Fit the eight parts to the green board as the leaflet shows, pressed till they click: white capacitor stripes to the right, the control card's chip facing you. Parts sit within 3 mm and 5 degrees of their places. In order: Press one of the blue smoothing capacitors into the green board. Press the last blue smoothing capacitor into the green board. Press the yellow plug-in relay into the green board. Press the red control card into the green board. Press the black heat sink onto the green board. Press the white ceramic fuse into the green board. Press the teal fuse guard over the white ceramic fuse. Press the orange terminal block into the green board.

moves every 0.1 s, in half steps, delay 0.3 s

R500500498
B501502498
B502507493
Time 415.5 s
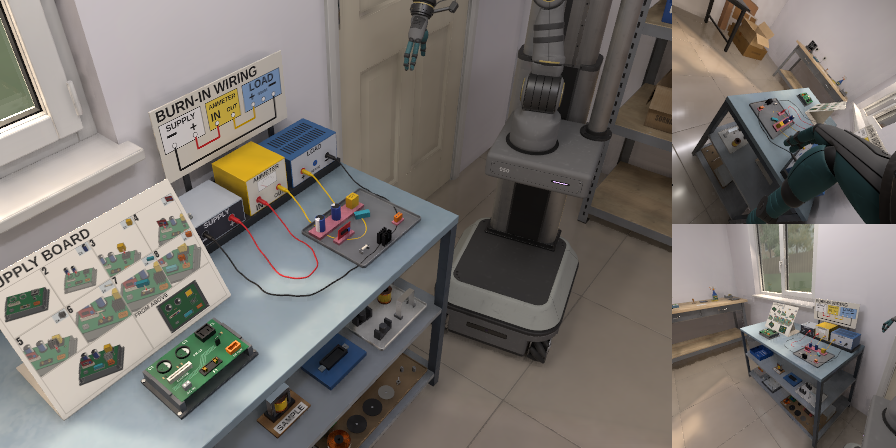C539 R554676648500600500453500412080t513490603i518589604m503590605e638632649

B505514485
B508521476
B511528468
B513534461
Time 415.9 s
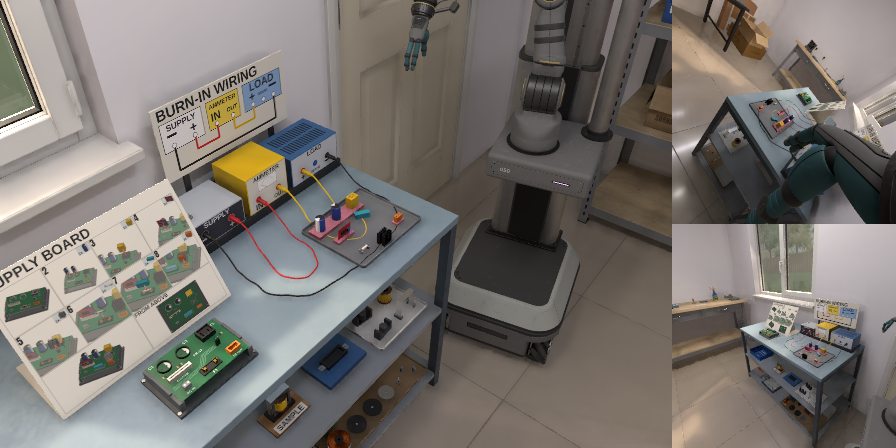C539 R556676648500600500451500413080t513490603i518589604m503590605e640632647

B515541454
B518547447
B521553440
B524557434
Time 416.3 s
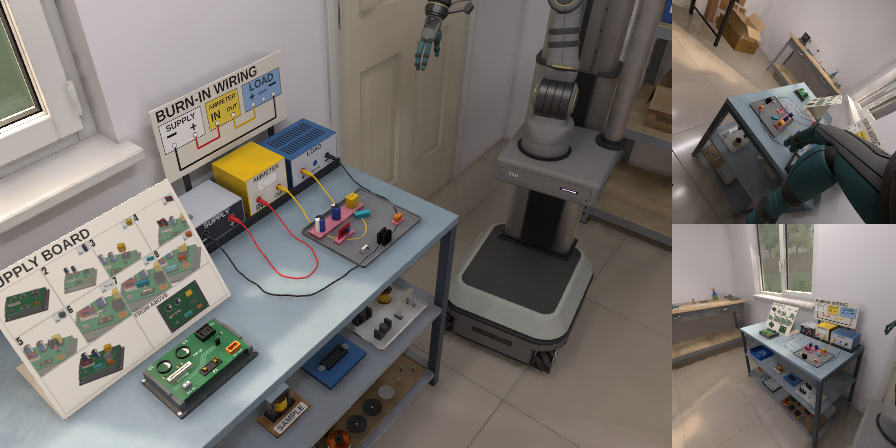C539 R568676646500600500441500419080t513490603i518589604m503590605e650632637

B526561430
B527565426
B528568422
B530570419
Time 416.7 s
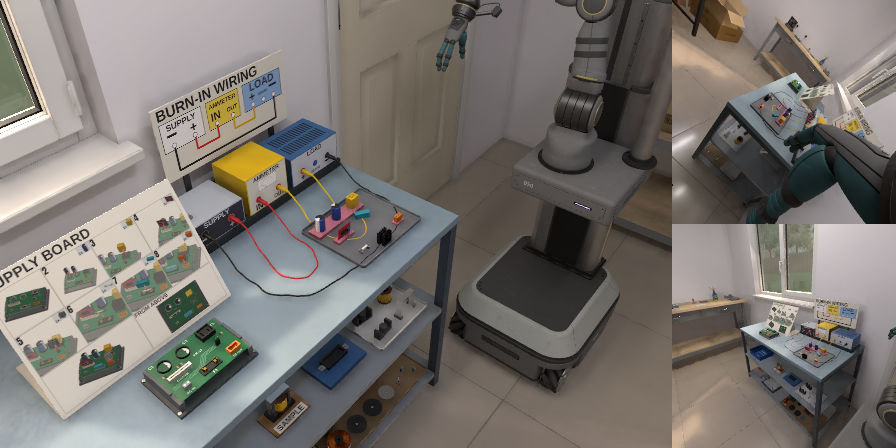C539 R583676641500600500429500430080t513490603i518589604m503590605e664632618

B531572417
B531573416
B531573416
B531572417
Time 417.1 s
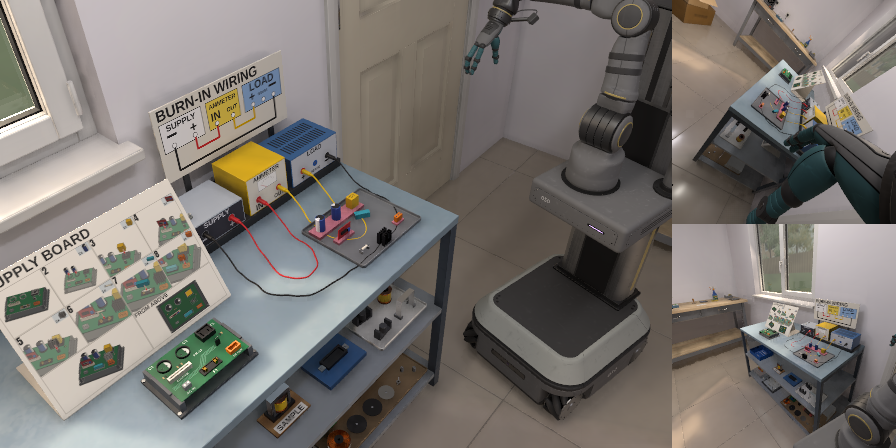C539 R603676631500600500415500447080t513490603i518589604m503590605e676632590

R496500501 B531571418
B530569420
B528567423
B526564427
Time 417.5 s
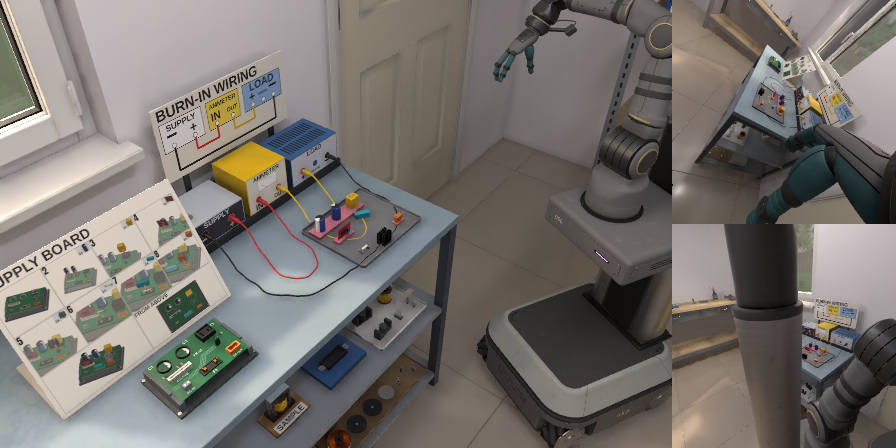C539 R620676616500600500405500468080t513490603i518589604m503590605e683632560

B524560431
B523555436
B521550442
B518545449
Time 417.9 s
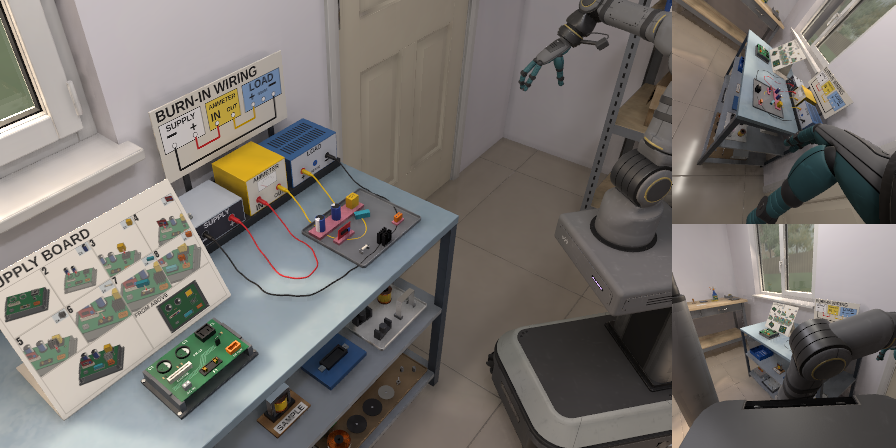C539 R633676600500600500401500488080t513490603i518589604m503590605e682632532

B515539456
B512532464
B509525471
B507518479
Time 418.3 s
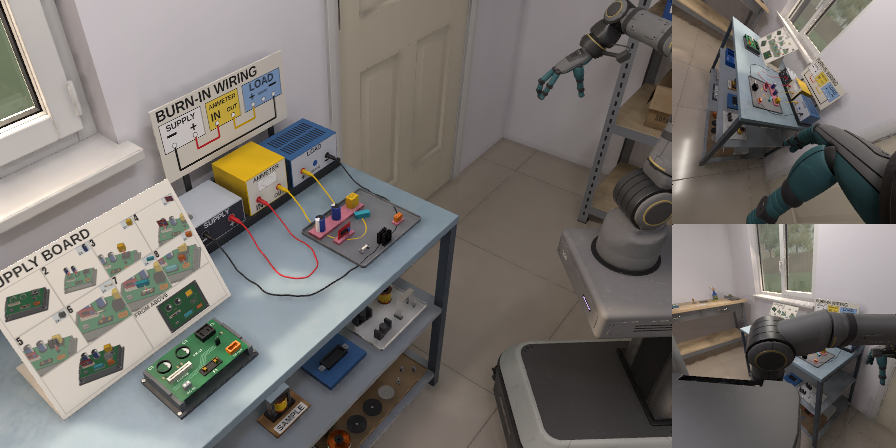C539 R640676585500600500400500504080t513490603i518589604m503590605e678632512

B504511487
B502506495
B502505496
B506510493
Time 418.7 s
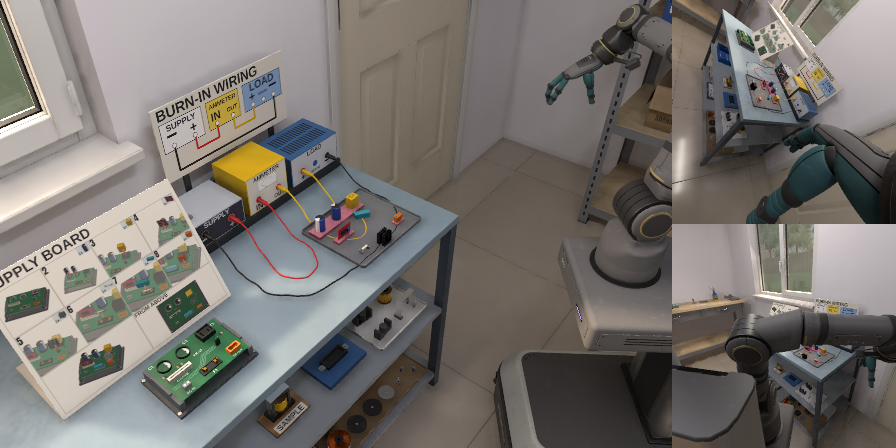C539 R641676581500600500400500509080t513490603i518589604m503590605e676632504

B510517488
B515525483
B519531478
B523537473
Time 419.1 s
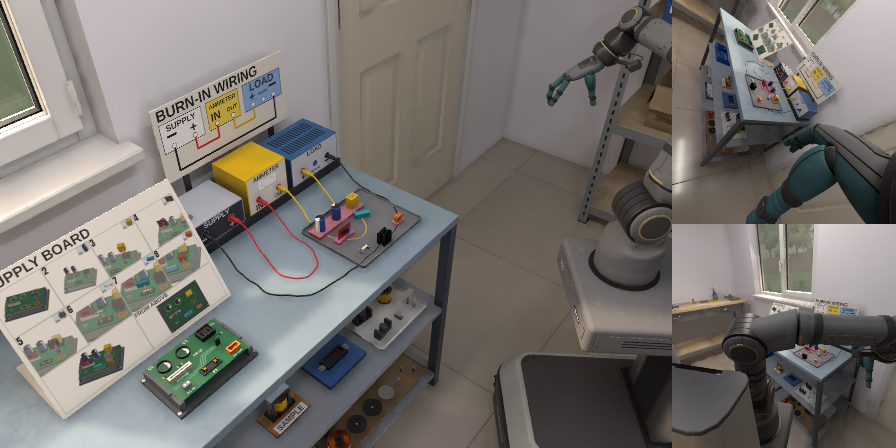C539 R641676578500600500401500511080t513490603i518589604m503590605e673632501

B526543468
B529548464
B532553461
B535557459
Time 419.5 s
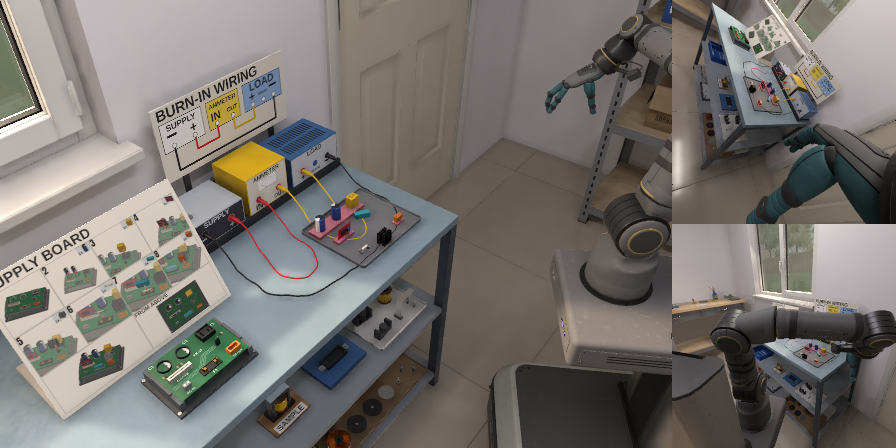C539 R637676567500600500402500518080t513490603i518589604m503590605e664632487

B537561456
B539563454
B541565452
B542566451
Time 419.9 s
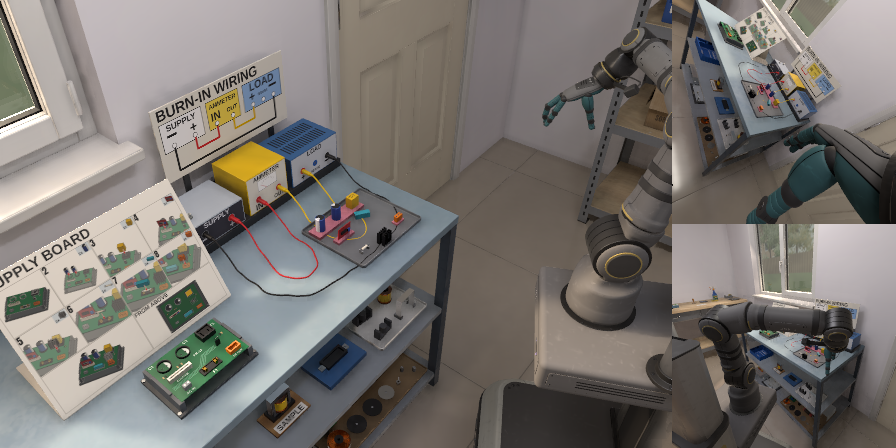C539 R629676550500600500404500529080t513490603i518589604m503590605e647632468

B542566451
B541566451
B541565452
B540564453
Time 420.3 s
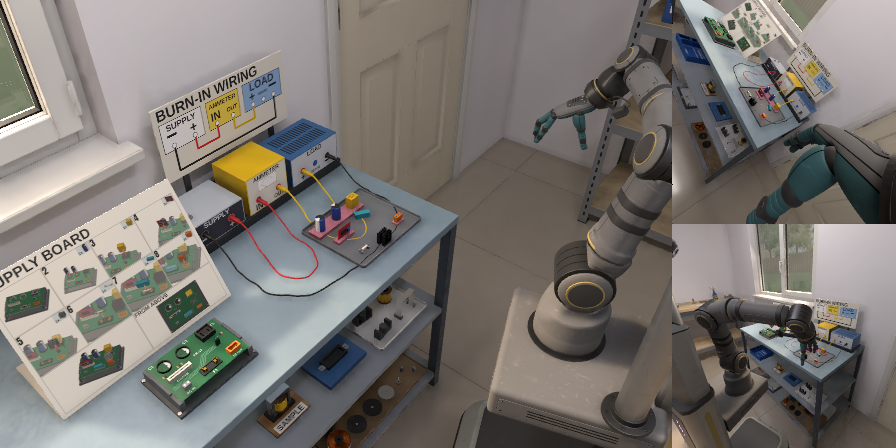C539 R618676531500600500409500542080t513490603i518589604m503590605e625632447

B538561455
B536558457
B533554460
B530550464
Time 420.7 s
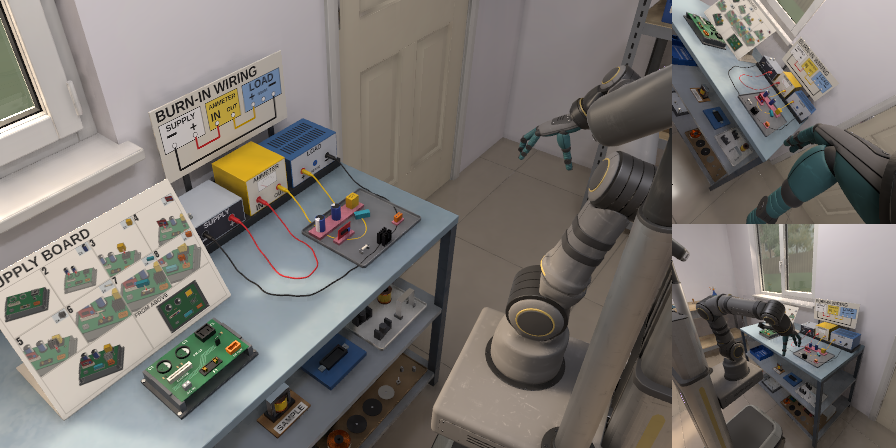C539 R605676514500600500415500553080t513490603i518589604m503590605e601632430

B527545468
B524539471
B520533475
B516527480
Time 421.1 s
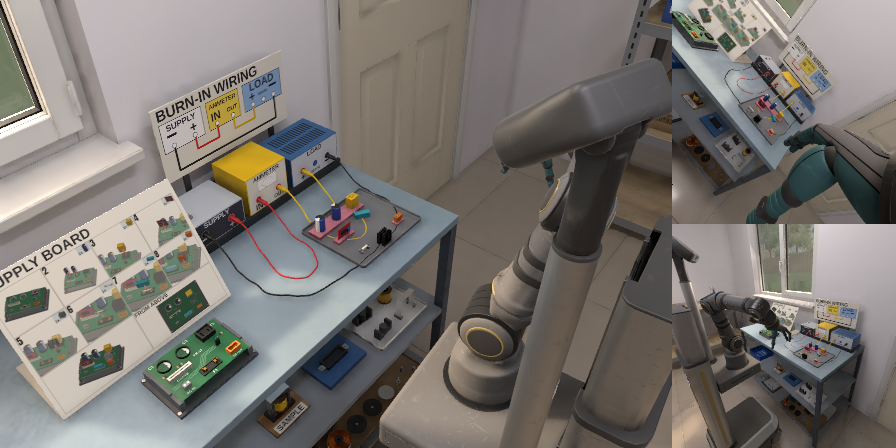C539 R591676500500600500422500563080t513490603i518589604m503590605e580632419

B512521486
B508513491
B504506496
hold
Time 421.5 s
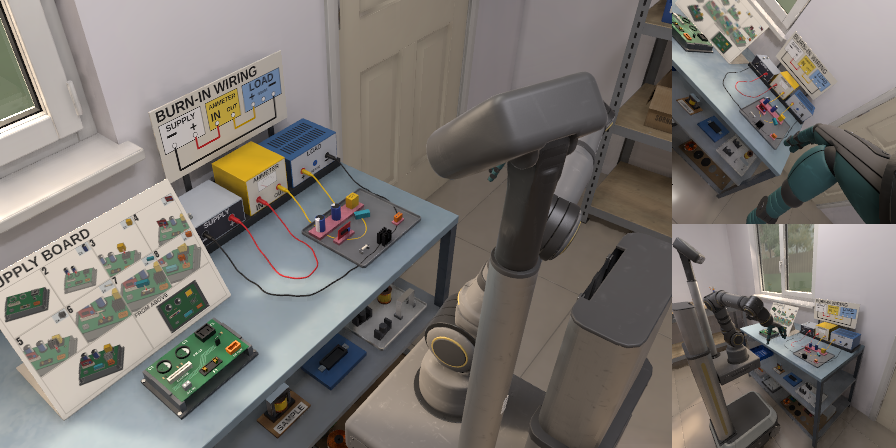C539 R585676495500600500425500566080t513490603i518589604m503590605e568632413

hold
hold
hold
hold
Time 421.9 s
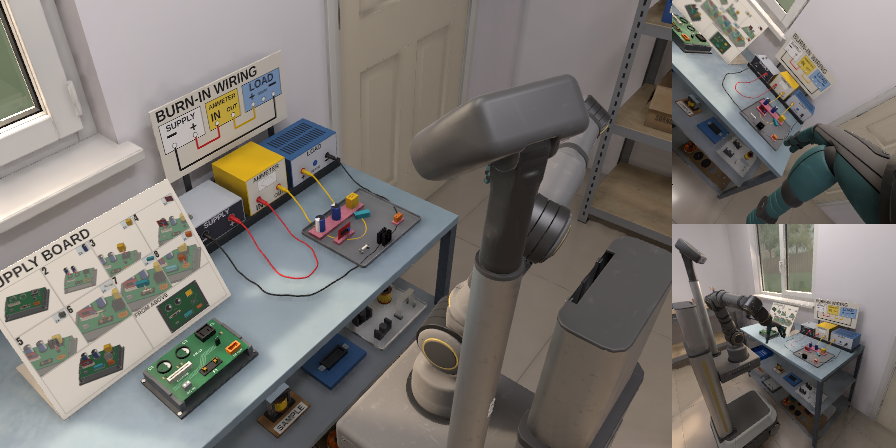C539 R584676495500600500426500567080t513490603i518589604m503590605e566632413

R495496505498502498500
R489490510493508495500e489496506
R480484515488514490500e479494511
R473478522484520484500e470490518
R460472530479528481500e461488526
R447468540478536475500e452488533
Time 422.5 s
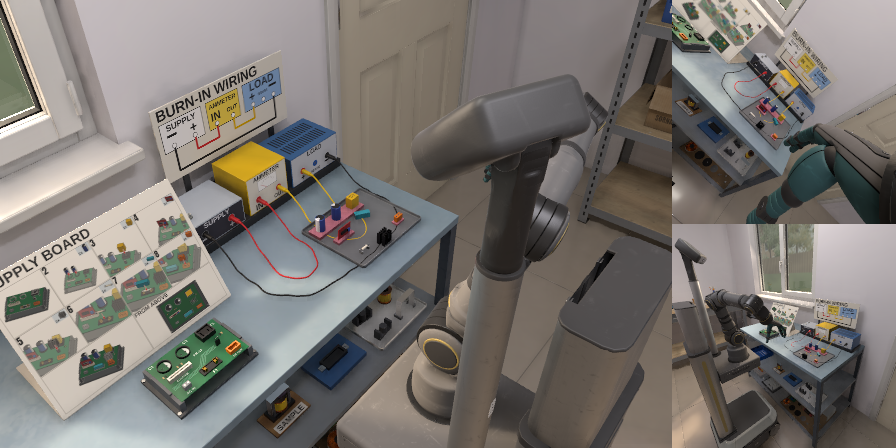C539 R583675496502600497428504569080t513490603i518589604m503590605e564632414

R434468550478544471500e443490538
R421472558481550468500
R407478568485554468500
R392488576493558467500
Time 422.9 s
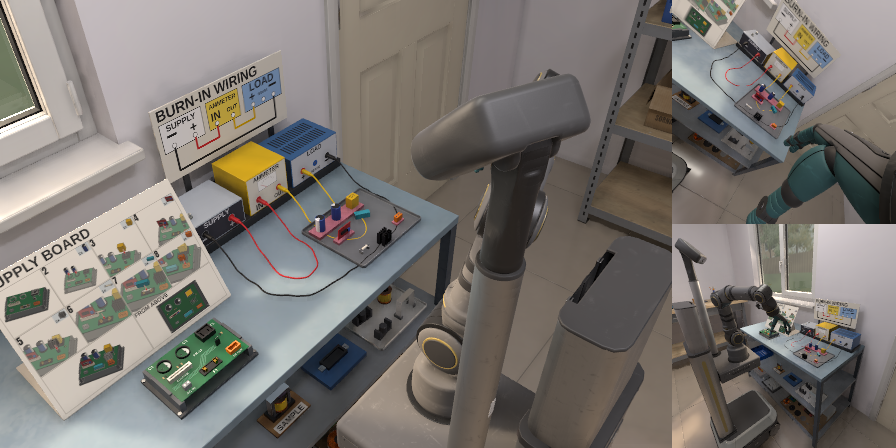C539 R575670501514597482445523581080t513490603i518589604m503590605e556630419

R378502582499562466500e424508561
R367516585508562469500e426516561
R361534586516562471500e428522565
R355550587523558479500e428530565
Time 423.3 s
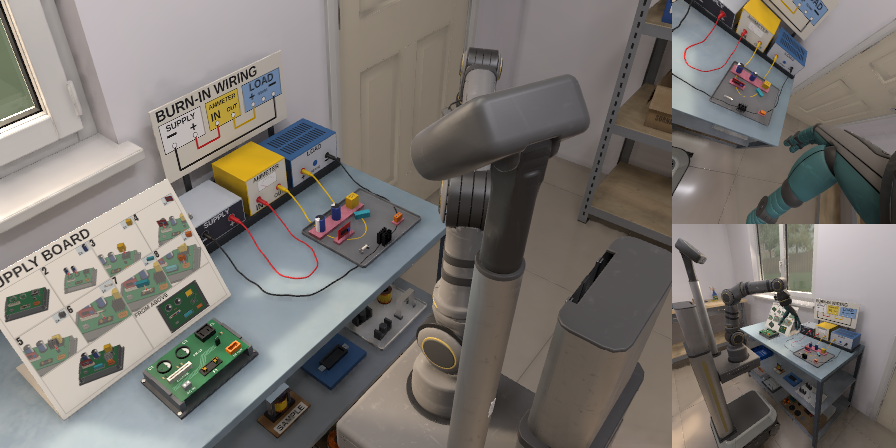C539 R558667513526592469481536592080t513490603i518589604m503590605e543630428

R350566582530556484500e432536564
R351578576533552493500e438542563
R354588567534546499500e446546560
R363594558535542507500e452548557
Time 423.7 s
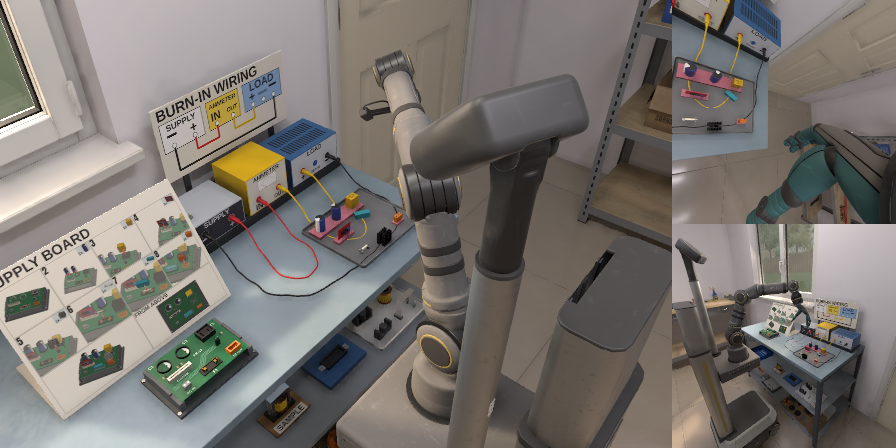C539 R529676529528592471525522594080t513490603i518589604m503590605e530635440

R372594548534538511500e459548552
R384592539533536518500e466548545
R397584531529534520500e471544540
R414574522525530521500e476540534
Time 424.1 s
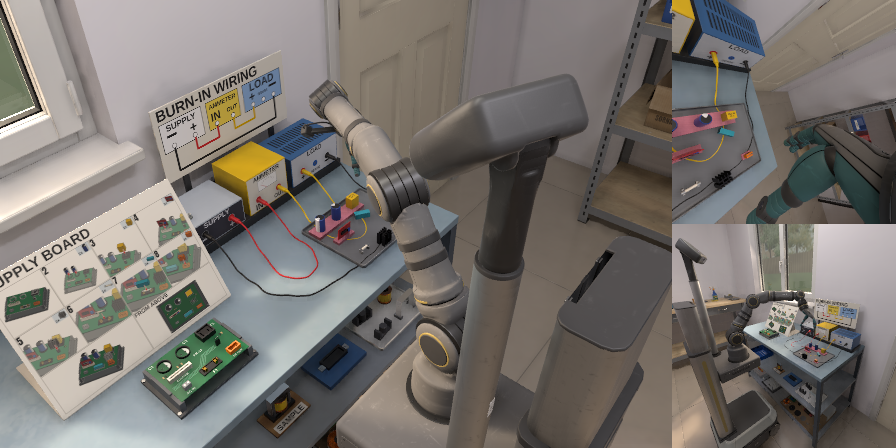C539 R508691538520596482545507589080t513490603i518589604m503590605e521643450

R430562516521526519500e482534527
R445550512515520518500e487528520
R459538508510514515500e492522515
R475522506507508509500
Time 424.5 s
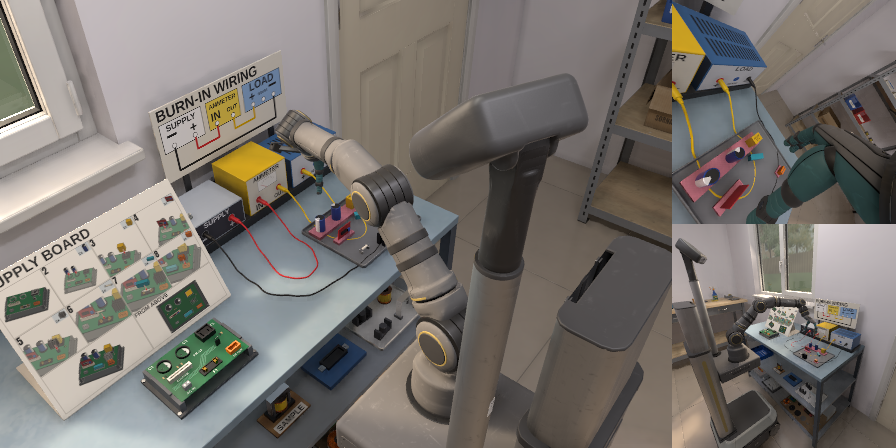C539 R491705543507600495561500579080t513490603i518589604m503590605e516651457

hold
R498502500502502502500
hold
hold
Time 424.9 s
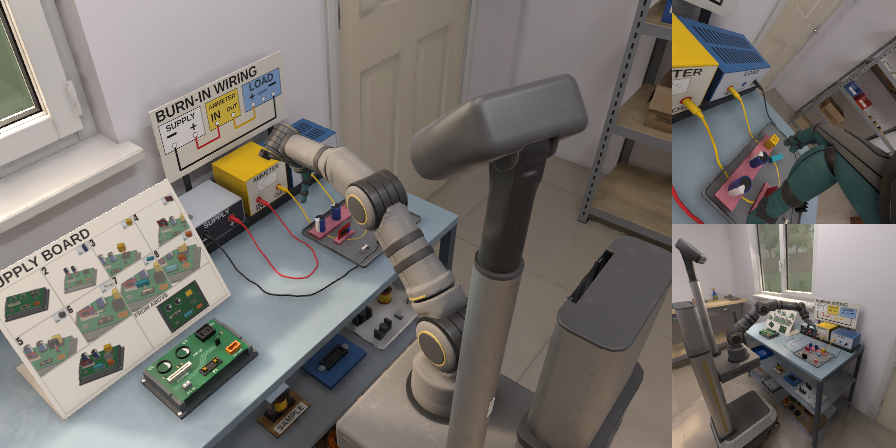C539 R485710544500600500566500575080t513490603i518589604m503590605e514654459

hold
R500508502t500505501i500495501m500495500
R500518502t500510501i500490501m500489500
R500526502t500511501i500488501m500488500
R500530500t500512500i500488500m500488500
R500532500t500511500i500489500m500488500
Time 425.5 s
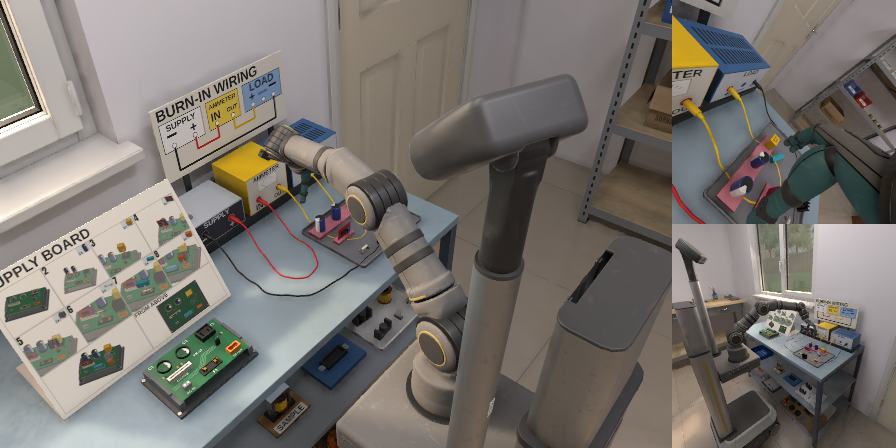C539 R485711544500600500567500574080t513492604i518586605m503587605e514654459

R502534500t500511500i500489500m500488500
R500532502t500503500i500499500m500499500
R500532500t500509499i500496499m500498499
R500528500t500503500i500497500m500496500
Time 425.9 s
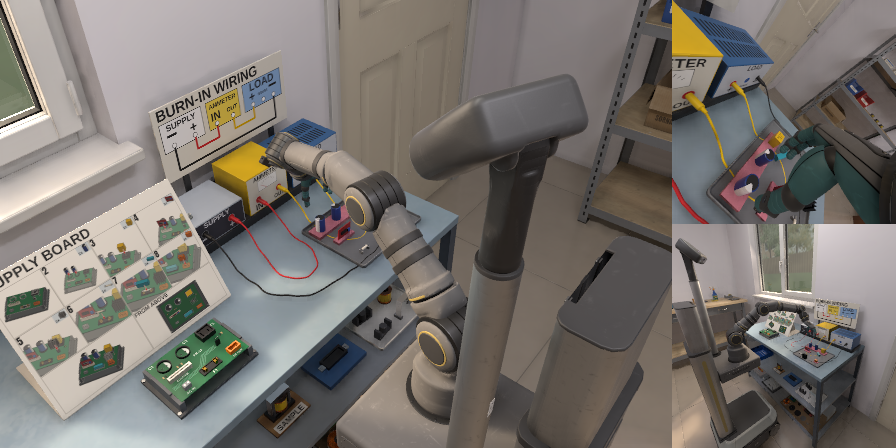C539 R485716544500600500567500574051t513507605i518570606m504571605e514655459

R500526500t500504500i500496500m500495500
R500522502t500503500m500499500
R500520500t500511499i500493499m500498500
R500516500t499500500i500499500m500499500
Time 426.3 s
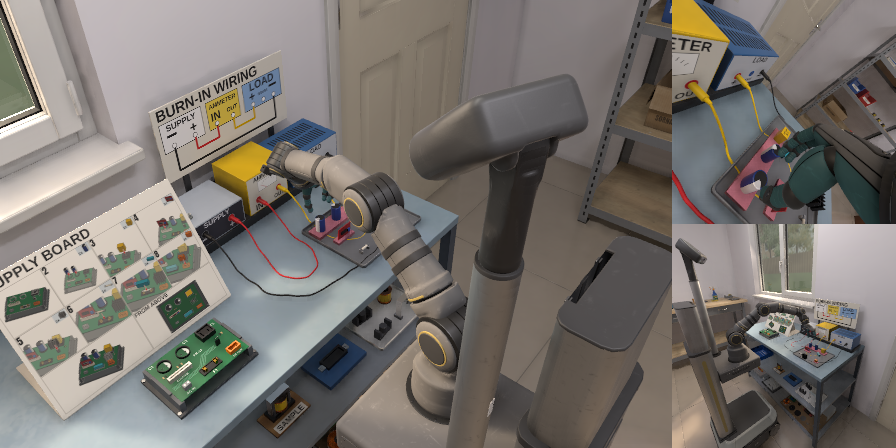C539 R485722544500600500567500574039t513514604i518565605m504565605e513656460

R500514500t500497500i500501500
R500510500
R500508500
Rt500499500
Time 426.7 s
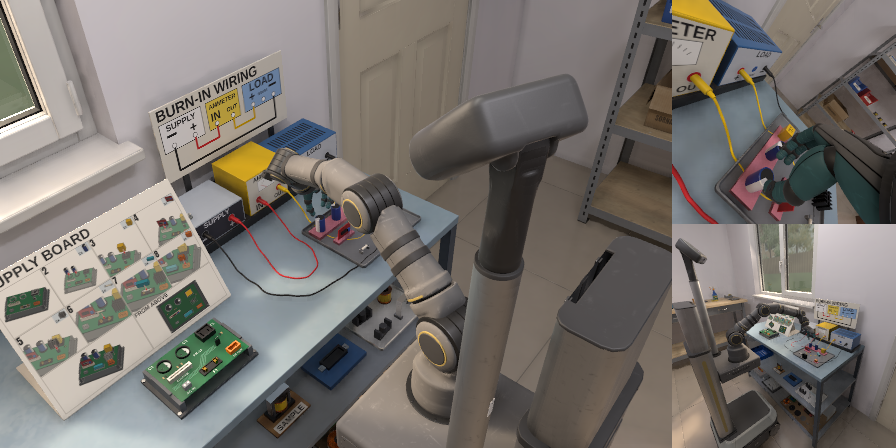C539 R485725544500600500567500575032t512518604i518562605m504564605e512657460

hold
hold
R502508500
R504516499498502500500
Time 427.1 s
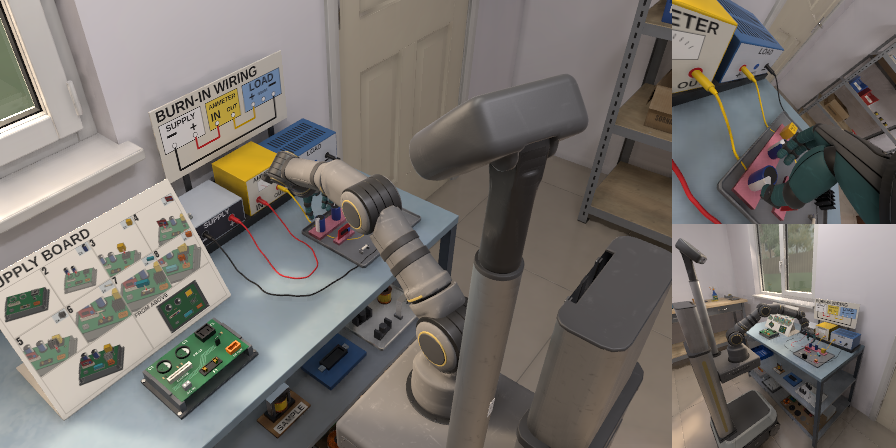C539 R485726544500600500567500574037t513514604i518564605m504564605e512658460

R504526499
R502528502
R500530500500502500500
R500526500
R500520500
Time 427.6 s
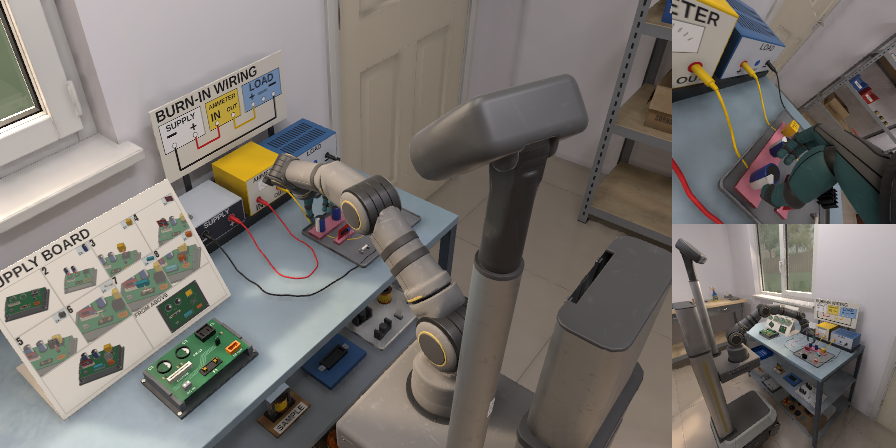C539 R485729544500600499567501574037t513514604i518564605m504564605e512659461

R500514502
hold
hold
hold
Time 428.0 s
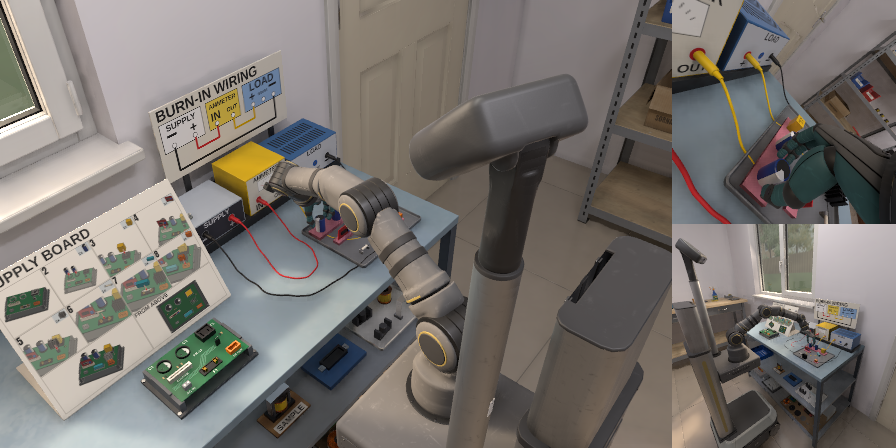C539 R485734544500600499568501573037t513514604i518564605m504564605e511661462

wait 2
Rt500505500i500495500m500495500
hold
Ri500495500m500495500
Rt500504500i500495500m500495500
Ri500495500m500495500
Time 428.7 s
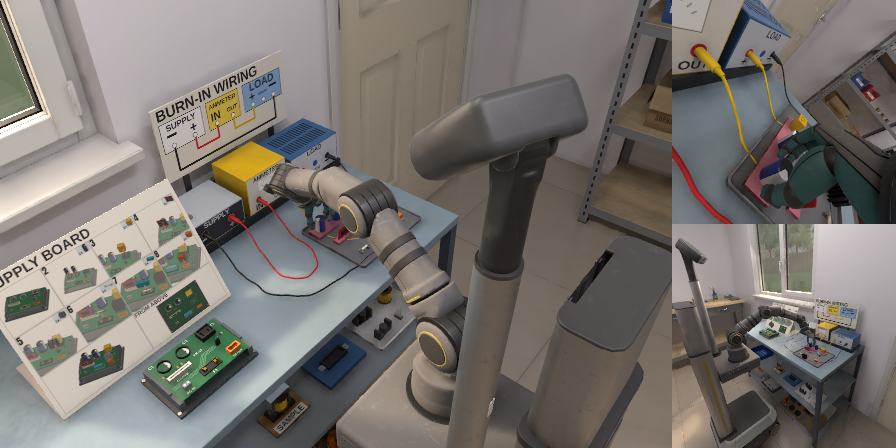C539 R485734544500600499568501573032t513516604i518561605m504562605e511661462

Rt500504500i500495500m500495500
Rt500504500i500495500m500495500
Rt500499500i500497500m500495500
Rt500506499i500496499m500499499
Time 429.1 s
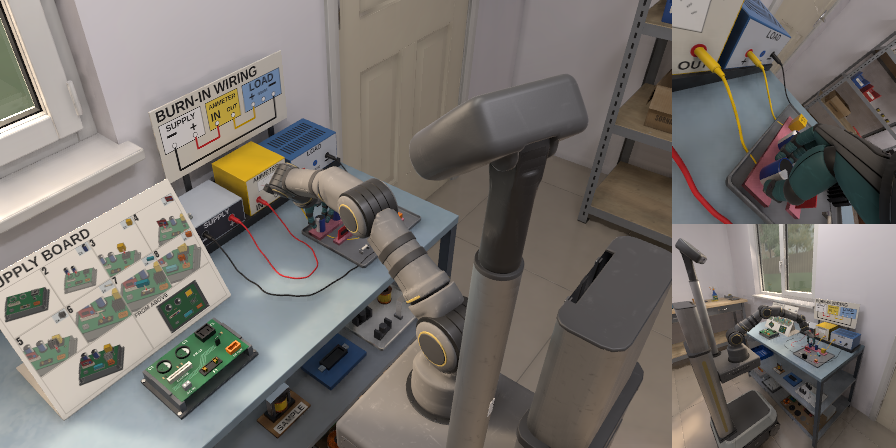C539 R485734544500600499568501573021t513521604i518555605m504555605e511661462

Rt501513496i500493497m500497498
Rt502519494i499490496m500496497
hold
Ri499489496m500494498
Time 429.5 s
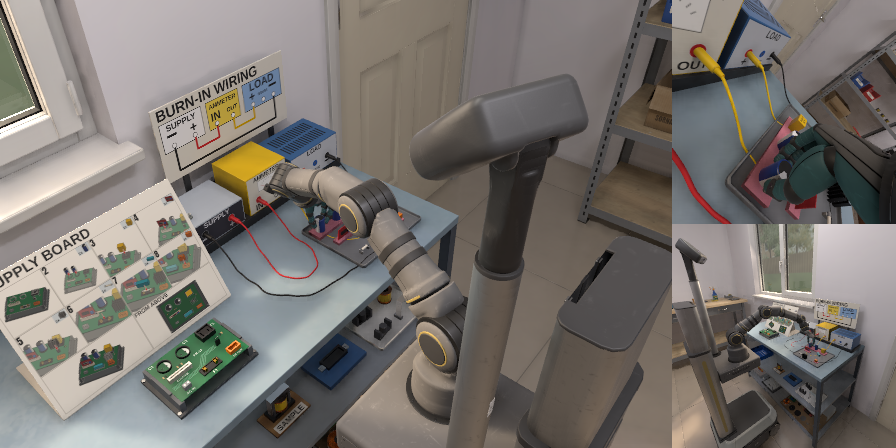C539 R485734544500600500568501573020t513521605i518553605m504554605e511661462

hold
Rt501516495
hold
hold
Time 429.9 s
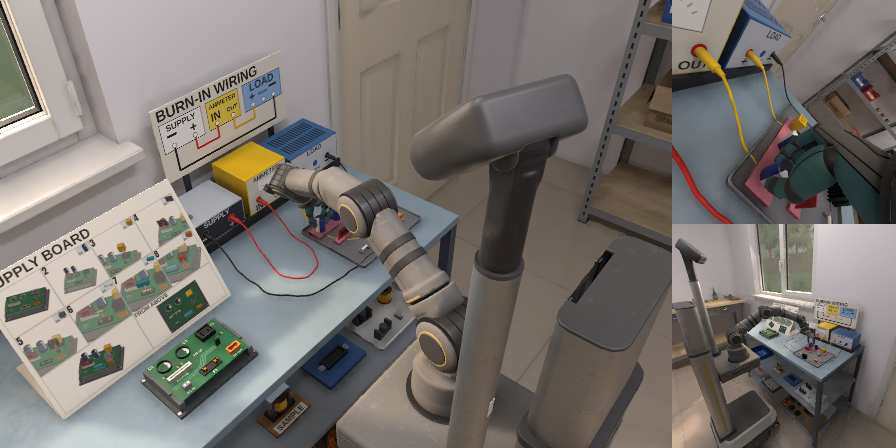C539 R485735544500600499568501573017t513523604i517553605m503554605e511661462

R502488500
R500474498500496500500
R494460489500486500500
R485454478500472500500
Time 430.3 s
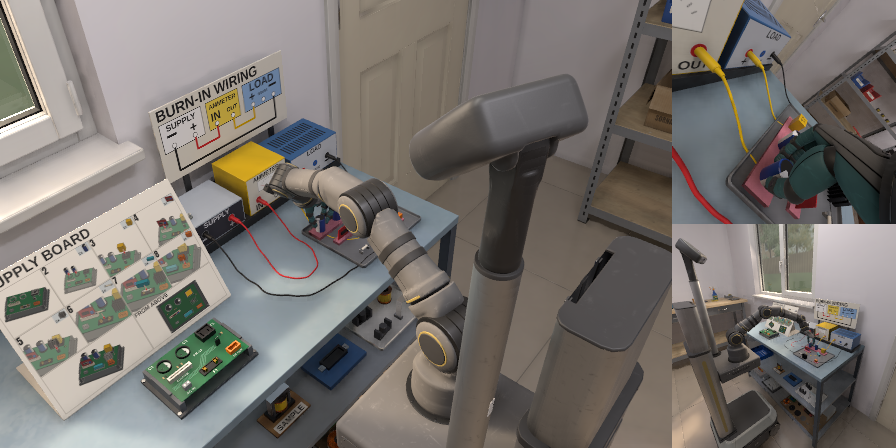C539 R485734544500600500568501573017t513523604i517553605m503554605e511661462

R475456463500460500500
R467464454500454500500
R462476447500454500500
R462482445500454500500
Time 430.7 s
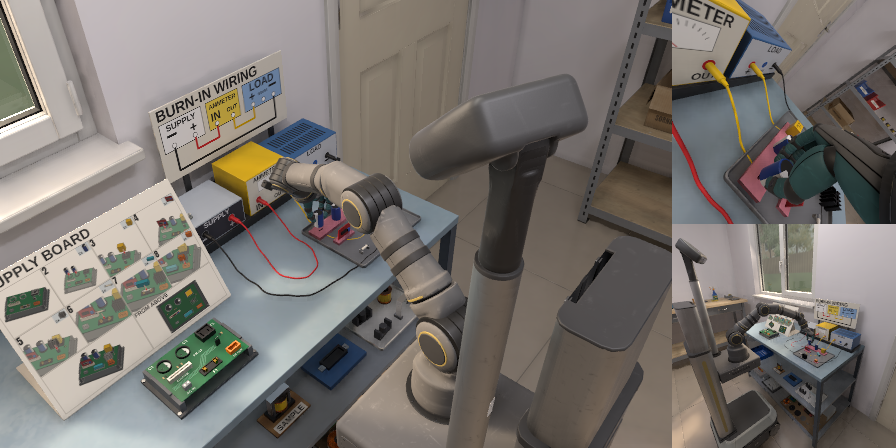C539 R483727541500600500557500582017t513523604i517553605m503554605e513654457

R460486443500454500500
R460488443498454500500
R459490441498454500500e526470472
R462492443498454500500
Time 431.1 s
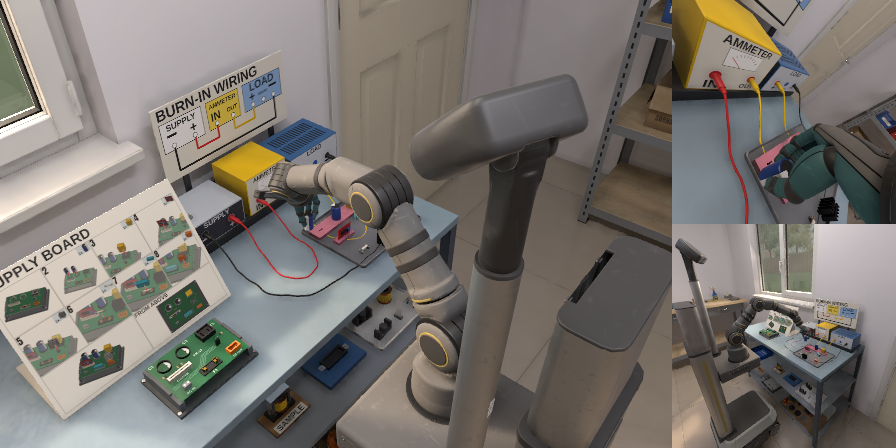C539 R476723531500600500532500595017t513523604i517553605m503554605e517645450

R462492443500454500500
R460494445500454500500
R458494443500454500500
R460496443498452500500
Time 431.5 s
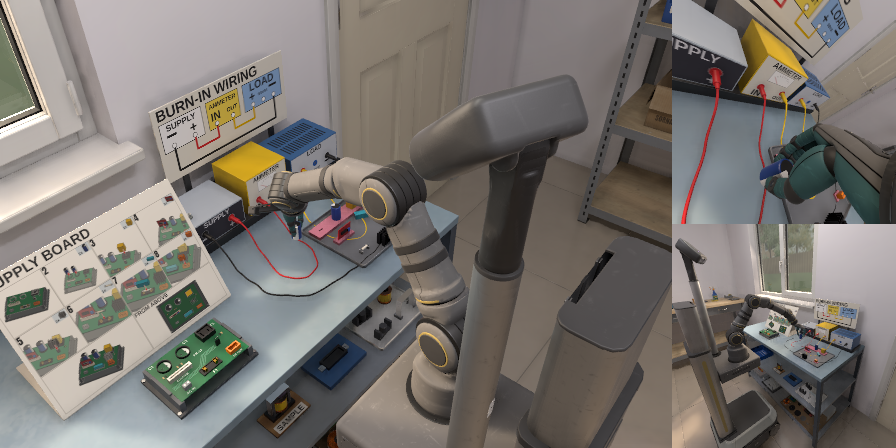C539 R469722520500600500501500600017t513523604i517553605m503554605e521640445

R460496443498452500500
R460496443498454500500
R460496443500454500500
R462494445500454500500
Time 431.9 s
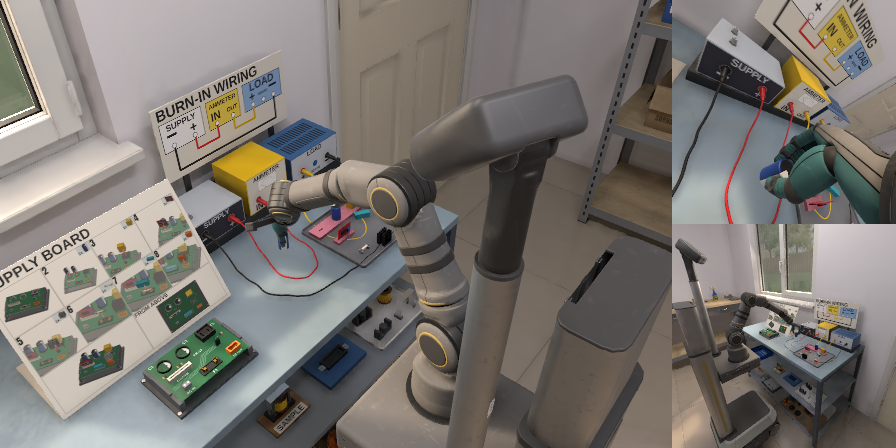C539 R462721511500600500475501597017t513523604i517553605m503554605e524637441

R462494445500454500500
R460494443498454500500t500516495m501493497
R460496443498454500500
R460496443498452502500
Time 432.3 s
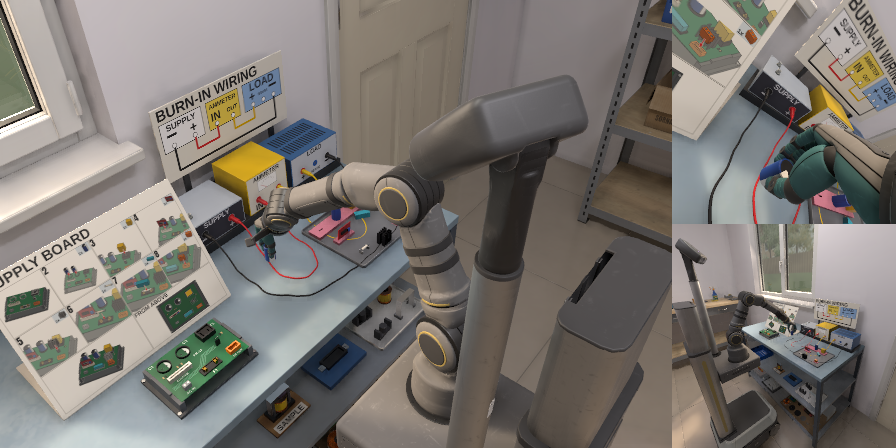C539 R455720500501600500449500586017t513523604i517553605m503554605e526635439

R460496443500454502500
R460496443500454500500
R458496443500454500500
R460496443498452500500
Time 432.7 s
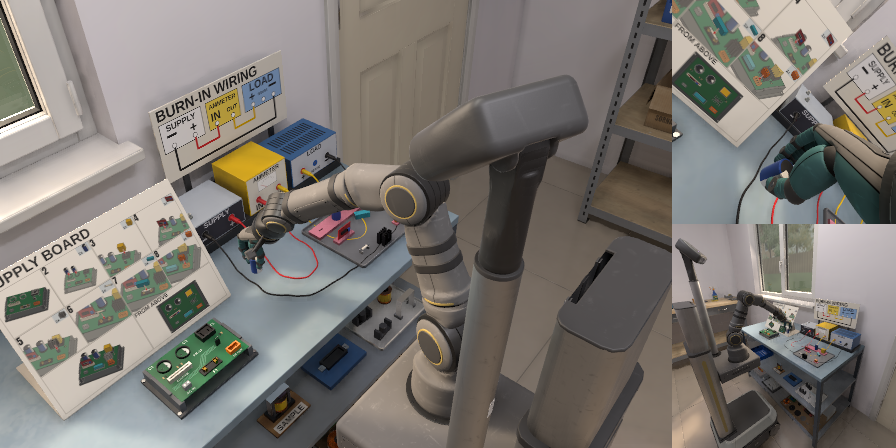C539 R449720490500600500427500568017t512523604i517553605m504554605e528635439

R460496443498452500500
R460494443498454500500
R460496443500454500500e504518542
R460494445500454500500e502522544
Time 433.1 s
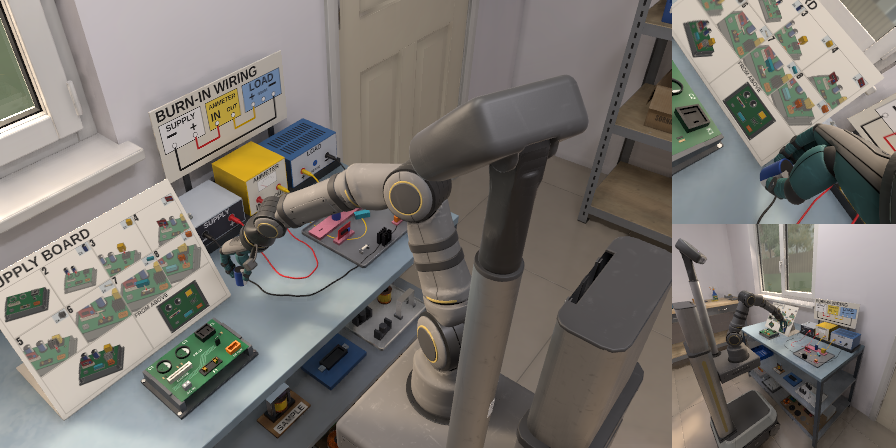C539 R441719480500600500411500545017t512523604i517553605m504554605e530636442

R460496445500452500500
R460496443498452500500
R460496443498454500500
R460496443498454500500
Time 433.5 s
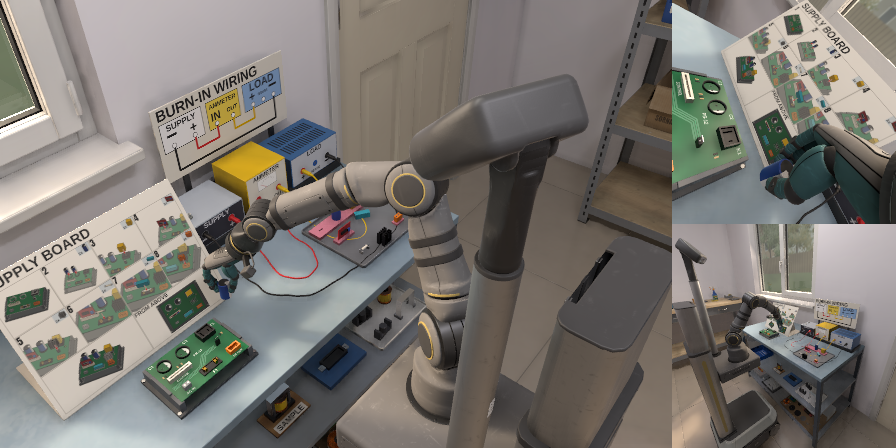C539 R435718470501600500402501518017t512523604i517553605m504554605e530639449

R460496443500454502500
R460498443500454502500
R460498443500454500500
R460498443498454500500
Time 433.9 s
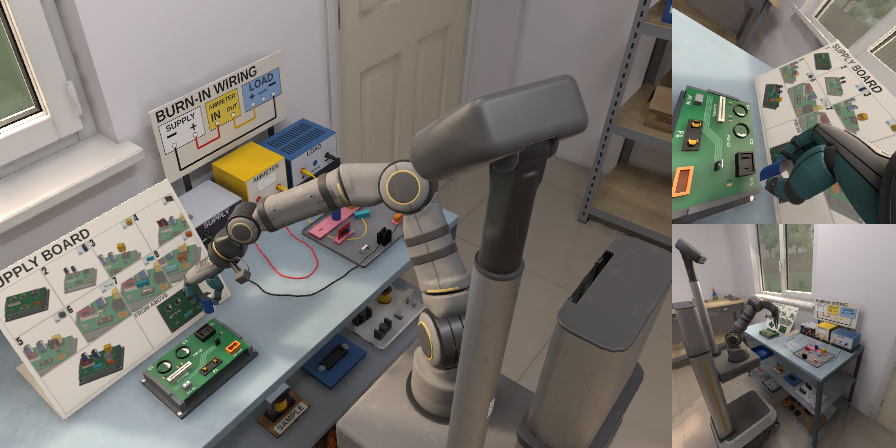C539 R427717459501600500401501490017t512523604i517553605m504554605e526645456

R460500443498452500500
R460502443500452500500
R460506443500454500500
R460510443500454500500
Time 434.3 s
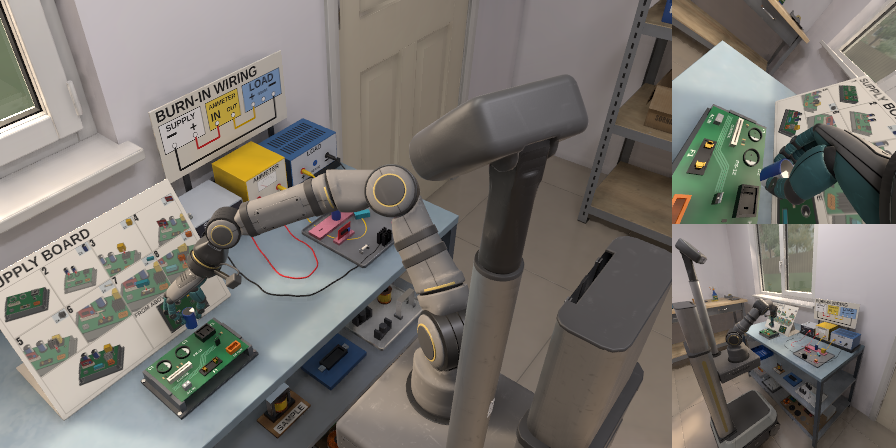C539 R420717448500600500409500459017t512523604i517553605m504554605e520653461

R464518448498456502500
R467524454500458502500
R479530469500468502500
R489528481500478500500t502516495i500489497
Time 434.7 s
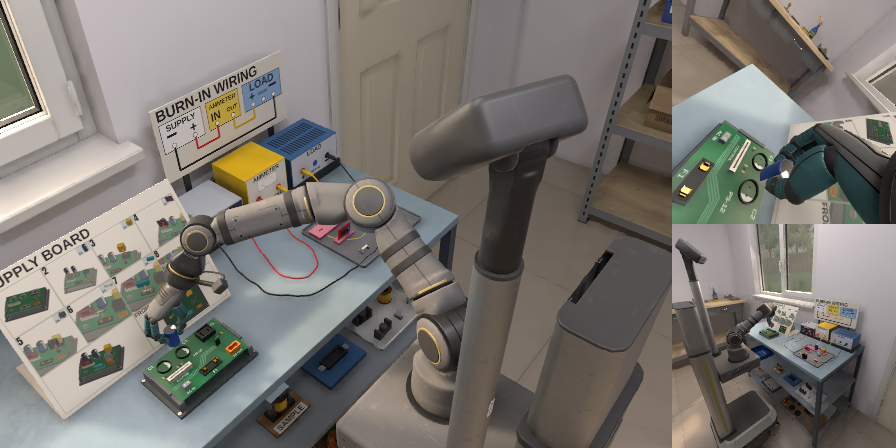C539 R413719439501600500422501438017t512523604i517553605m504554605e509662461

R497520494
R500508500500496500500
hold
hold
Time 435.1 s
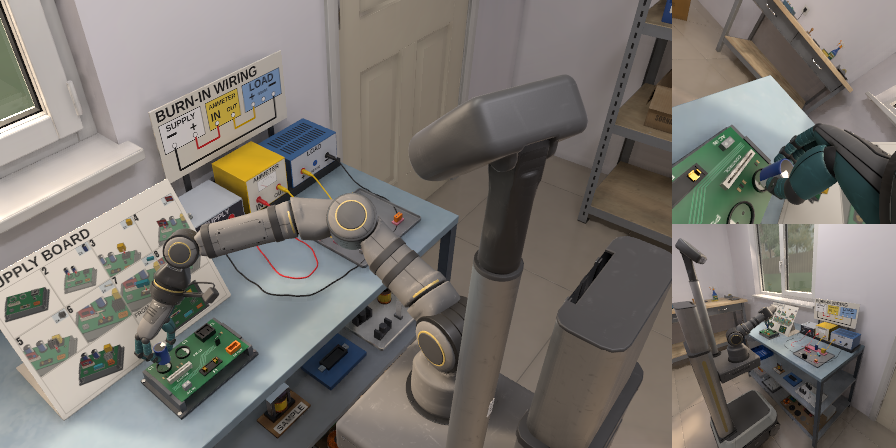C539 R411724434500600500433500426017t512523604i518553605m504554605e503668460

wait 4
R500496502
hold
hold
hold
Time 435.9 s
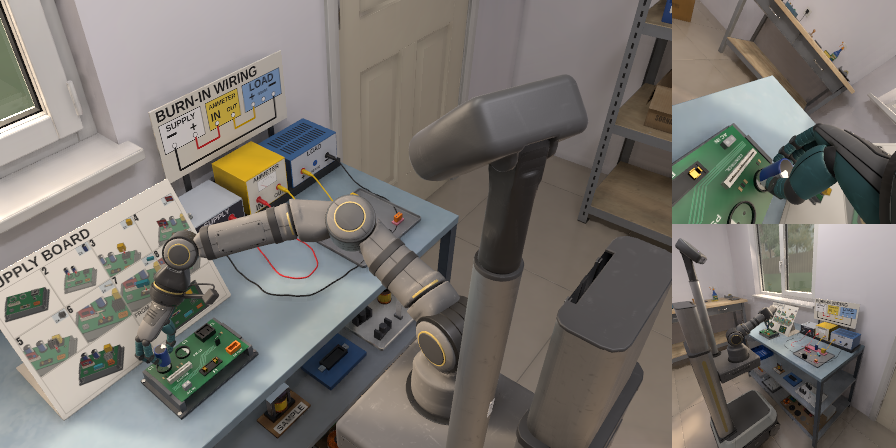C539 R411724435500600500433500426017t512523604i518552605m504554605e503668460

R496502501498504500500
R494506501498506500500
R494512501498506498500t503516495
R496514501
R500512500
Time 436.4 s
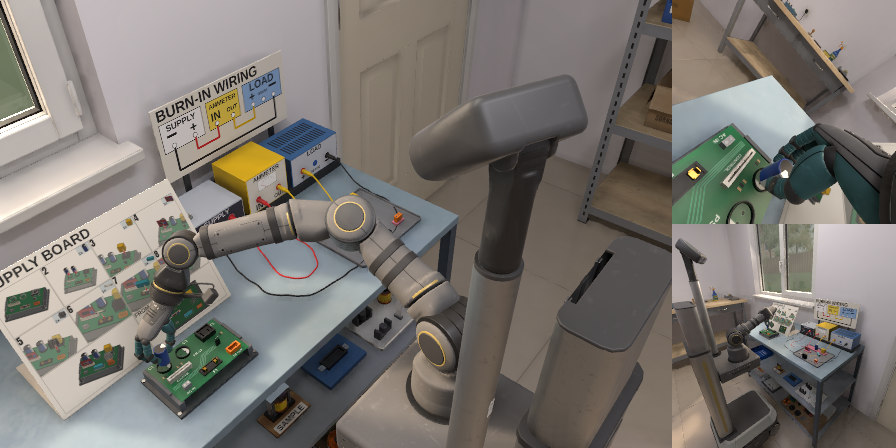C539 R410725435500600500431500427017t512523604i518552605m504554605e503668460

R500510500
R502508502
R502508502
hold
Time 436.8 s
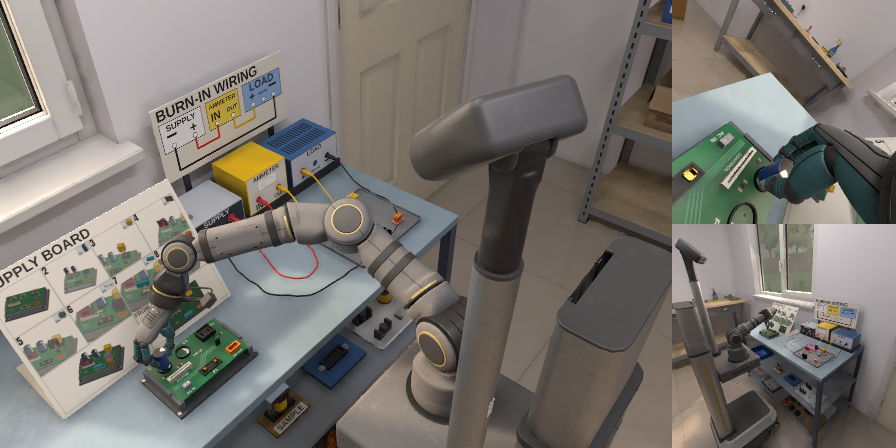C539 R409727435501600499431500428017t514523604i518553605m504553605e502669460

hold
hold
R500506502498500498500
R500510502497498496500
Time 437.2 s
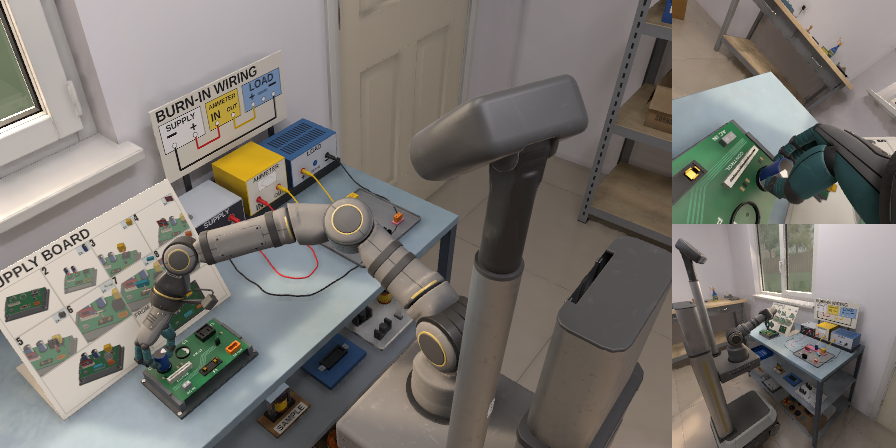C539 R410727435501600499431500428017t514523604i518553605m504553605e502669460

R500514502
R502516502
R502518502500500498500
R502518502
hold
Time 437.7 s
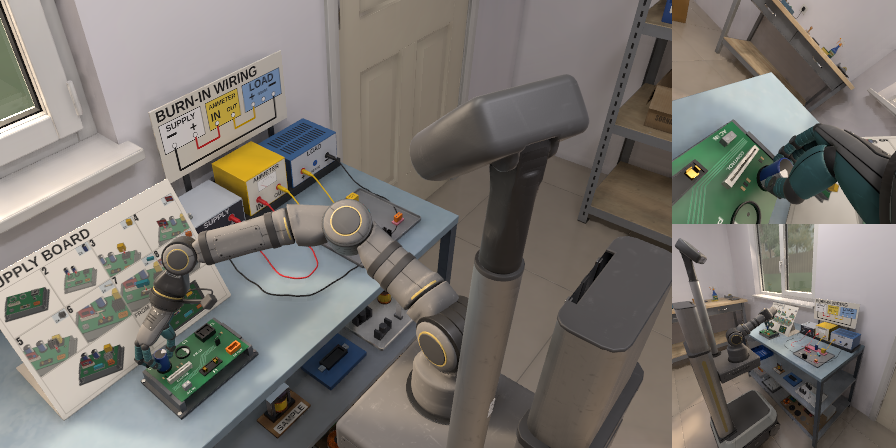C539 R410728435502600498431500427017t514523604i518552605m504553604e502671460

hold
R502502500
R500494502
R500492500
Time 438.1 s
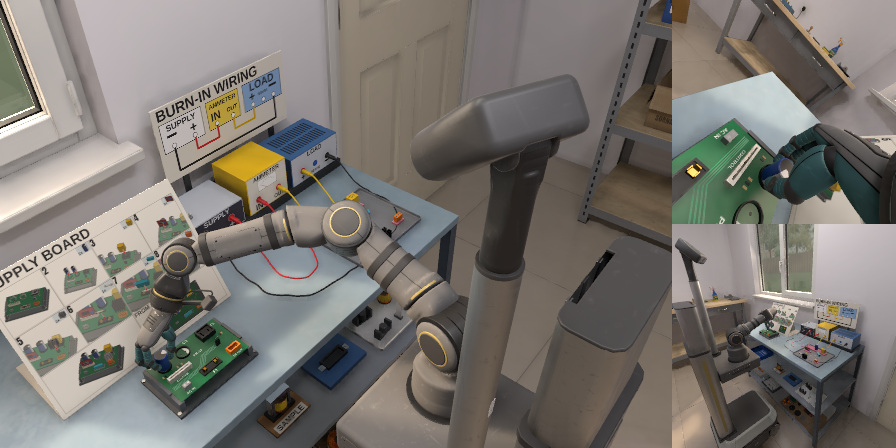C539 R410729435502600498431500427017t513523604i518552605m504553604e501671460

hold
hold
hold
R502498502t501509498i499494498m500497499
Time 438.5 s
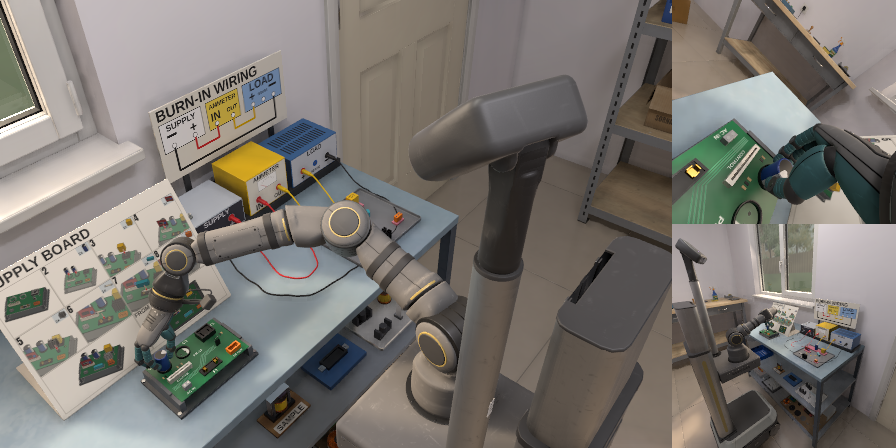C539 R410728435503600498431501427017t513523604i518552605m504553605e501671460

R502500502t500501500i500499500m500499500
Rt500499500i500501500m500501500
Rt500499500i500502500m500502500
Rt500498500i500502500m500502500
Rt500497500i500502500m500503500
Rt500495500i500506500m500505500
Rt500498500
R500498500i499504500
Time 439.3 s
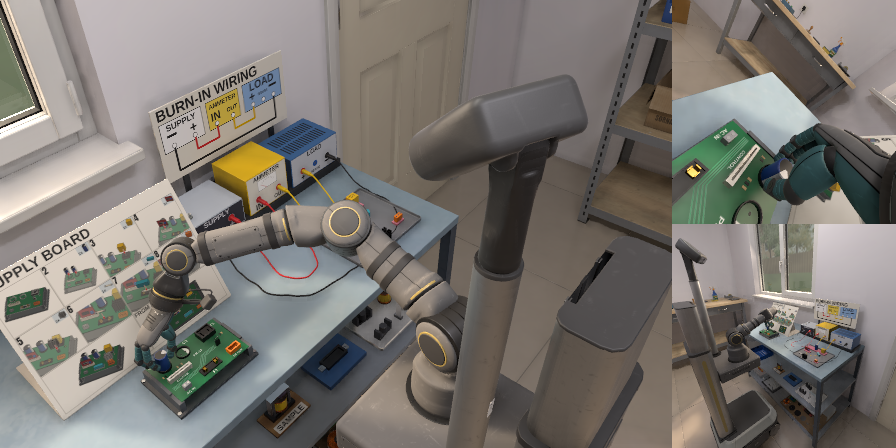C539 R410729435503600498431501427023t513520604i519555606m504556605e501671460

R500492500t500498500i499504500m500504500
R500472502t500497500i499504500m500504500
R508454511500504500500
R525444533500510500500
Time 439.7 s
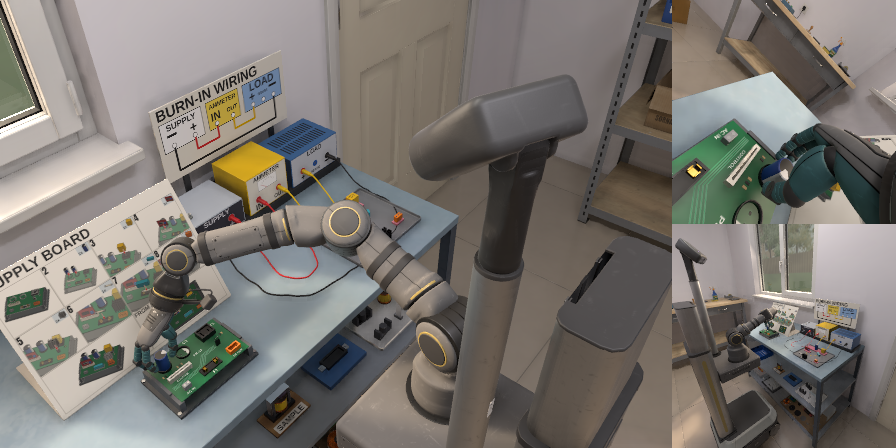C539 R410728435503600498431501427031t513517604i518561606m503561605e501671460

R547452560500518500500e561464530
R567468586500522500500
R577484602500524500500
R582494610500524500500
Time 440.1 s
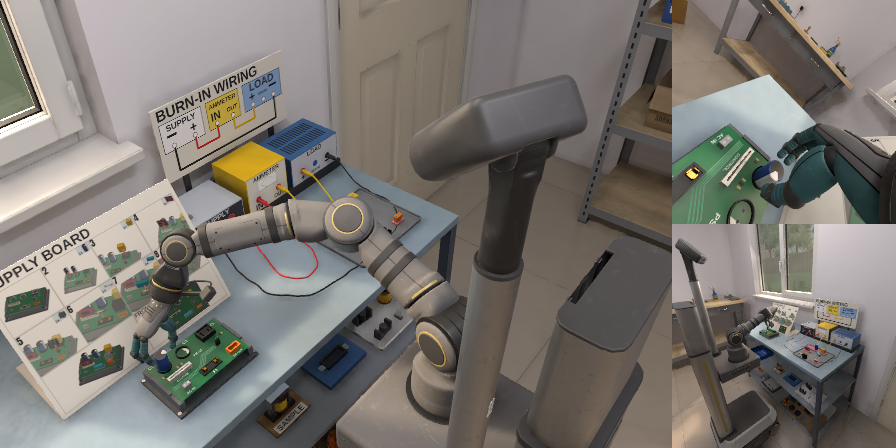C539 R413720439503600498428501431037t513515604i517564606m503564605e506666461

R584498611500526500500
R584498611500526500500
R584500611500526500500
R584500611500524500500
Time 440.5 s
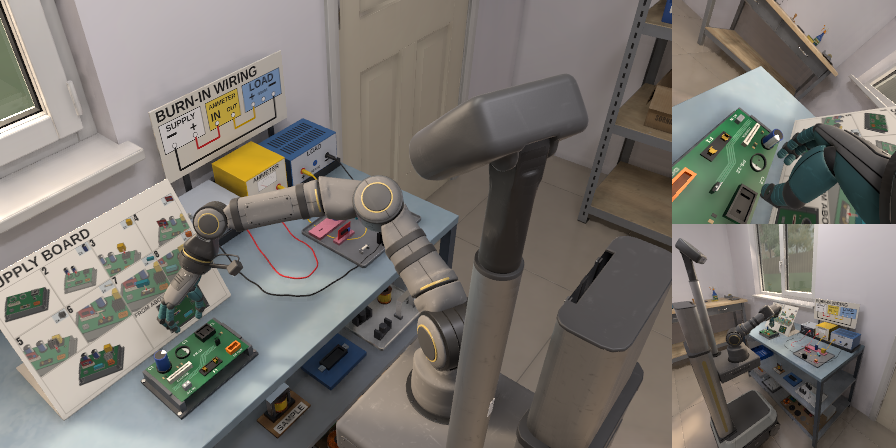C539 R424718455502600498419500441037t513515604i517564606m503564605e522660468

R584504609500524500500e573500514
R580512606500524500500e566508513
R570526593500524500500
R552546569500522500500
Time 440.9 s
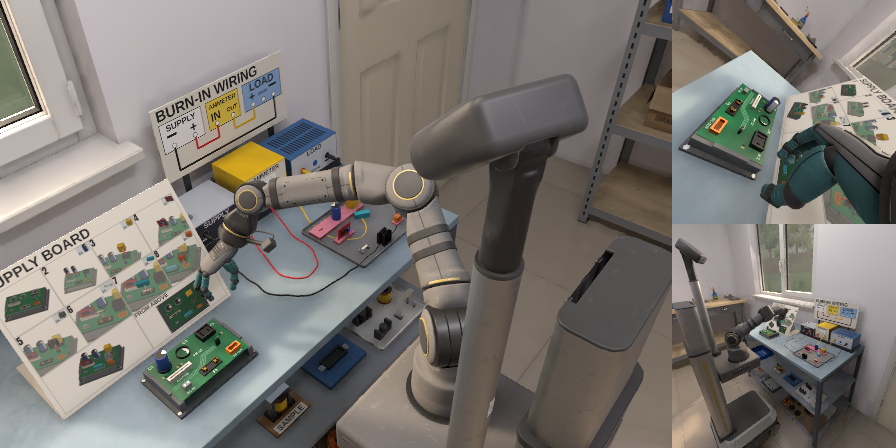C539 R439718475501600498411500454037t513515604i517564606m503564605e536658471

R534554544502516498500
R517540522
R505518507
hold
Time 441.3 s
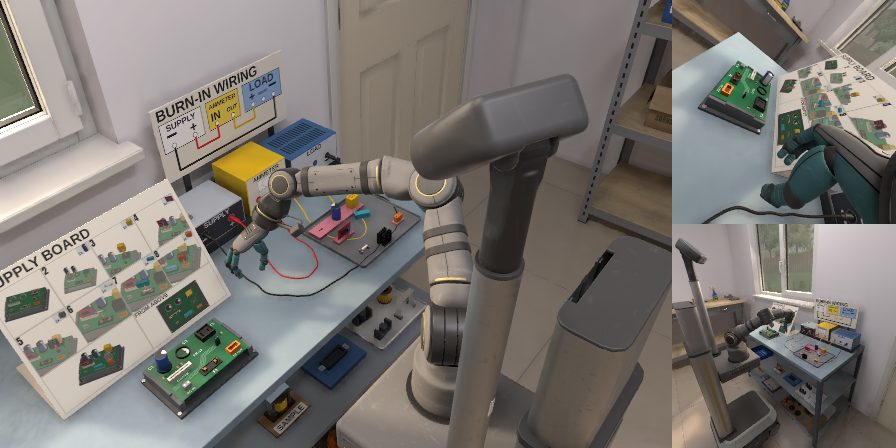C539 R451725491500600498405500468037t513515604i517564606m503564605e544661473

hold
hold
hold
hold
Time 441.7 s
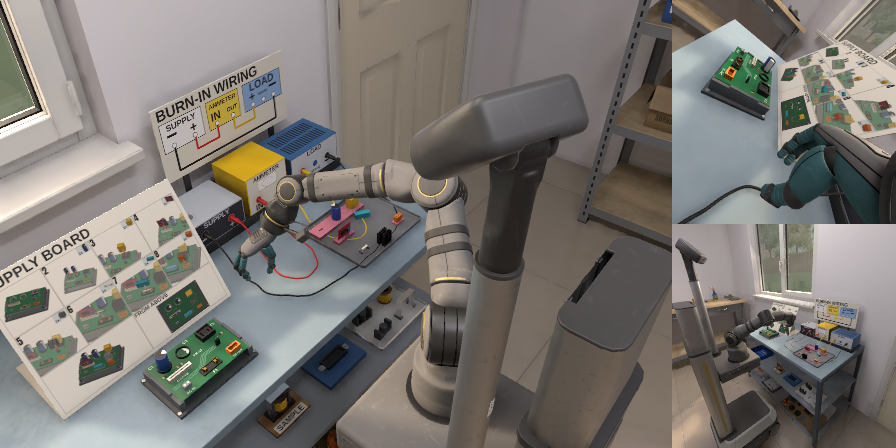C539 R451727492501600498405501470037t513515604i517564606m503564605e544661474

hold
R498500500
hold
hold
R500500500
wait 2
B502495500
B505486500
B507480500
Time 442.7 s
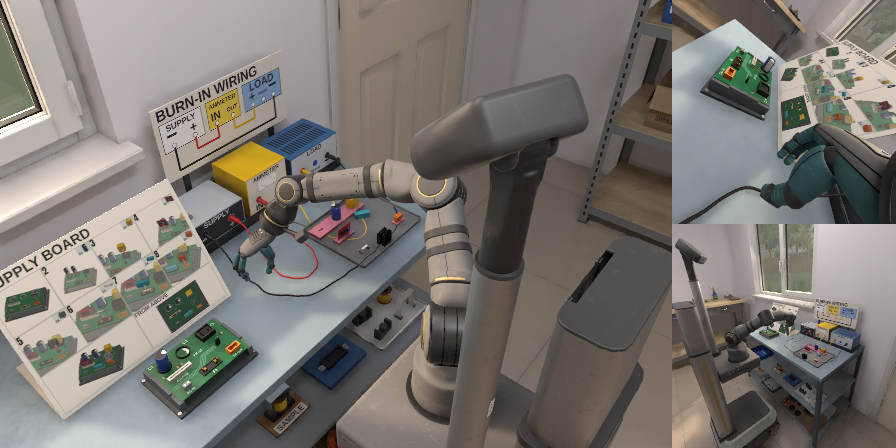C539 R451728492501600498405501469037t513515604i517564606m503564605e544661474

R503500504 B505484500
hold
hold
hold
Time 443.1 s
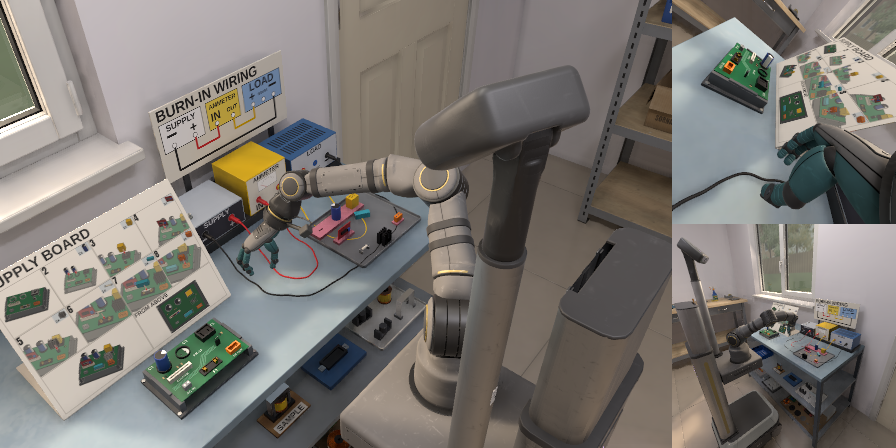C539 R454728499501600498405500470037t513515604i517564606m503564605e546661480

hold
R503500504
R517498522500506500500
R535494546500512500500
R554492571500518500500
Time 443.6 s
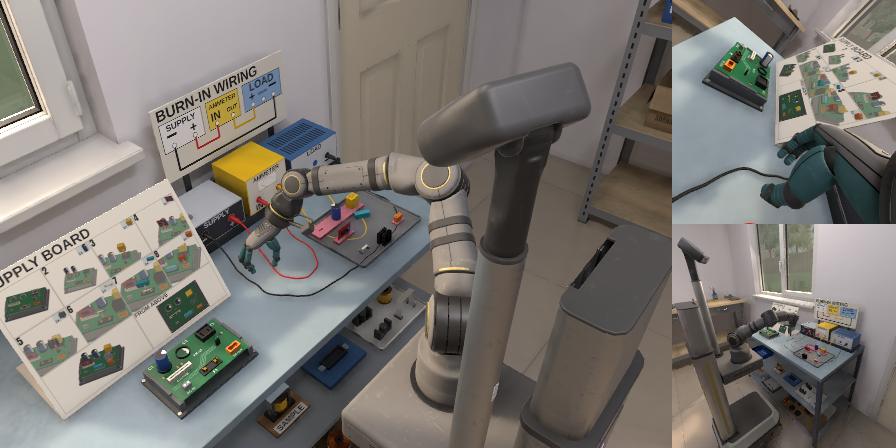C539 R454728498501600498405501469037t513515604i517564606m503564605e547661480

R567490588500522500500
R575490601500526500500
R580488606502528500500
R582488610502528500500
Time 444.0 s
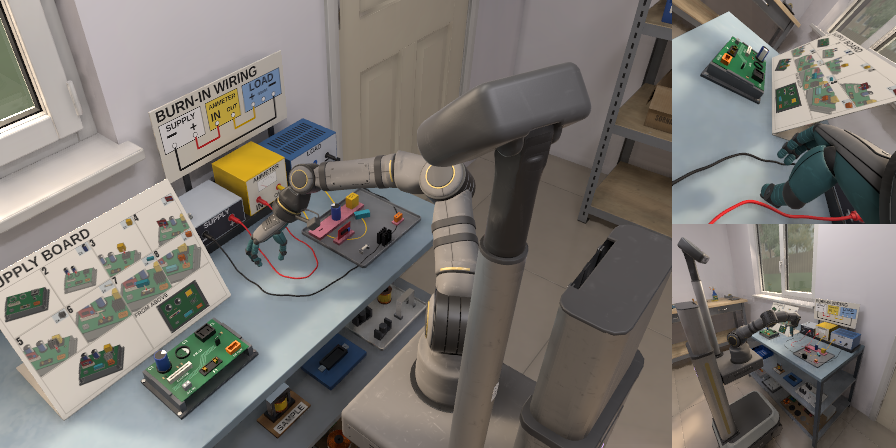C539 R460727506501600498403500476037t513515604i517564606m503564605e551661480

R582488610502528500500
R582490608502528500500
R580492606502526500500
R575494599502526500500e510530513
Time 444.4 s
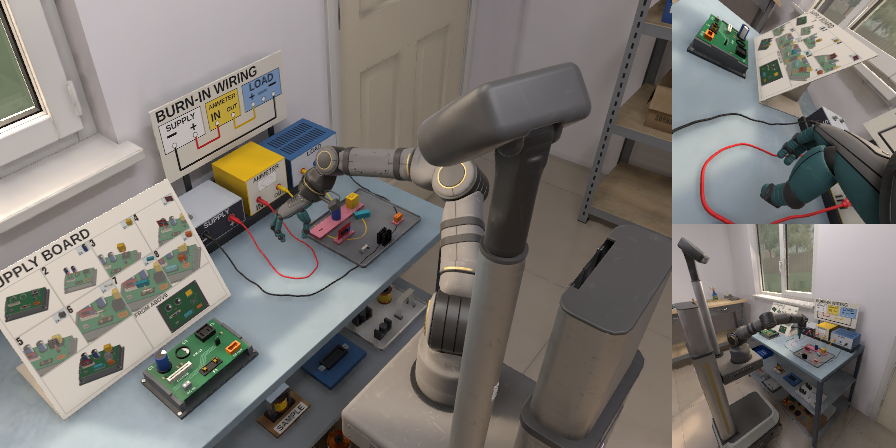C539 R473725525500600499400500493037t513515604i517564606m503564605e557663480

R567498591502524500500
R557504577502520500500
R547508562500516500500
R530514540500510500500
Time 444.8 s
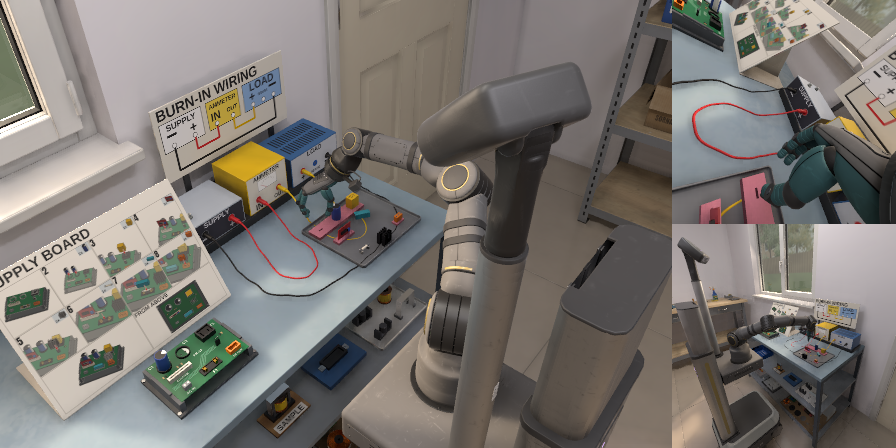C539 R487723544500600499400500509037t513515604i517564606m503564605e558668482

R517518524502508500500
R507516509502504500500
hold
hold
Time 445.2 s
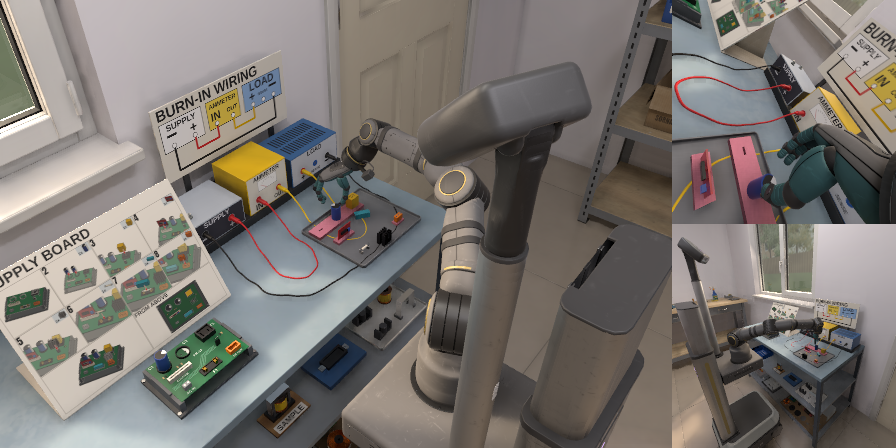C539 R495725554500600499402500518037t513515604i517564606m503564605e557672484

hold
R498506500
R498514500
R498524500
R498528498
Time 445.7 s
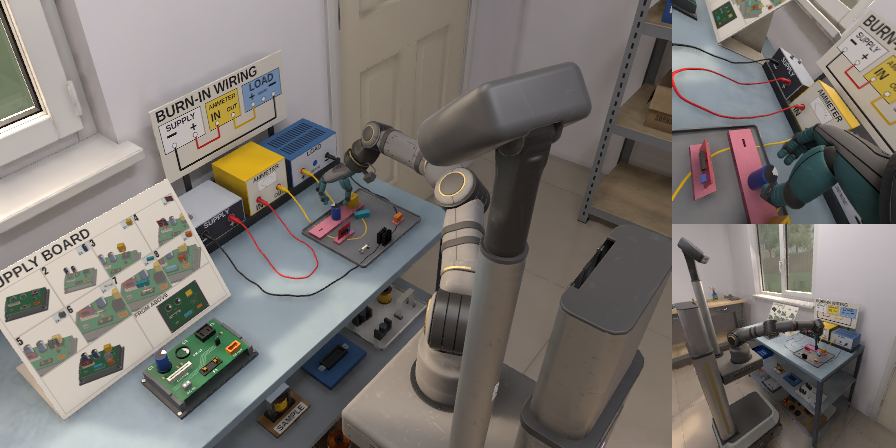C539 R495727555500600500402500519037t513515604i517564606m503564605e558672484

R500528498
R500526500
R500518500
R500512500
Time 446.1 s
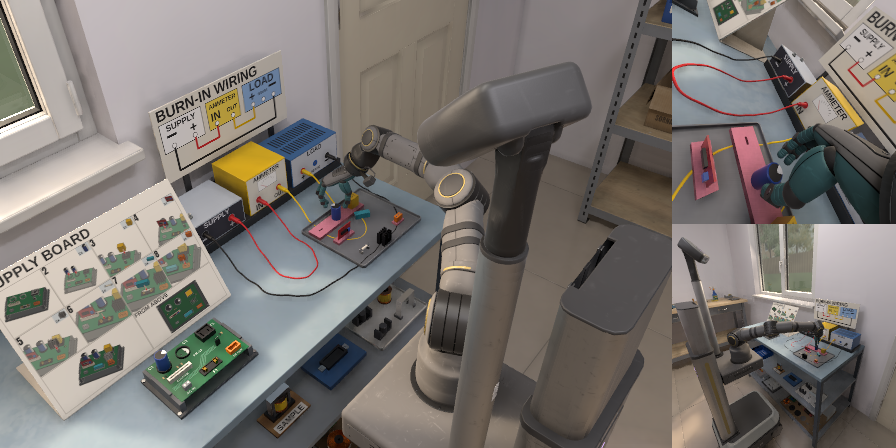C539 R495731555500600500402500519037t513515604i517564606m503564605e558674484

R500506500
hold
hold
hold
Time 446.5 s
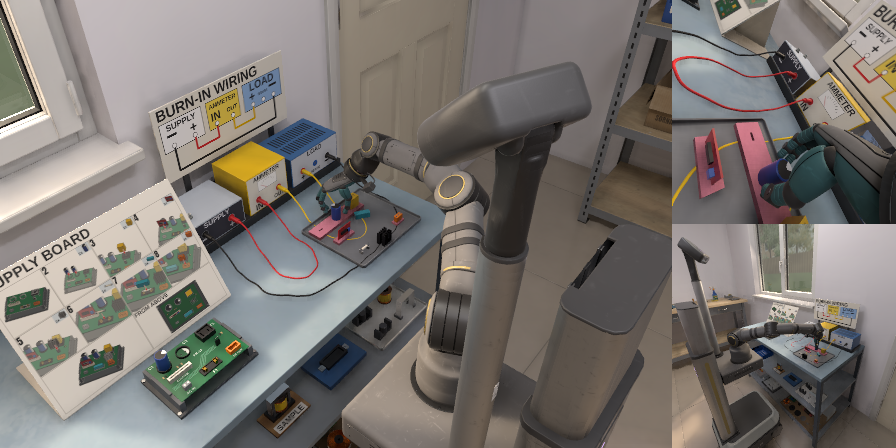C539 R495734555500600500402500519037t513515604i517564606m503564605e558675485

Rt500503500i500496499m500498500
Rt500505500i500494499m500495500
Ri500495500
Rt500504500i500496500m500495500
Rt500503500i500496500m500495500
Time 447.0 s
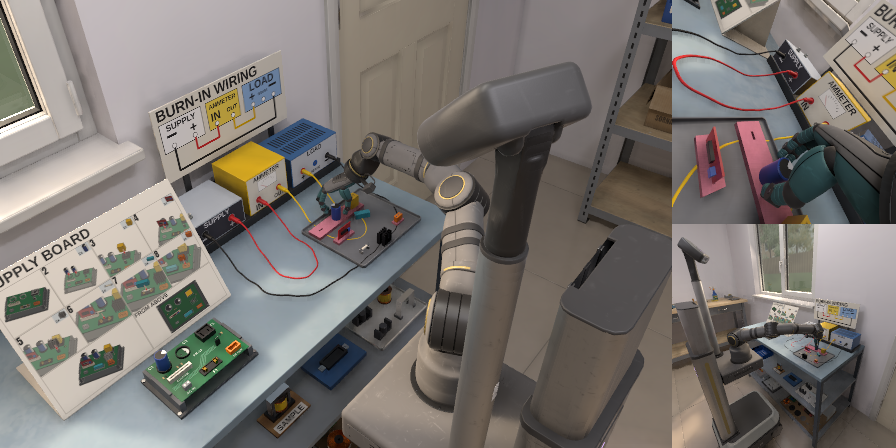C539 R495734555500600500402500519030t513518604i517560605m503561605e558675485

Rt500503500i500496500m500495500
Rt500503500i500496500m500495500
Rt500504500i500496500m500495500
Rt499500500i501500500m500499500
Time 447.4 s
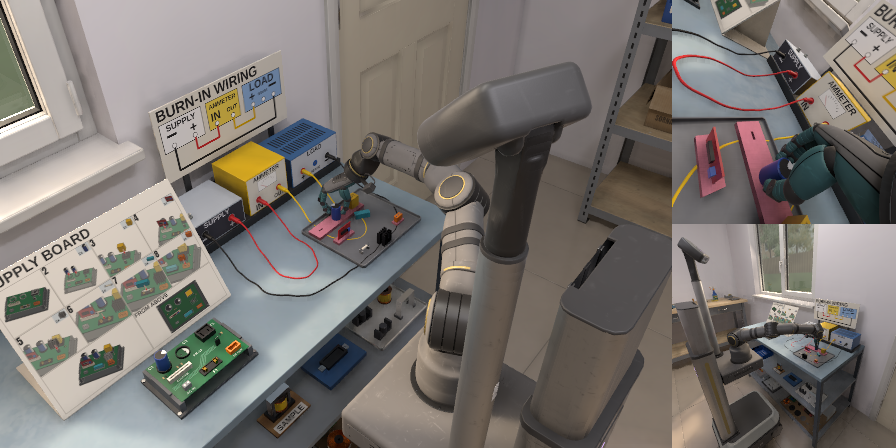C539 R495734555500600500402500519022t513521604i517556605m503556605e558675485

Rt500506498i500497499m500499499
Rt501513496i500493497m500497498
Rt501518495i499489497m500495498
hold
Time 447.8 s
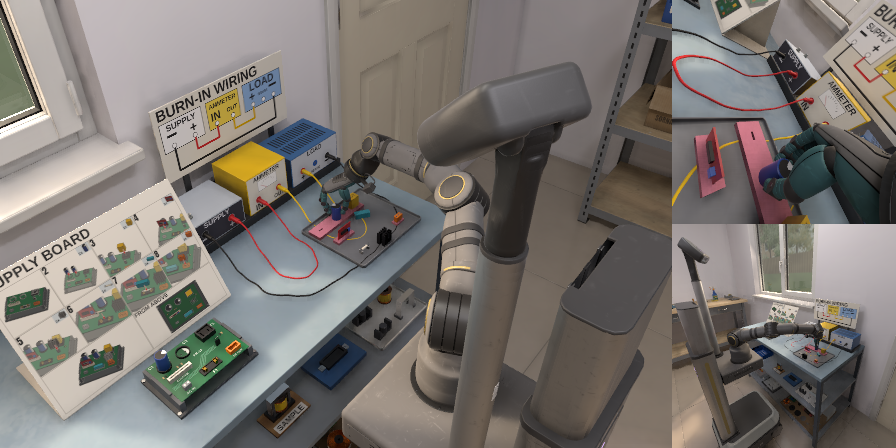C539 R495734555500600500402500519020t513522604i518555605m503554605e558675485

Rm500494498
hold
Ri500489496
hold
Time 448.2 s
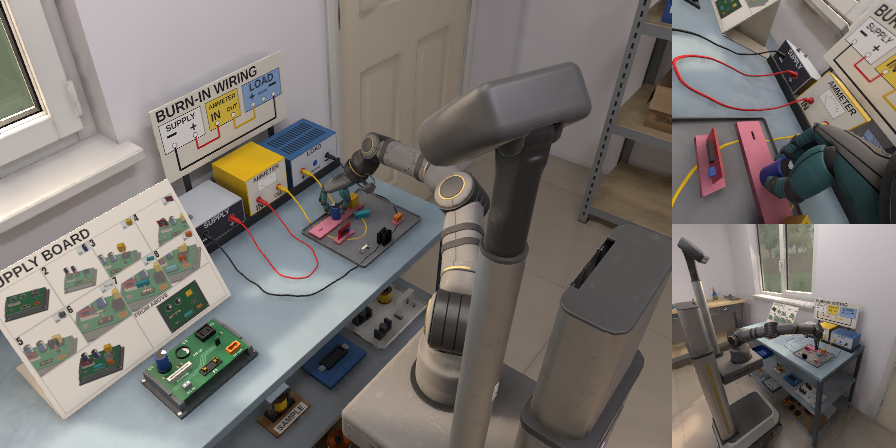C539 R495734555500600500402500519018t513524604i517554605m503554605e558675485

hold
R498488500
R498474498500502500500
R488456488500508500500
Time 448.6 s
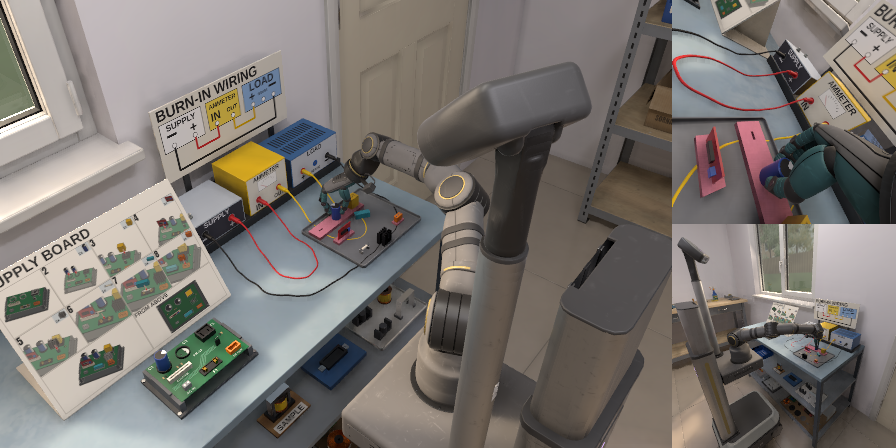C539 R495734555500600500402500519017t513523604i518553605m503554605e558675485

R478448471500518500500
R458450443500528500500
R442458419500534500500
R429470401500538500500
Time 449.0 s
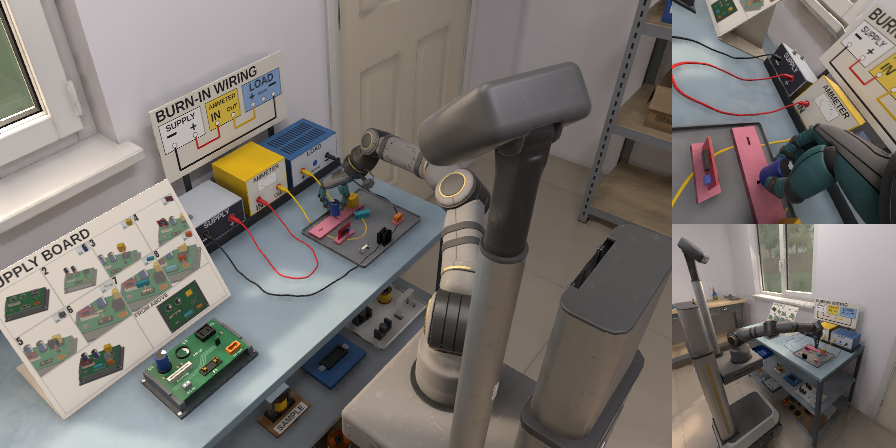C539 R493728553500600500403500524017t513523604i518553605m503554605e559670483

R423478396500540500500
R420486392498542500500
R420490392498542502500
R422492392498542502500
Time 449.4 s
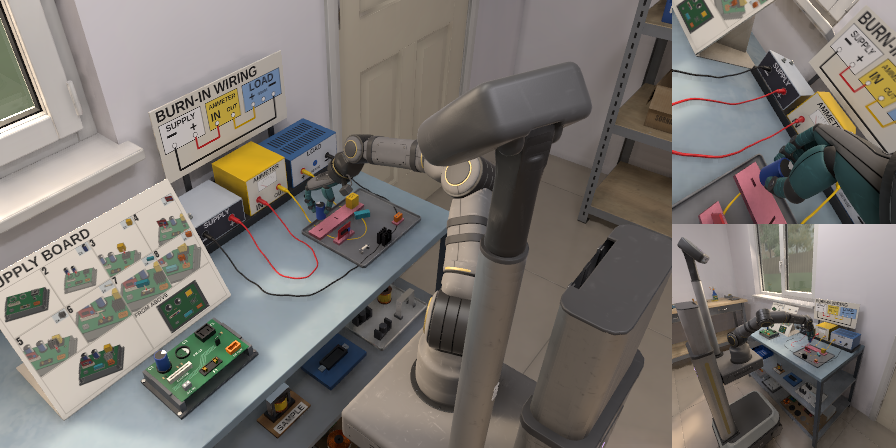C539 R482722537500600500410500544017t513523604i518553605m503554605e557652473

R422492392500542500500
R420490392500542500500
R418488392500542500500e423468410
R418486392500544502500e439482426
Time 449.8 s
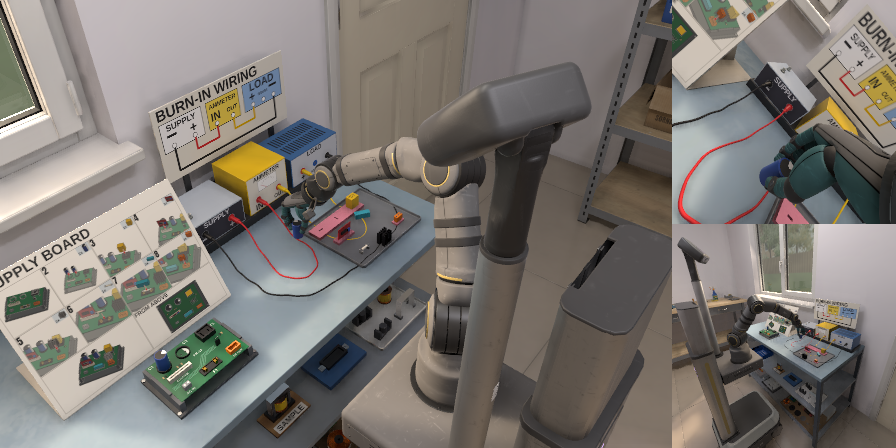C539 R469721518500600500424500566017t513523604i518553605m503554605e542638457

R420488392500544502500
R420490390500544502500
R418490392500544502500
R418492390500542500500
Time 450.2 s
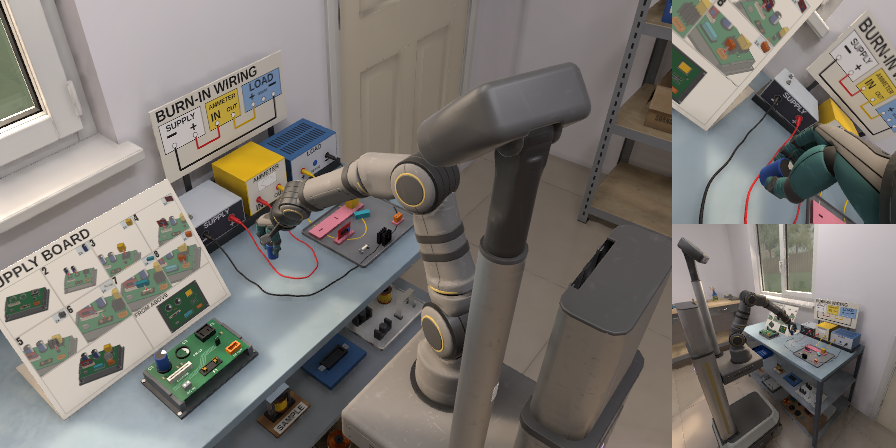C539 R455719499499600500444500583017t513523604i518553605m503554605e531634442

R418492392500542500500
R420492392500542500500
R420494392500542502500
R422496392500542502500
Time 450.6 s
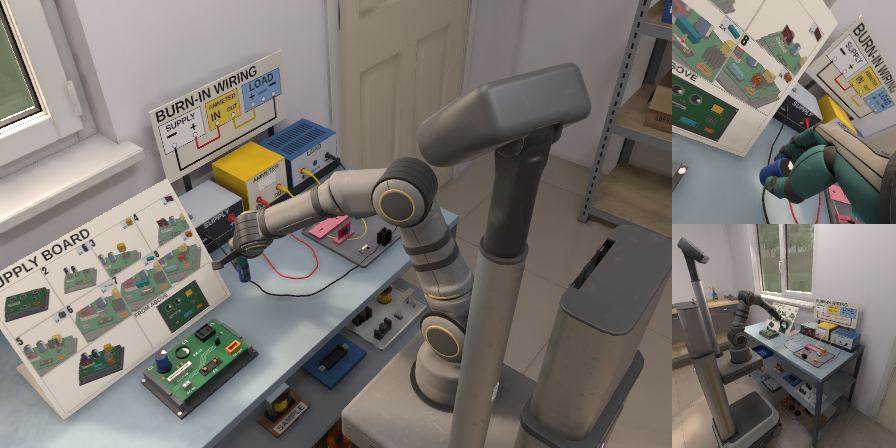C539 R440718477499600501470499595017t513523604i518553605m503554605e521636438

R422500394500542500500
R427504401500540500500
R435510410500536500500
R447518427500528500500
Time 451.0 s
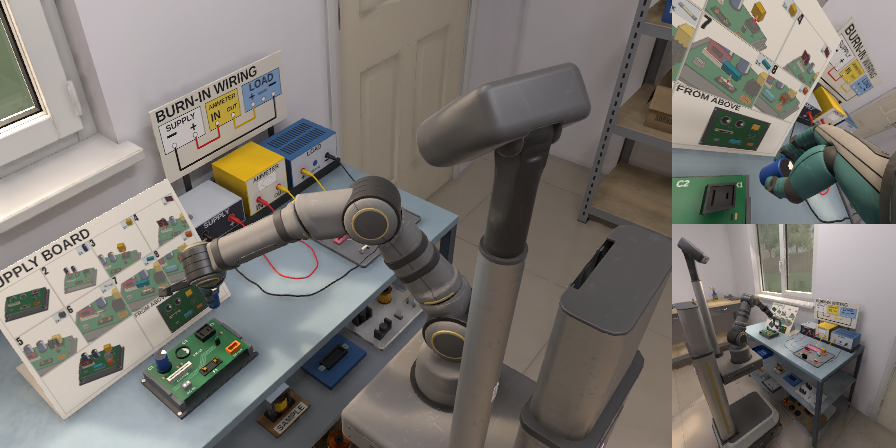C539 R428717461499600501492499600017t513523604i518553605m503554605e507644434

R460526443500524500500
R475532467500516500500
R488530484500512502500
R497520496
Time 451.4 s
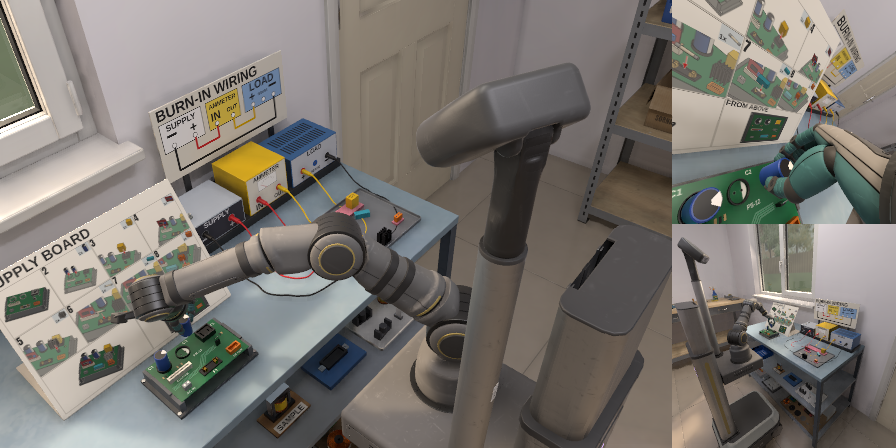C539 R418720446500600501512499599017t513523604i518553605m503554605e494657428

hold
hold
hold
hold
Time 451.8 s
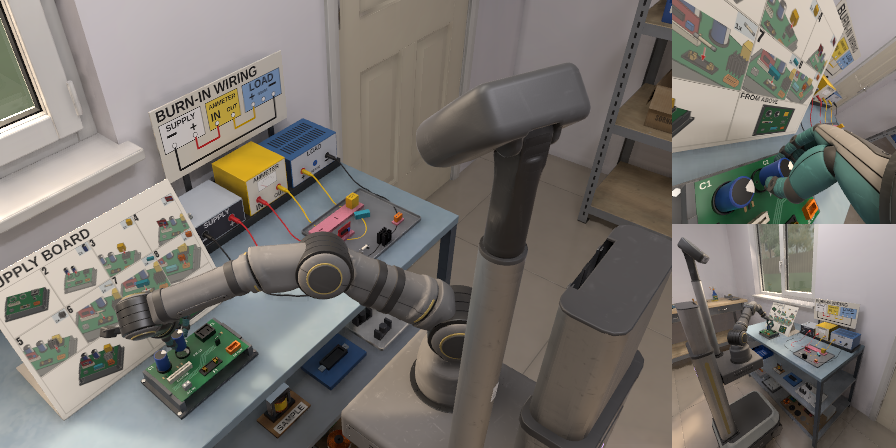C539 R416724444499600502517498599017t513523604i518553605m503554605e491661426

hold
hold
R502498502t502516495i499490497m501493497
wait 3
R501502504498500500500
R503506504496498503500
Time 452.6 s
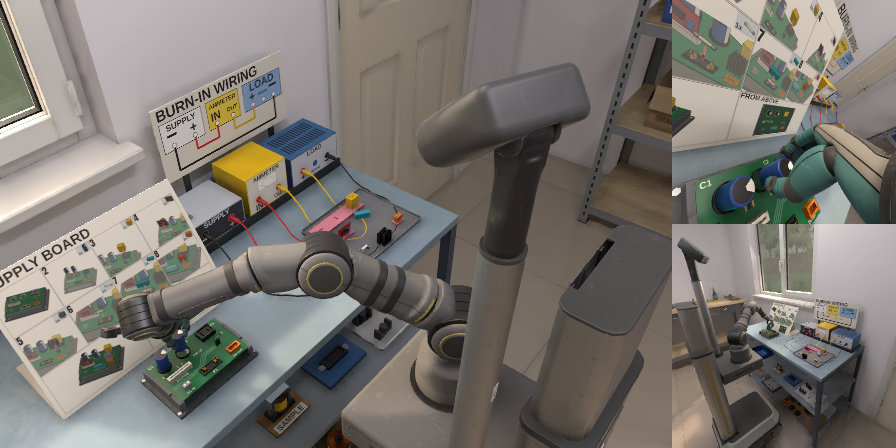C539 R416724444499600502517498599017t513523604i518554605m503554605e491661426

R503510504
R502512502
R500512502
R500510502
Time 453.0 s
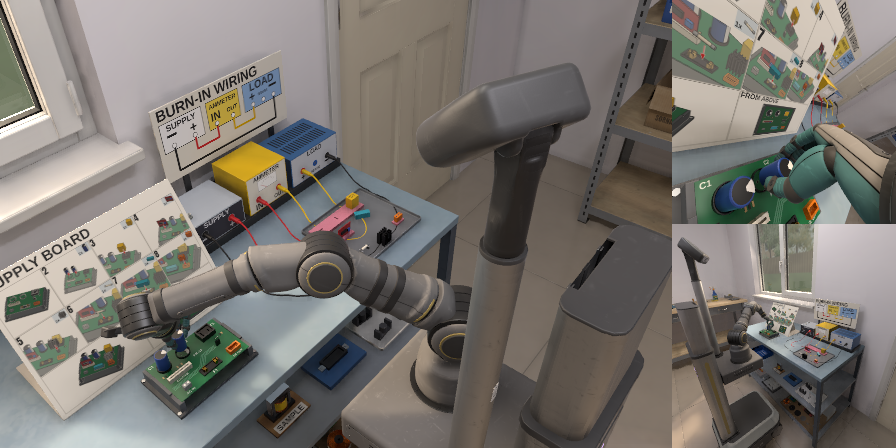C539 R416725444498600500516500599017t514523604i518554605m503553605e492660427

R500508502
R502508502
hold
hold
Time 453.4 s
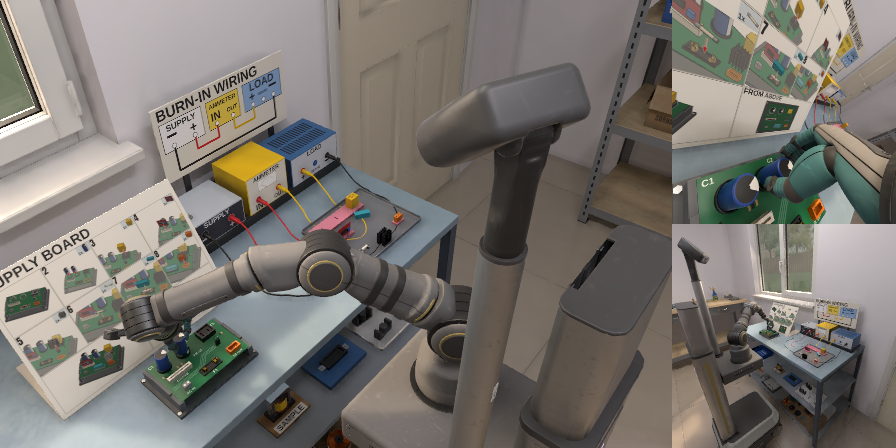C539 R416727444498600500516500599017t514523604i518554605m503553605e491660427

hold
R502504502500500502500
R502508502501500504500
R502512502
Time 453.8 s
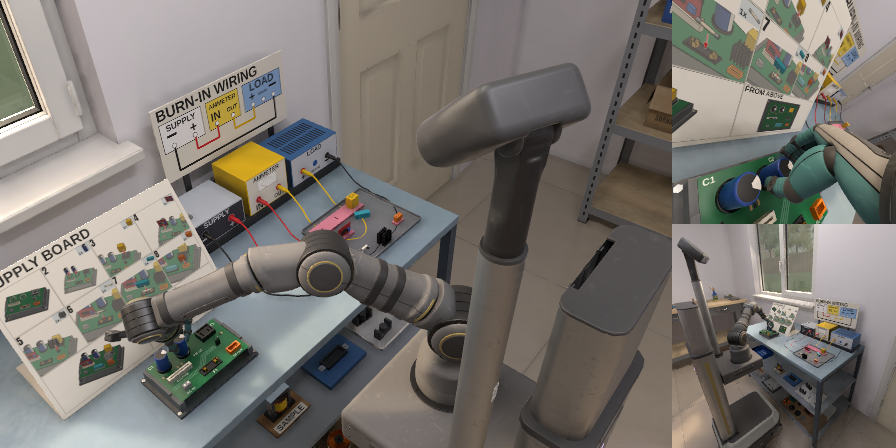C539 R417728444498600500516500599017t514523604i518554605m503553605e491660427

R502514500
R502516500m501494498
R502518500e497506507
Re497506507
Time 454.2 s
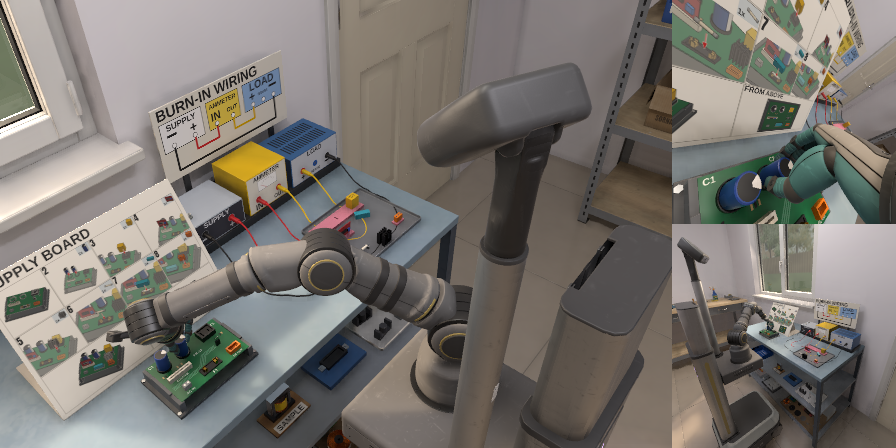C539 R417728444496600501516500599017t514523604i518553605m503553604e492660427

hold
hold
R500502502
R500494502
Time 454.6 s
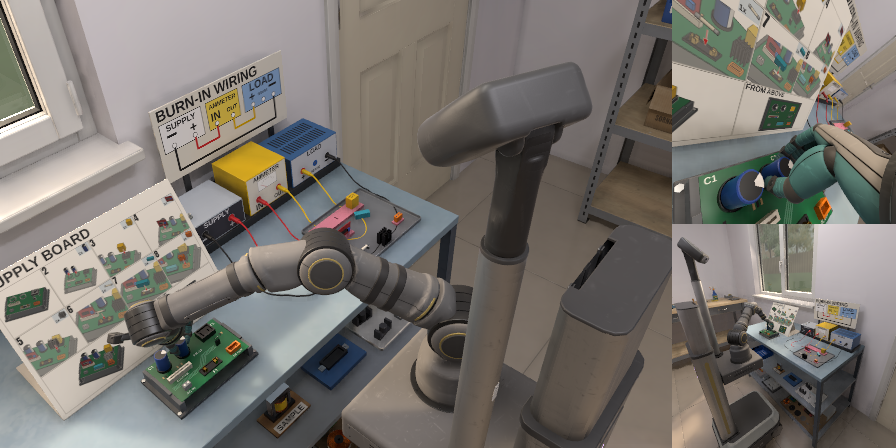C539 R417729444496600501516500599017t514523604i518553605m504553604e492660428

R500492502
hold
hold
R500498502t500512497i499492498m500496499
Rt500504499i500497499m500499499
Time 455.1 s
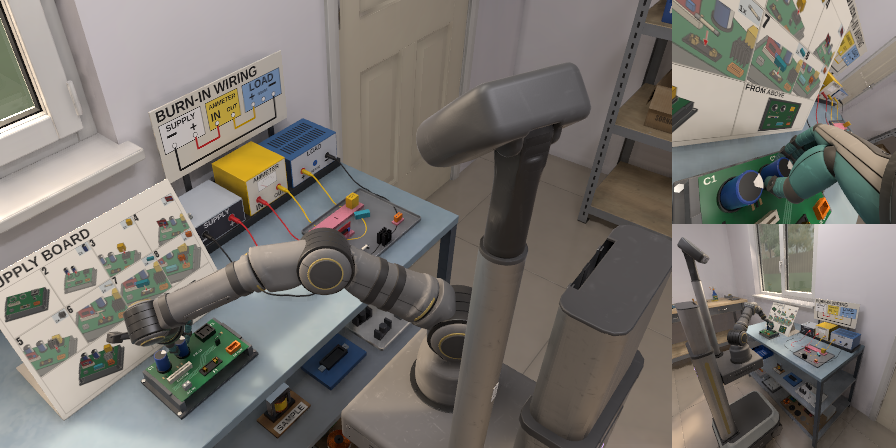C539 R417729444496600500516500599018t514523604i518554605m504554605e492660428

Rt500499500i500501500m500501500
Rt500499500
Rt500499500i500502500m500502500
Rt500498500i500503500m500503500
R502500500t500496500i500505500m500505500
Rm500505500
Rt500498500i500503500
R500496502t499499500i500503500m500503500
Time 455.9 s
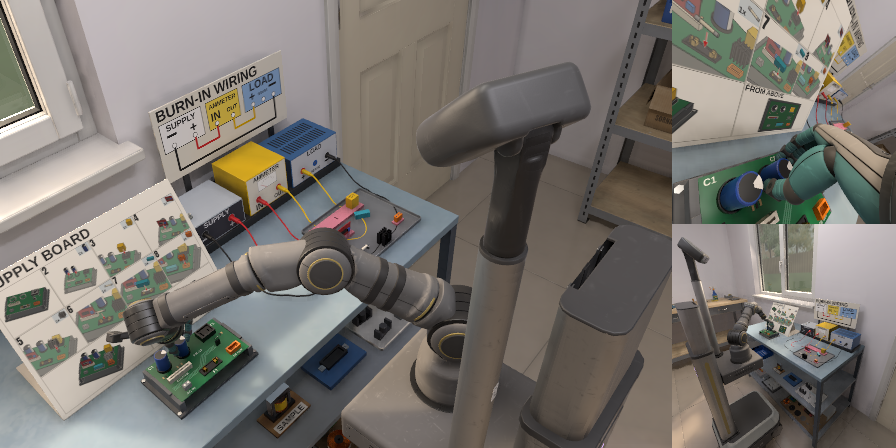C539 R417729444496600500516500599026t513519604i518558605m504558605e492660428

R500480502500498500500t499499500
R505462507
R520448525500492500500t500499500
R540448551500486500500
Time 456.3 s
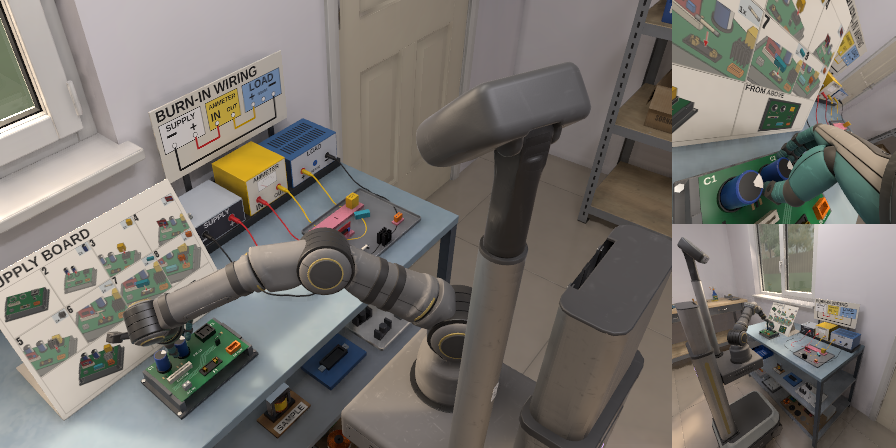C539 R417728444496600501516500599032t513517604i518562605m504562605e492660428

R560458578500480498500
R572472597500478498500
R580484606500476498500
R582492608500476498500
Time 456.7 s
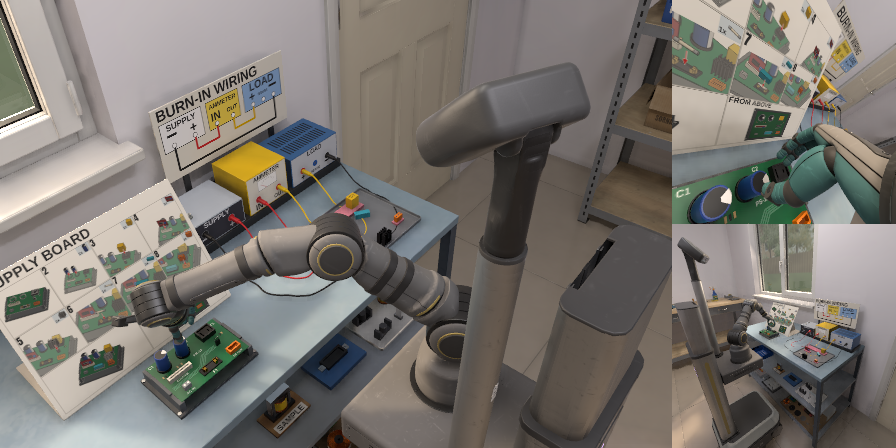C539 R422720451496600500508500600033t513516604i518562605m504562605e499650431

R582496610500476500500
R582500610500476500500
R582500610500476500500
R582502608502476498500
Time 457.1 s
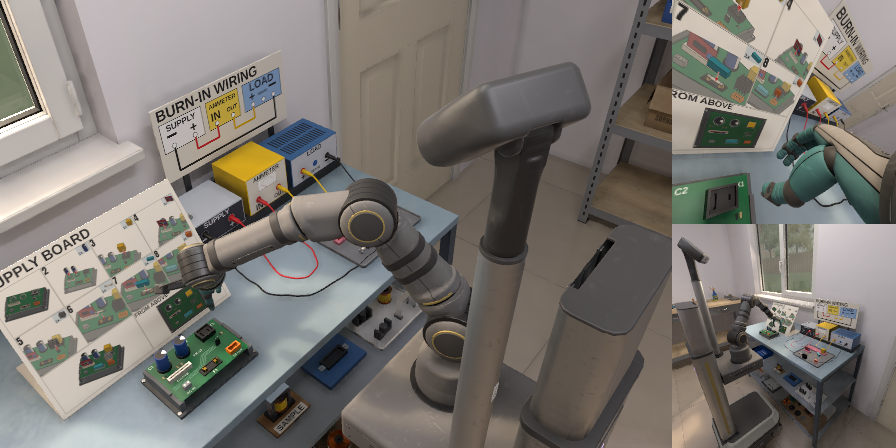C539 R437718472497600500492500600033t513516604i518562605m504562605e513640436

R582500608502476498500
R580502608500476498500
R580500610500476498500
R580502610500476500500
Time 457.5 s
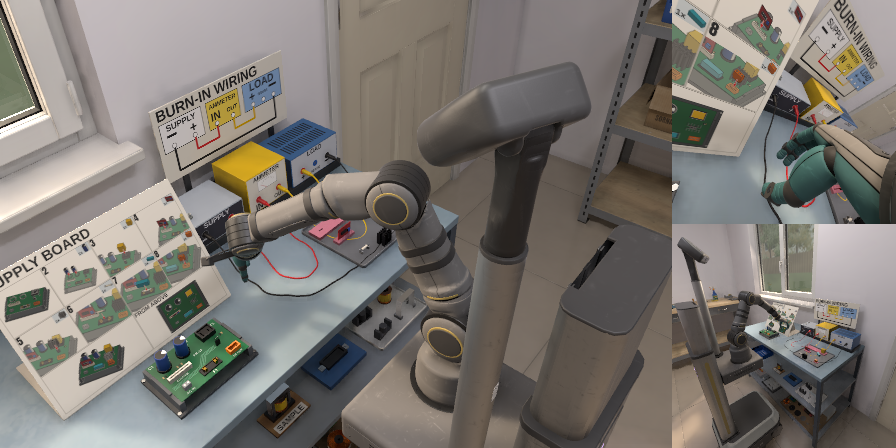C539 R449718489497600500479499598033t513516604i518562605m504562605e523635438

R582502610502476500500e539500535
R582500608500476500500
R582500610500476498500
R582502608500474498500
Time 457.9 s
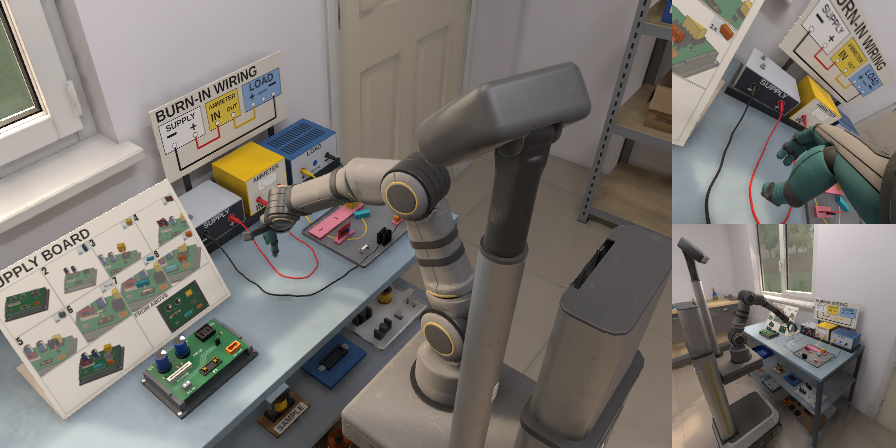C539 R465719510498600500463500593033t513516604i518562605m504562605e530634442

R582502610502474500500
R582502608502474500500
R582502610502476500500
R582504608502476498500
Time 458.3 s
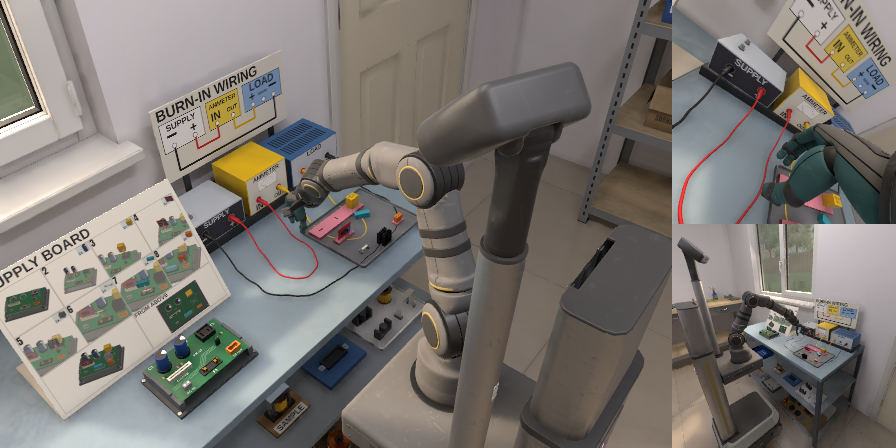C539 R478719530499600499449500586033t513516604i518562605m504562605e538636452

R582506608502476500500
R579508604500474500500
R575514599500476500500
R567520588500478500500
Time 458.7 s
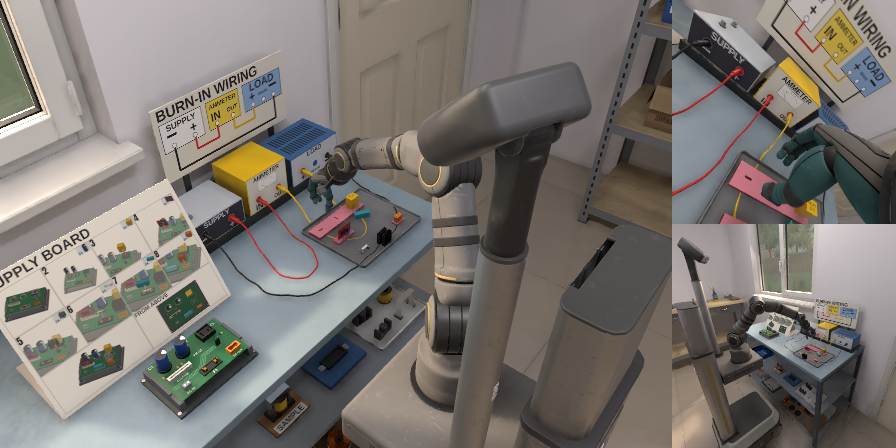C539 R491719546499600500439500579033t513516604i518562605m504562605e548645466

R554526571502482500500
R542532555502486500500
R525534535502490500500
R513532518
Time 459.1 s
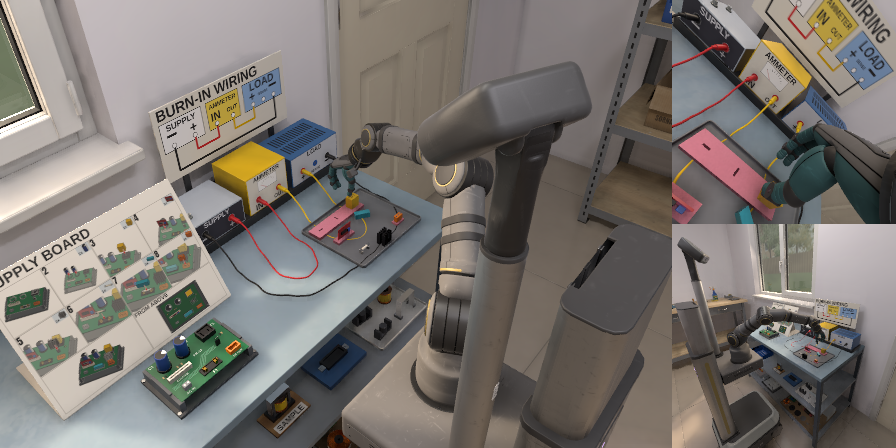C539 R503722563499600499429500570033t513516604i518562605m504562605e556658477

R503520506
hold
hold
hold
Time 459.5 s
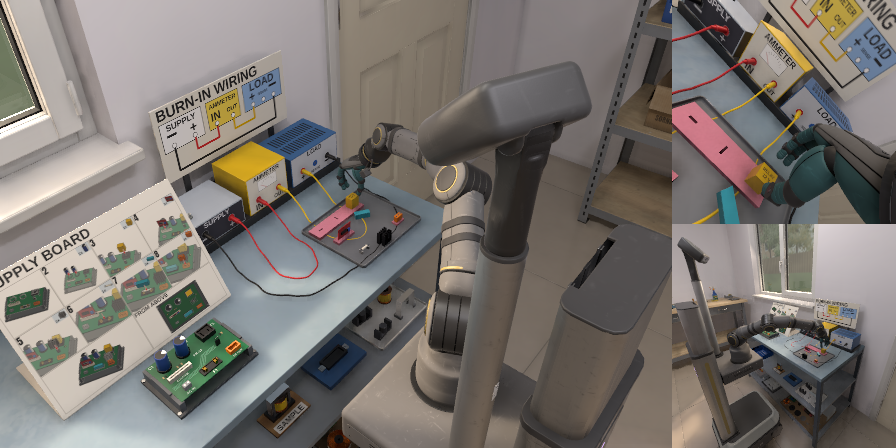C539 R506728567499600500425500567033t513516604i518562605m504562605e556665481

R500500500
hold
hold
R498500498
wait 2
R500500500
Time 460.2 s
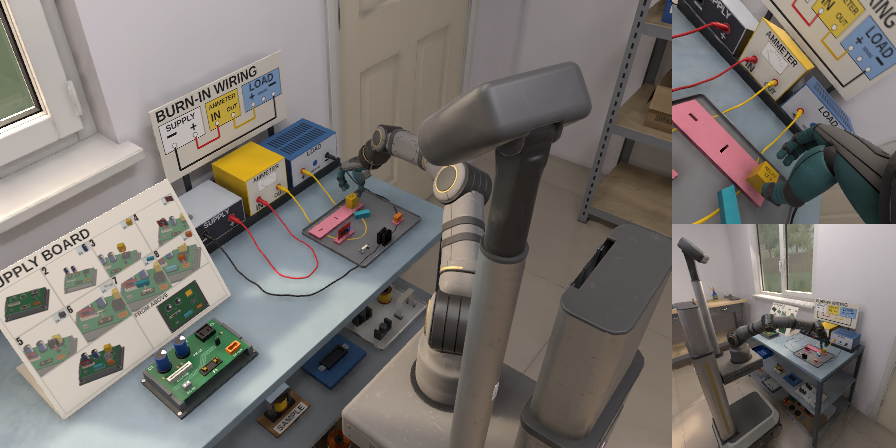C539 R506728567499600500426499567033t513516604i518562605m504562605e556665481

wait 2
R500506500
R500514500500498498500
R500524500e505514505
R500526500e505516505
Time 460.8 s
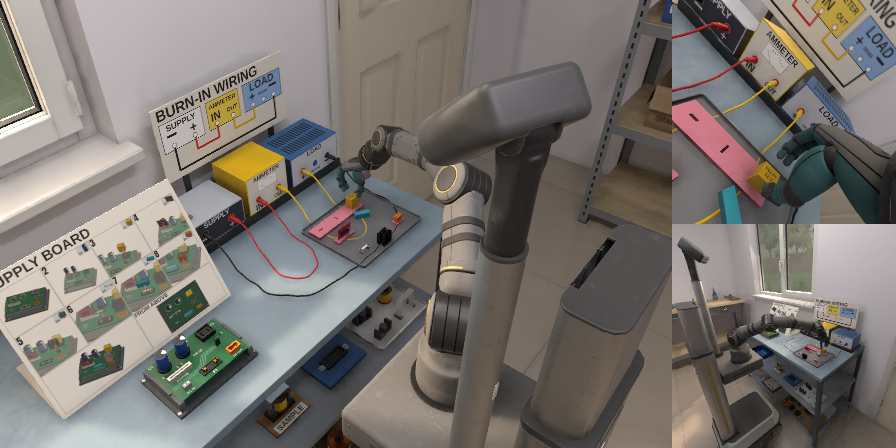C539 R506728567499600500426499567033t513516604i518562605m504562605e556665481

R500526500
R500524498
R500518500
R500512500
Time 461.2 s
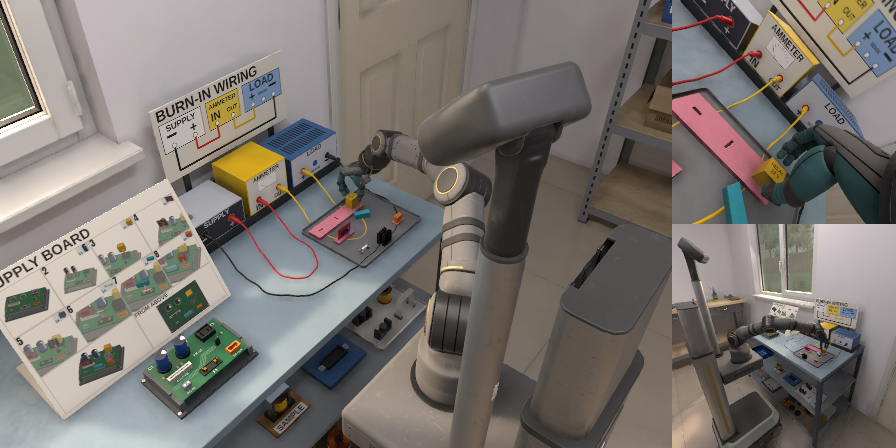C539 R506733567500600500425500566033t513516604i518562605m504562605e557667482

hold
hold
hold
Rt500503500i500497500m499498500
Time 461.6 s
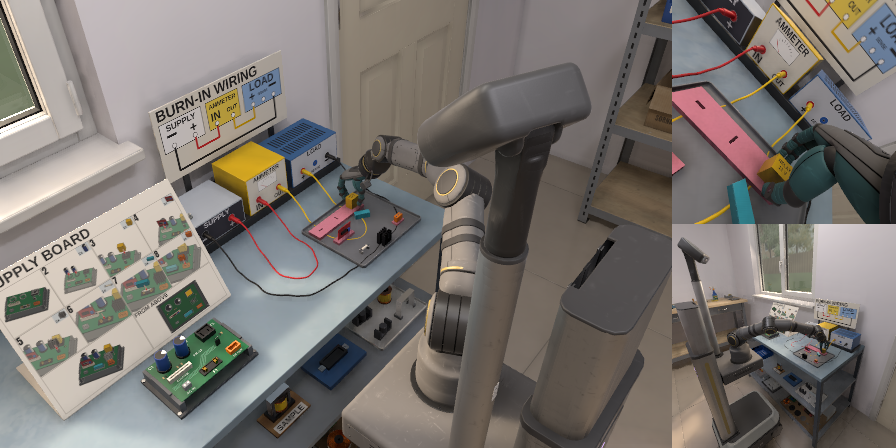C539 R506735567500600500425500566033t513516604i518562605m504562605e557668482

R500500500t500505500i500495500m499495500
Rt500505500i500495500
Rt500504500i500495500m500495500
Rt500504500i500495500m500495500
Rt500504500i500495500m500495500
Rt500504500i500495500m500495500
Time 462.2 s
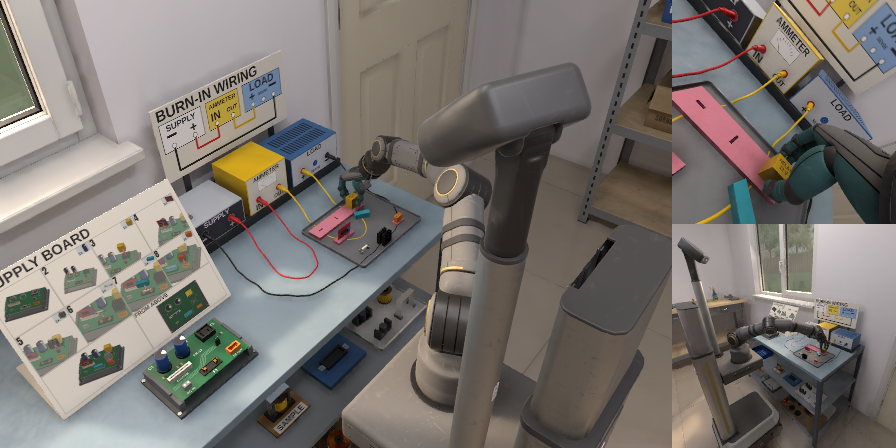C539 R506735567500600500425500566024t513521604i518557605m503558605e557668482

Rt500501500i500499500m501500500
Rt500508498i500495498m501498499
Rt501515495i500491496m500496498
Rt502519493i499488495m500494497
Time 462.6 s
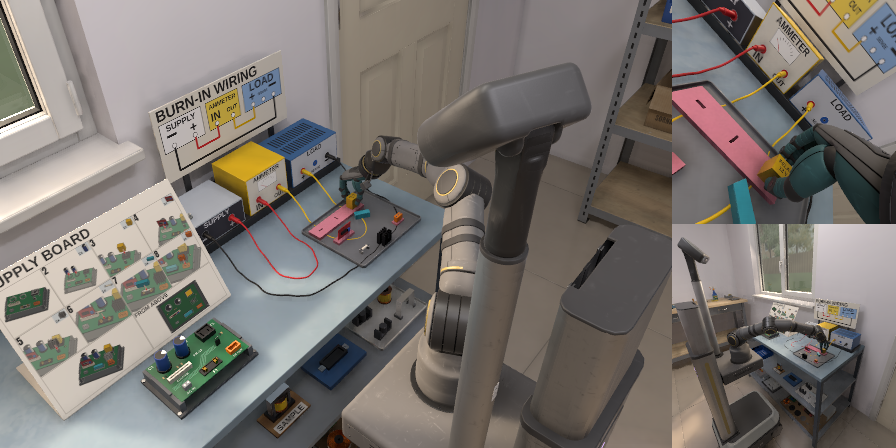C539 R506735567500600500425500566018t513523605i518554606m503554606e557668482

Rt502518494i499489496
Rt502518494i499488496m500493498
hold
hold
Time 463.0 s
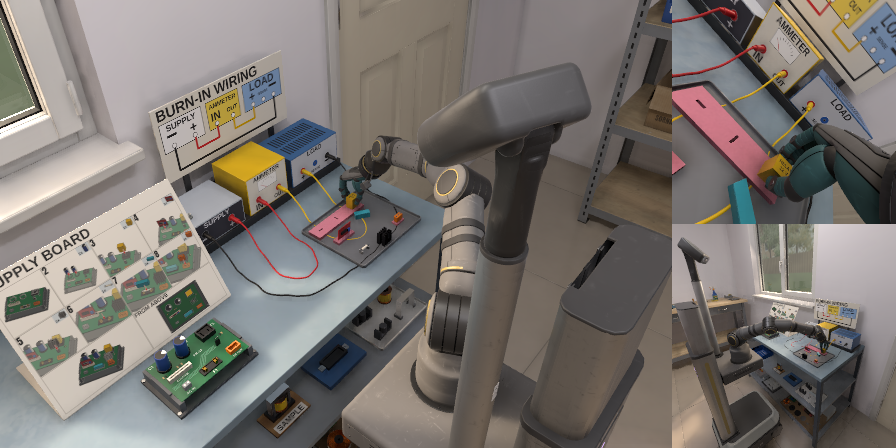C539 R506735567500600500425500566016t513525604i518553605m503554605e557668482

R500486500
R497474496
R488456486
R475448469
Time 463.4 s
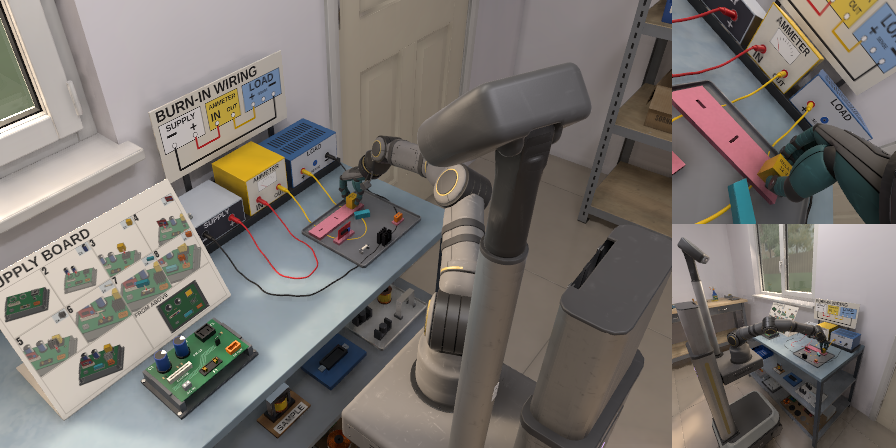C539 R506735567500600500425500566016t513525604i517553605m503553605e557668482

R458448443
R442458421
R430470403
R423476396
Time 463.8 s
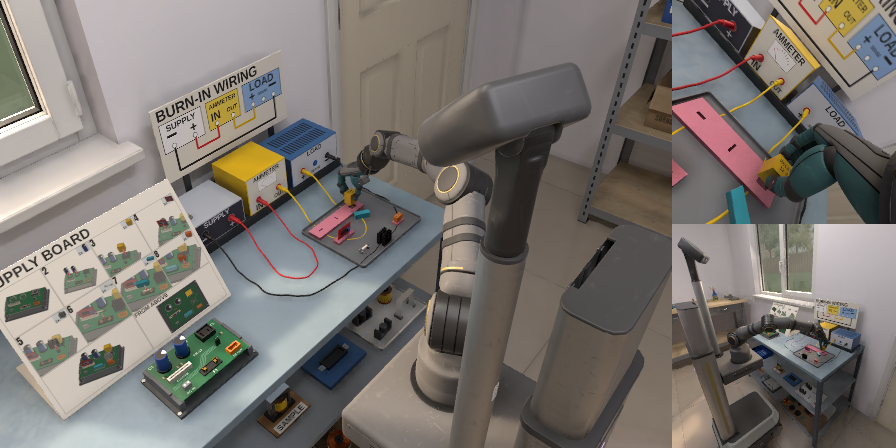C539 R504728564500600500425500566016t513525604i517553605m503553605e557661479

R420482392
R418486390
R418488390498502500500
R418488392
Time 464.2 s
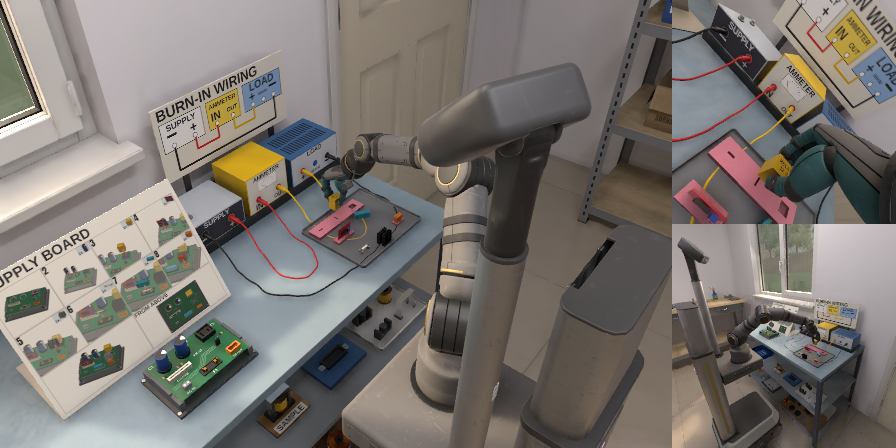C539 R490722545500600501425500566016t513525604i517553605m503553605e553648469

R420488392
R420490392
R420490392
R418490392
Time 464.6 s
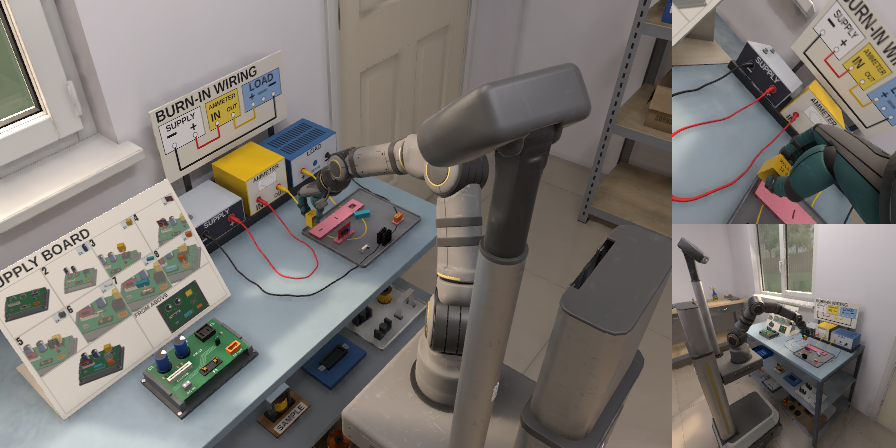C539 R476720525500600500426500567016t513525604i517553605m503553605e545639458

R418488392
R420488392
R420488392
R420490392
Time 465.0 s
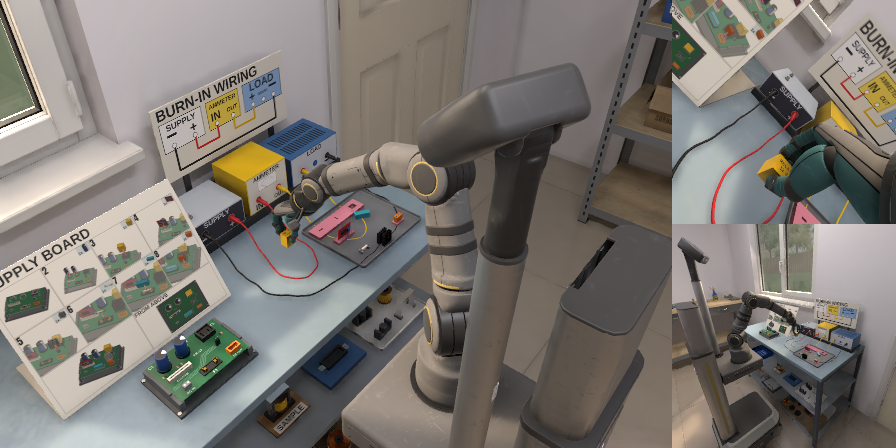C539 R464719508500600500426500567016t513525604i517553605m503553605e537634447

R420490392500500502500e472498474
R420490392
R420492392
R420496394
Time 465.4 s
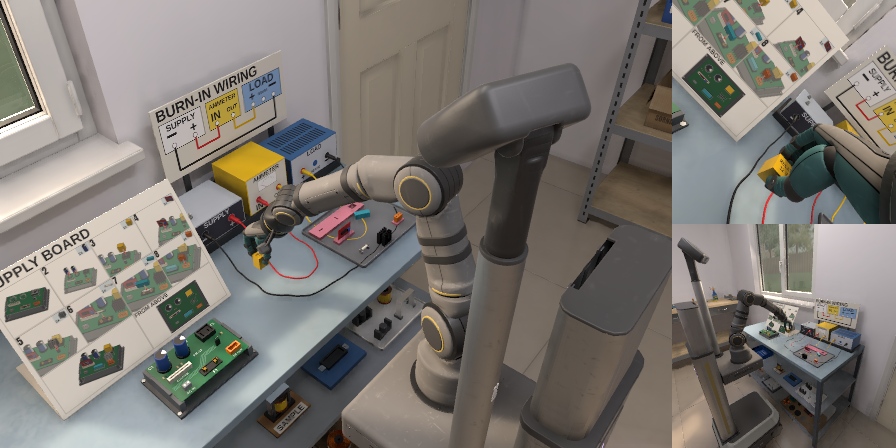C539 R450717489501600500426500567016t513525604i517553605m503553605e532633440

R425500401
R433508411
R445518425
R457526441
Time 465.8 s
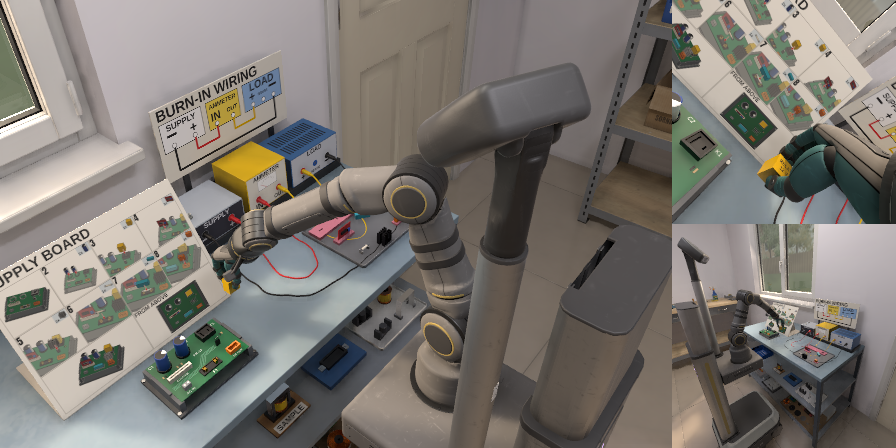C539 R436716470500600500426500567016t513525604i517553605m503553605e525634437

R475530465
R488528484
R497520496
Rt500518494m501493497
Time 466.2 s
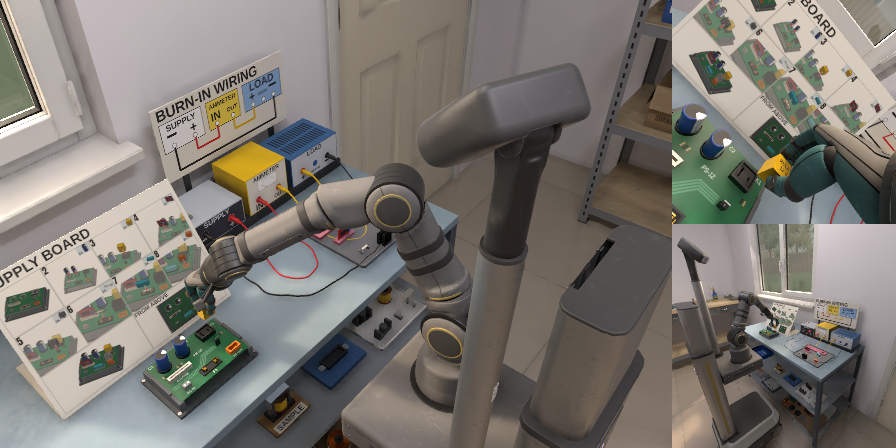C539 R427719456500600500426500567016t513525604i517553605m503553605e518637437

hold
hold
hold
hold
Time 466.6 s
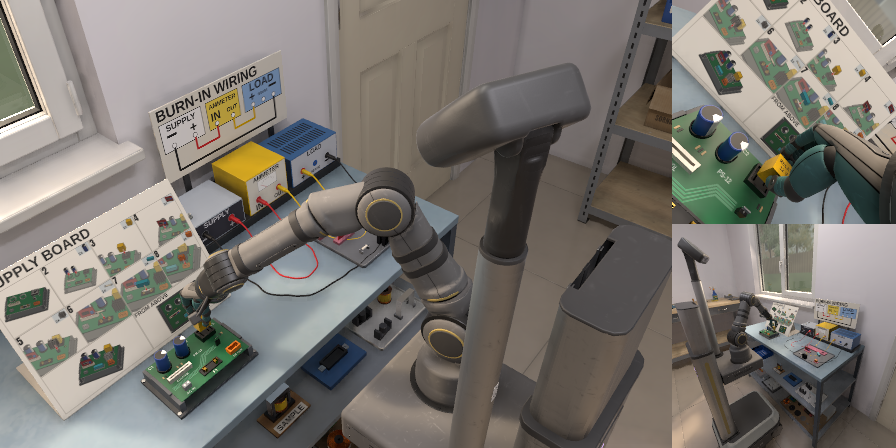C539 R426723455500600500426500567016t513525604i517553605m503553605e517638437

R500498502
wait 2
R500502502502502498500
R501506504504504497500
R500512502
R500514502502502498500
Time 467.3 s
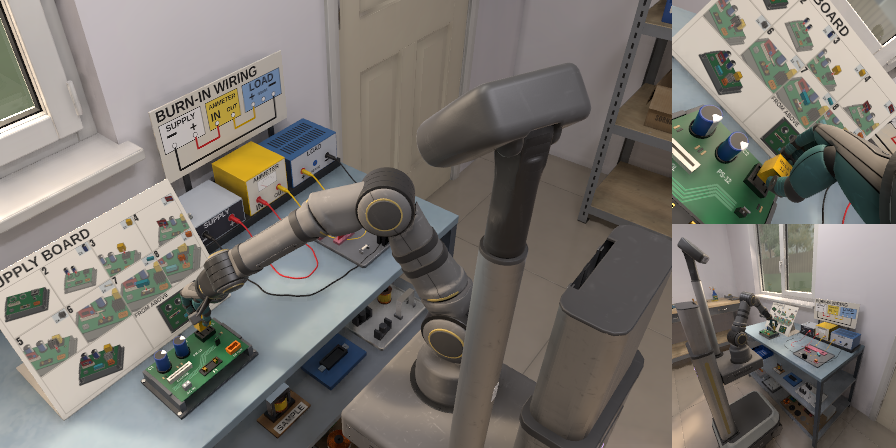C539 R426723455500600500426500567016t512525604i517553605m504553605e517638437

R500512502
R500510502
R500508502t502518494i500489497
R502508500
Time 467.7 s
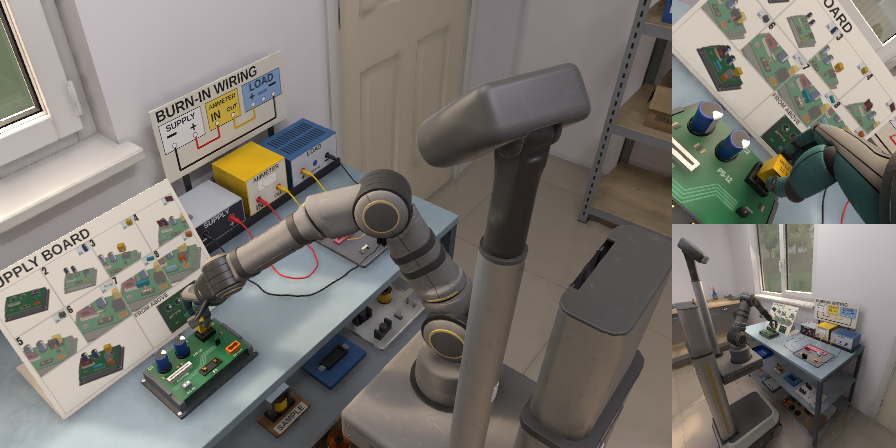C539 R426725455501600502427500568016t512525604i517553605m504553605e515639437

R502506500
hold
hold
hold
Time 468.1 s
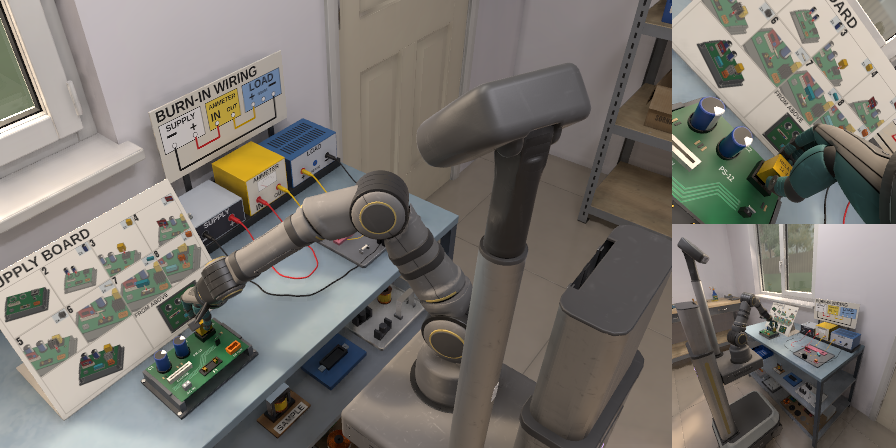C539 R426726455502600502427500568016t513525604i518553605m504553605e514639437

R502506502
R502510500500498500500
R502514500
R504516499
R504518501
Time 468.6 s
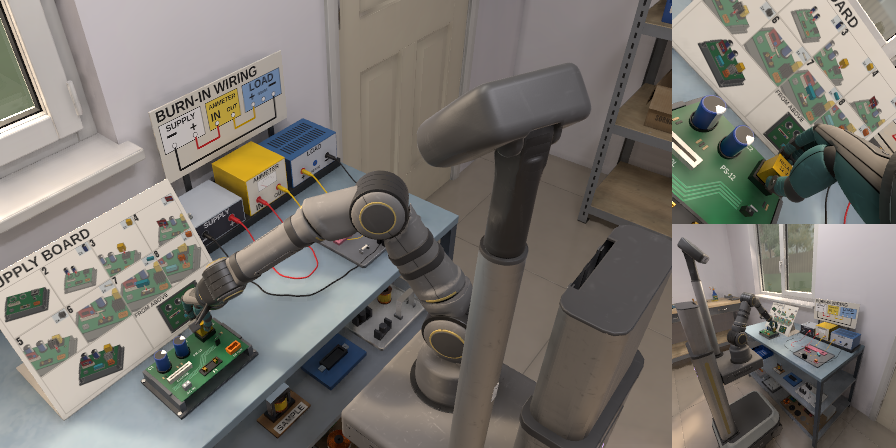C539 R426727455501600502427500568016t513525604i518553605m504553605e514640437

R504520501
hold
hold
hold
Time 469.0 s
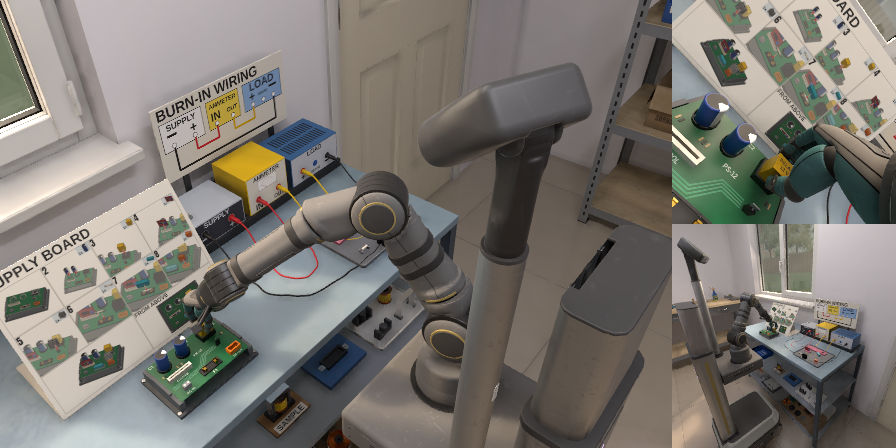C539 R426728455501600502426499567015t513525604i518553605m504553605e514640436

R502502502
R500492500
R500492500
hold
hold
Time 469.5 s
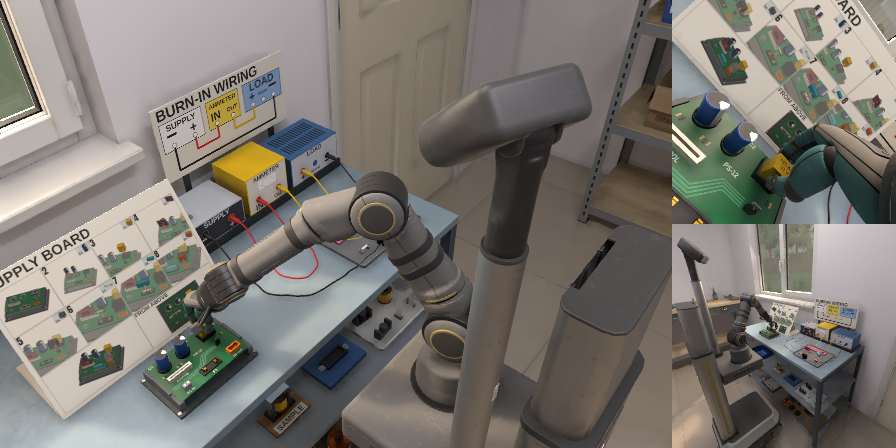C539 R427728455501600502426499567016t513525604i518553605m504554605e514640436

R500496502t502513496i499491497m500494497
R500498502t501505499i500497499m500498499
Rt500499500i500501500m500501500
Rt500499500
Rt500499500i500502500m500502500
Rt500498500i500502500m500503500
Rt500497500i500504500m500504500
hold
Rt500501500i500501500m500499500
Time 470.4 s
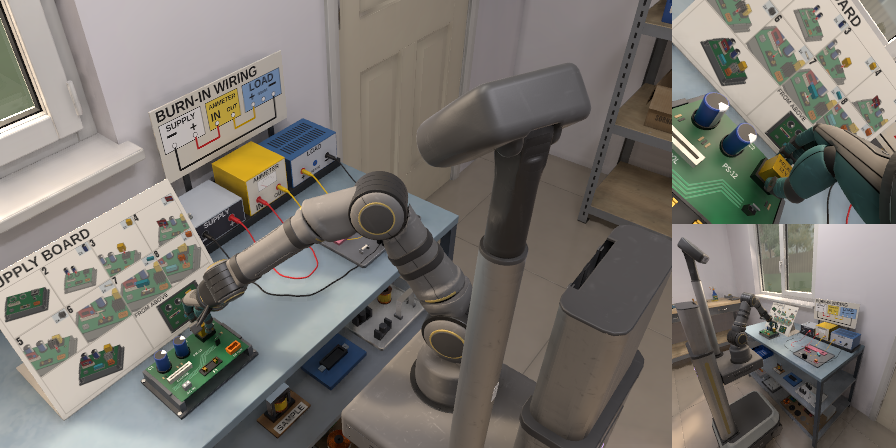C539 R426728455501600502426500567020t513522604i518555606m504556605e514640437

R502486502i500499500
R502468502
R517452518
R533450536498500502500
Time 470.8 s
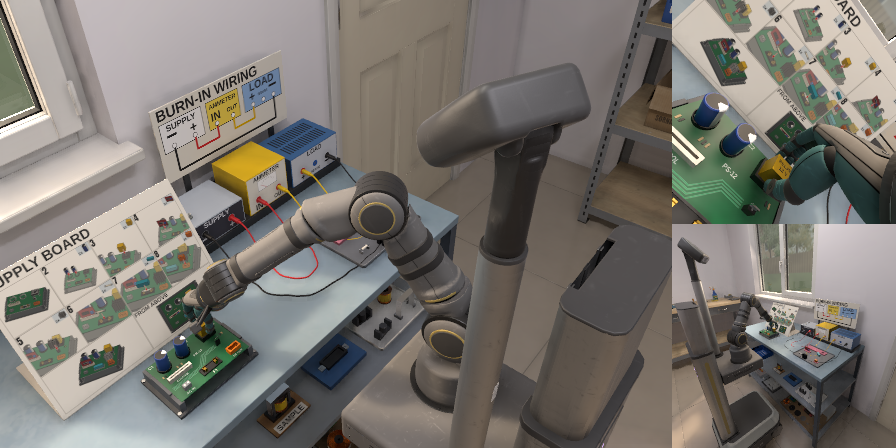C539 R426728455501600502426500568025t513521604i518558606m504558605e514640436

R557458563
R574470580
R584484591
R588492595
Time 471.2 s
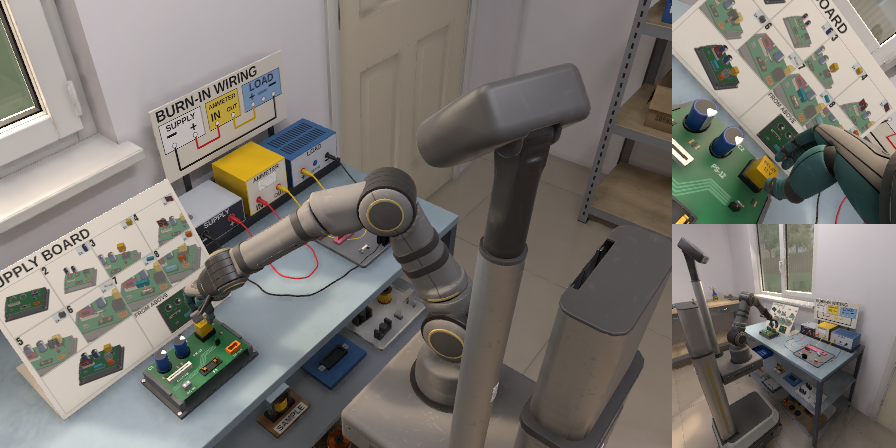C539 R430720459501600502426499568022t513522604i518557606m504557605e521636436

R588498597
R588500597
R588502597498498500500
R588504595
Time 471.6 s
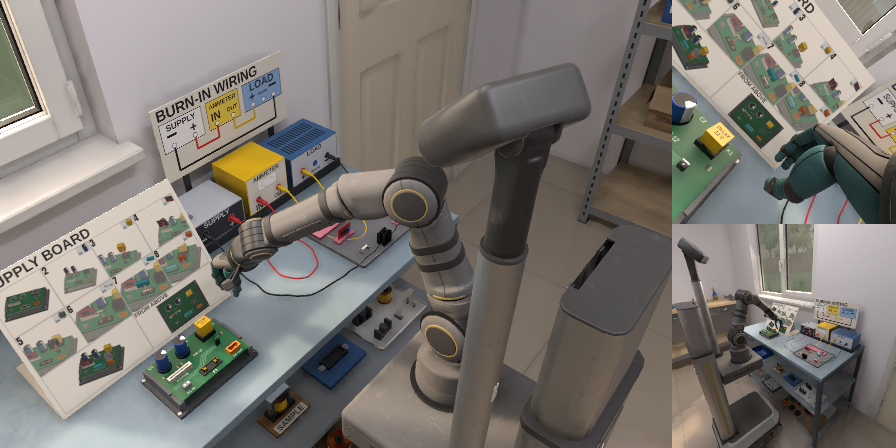C539 R444717474500600501426499568022t513522604i518557606m504557605e531632436

R588504597
R588504597e535502531
R588504597
R588504597
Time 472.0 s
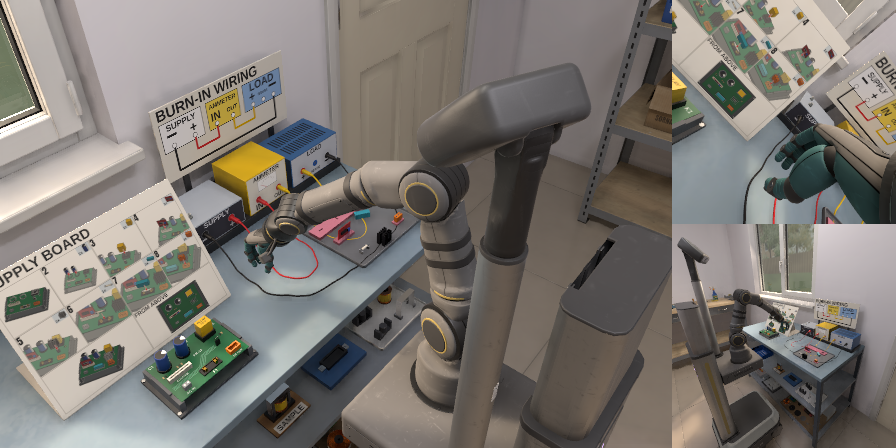C539 R459718491500600500426500567022t513522604i518557606m504557605e537631438

R588504597
R588504595498500500500
R588508595
R588510593
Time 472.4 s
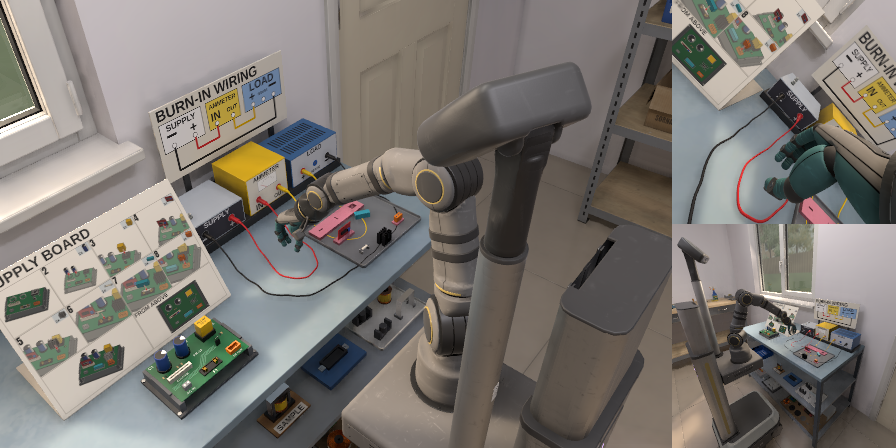C539 R474718508500600500426500567022t513522604i518557606m504557605e543633445

R581516588
R572520579
R557528563
R545532548
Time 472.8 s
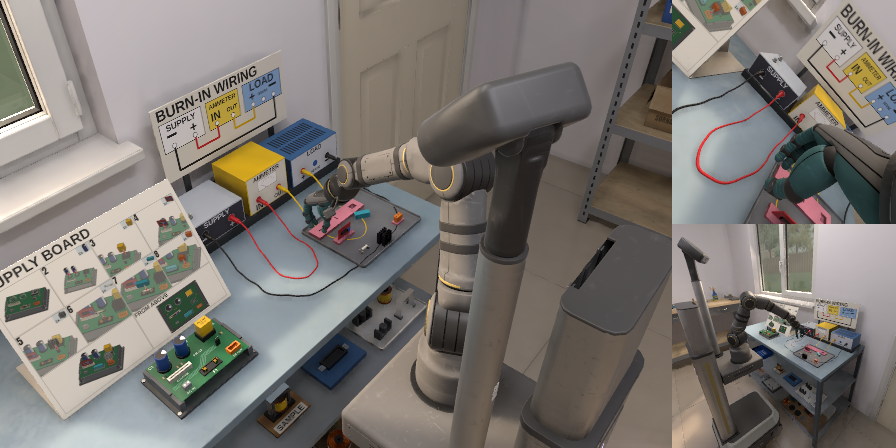C539 R489720525499600499426500567022t513522604i518557606m504557605e551637455

R529534530500500500500
R514530516
R505522505
R500510502
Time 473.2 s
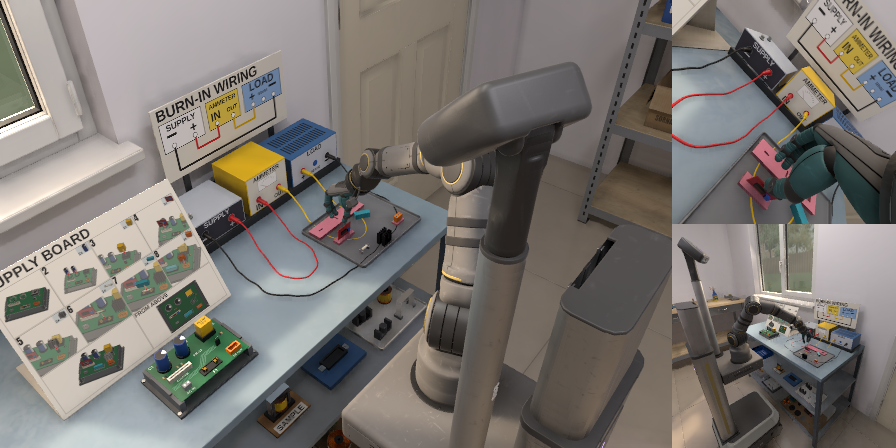C539 R499725536499600499426500567022t513522604i518557606m504557605e556642462

hold
hold
hold
hold
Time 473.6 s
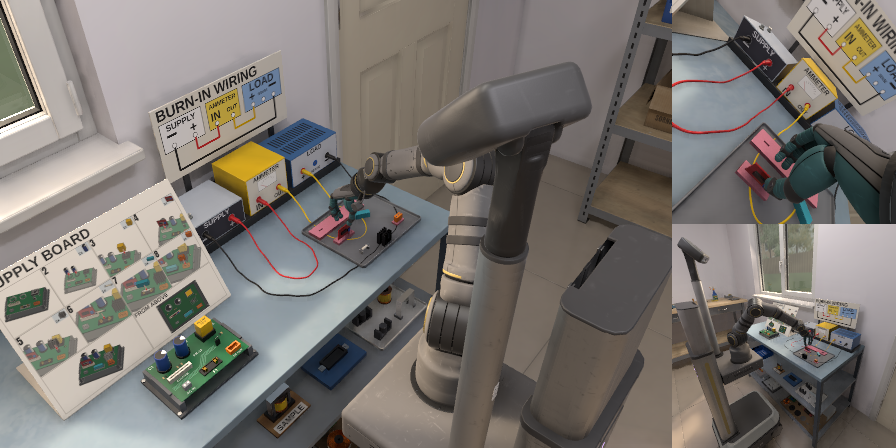C539 R500728537499600499426500567022t513522604i518557606m504557605e556643463

hold
R500500498
hold
hold
R498500500
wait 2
R500508502
R498516502
R498524502
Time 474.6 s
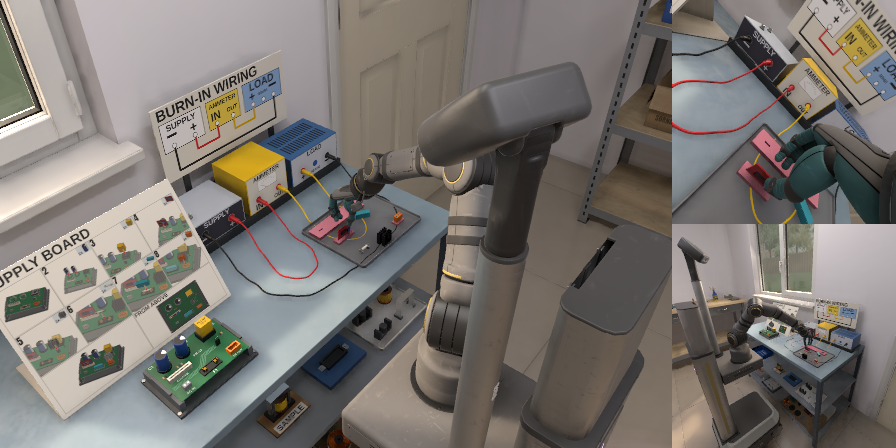C539 R500728537499600499426500567022t513522604i518557606m504557605e556643463

R498528500
R500528500
R500526500
R500520502
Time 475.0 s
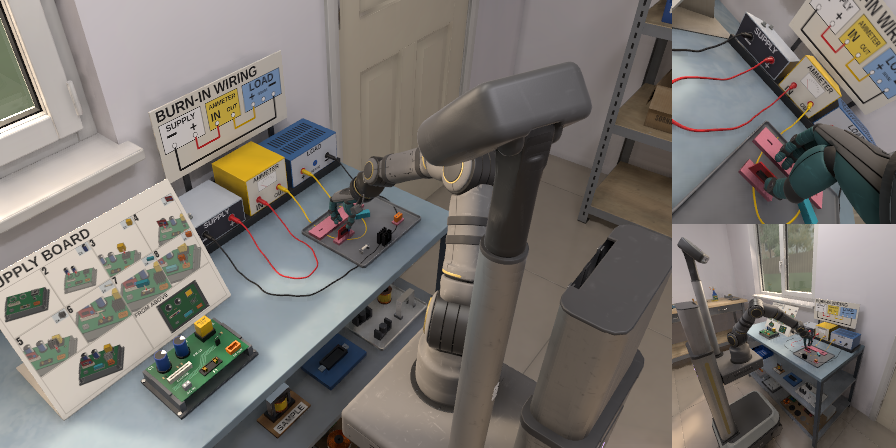C539 R500732537499600499426500567022t513522604i518557606m504557605e556645465

R500514500
hold
hold
hold
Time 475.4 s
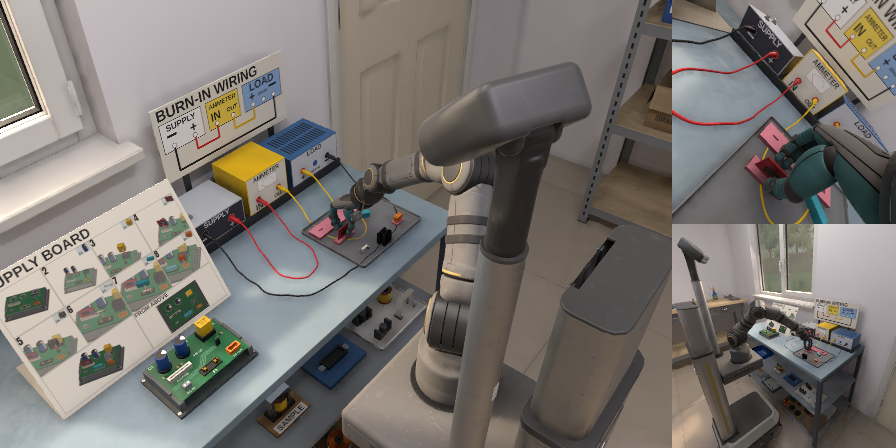C539 R500736537499600499426500567022t513522604i518557606m504557605e556646467

Rt500506500i500494500m500494500
Rt500507501i500495501m499495501
Rt500507500i500495500m499495500
Rt501507500i500495500m500495500
Ri500495499m500494499
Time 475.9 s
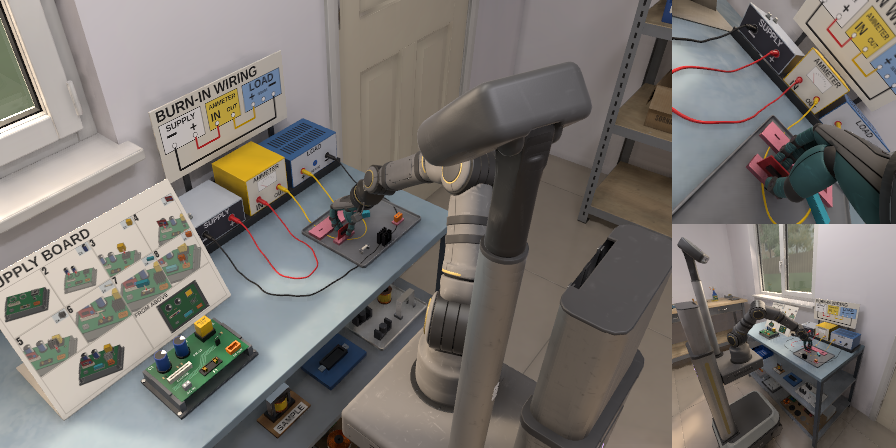C539 R500736537499600499426500567014t513526605i518553606m504553606e556646467

Ri500495499
hold
Rt500502499m501496499
Rt499504498i499497500m501495499
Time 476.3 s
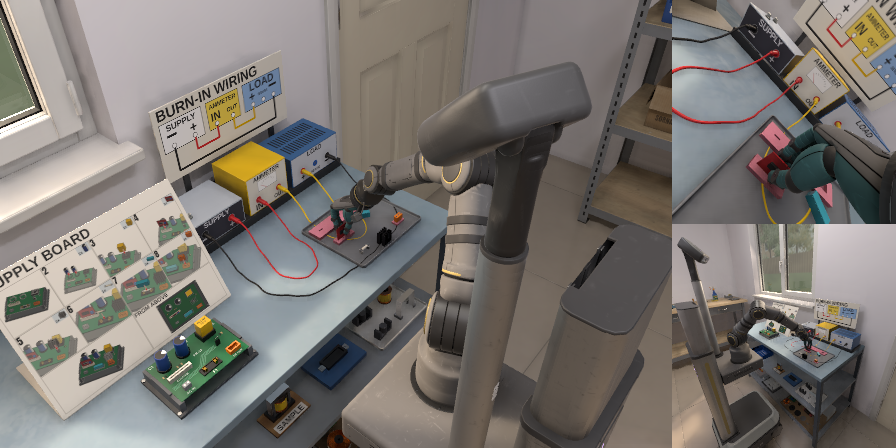C539 R500736537499600499426500567003t514532605i518548606m503548606e556646467

Ri499496499m501494499
Rt499506497i499496499
Rt499509498i499495499m500495498
Rt499511497m499497498
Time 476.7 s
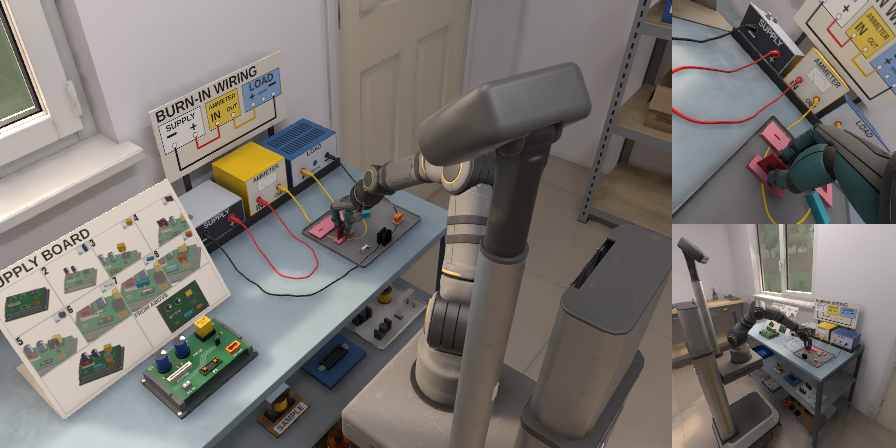C539 R500736537499600499426500567002t513531605i518546606m504545606e556646467

R500498500500500498500
R500488500
R498476498t499502499i502504500m501500499
R490458487t499503499i502504501
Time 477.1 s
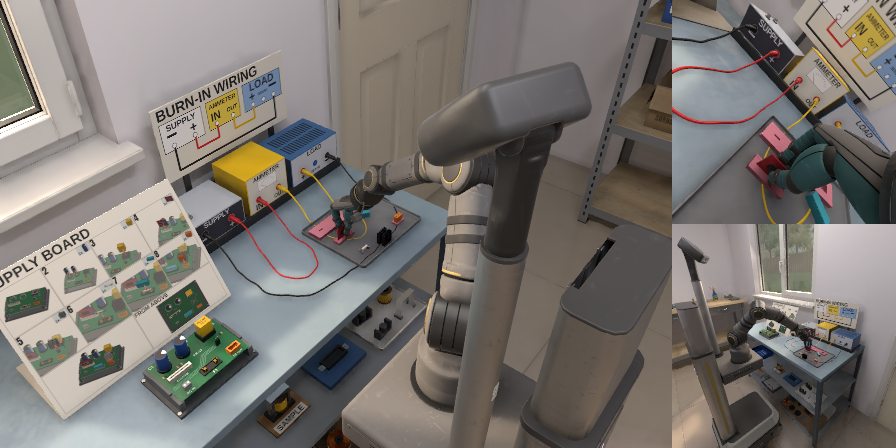C539 R500736537500600499426500567001t512532605i517546606m503546606e556646467

R478450473t499504499i502504501m502500499
R458450447t499505499i502502500m501499498
R439456426t499505499i500499499m500498498
R424466408i499496499m499496498
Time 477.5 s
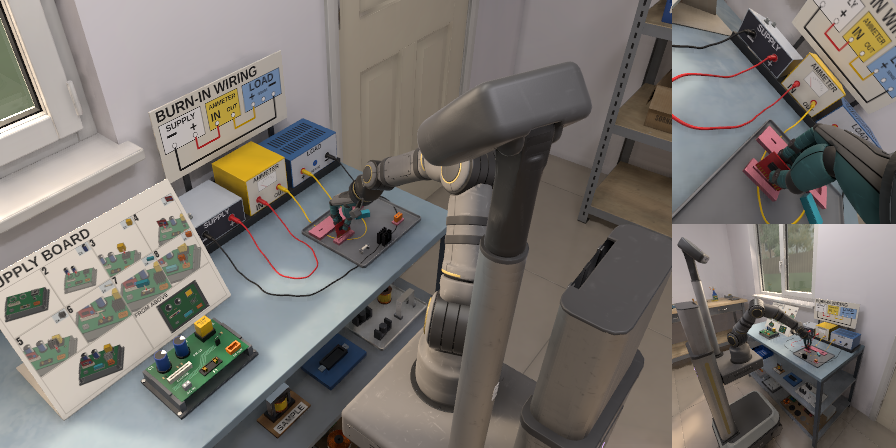C539 R498729534500600500426500567003t512533604i519550607m504547606e555643463

R419474400
R419482398
R419486396500498502500
R417488397
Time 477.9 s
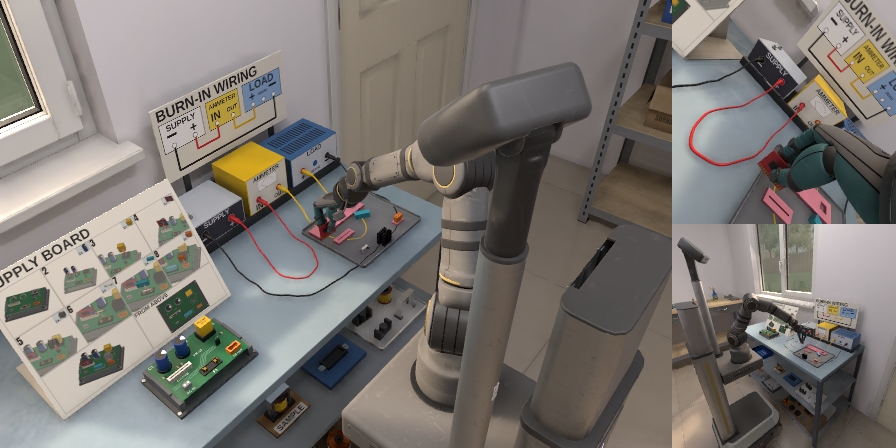C539 R487724521500600500426500567002t512533605i519549607m503547605e548636452

R417488397
R417488397500500500500
R417488397
R417488397
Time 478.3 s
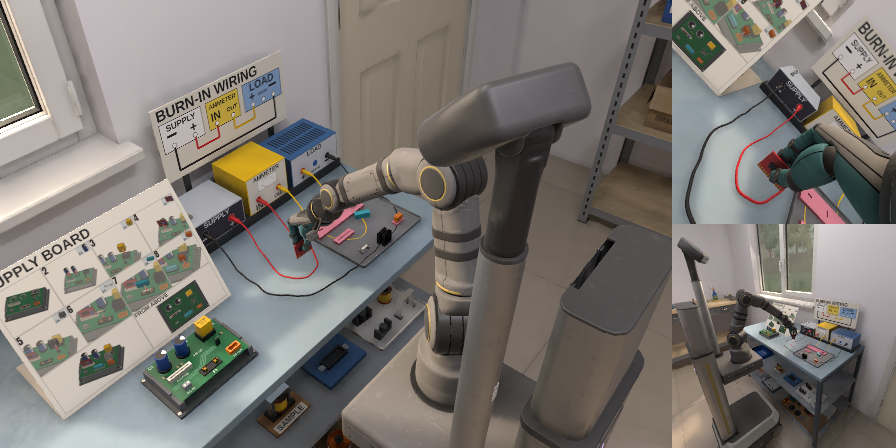C539 R471721500500600500425500566002t512533605i518549607m503547605e541631441

R417488397
R417488397
R417488397
R417488397
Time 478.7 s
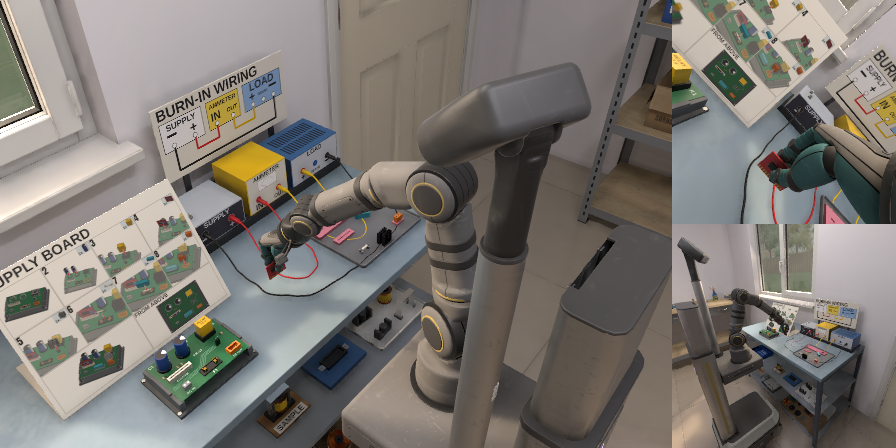C539 R457719481500600501425500566002t512533605i518549607m503547605e537630434

R417488397
R417488397e459514508
R417490397
R417492397
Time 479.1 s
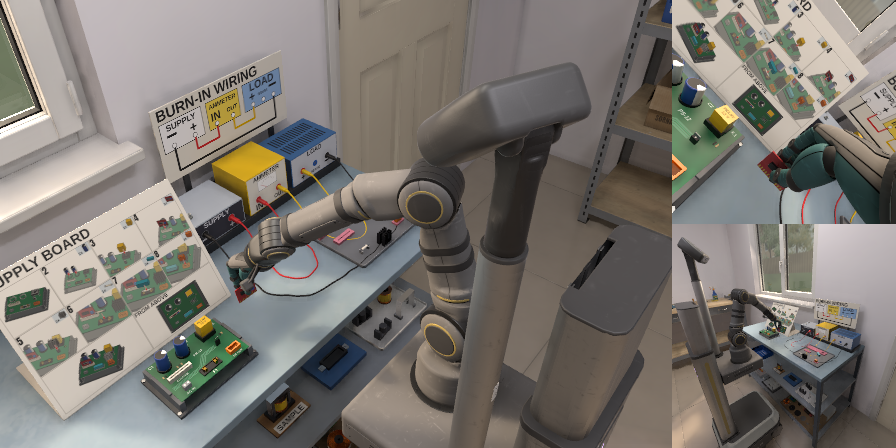C539 R444717465500600500425500566002t512533605i518549607m503547605e532631432

R419496398
R424500404
R433508414
R446516431
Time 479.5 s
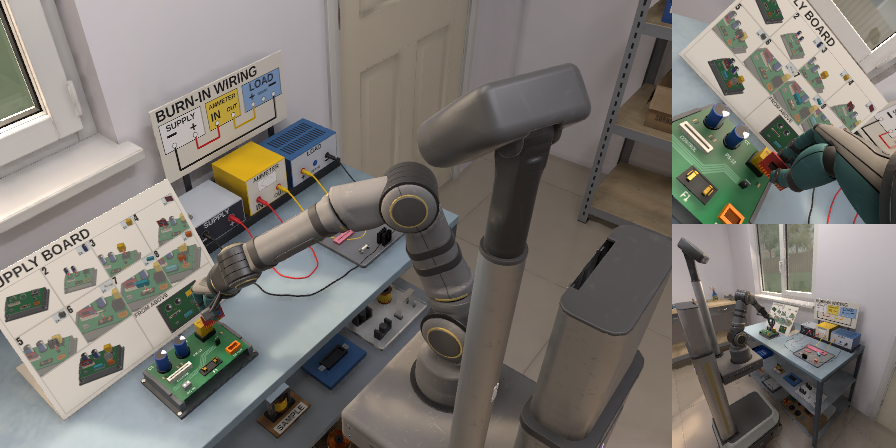C539 R430716446500600500425500566002t512533605i518549607m503547605e522635433

R458524447
R473528467
R486528484500498502500
R495520495
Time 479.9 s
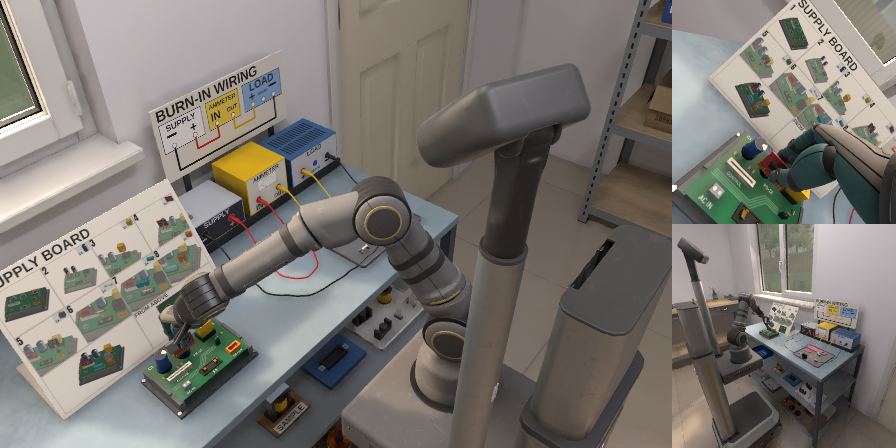C539 R420718433500600500425500567002t512533605i518549607m503547605e512640432

hold
hold
hold
hold
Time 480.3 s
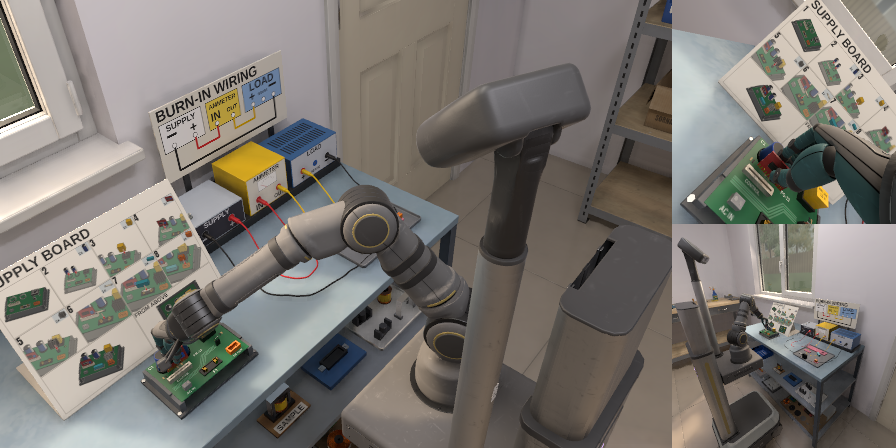C539 R418722430500600501425499566002t512533605i518549607m503547605e509642431

hold
R503498504
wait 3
R502498502497494505500
R504500501493488509500
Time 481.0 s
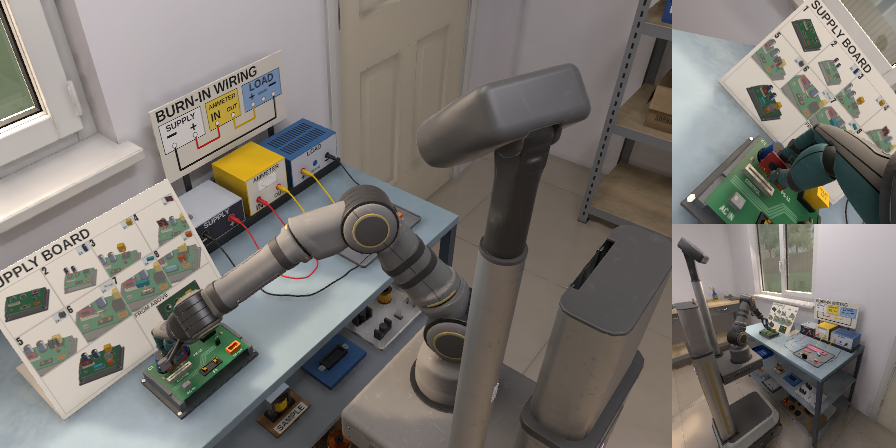C539 R418722431499600500425499566002t512533605i518549607m503547605e509642431

R504502501490484512500
R504506501490482512500
R502510502491488507500
R503514504
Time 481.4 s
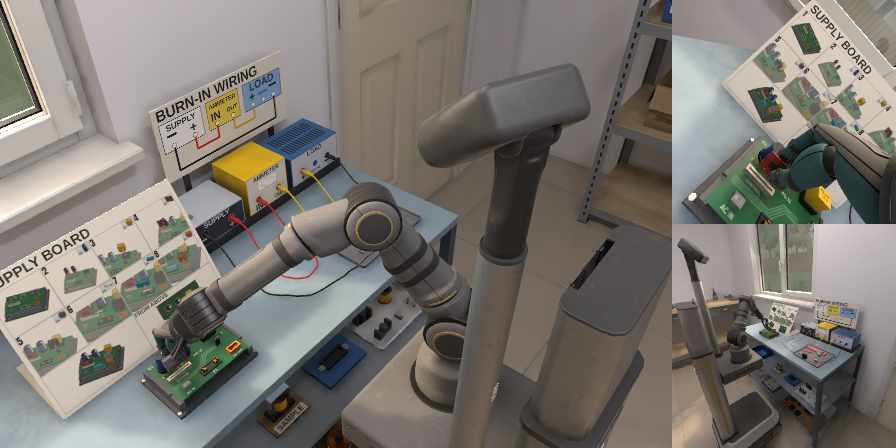C539 R418722431495600497421498562002t512533605i518549607m503547605e511640432

R502514502
R500510502
R500510502
R500508502
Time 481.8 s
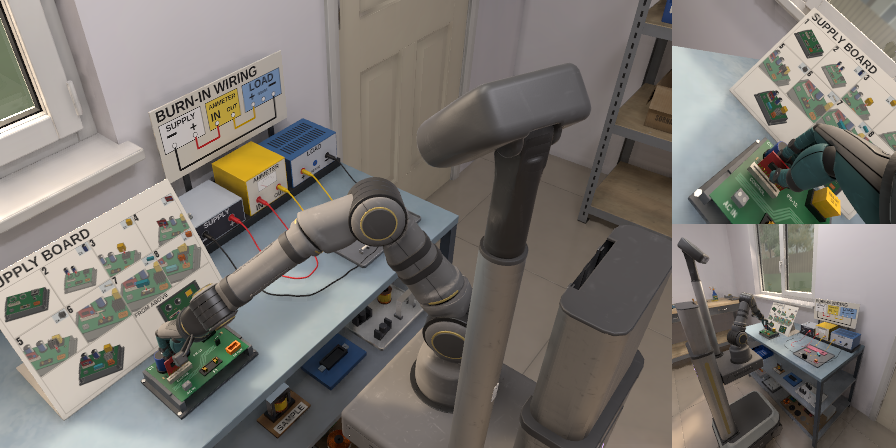C539 R418725430493599493418498558002t512533605i518549607m503547605e512640433

hold
R502504500
hold
hold
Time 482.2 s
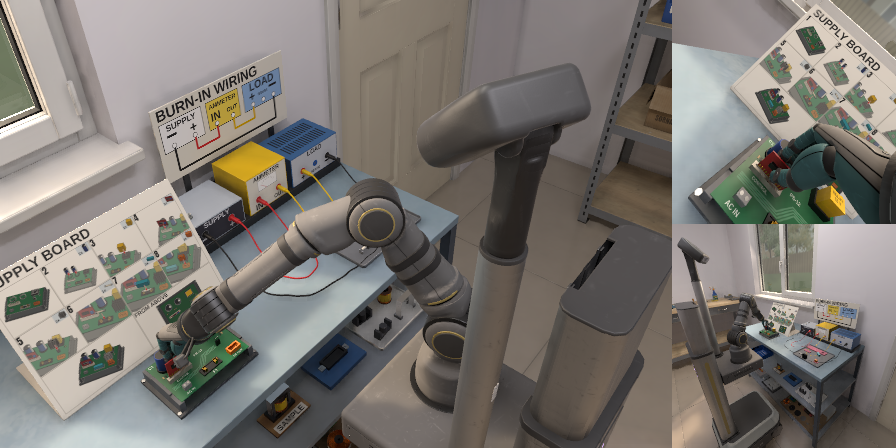C539 R418726431492599493418498558002t512533605i518549607m503546605e512640433

R500502502t499500499m500499501
Rt501505498i499493498m501500500
Rt503516494i499487495m500497498
Rt504525489i498482492m500493496
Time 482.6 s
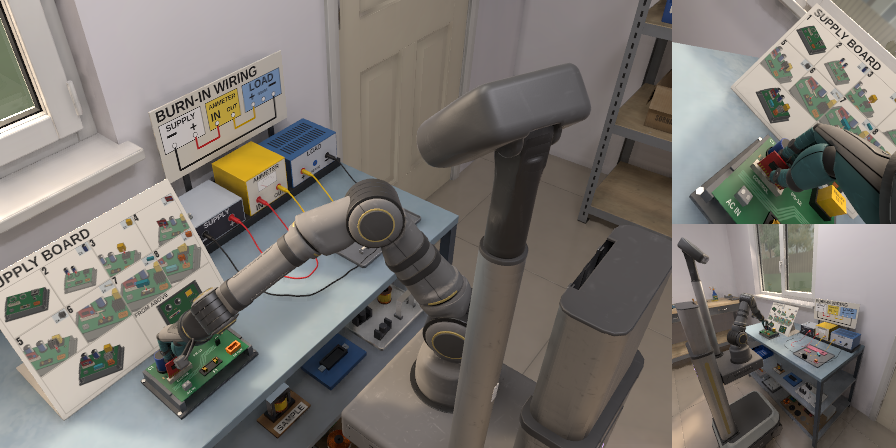C539 R418726430493599493418498558002t512533605i518548607m503546605e512640433

Rt504528487i498480491m500492496
R500500500500498502500i497481491
R500502500502498500500
R500506500504498499500t503526487i498480490m501492496
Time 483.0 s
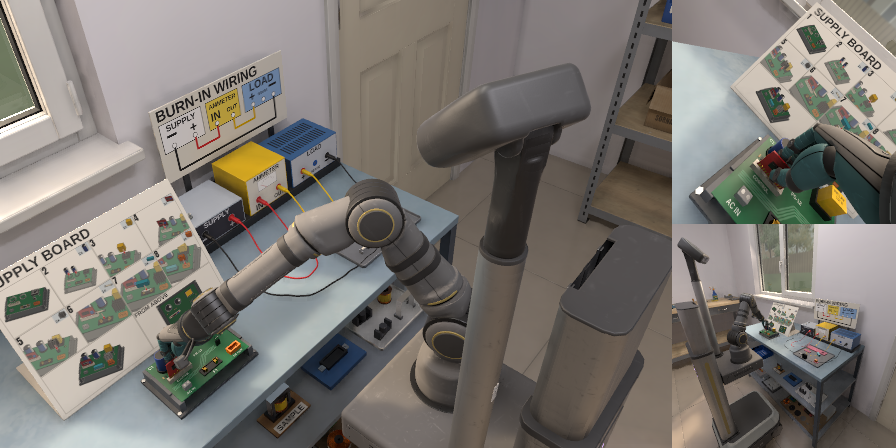C539 R418726431493599493418498558000t513534604i520546606m503546604e511641433

R500508500
R502510500
hold
hold
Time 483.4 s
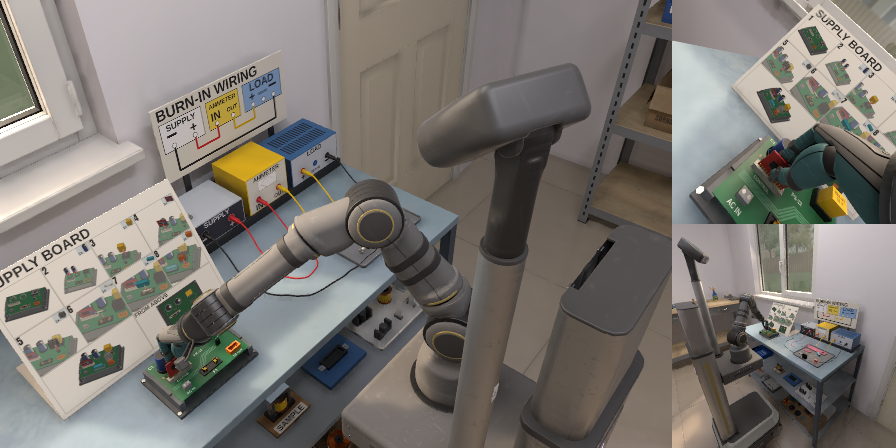C539 R418727430493600495418497557000t512535604i517547606m503546604e511641433

hold
R502510502498498498500
R504516501493500497500
R504520501
R504520501
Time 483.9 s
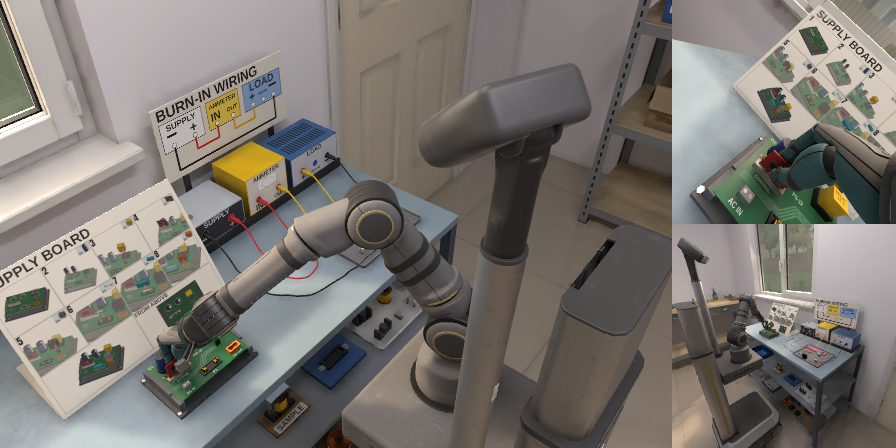C539 R418727430492600495418497557000t512535604i517547606m503546604e511641432

hold
R504514501
hold
hold
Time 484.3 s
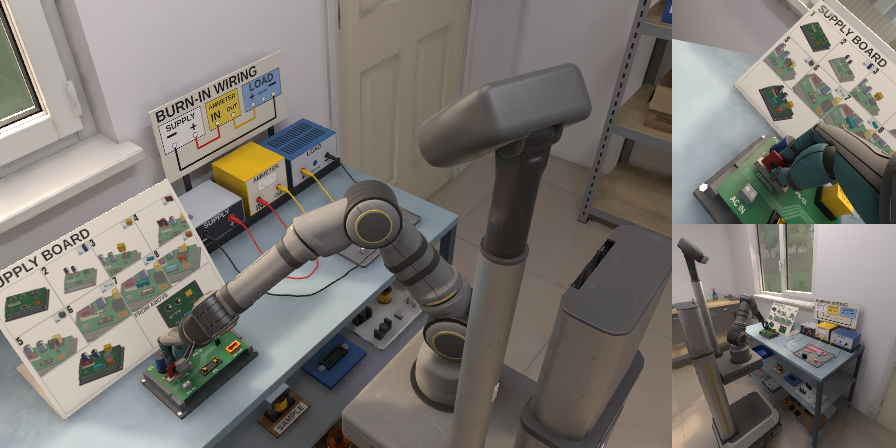C539 R419728430493599492418499557000t512535604i517547606m503546604e511641433

R502502502
R500494502t502526487
R500492502
hold
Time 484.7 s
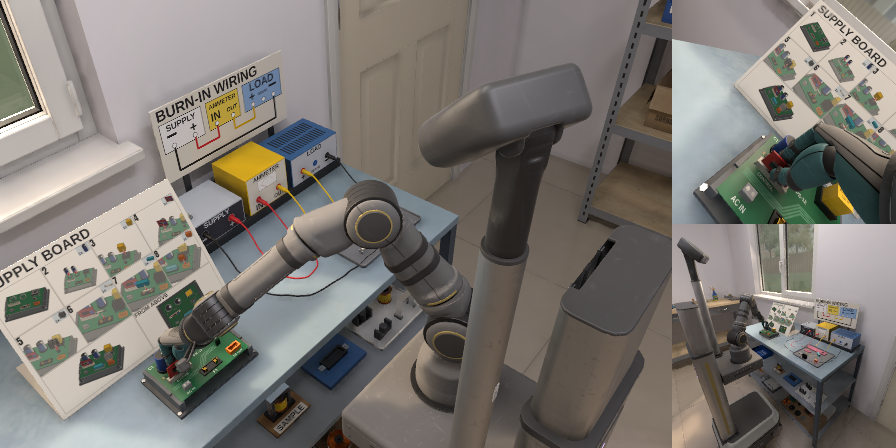C539 R419728430493599492418499557000t512535604i517547606m503546604e511641433

hold
hold
R502496502t501514495i500490496m500496498
R502498502t501500500i500499500m500499500
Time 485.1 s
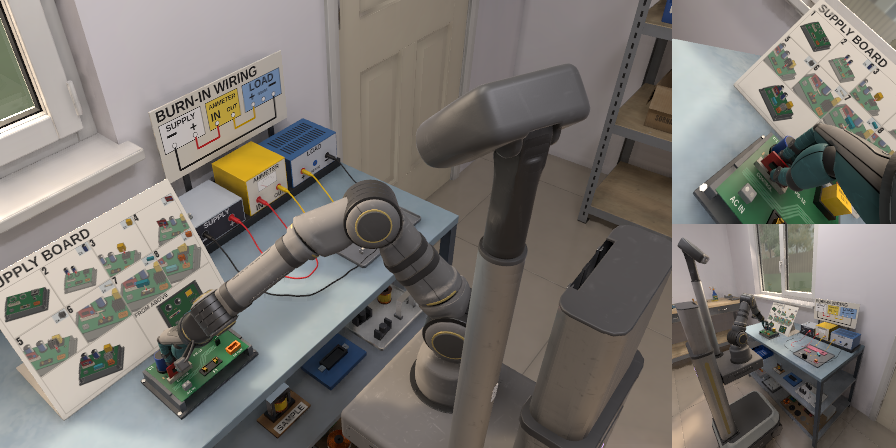C539 R418728430494600492418500557000t512534604i517547606m503546604e511641433

Rt500499500i500501500m500501500
R500500502t500499500i499501500m500502500
Rt500499499i499502499m500502499
Rt500498499i500502499m500503499
Rt500494499i500504499m500504500
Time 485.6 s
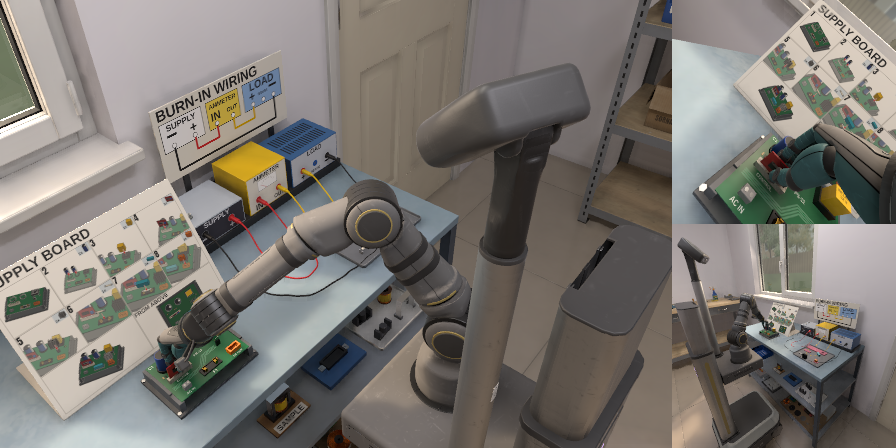C539 R419728430494599492418499557003t512532605i518549607m503547605e511641433

Rt500495500i500503500m500502501
R502494502t500495500i500503500m500502501
R502478502t500492501i500507500m500507501
R507460505500504500500t500488500i500512500m500513500
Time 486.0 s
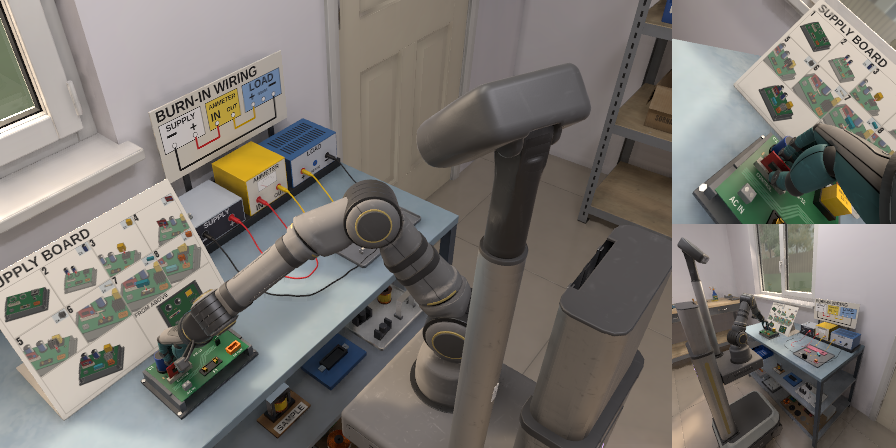C539 R418728430494599492418499557010t512529604i517552605m503551604e511641433

R523450523500512500500t500487500i500513500m500514500
R546452542502524500500
R570462567502532498500
R586474579502538498500
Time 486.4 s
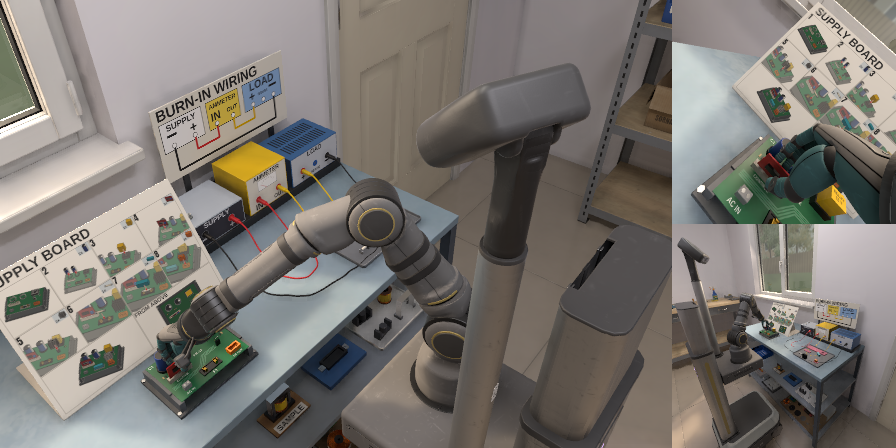C539 R419724430494599492418499558029t512519605i517561606m503560605e514639433

R593488590502540498500
R597496589502540498500
R598500591501540496500
R596502592499540496500
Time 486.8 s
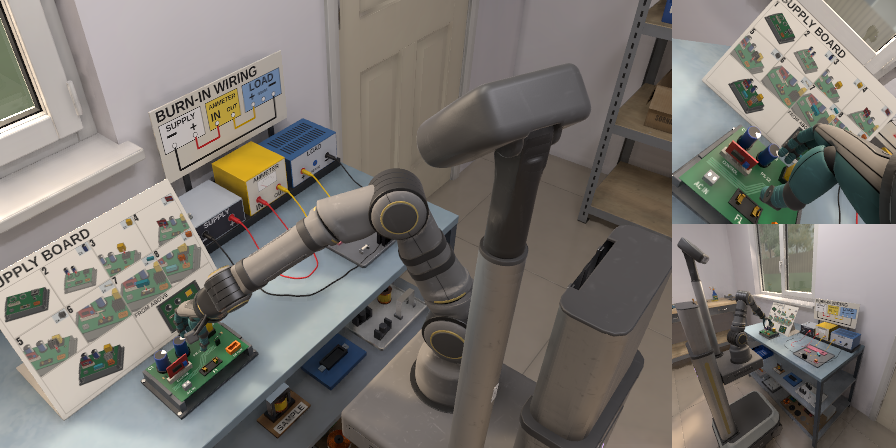C539 R431718442493600494431499572042t512512604i517567605m503567605e525633431

R596504592499542496500
R596504592501540496500
R596504592501540496500
R595504590501540496500
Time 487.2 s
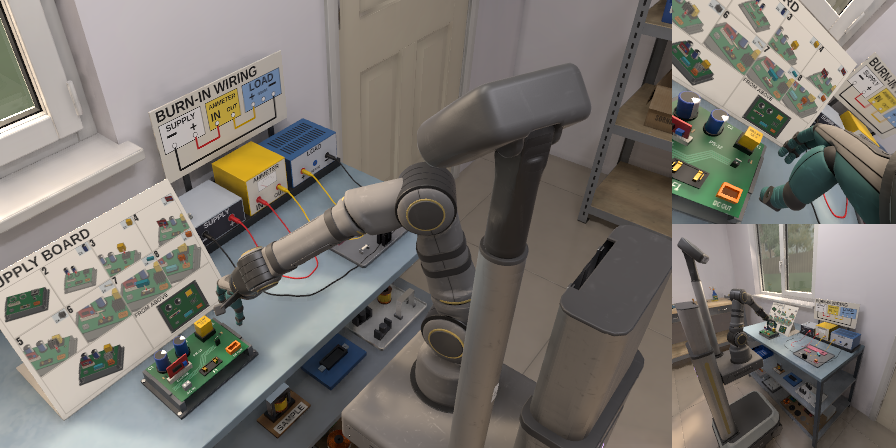C539 R447718458493600496450500587043t512512604i517567605m503567605e534630428

R595504590500542498500
R597504589500542498500
R596504592500540498500
R596504592501540496500
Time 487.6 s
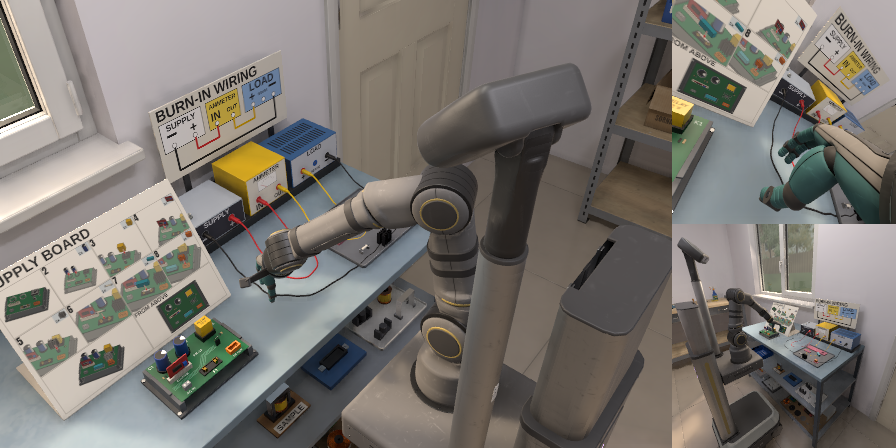C539 R466718476494600499476500597043t512512604i517567605m503567605e539629427

R596504592501540496500
R595504590501540496500
R595504590499540496500
R595504590499540496500
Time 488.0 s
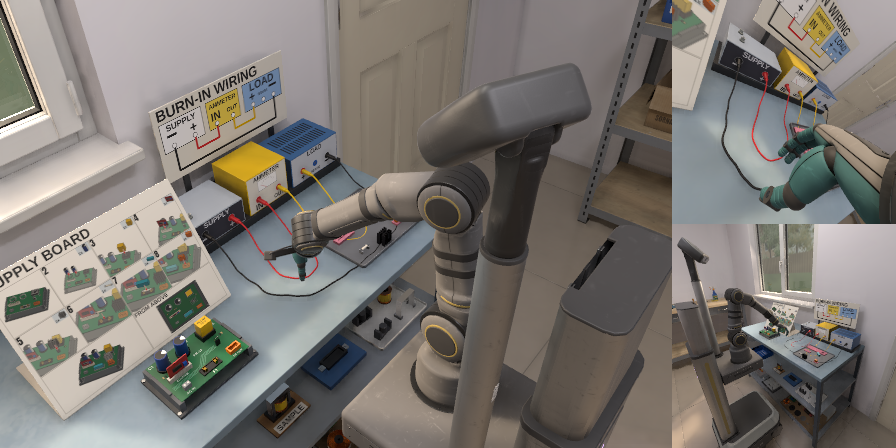C539 R480719490495600500497500600043t512512604i517567605m503567605e541629428

R596504592499540496500
R596506592500540498500
R593508590500540498500
R591512586500540498500
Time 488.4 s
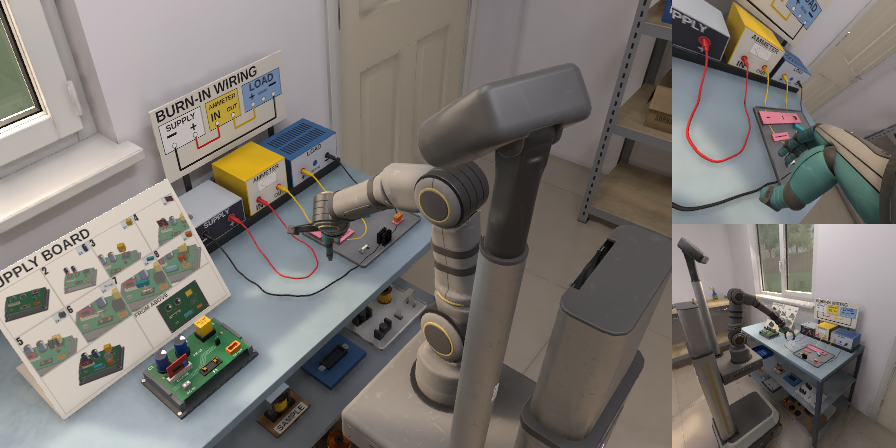C539 R497720506497600500522501598043t512512604i517567605m503567605e540630432

R584516581499536496500e490516558
R577522572500532498500
R563528558500528498500
R544532542502522498500
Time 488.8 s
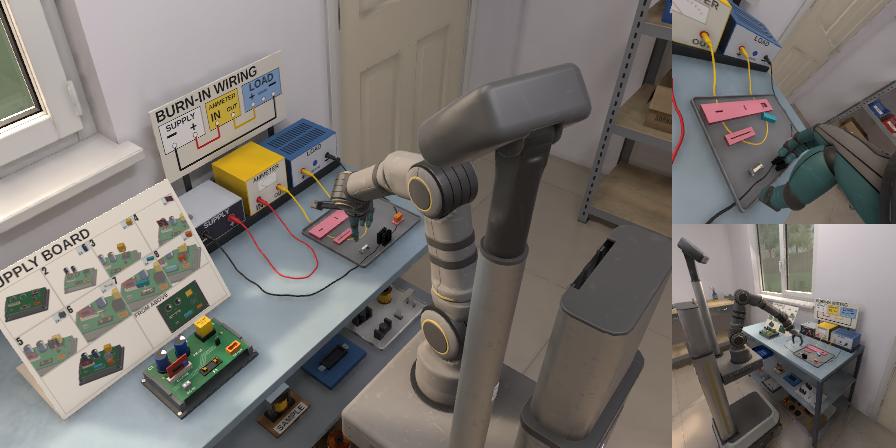C539 R513722522498600500545501589043t512512604i517567605m503567605e537632441

R526532527502516498500
R512528514502510500500
R505518505
hold
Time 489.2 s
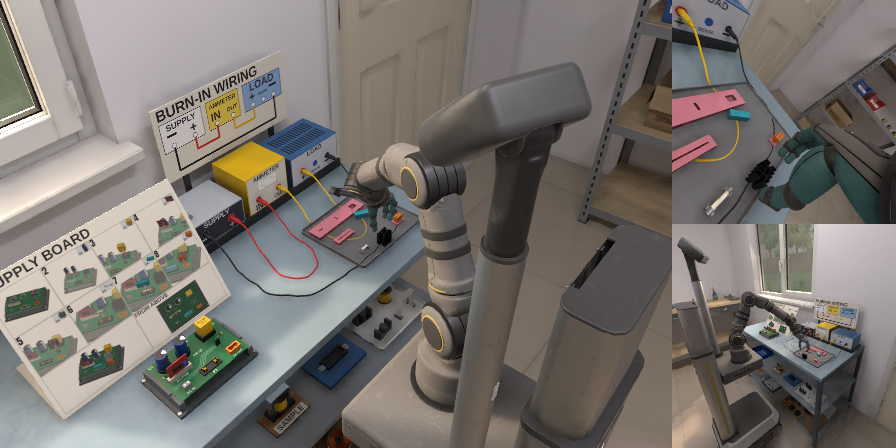C539 R524727532500600500560500580043t512512604i517567605m503567605e535636450

R500502500
hold
hold
hold
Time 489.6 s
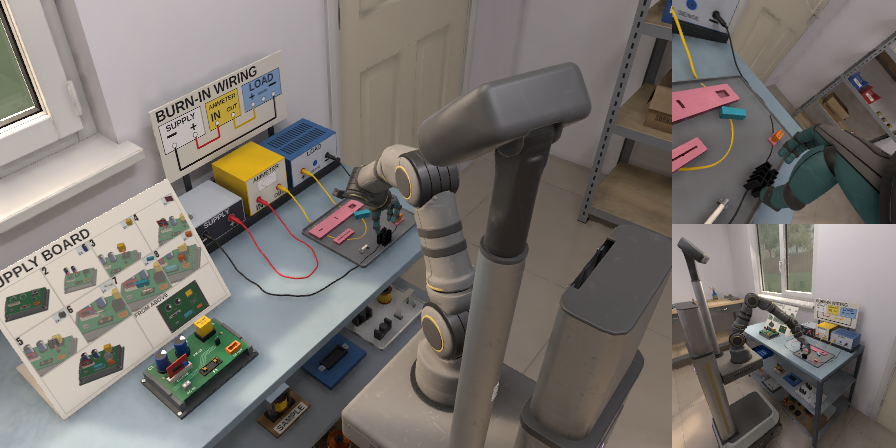C539 R525730533499600500561500579043t512512604i517567605m503567605e534637451

hold
hold
R498500498
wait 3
R500502502
R500508502
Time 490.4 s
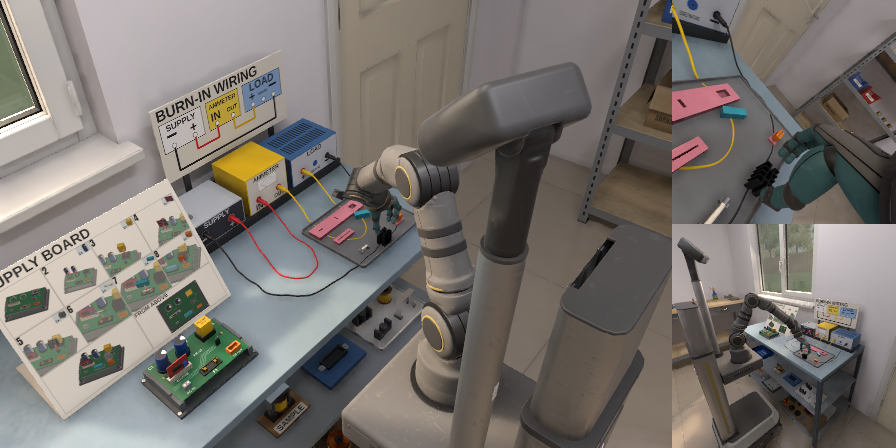C539 R524730533499600500561500579043t512512604i517567605m503567605e534637451

R500514502498502498500
R500522500
R500526500
R500528500
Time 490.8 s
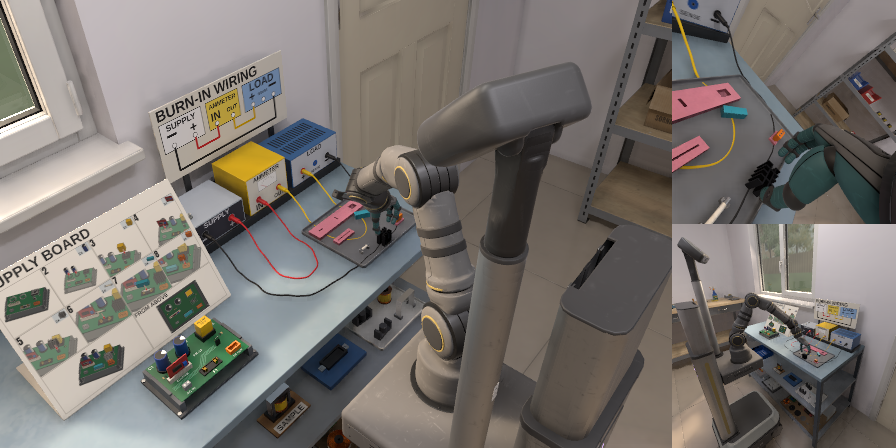C539 R524731533500600500562500579043t512512604i517567605m503567605e534637452

R500526500
R500520500
R500512500
R500506500
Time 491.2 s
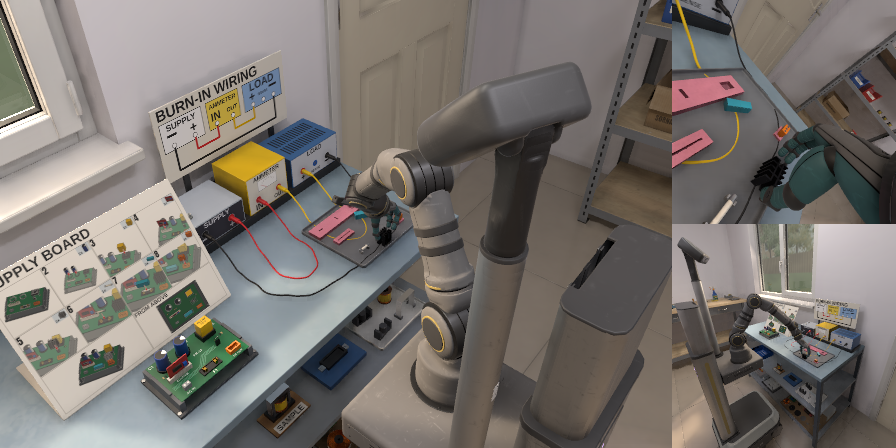C539 R524736533500600499562500578043t512512604i517567605m503567605e532639454

hold
hold
hold
Rt501503500i500497500m500497500
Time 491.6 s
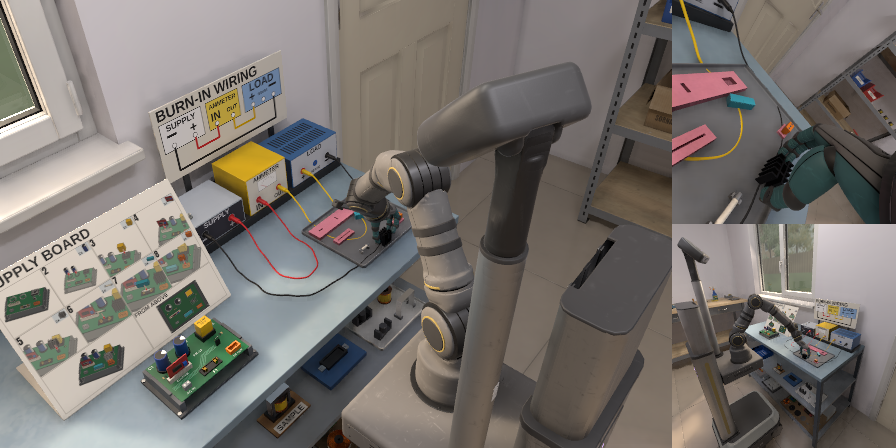C539 R524737533500600499562500578043t512512604i517567605m503567605e531639455

Rt501505500i500495500m500495500
Rt500505500i500495500m500495500
Rt500504500i500495500m500495500
Rt500504500i500494500m500495500
Rt500504500i500494500m500495500
Rt500504500i500494500m500495500
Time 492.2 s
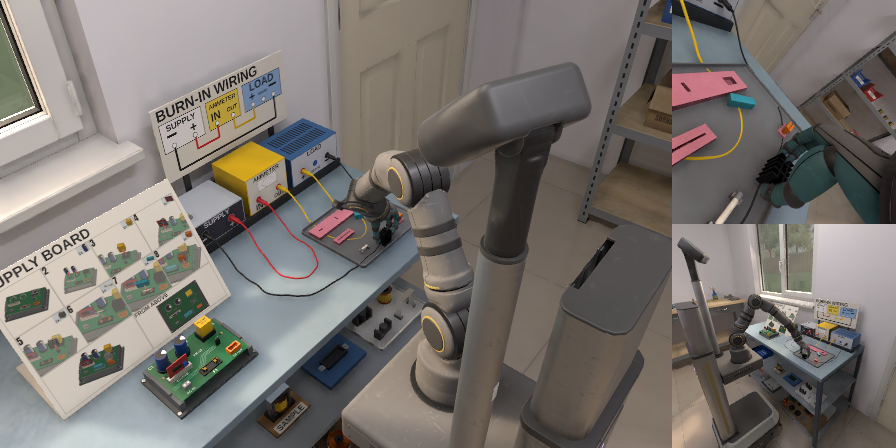C539 R524737533500600499562500579034t513516604i517563605m503562605e531639455

Rt500499500i500499500m500495500
Rt500504499i500496499m500499499
Rt501511498i500494498m500499499
Rt501516496i500491497m500498498
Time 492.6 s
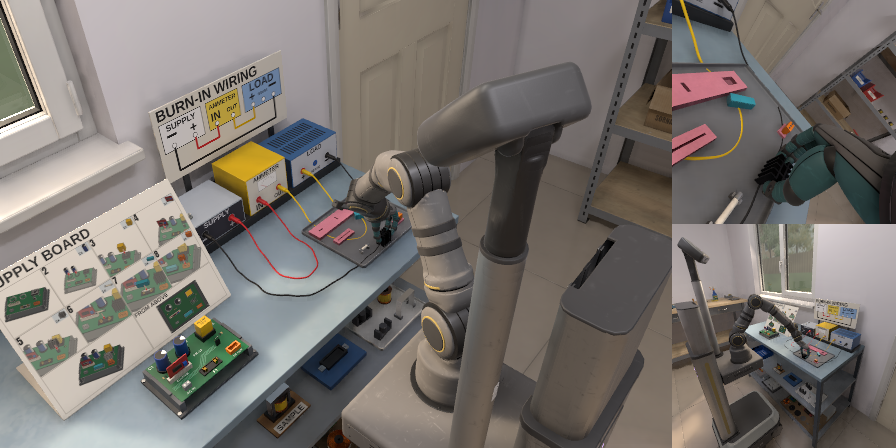C539 R524737533500600499562500579027t513518605i517557606m503557606e531639455

hold
Rt501514497i500490498m500495499
hold
hold
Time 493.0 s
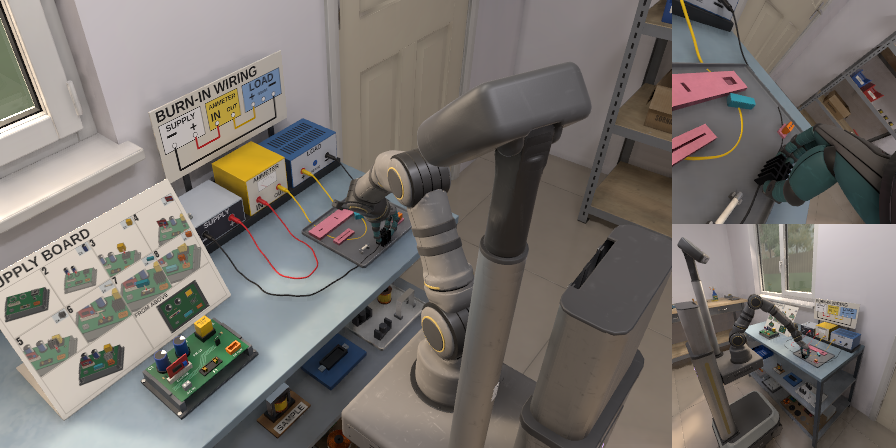C539 R524737533500600499562500579025t513520604i518557605m503557605e531639455

hold
R500488500
R498474498
R484460486
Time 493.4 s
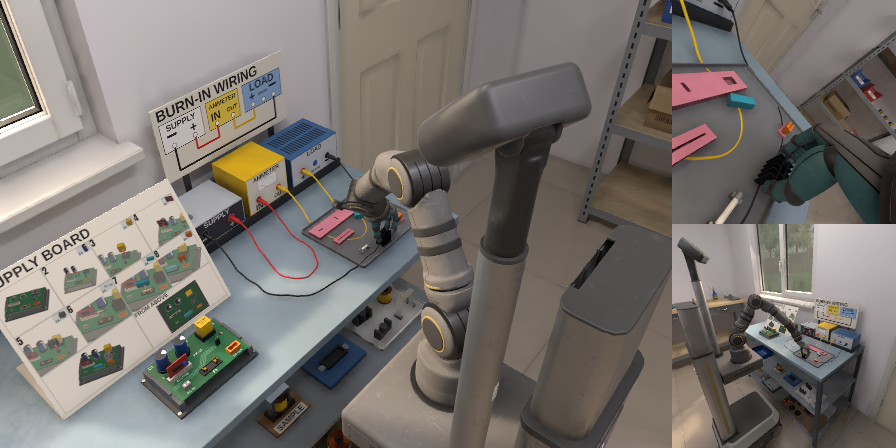C539 R524737533500600499562500579024t513519604i518556606m503557605e531639455

R468454472
R443456452
R426460434500502500500
R412466422
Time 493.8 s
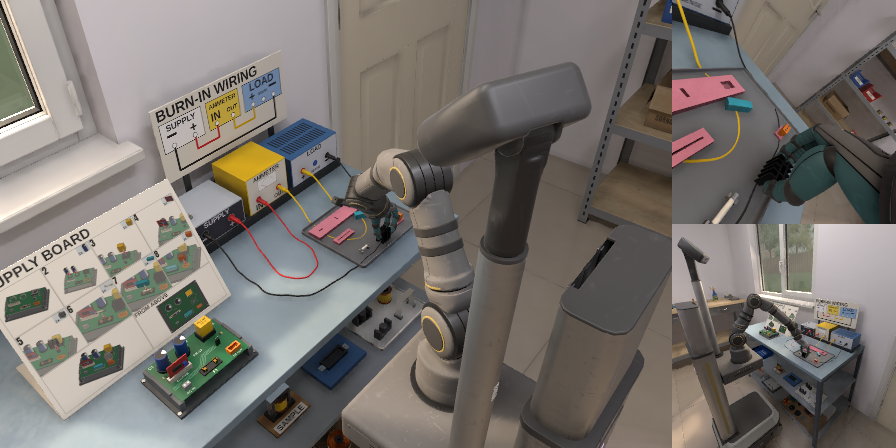C539 R523733531500600499562500578024t513519604i518556606m503557605e533637451

R405472416500502500500
R403478415
R401482413500502500500
R401484411
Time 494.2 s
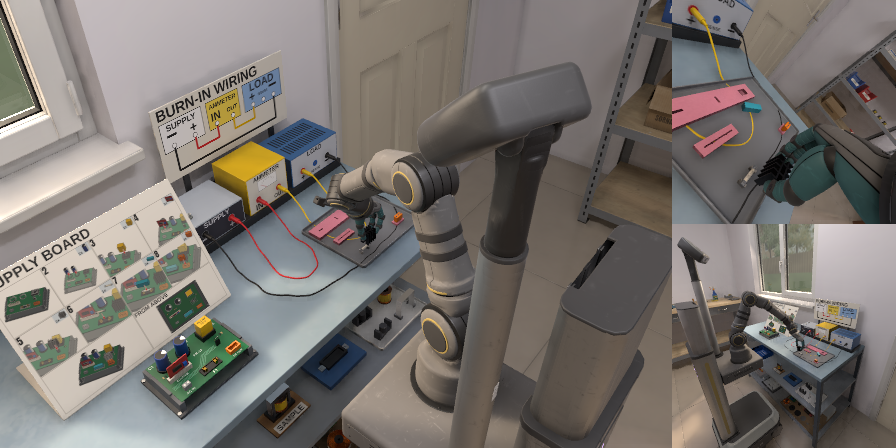C539 R508725518500600500563500578024t513519604i518556606m503557605e532634443

R401484413
R401486413
R401486413498502500500
R401486413
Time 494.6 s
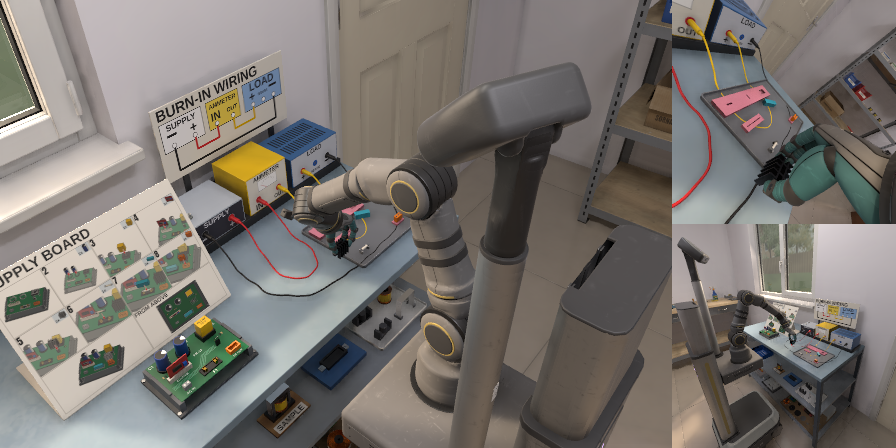C539 R494723504500600501563499577024t513519604i518556606m503557605e529633439

R403484413e462516501
R403484413
R403484413500502500500
R403484413
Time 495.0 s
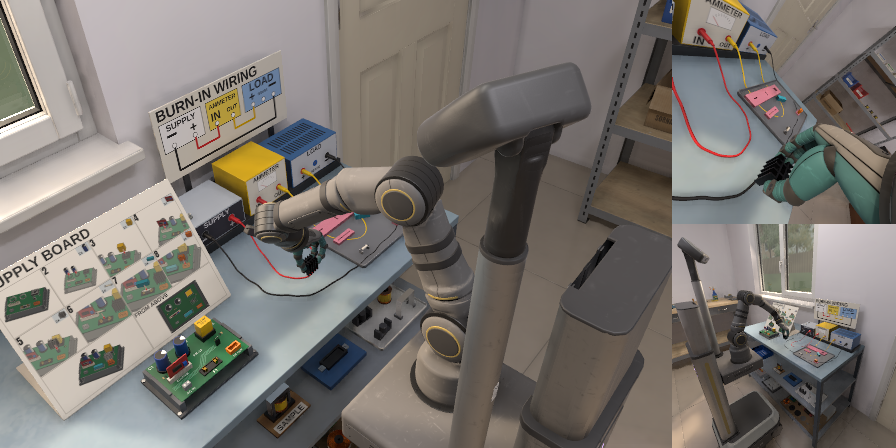C539 R474720486500600500564500577024t513519604i518556606m503557605e523635438

R401486415
R403488415
R403492415
R410496420500502502500
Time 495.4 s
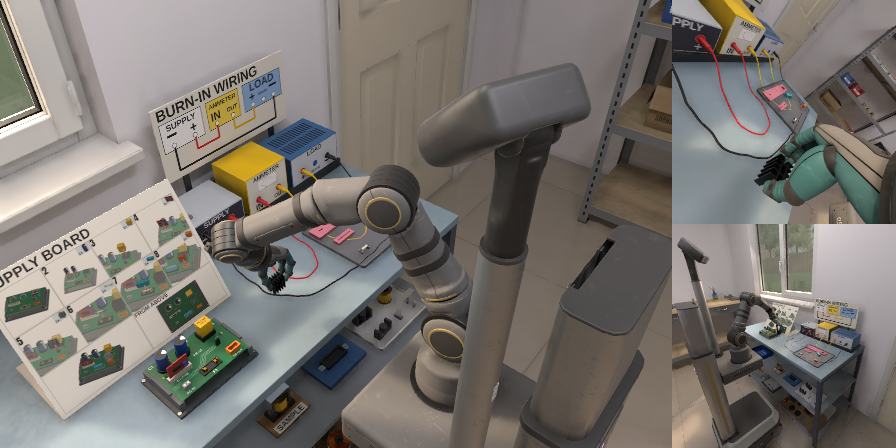C539 R459717472500600501565499576024t513519604i518556606m503557605e514640437

R419504429t502514497
R435514442
R449522455
R470528472
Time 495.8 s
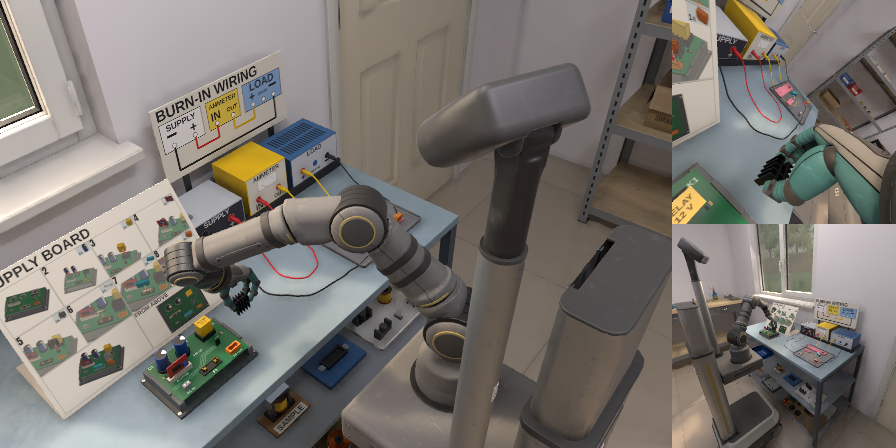C539 R443716457500600501565499576024t513519604i518556606m503557605e502649434

R484528486
hold
R500508502
hold
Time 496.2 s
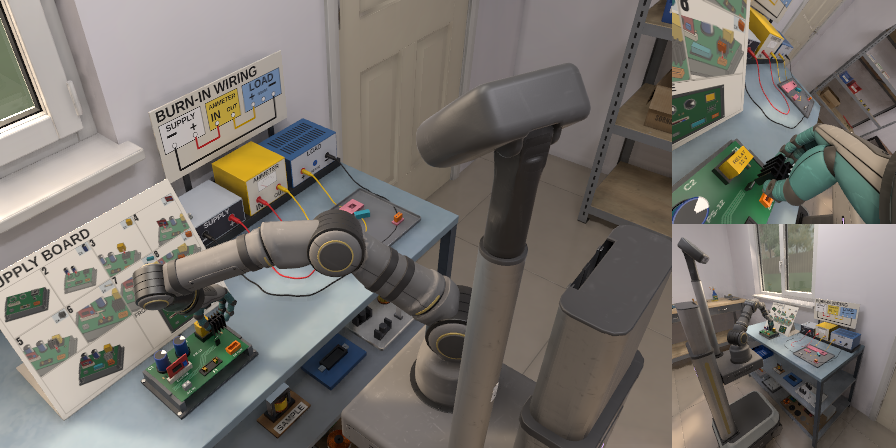C539 R434720449500600501565499576024t513519604i518556606m503557605e495655431

hold
hold
hold
hold
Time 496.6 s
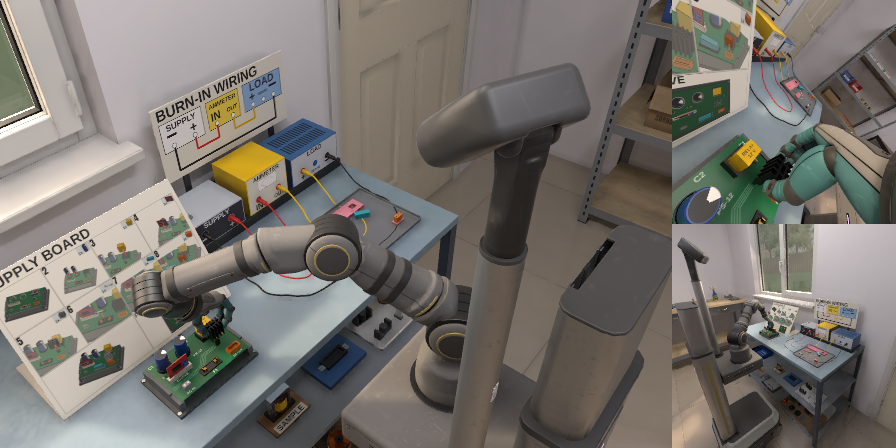C539 R434722449500600501565499576024t513519604i518556606m503557605e495656431

hold
R502498502
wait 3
R501502504
R501506504500498500500
R501508504
R502508502
R502506502
R500508500
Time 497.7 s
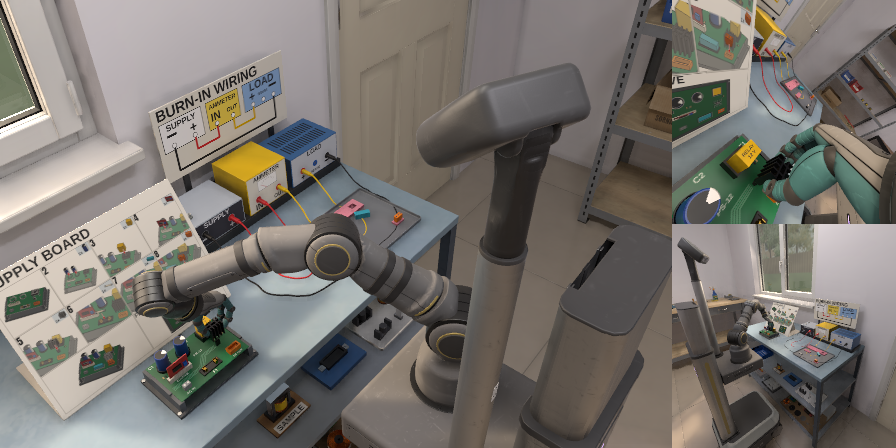C539 R434723449500600501565499576024t513519604i518556606m503557605e495656431

R500510502
R500514500
hold
hold
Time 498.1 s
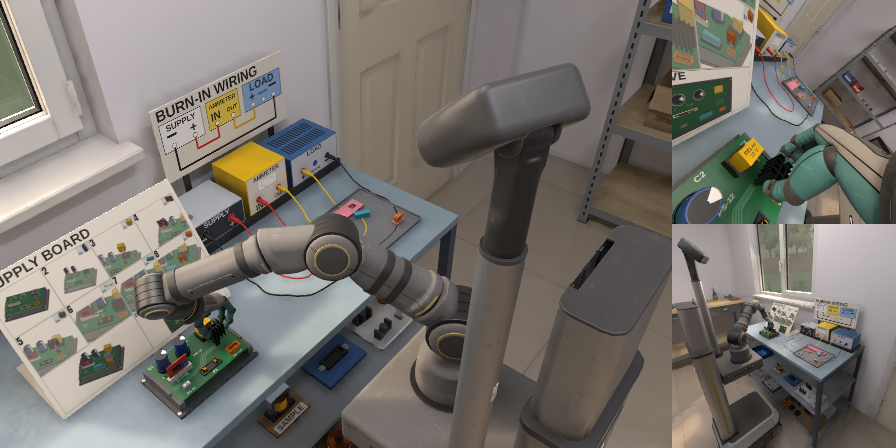C539 R434724449500600501565499576024t513519604i518556606m503557605e495656431

R502500502
hold
hold
R500504502502500500500e497504507
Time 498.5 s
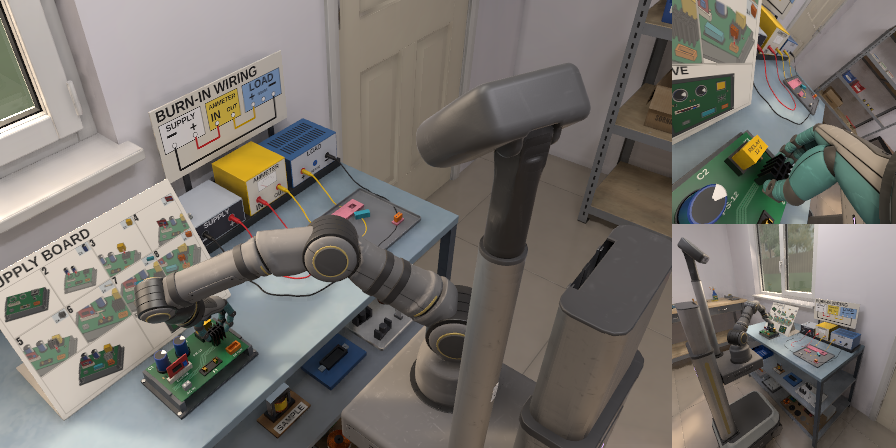C539 R434726449500600501565499576024t513519604i518556606m503557605e495657431

R500508500502498500500
R500512502
R500510500
R502510502
R502510502
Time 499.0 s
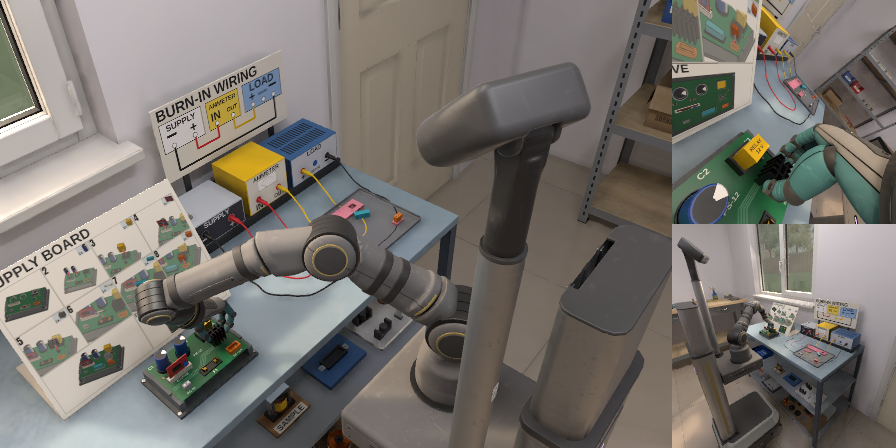C539 R434727449500600502564499577024t513519604i518556606m503557605e494657432

R502510502
R502510502
R502510502
R502510502
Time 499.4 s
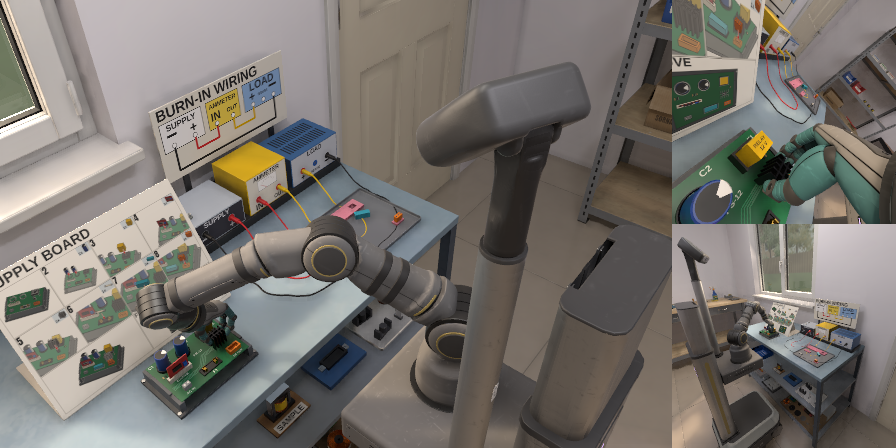C539 R434729449500600502564499577024t513519604i518556606m503557605e494658432

R502510502
hold
hold
hold
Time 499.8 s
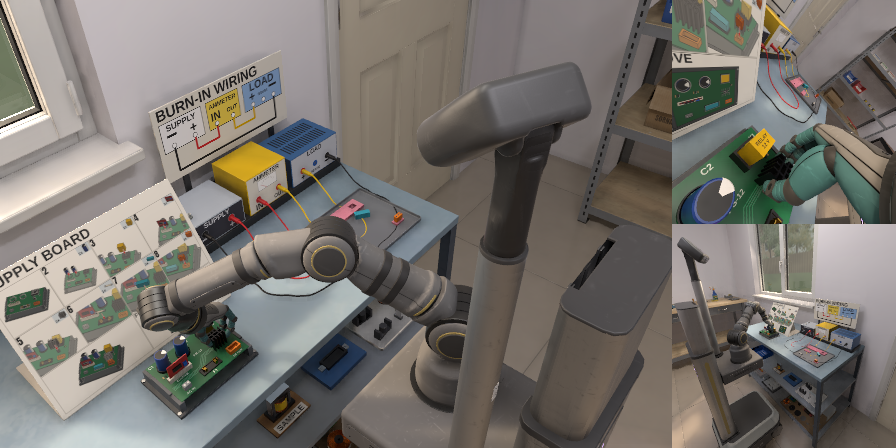C539 R434730449500600502564499577024t513519604i518556606m503556605e494658432

R500500502
R500494502
R500494502
hold
R500496502
hold
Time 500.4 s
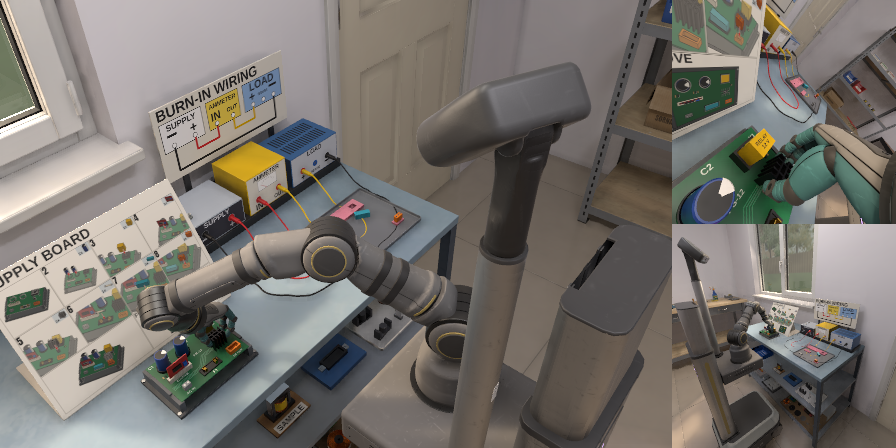C539 R434729449500600502564499577025t513519605i518556606m503557606e494658432

hold
R500498502t501507499i499495499m501498500
R500500502t501500500i500499500m500499500
Rt500499500i500501500m500501500
Rt500499500i500502500m500502500
Rt500498500i500502500m500503500
Rt500498500i500503500m500503500
Rt500496500i500506500m500505500
Rt500498500
Rt500499500
R502496502t500501499i500501499
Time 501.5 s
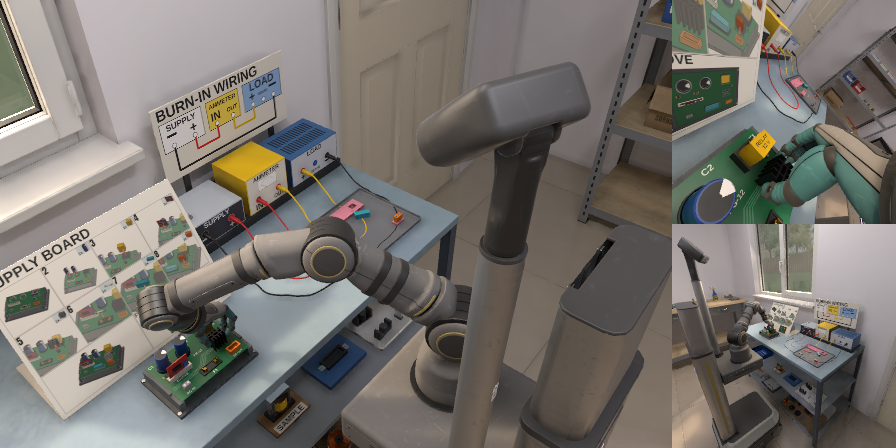C539 R434729449500600502564499577033t513515605i518561606m503561606e494658432

R502480502m500500499
R502462502t500501500
R502440502
R509430509498500500500
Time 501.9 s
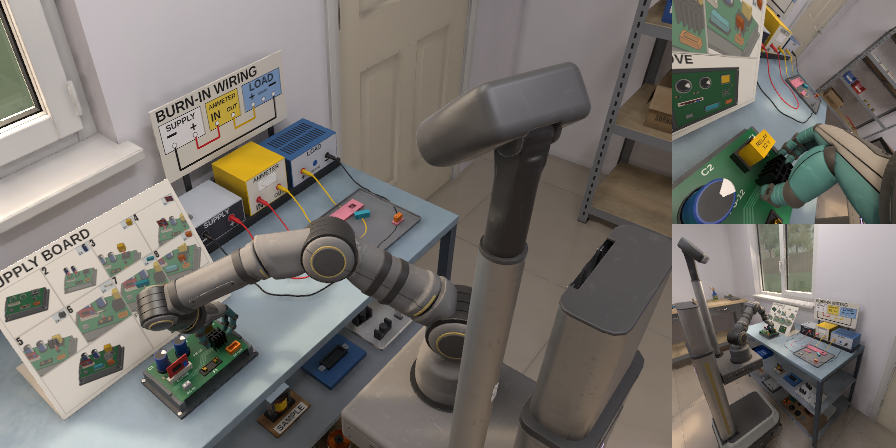C539 R434729449500600502564499577036t513515604i518564605m503564606e494657432

R526440525
R540458537496500499500
R533480532
R519492518
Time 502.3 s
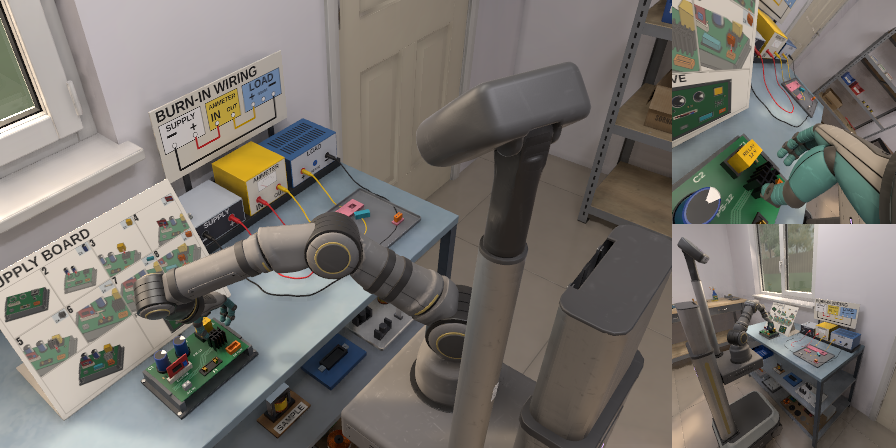C539 R436718451500600501564499577036t513515604i518564605m503563605e497653432

hold
hold
hold
hold
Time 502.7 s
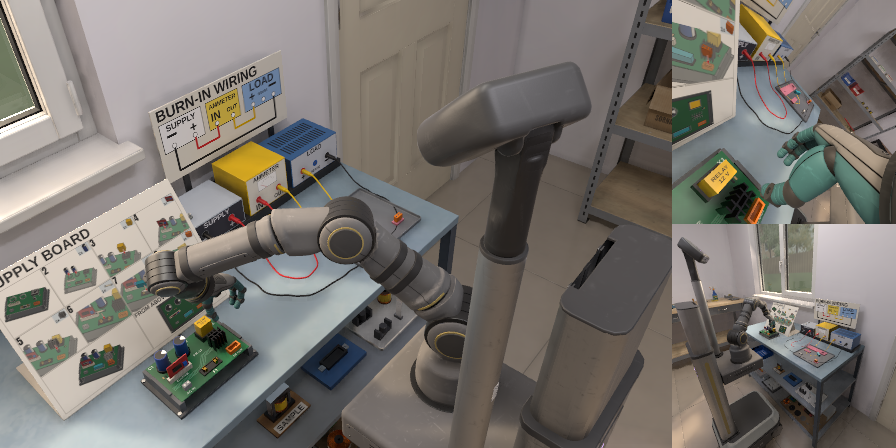C539 R440716455500600500564500577036t513515605i518564605m503563605e501649434

Rt500496500i499504501m500496498
Rt500488501i498513501m501485489
Rt500480500i496519500m501476474
Rt500479499i496517499m501479466
Rt500485498i497513498m501489474
Rm501497486
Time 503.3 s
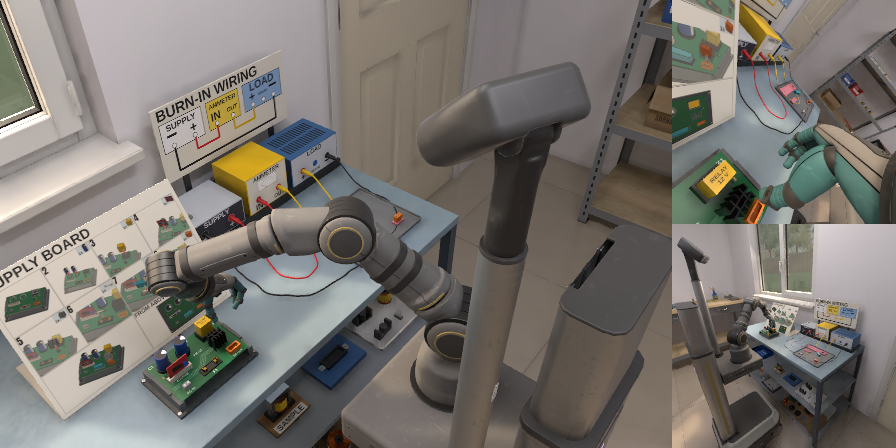C539 R440716455500600500564500577045t513505605i516576606m504548593e501649434

Rm501498494
Rm500500495
R505500503t500503501i500497501
R516502516500492500500t500508500i500492498
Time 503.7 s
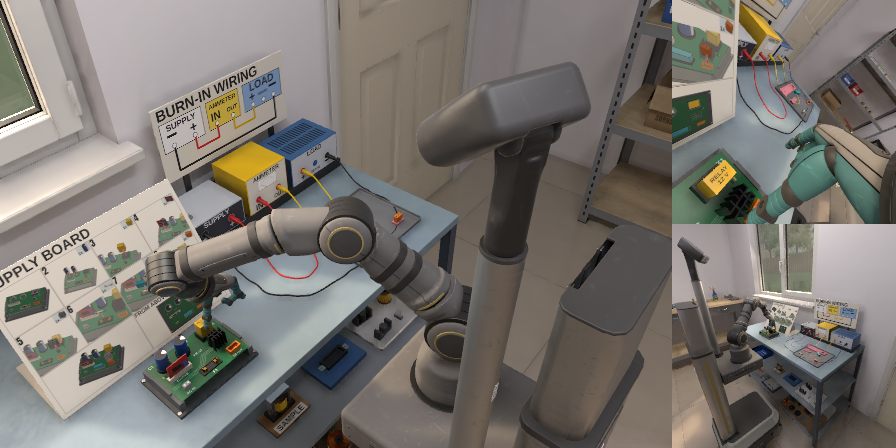C539 R440716455500600500564500577059t513490603i513587604m505536566e501649434

R530504530500482500500t500511497i500488493
R547506548500472502500t500512490i500488488
R561510560500464502500t500512487i500490488
R572512569500460500500t500510490i500490493
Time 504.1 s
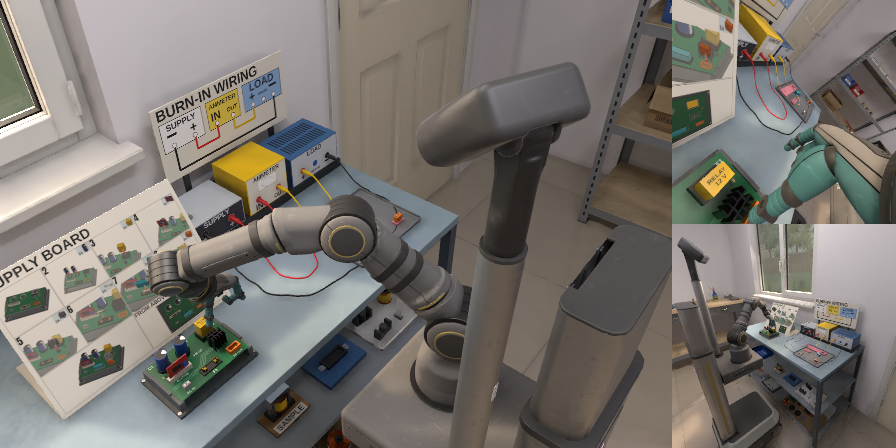C539 R443716458500600500559500581043t513500603i513575601m505537563e503647434

R579514574500456500500t501511494i501490497
R579514576500456500500t501510497i501490499
R579514576500454500500t501510499i501495500
R579514576500454500500t501509500i501495500
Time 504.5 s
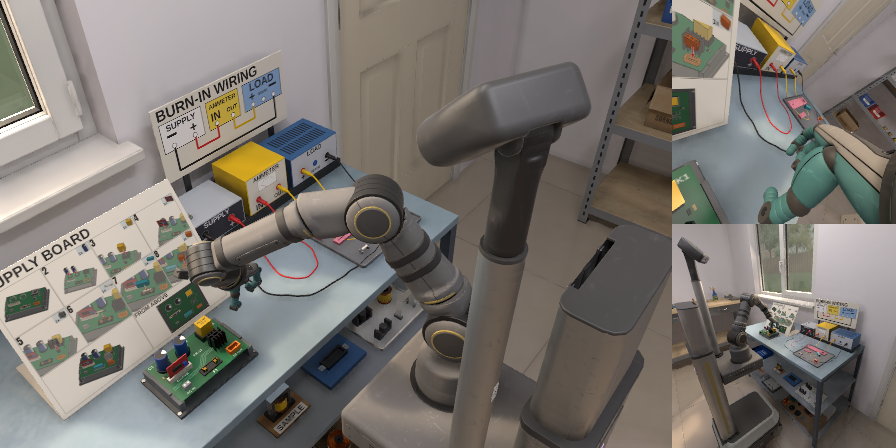C539 R453718468500600500541500591026t513512592i513564592m505537563e516638435

R579514574500454500500t500501501i500499500
R579514576500456500500t499497500i500496499m500500498
R577514574500456500500t500498500i500497500m501500500
R577516576500456500500t500503499i500498500m500500501
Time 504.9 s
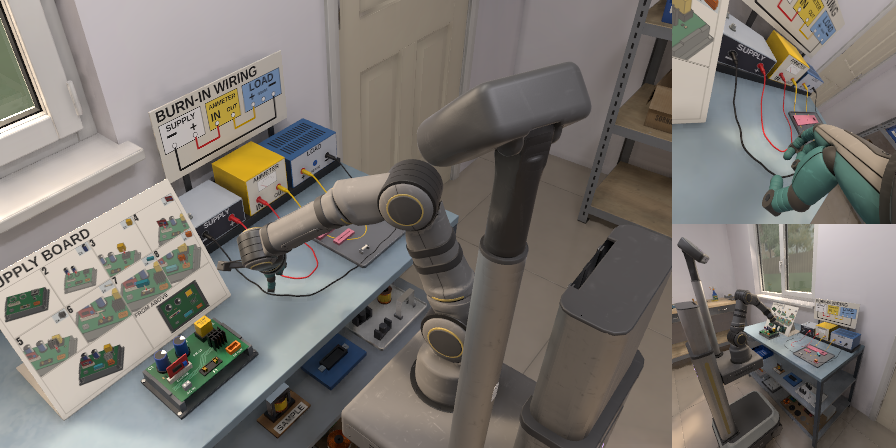C539 R467721481500600500514500599012t514522591i515557592m505537563e529632433

R579516576500456500500t501504500m500500501
R579516576500454500500t500501500i500499500
R577514572500456500500t500502499i500496499m500500498
R568514565500460500500t500500499i500499500m500500499
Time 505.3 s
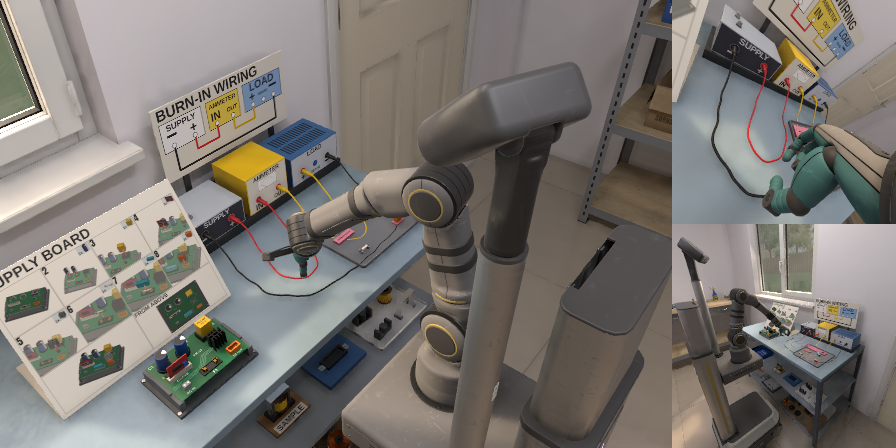C539 R480724494500600500486500599011t514522591i514555591m505537563e537630432

R558512556502466500500t500503499i500498499m500500499
R552512551502470500500t501501501i500502501m500500501
R549512548502470500500
R549512548500472500500
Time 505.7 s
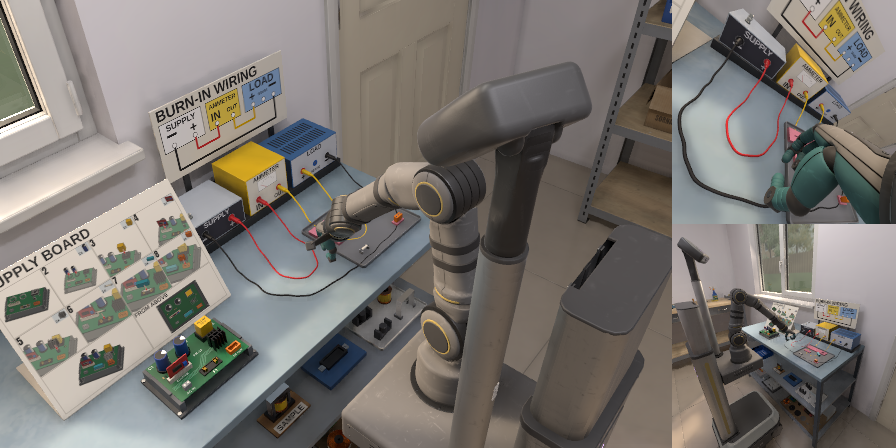C539 R492727506500600499463501593009t514523590i515553591m505537561e540630434

R549514548500472500500
R554520551500468500500
R556526557500464500500
R556532557500464502500
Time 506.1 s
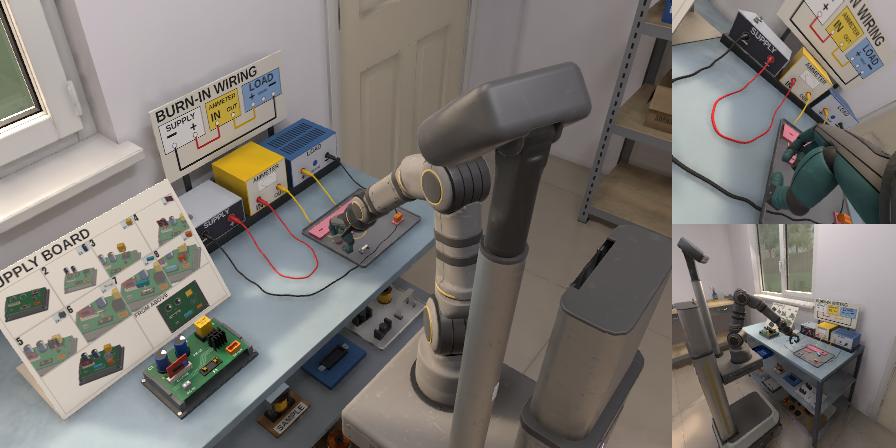C539 R501729514500600499448501585009t515524591i515555592m505537562e546631442

R549536548500468502500
R533538532502476502500
R518534516500484500500
R507524505
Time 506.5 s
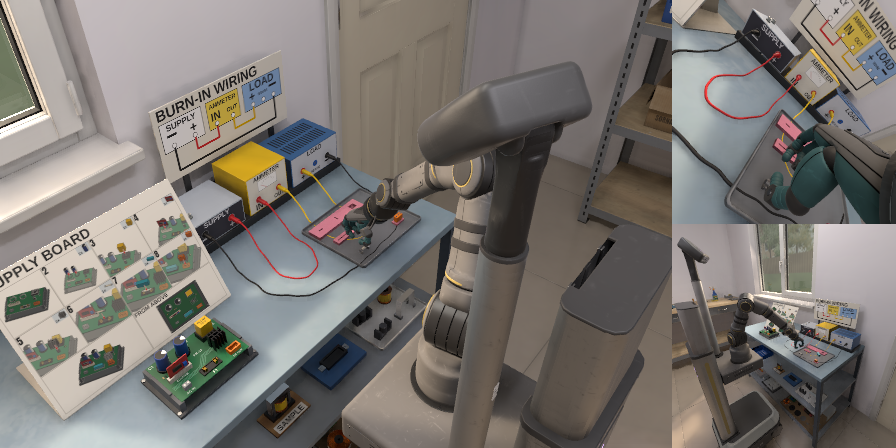C539 R511735524499600499429500571009t515524591i515555592m505537562e562638455

R502512502500496498500
hold
hold
R498500500
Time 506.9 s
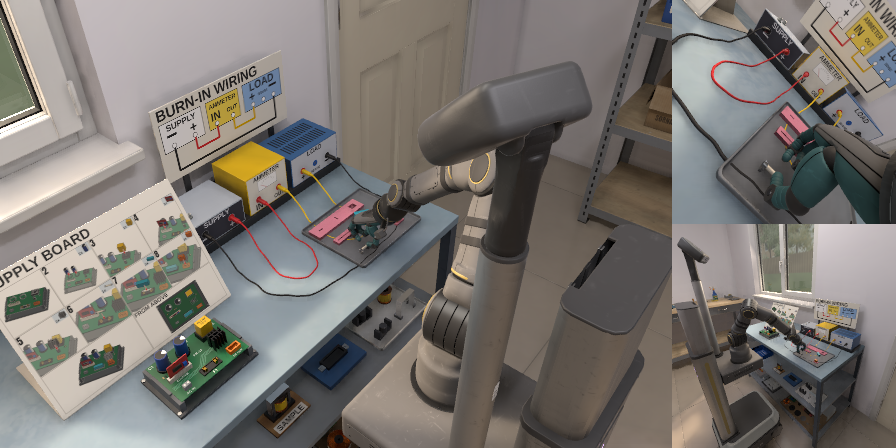C539 R512739526500600500426500567009t515524591i515555592m505537562e566643459

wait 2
R500504500
R500508498
R500512498500500502500
R498512500
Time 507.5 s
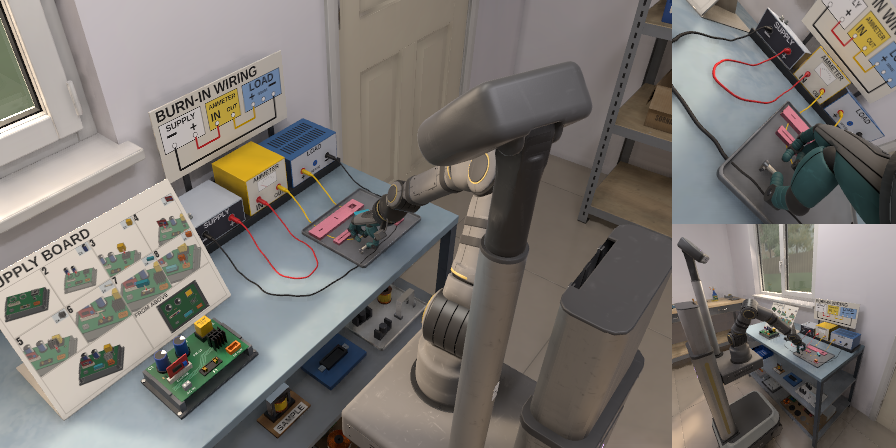C539 R512739526500600500426500567009t515524591i515555592m505537562e566643459

R498512500
R498510500
R500508500
hold
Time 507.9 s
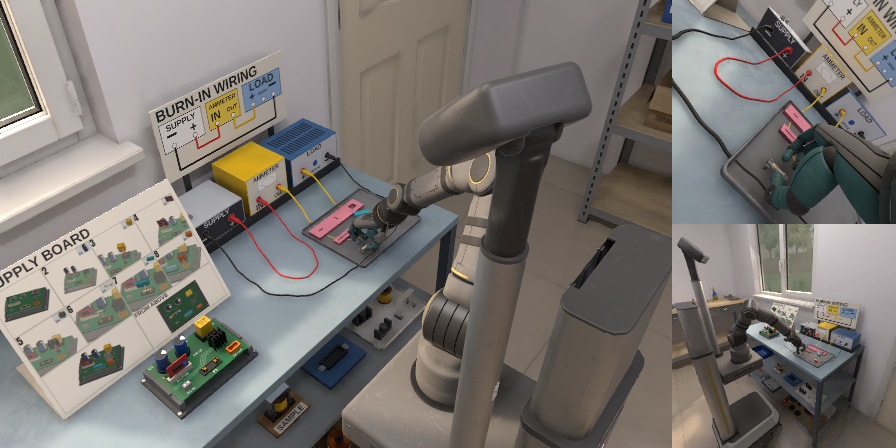C539 R512741525499600500426499567009t515524591i515555592m505537562e567644461

hold
hold
hold
hold
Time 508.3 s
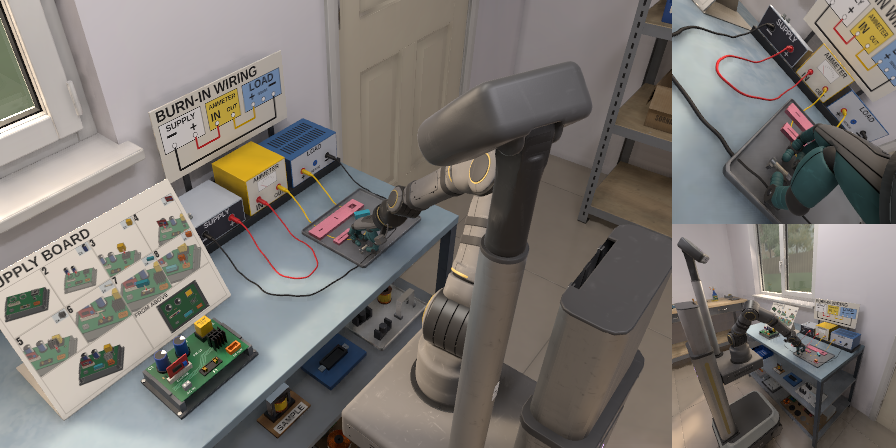C539 R512742525499600500426499567009t515524591i515555592m505537562e567644461

R498500500
hold
hold
R500500500
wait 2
Rt499504500i500496500
Rt499505500i500495500
Ri501494500
Ri501494500
Ri501494500
Rt500501499i500494499
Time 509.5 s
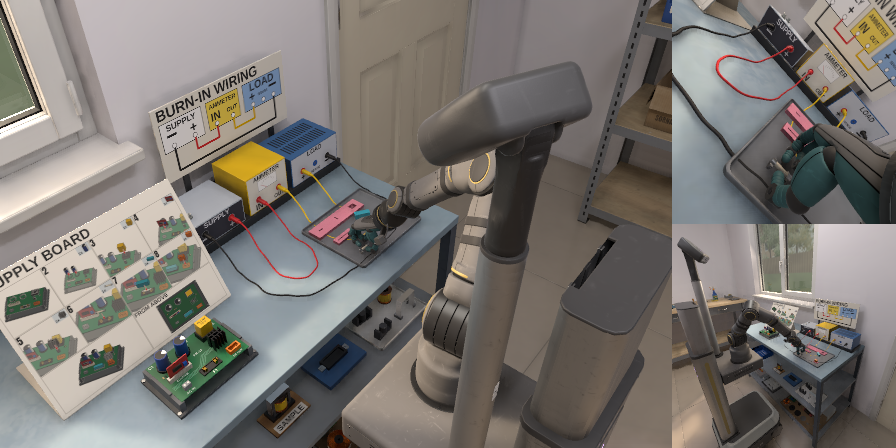C539 R512742525499600500426499567003t514528591i515550592m505537562e567644461

Rt500503499i500495499
Rt500504500i500499500
Rt501500500
Rt501501499i501497498m500500499
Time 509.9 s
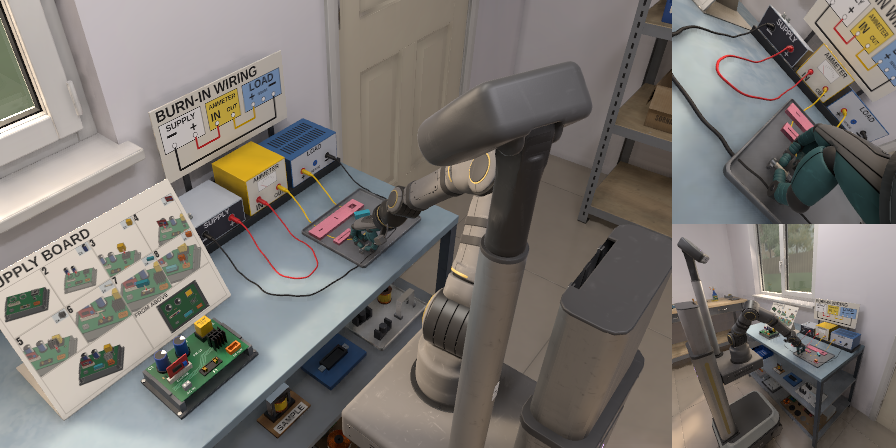C539 R512742525499600500426499567000t514530591i516544592m505537562e567644461

Rt501502498i501495497m500500497
Rt500503498
Rm500500497
Rm500500497
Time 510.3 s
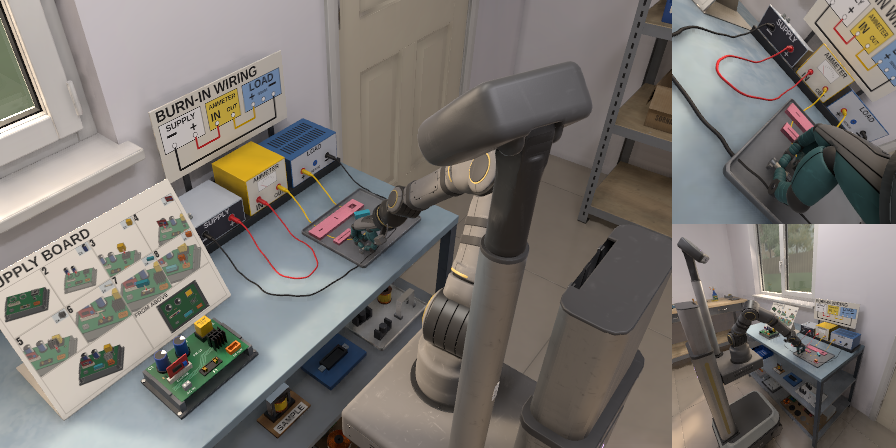C539 R512742525499600500426499567000t515530591i516544592m505537562e567644461

hold
Rm500500497
R500498500t501505498i501495497
R500488500t501507497i502493496m500500498
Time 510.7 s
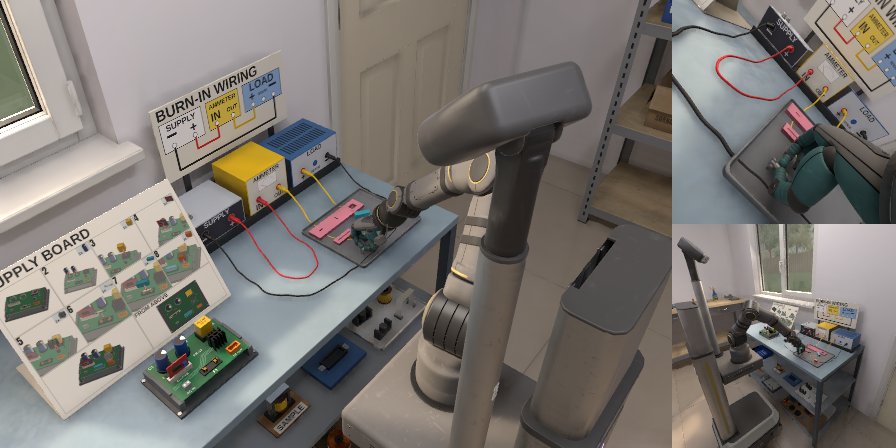C539 R512742525499600500426499567000t515530590i516544592m505537557e567644461

R495474495m500501498
R484460484i500493496
R467454466m500501498
R448456445
R433462427
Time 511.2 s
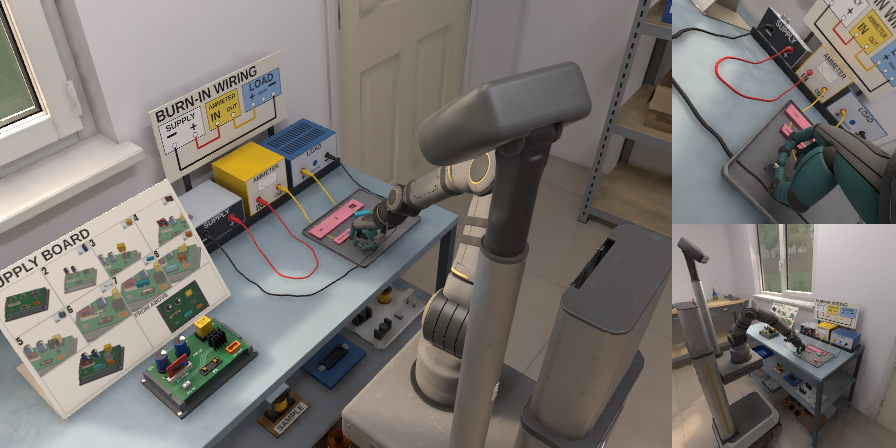C539 R512740525499600500426499567000t514531590i520542591m505537554e566642459

R419470414
R414478409
R412482405
R412486405t503507496i497494496
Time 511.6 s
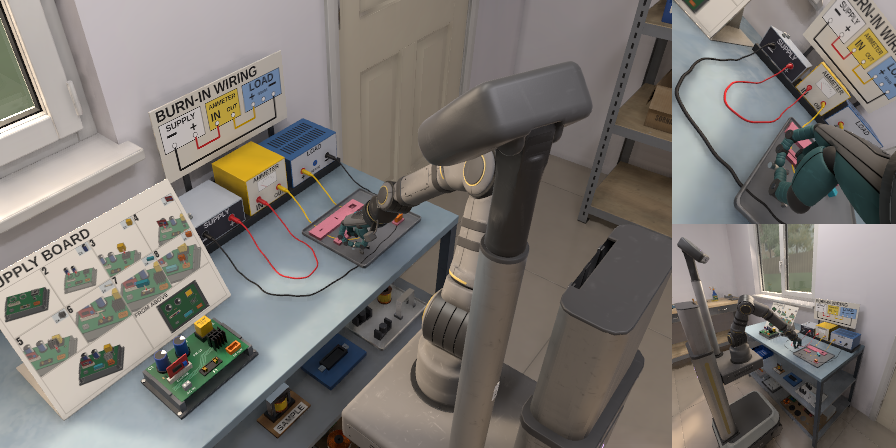C539 R501732513499600500426499567000t514531590i521542591m505538553e559635449

R412488403
R412490407
R419490412
R426490422498498500500i501494496e470498460
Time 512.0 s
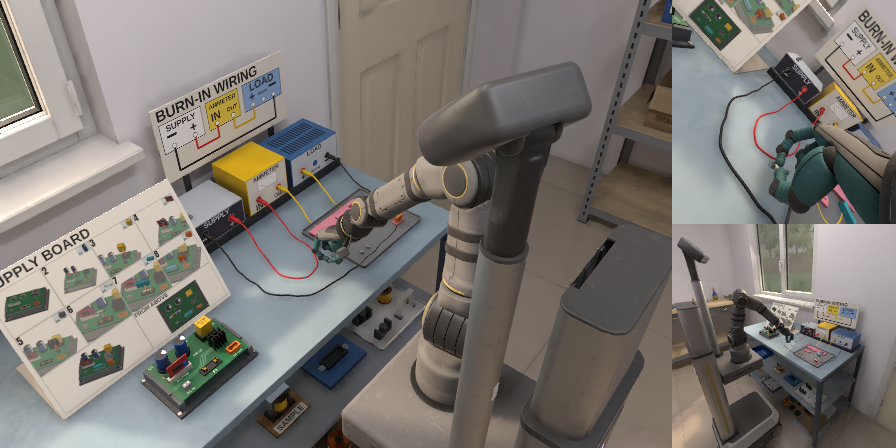C539 R488729498500600500426500567000t514531590i518543592m505538553e547630438

R429492423
R422488420
R415492413
R412488409
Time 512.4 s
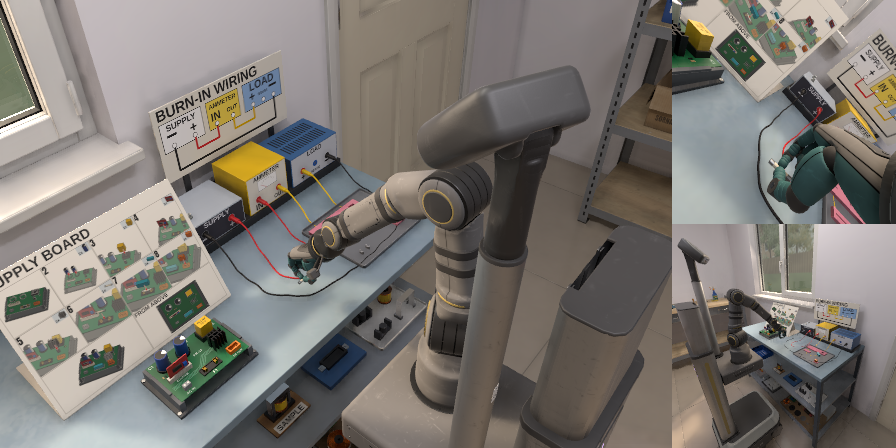C539 R474727483500600500425500567000t516530590i516543592m505538553e541630429

R412490407
R412488405
R412490405
R412494407
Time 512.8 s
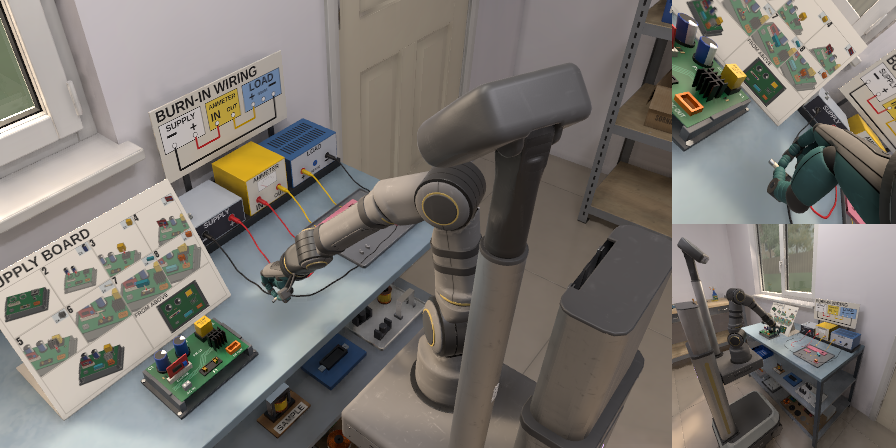C539 R460726467500600500425500566000t516530590i516543592m505538553e538630431

R416498409500500500500
R422504416
R435512428
R447522443
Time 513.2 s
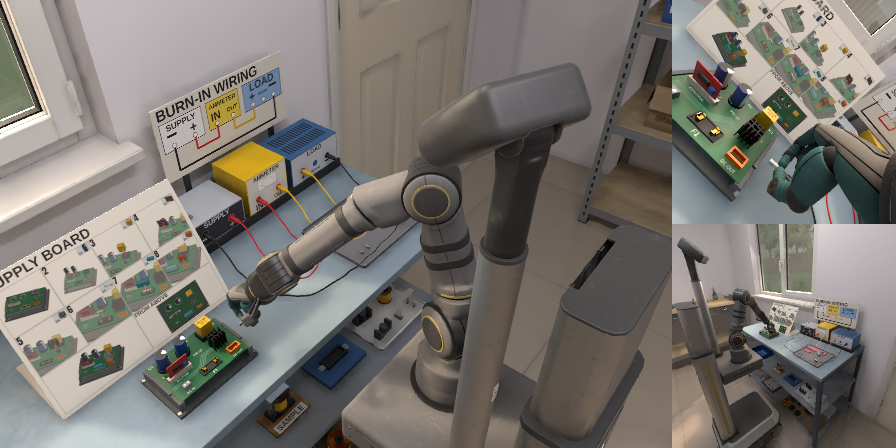C539 R445724450500600500425500566000t516530590i516543592m505538553e529633438

R464528461
R479528477
R491524491
R498514498
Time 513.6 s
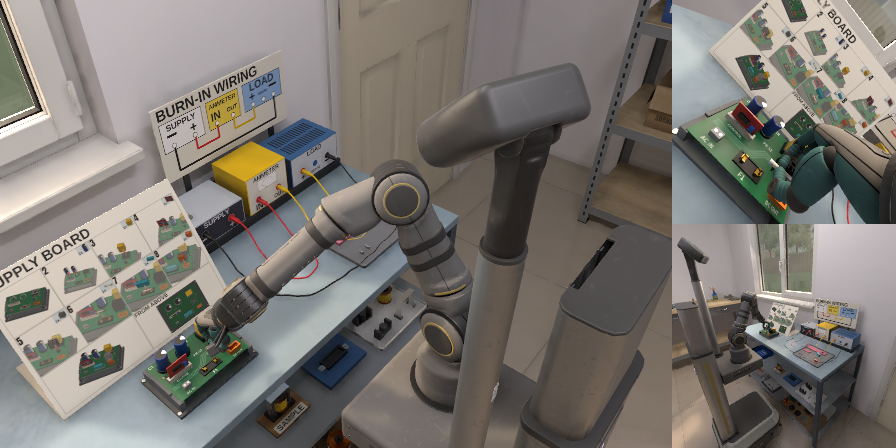C539 R434727437500600500425500566000t516530590i516543592m505538553e518639442

hold
hold
hold
hold
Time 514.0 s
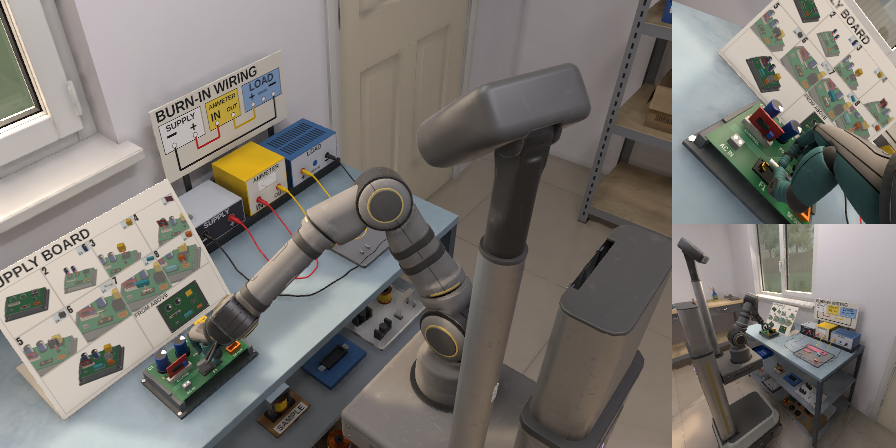C539 R432731435500600500425500566000t516530590i516543592m505538553e515641442

hold
R500498502
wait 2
R501500504500498500500
R503502504500496500500
R503504504
R503506504500496500500t500508496
R500506502
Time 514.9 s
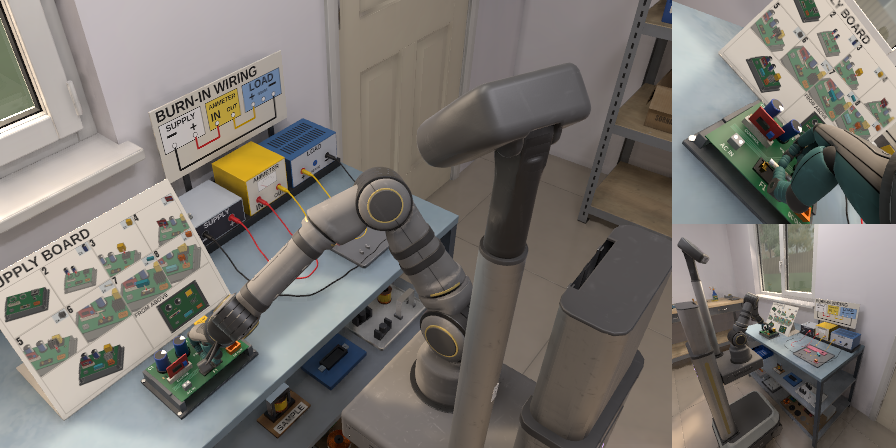C539 R432731435500600500424500565000t516530590i516543592m505538553e516640442

R500508502
R500510502
R500512502
R502514502
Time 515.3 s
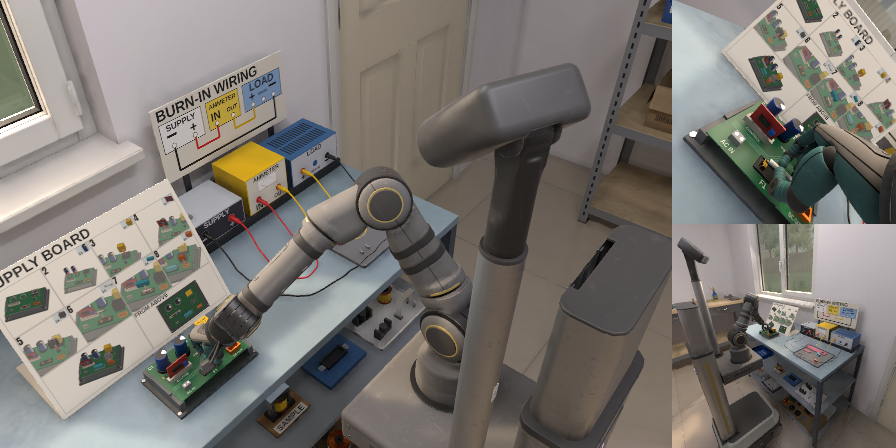C539 R432732436500600500423500564000t515530590i516543592m505538553e515641442

R502512500
R502512500
R502514500
hold
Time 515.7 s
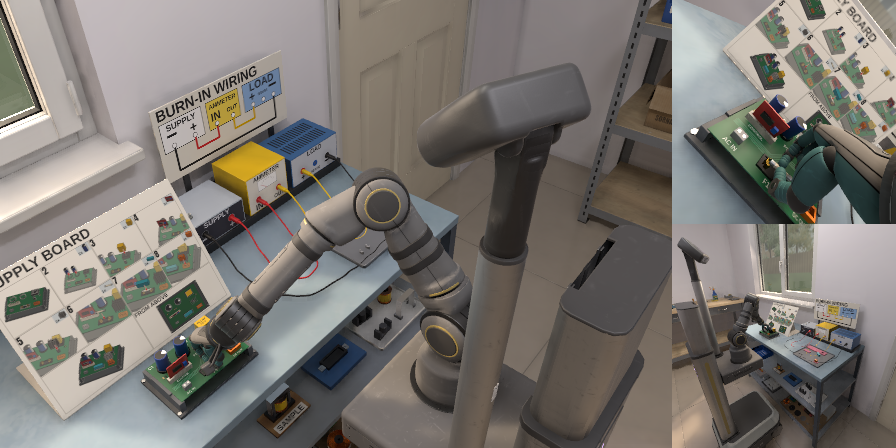C539 R432734436500600500423500564000t515530590i516543592m505538553e514641443

hold
hold
R500502502
R500494502
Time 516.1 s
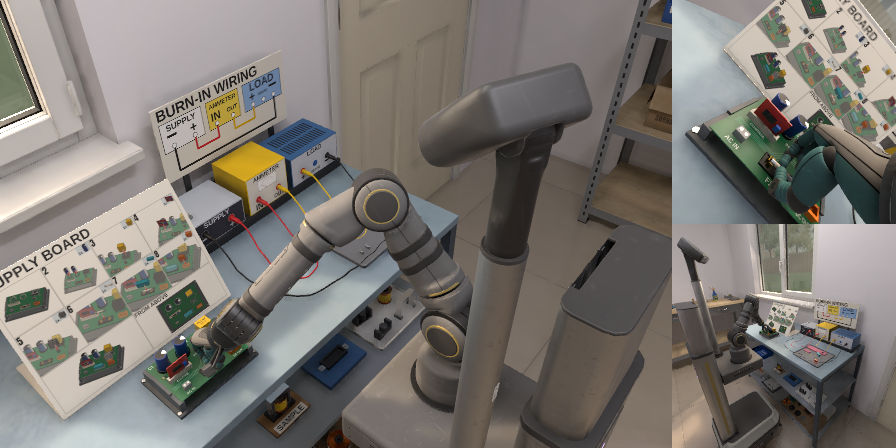C539 R432734436500600500423500564000t515531589i516543591m505538553e514641443

R498494500
R496494499
R495496497
R495496495
R495500497
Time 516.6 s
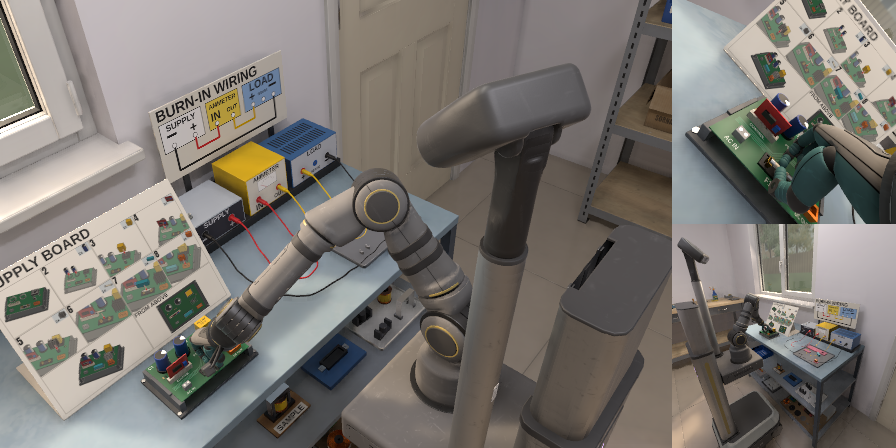C539 R432734436500600500423500564000t515531590i516543592m505538553e514641443

R498502498
R500504500
R502508502
R502510502
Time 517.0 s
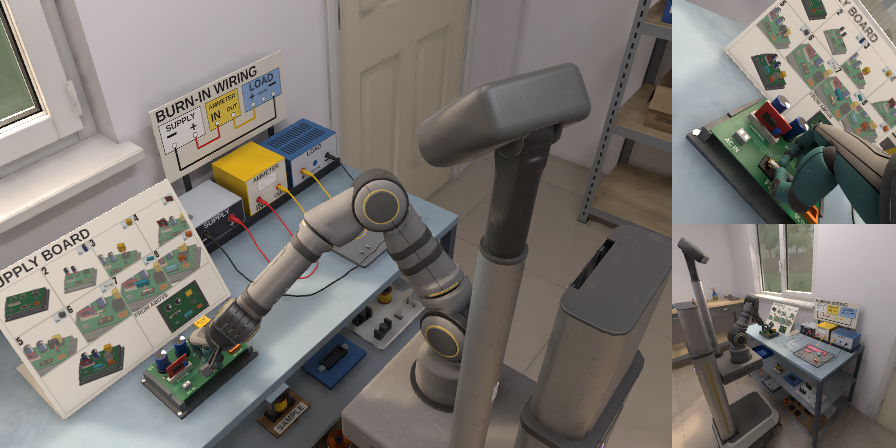C539 R432734435500600500423500564000t514531590i516543592m505538553e514642442

R502512502
hold
R502510502
hold
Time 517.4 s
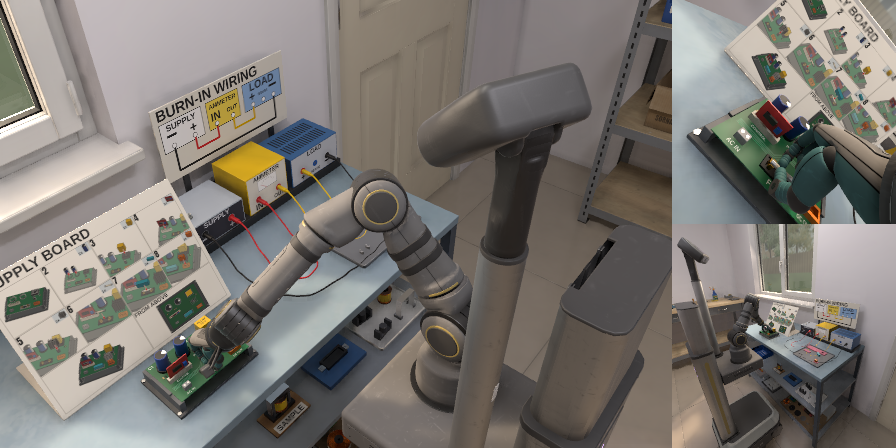C539 R432734435500600500423500564000t514531590i516543591m505538553e514642443

hold
R502508502
R503510504
hold
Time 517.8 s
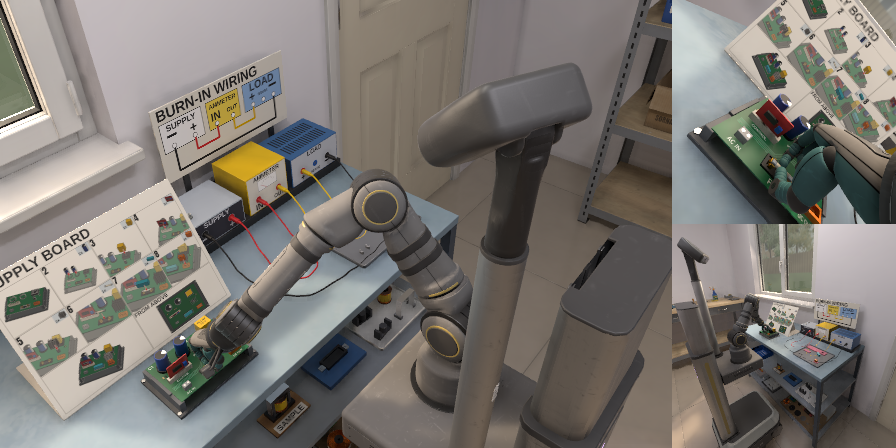C539 R432735435500600500423500564000t514531589i516543591m505538553e514642443

hold
hold
R502502502
R500494502
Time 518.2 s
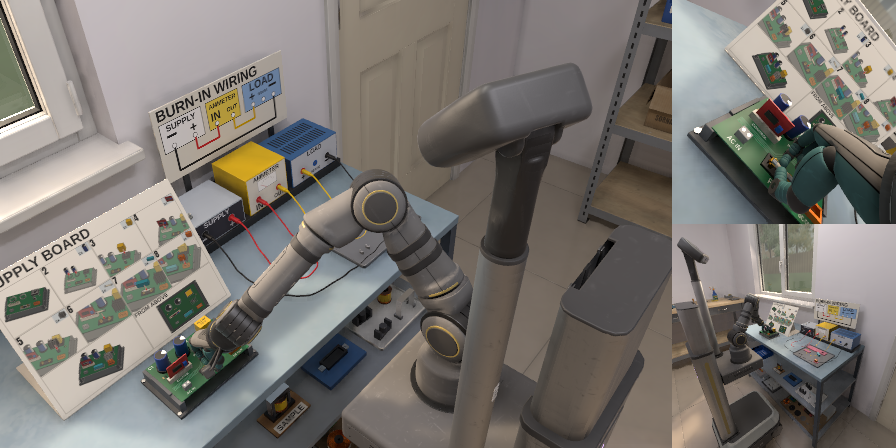C539 R432735435500600500423500564000t515531589i516543591m505538553e514642443

hold
R500494502
hold
hold
R500498502t501505497i501495497
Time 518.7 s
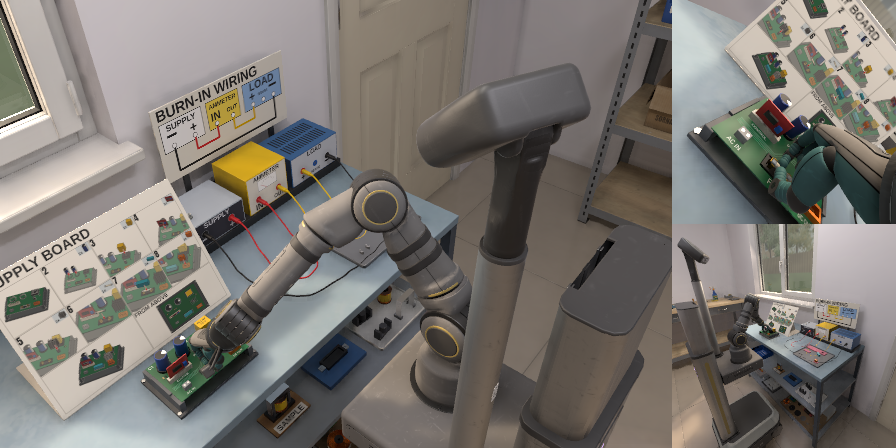C539 R432734435500600500423500564000t515531590i516543592m505538553e514642442

Rt500502499i500498499
R500500502t500499500i500501500
Rt500499500
Rt500498500i500502500
Rt500497500i499503500
R502500502t500493501i499508500m500500501
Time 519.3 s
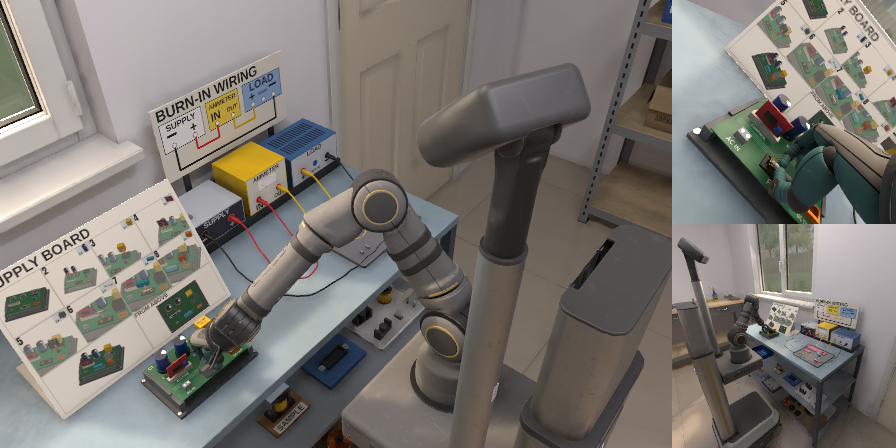C539 R432734435500600500423500564000t514529590i516544592m505538553e514642442

Ri499508500m500499505
Rt500497500
R500494502t500501499m500500505
R500480502t500502499m500500505
R500460502
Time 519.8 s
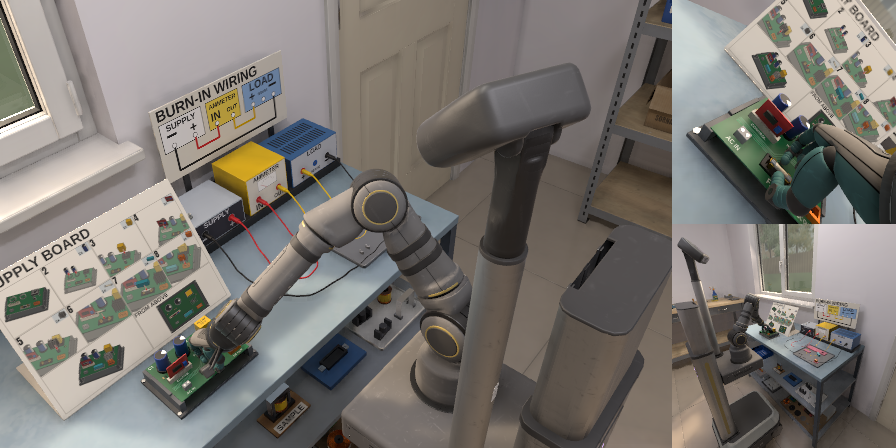C539 R432734435500600500423500564009t514523591i515553592m505537556e514642442

R503438504t500501500m500499503
R508430511m500500501
R521442531m500500501
R530462542
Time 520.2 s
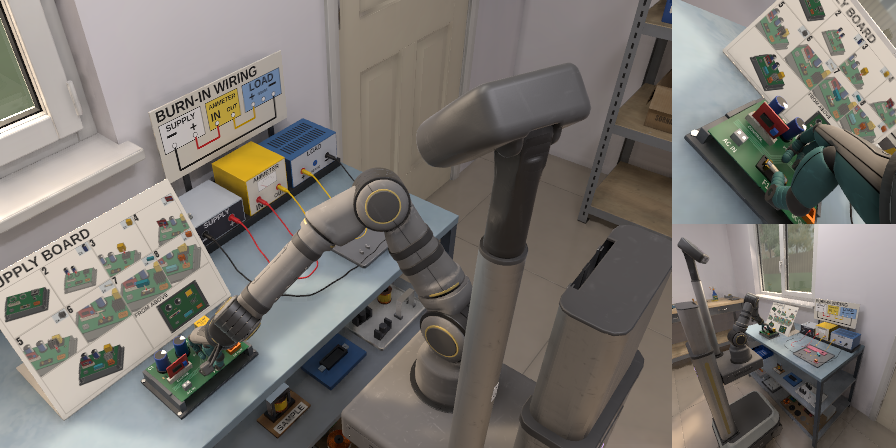C539 R432729436500600500423500564007t514525590i515553592m505537561e517639441

R525482535
hold
hold
R500500502
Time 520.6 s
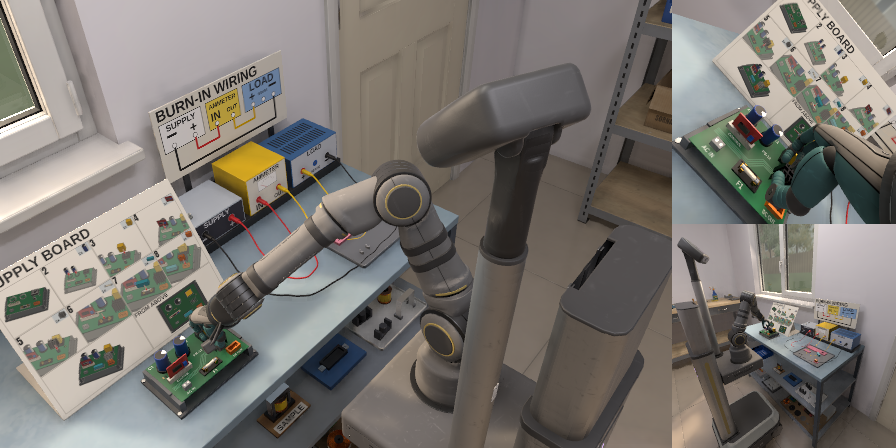C539 R436721441500600500423500564007t514525590i515553592m505537562e525635439

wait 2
Rt501496505i499505506
Rt500485512i498517512
Rt499473514i498529512
Rt500472508i500526506
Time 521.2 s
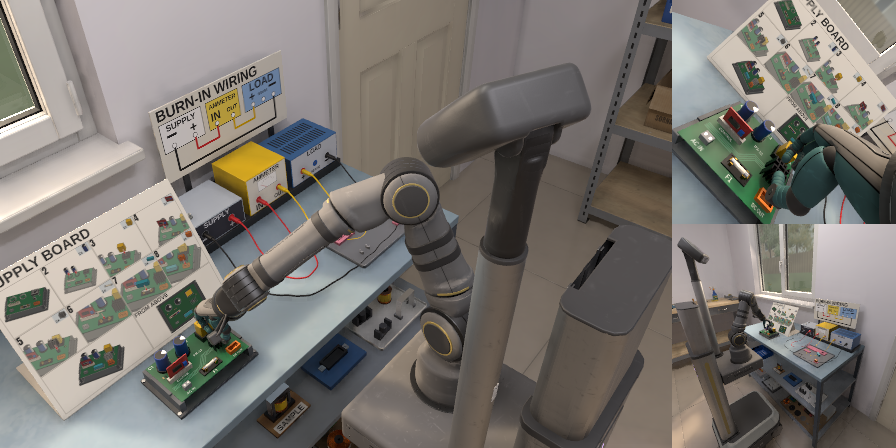C539 R436721442500600500423500564008t515525591i514555594m505537562e525635439

Rt499479501i501518499
Rt499489498
Ri500503499
hold
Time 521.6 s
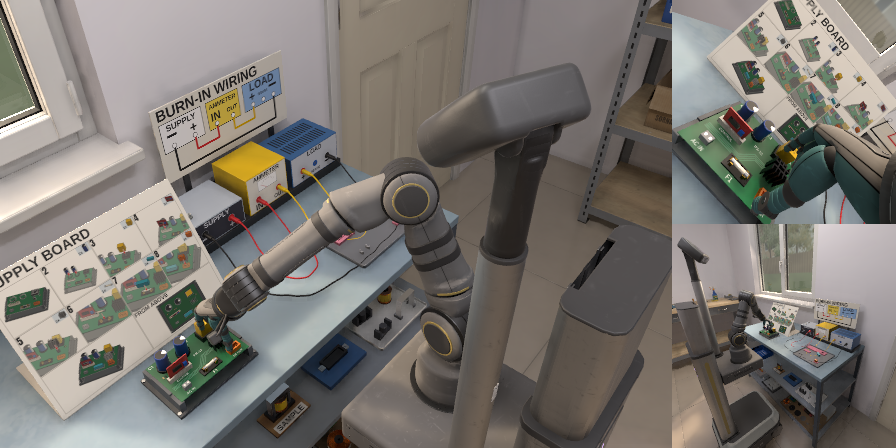C539 R436721442500600500423500564054t514495605i513586605m505537562e525635439

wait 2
R511500519500502500500t500506501i500498501
R525500537500504500500t500512501i500493501
R543502563500508500500t500515501i500489501
R554504579500512500500t499513500i499488500e539486490
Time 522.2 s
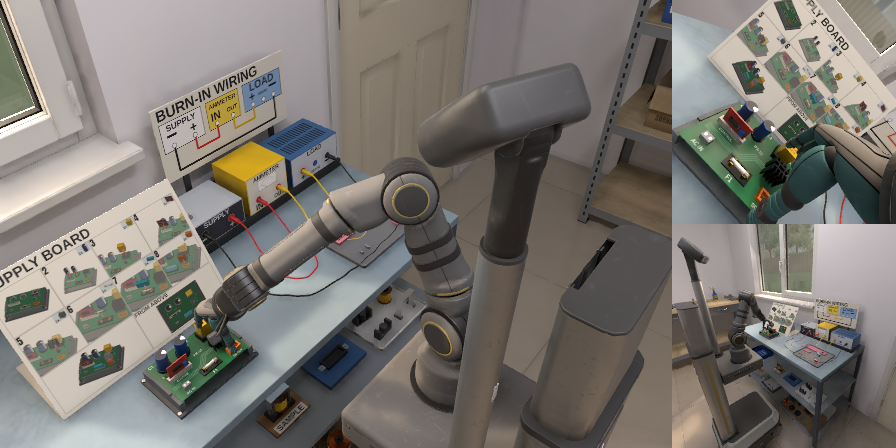C539 R436721442500600500423500564060t513490603i513589604m505537562e525635439

R564504598500514500500t499512500i499488500e541486488
R572506609500516500500t500513500i500487500
R576504612500516500500t500514500i500487500
R579506614500518500500i500488500
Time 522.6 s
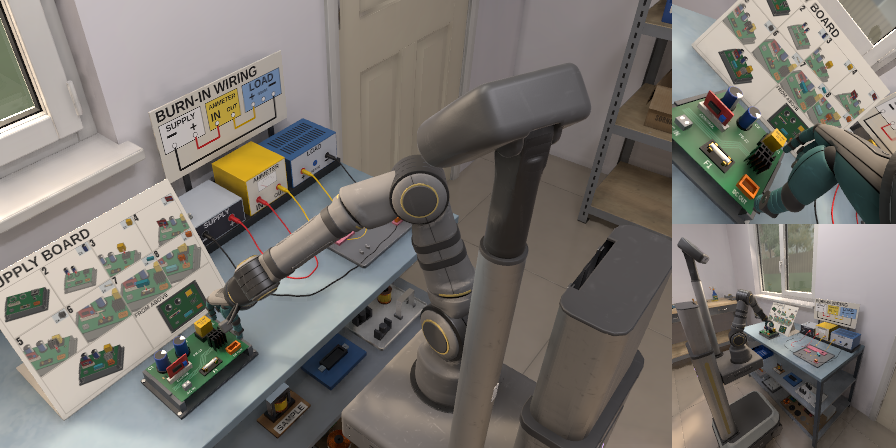C539 R443721452500600500427500568037t513506605i513576605m505537562e532632437

R579504614500518500500t500500499i500498500
R579504616500518500500t501505499i501493499m500500498
R579506614500516498500t500502500i500497500m499500500
R579506616500516498500t500502500i500496500
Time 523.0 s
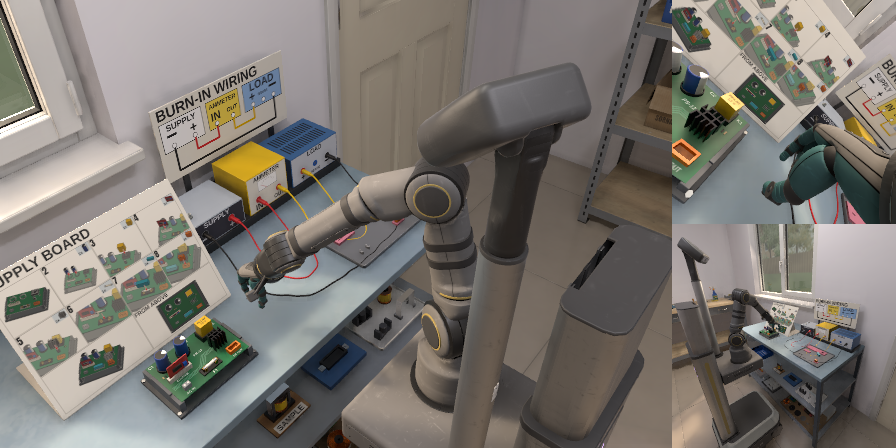C539 R456722472500600500434500575016t513520605i512561605m505537562e537630434

R579506616502518498500t500499500i500500501m500500501
R579504616502518500500t500501500i500498500
R579504614502518500500t500506499i500494499m500500499e523512547
R579504614500516500500t500500501i500499500m500500501
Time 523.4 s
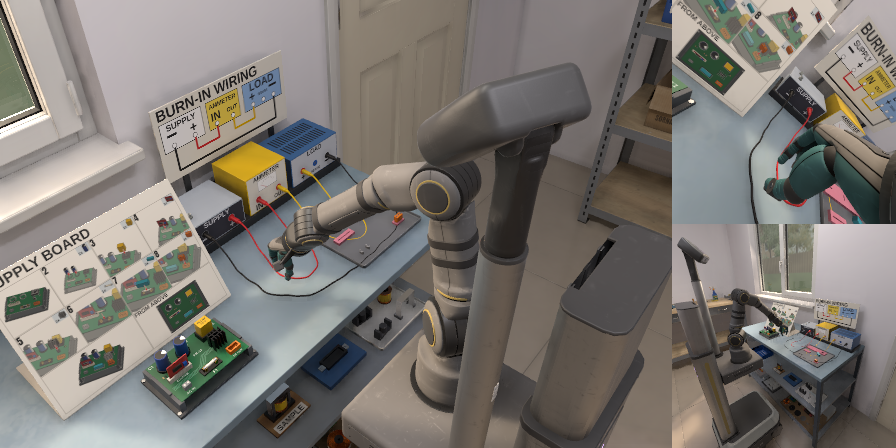C539 R471723495500600499443501582013t513522604i513558605m505536562e540631438

R579504614500518500500i500501500
R577504614500518500500m500500501
R577506614502518500500t500499500
R579506614502516500500
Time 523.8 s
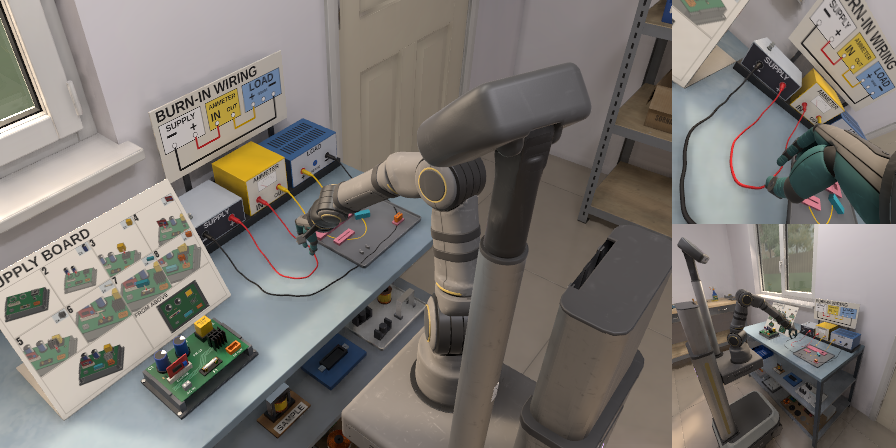C539 R484724515500600499452501588011t513523605i513556605m505536562e544633447

R579508614502516500500
R576510612500516500500
R571516605500516500500
R566522596500516500500e526548557
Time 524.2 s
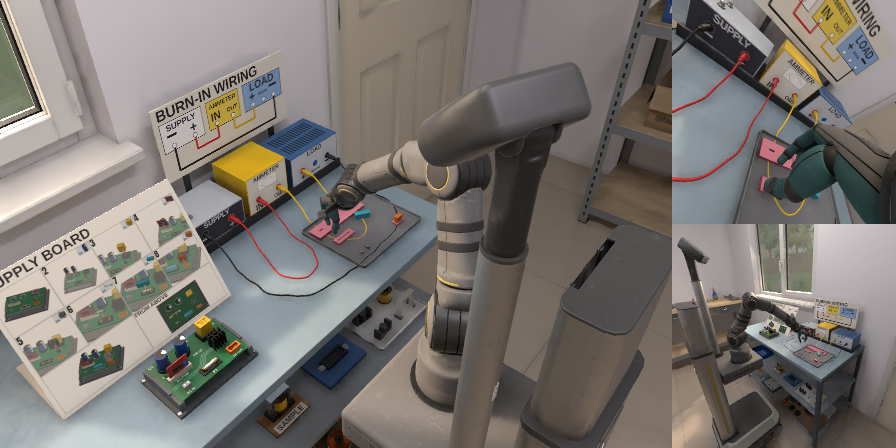C539 R496725533500600500460500592012t513522605i513557605m505536563e549639458

R553530575502512500500e519544548
R541534559502510500500
R523534537502506500500
R511530519
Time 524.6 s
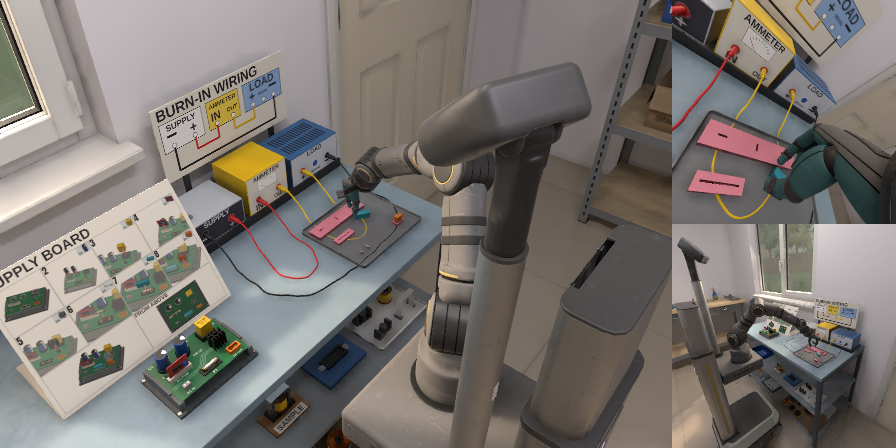C539 R509729553500600499470501595012t513522605i513557605m505536563e554647468

R503520506502502500500
hold
hold
R500500500
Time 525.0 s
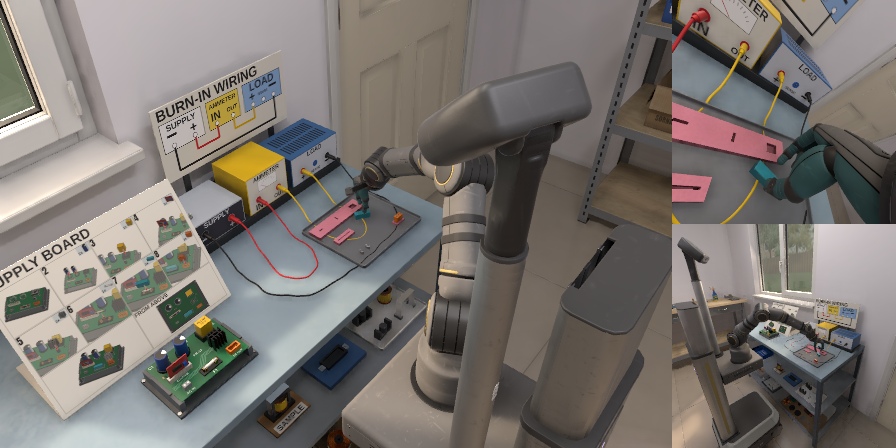C539 R512734558500600500472500596012t513522605i513557605m505536563e554651472

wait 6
R500504498498500500500
R499508496
R499514496
R500516498
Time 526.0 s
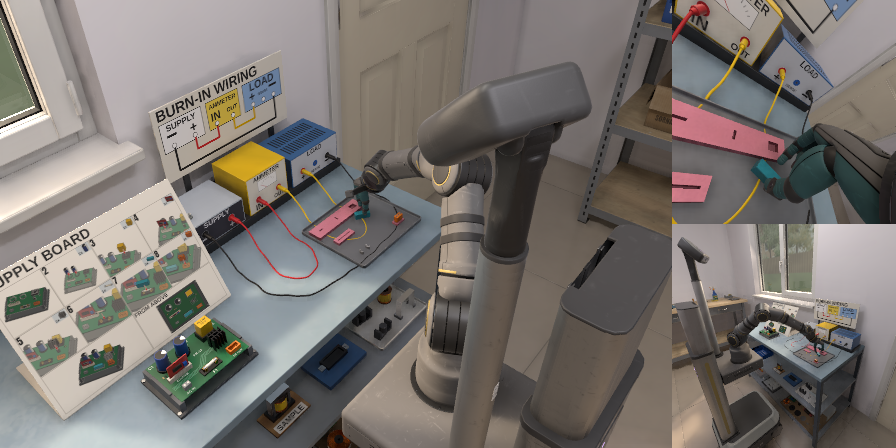C539 R512735558500600500473500596012t513522605i513557605m505536563e553651472

R500516500
R500514500
R500510500
R500506500
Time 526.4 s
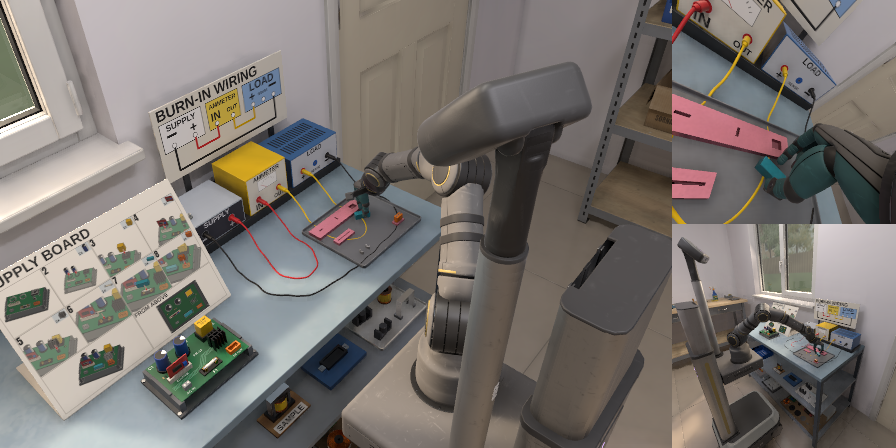C539 R512737557500600499473501596012t513522605i513557605m505536563e553652473

hold
hold
hold
Rt500506500i500496500
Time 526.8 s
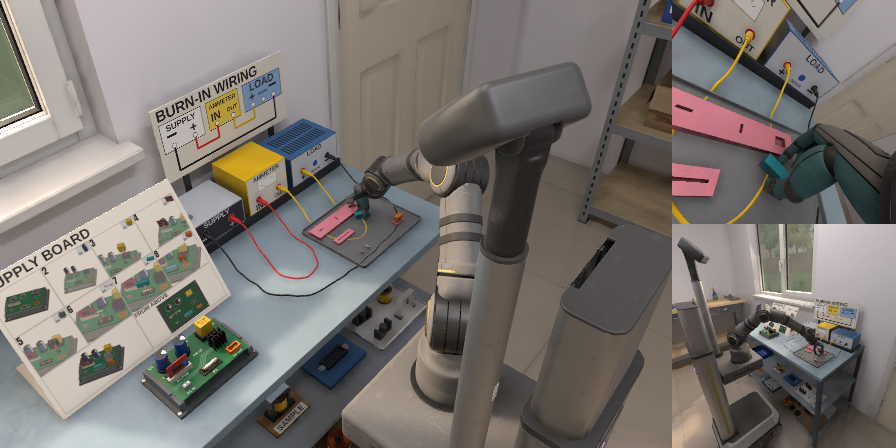C539 R512739557500600499473501596012t513522605i513557605m505536563e552652473

hold
Rt500506500i500495500
Rt500505500i500495500
Rt500505500i500495500
Rt500503499i500498499
Rt500506498i501494498m500500498
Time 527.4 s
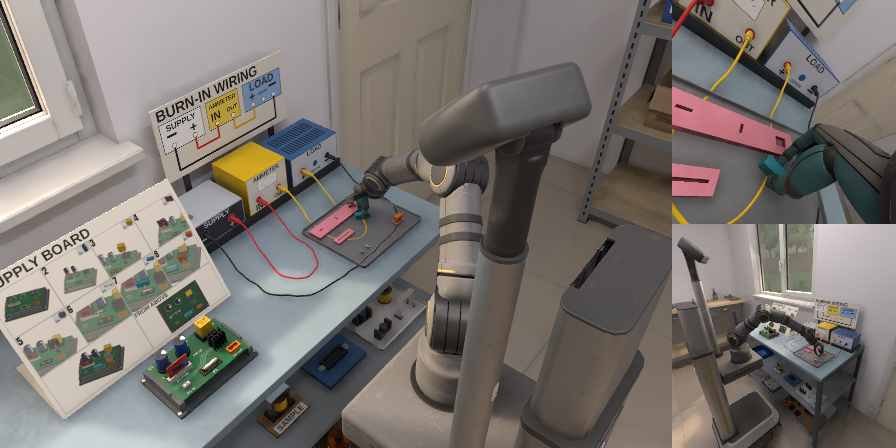C539 R512739557500600499473501596005t513527605i513553605m505536563e552652473

R500502500t501510496i502490496m500500497
Rt501511496
Rt501511496i502489496m500500497
Rm500500497
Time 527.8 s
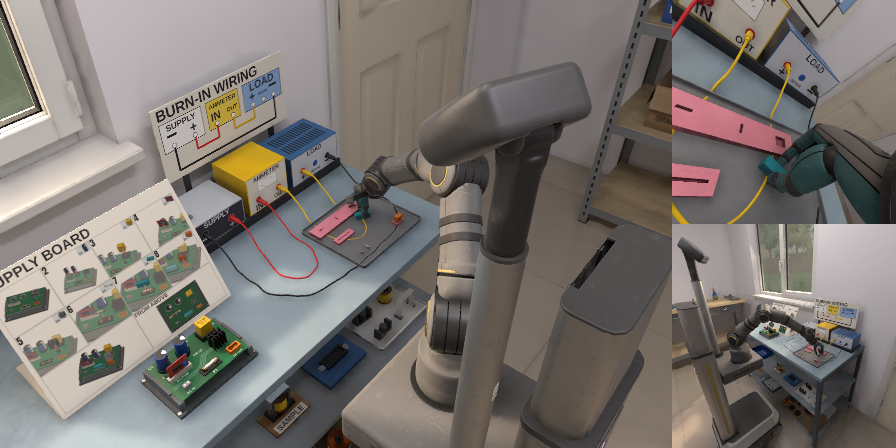C539 R512739557500600499473501596002t513529605i513551605m505537561e552652473

hold
Rm500500497
hold
R498492500
R498482500m500500498
R493468491500498500500
R484456476500496500500
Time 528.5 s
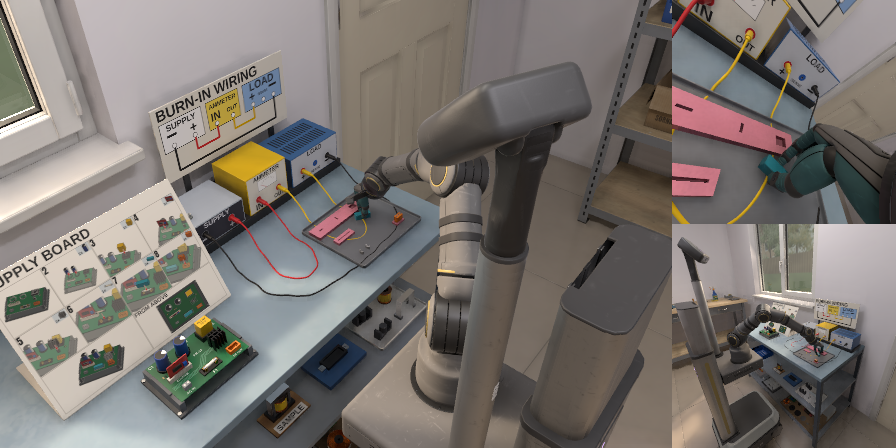C539 R512739557500600499473501596002t513529604i514551605m505537556e552652473

R467452452500492500500m500501498
R451456428500490500500
R439466410500488500500
R429474397500486500500
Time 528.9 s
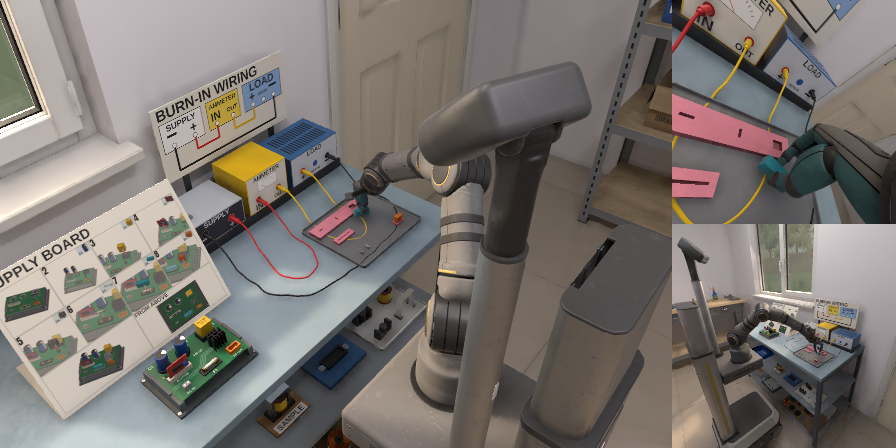C539 R510733554500600500471500596002t513529604i514551605m505537554e553648469

R426480393500486500500e473456437
R424484392498486500500
R426488391498488500500
R424488390498486500500
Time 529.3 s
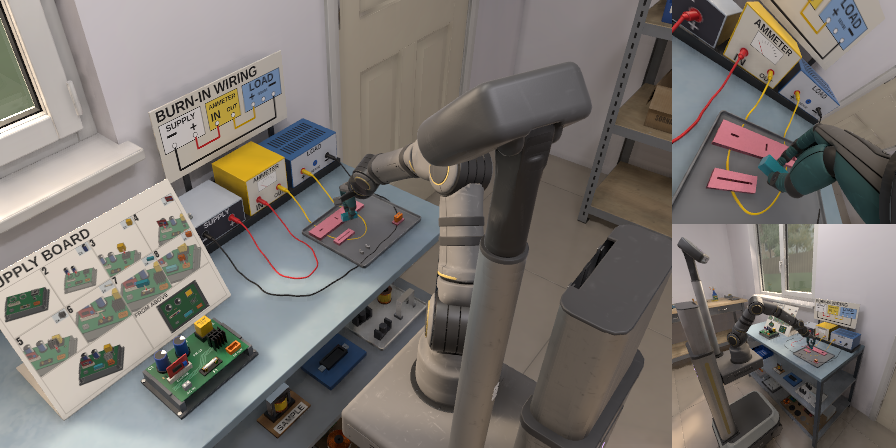C539 R499727537500600500463499593002t513529604i514551605m505538553e548639458

R426488389500486500500
R424488392500486500500
R426490391498486500500
R426490391498486500500
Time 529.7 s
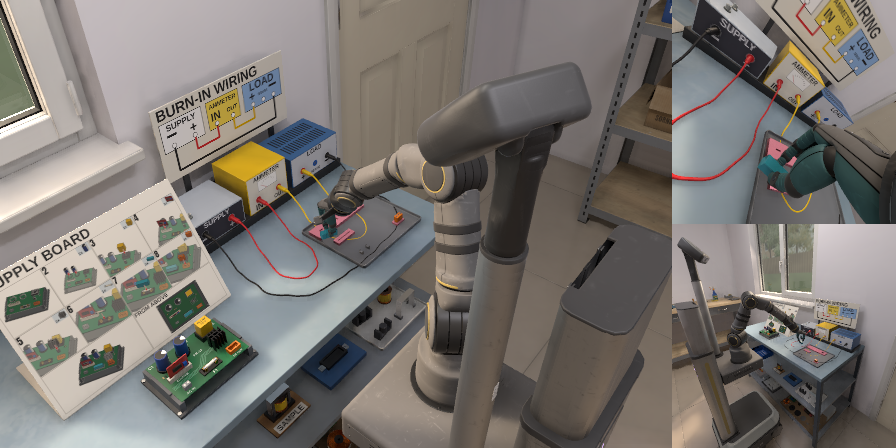C539 R488725519500600500457500590002t513529604i514551605m505538553e543633447

R426490391498486500500
R424490392500486500500
R424490392500488500500
R426490391500488500500
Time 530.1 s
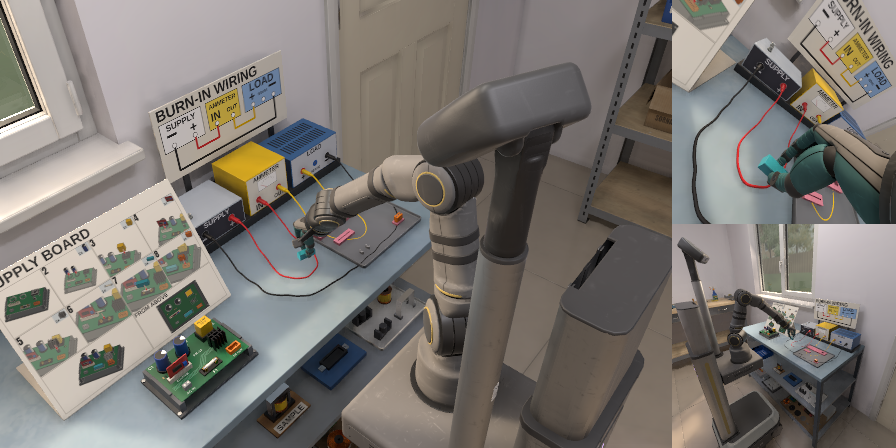C539 R473723497499600500448500586002t513529604i514551605m505538553e540631437

R426490391498486502500
R426488391498486502500
R426488391498486500500
R426490391500486500500e476508519
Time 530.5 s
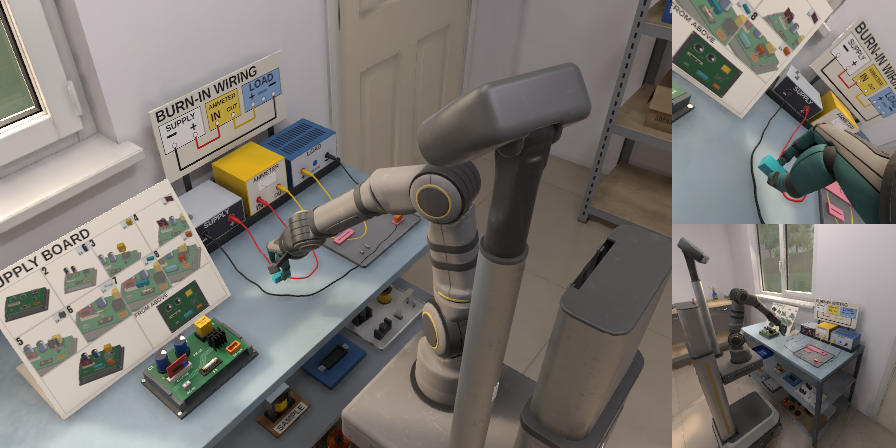C539 R462722480500600501443499582002t513529604i514551605m505538553e538630432

R426492391500486500500
R426494393498486502500
R429498397498488500500
R434504404498488500500t502511497
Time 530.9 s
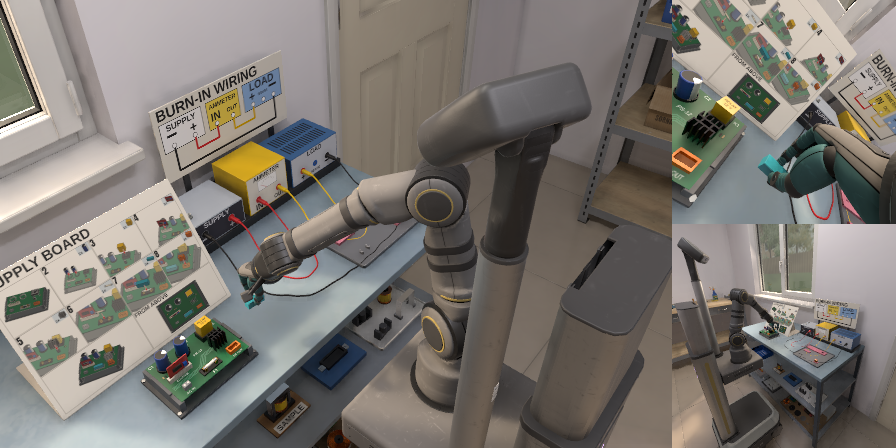C539 R448720458499600501435499576002t513529604i514551605m505538553e534631434

R444512419500490500500
R457520435500490502500
R470528456
R482530474500496502500
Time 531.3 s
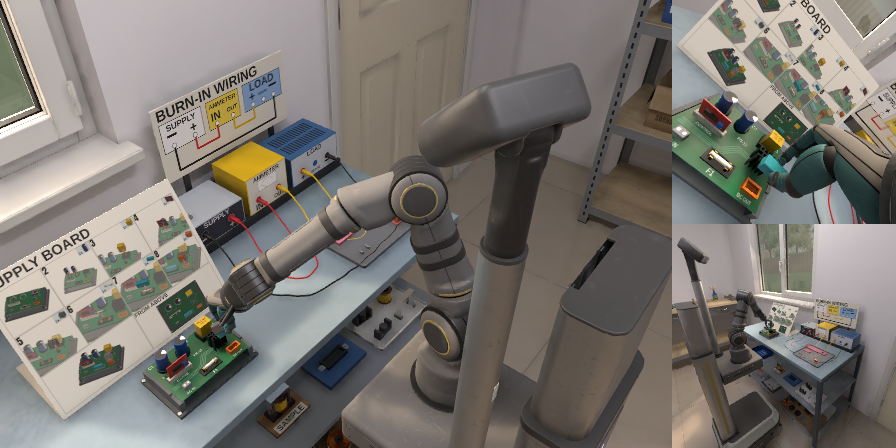C539 R438720443499600500431500572002t513529604i514551605m505538553e524635439

R492526489
R499514496500498500500
hold
hold
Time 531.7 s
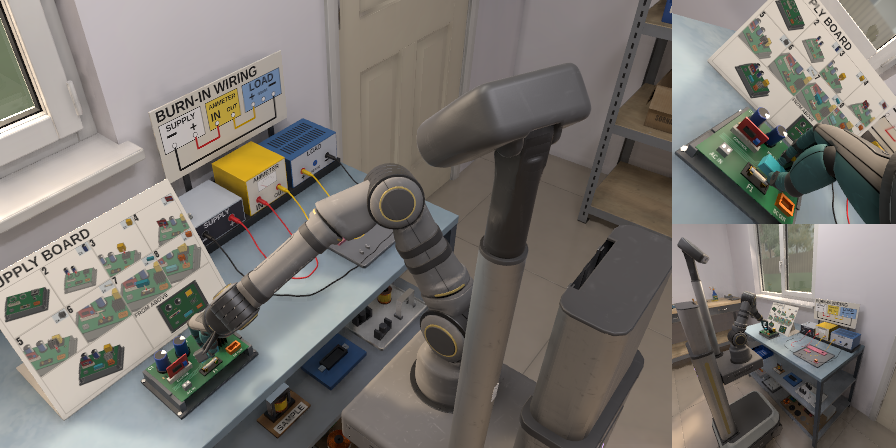C539 R432725434499600500428499569002t513529604i514551605m505538553e518638440

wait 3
R501498504
hold
R501498504
hold
hold
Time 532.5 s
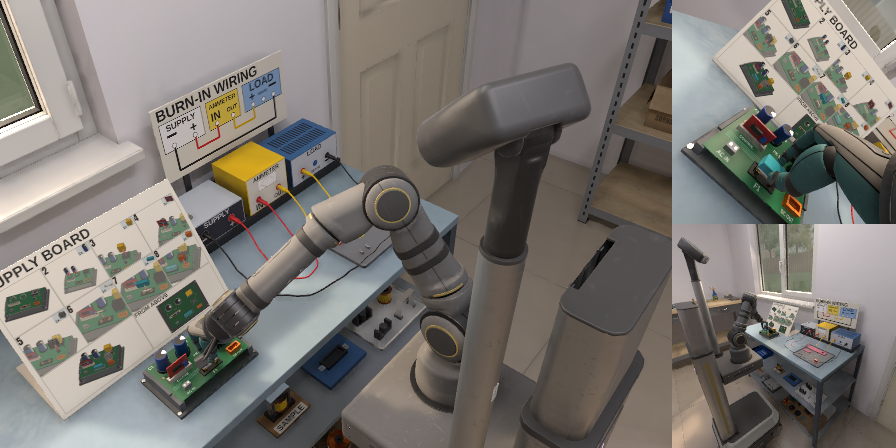C539 R432726434499600500428499569002t513529604i514551605m505538553e518638440

R500502502500498500500
R503506504500496500500
R503510504
R503512504
R500510502
R500508500
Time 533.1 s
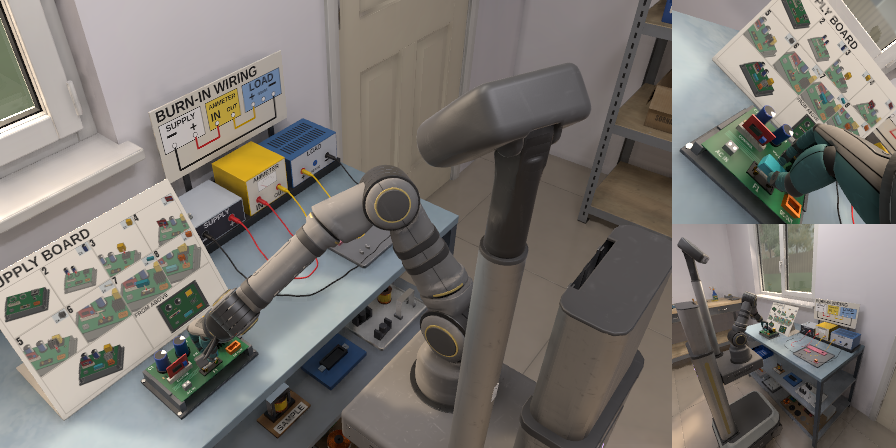C539 R433726435499600500427499568002t513529604i514551605m505538553e518638440

R500510500
R500512500
hold
hold
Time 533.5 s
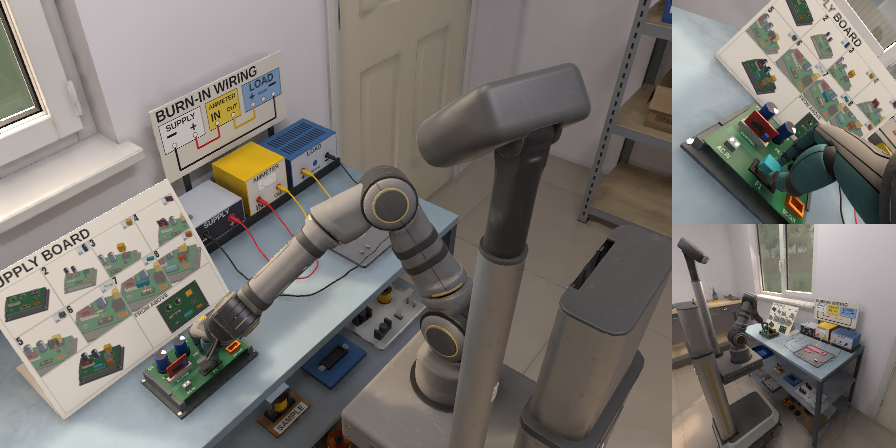C539 R433728435499600500427499568002t513529604i514551605m505538553e517639440

hold
hold
R500502502
R502506502
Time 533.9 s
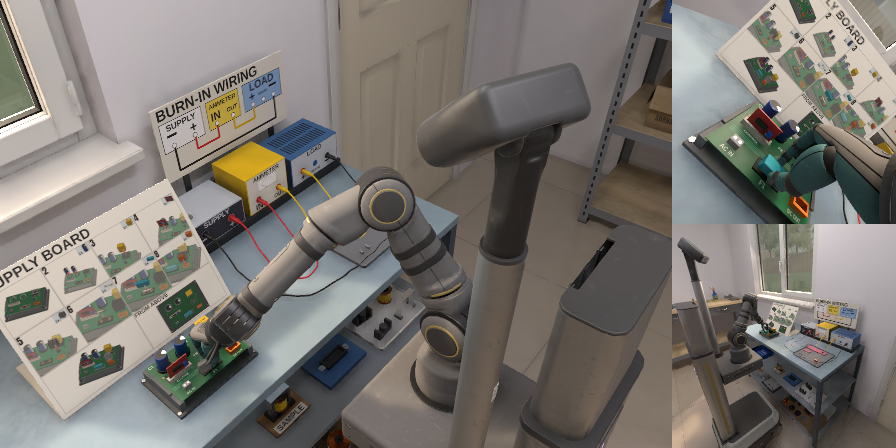C539 R433730435499600500426499568002t513529604i514551605m505538553e516639441

R502510502500498500500
R502510502
R502510502
R502508502
R502508502
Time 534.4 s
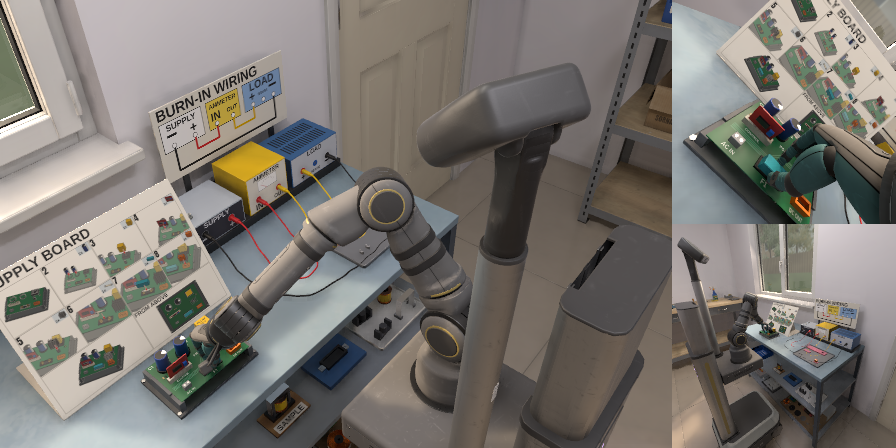C539 R433731435499600500426499567002t514529604i514551605m505538553e516640441

hold
hold
R502500502
R500494502
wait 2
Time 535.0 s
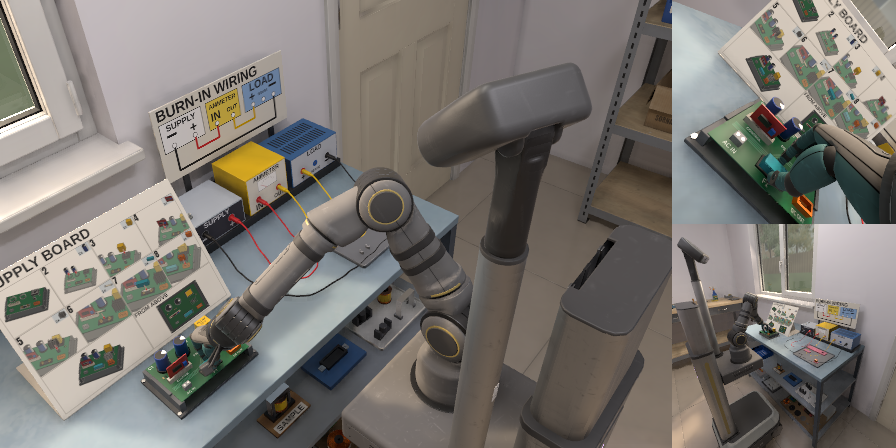C539 R433731435499600500426499567002t514530604i514551605m505538553e515640441

hold
Rt500505499i500494499
R500500502t500501500i500499500
Rt500499500i500501500
Rt500499500i500502500
Rt500498500i500502500
Rt500497500i500503500
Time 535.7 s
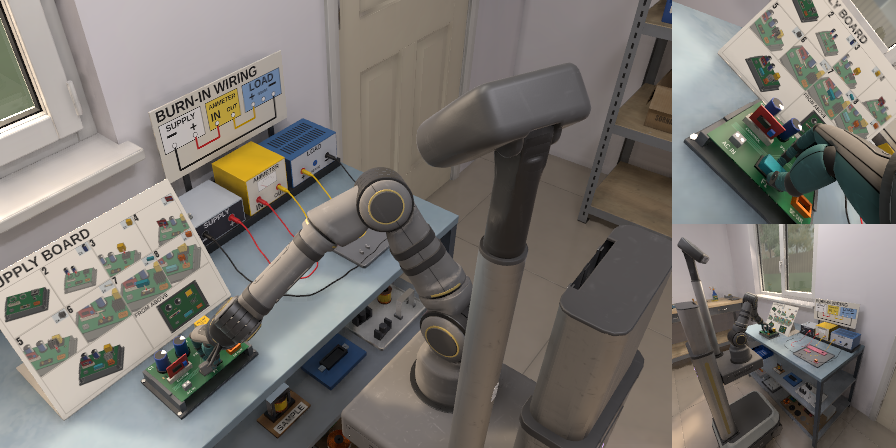C539 R433731435499600500426499567005t514528605i513552605m505538553e516640441

Ri500502500
Rt500497500i500501500m500499503
R502494500t500497500i500501500m500500505
R502476502500502500500t500492500i500506500m500500505
R507458505500506500500i499507500m500500503e522486497
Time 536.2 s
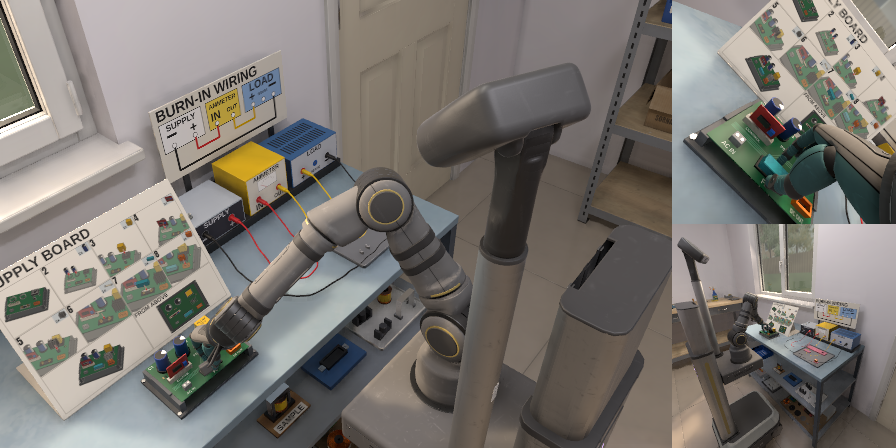C539 R433731435499600500426499567009t513524605i513555605m505537553e516640441

R522444525500514500500m500500502
R541444547500522500500m500499504
R565458576500530500500t499499500i500501500
R582478591500536498500m500500503
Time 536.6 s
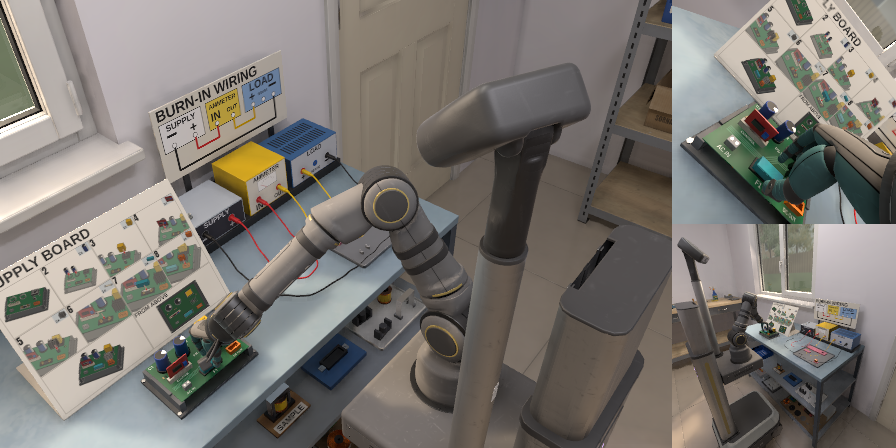C539 R435724437499600501429499571020t513517605i513562606m505537558e519638440

R591494602500538498500
R593502604500540498500
R593504604500538500500
R593504604500538500500
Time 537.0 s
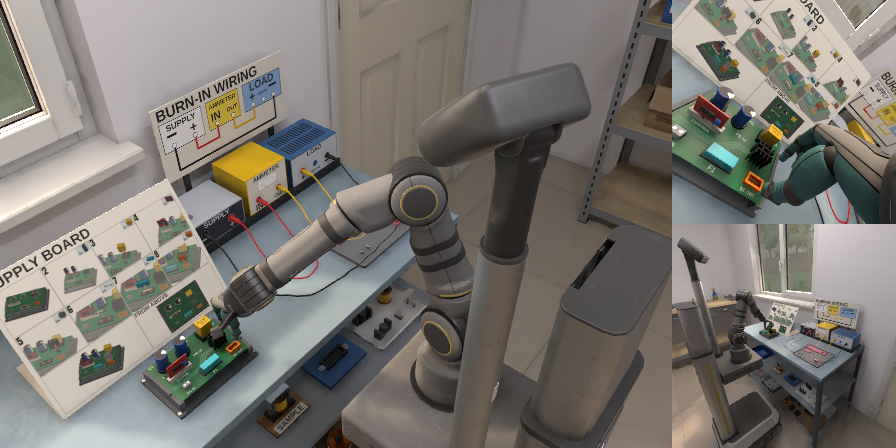C539 R446720450499600501443499582020t513516605i513562606m505537562e530632435

R593504604500538498500
R593504604500538498500
R593504604500540498500
R593504604500538500500
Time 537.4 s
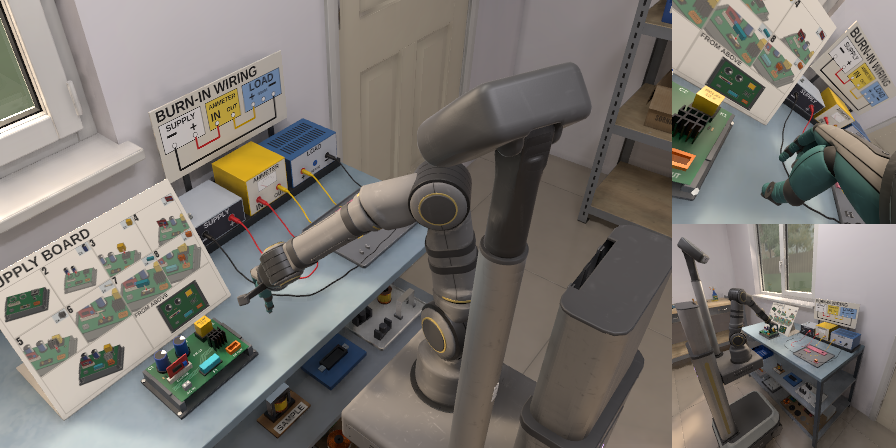C539 R462721469499600500464499593021t512516605i513562606m505537562e537630429

R593504602500538500500
R593504604500538500500
R593502604500540498500
R593502604500540498500
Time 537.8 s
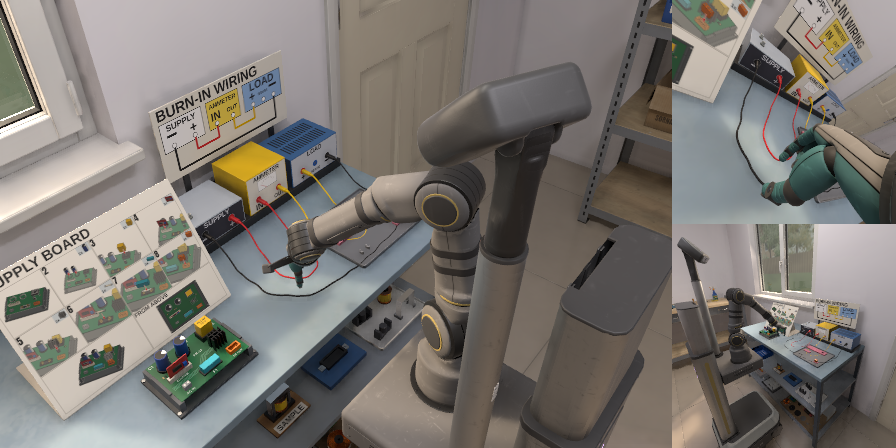C539 R480722489499600500489500599021t512516605i513562606m505537562e540629429

R593504602502538498500
R593504602502538500500
R593504602502538500500e510514555
R593504604500538500500
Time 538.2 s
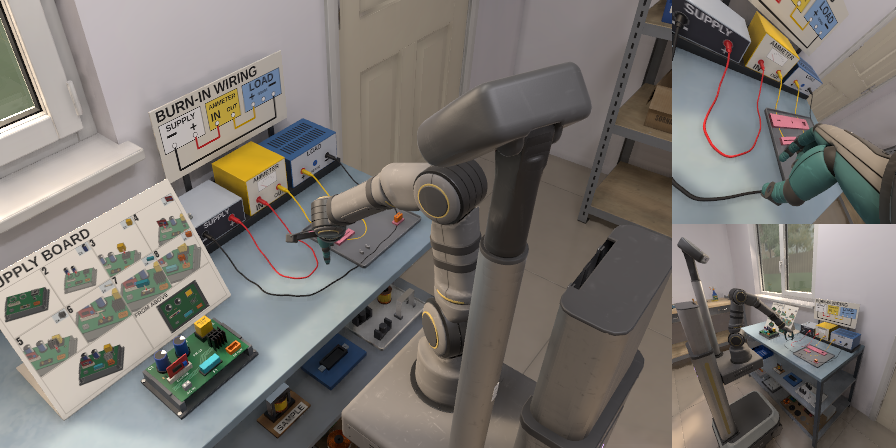C539 R496723508500600500513500599021t512516605i513562606m505537562e540630434

R593504604500538500500
R593504604500538500500
R593504602502538498500
R591506600502538498500
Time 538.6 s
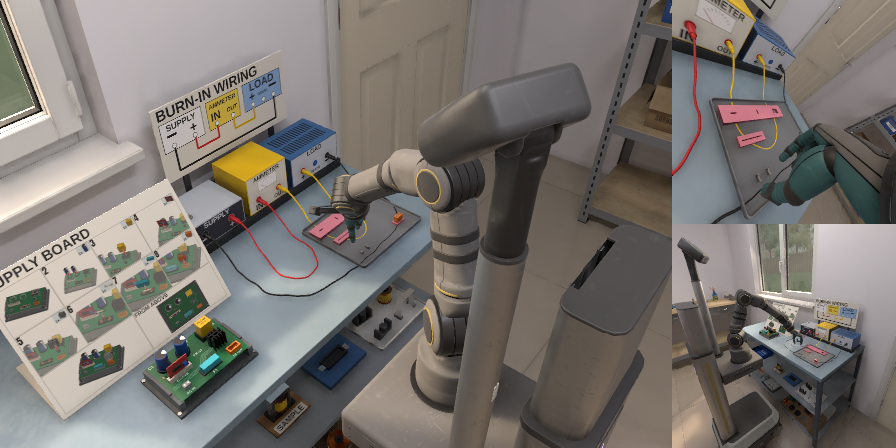C539 R512723526499600499536501593021t512516605i513562606m505537562e542633445

R584510593502536500500
R575518584500532500500
R560528566500526500500
R543538548502522500500e507538551
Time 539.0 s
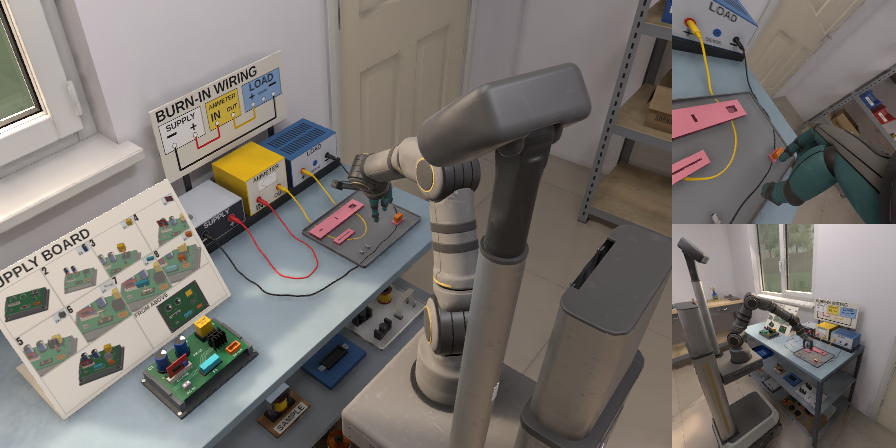C539 R526724542500600499554501584021t512516605i513562606m505537562e543638457

R524540527502514500500
R510534513502510500500
R503522504
hold
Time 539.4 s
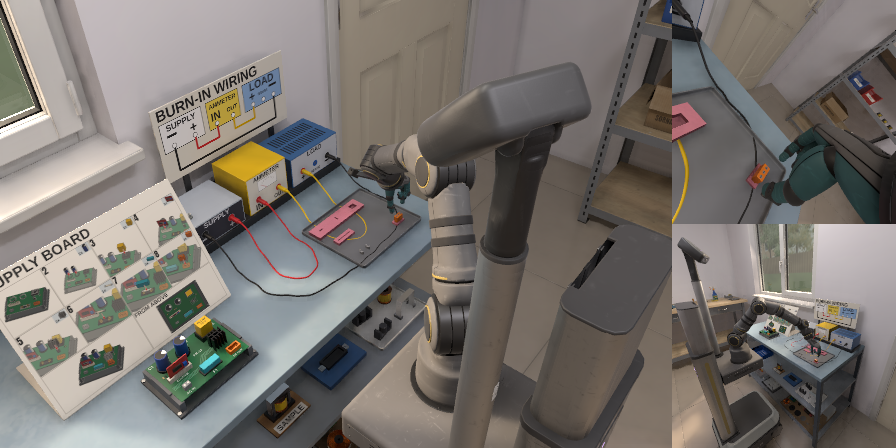C539 R535731552500600499566501575021t512516605i513562606m505537562e545645466

R498502500
hold
hold
hold
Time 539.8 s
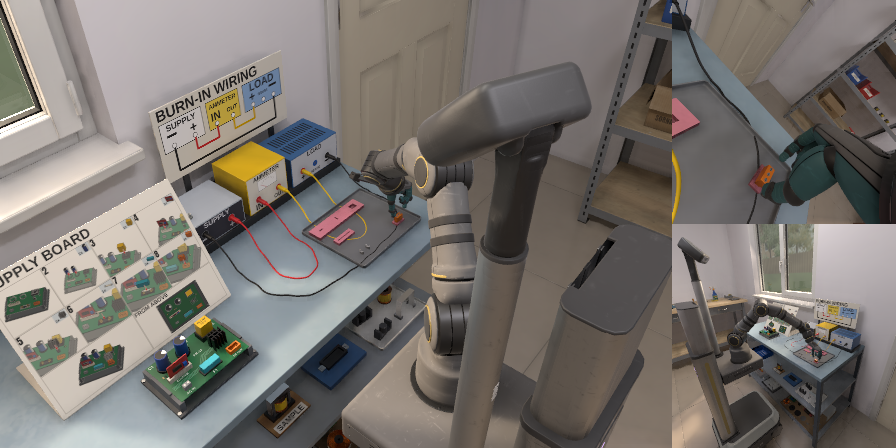C539 R535733552500600500567500574021t512516605i513562606m505537562e544646467

hold
hold
R498500498
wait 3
R500504500
R500510500
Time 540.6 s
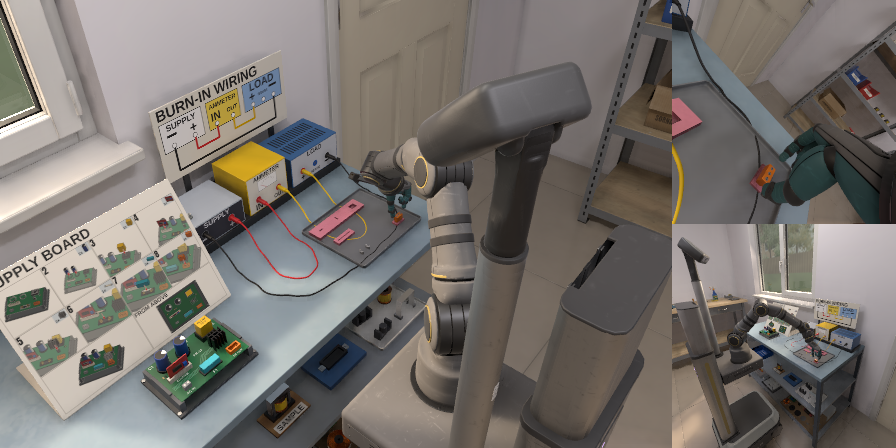C539 R535733552500600500567500575021t512516605i513562606m505537562e544646467

R500518500
R500520500
R500520500500498500500
R500518500
R500514500
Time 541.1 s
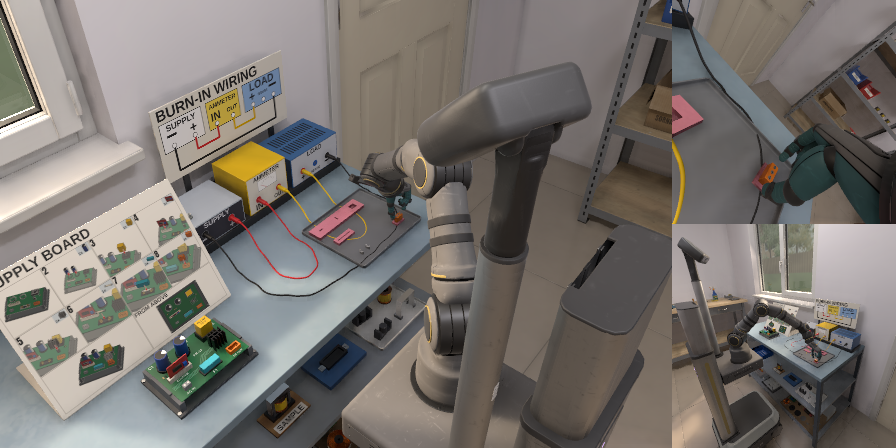C539 R535736552500600500567500575021t512516605i513562606m505537562e544647468

R500510500
hold
hold
hold
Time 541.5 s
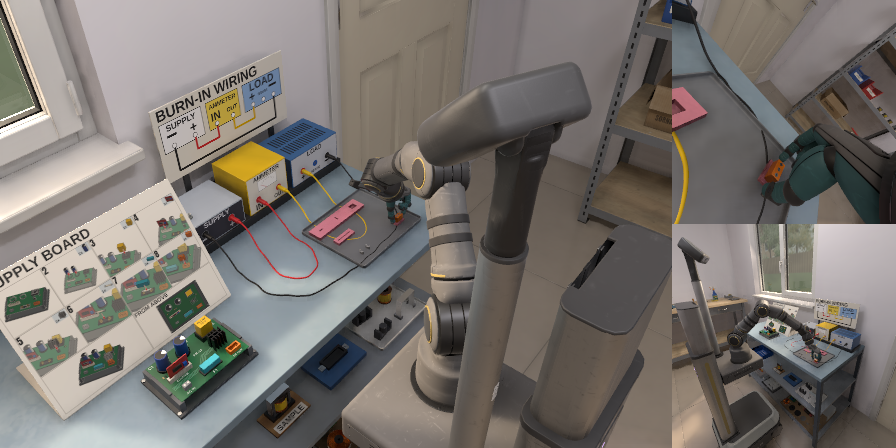C539 R535738552500600500566500575021t512516605i513562606m505537562e543648469

Rt500505500i500496500
Rt500507500i500494500
Rt500507500i500494500
Rt500506500i500494500
Rt500505500i500494500
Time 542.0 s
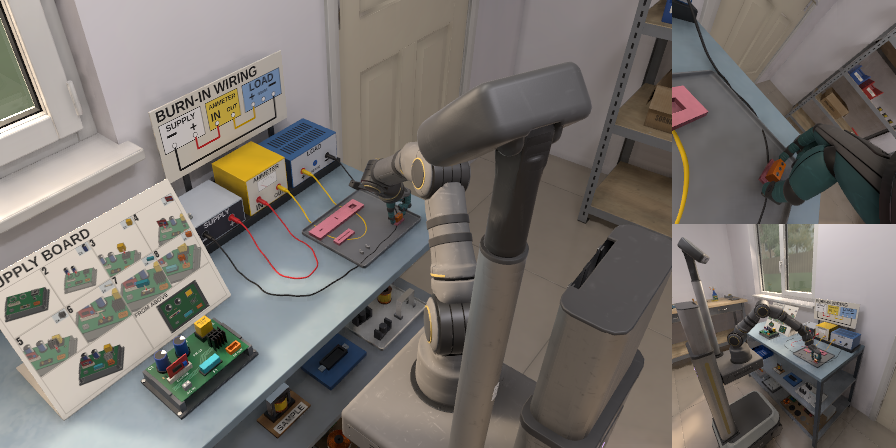C539 R535738552500600500566500575014t513521605i513558606m505537562e543648469

Rt500503499i500497499
Rt501507498i501494498m500500499
Rt501511497i502490497m500500497
Rt501512496i502489496
Ri502488497m500500497
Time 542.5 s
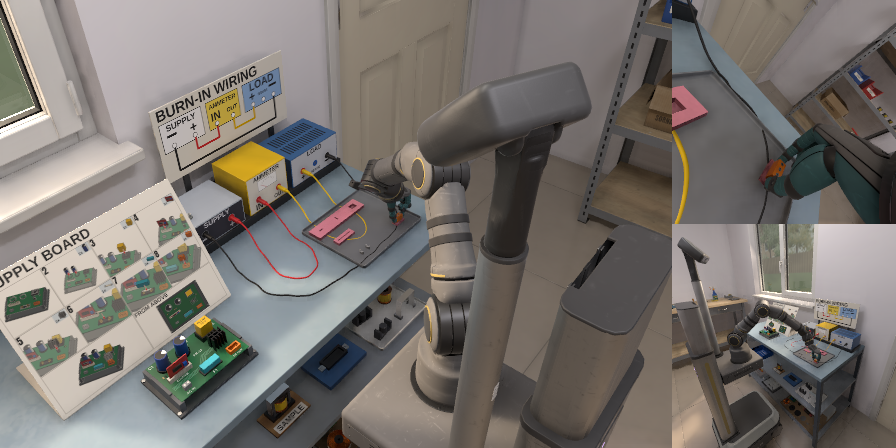C539 R535738552500600500566500575010t513523605i512556606m505537562e543648469

Rt501512497i501488497m500500497
hold
hold
Rm500500497
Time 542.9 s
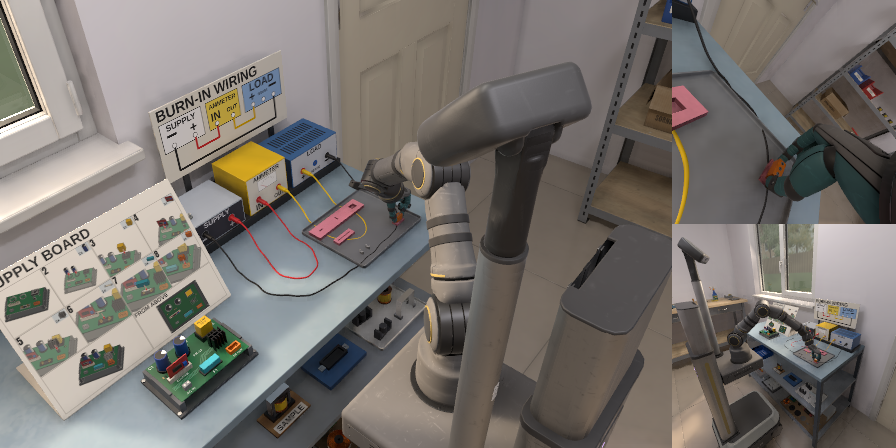C539 R535738552500600500566500575009t513525604i513555605m505537559e543648469

R500498500
R500488500
R498474498m500500498
R486456488
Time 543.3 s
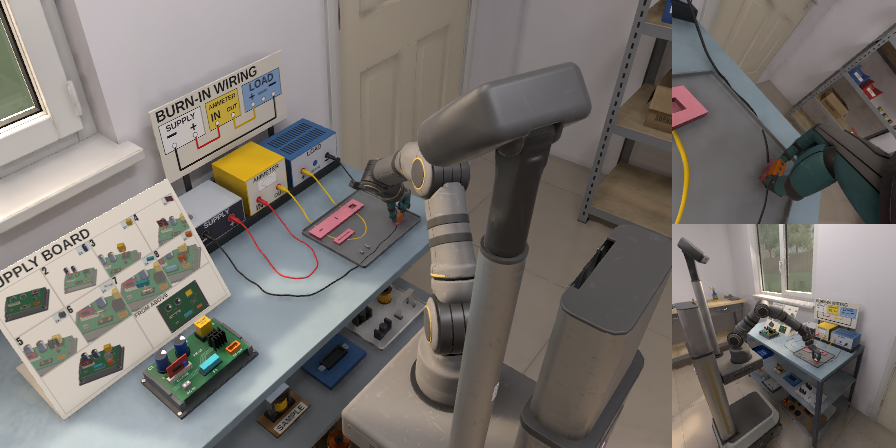C539 R535738552500600500566500575009t513525605i512555605m506537556e543648469

R471448470
R450450444
R431458423
R416468407
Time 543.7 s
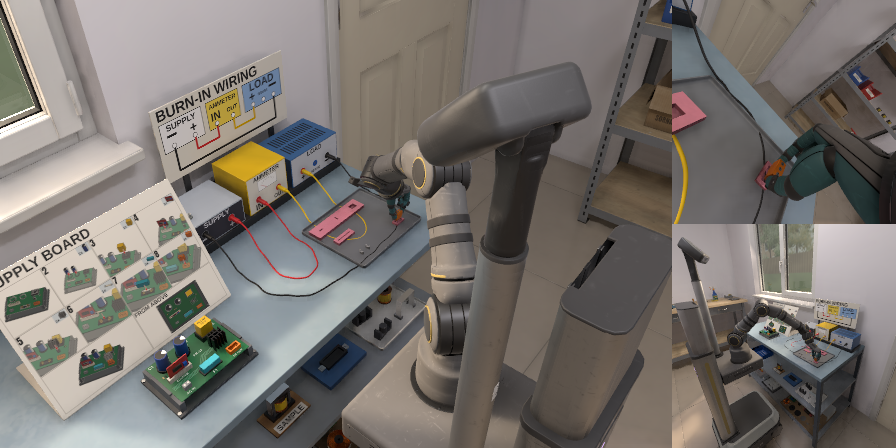C539 R534734551500600500566500575009t513525605i512555606m506537553e543645466

R409476400
R407482398
R405486398e482482458
R407488398e485486464
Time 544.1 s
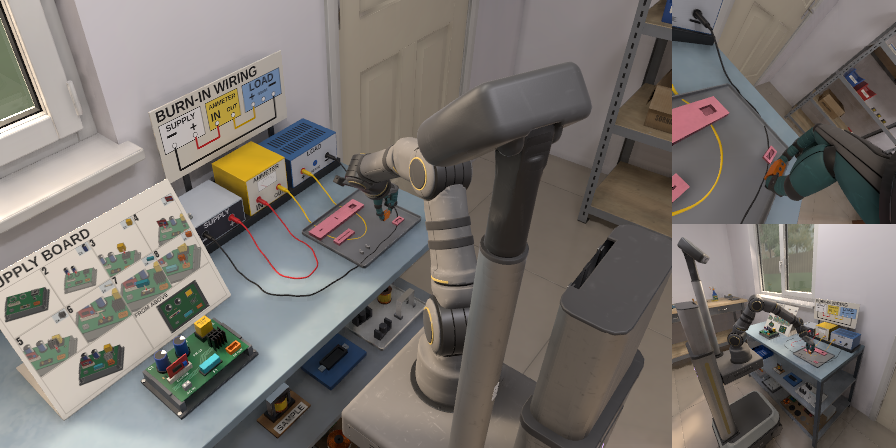C539 R520726535500600500566500575009t513525605i512555606m506537553e539638456

R407490398
R407490396
R407490396
R407488396
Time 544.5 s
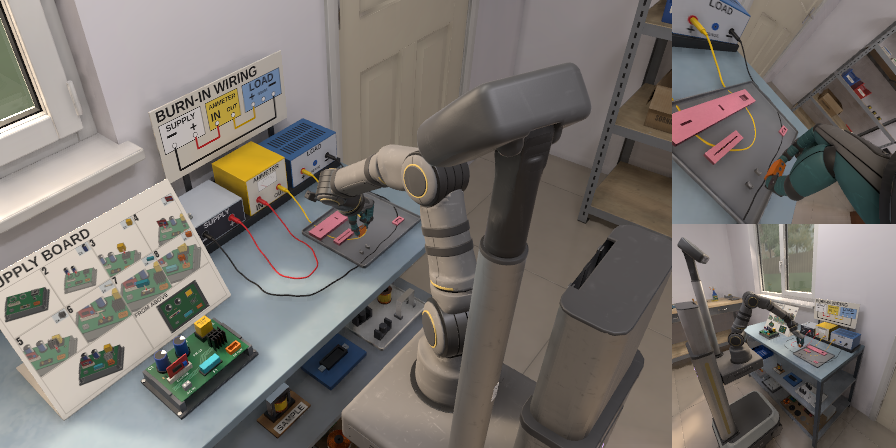C539 R506724519500600500566500575009t513525605i512555606m506537553e536635448

R407488398
R407488398
R407490398
R407490398e459516508
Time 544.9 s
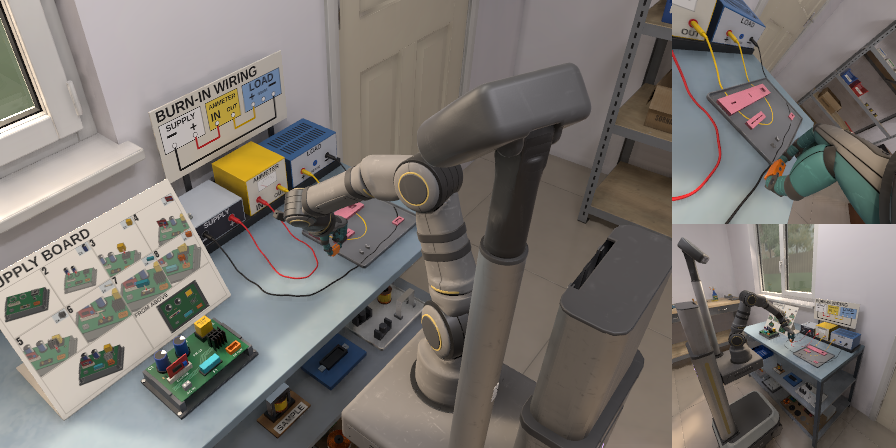C539 R490722500500600500566500575009t513525605i512555606m506537553e532634444

R407488398
R409488400
R409490400
R409492398
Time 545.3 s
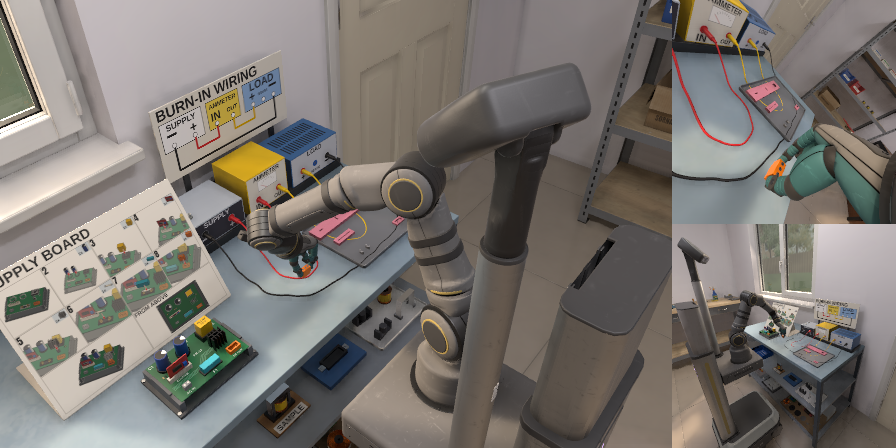C539 R474720482500600500566500575009t513525605i512555606m506537553e525637444

R409496400
R414500405
R421506414e430550488
R435516428
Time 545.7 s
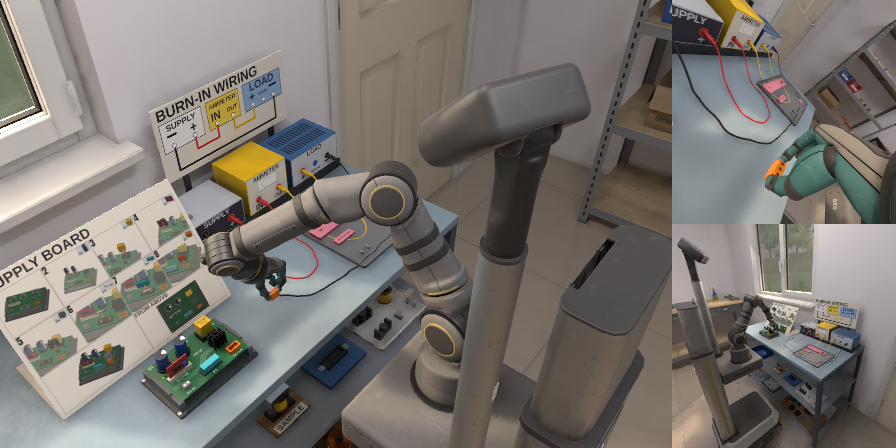C539 R456718461500600500566500575009t513525605i512555606m506537553e514642443

R450526444
R471530466
R486530484
R495520497t500511496m500501500
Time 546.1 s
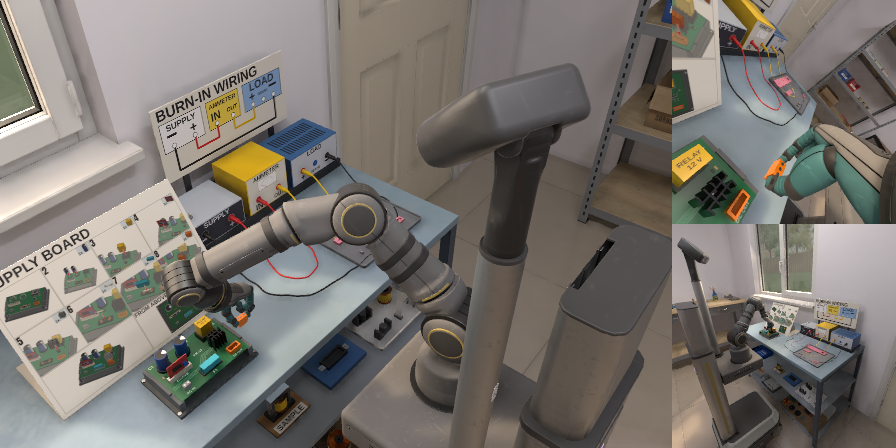C539 R445720448500600500566500575009t513525605i512555606m506537553e502651441

hold
hold
hold
hold
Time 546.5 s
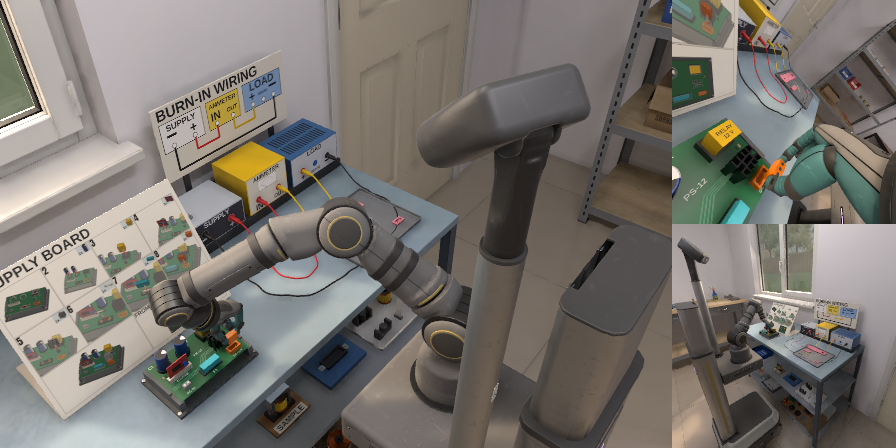C539 R442725445500600500566500575009t512525605i512555606m506538553e499653440

hold
hold
R502498502
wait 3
R501502504500504498500
R499506504502508498500
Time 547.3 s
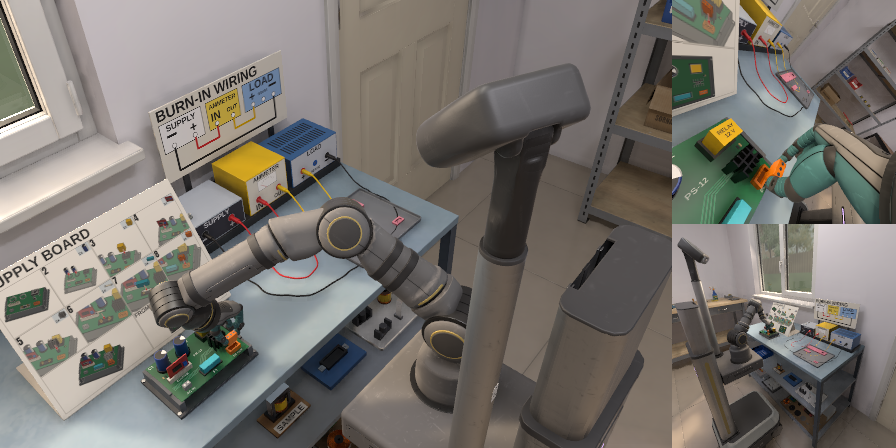C539 R442725445500600500566500575009t512525604i512555606m506538553e500653440

R499512504502508498500
R500514502
R500512502
R500510502
R500510502
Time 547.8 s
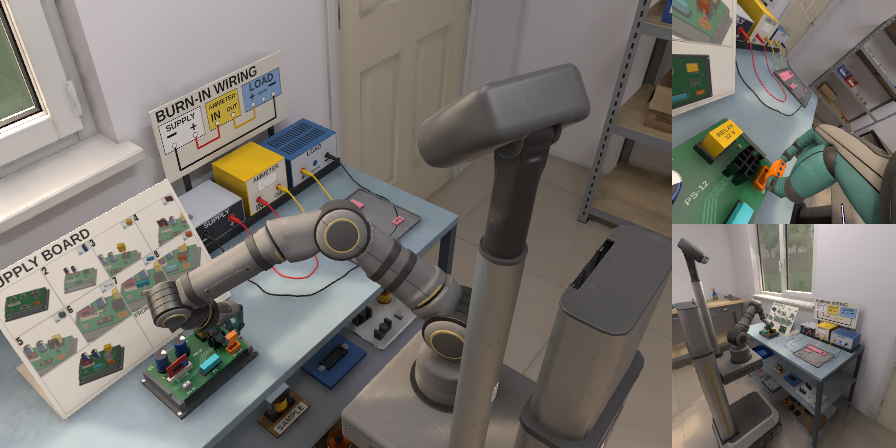C539 R442726445501600501569499573009t512525604i512555606m506538553e498655440

R502510502
R502508502
hold
hold
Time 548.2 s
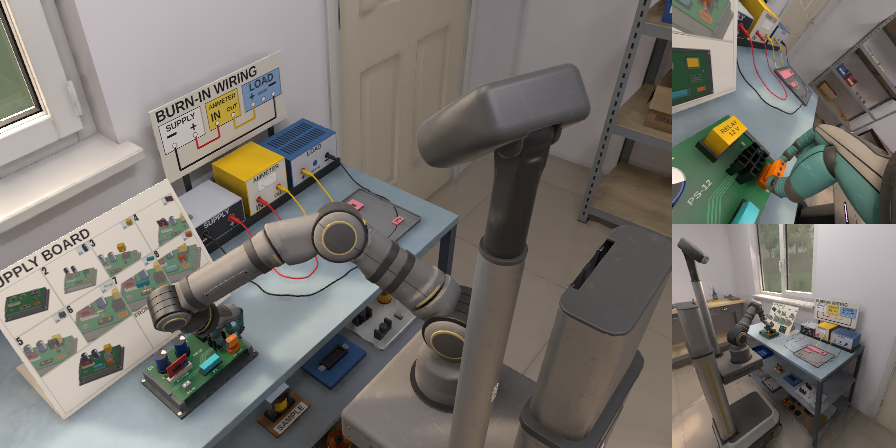C539 R442728445501600501569499572009t512525604i512555606m506538553e498656440

hold
R500502500
R500506500
R500510500
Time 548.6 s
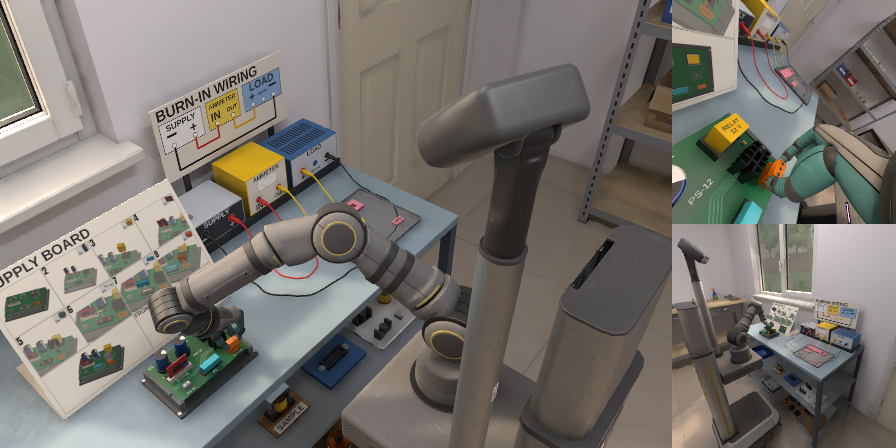C539 R442729445501600501569499572009t512525604i512555606m506538553e497656440

R502510500
R502508500
R502510500
hold
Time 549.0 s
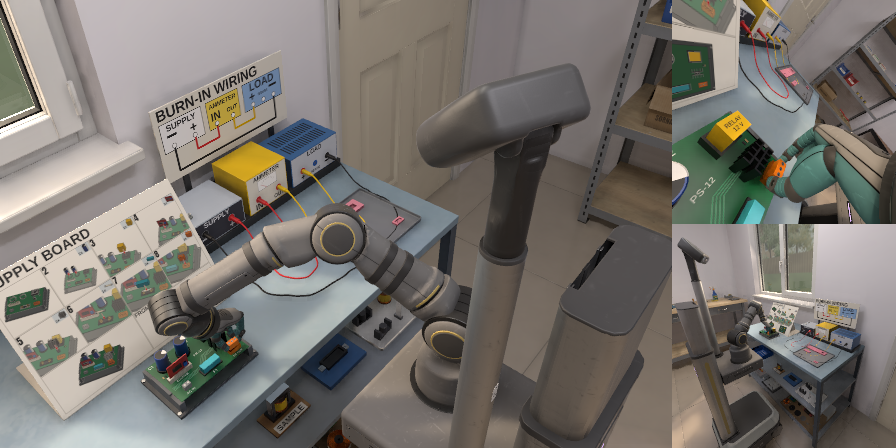C539 R442730445501600501569499572009t512525604i512555605m506538553e497656440

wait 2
R500500502
R500494502t502511498
R500494500
hold
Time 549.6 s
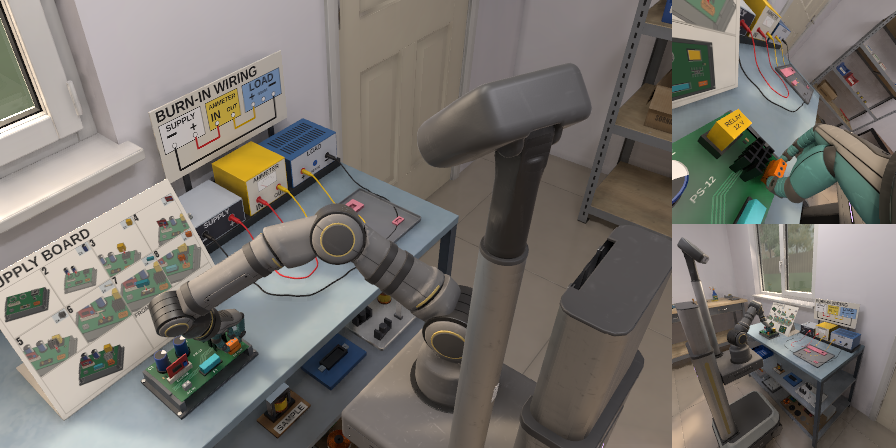C539 R442731445501600501569499572009t512525604i512555605m506538553e497656440

R500496500
hold
hold
R500498502t501506499i501493499
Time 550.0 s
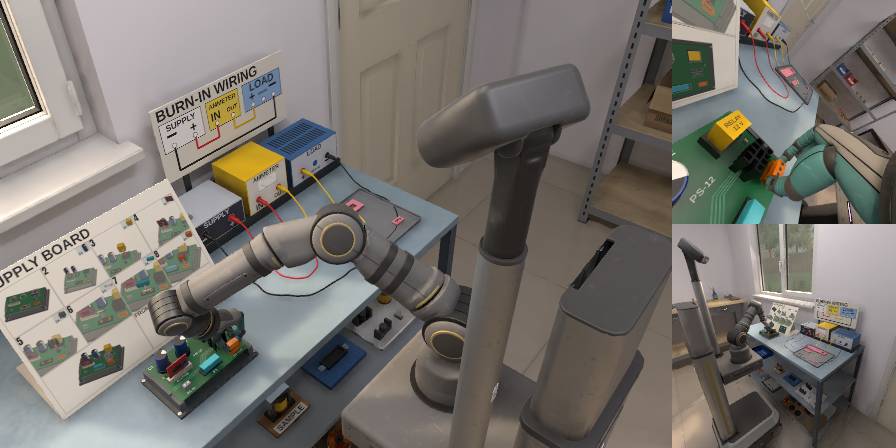C539 R442730445501600501569499572010t512524605i512556606m506538553e497656440

R500500502t500499500i500499500
Ri500501500
Rt500498500i500501500
Rt500498500i500502500
Rt500497500i500503500
Rt500496500i500504500m500499503
Rt501497500i501502500m500500505
Rm500500505
R502496500i500500499m500500505
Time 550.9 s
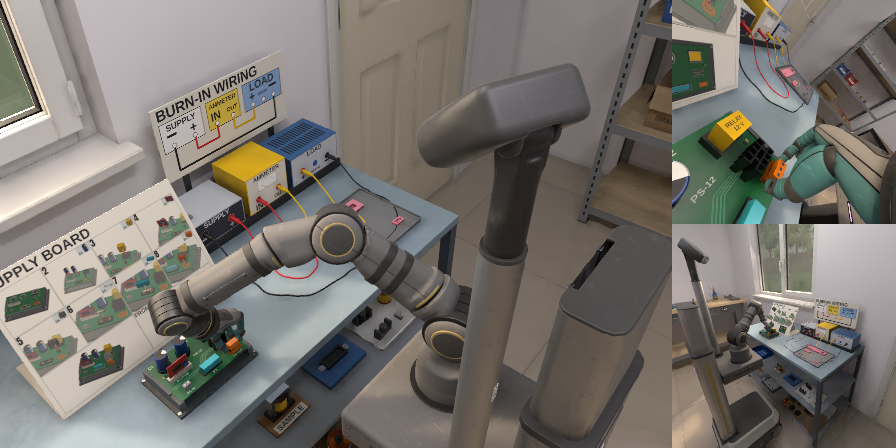C539 R442730445501600501569499572016t512520605i512560606m506538554e497656440

R502482500m500499504
R502462502m500499504
R502438502
R504418501
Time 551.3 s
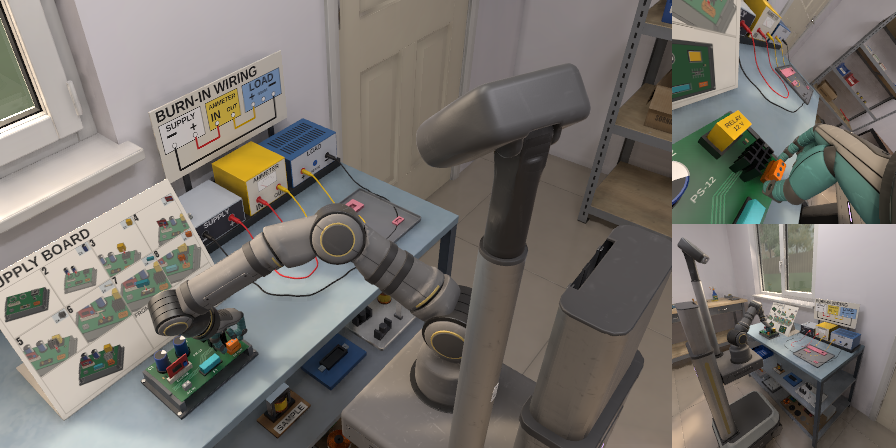C539 R442729445501600501569499572017t513519605i513560605m506537560e497656440

R512400498i500499500
R526392496
R553406490500500502500
R577430485
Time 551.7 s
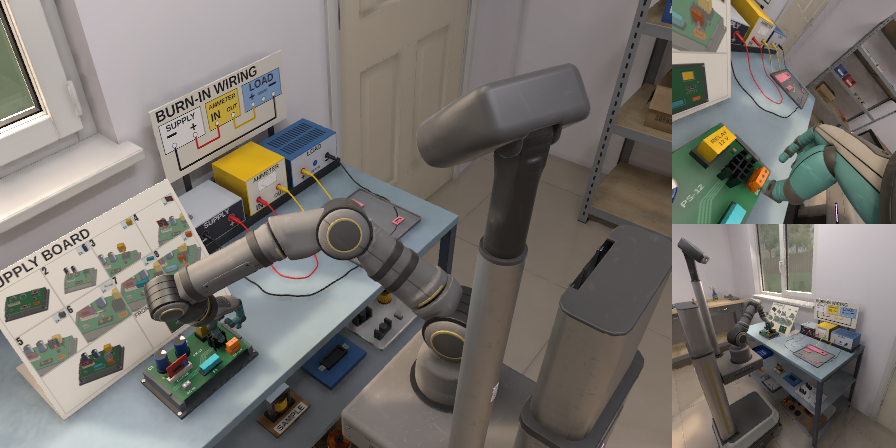C539 R443717445501600501569499573017t513519605i513561605m506536562e501651438

R592462481498500500500
R590482481
R563496487
hold
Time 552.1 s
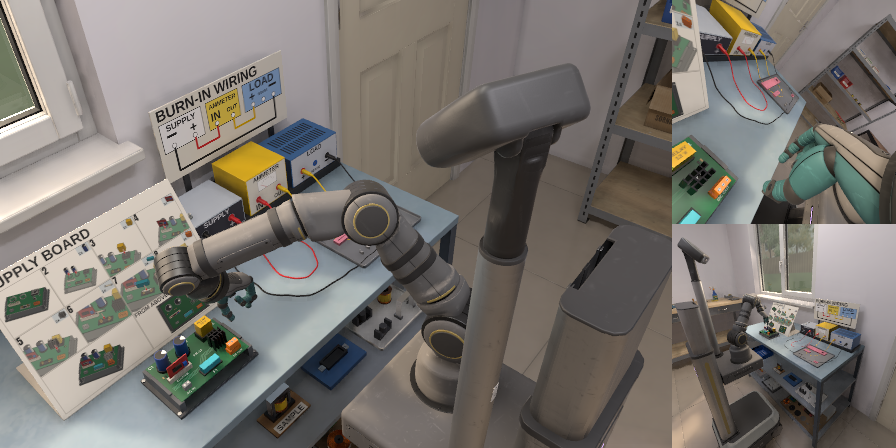C539 R454703443500600501569500573017t513519605i513560605m506536562e513640436

hold
hold
R502500502500500500500
hold
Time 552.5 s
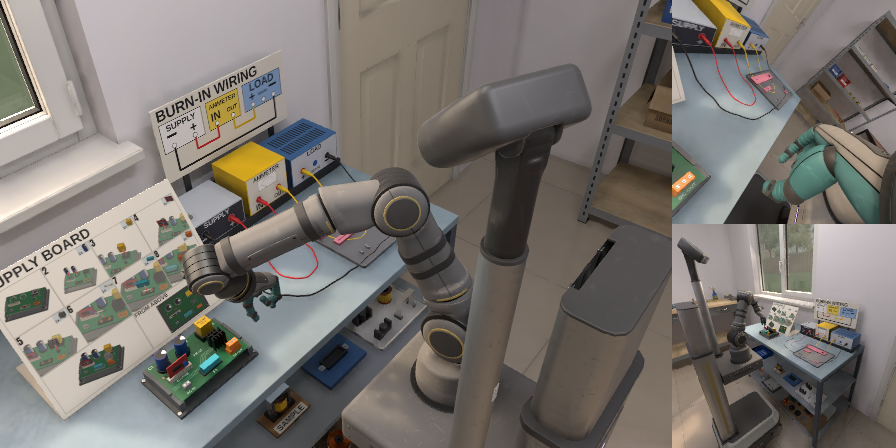C539 R462702441500600500569500573017t513519605i513560605m506536562e520636433

hold
R500500502
hold
hold
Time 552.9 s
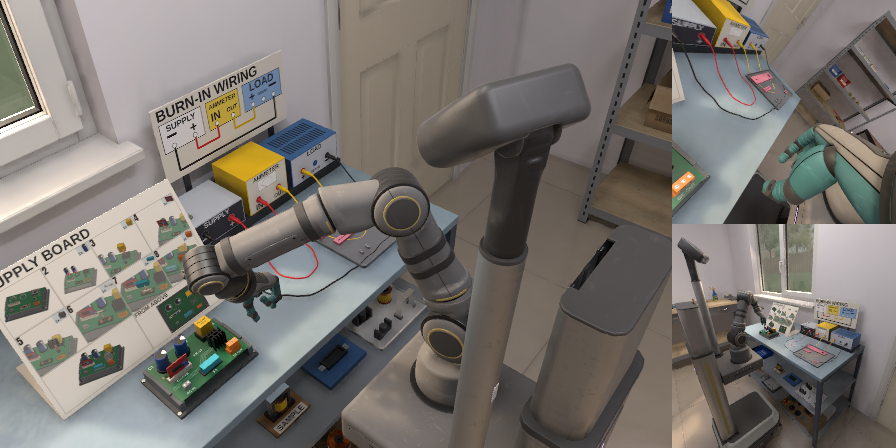C539 R462703441500600500569500573017t513519605i513560605m506536562e520636433

hold
hold
hold
hold
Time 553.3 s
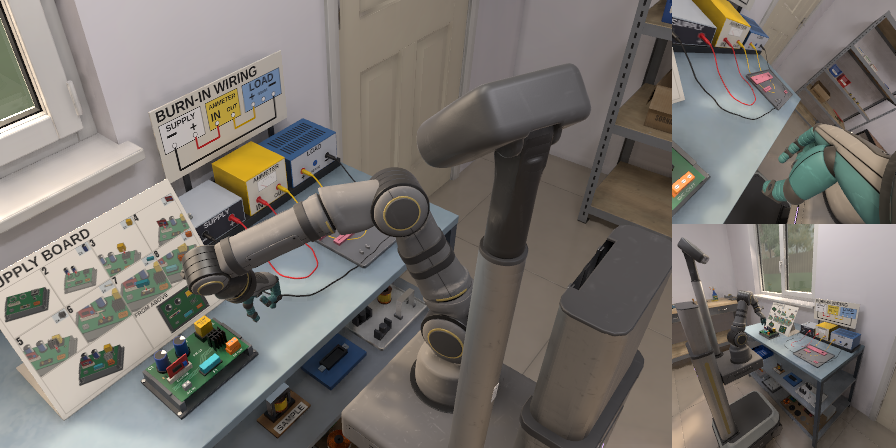C539 R462703441500600500569500573017t513519605i513560605m506536562e520636433

hold
hold
hold
hold
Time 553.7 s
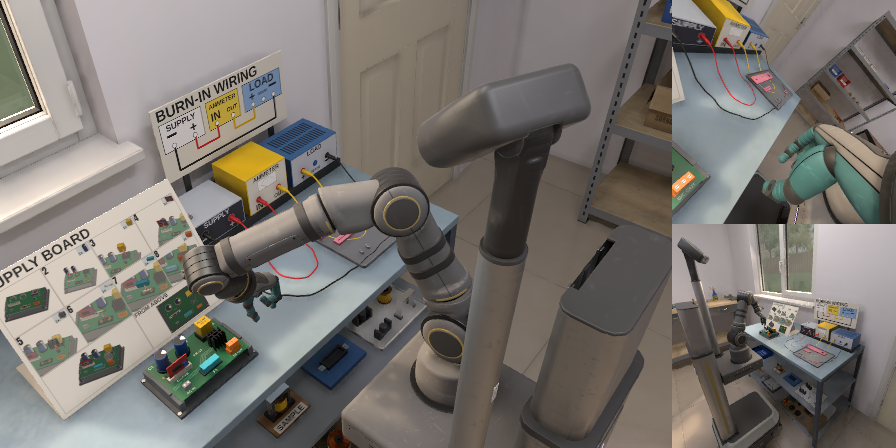C539 R462703441500600500569500573017t513519605i513560605m506536562e520636433

done
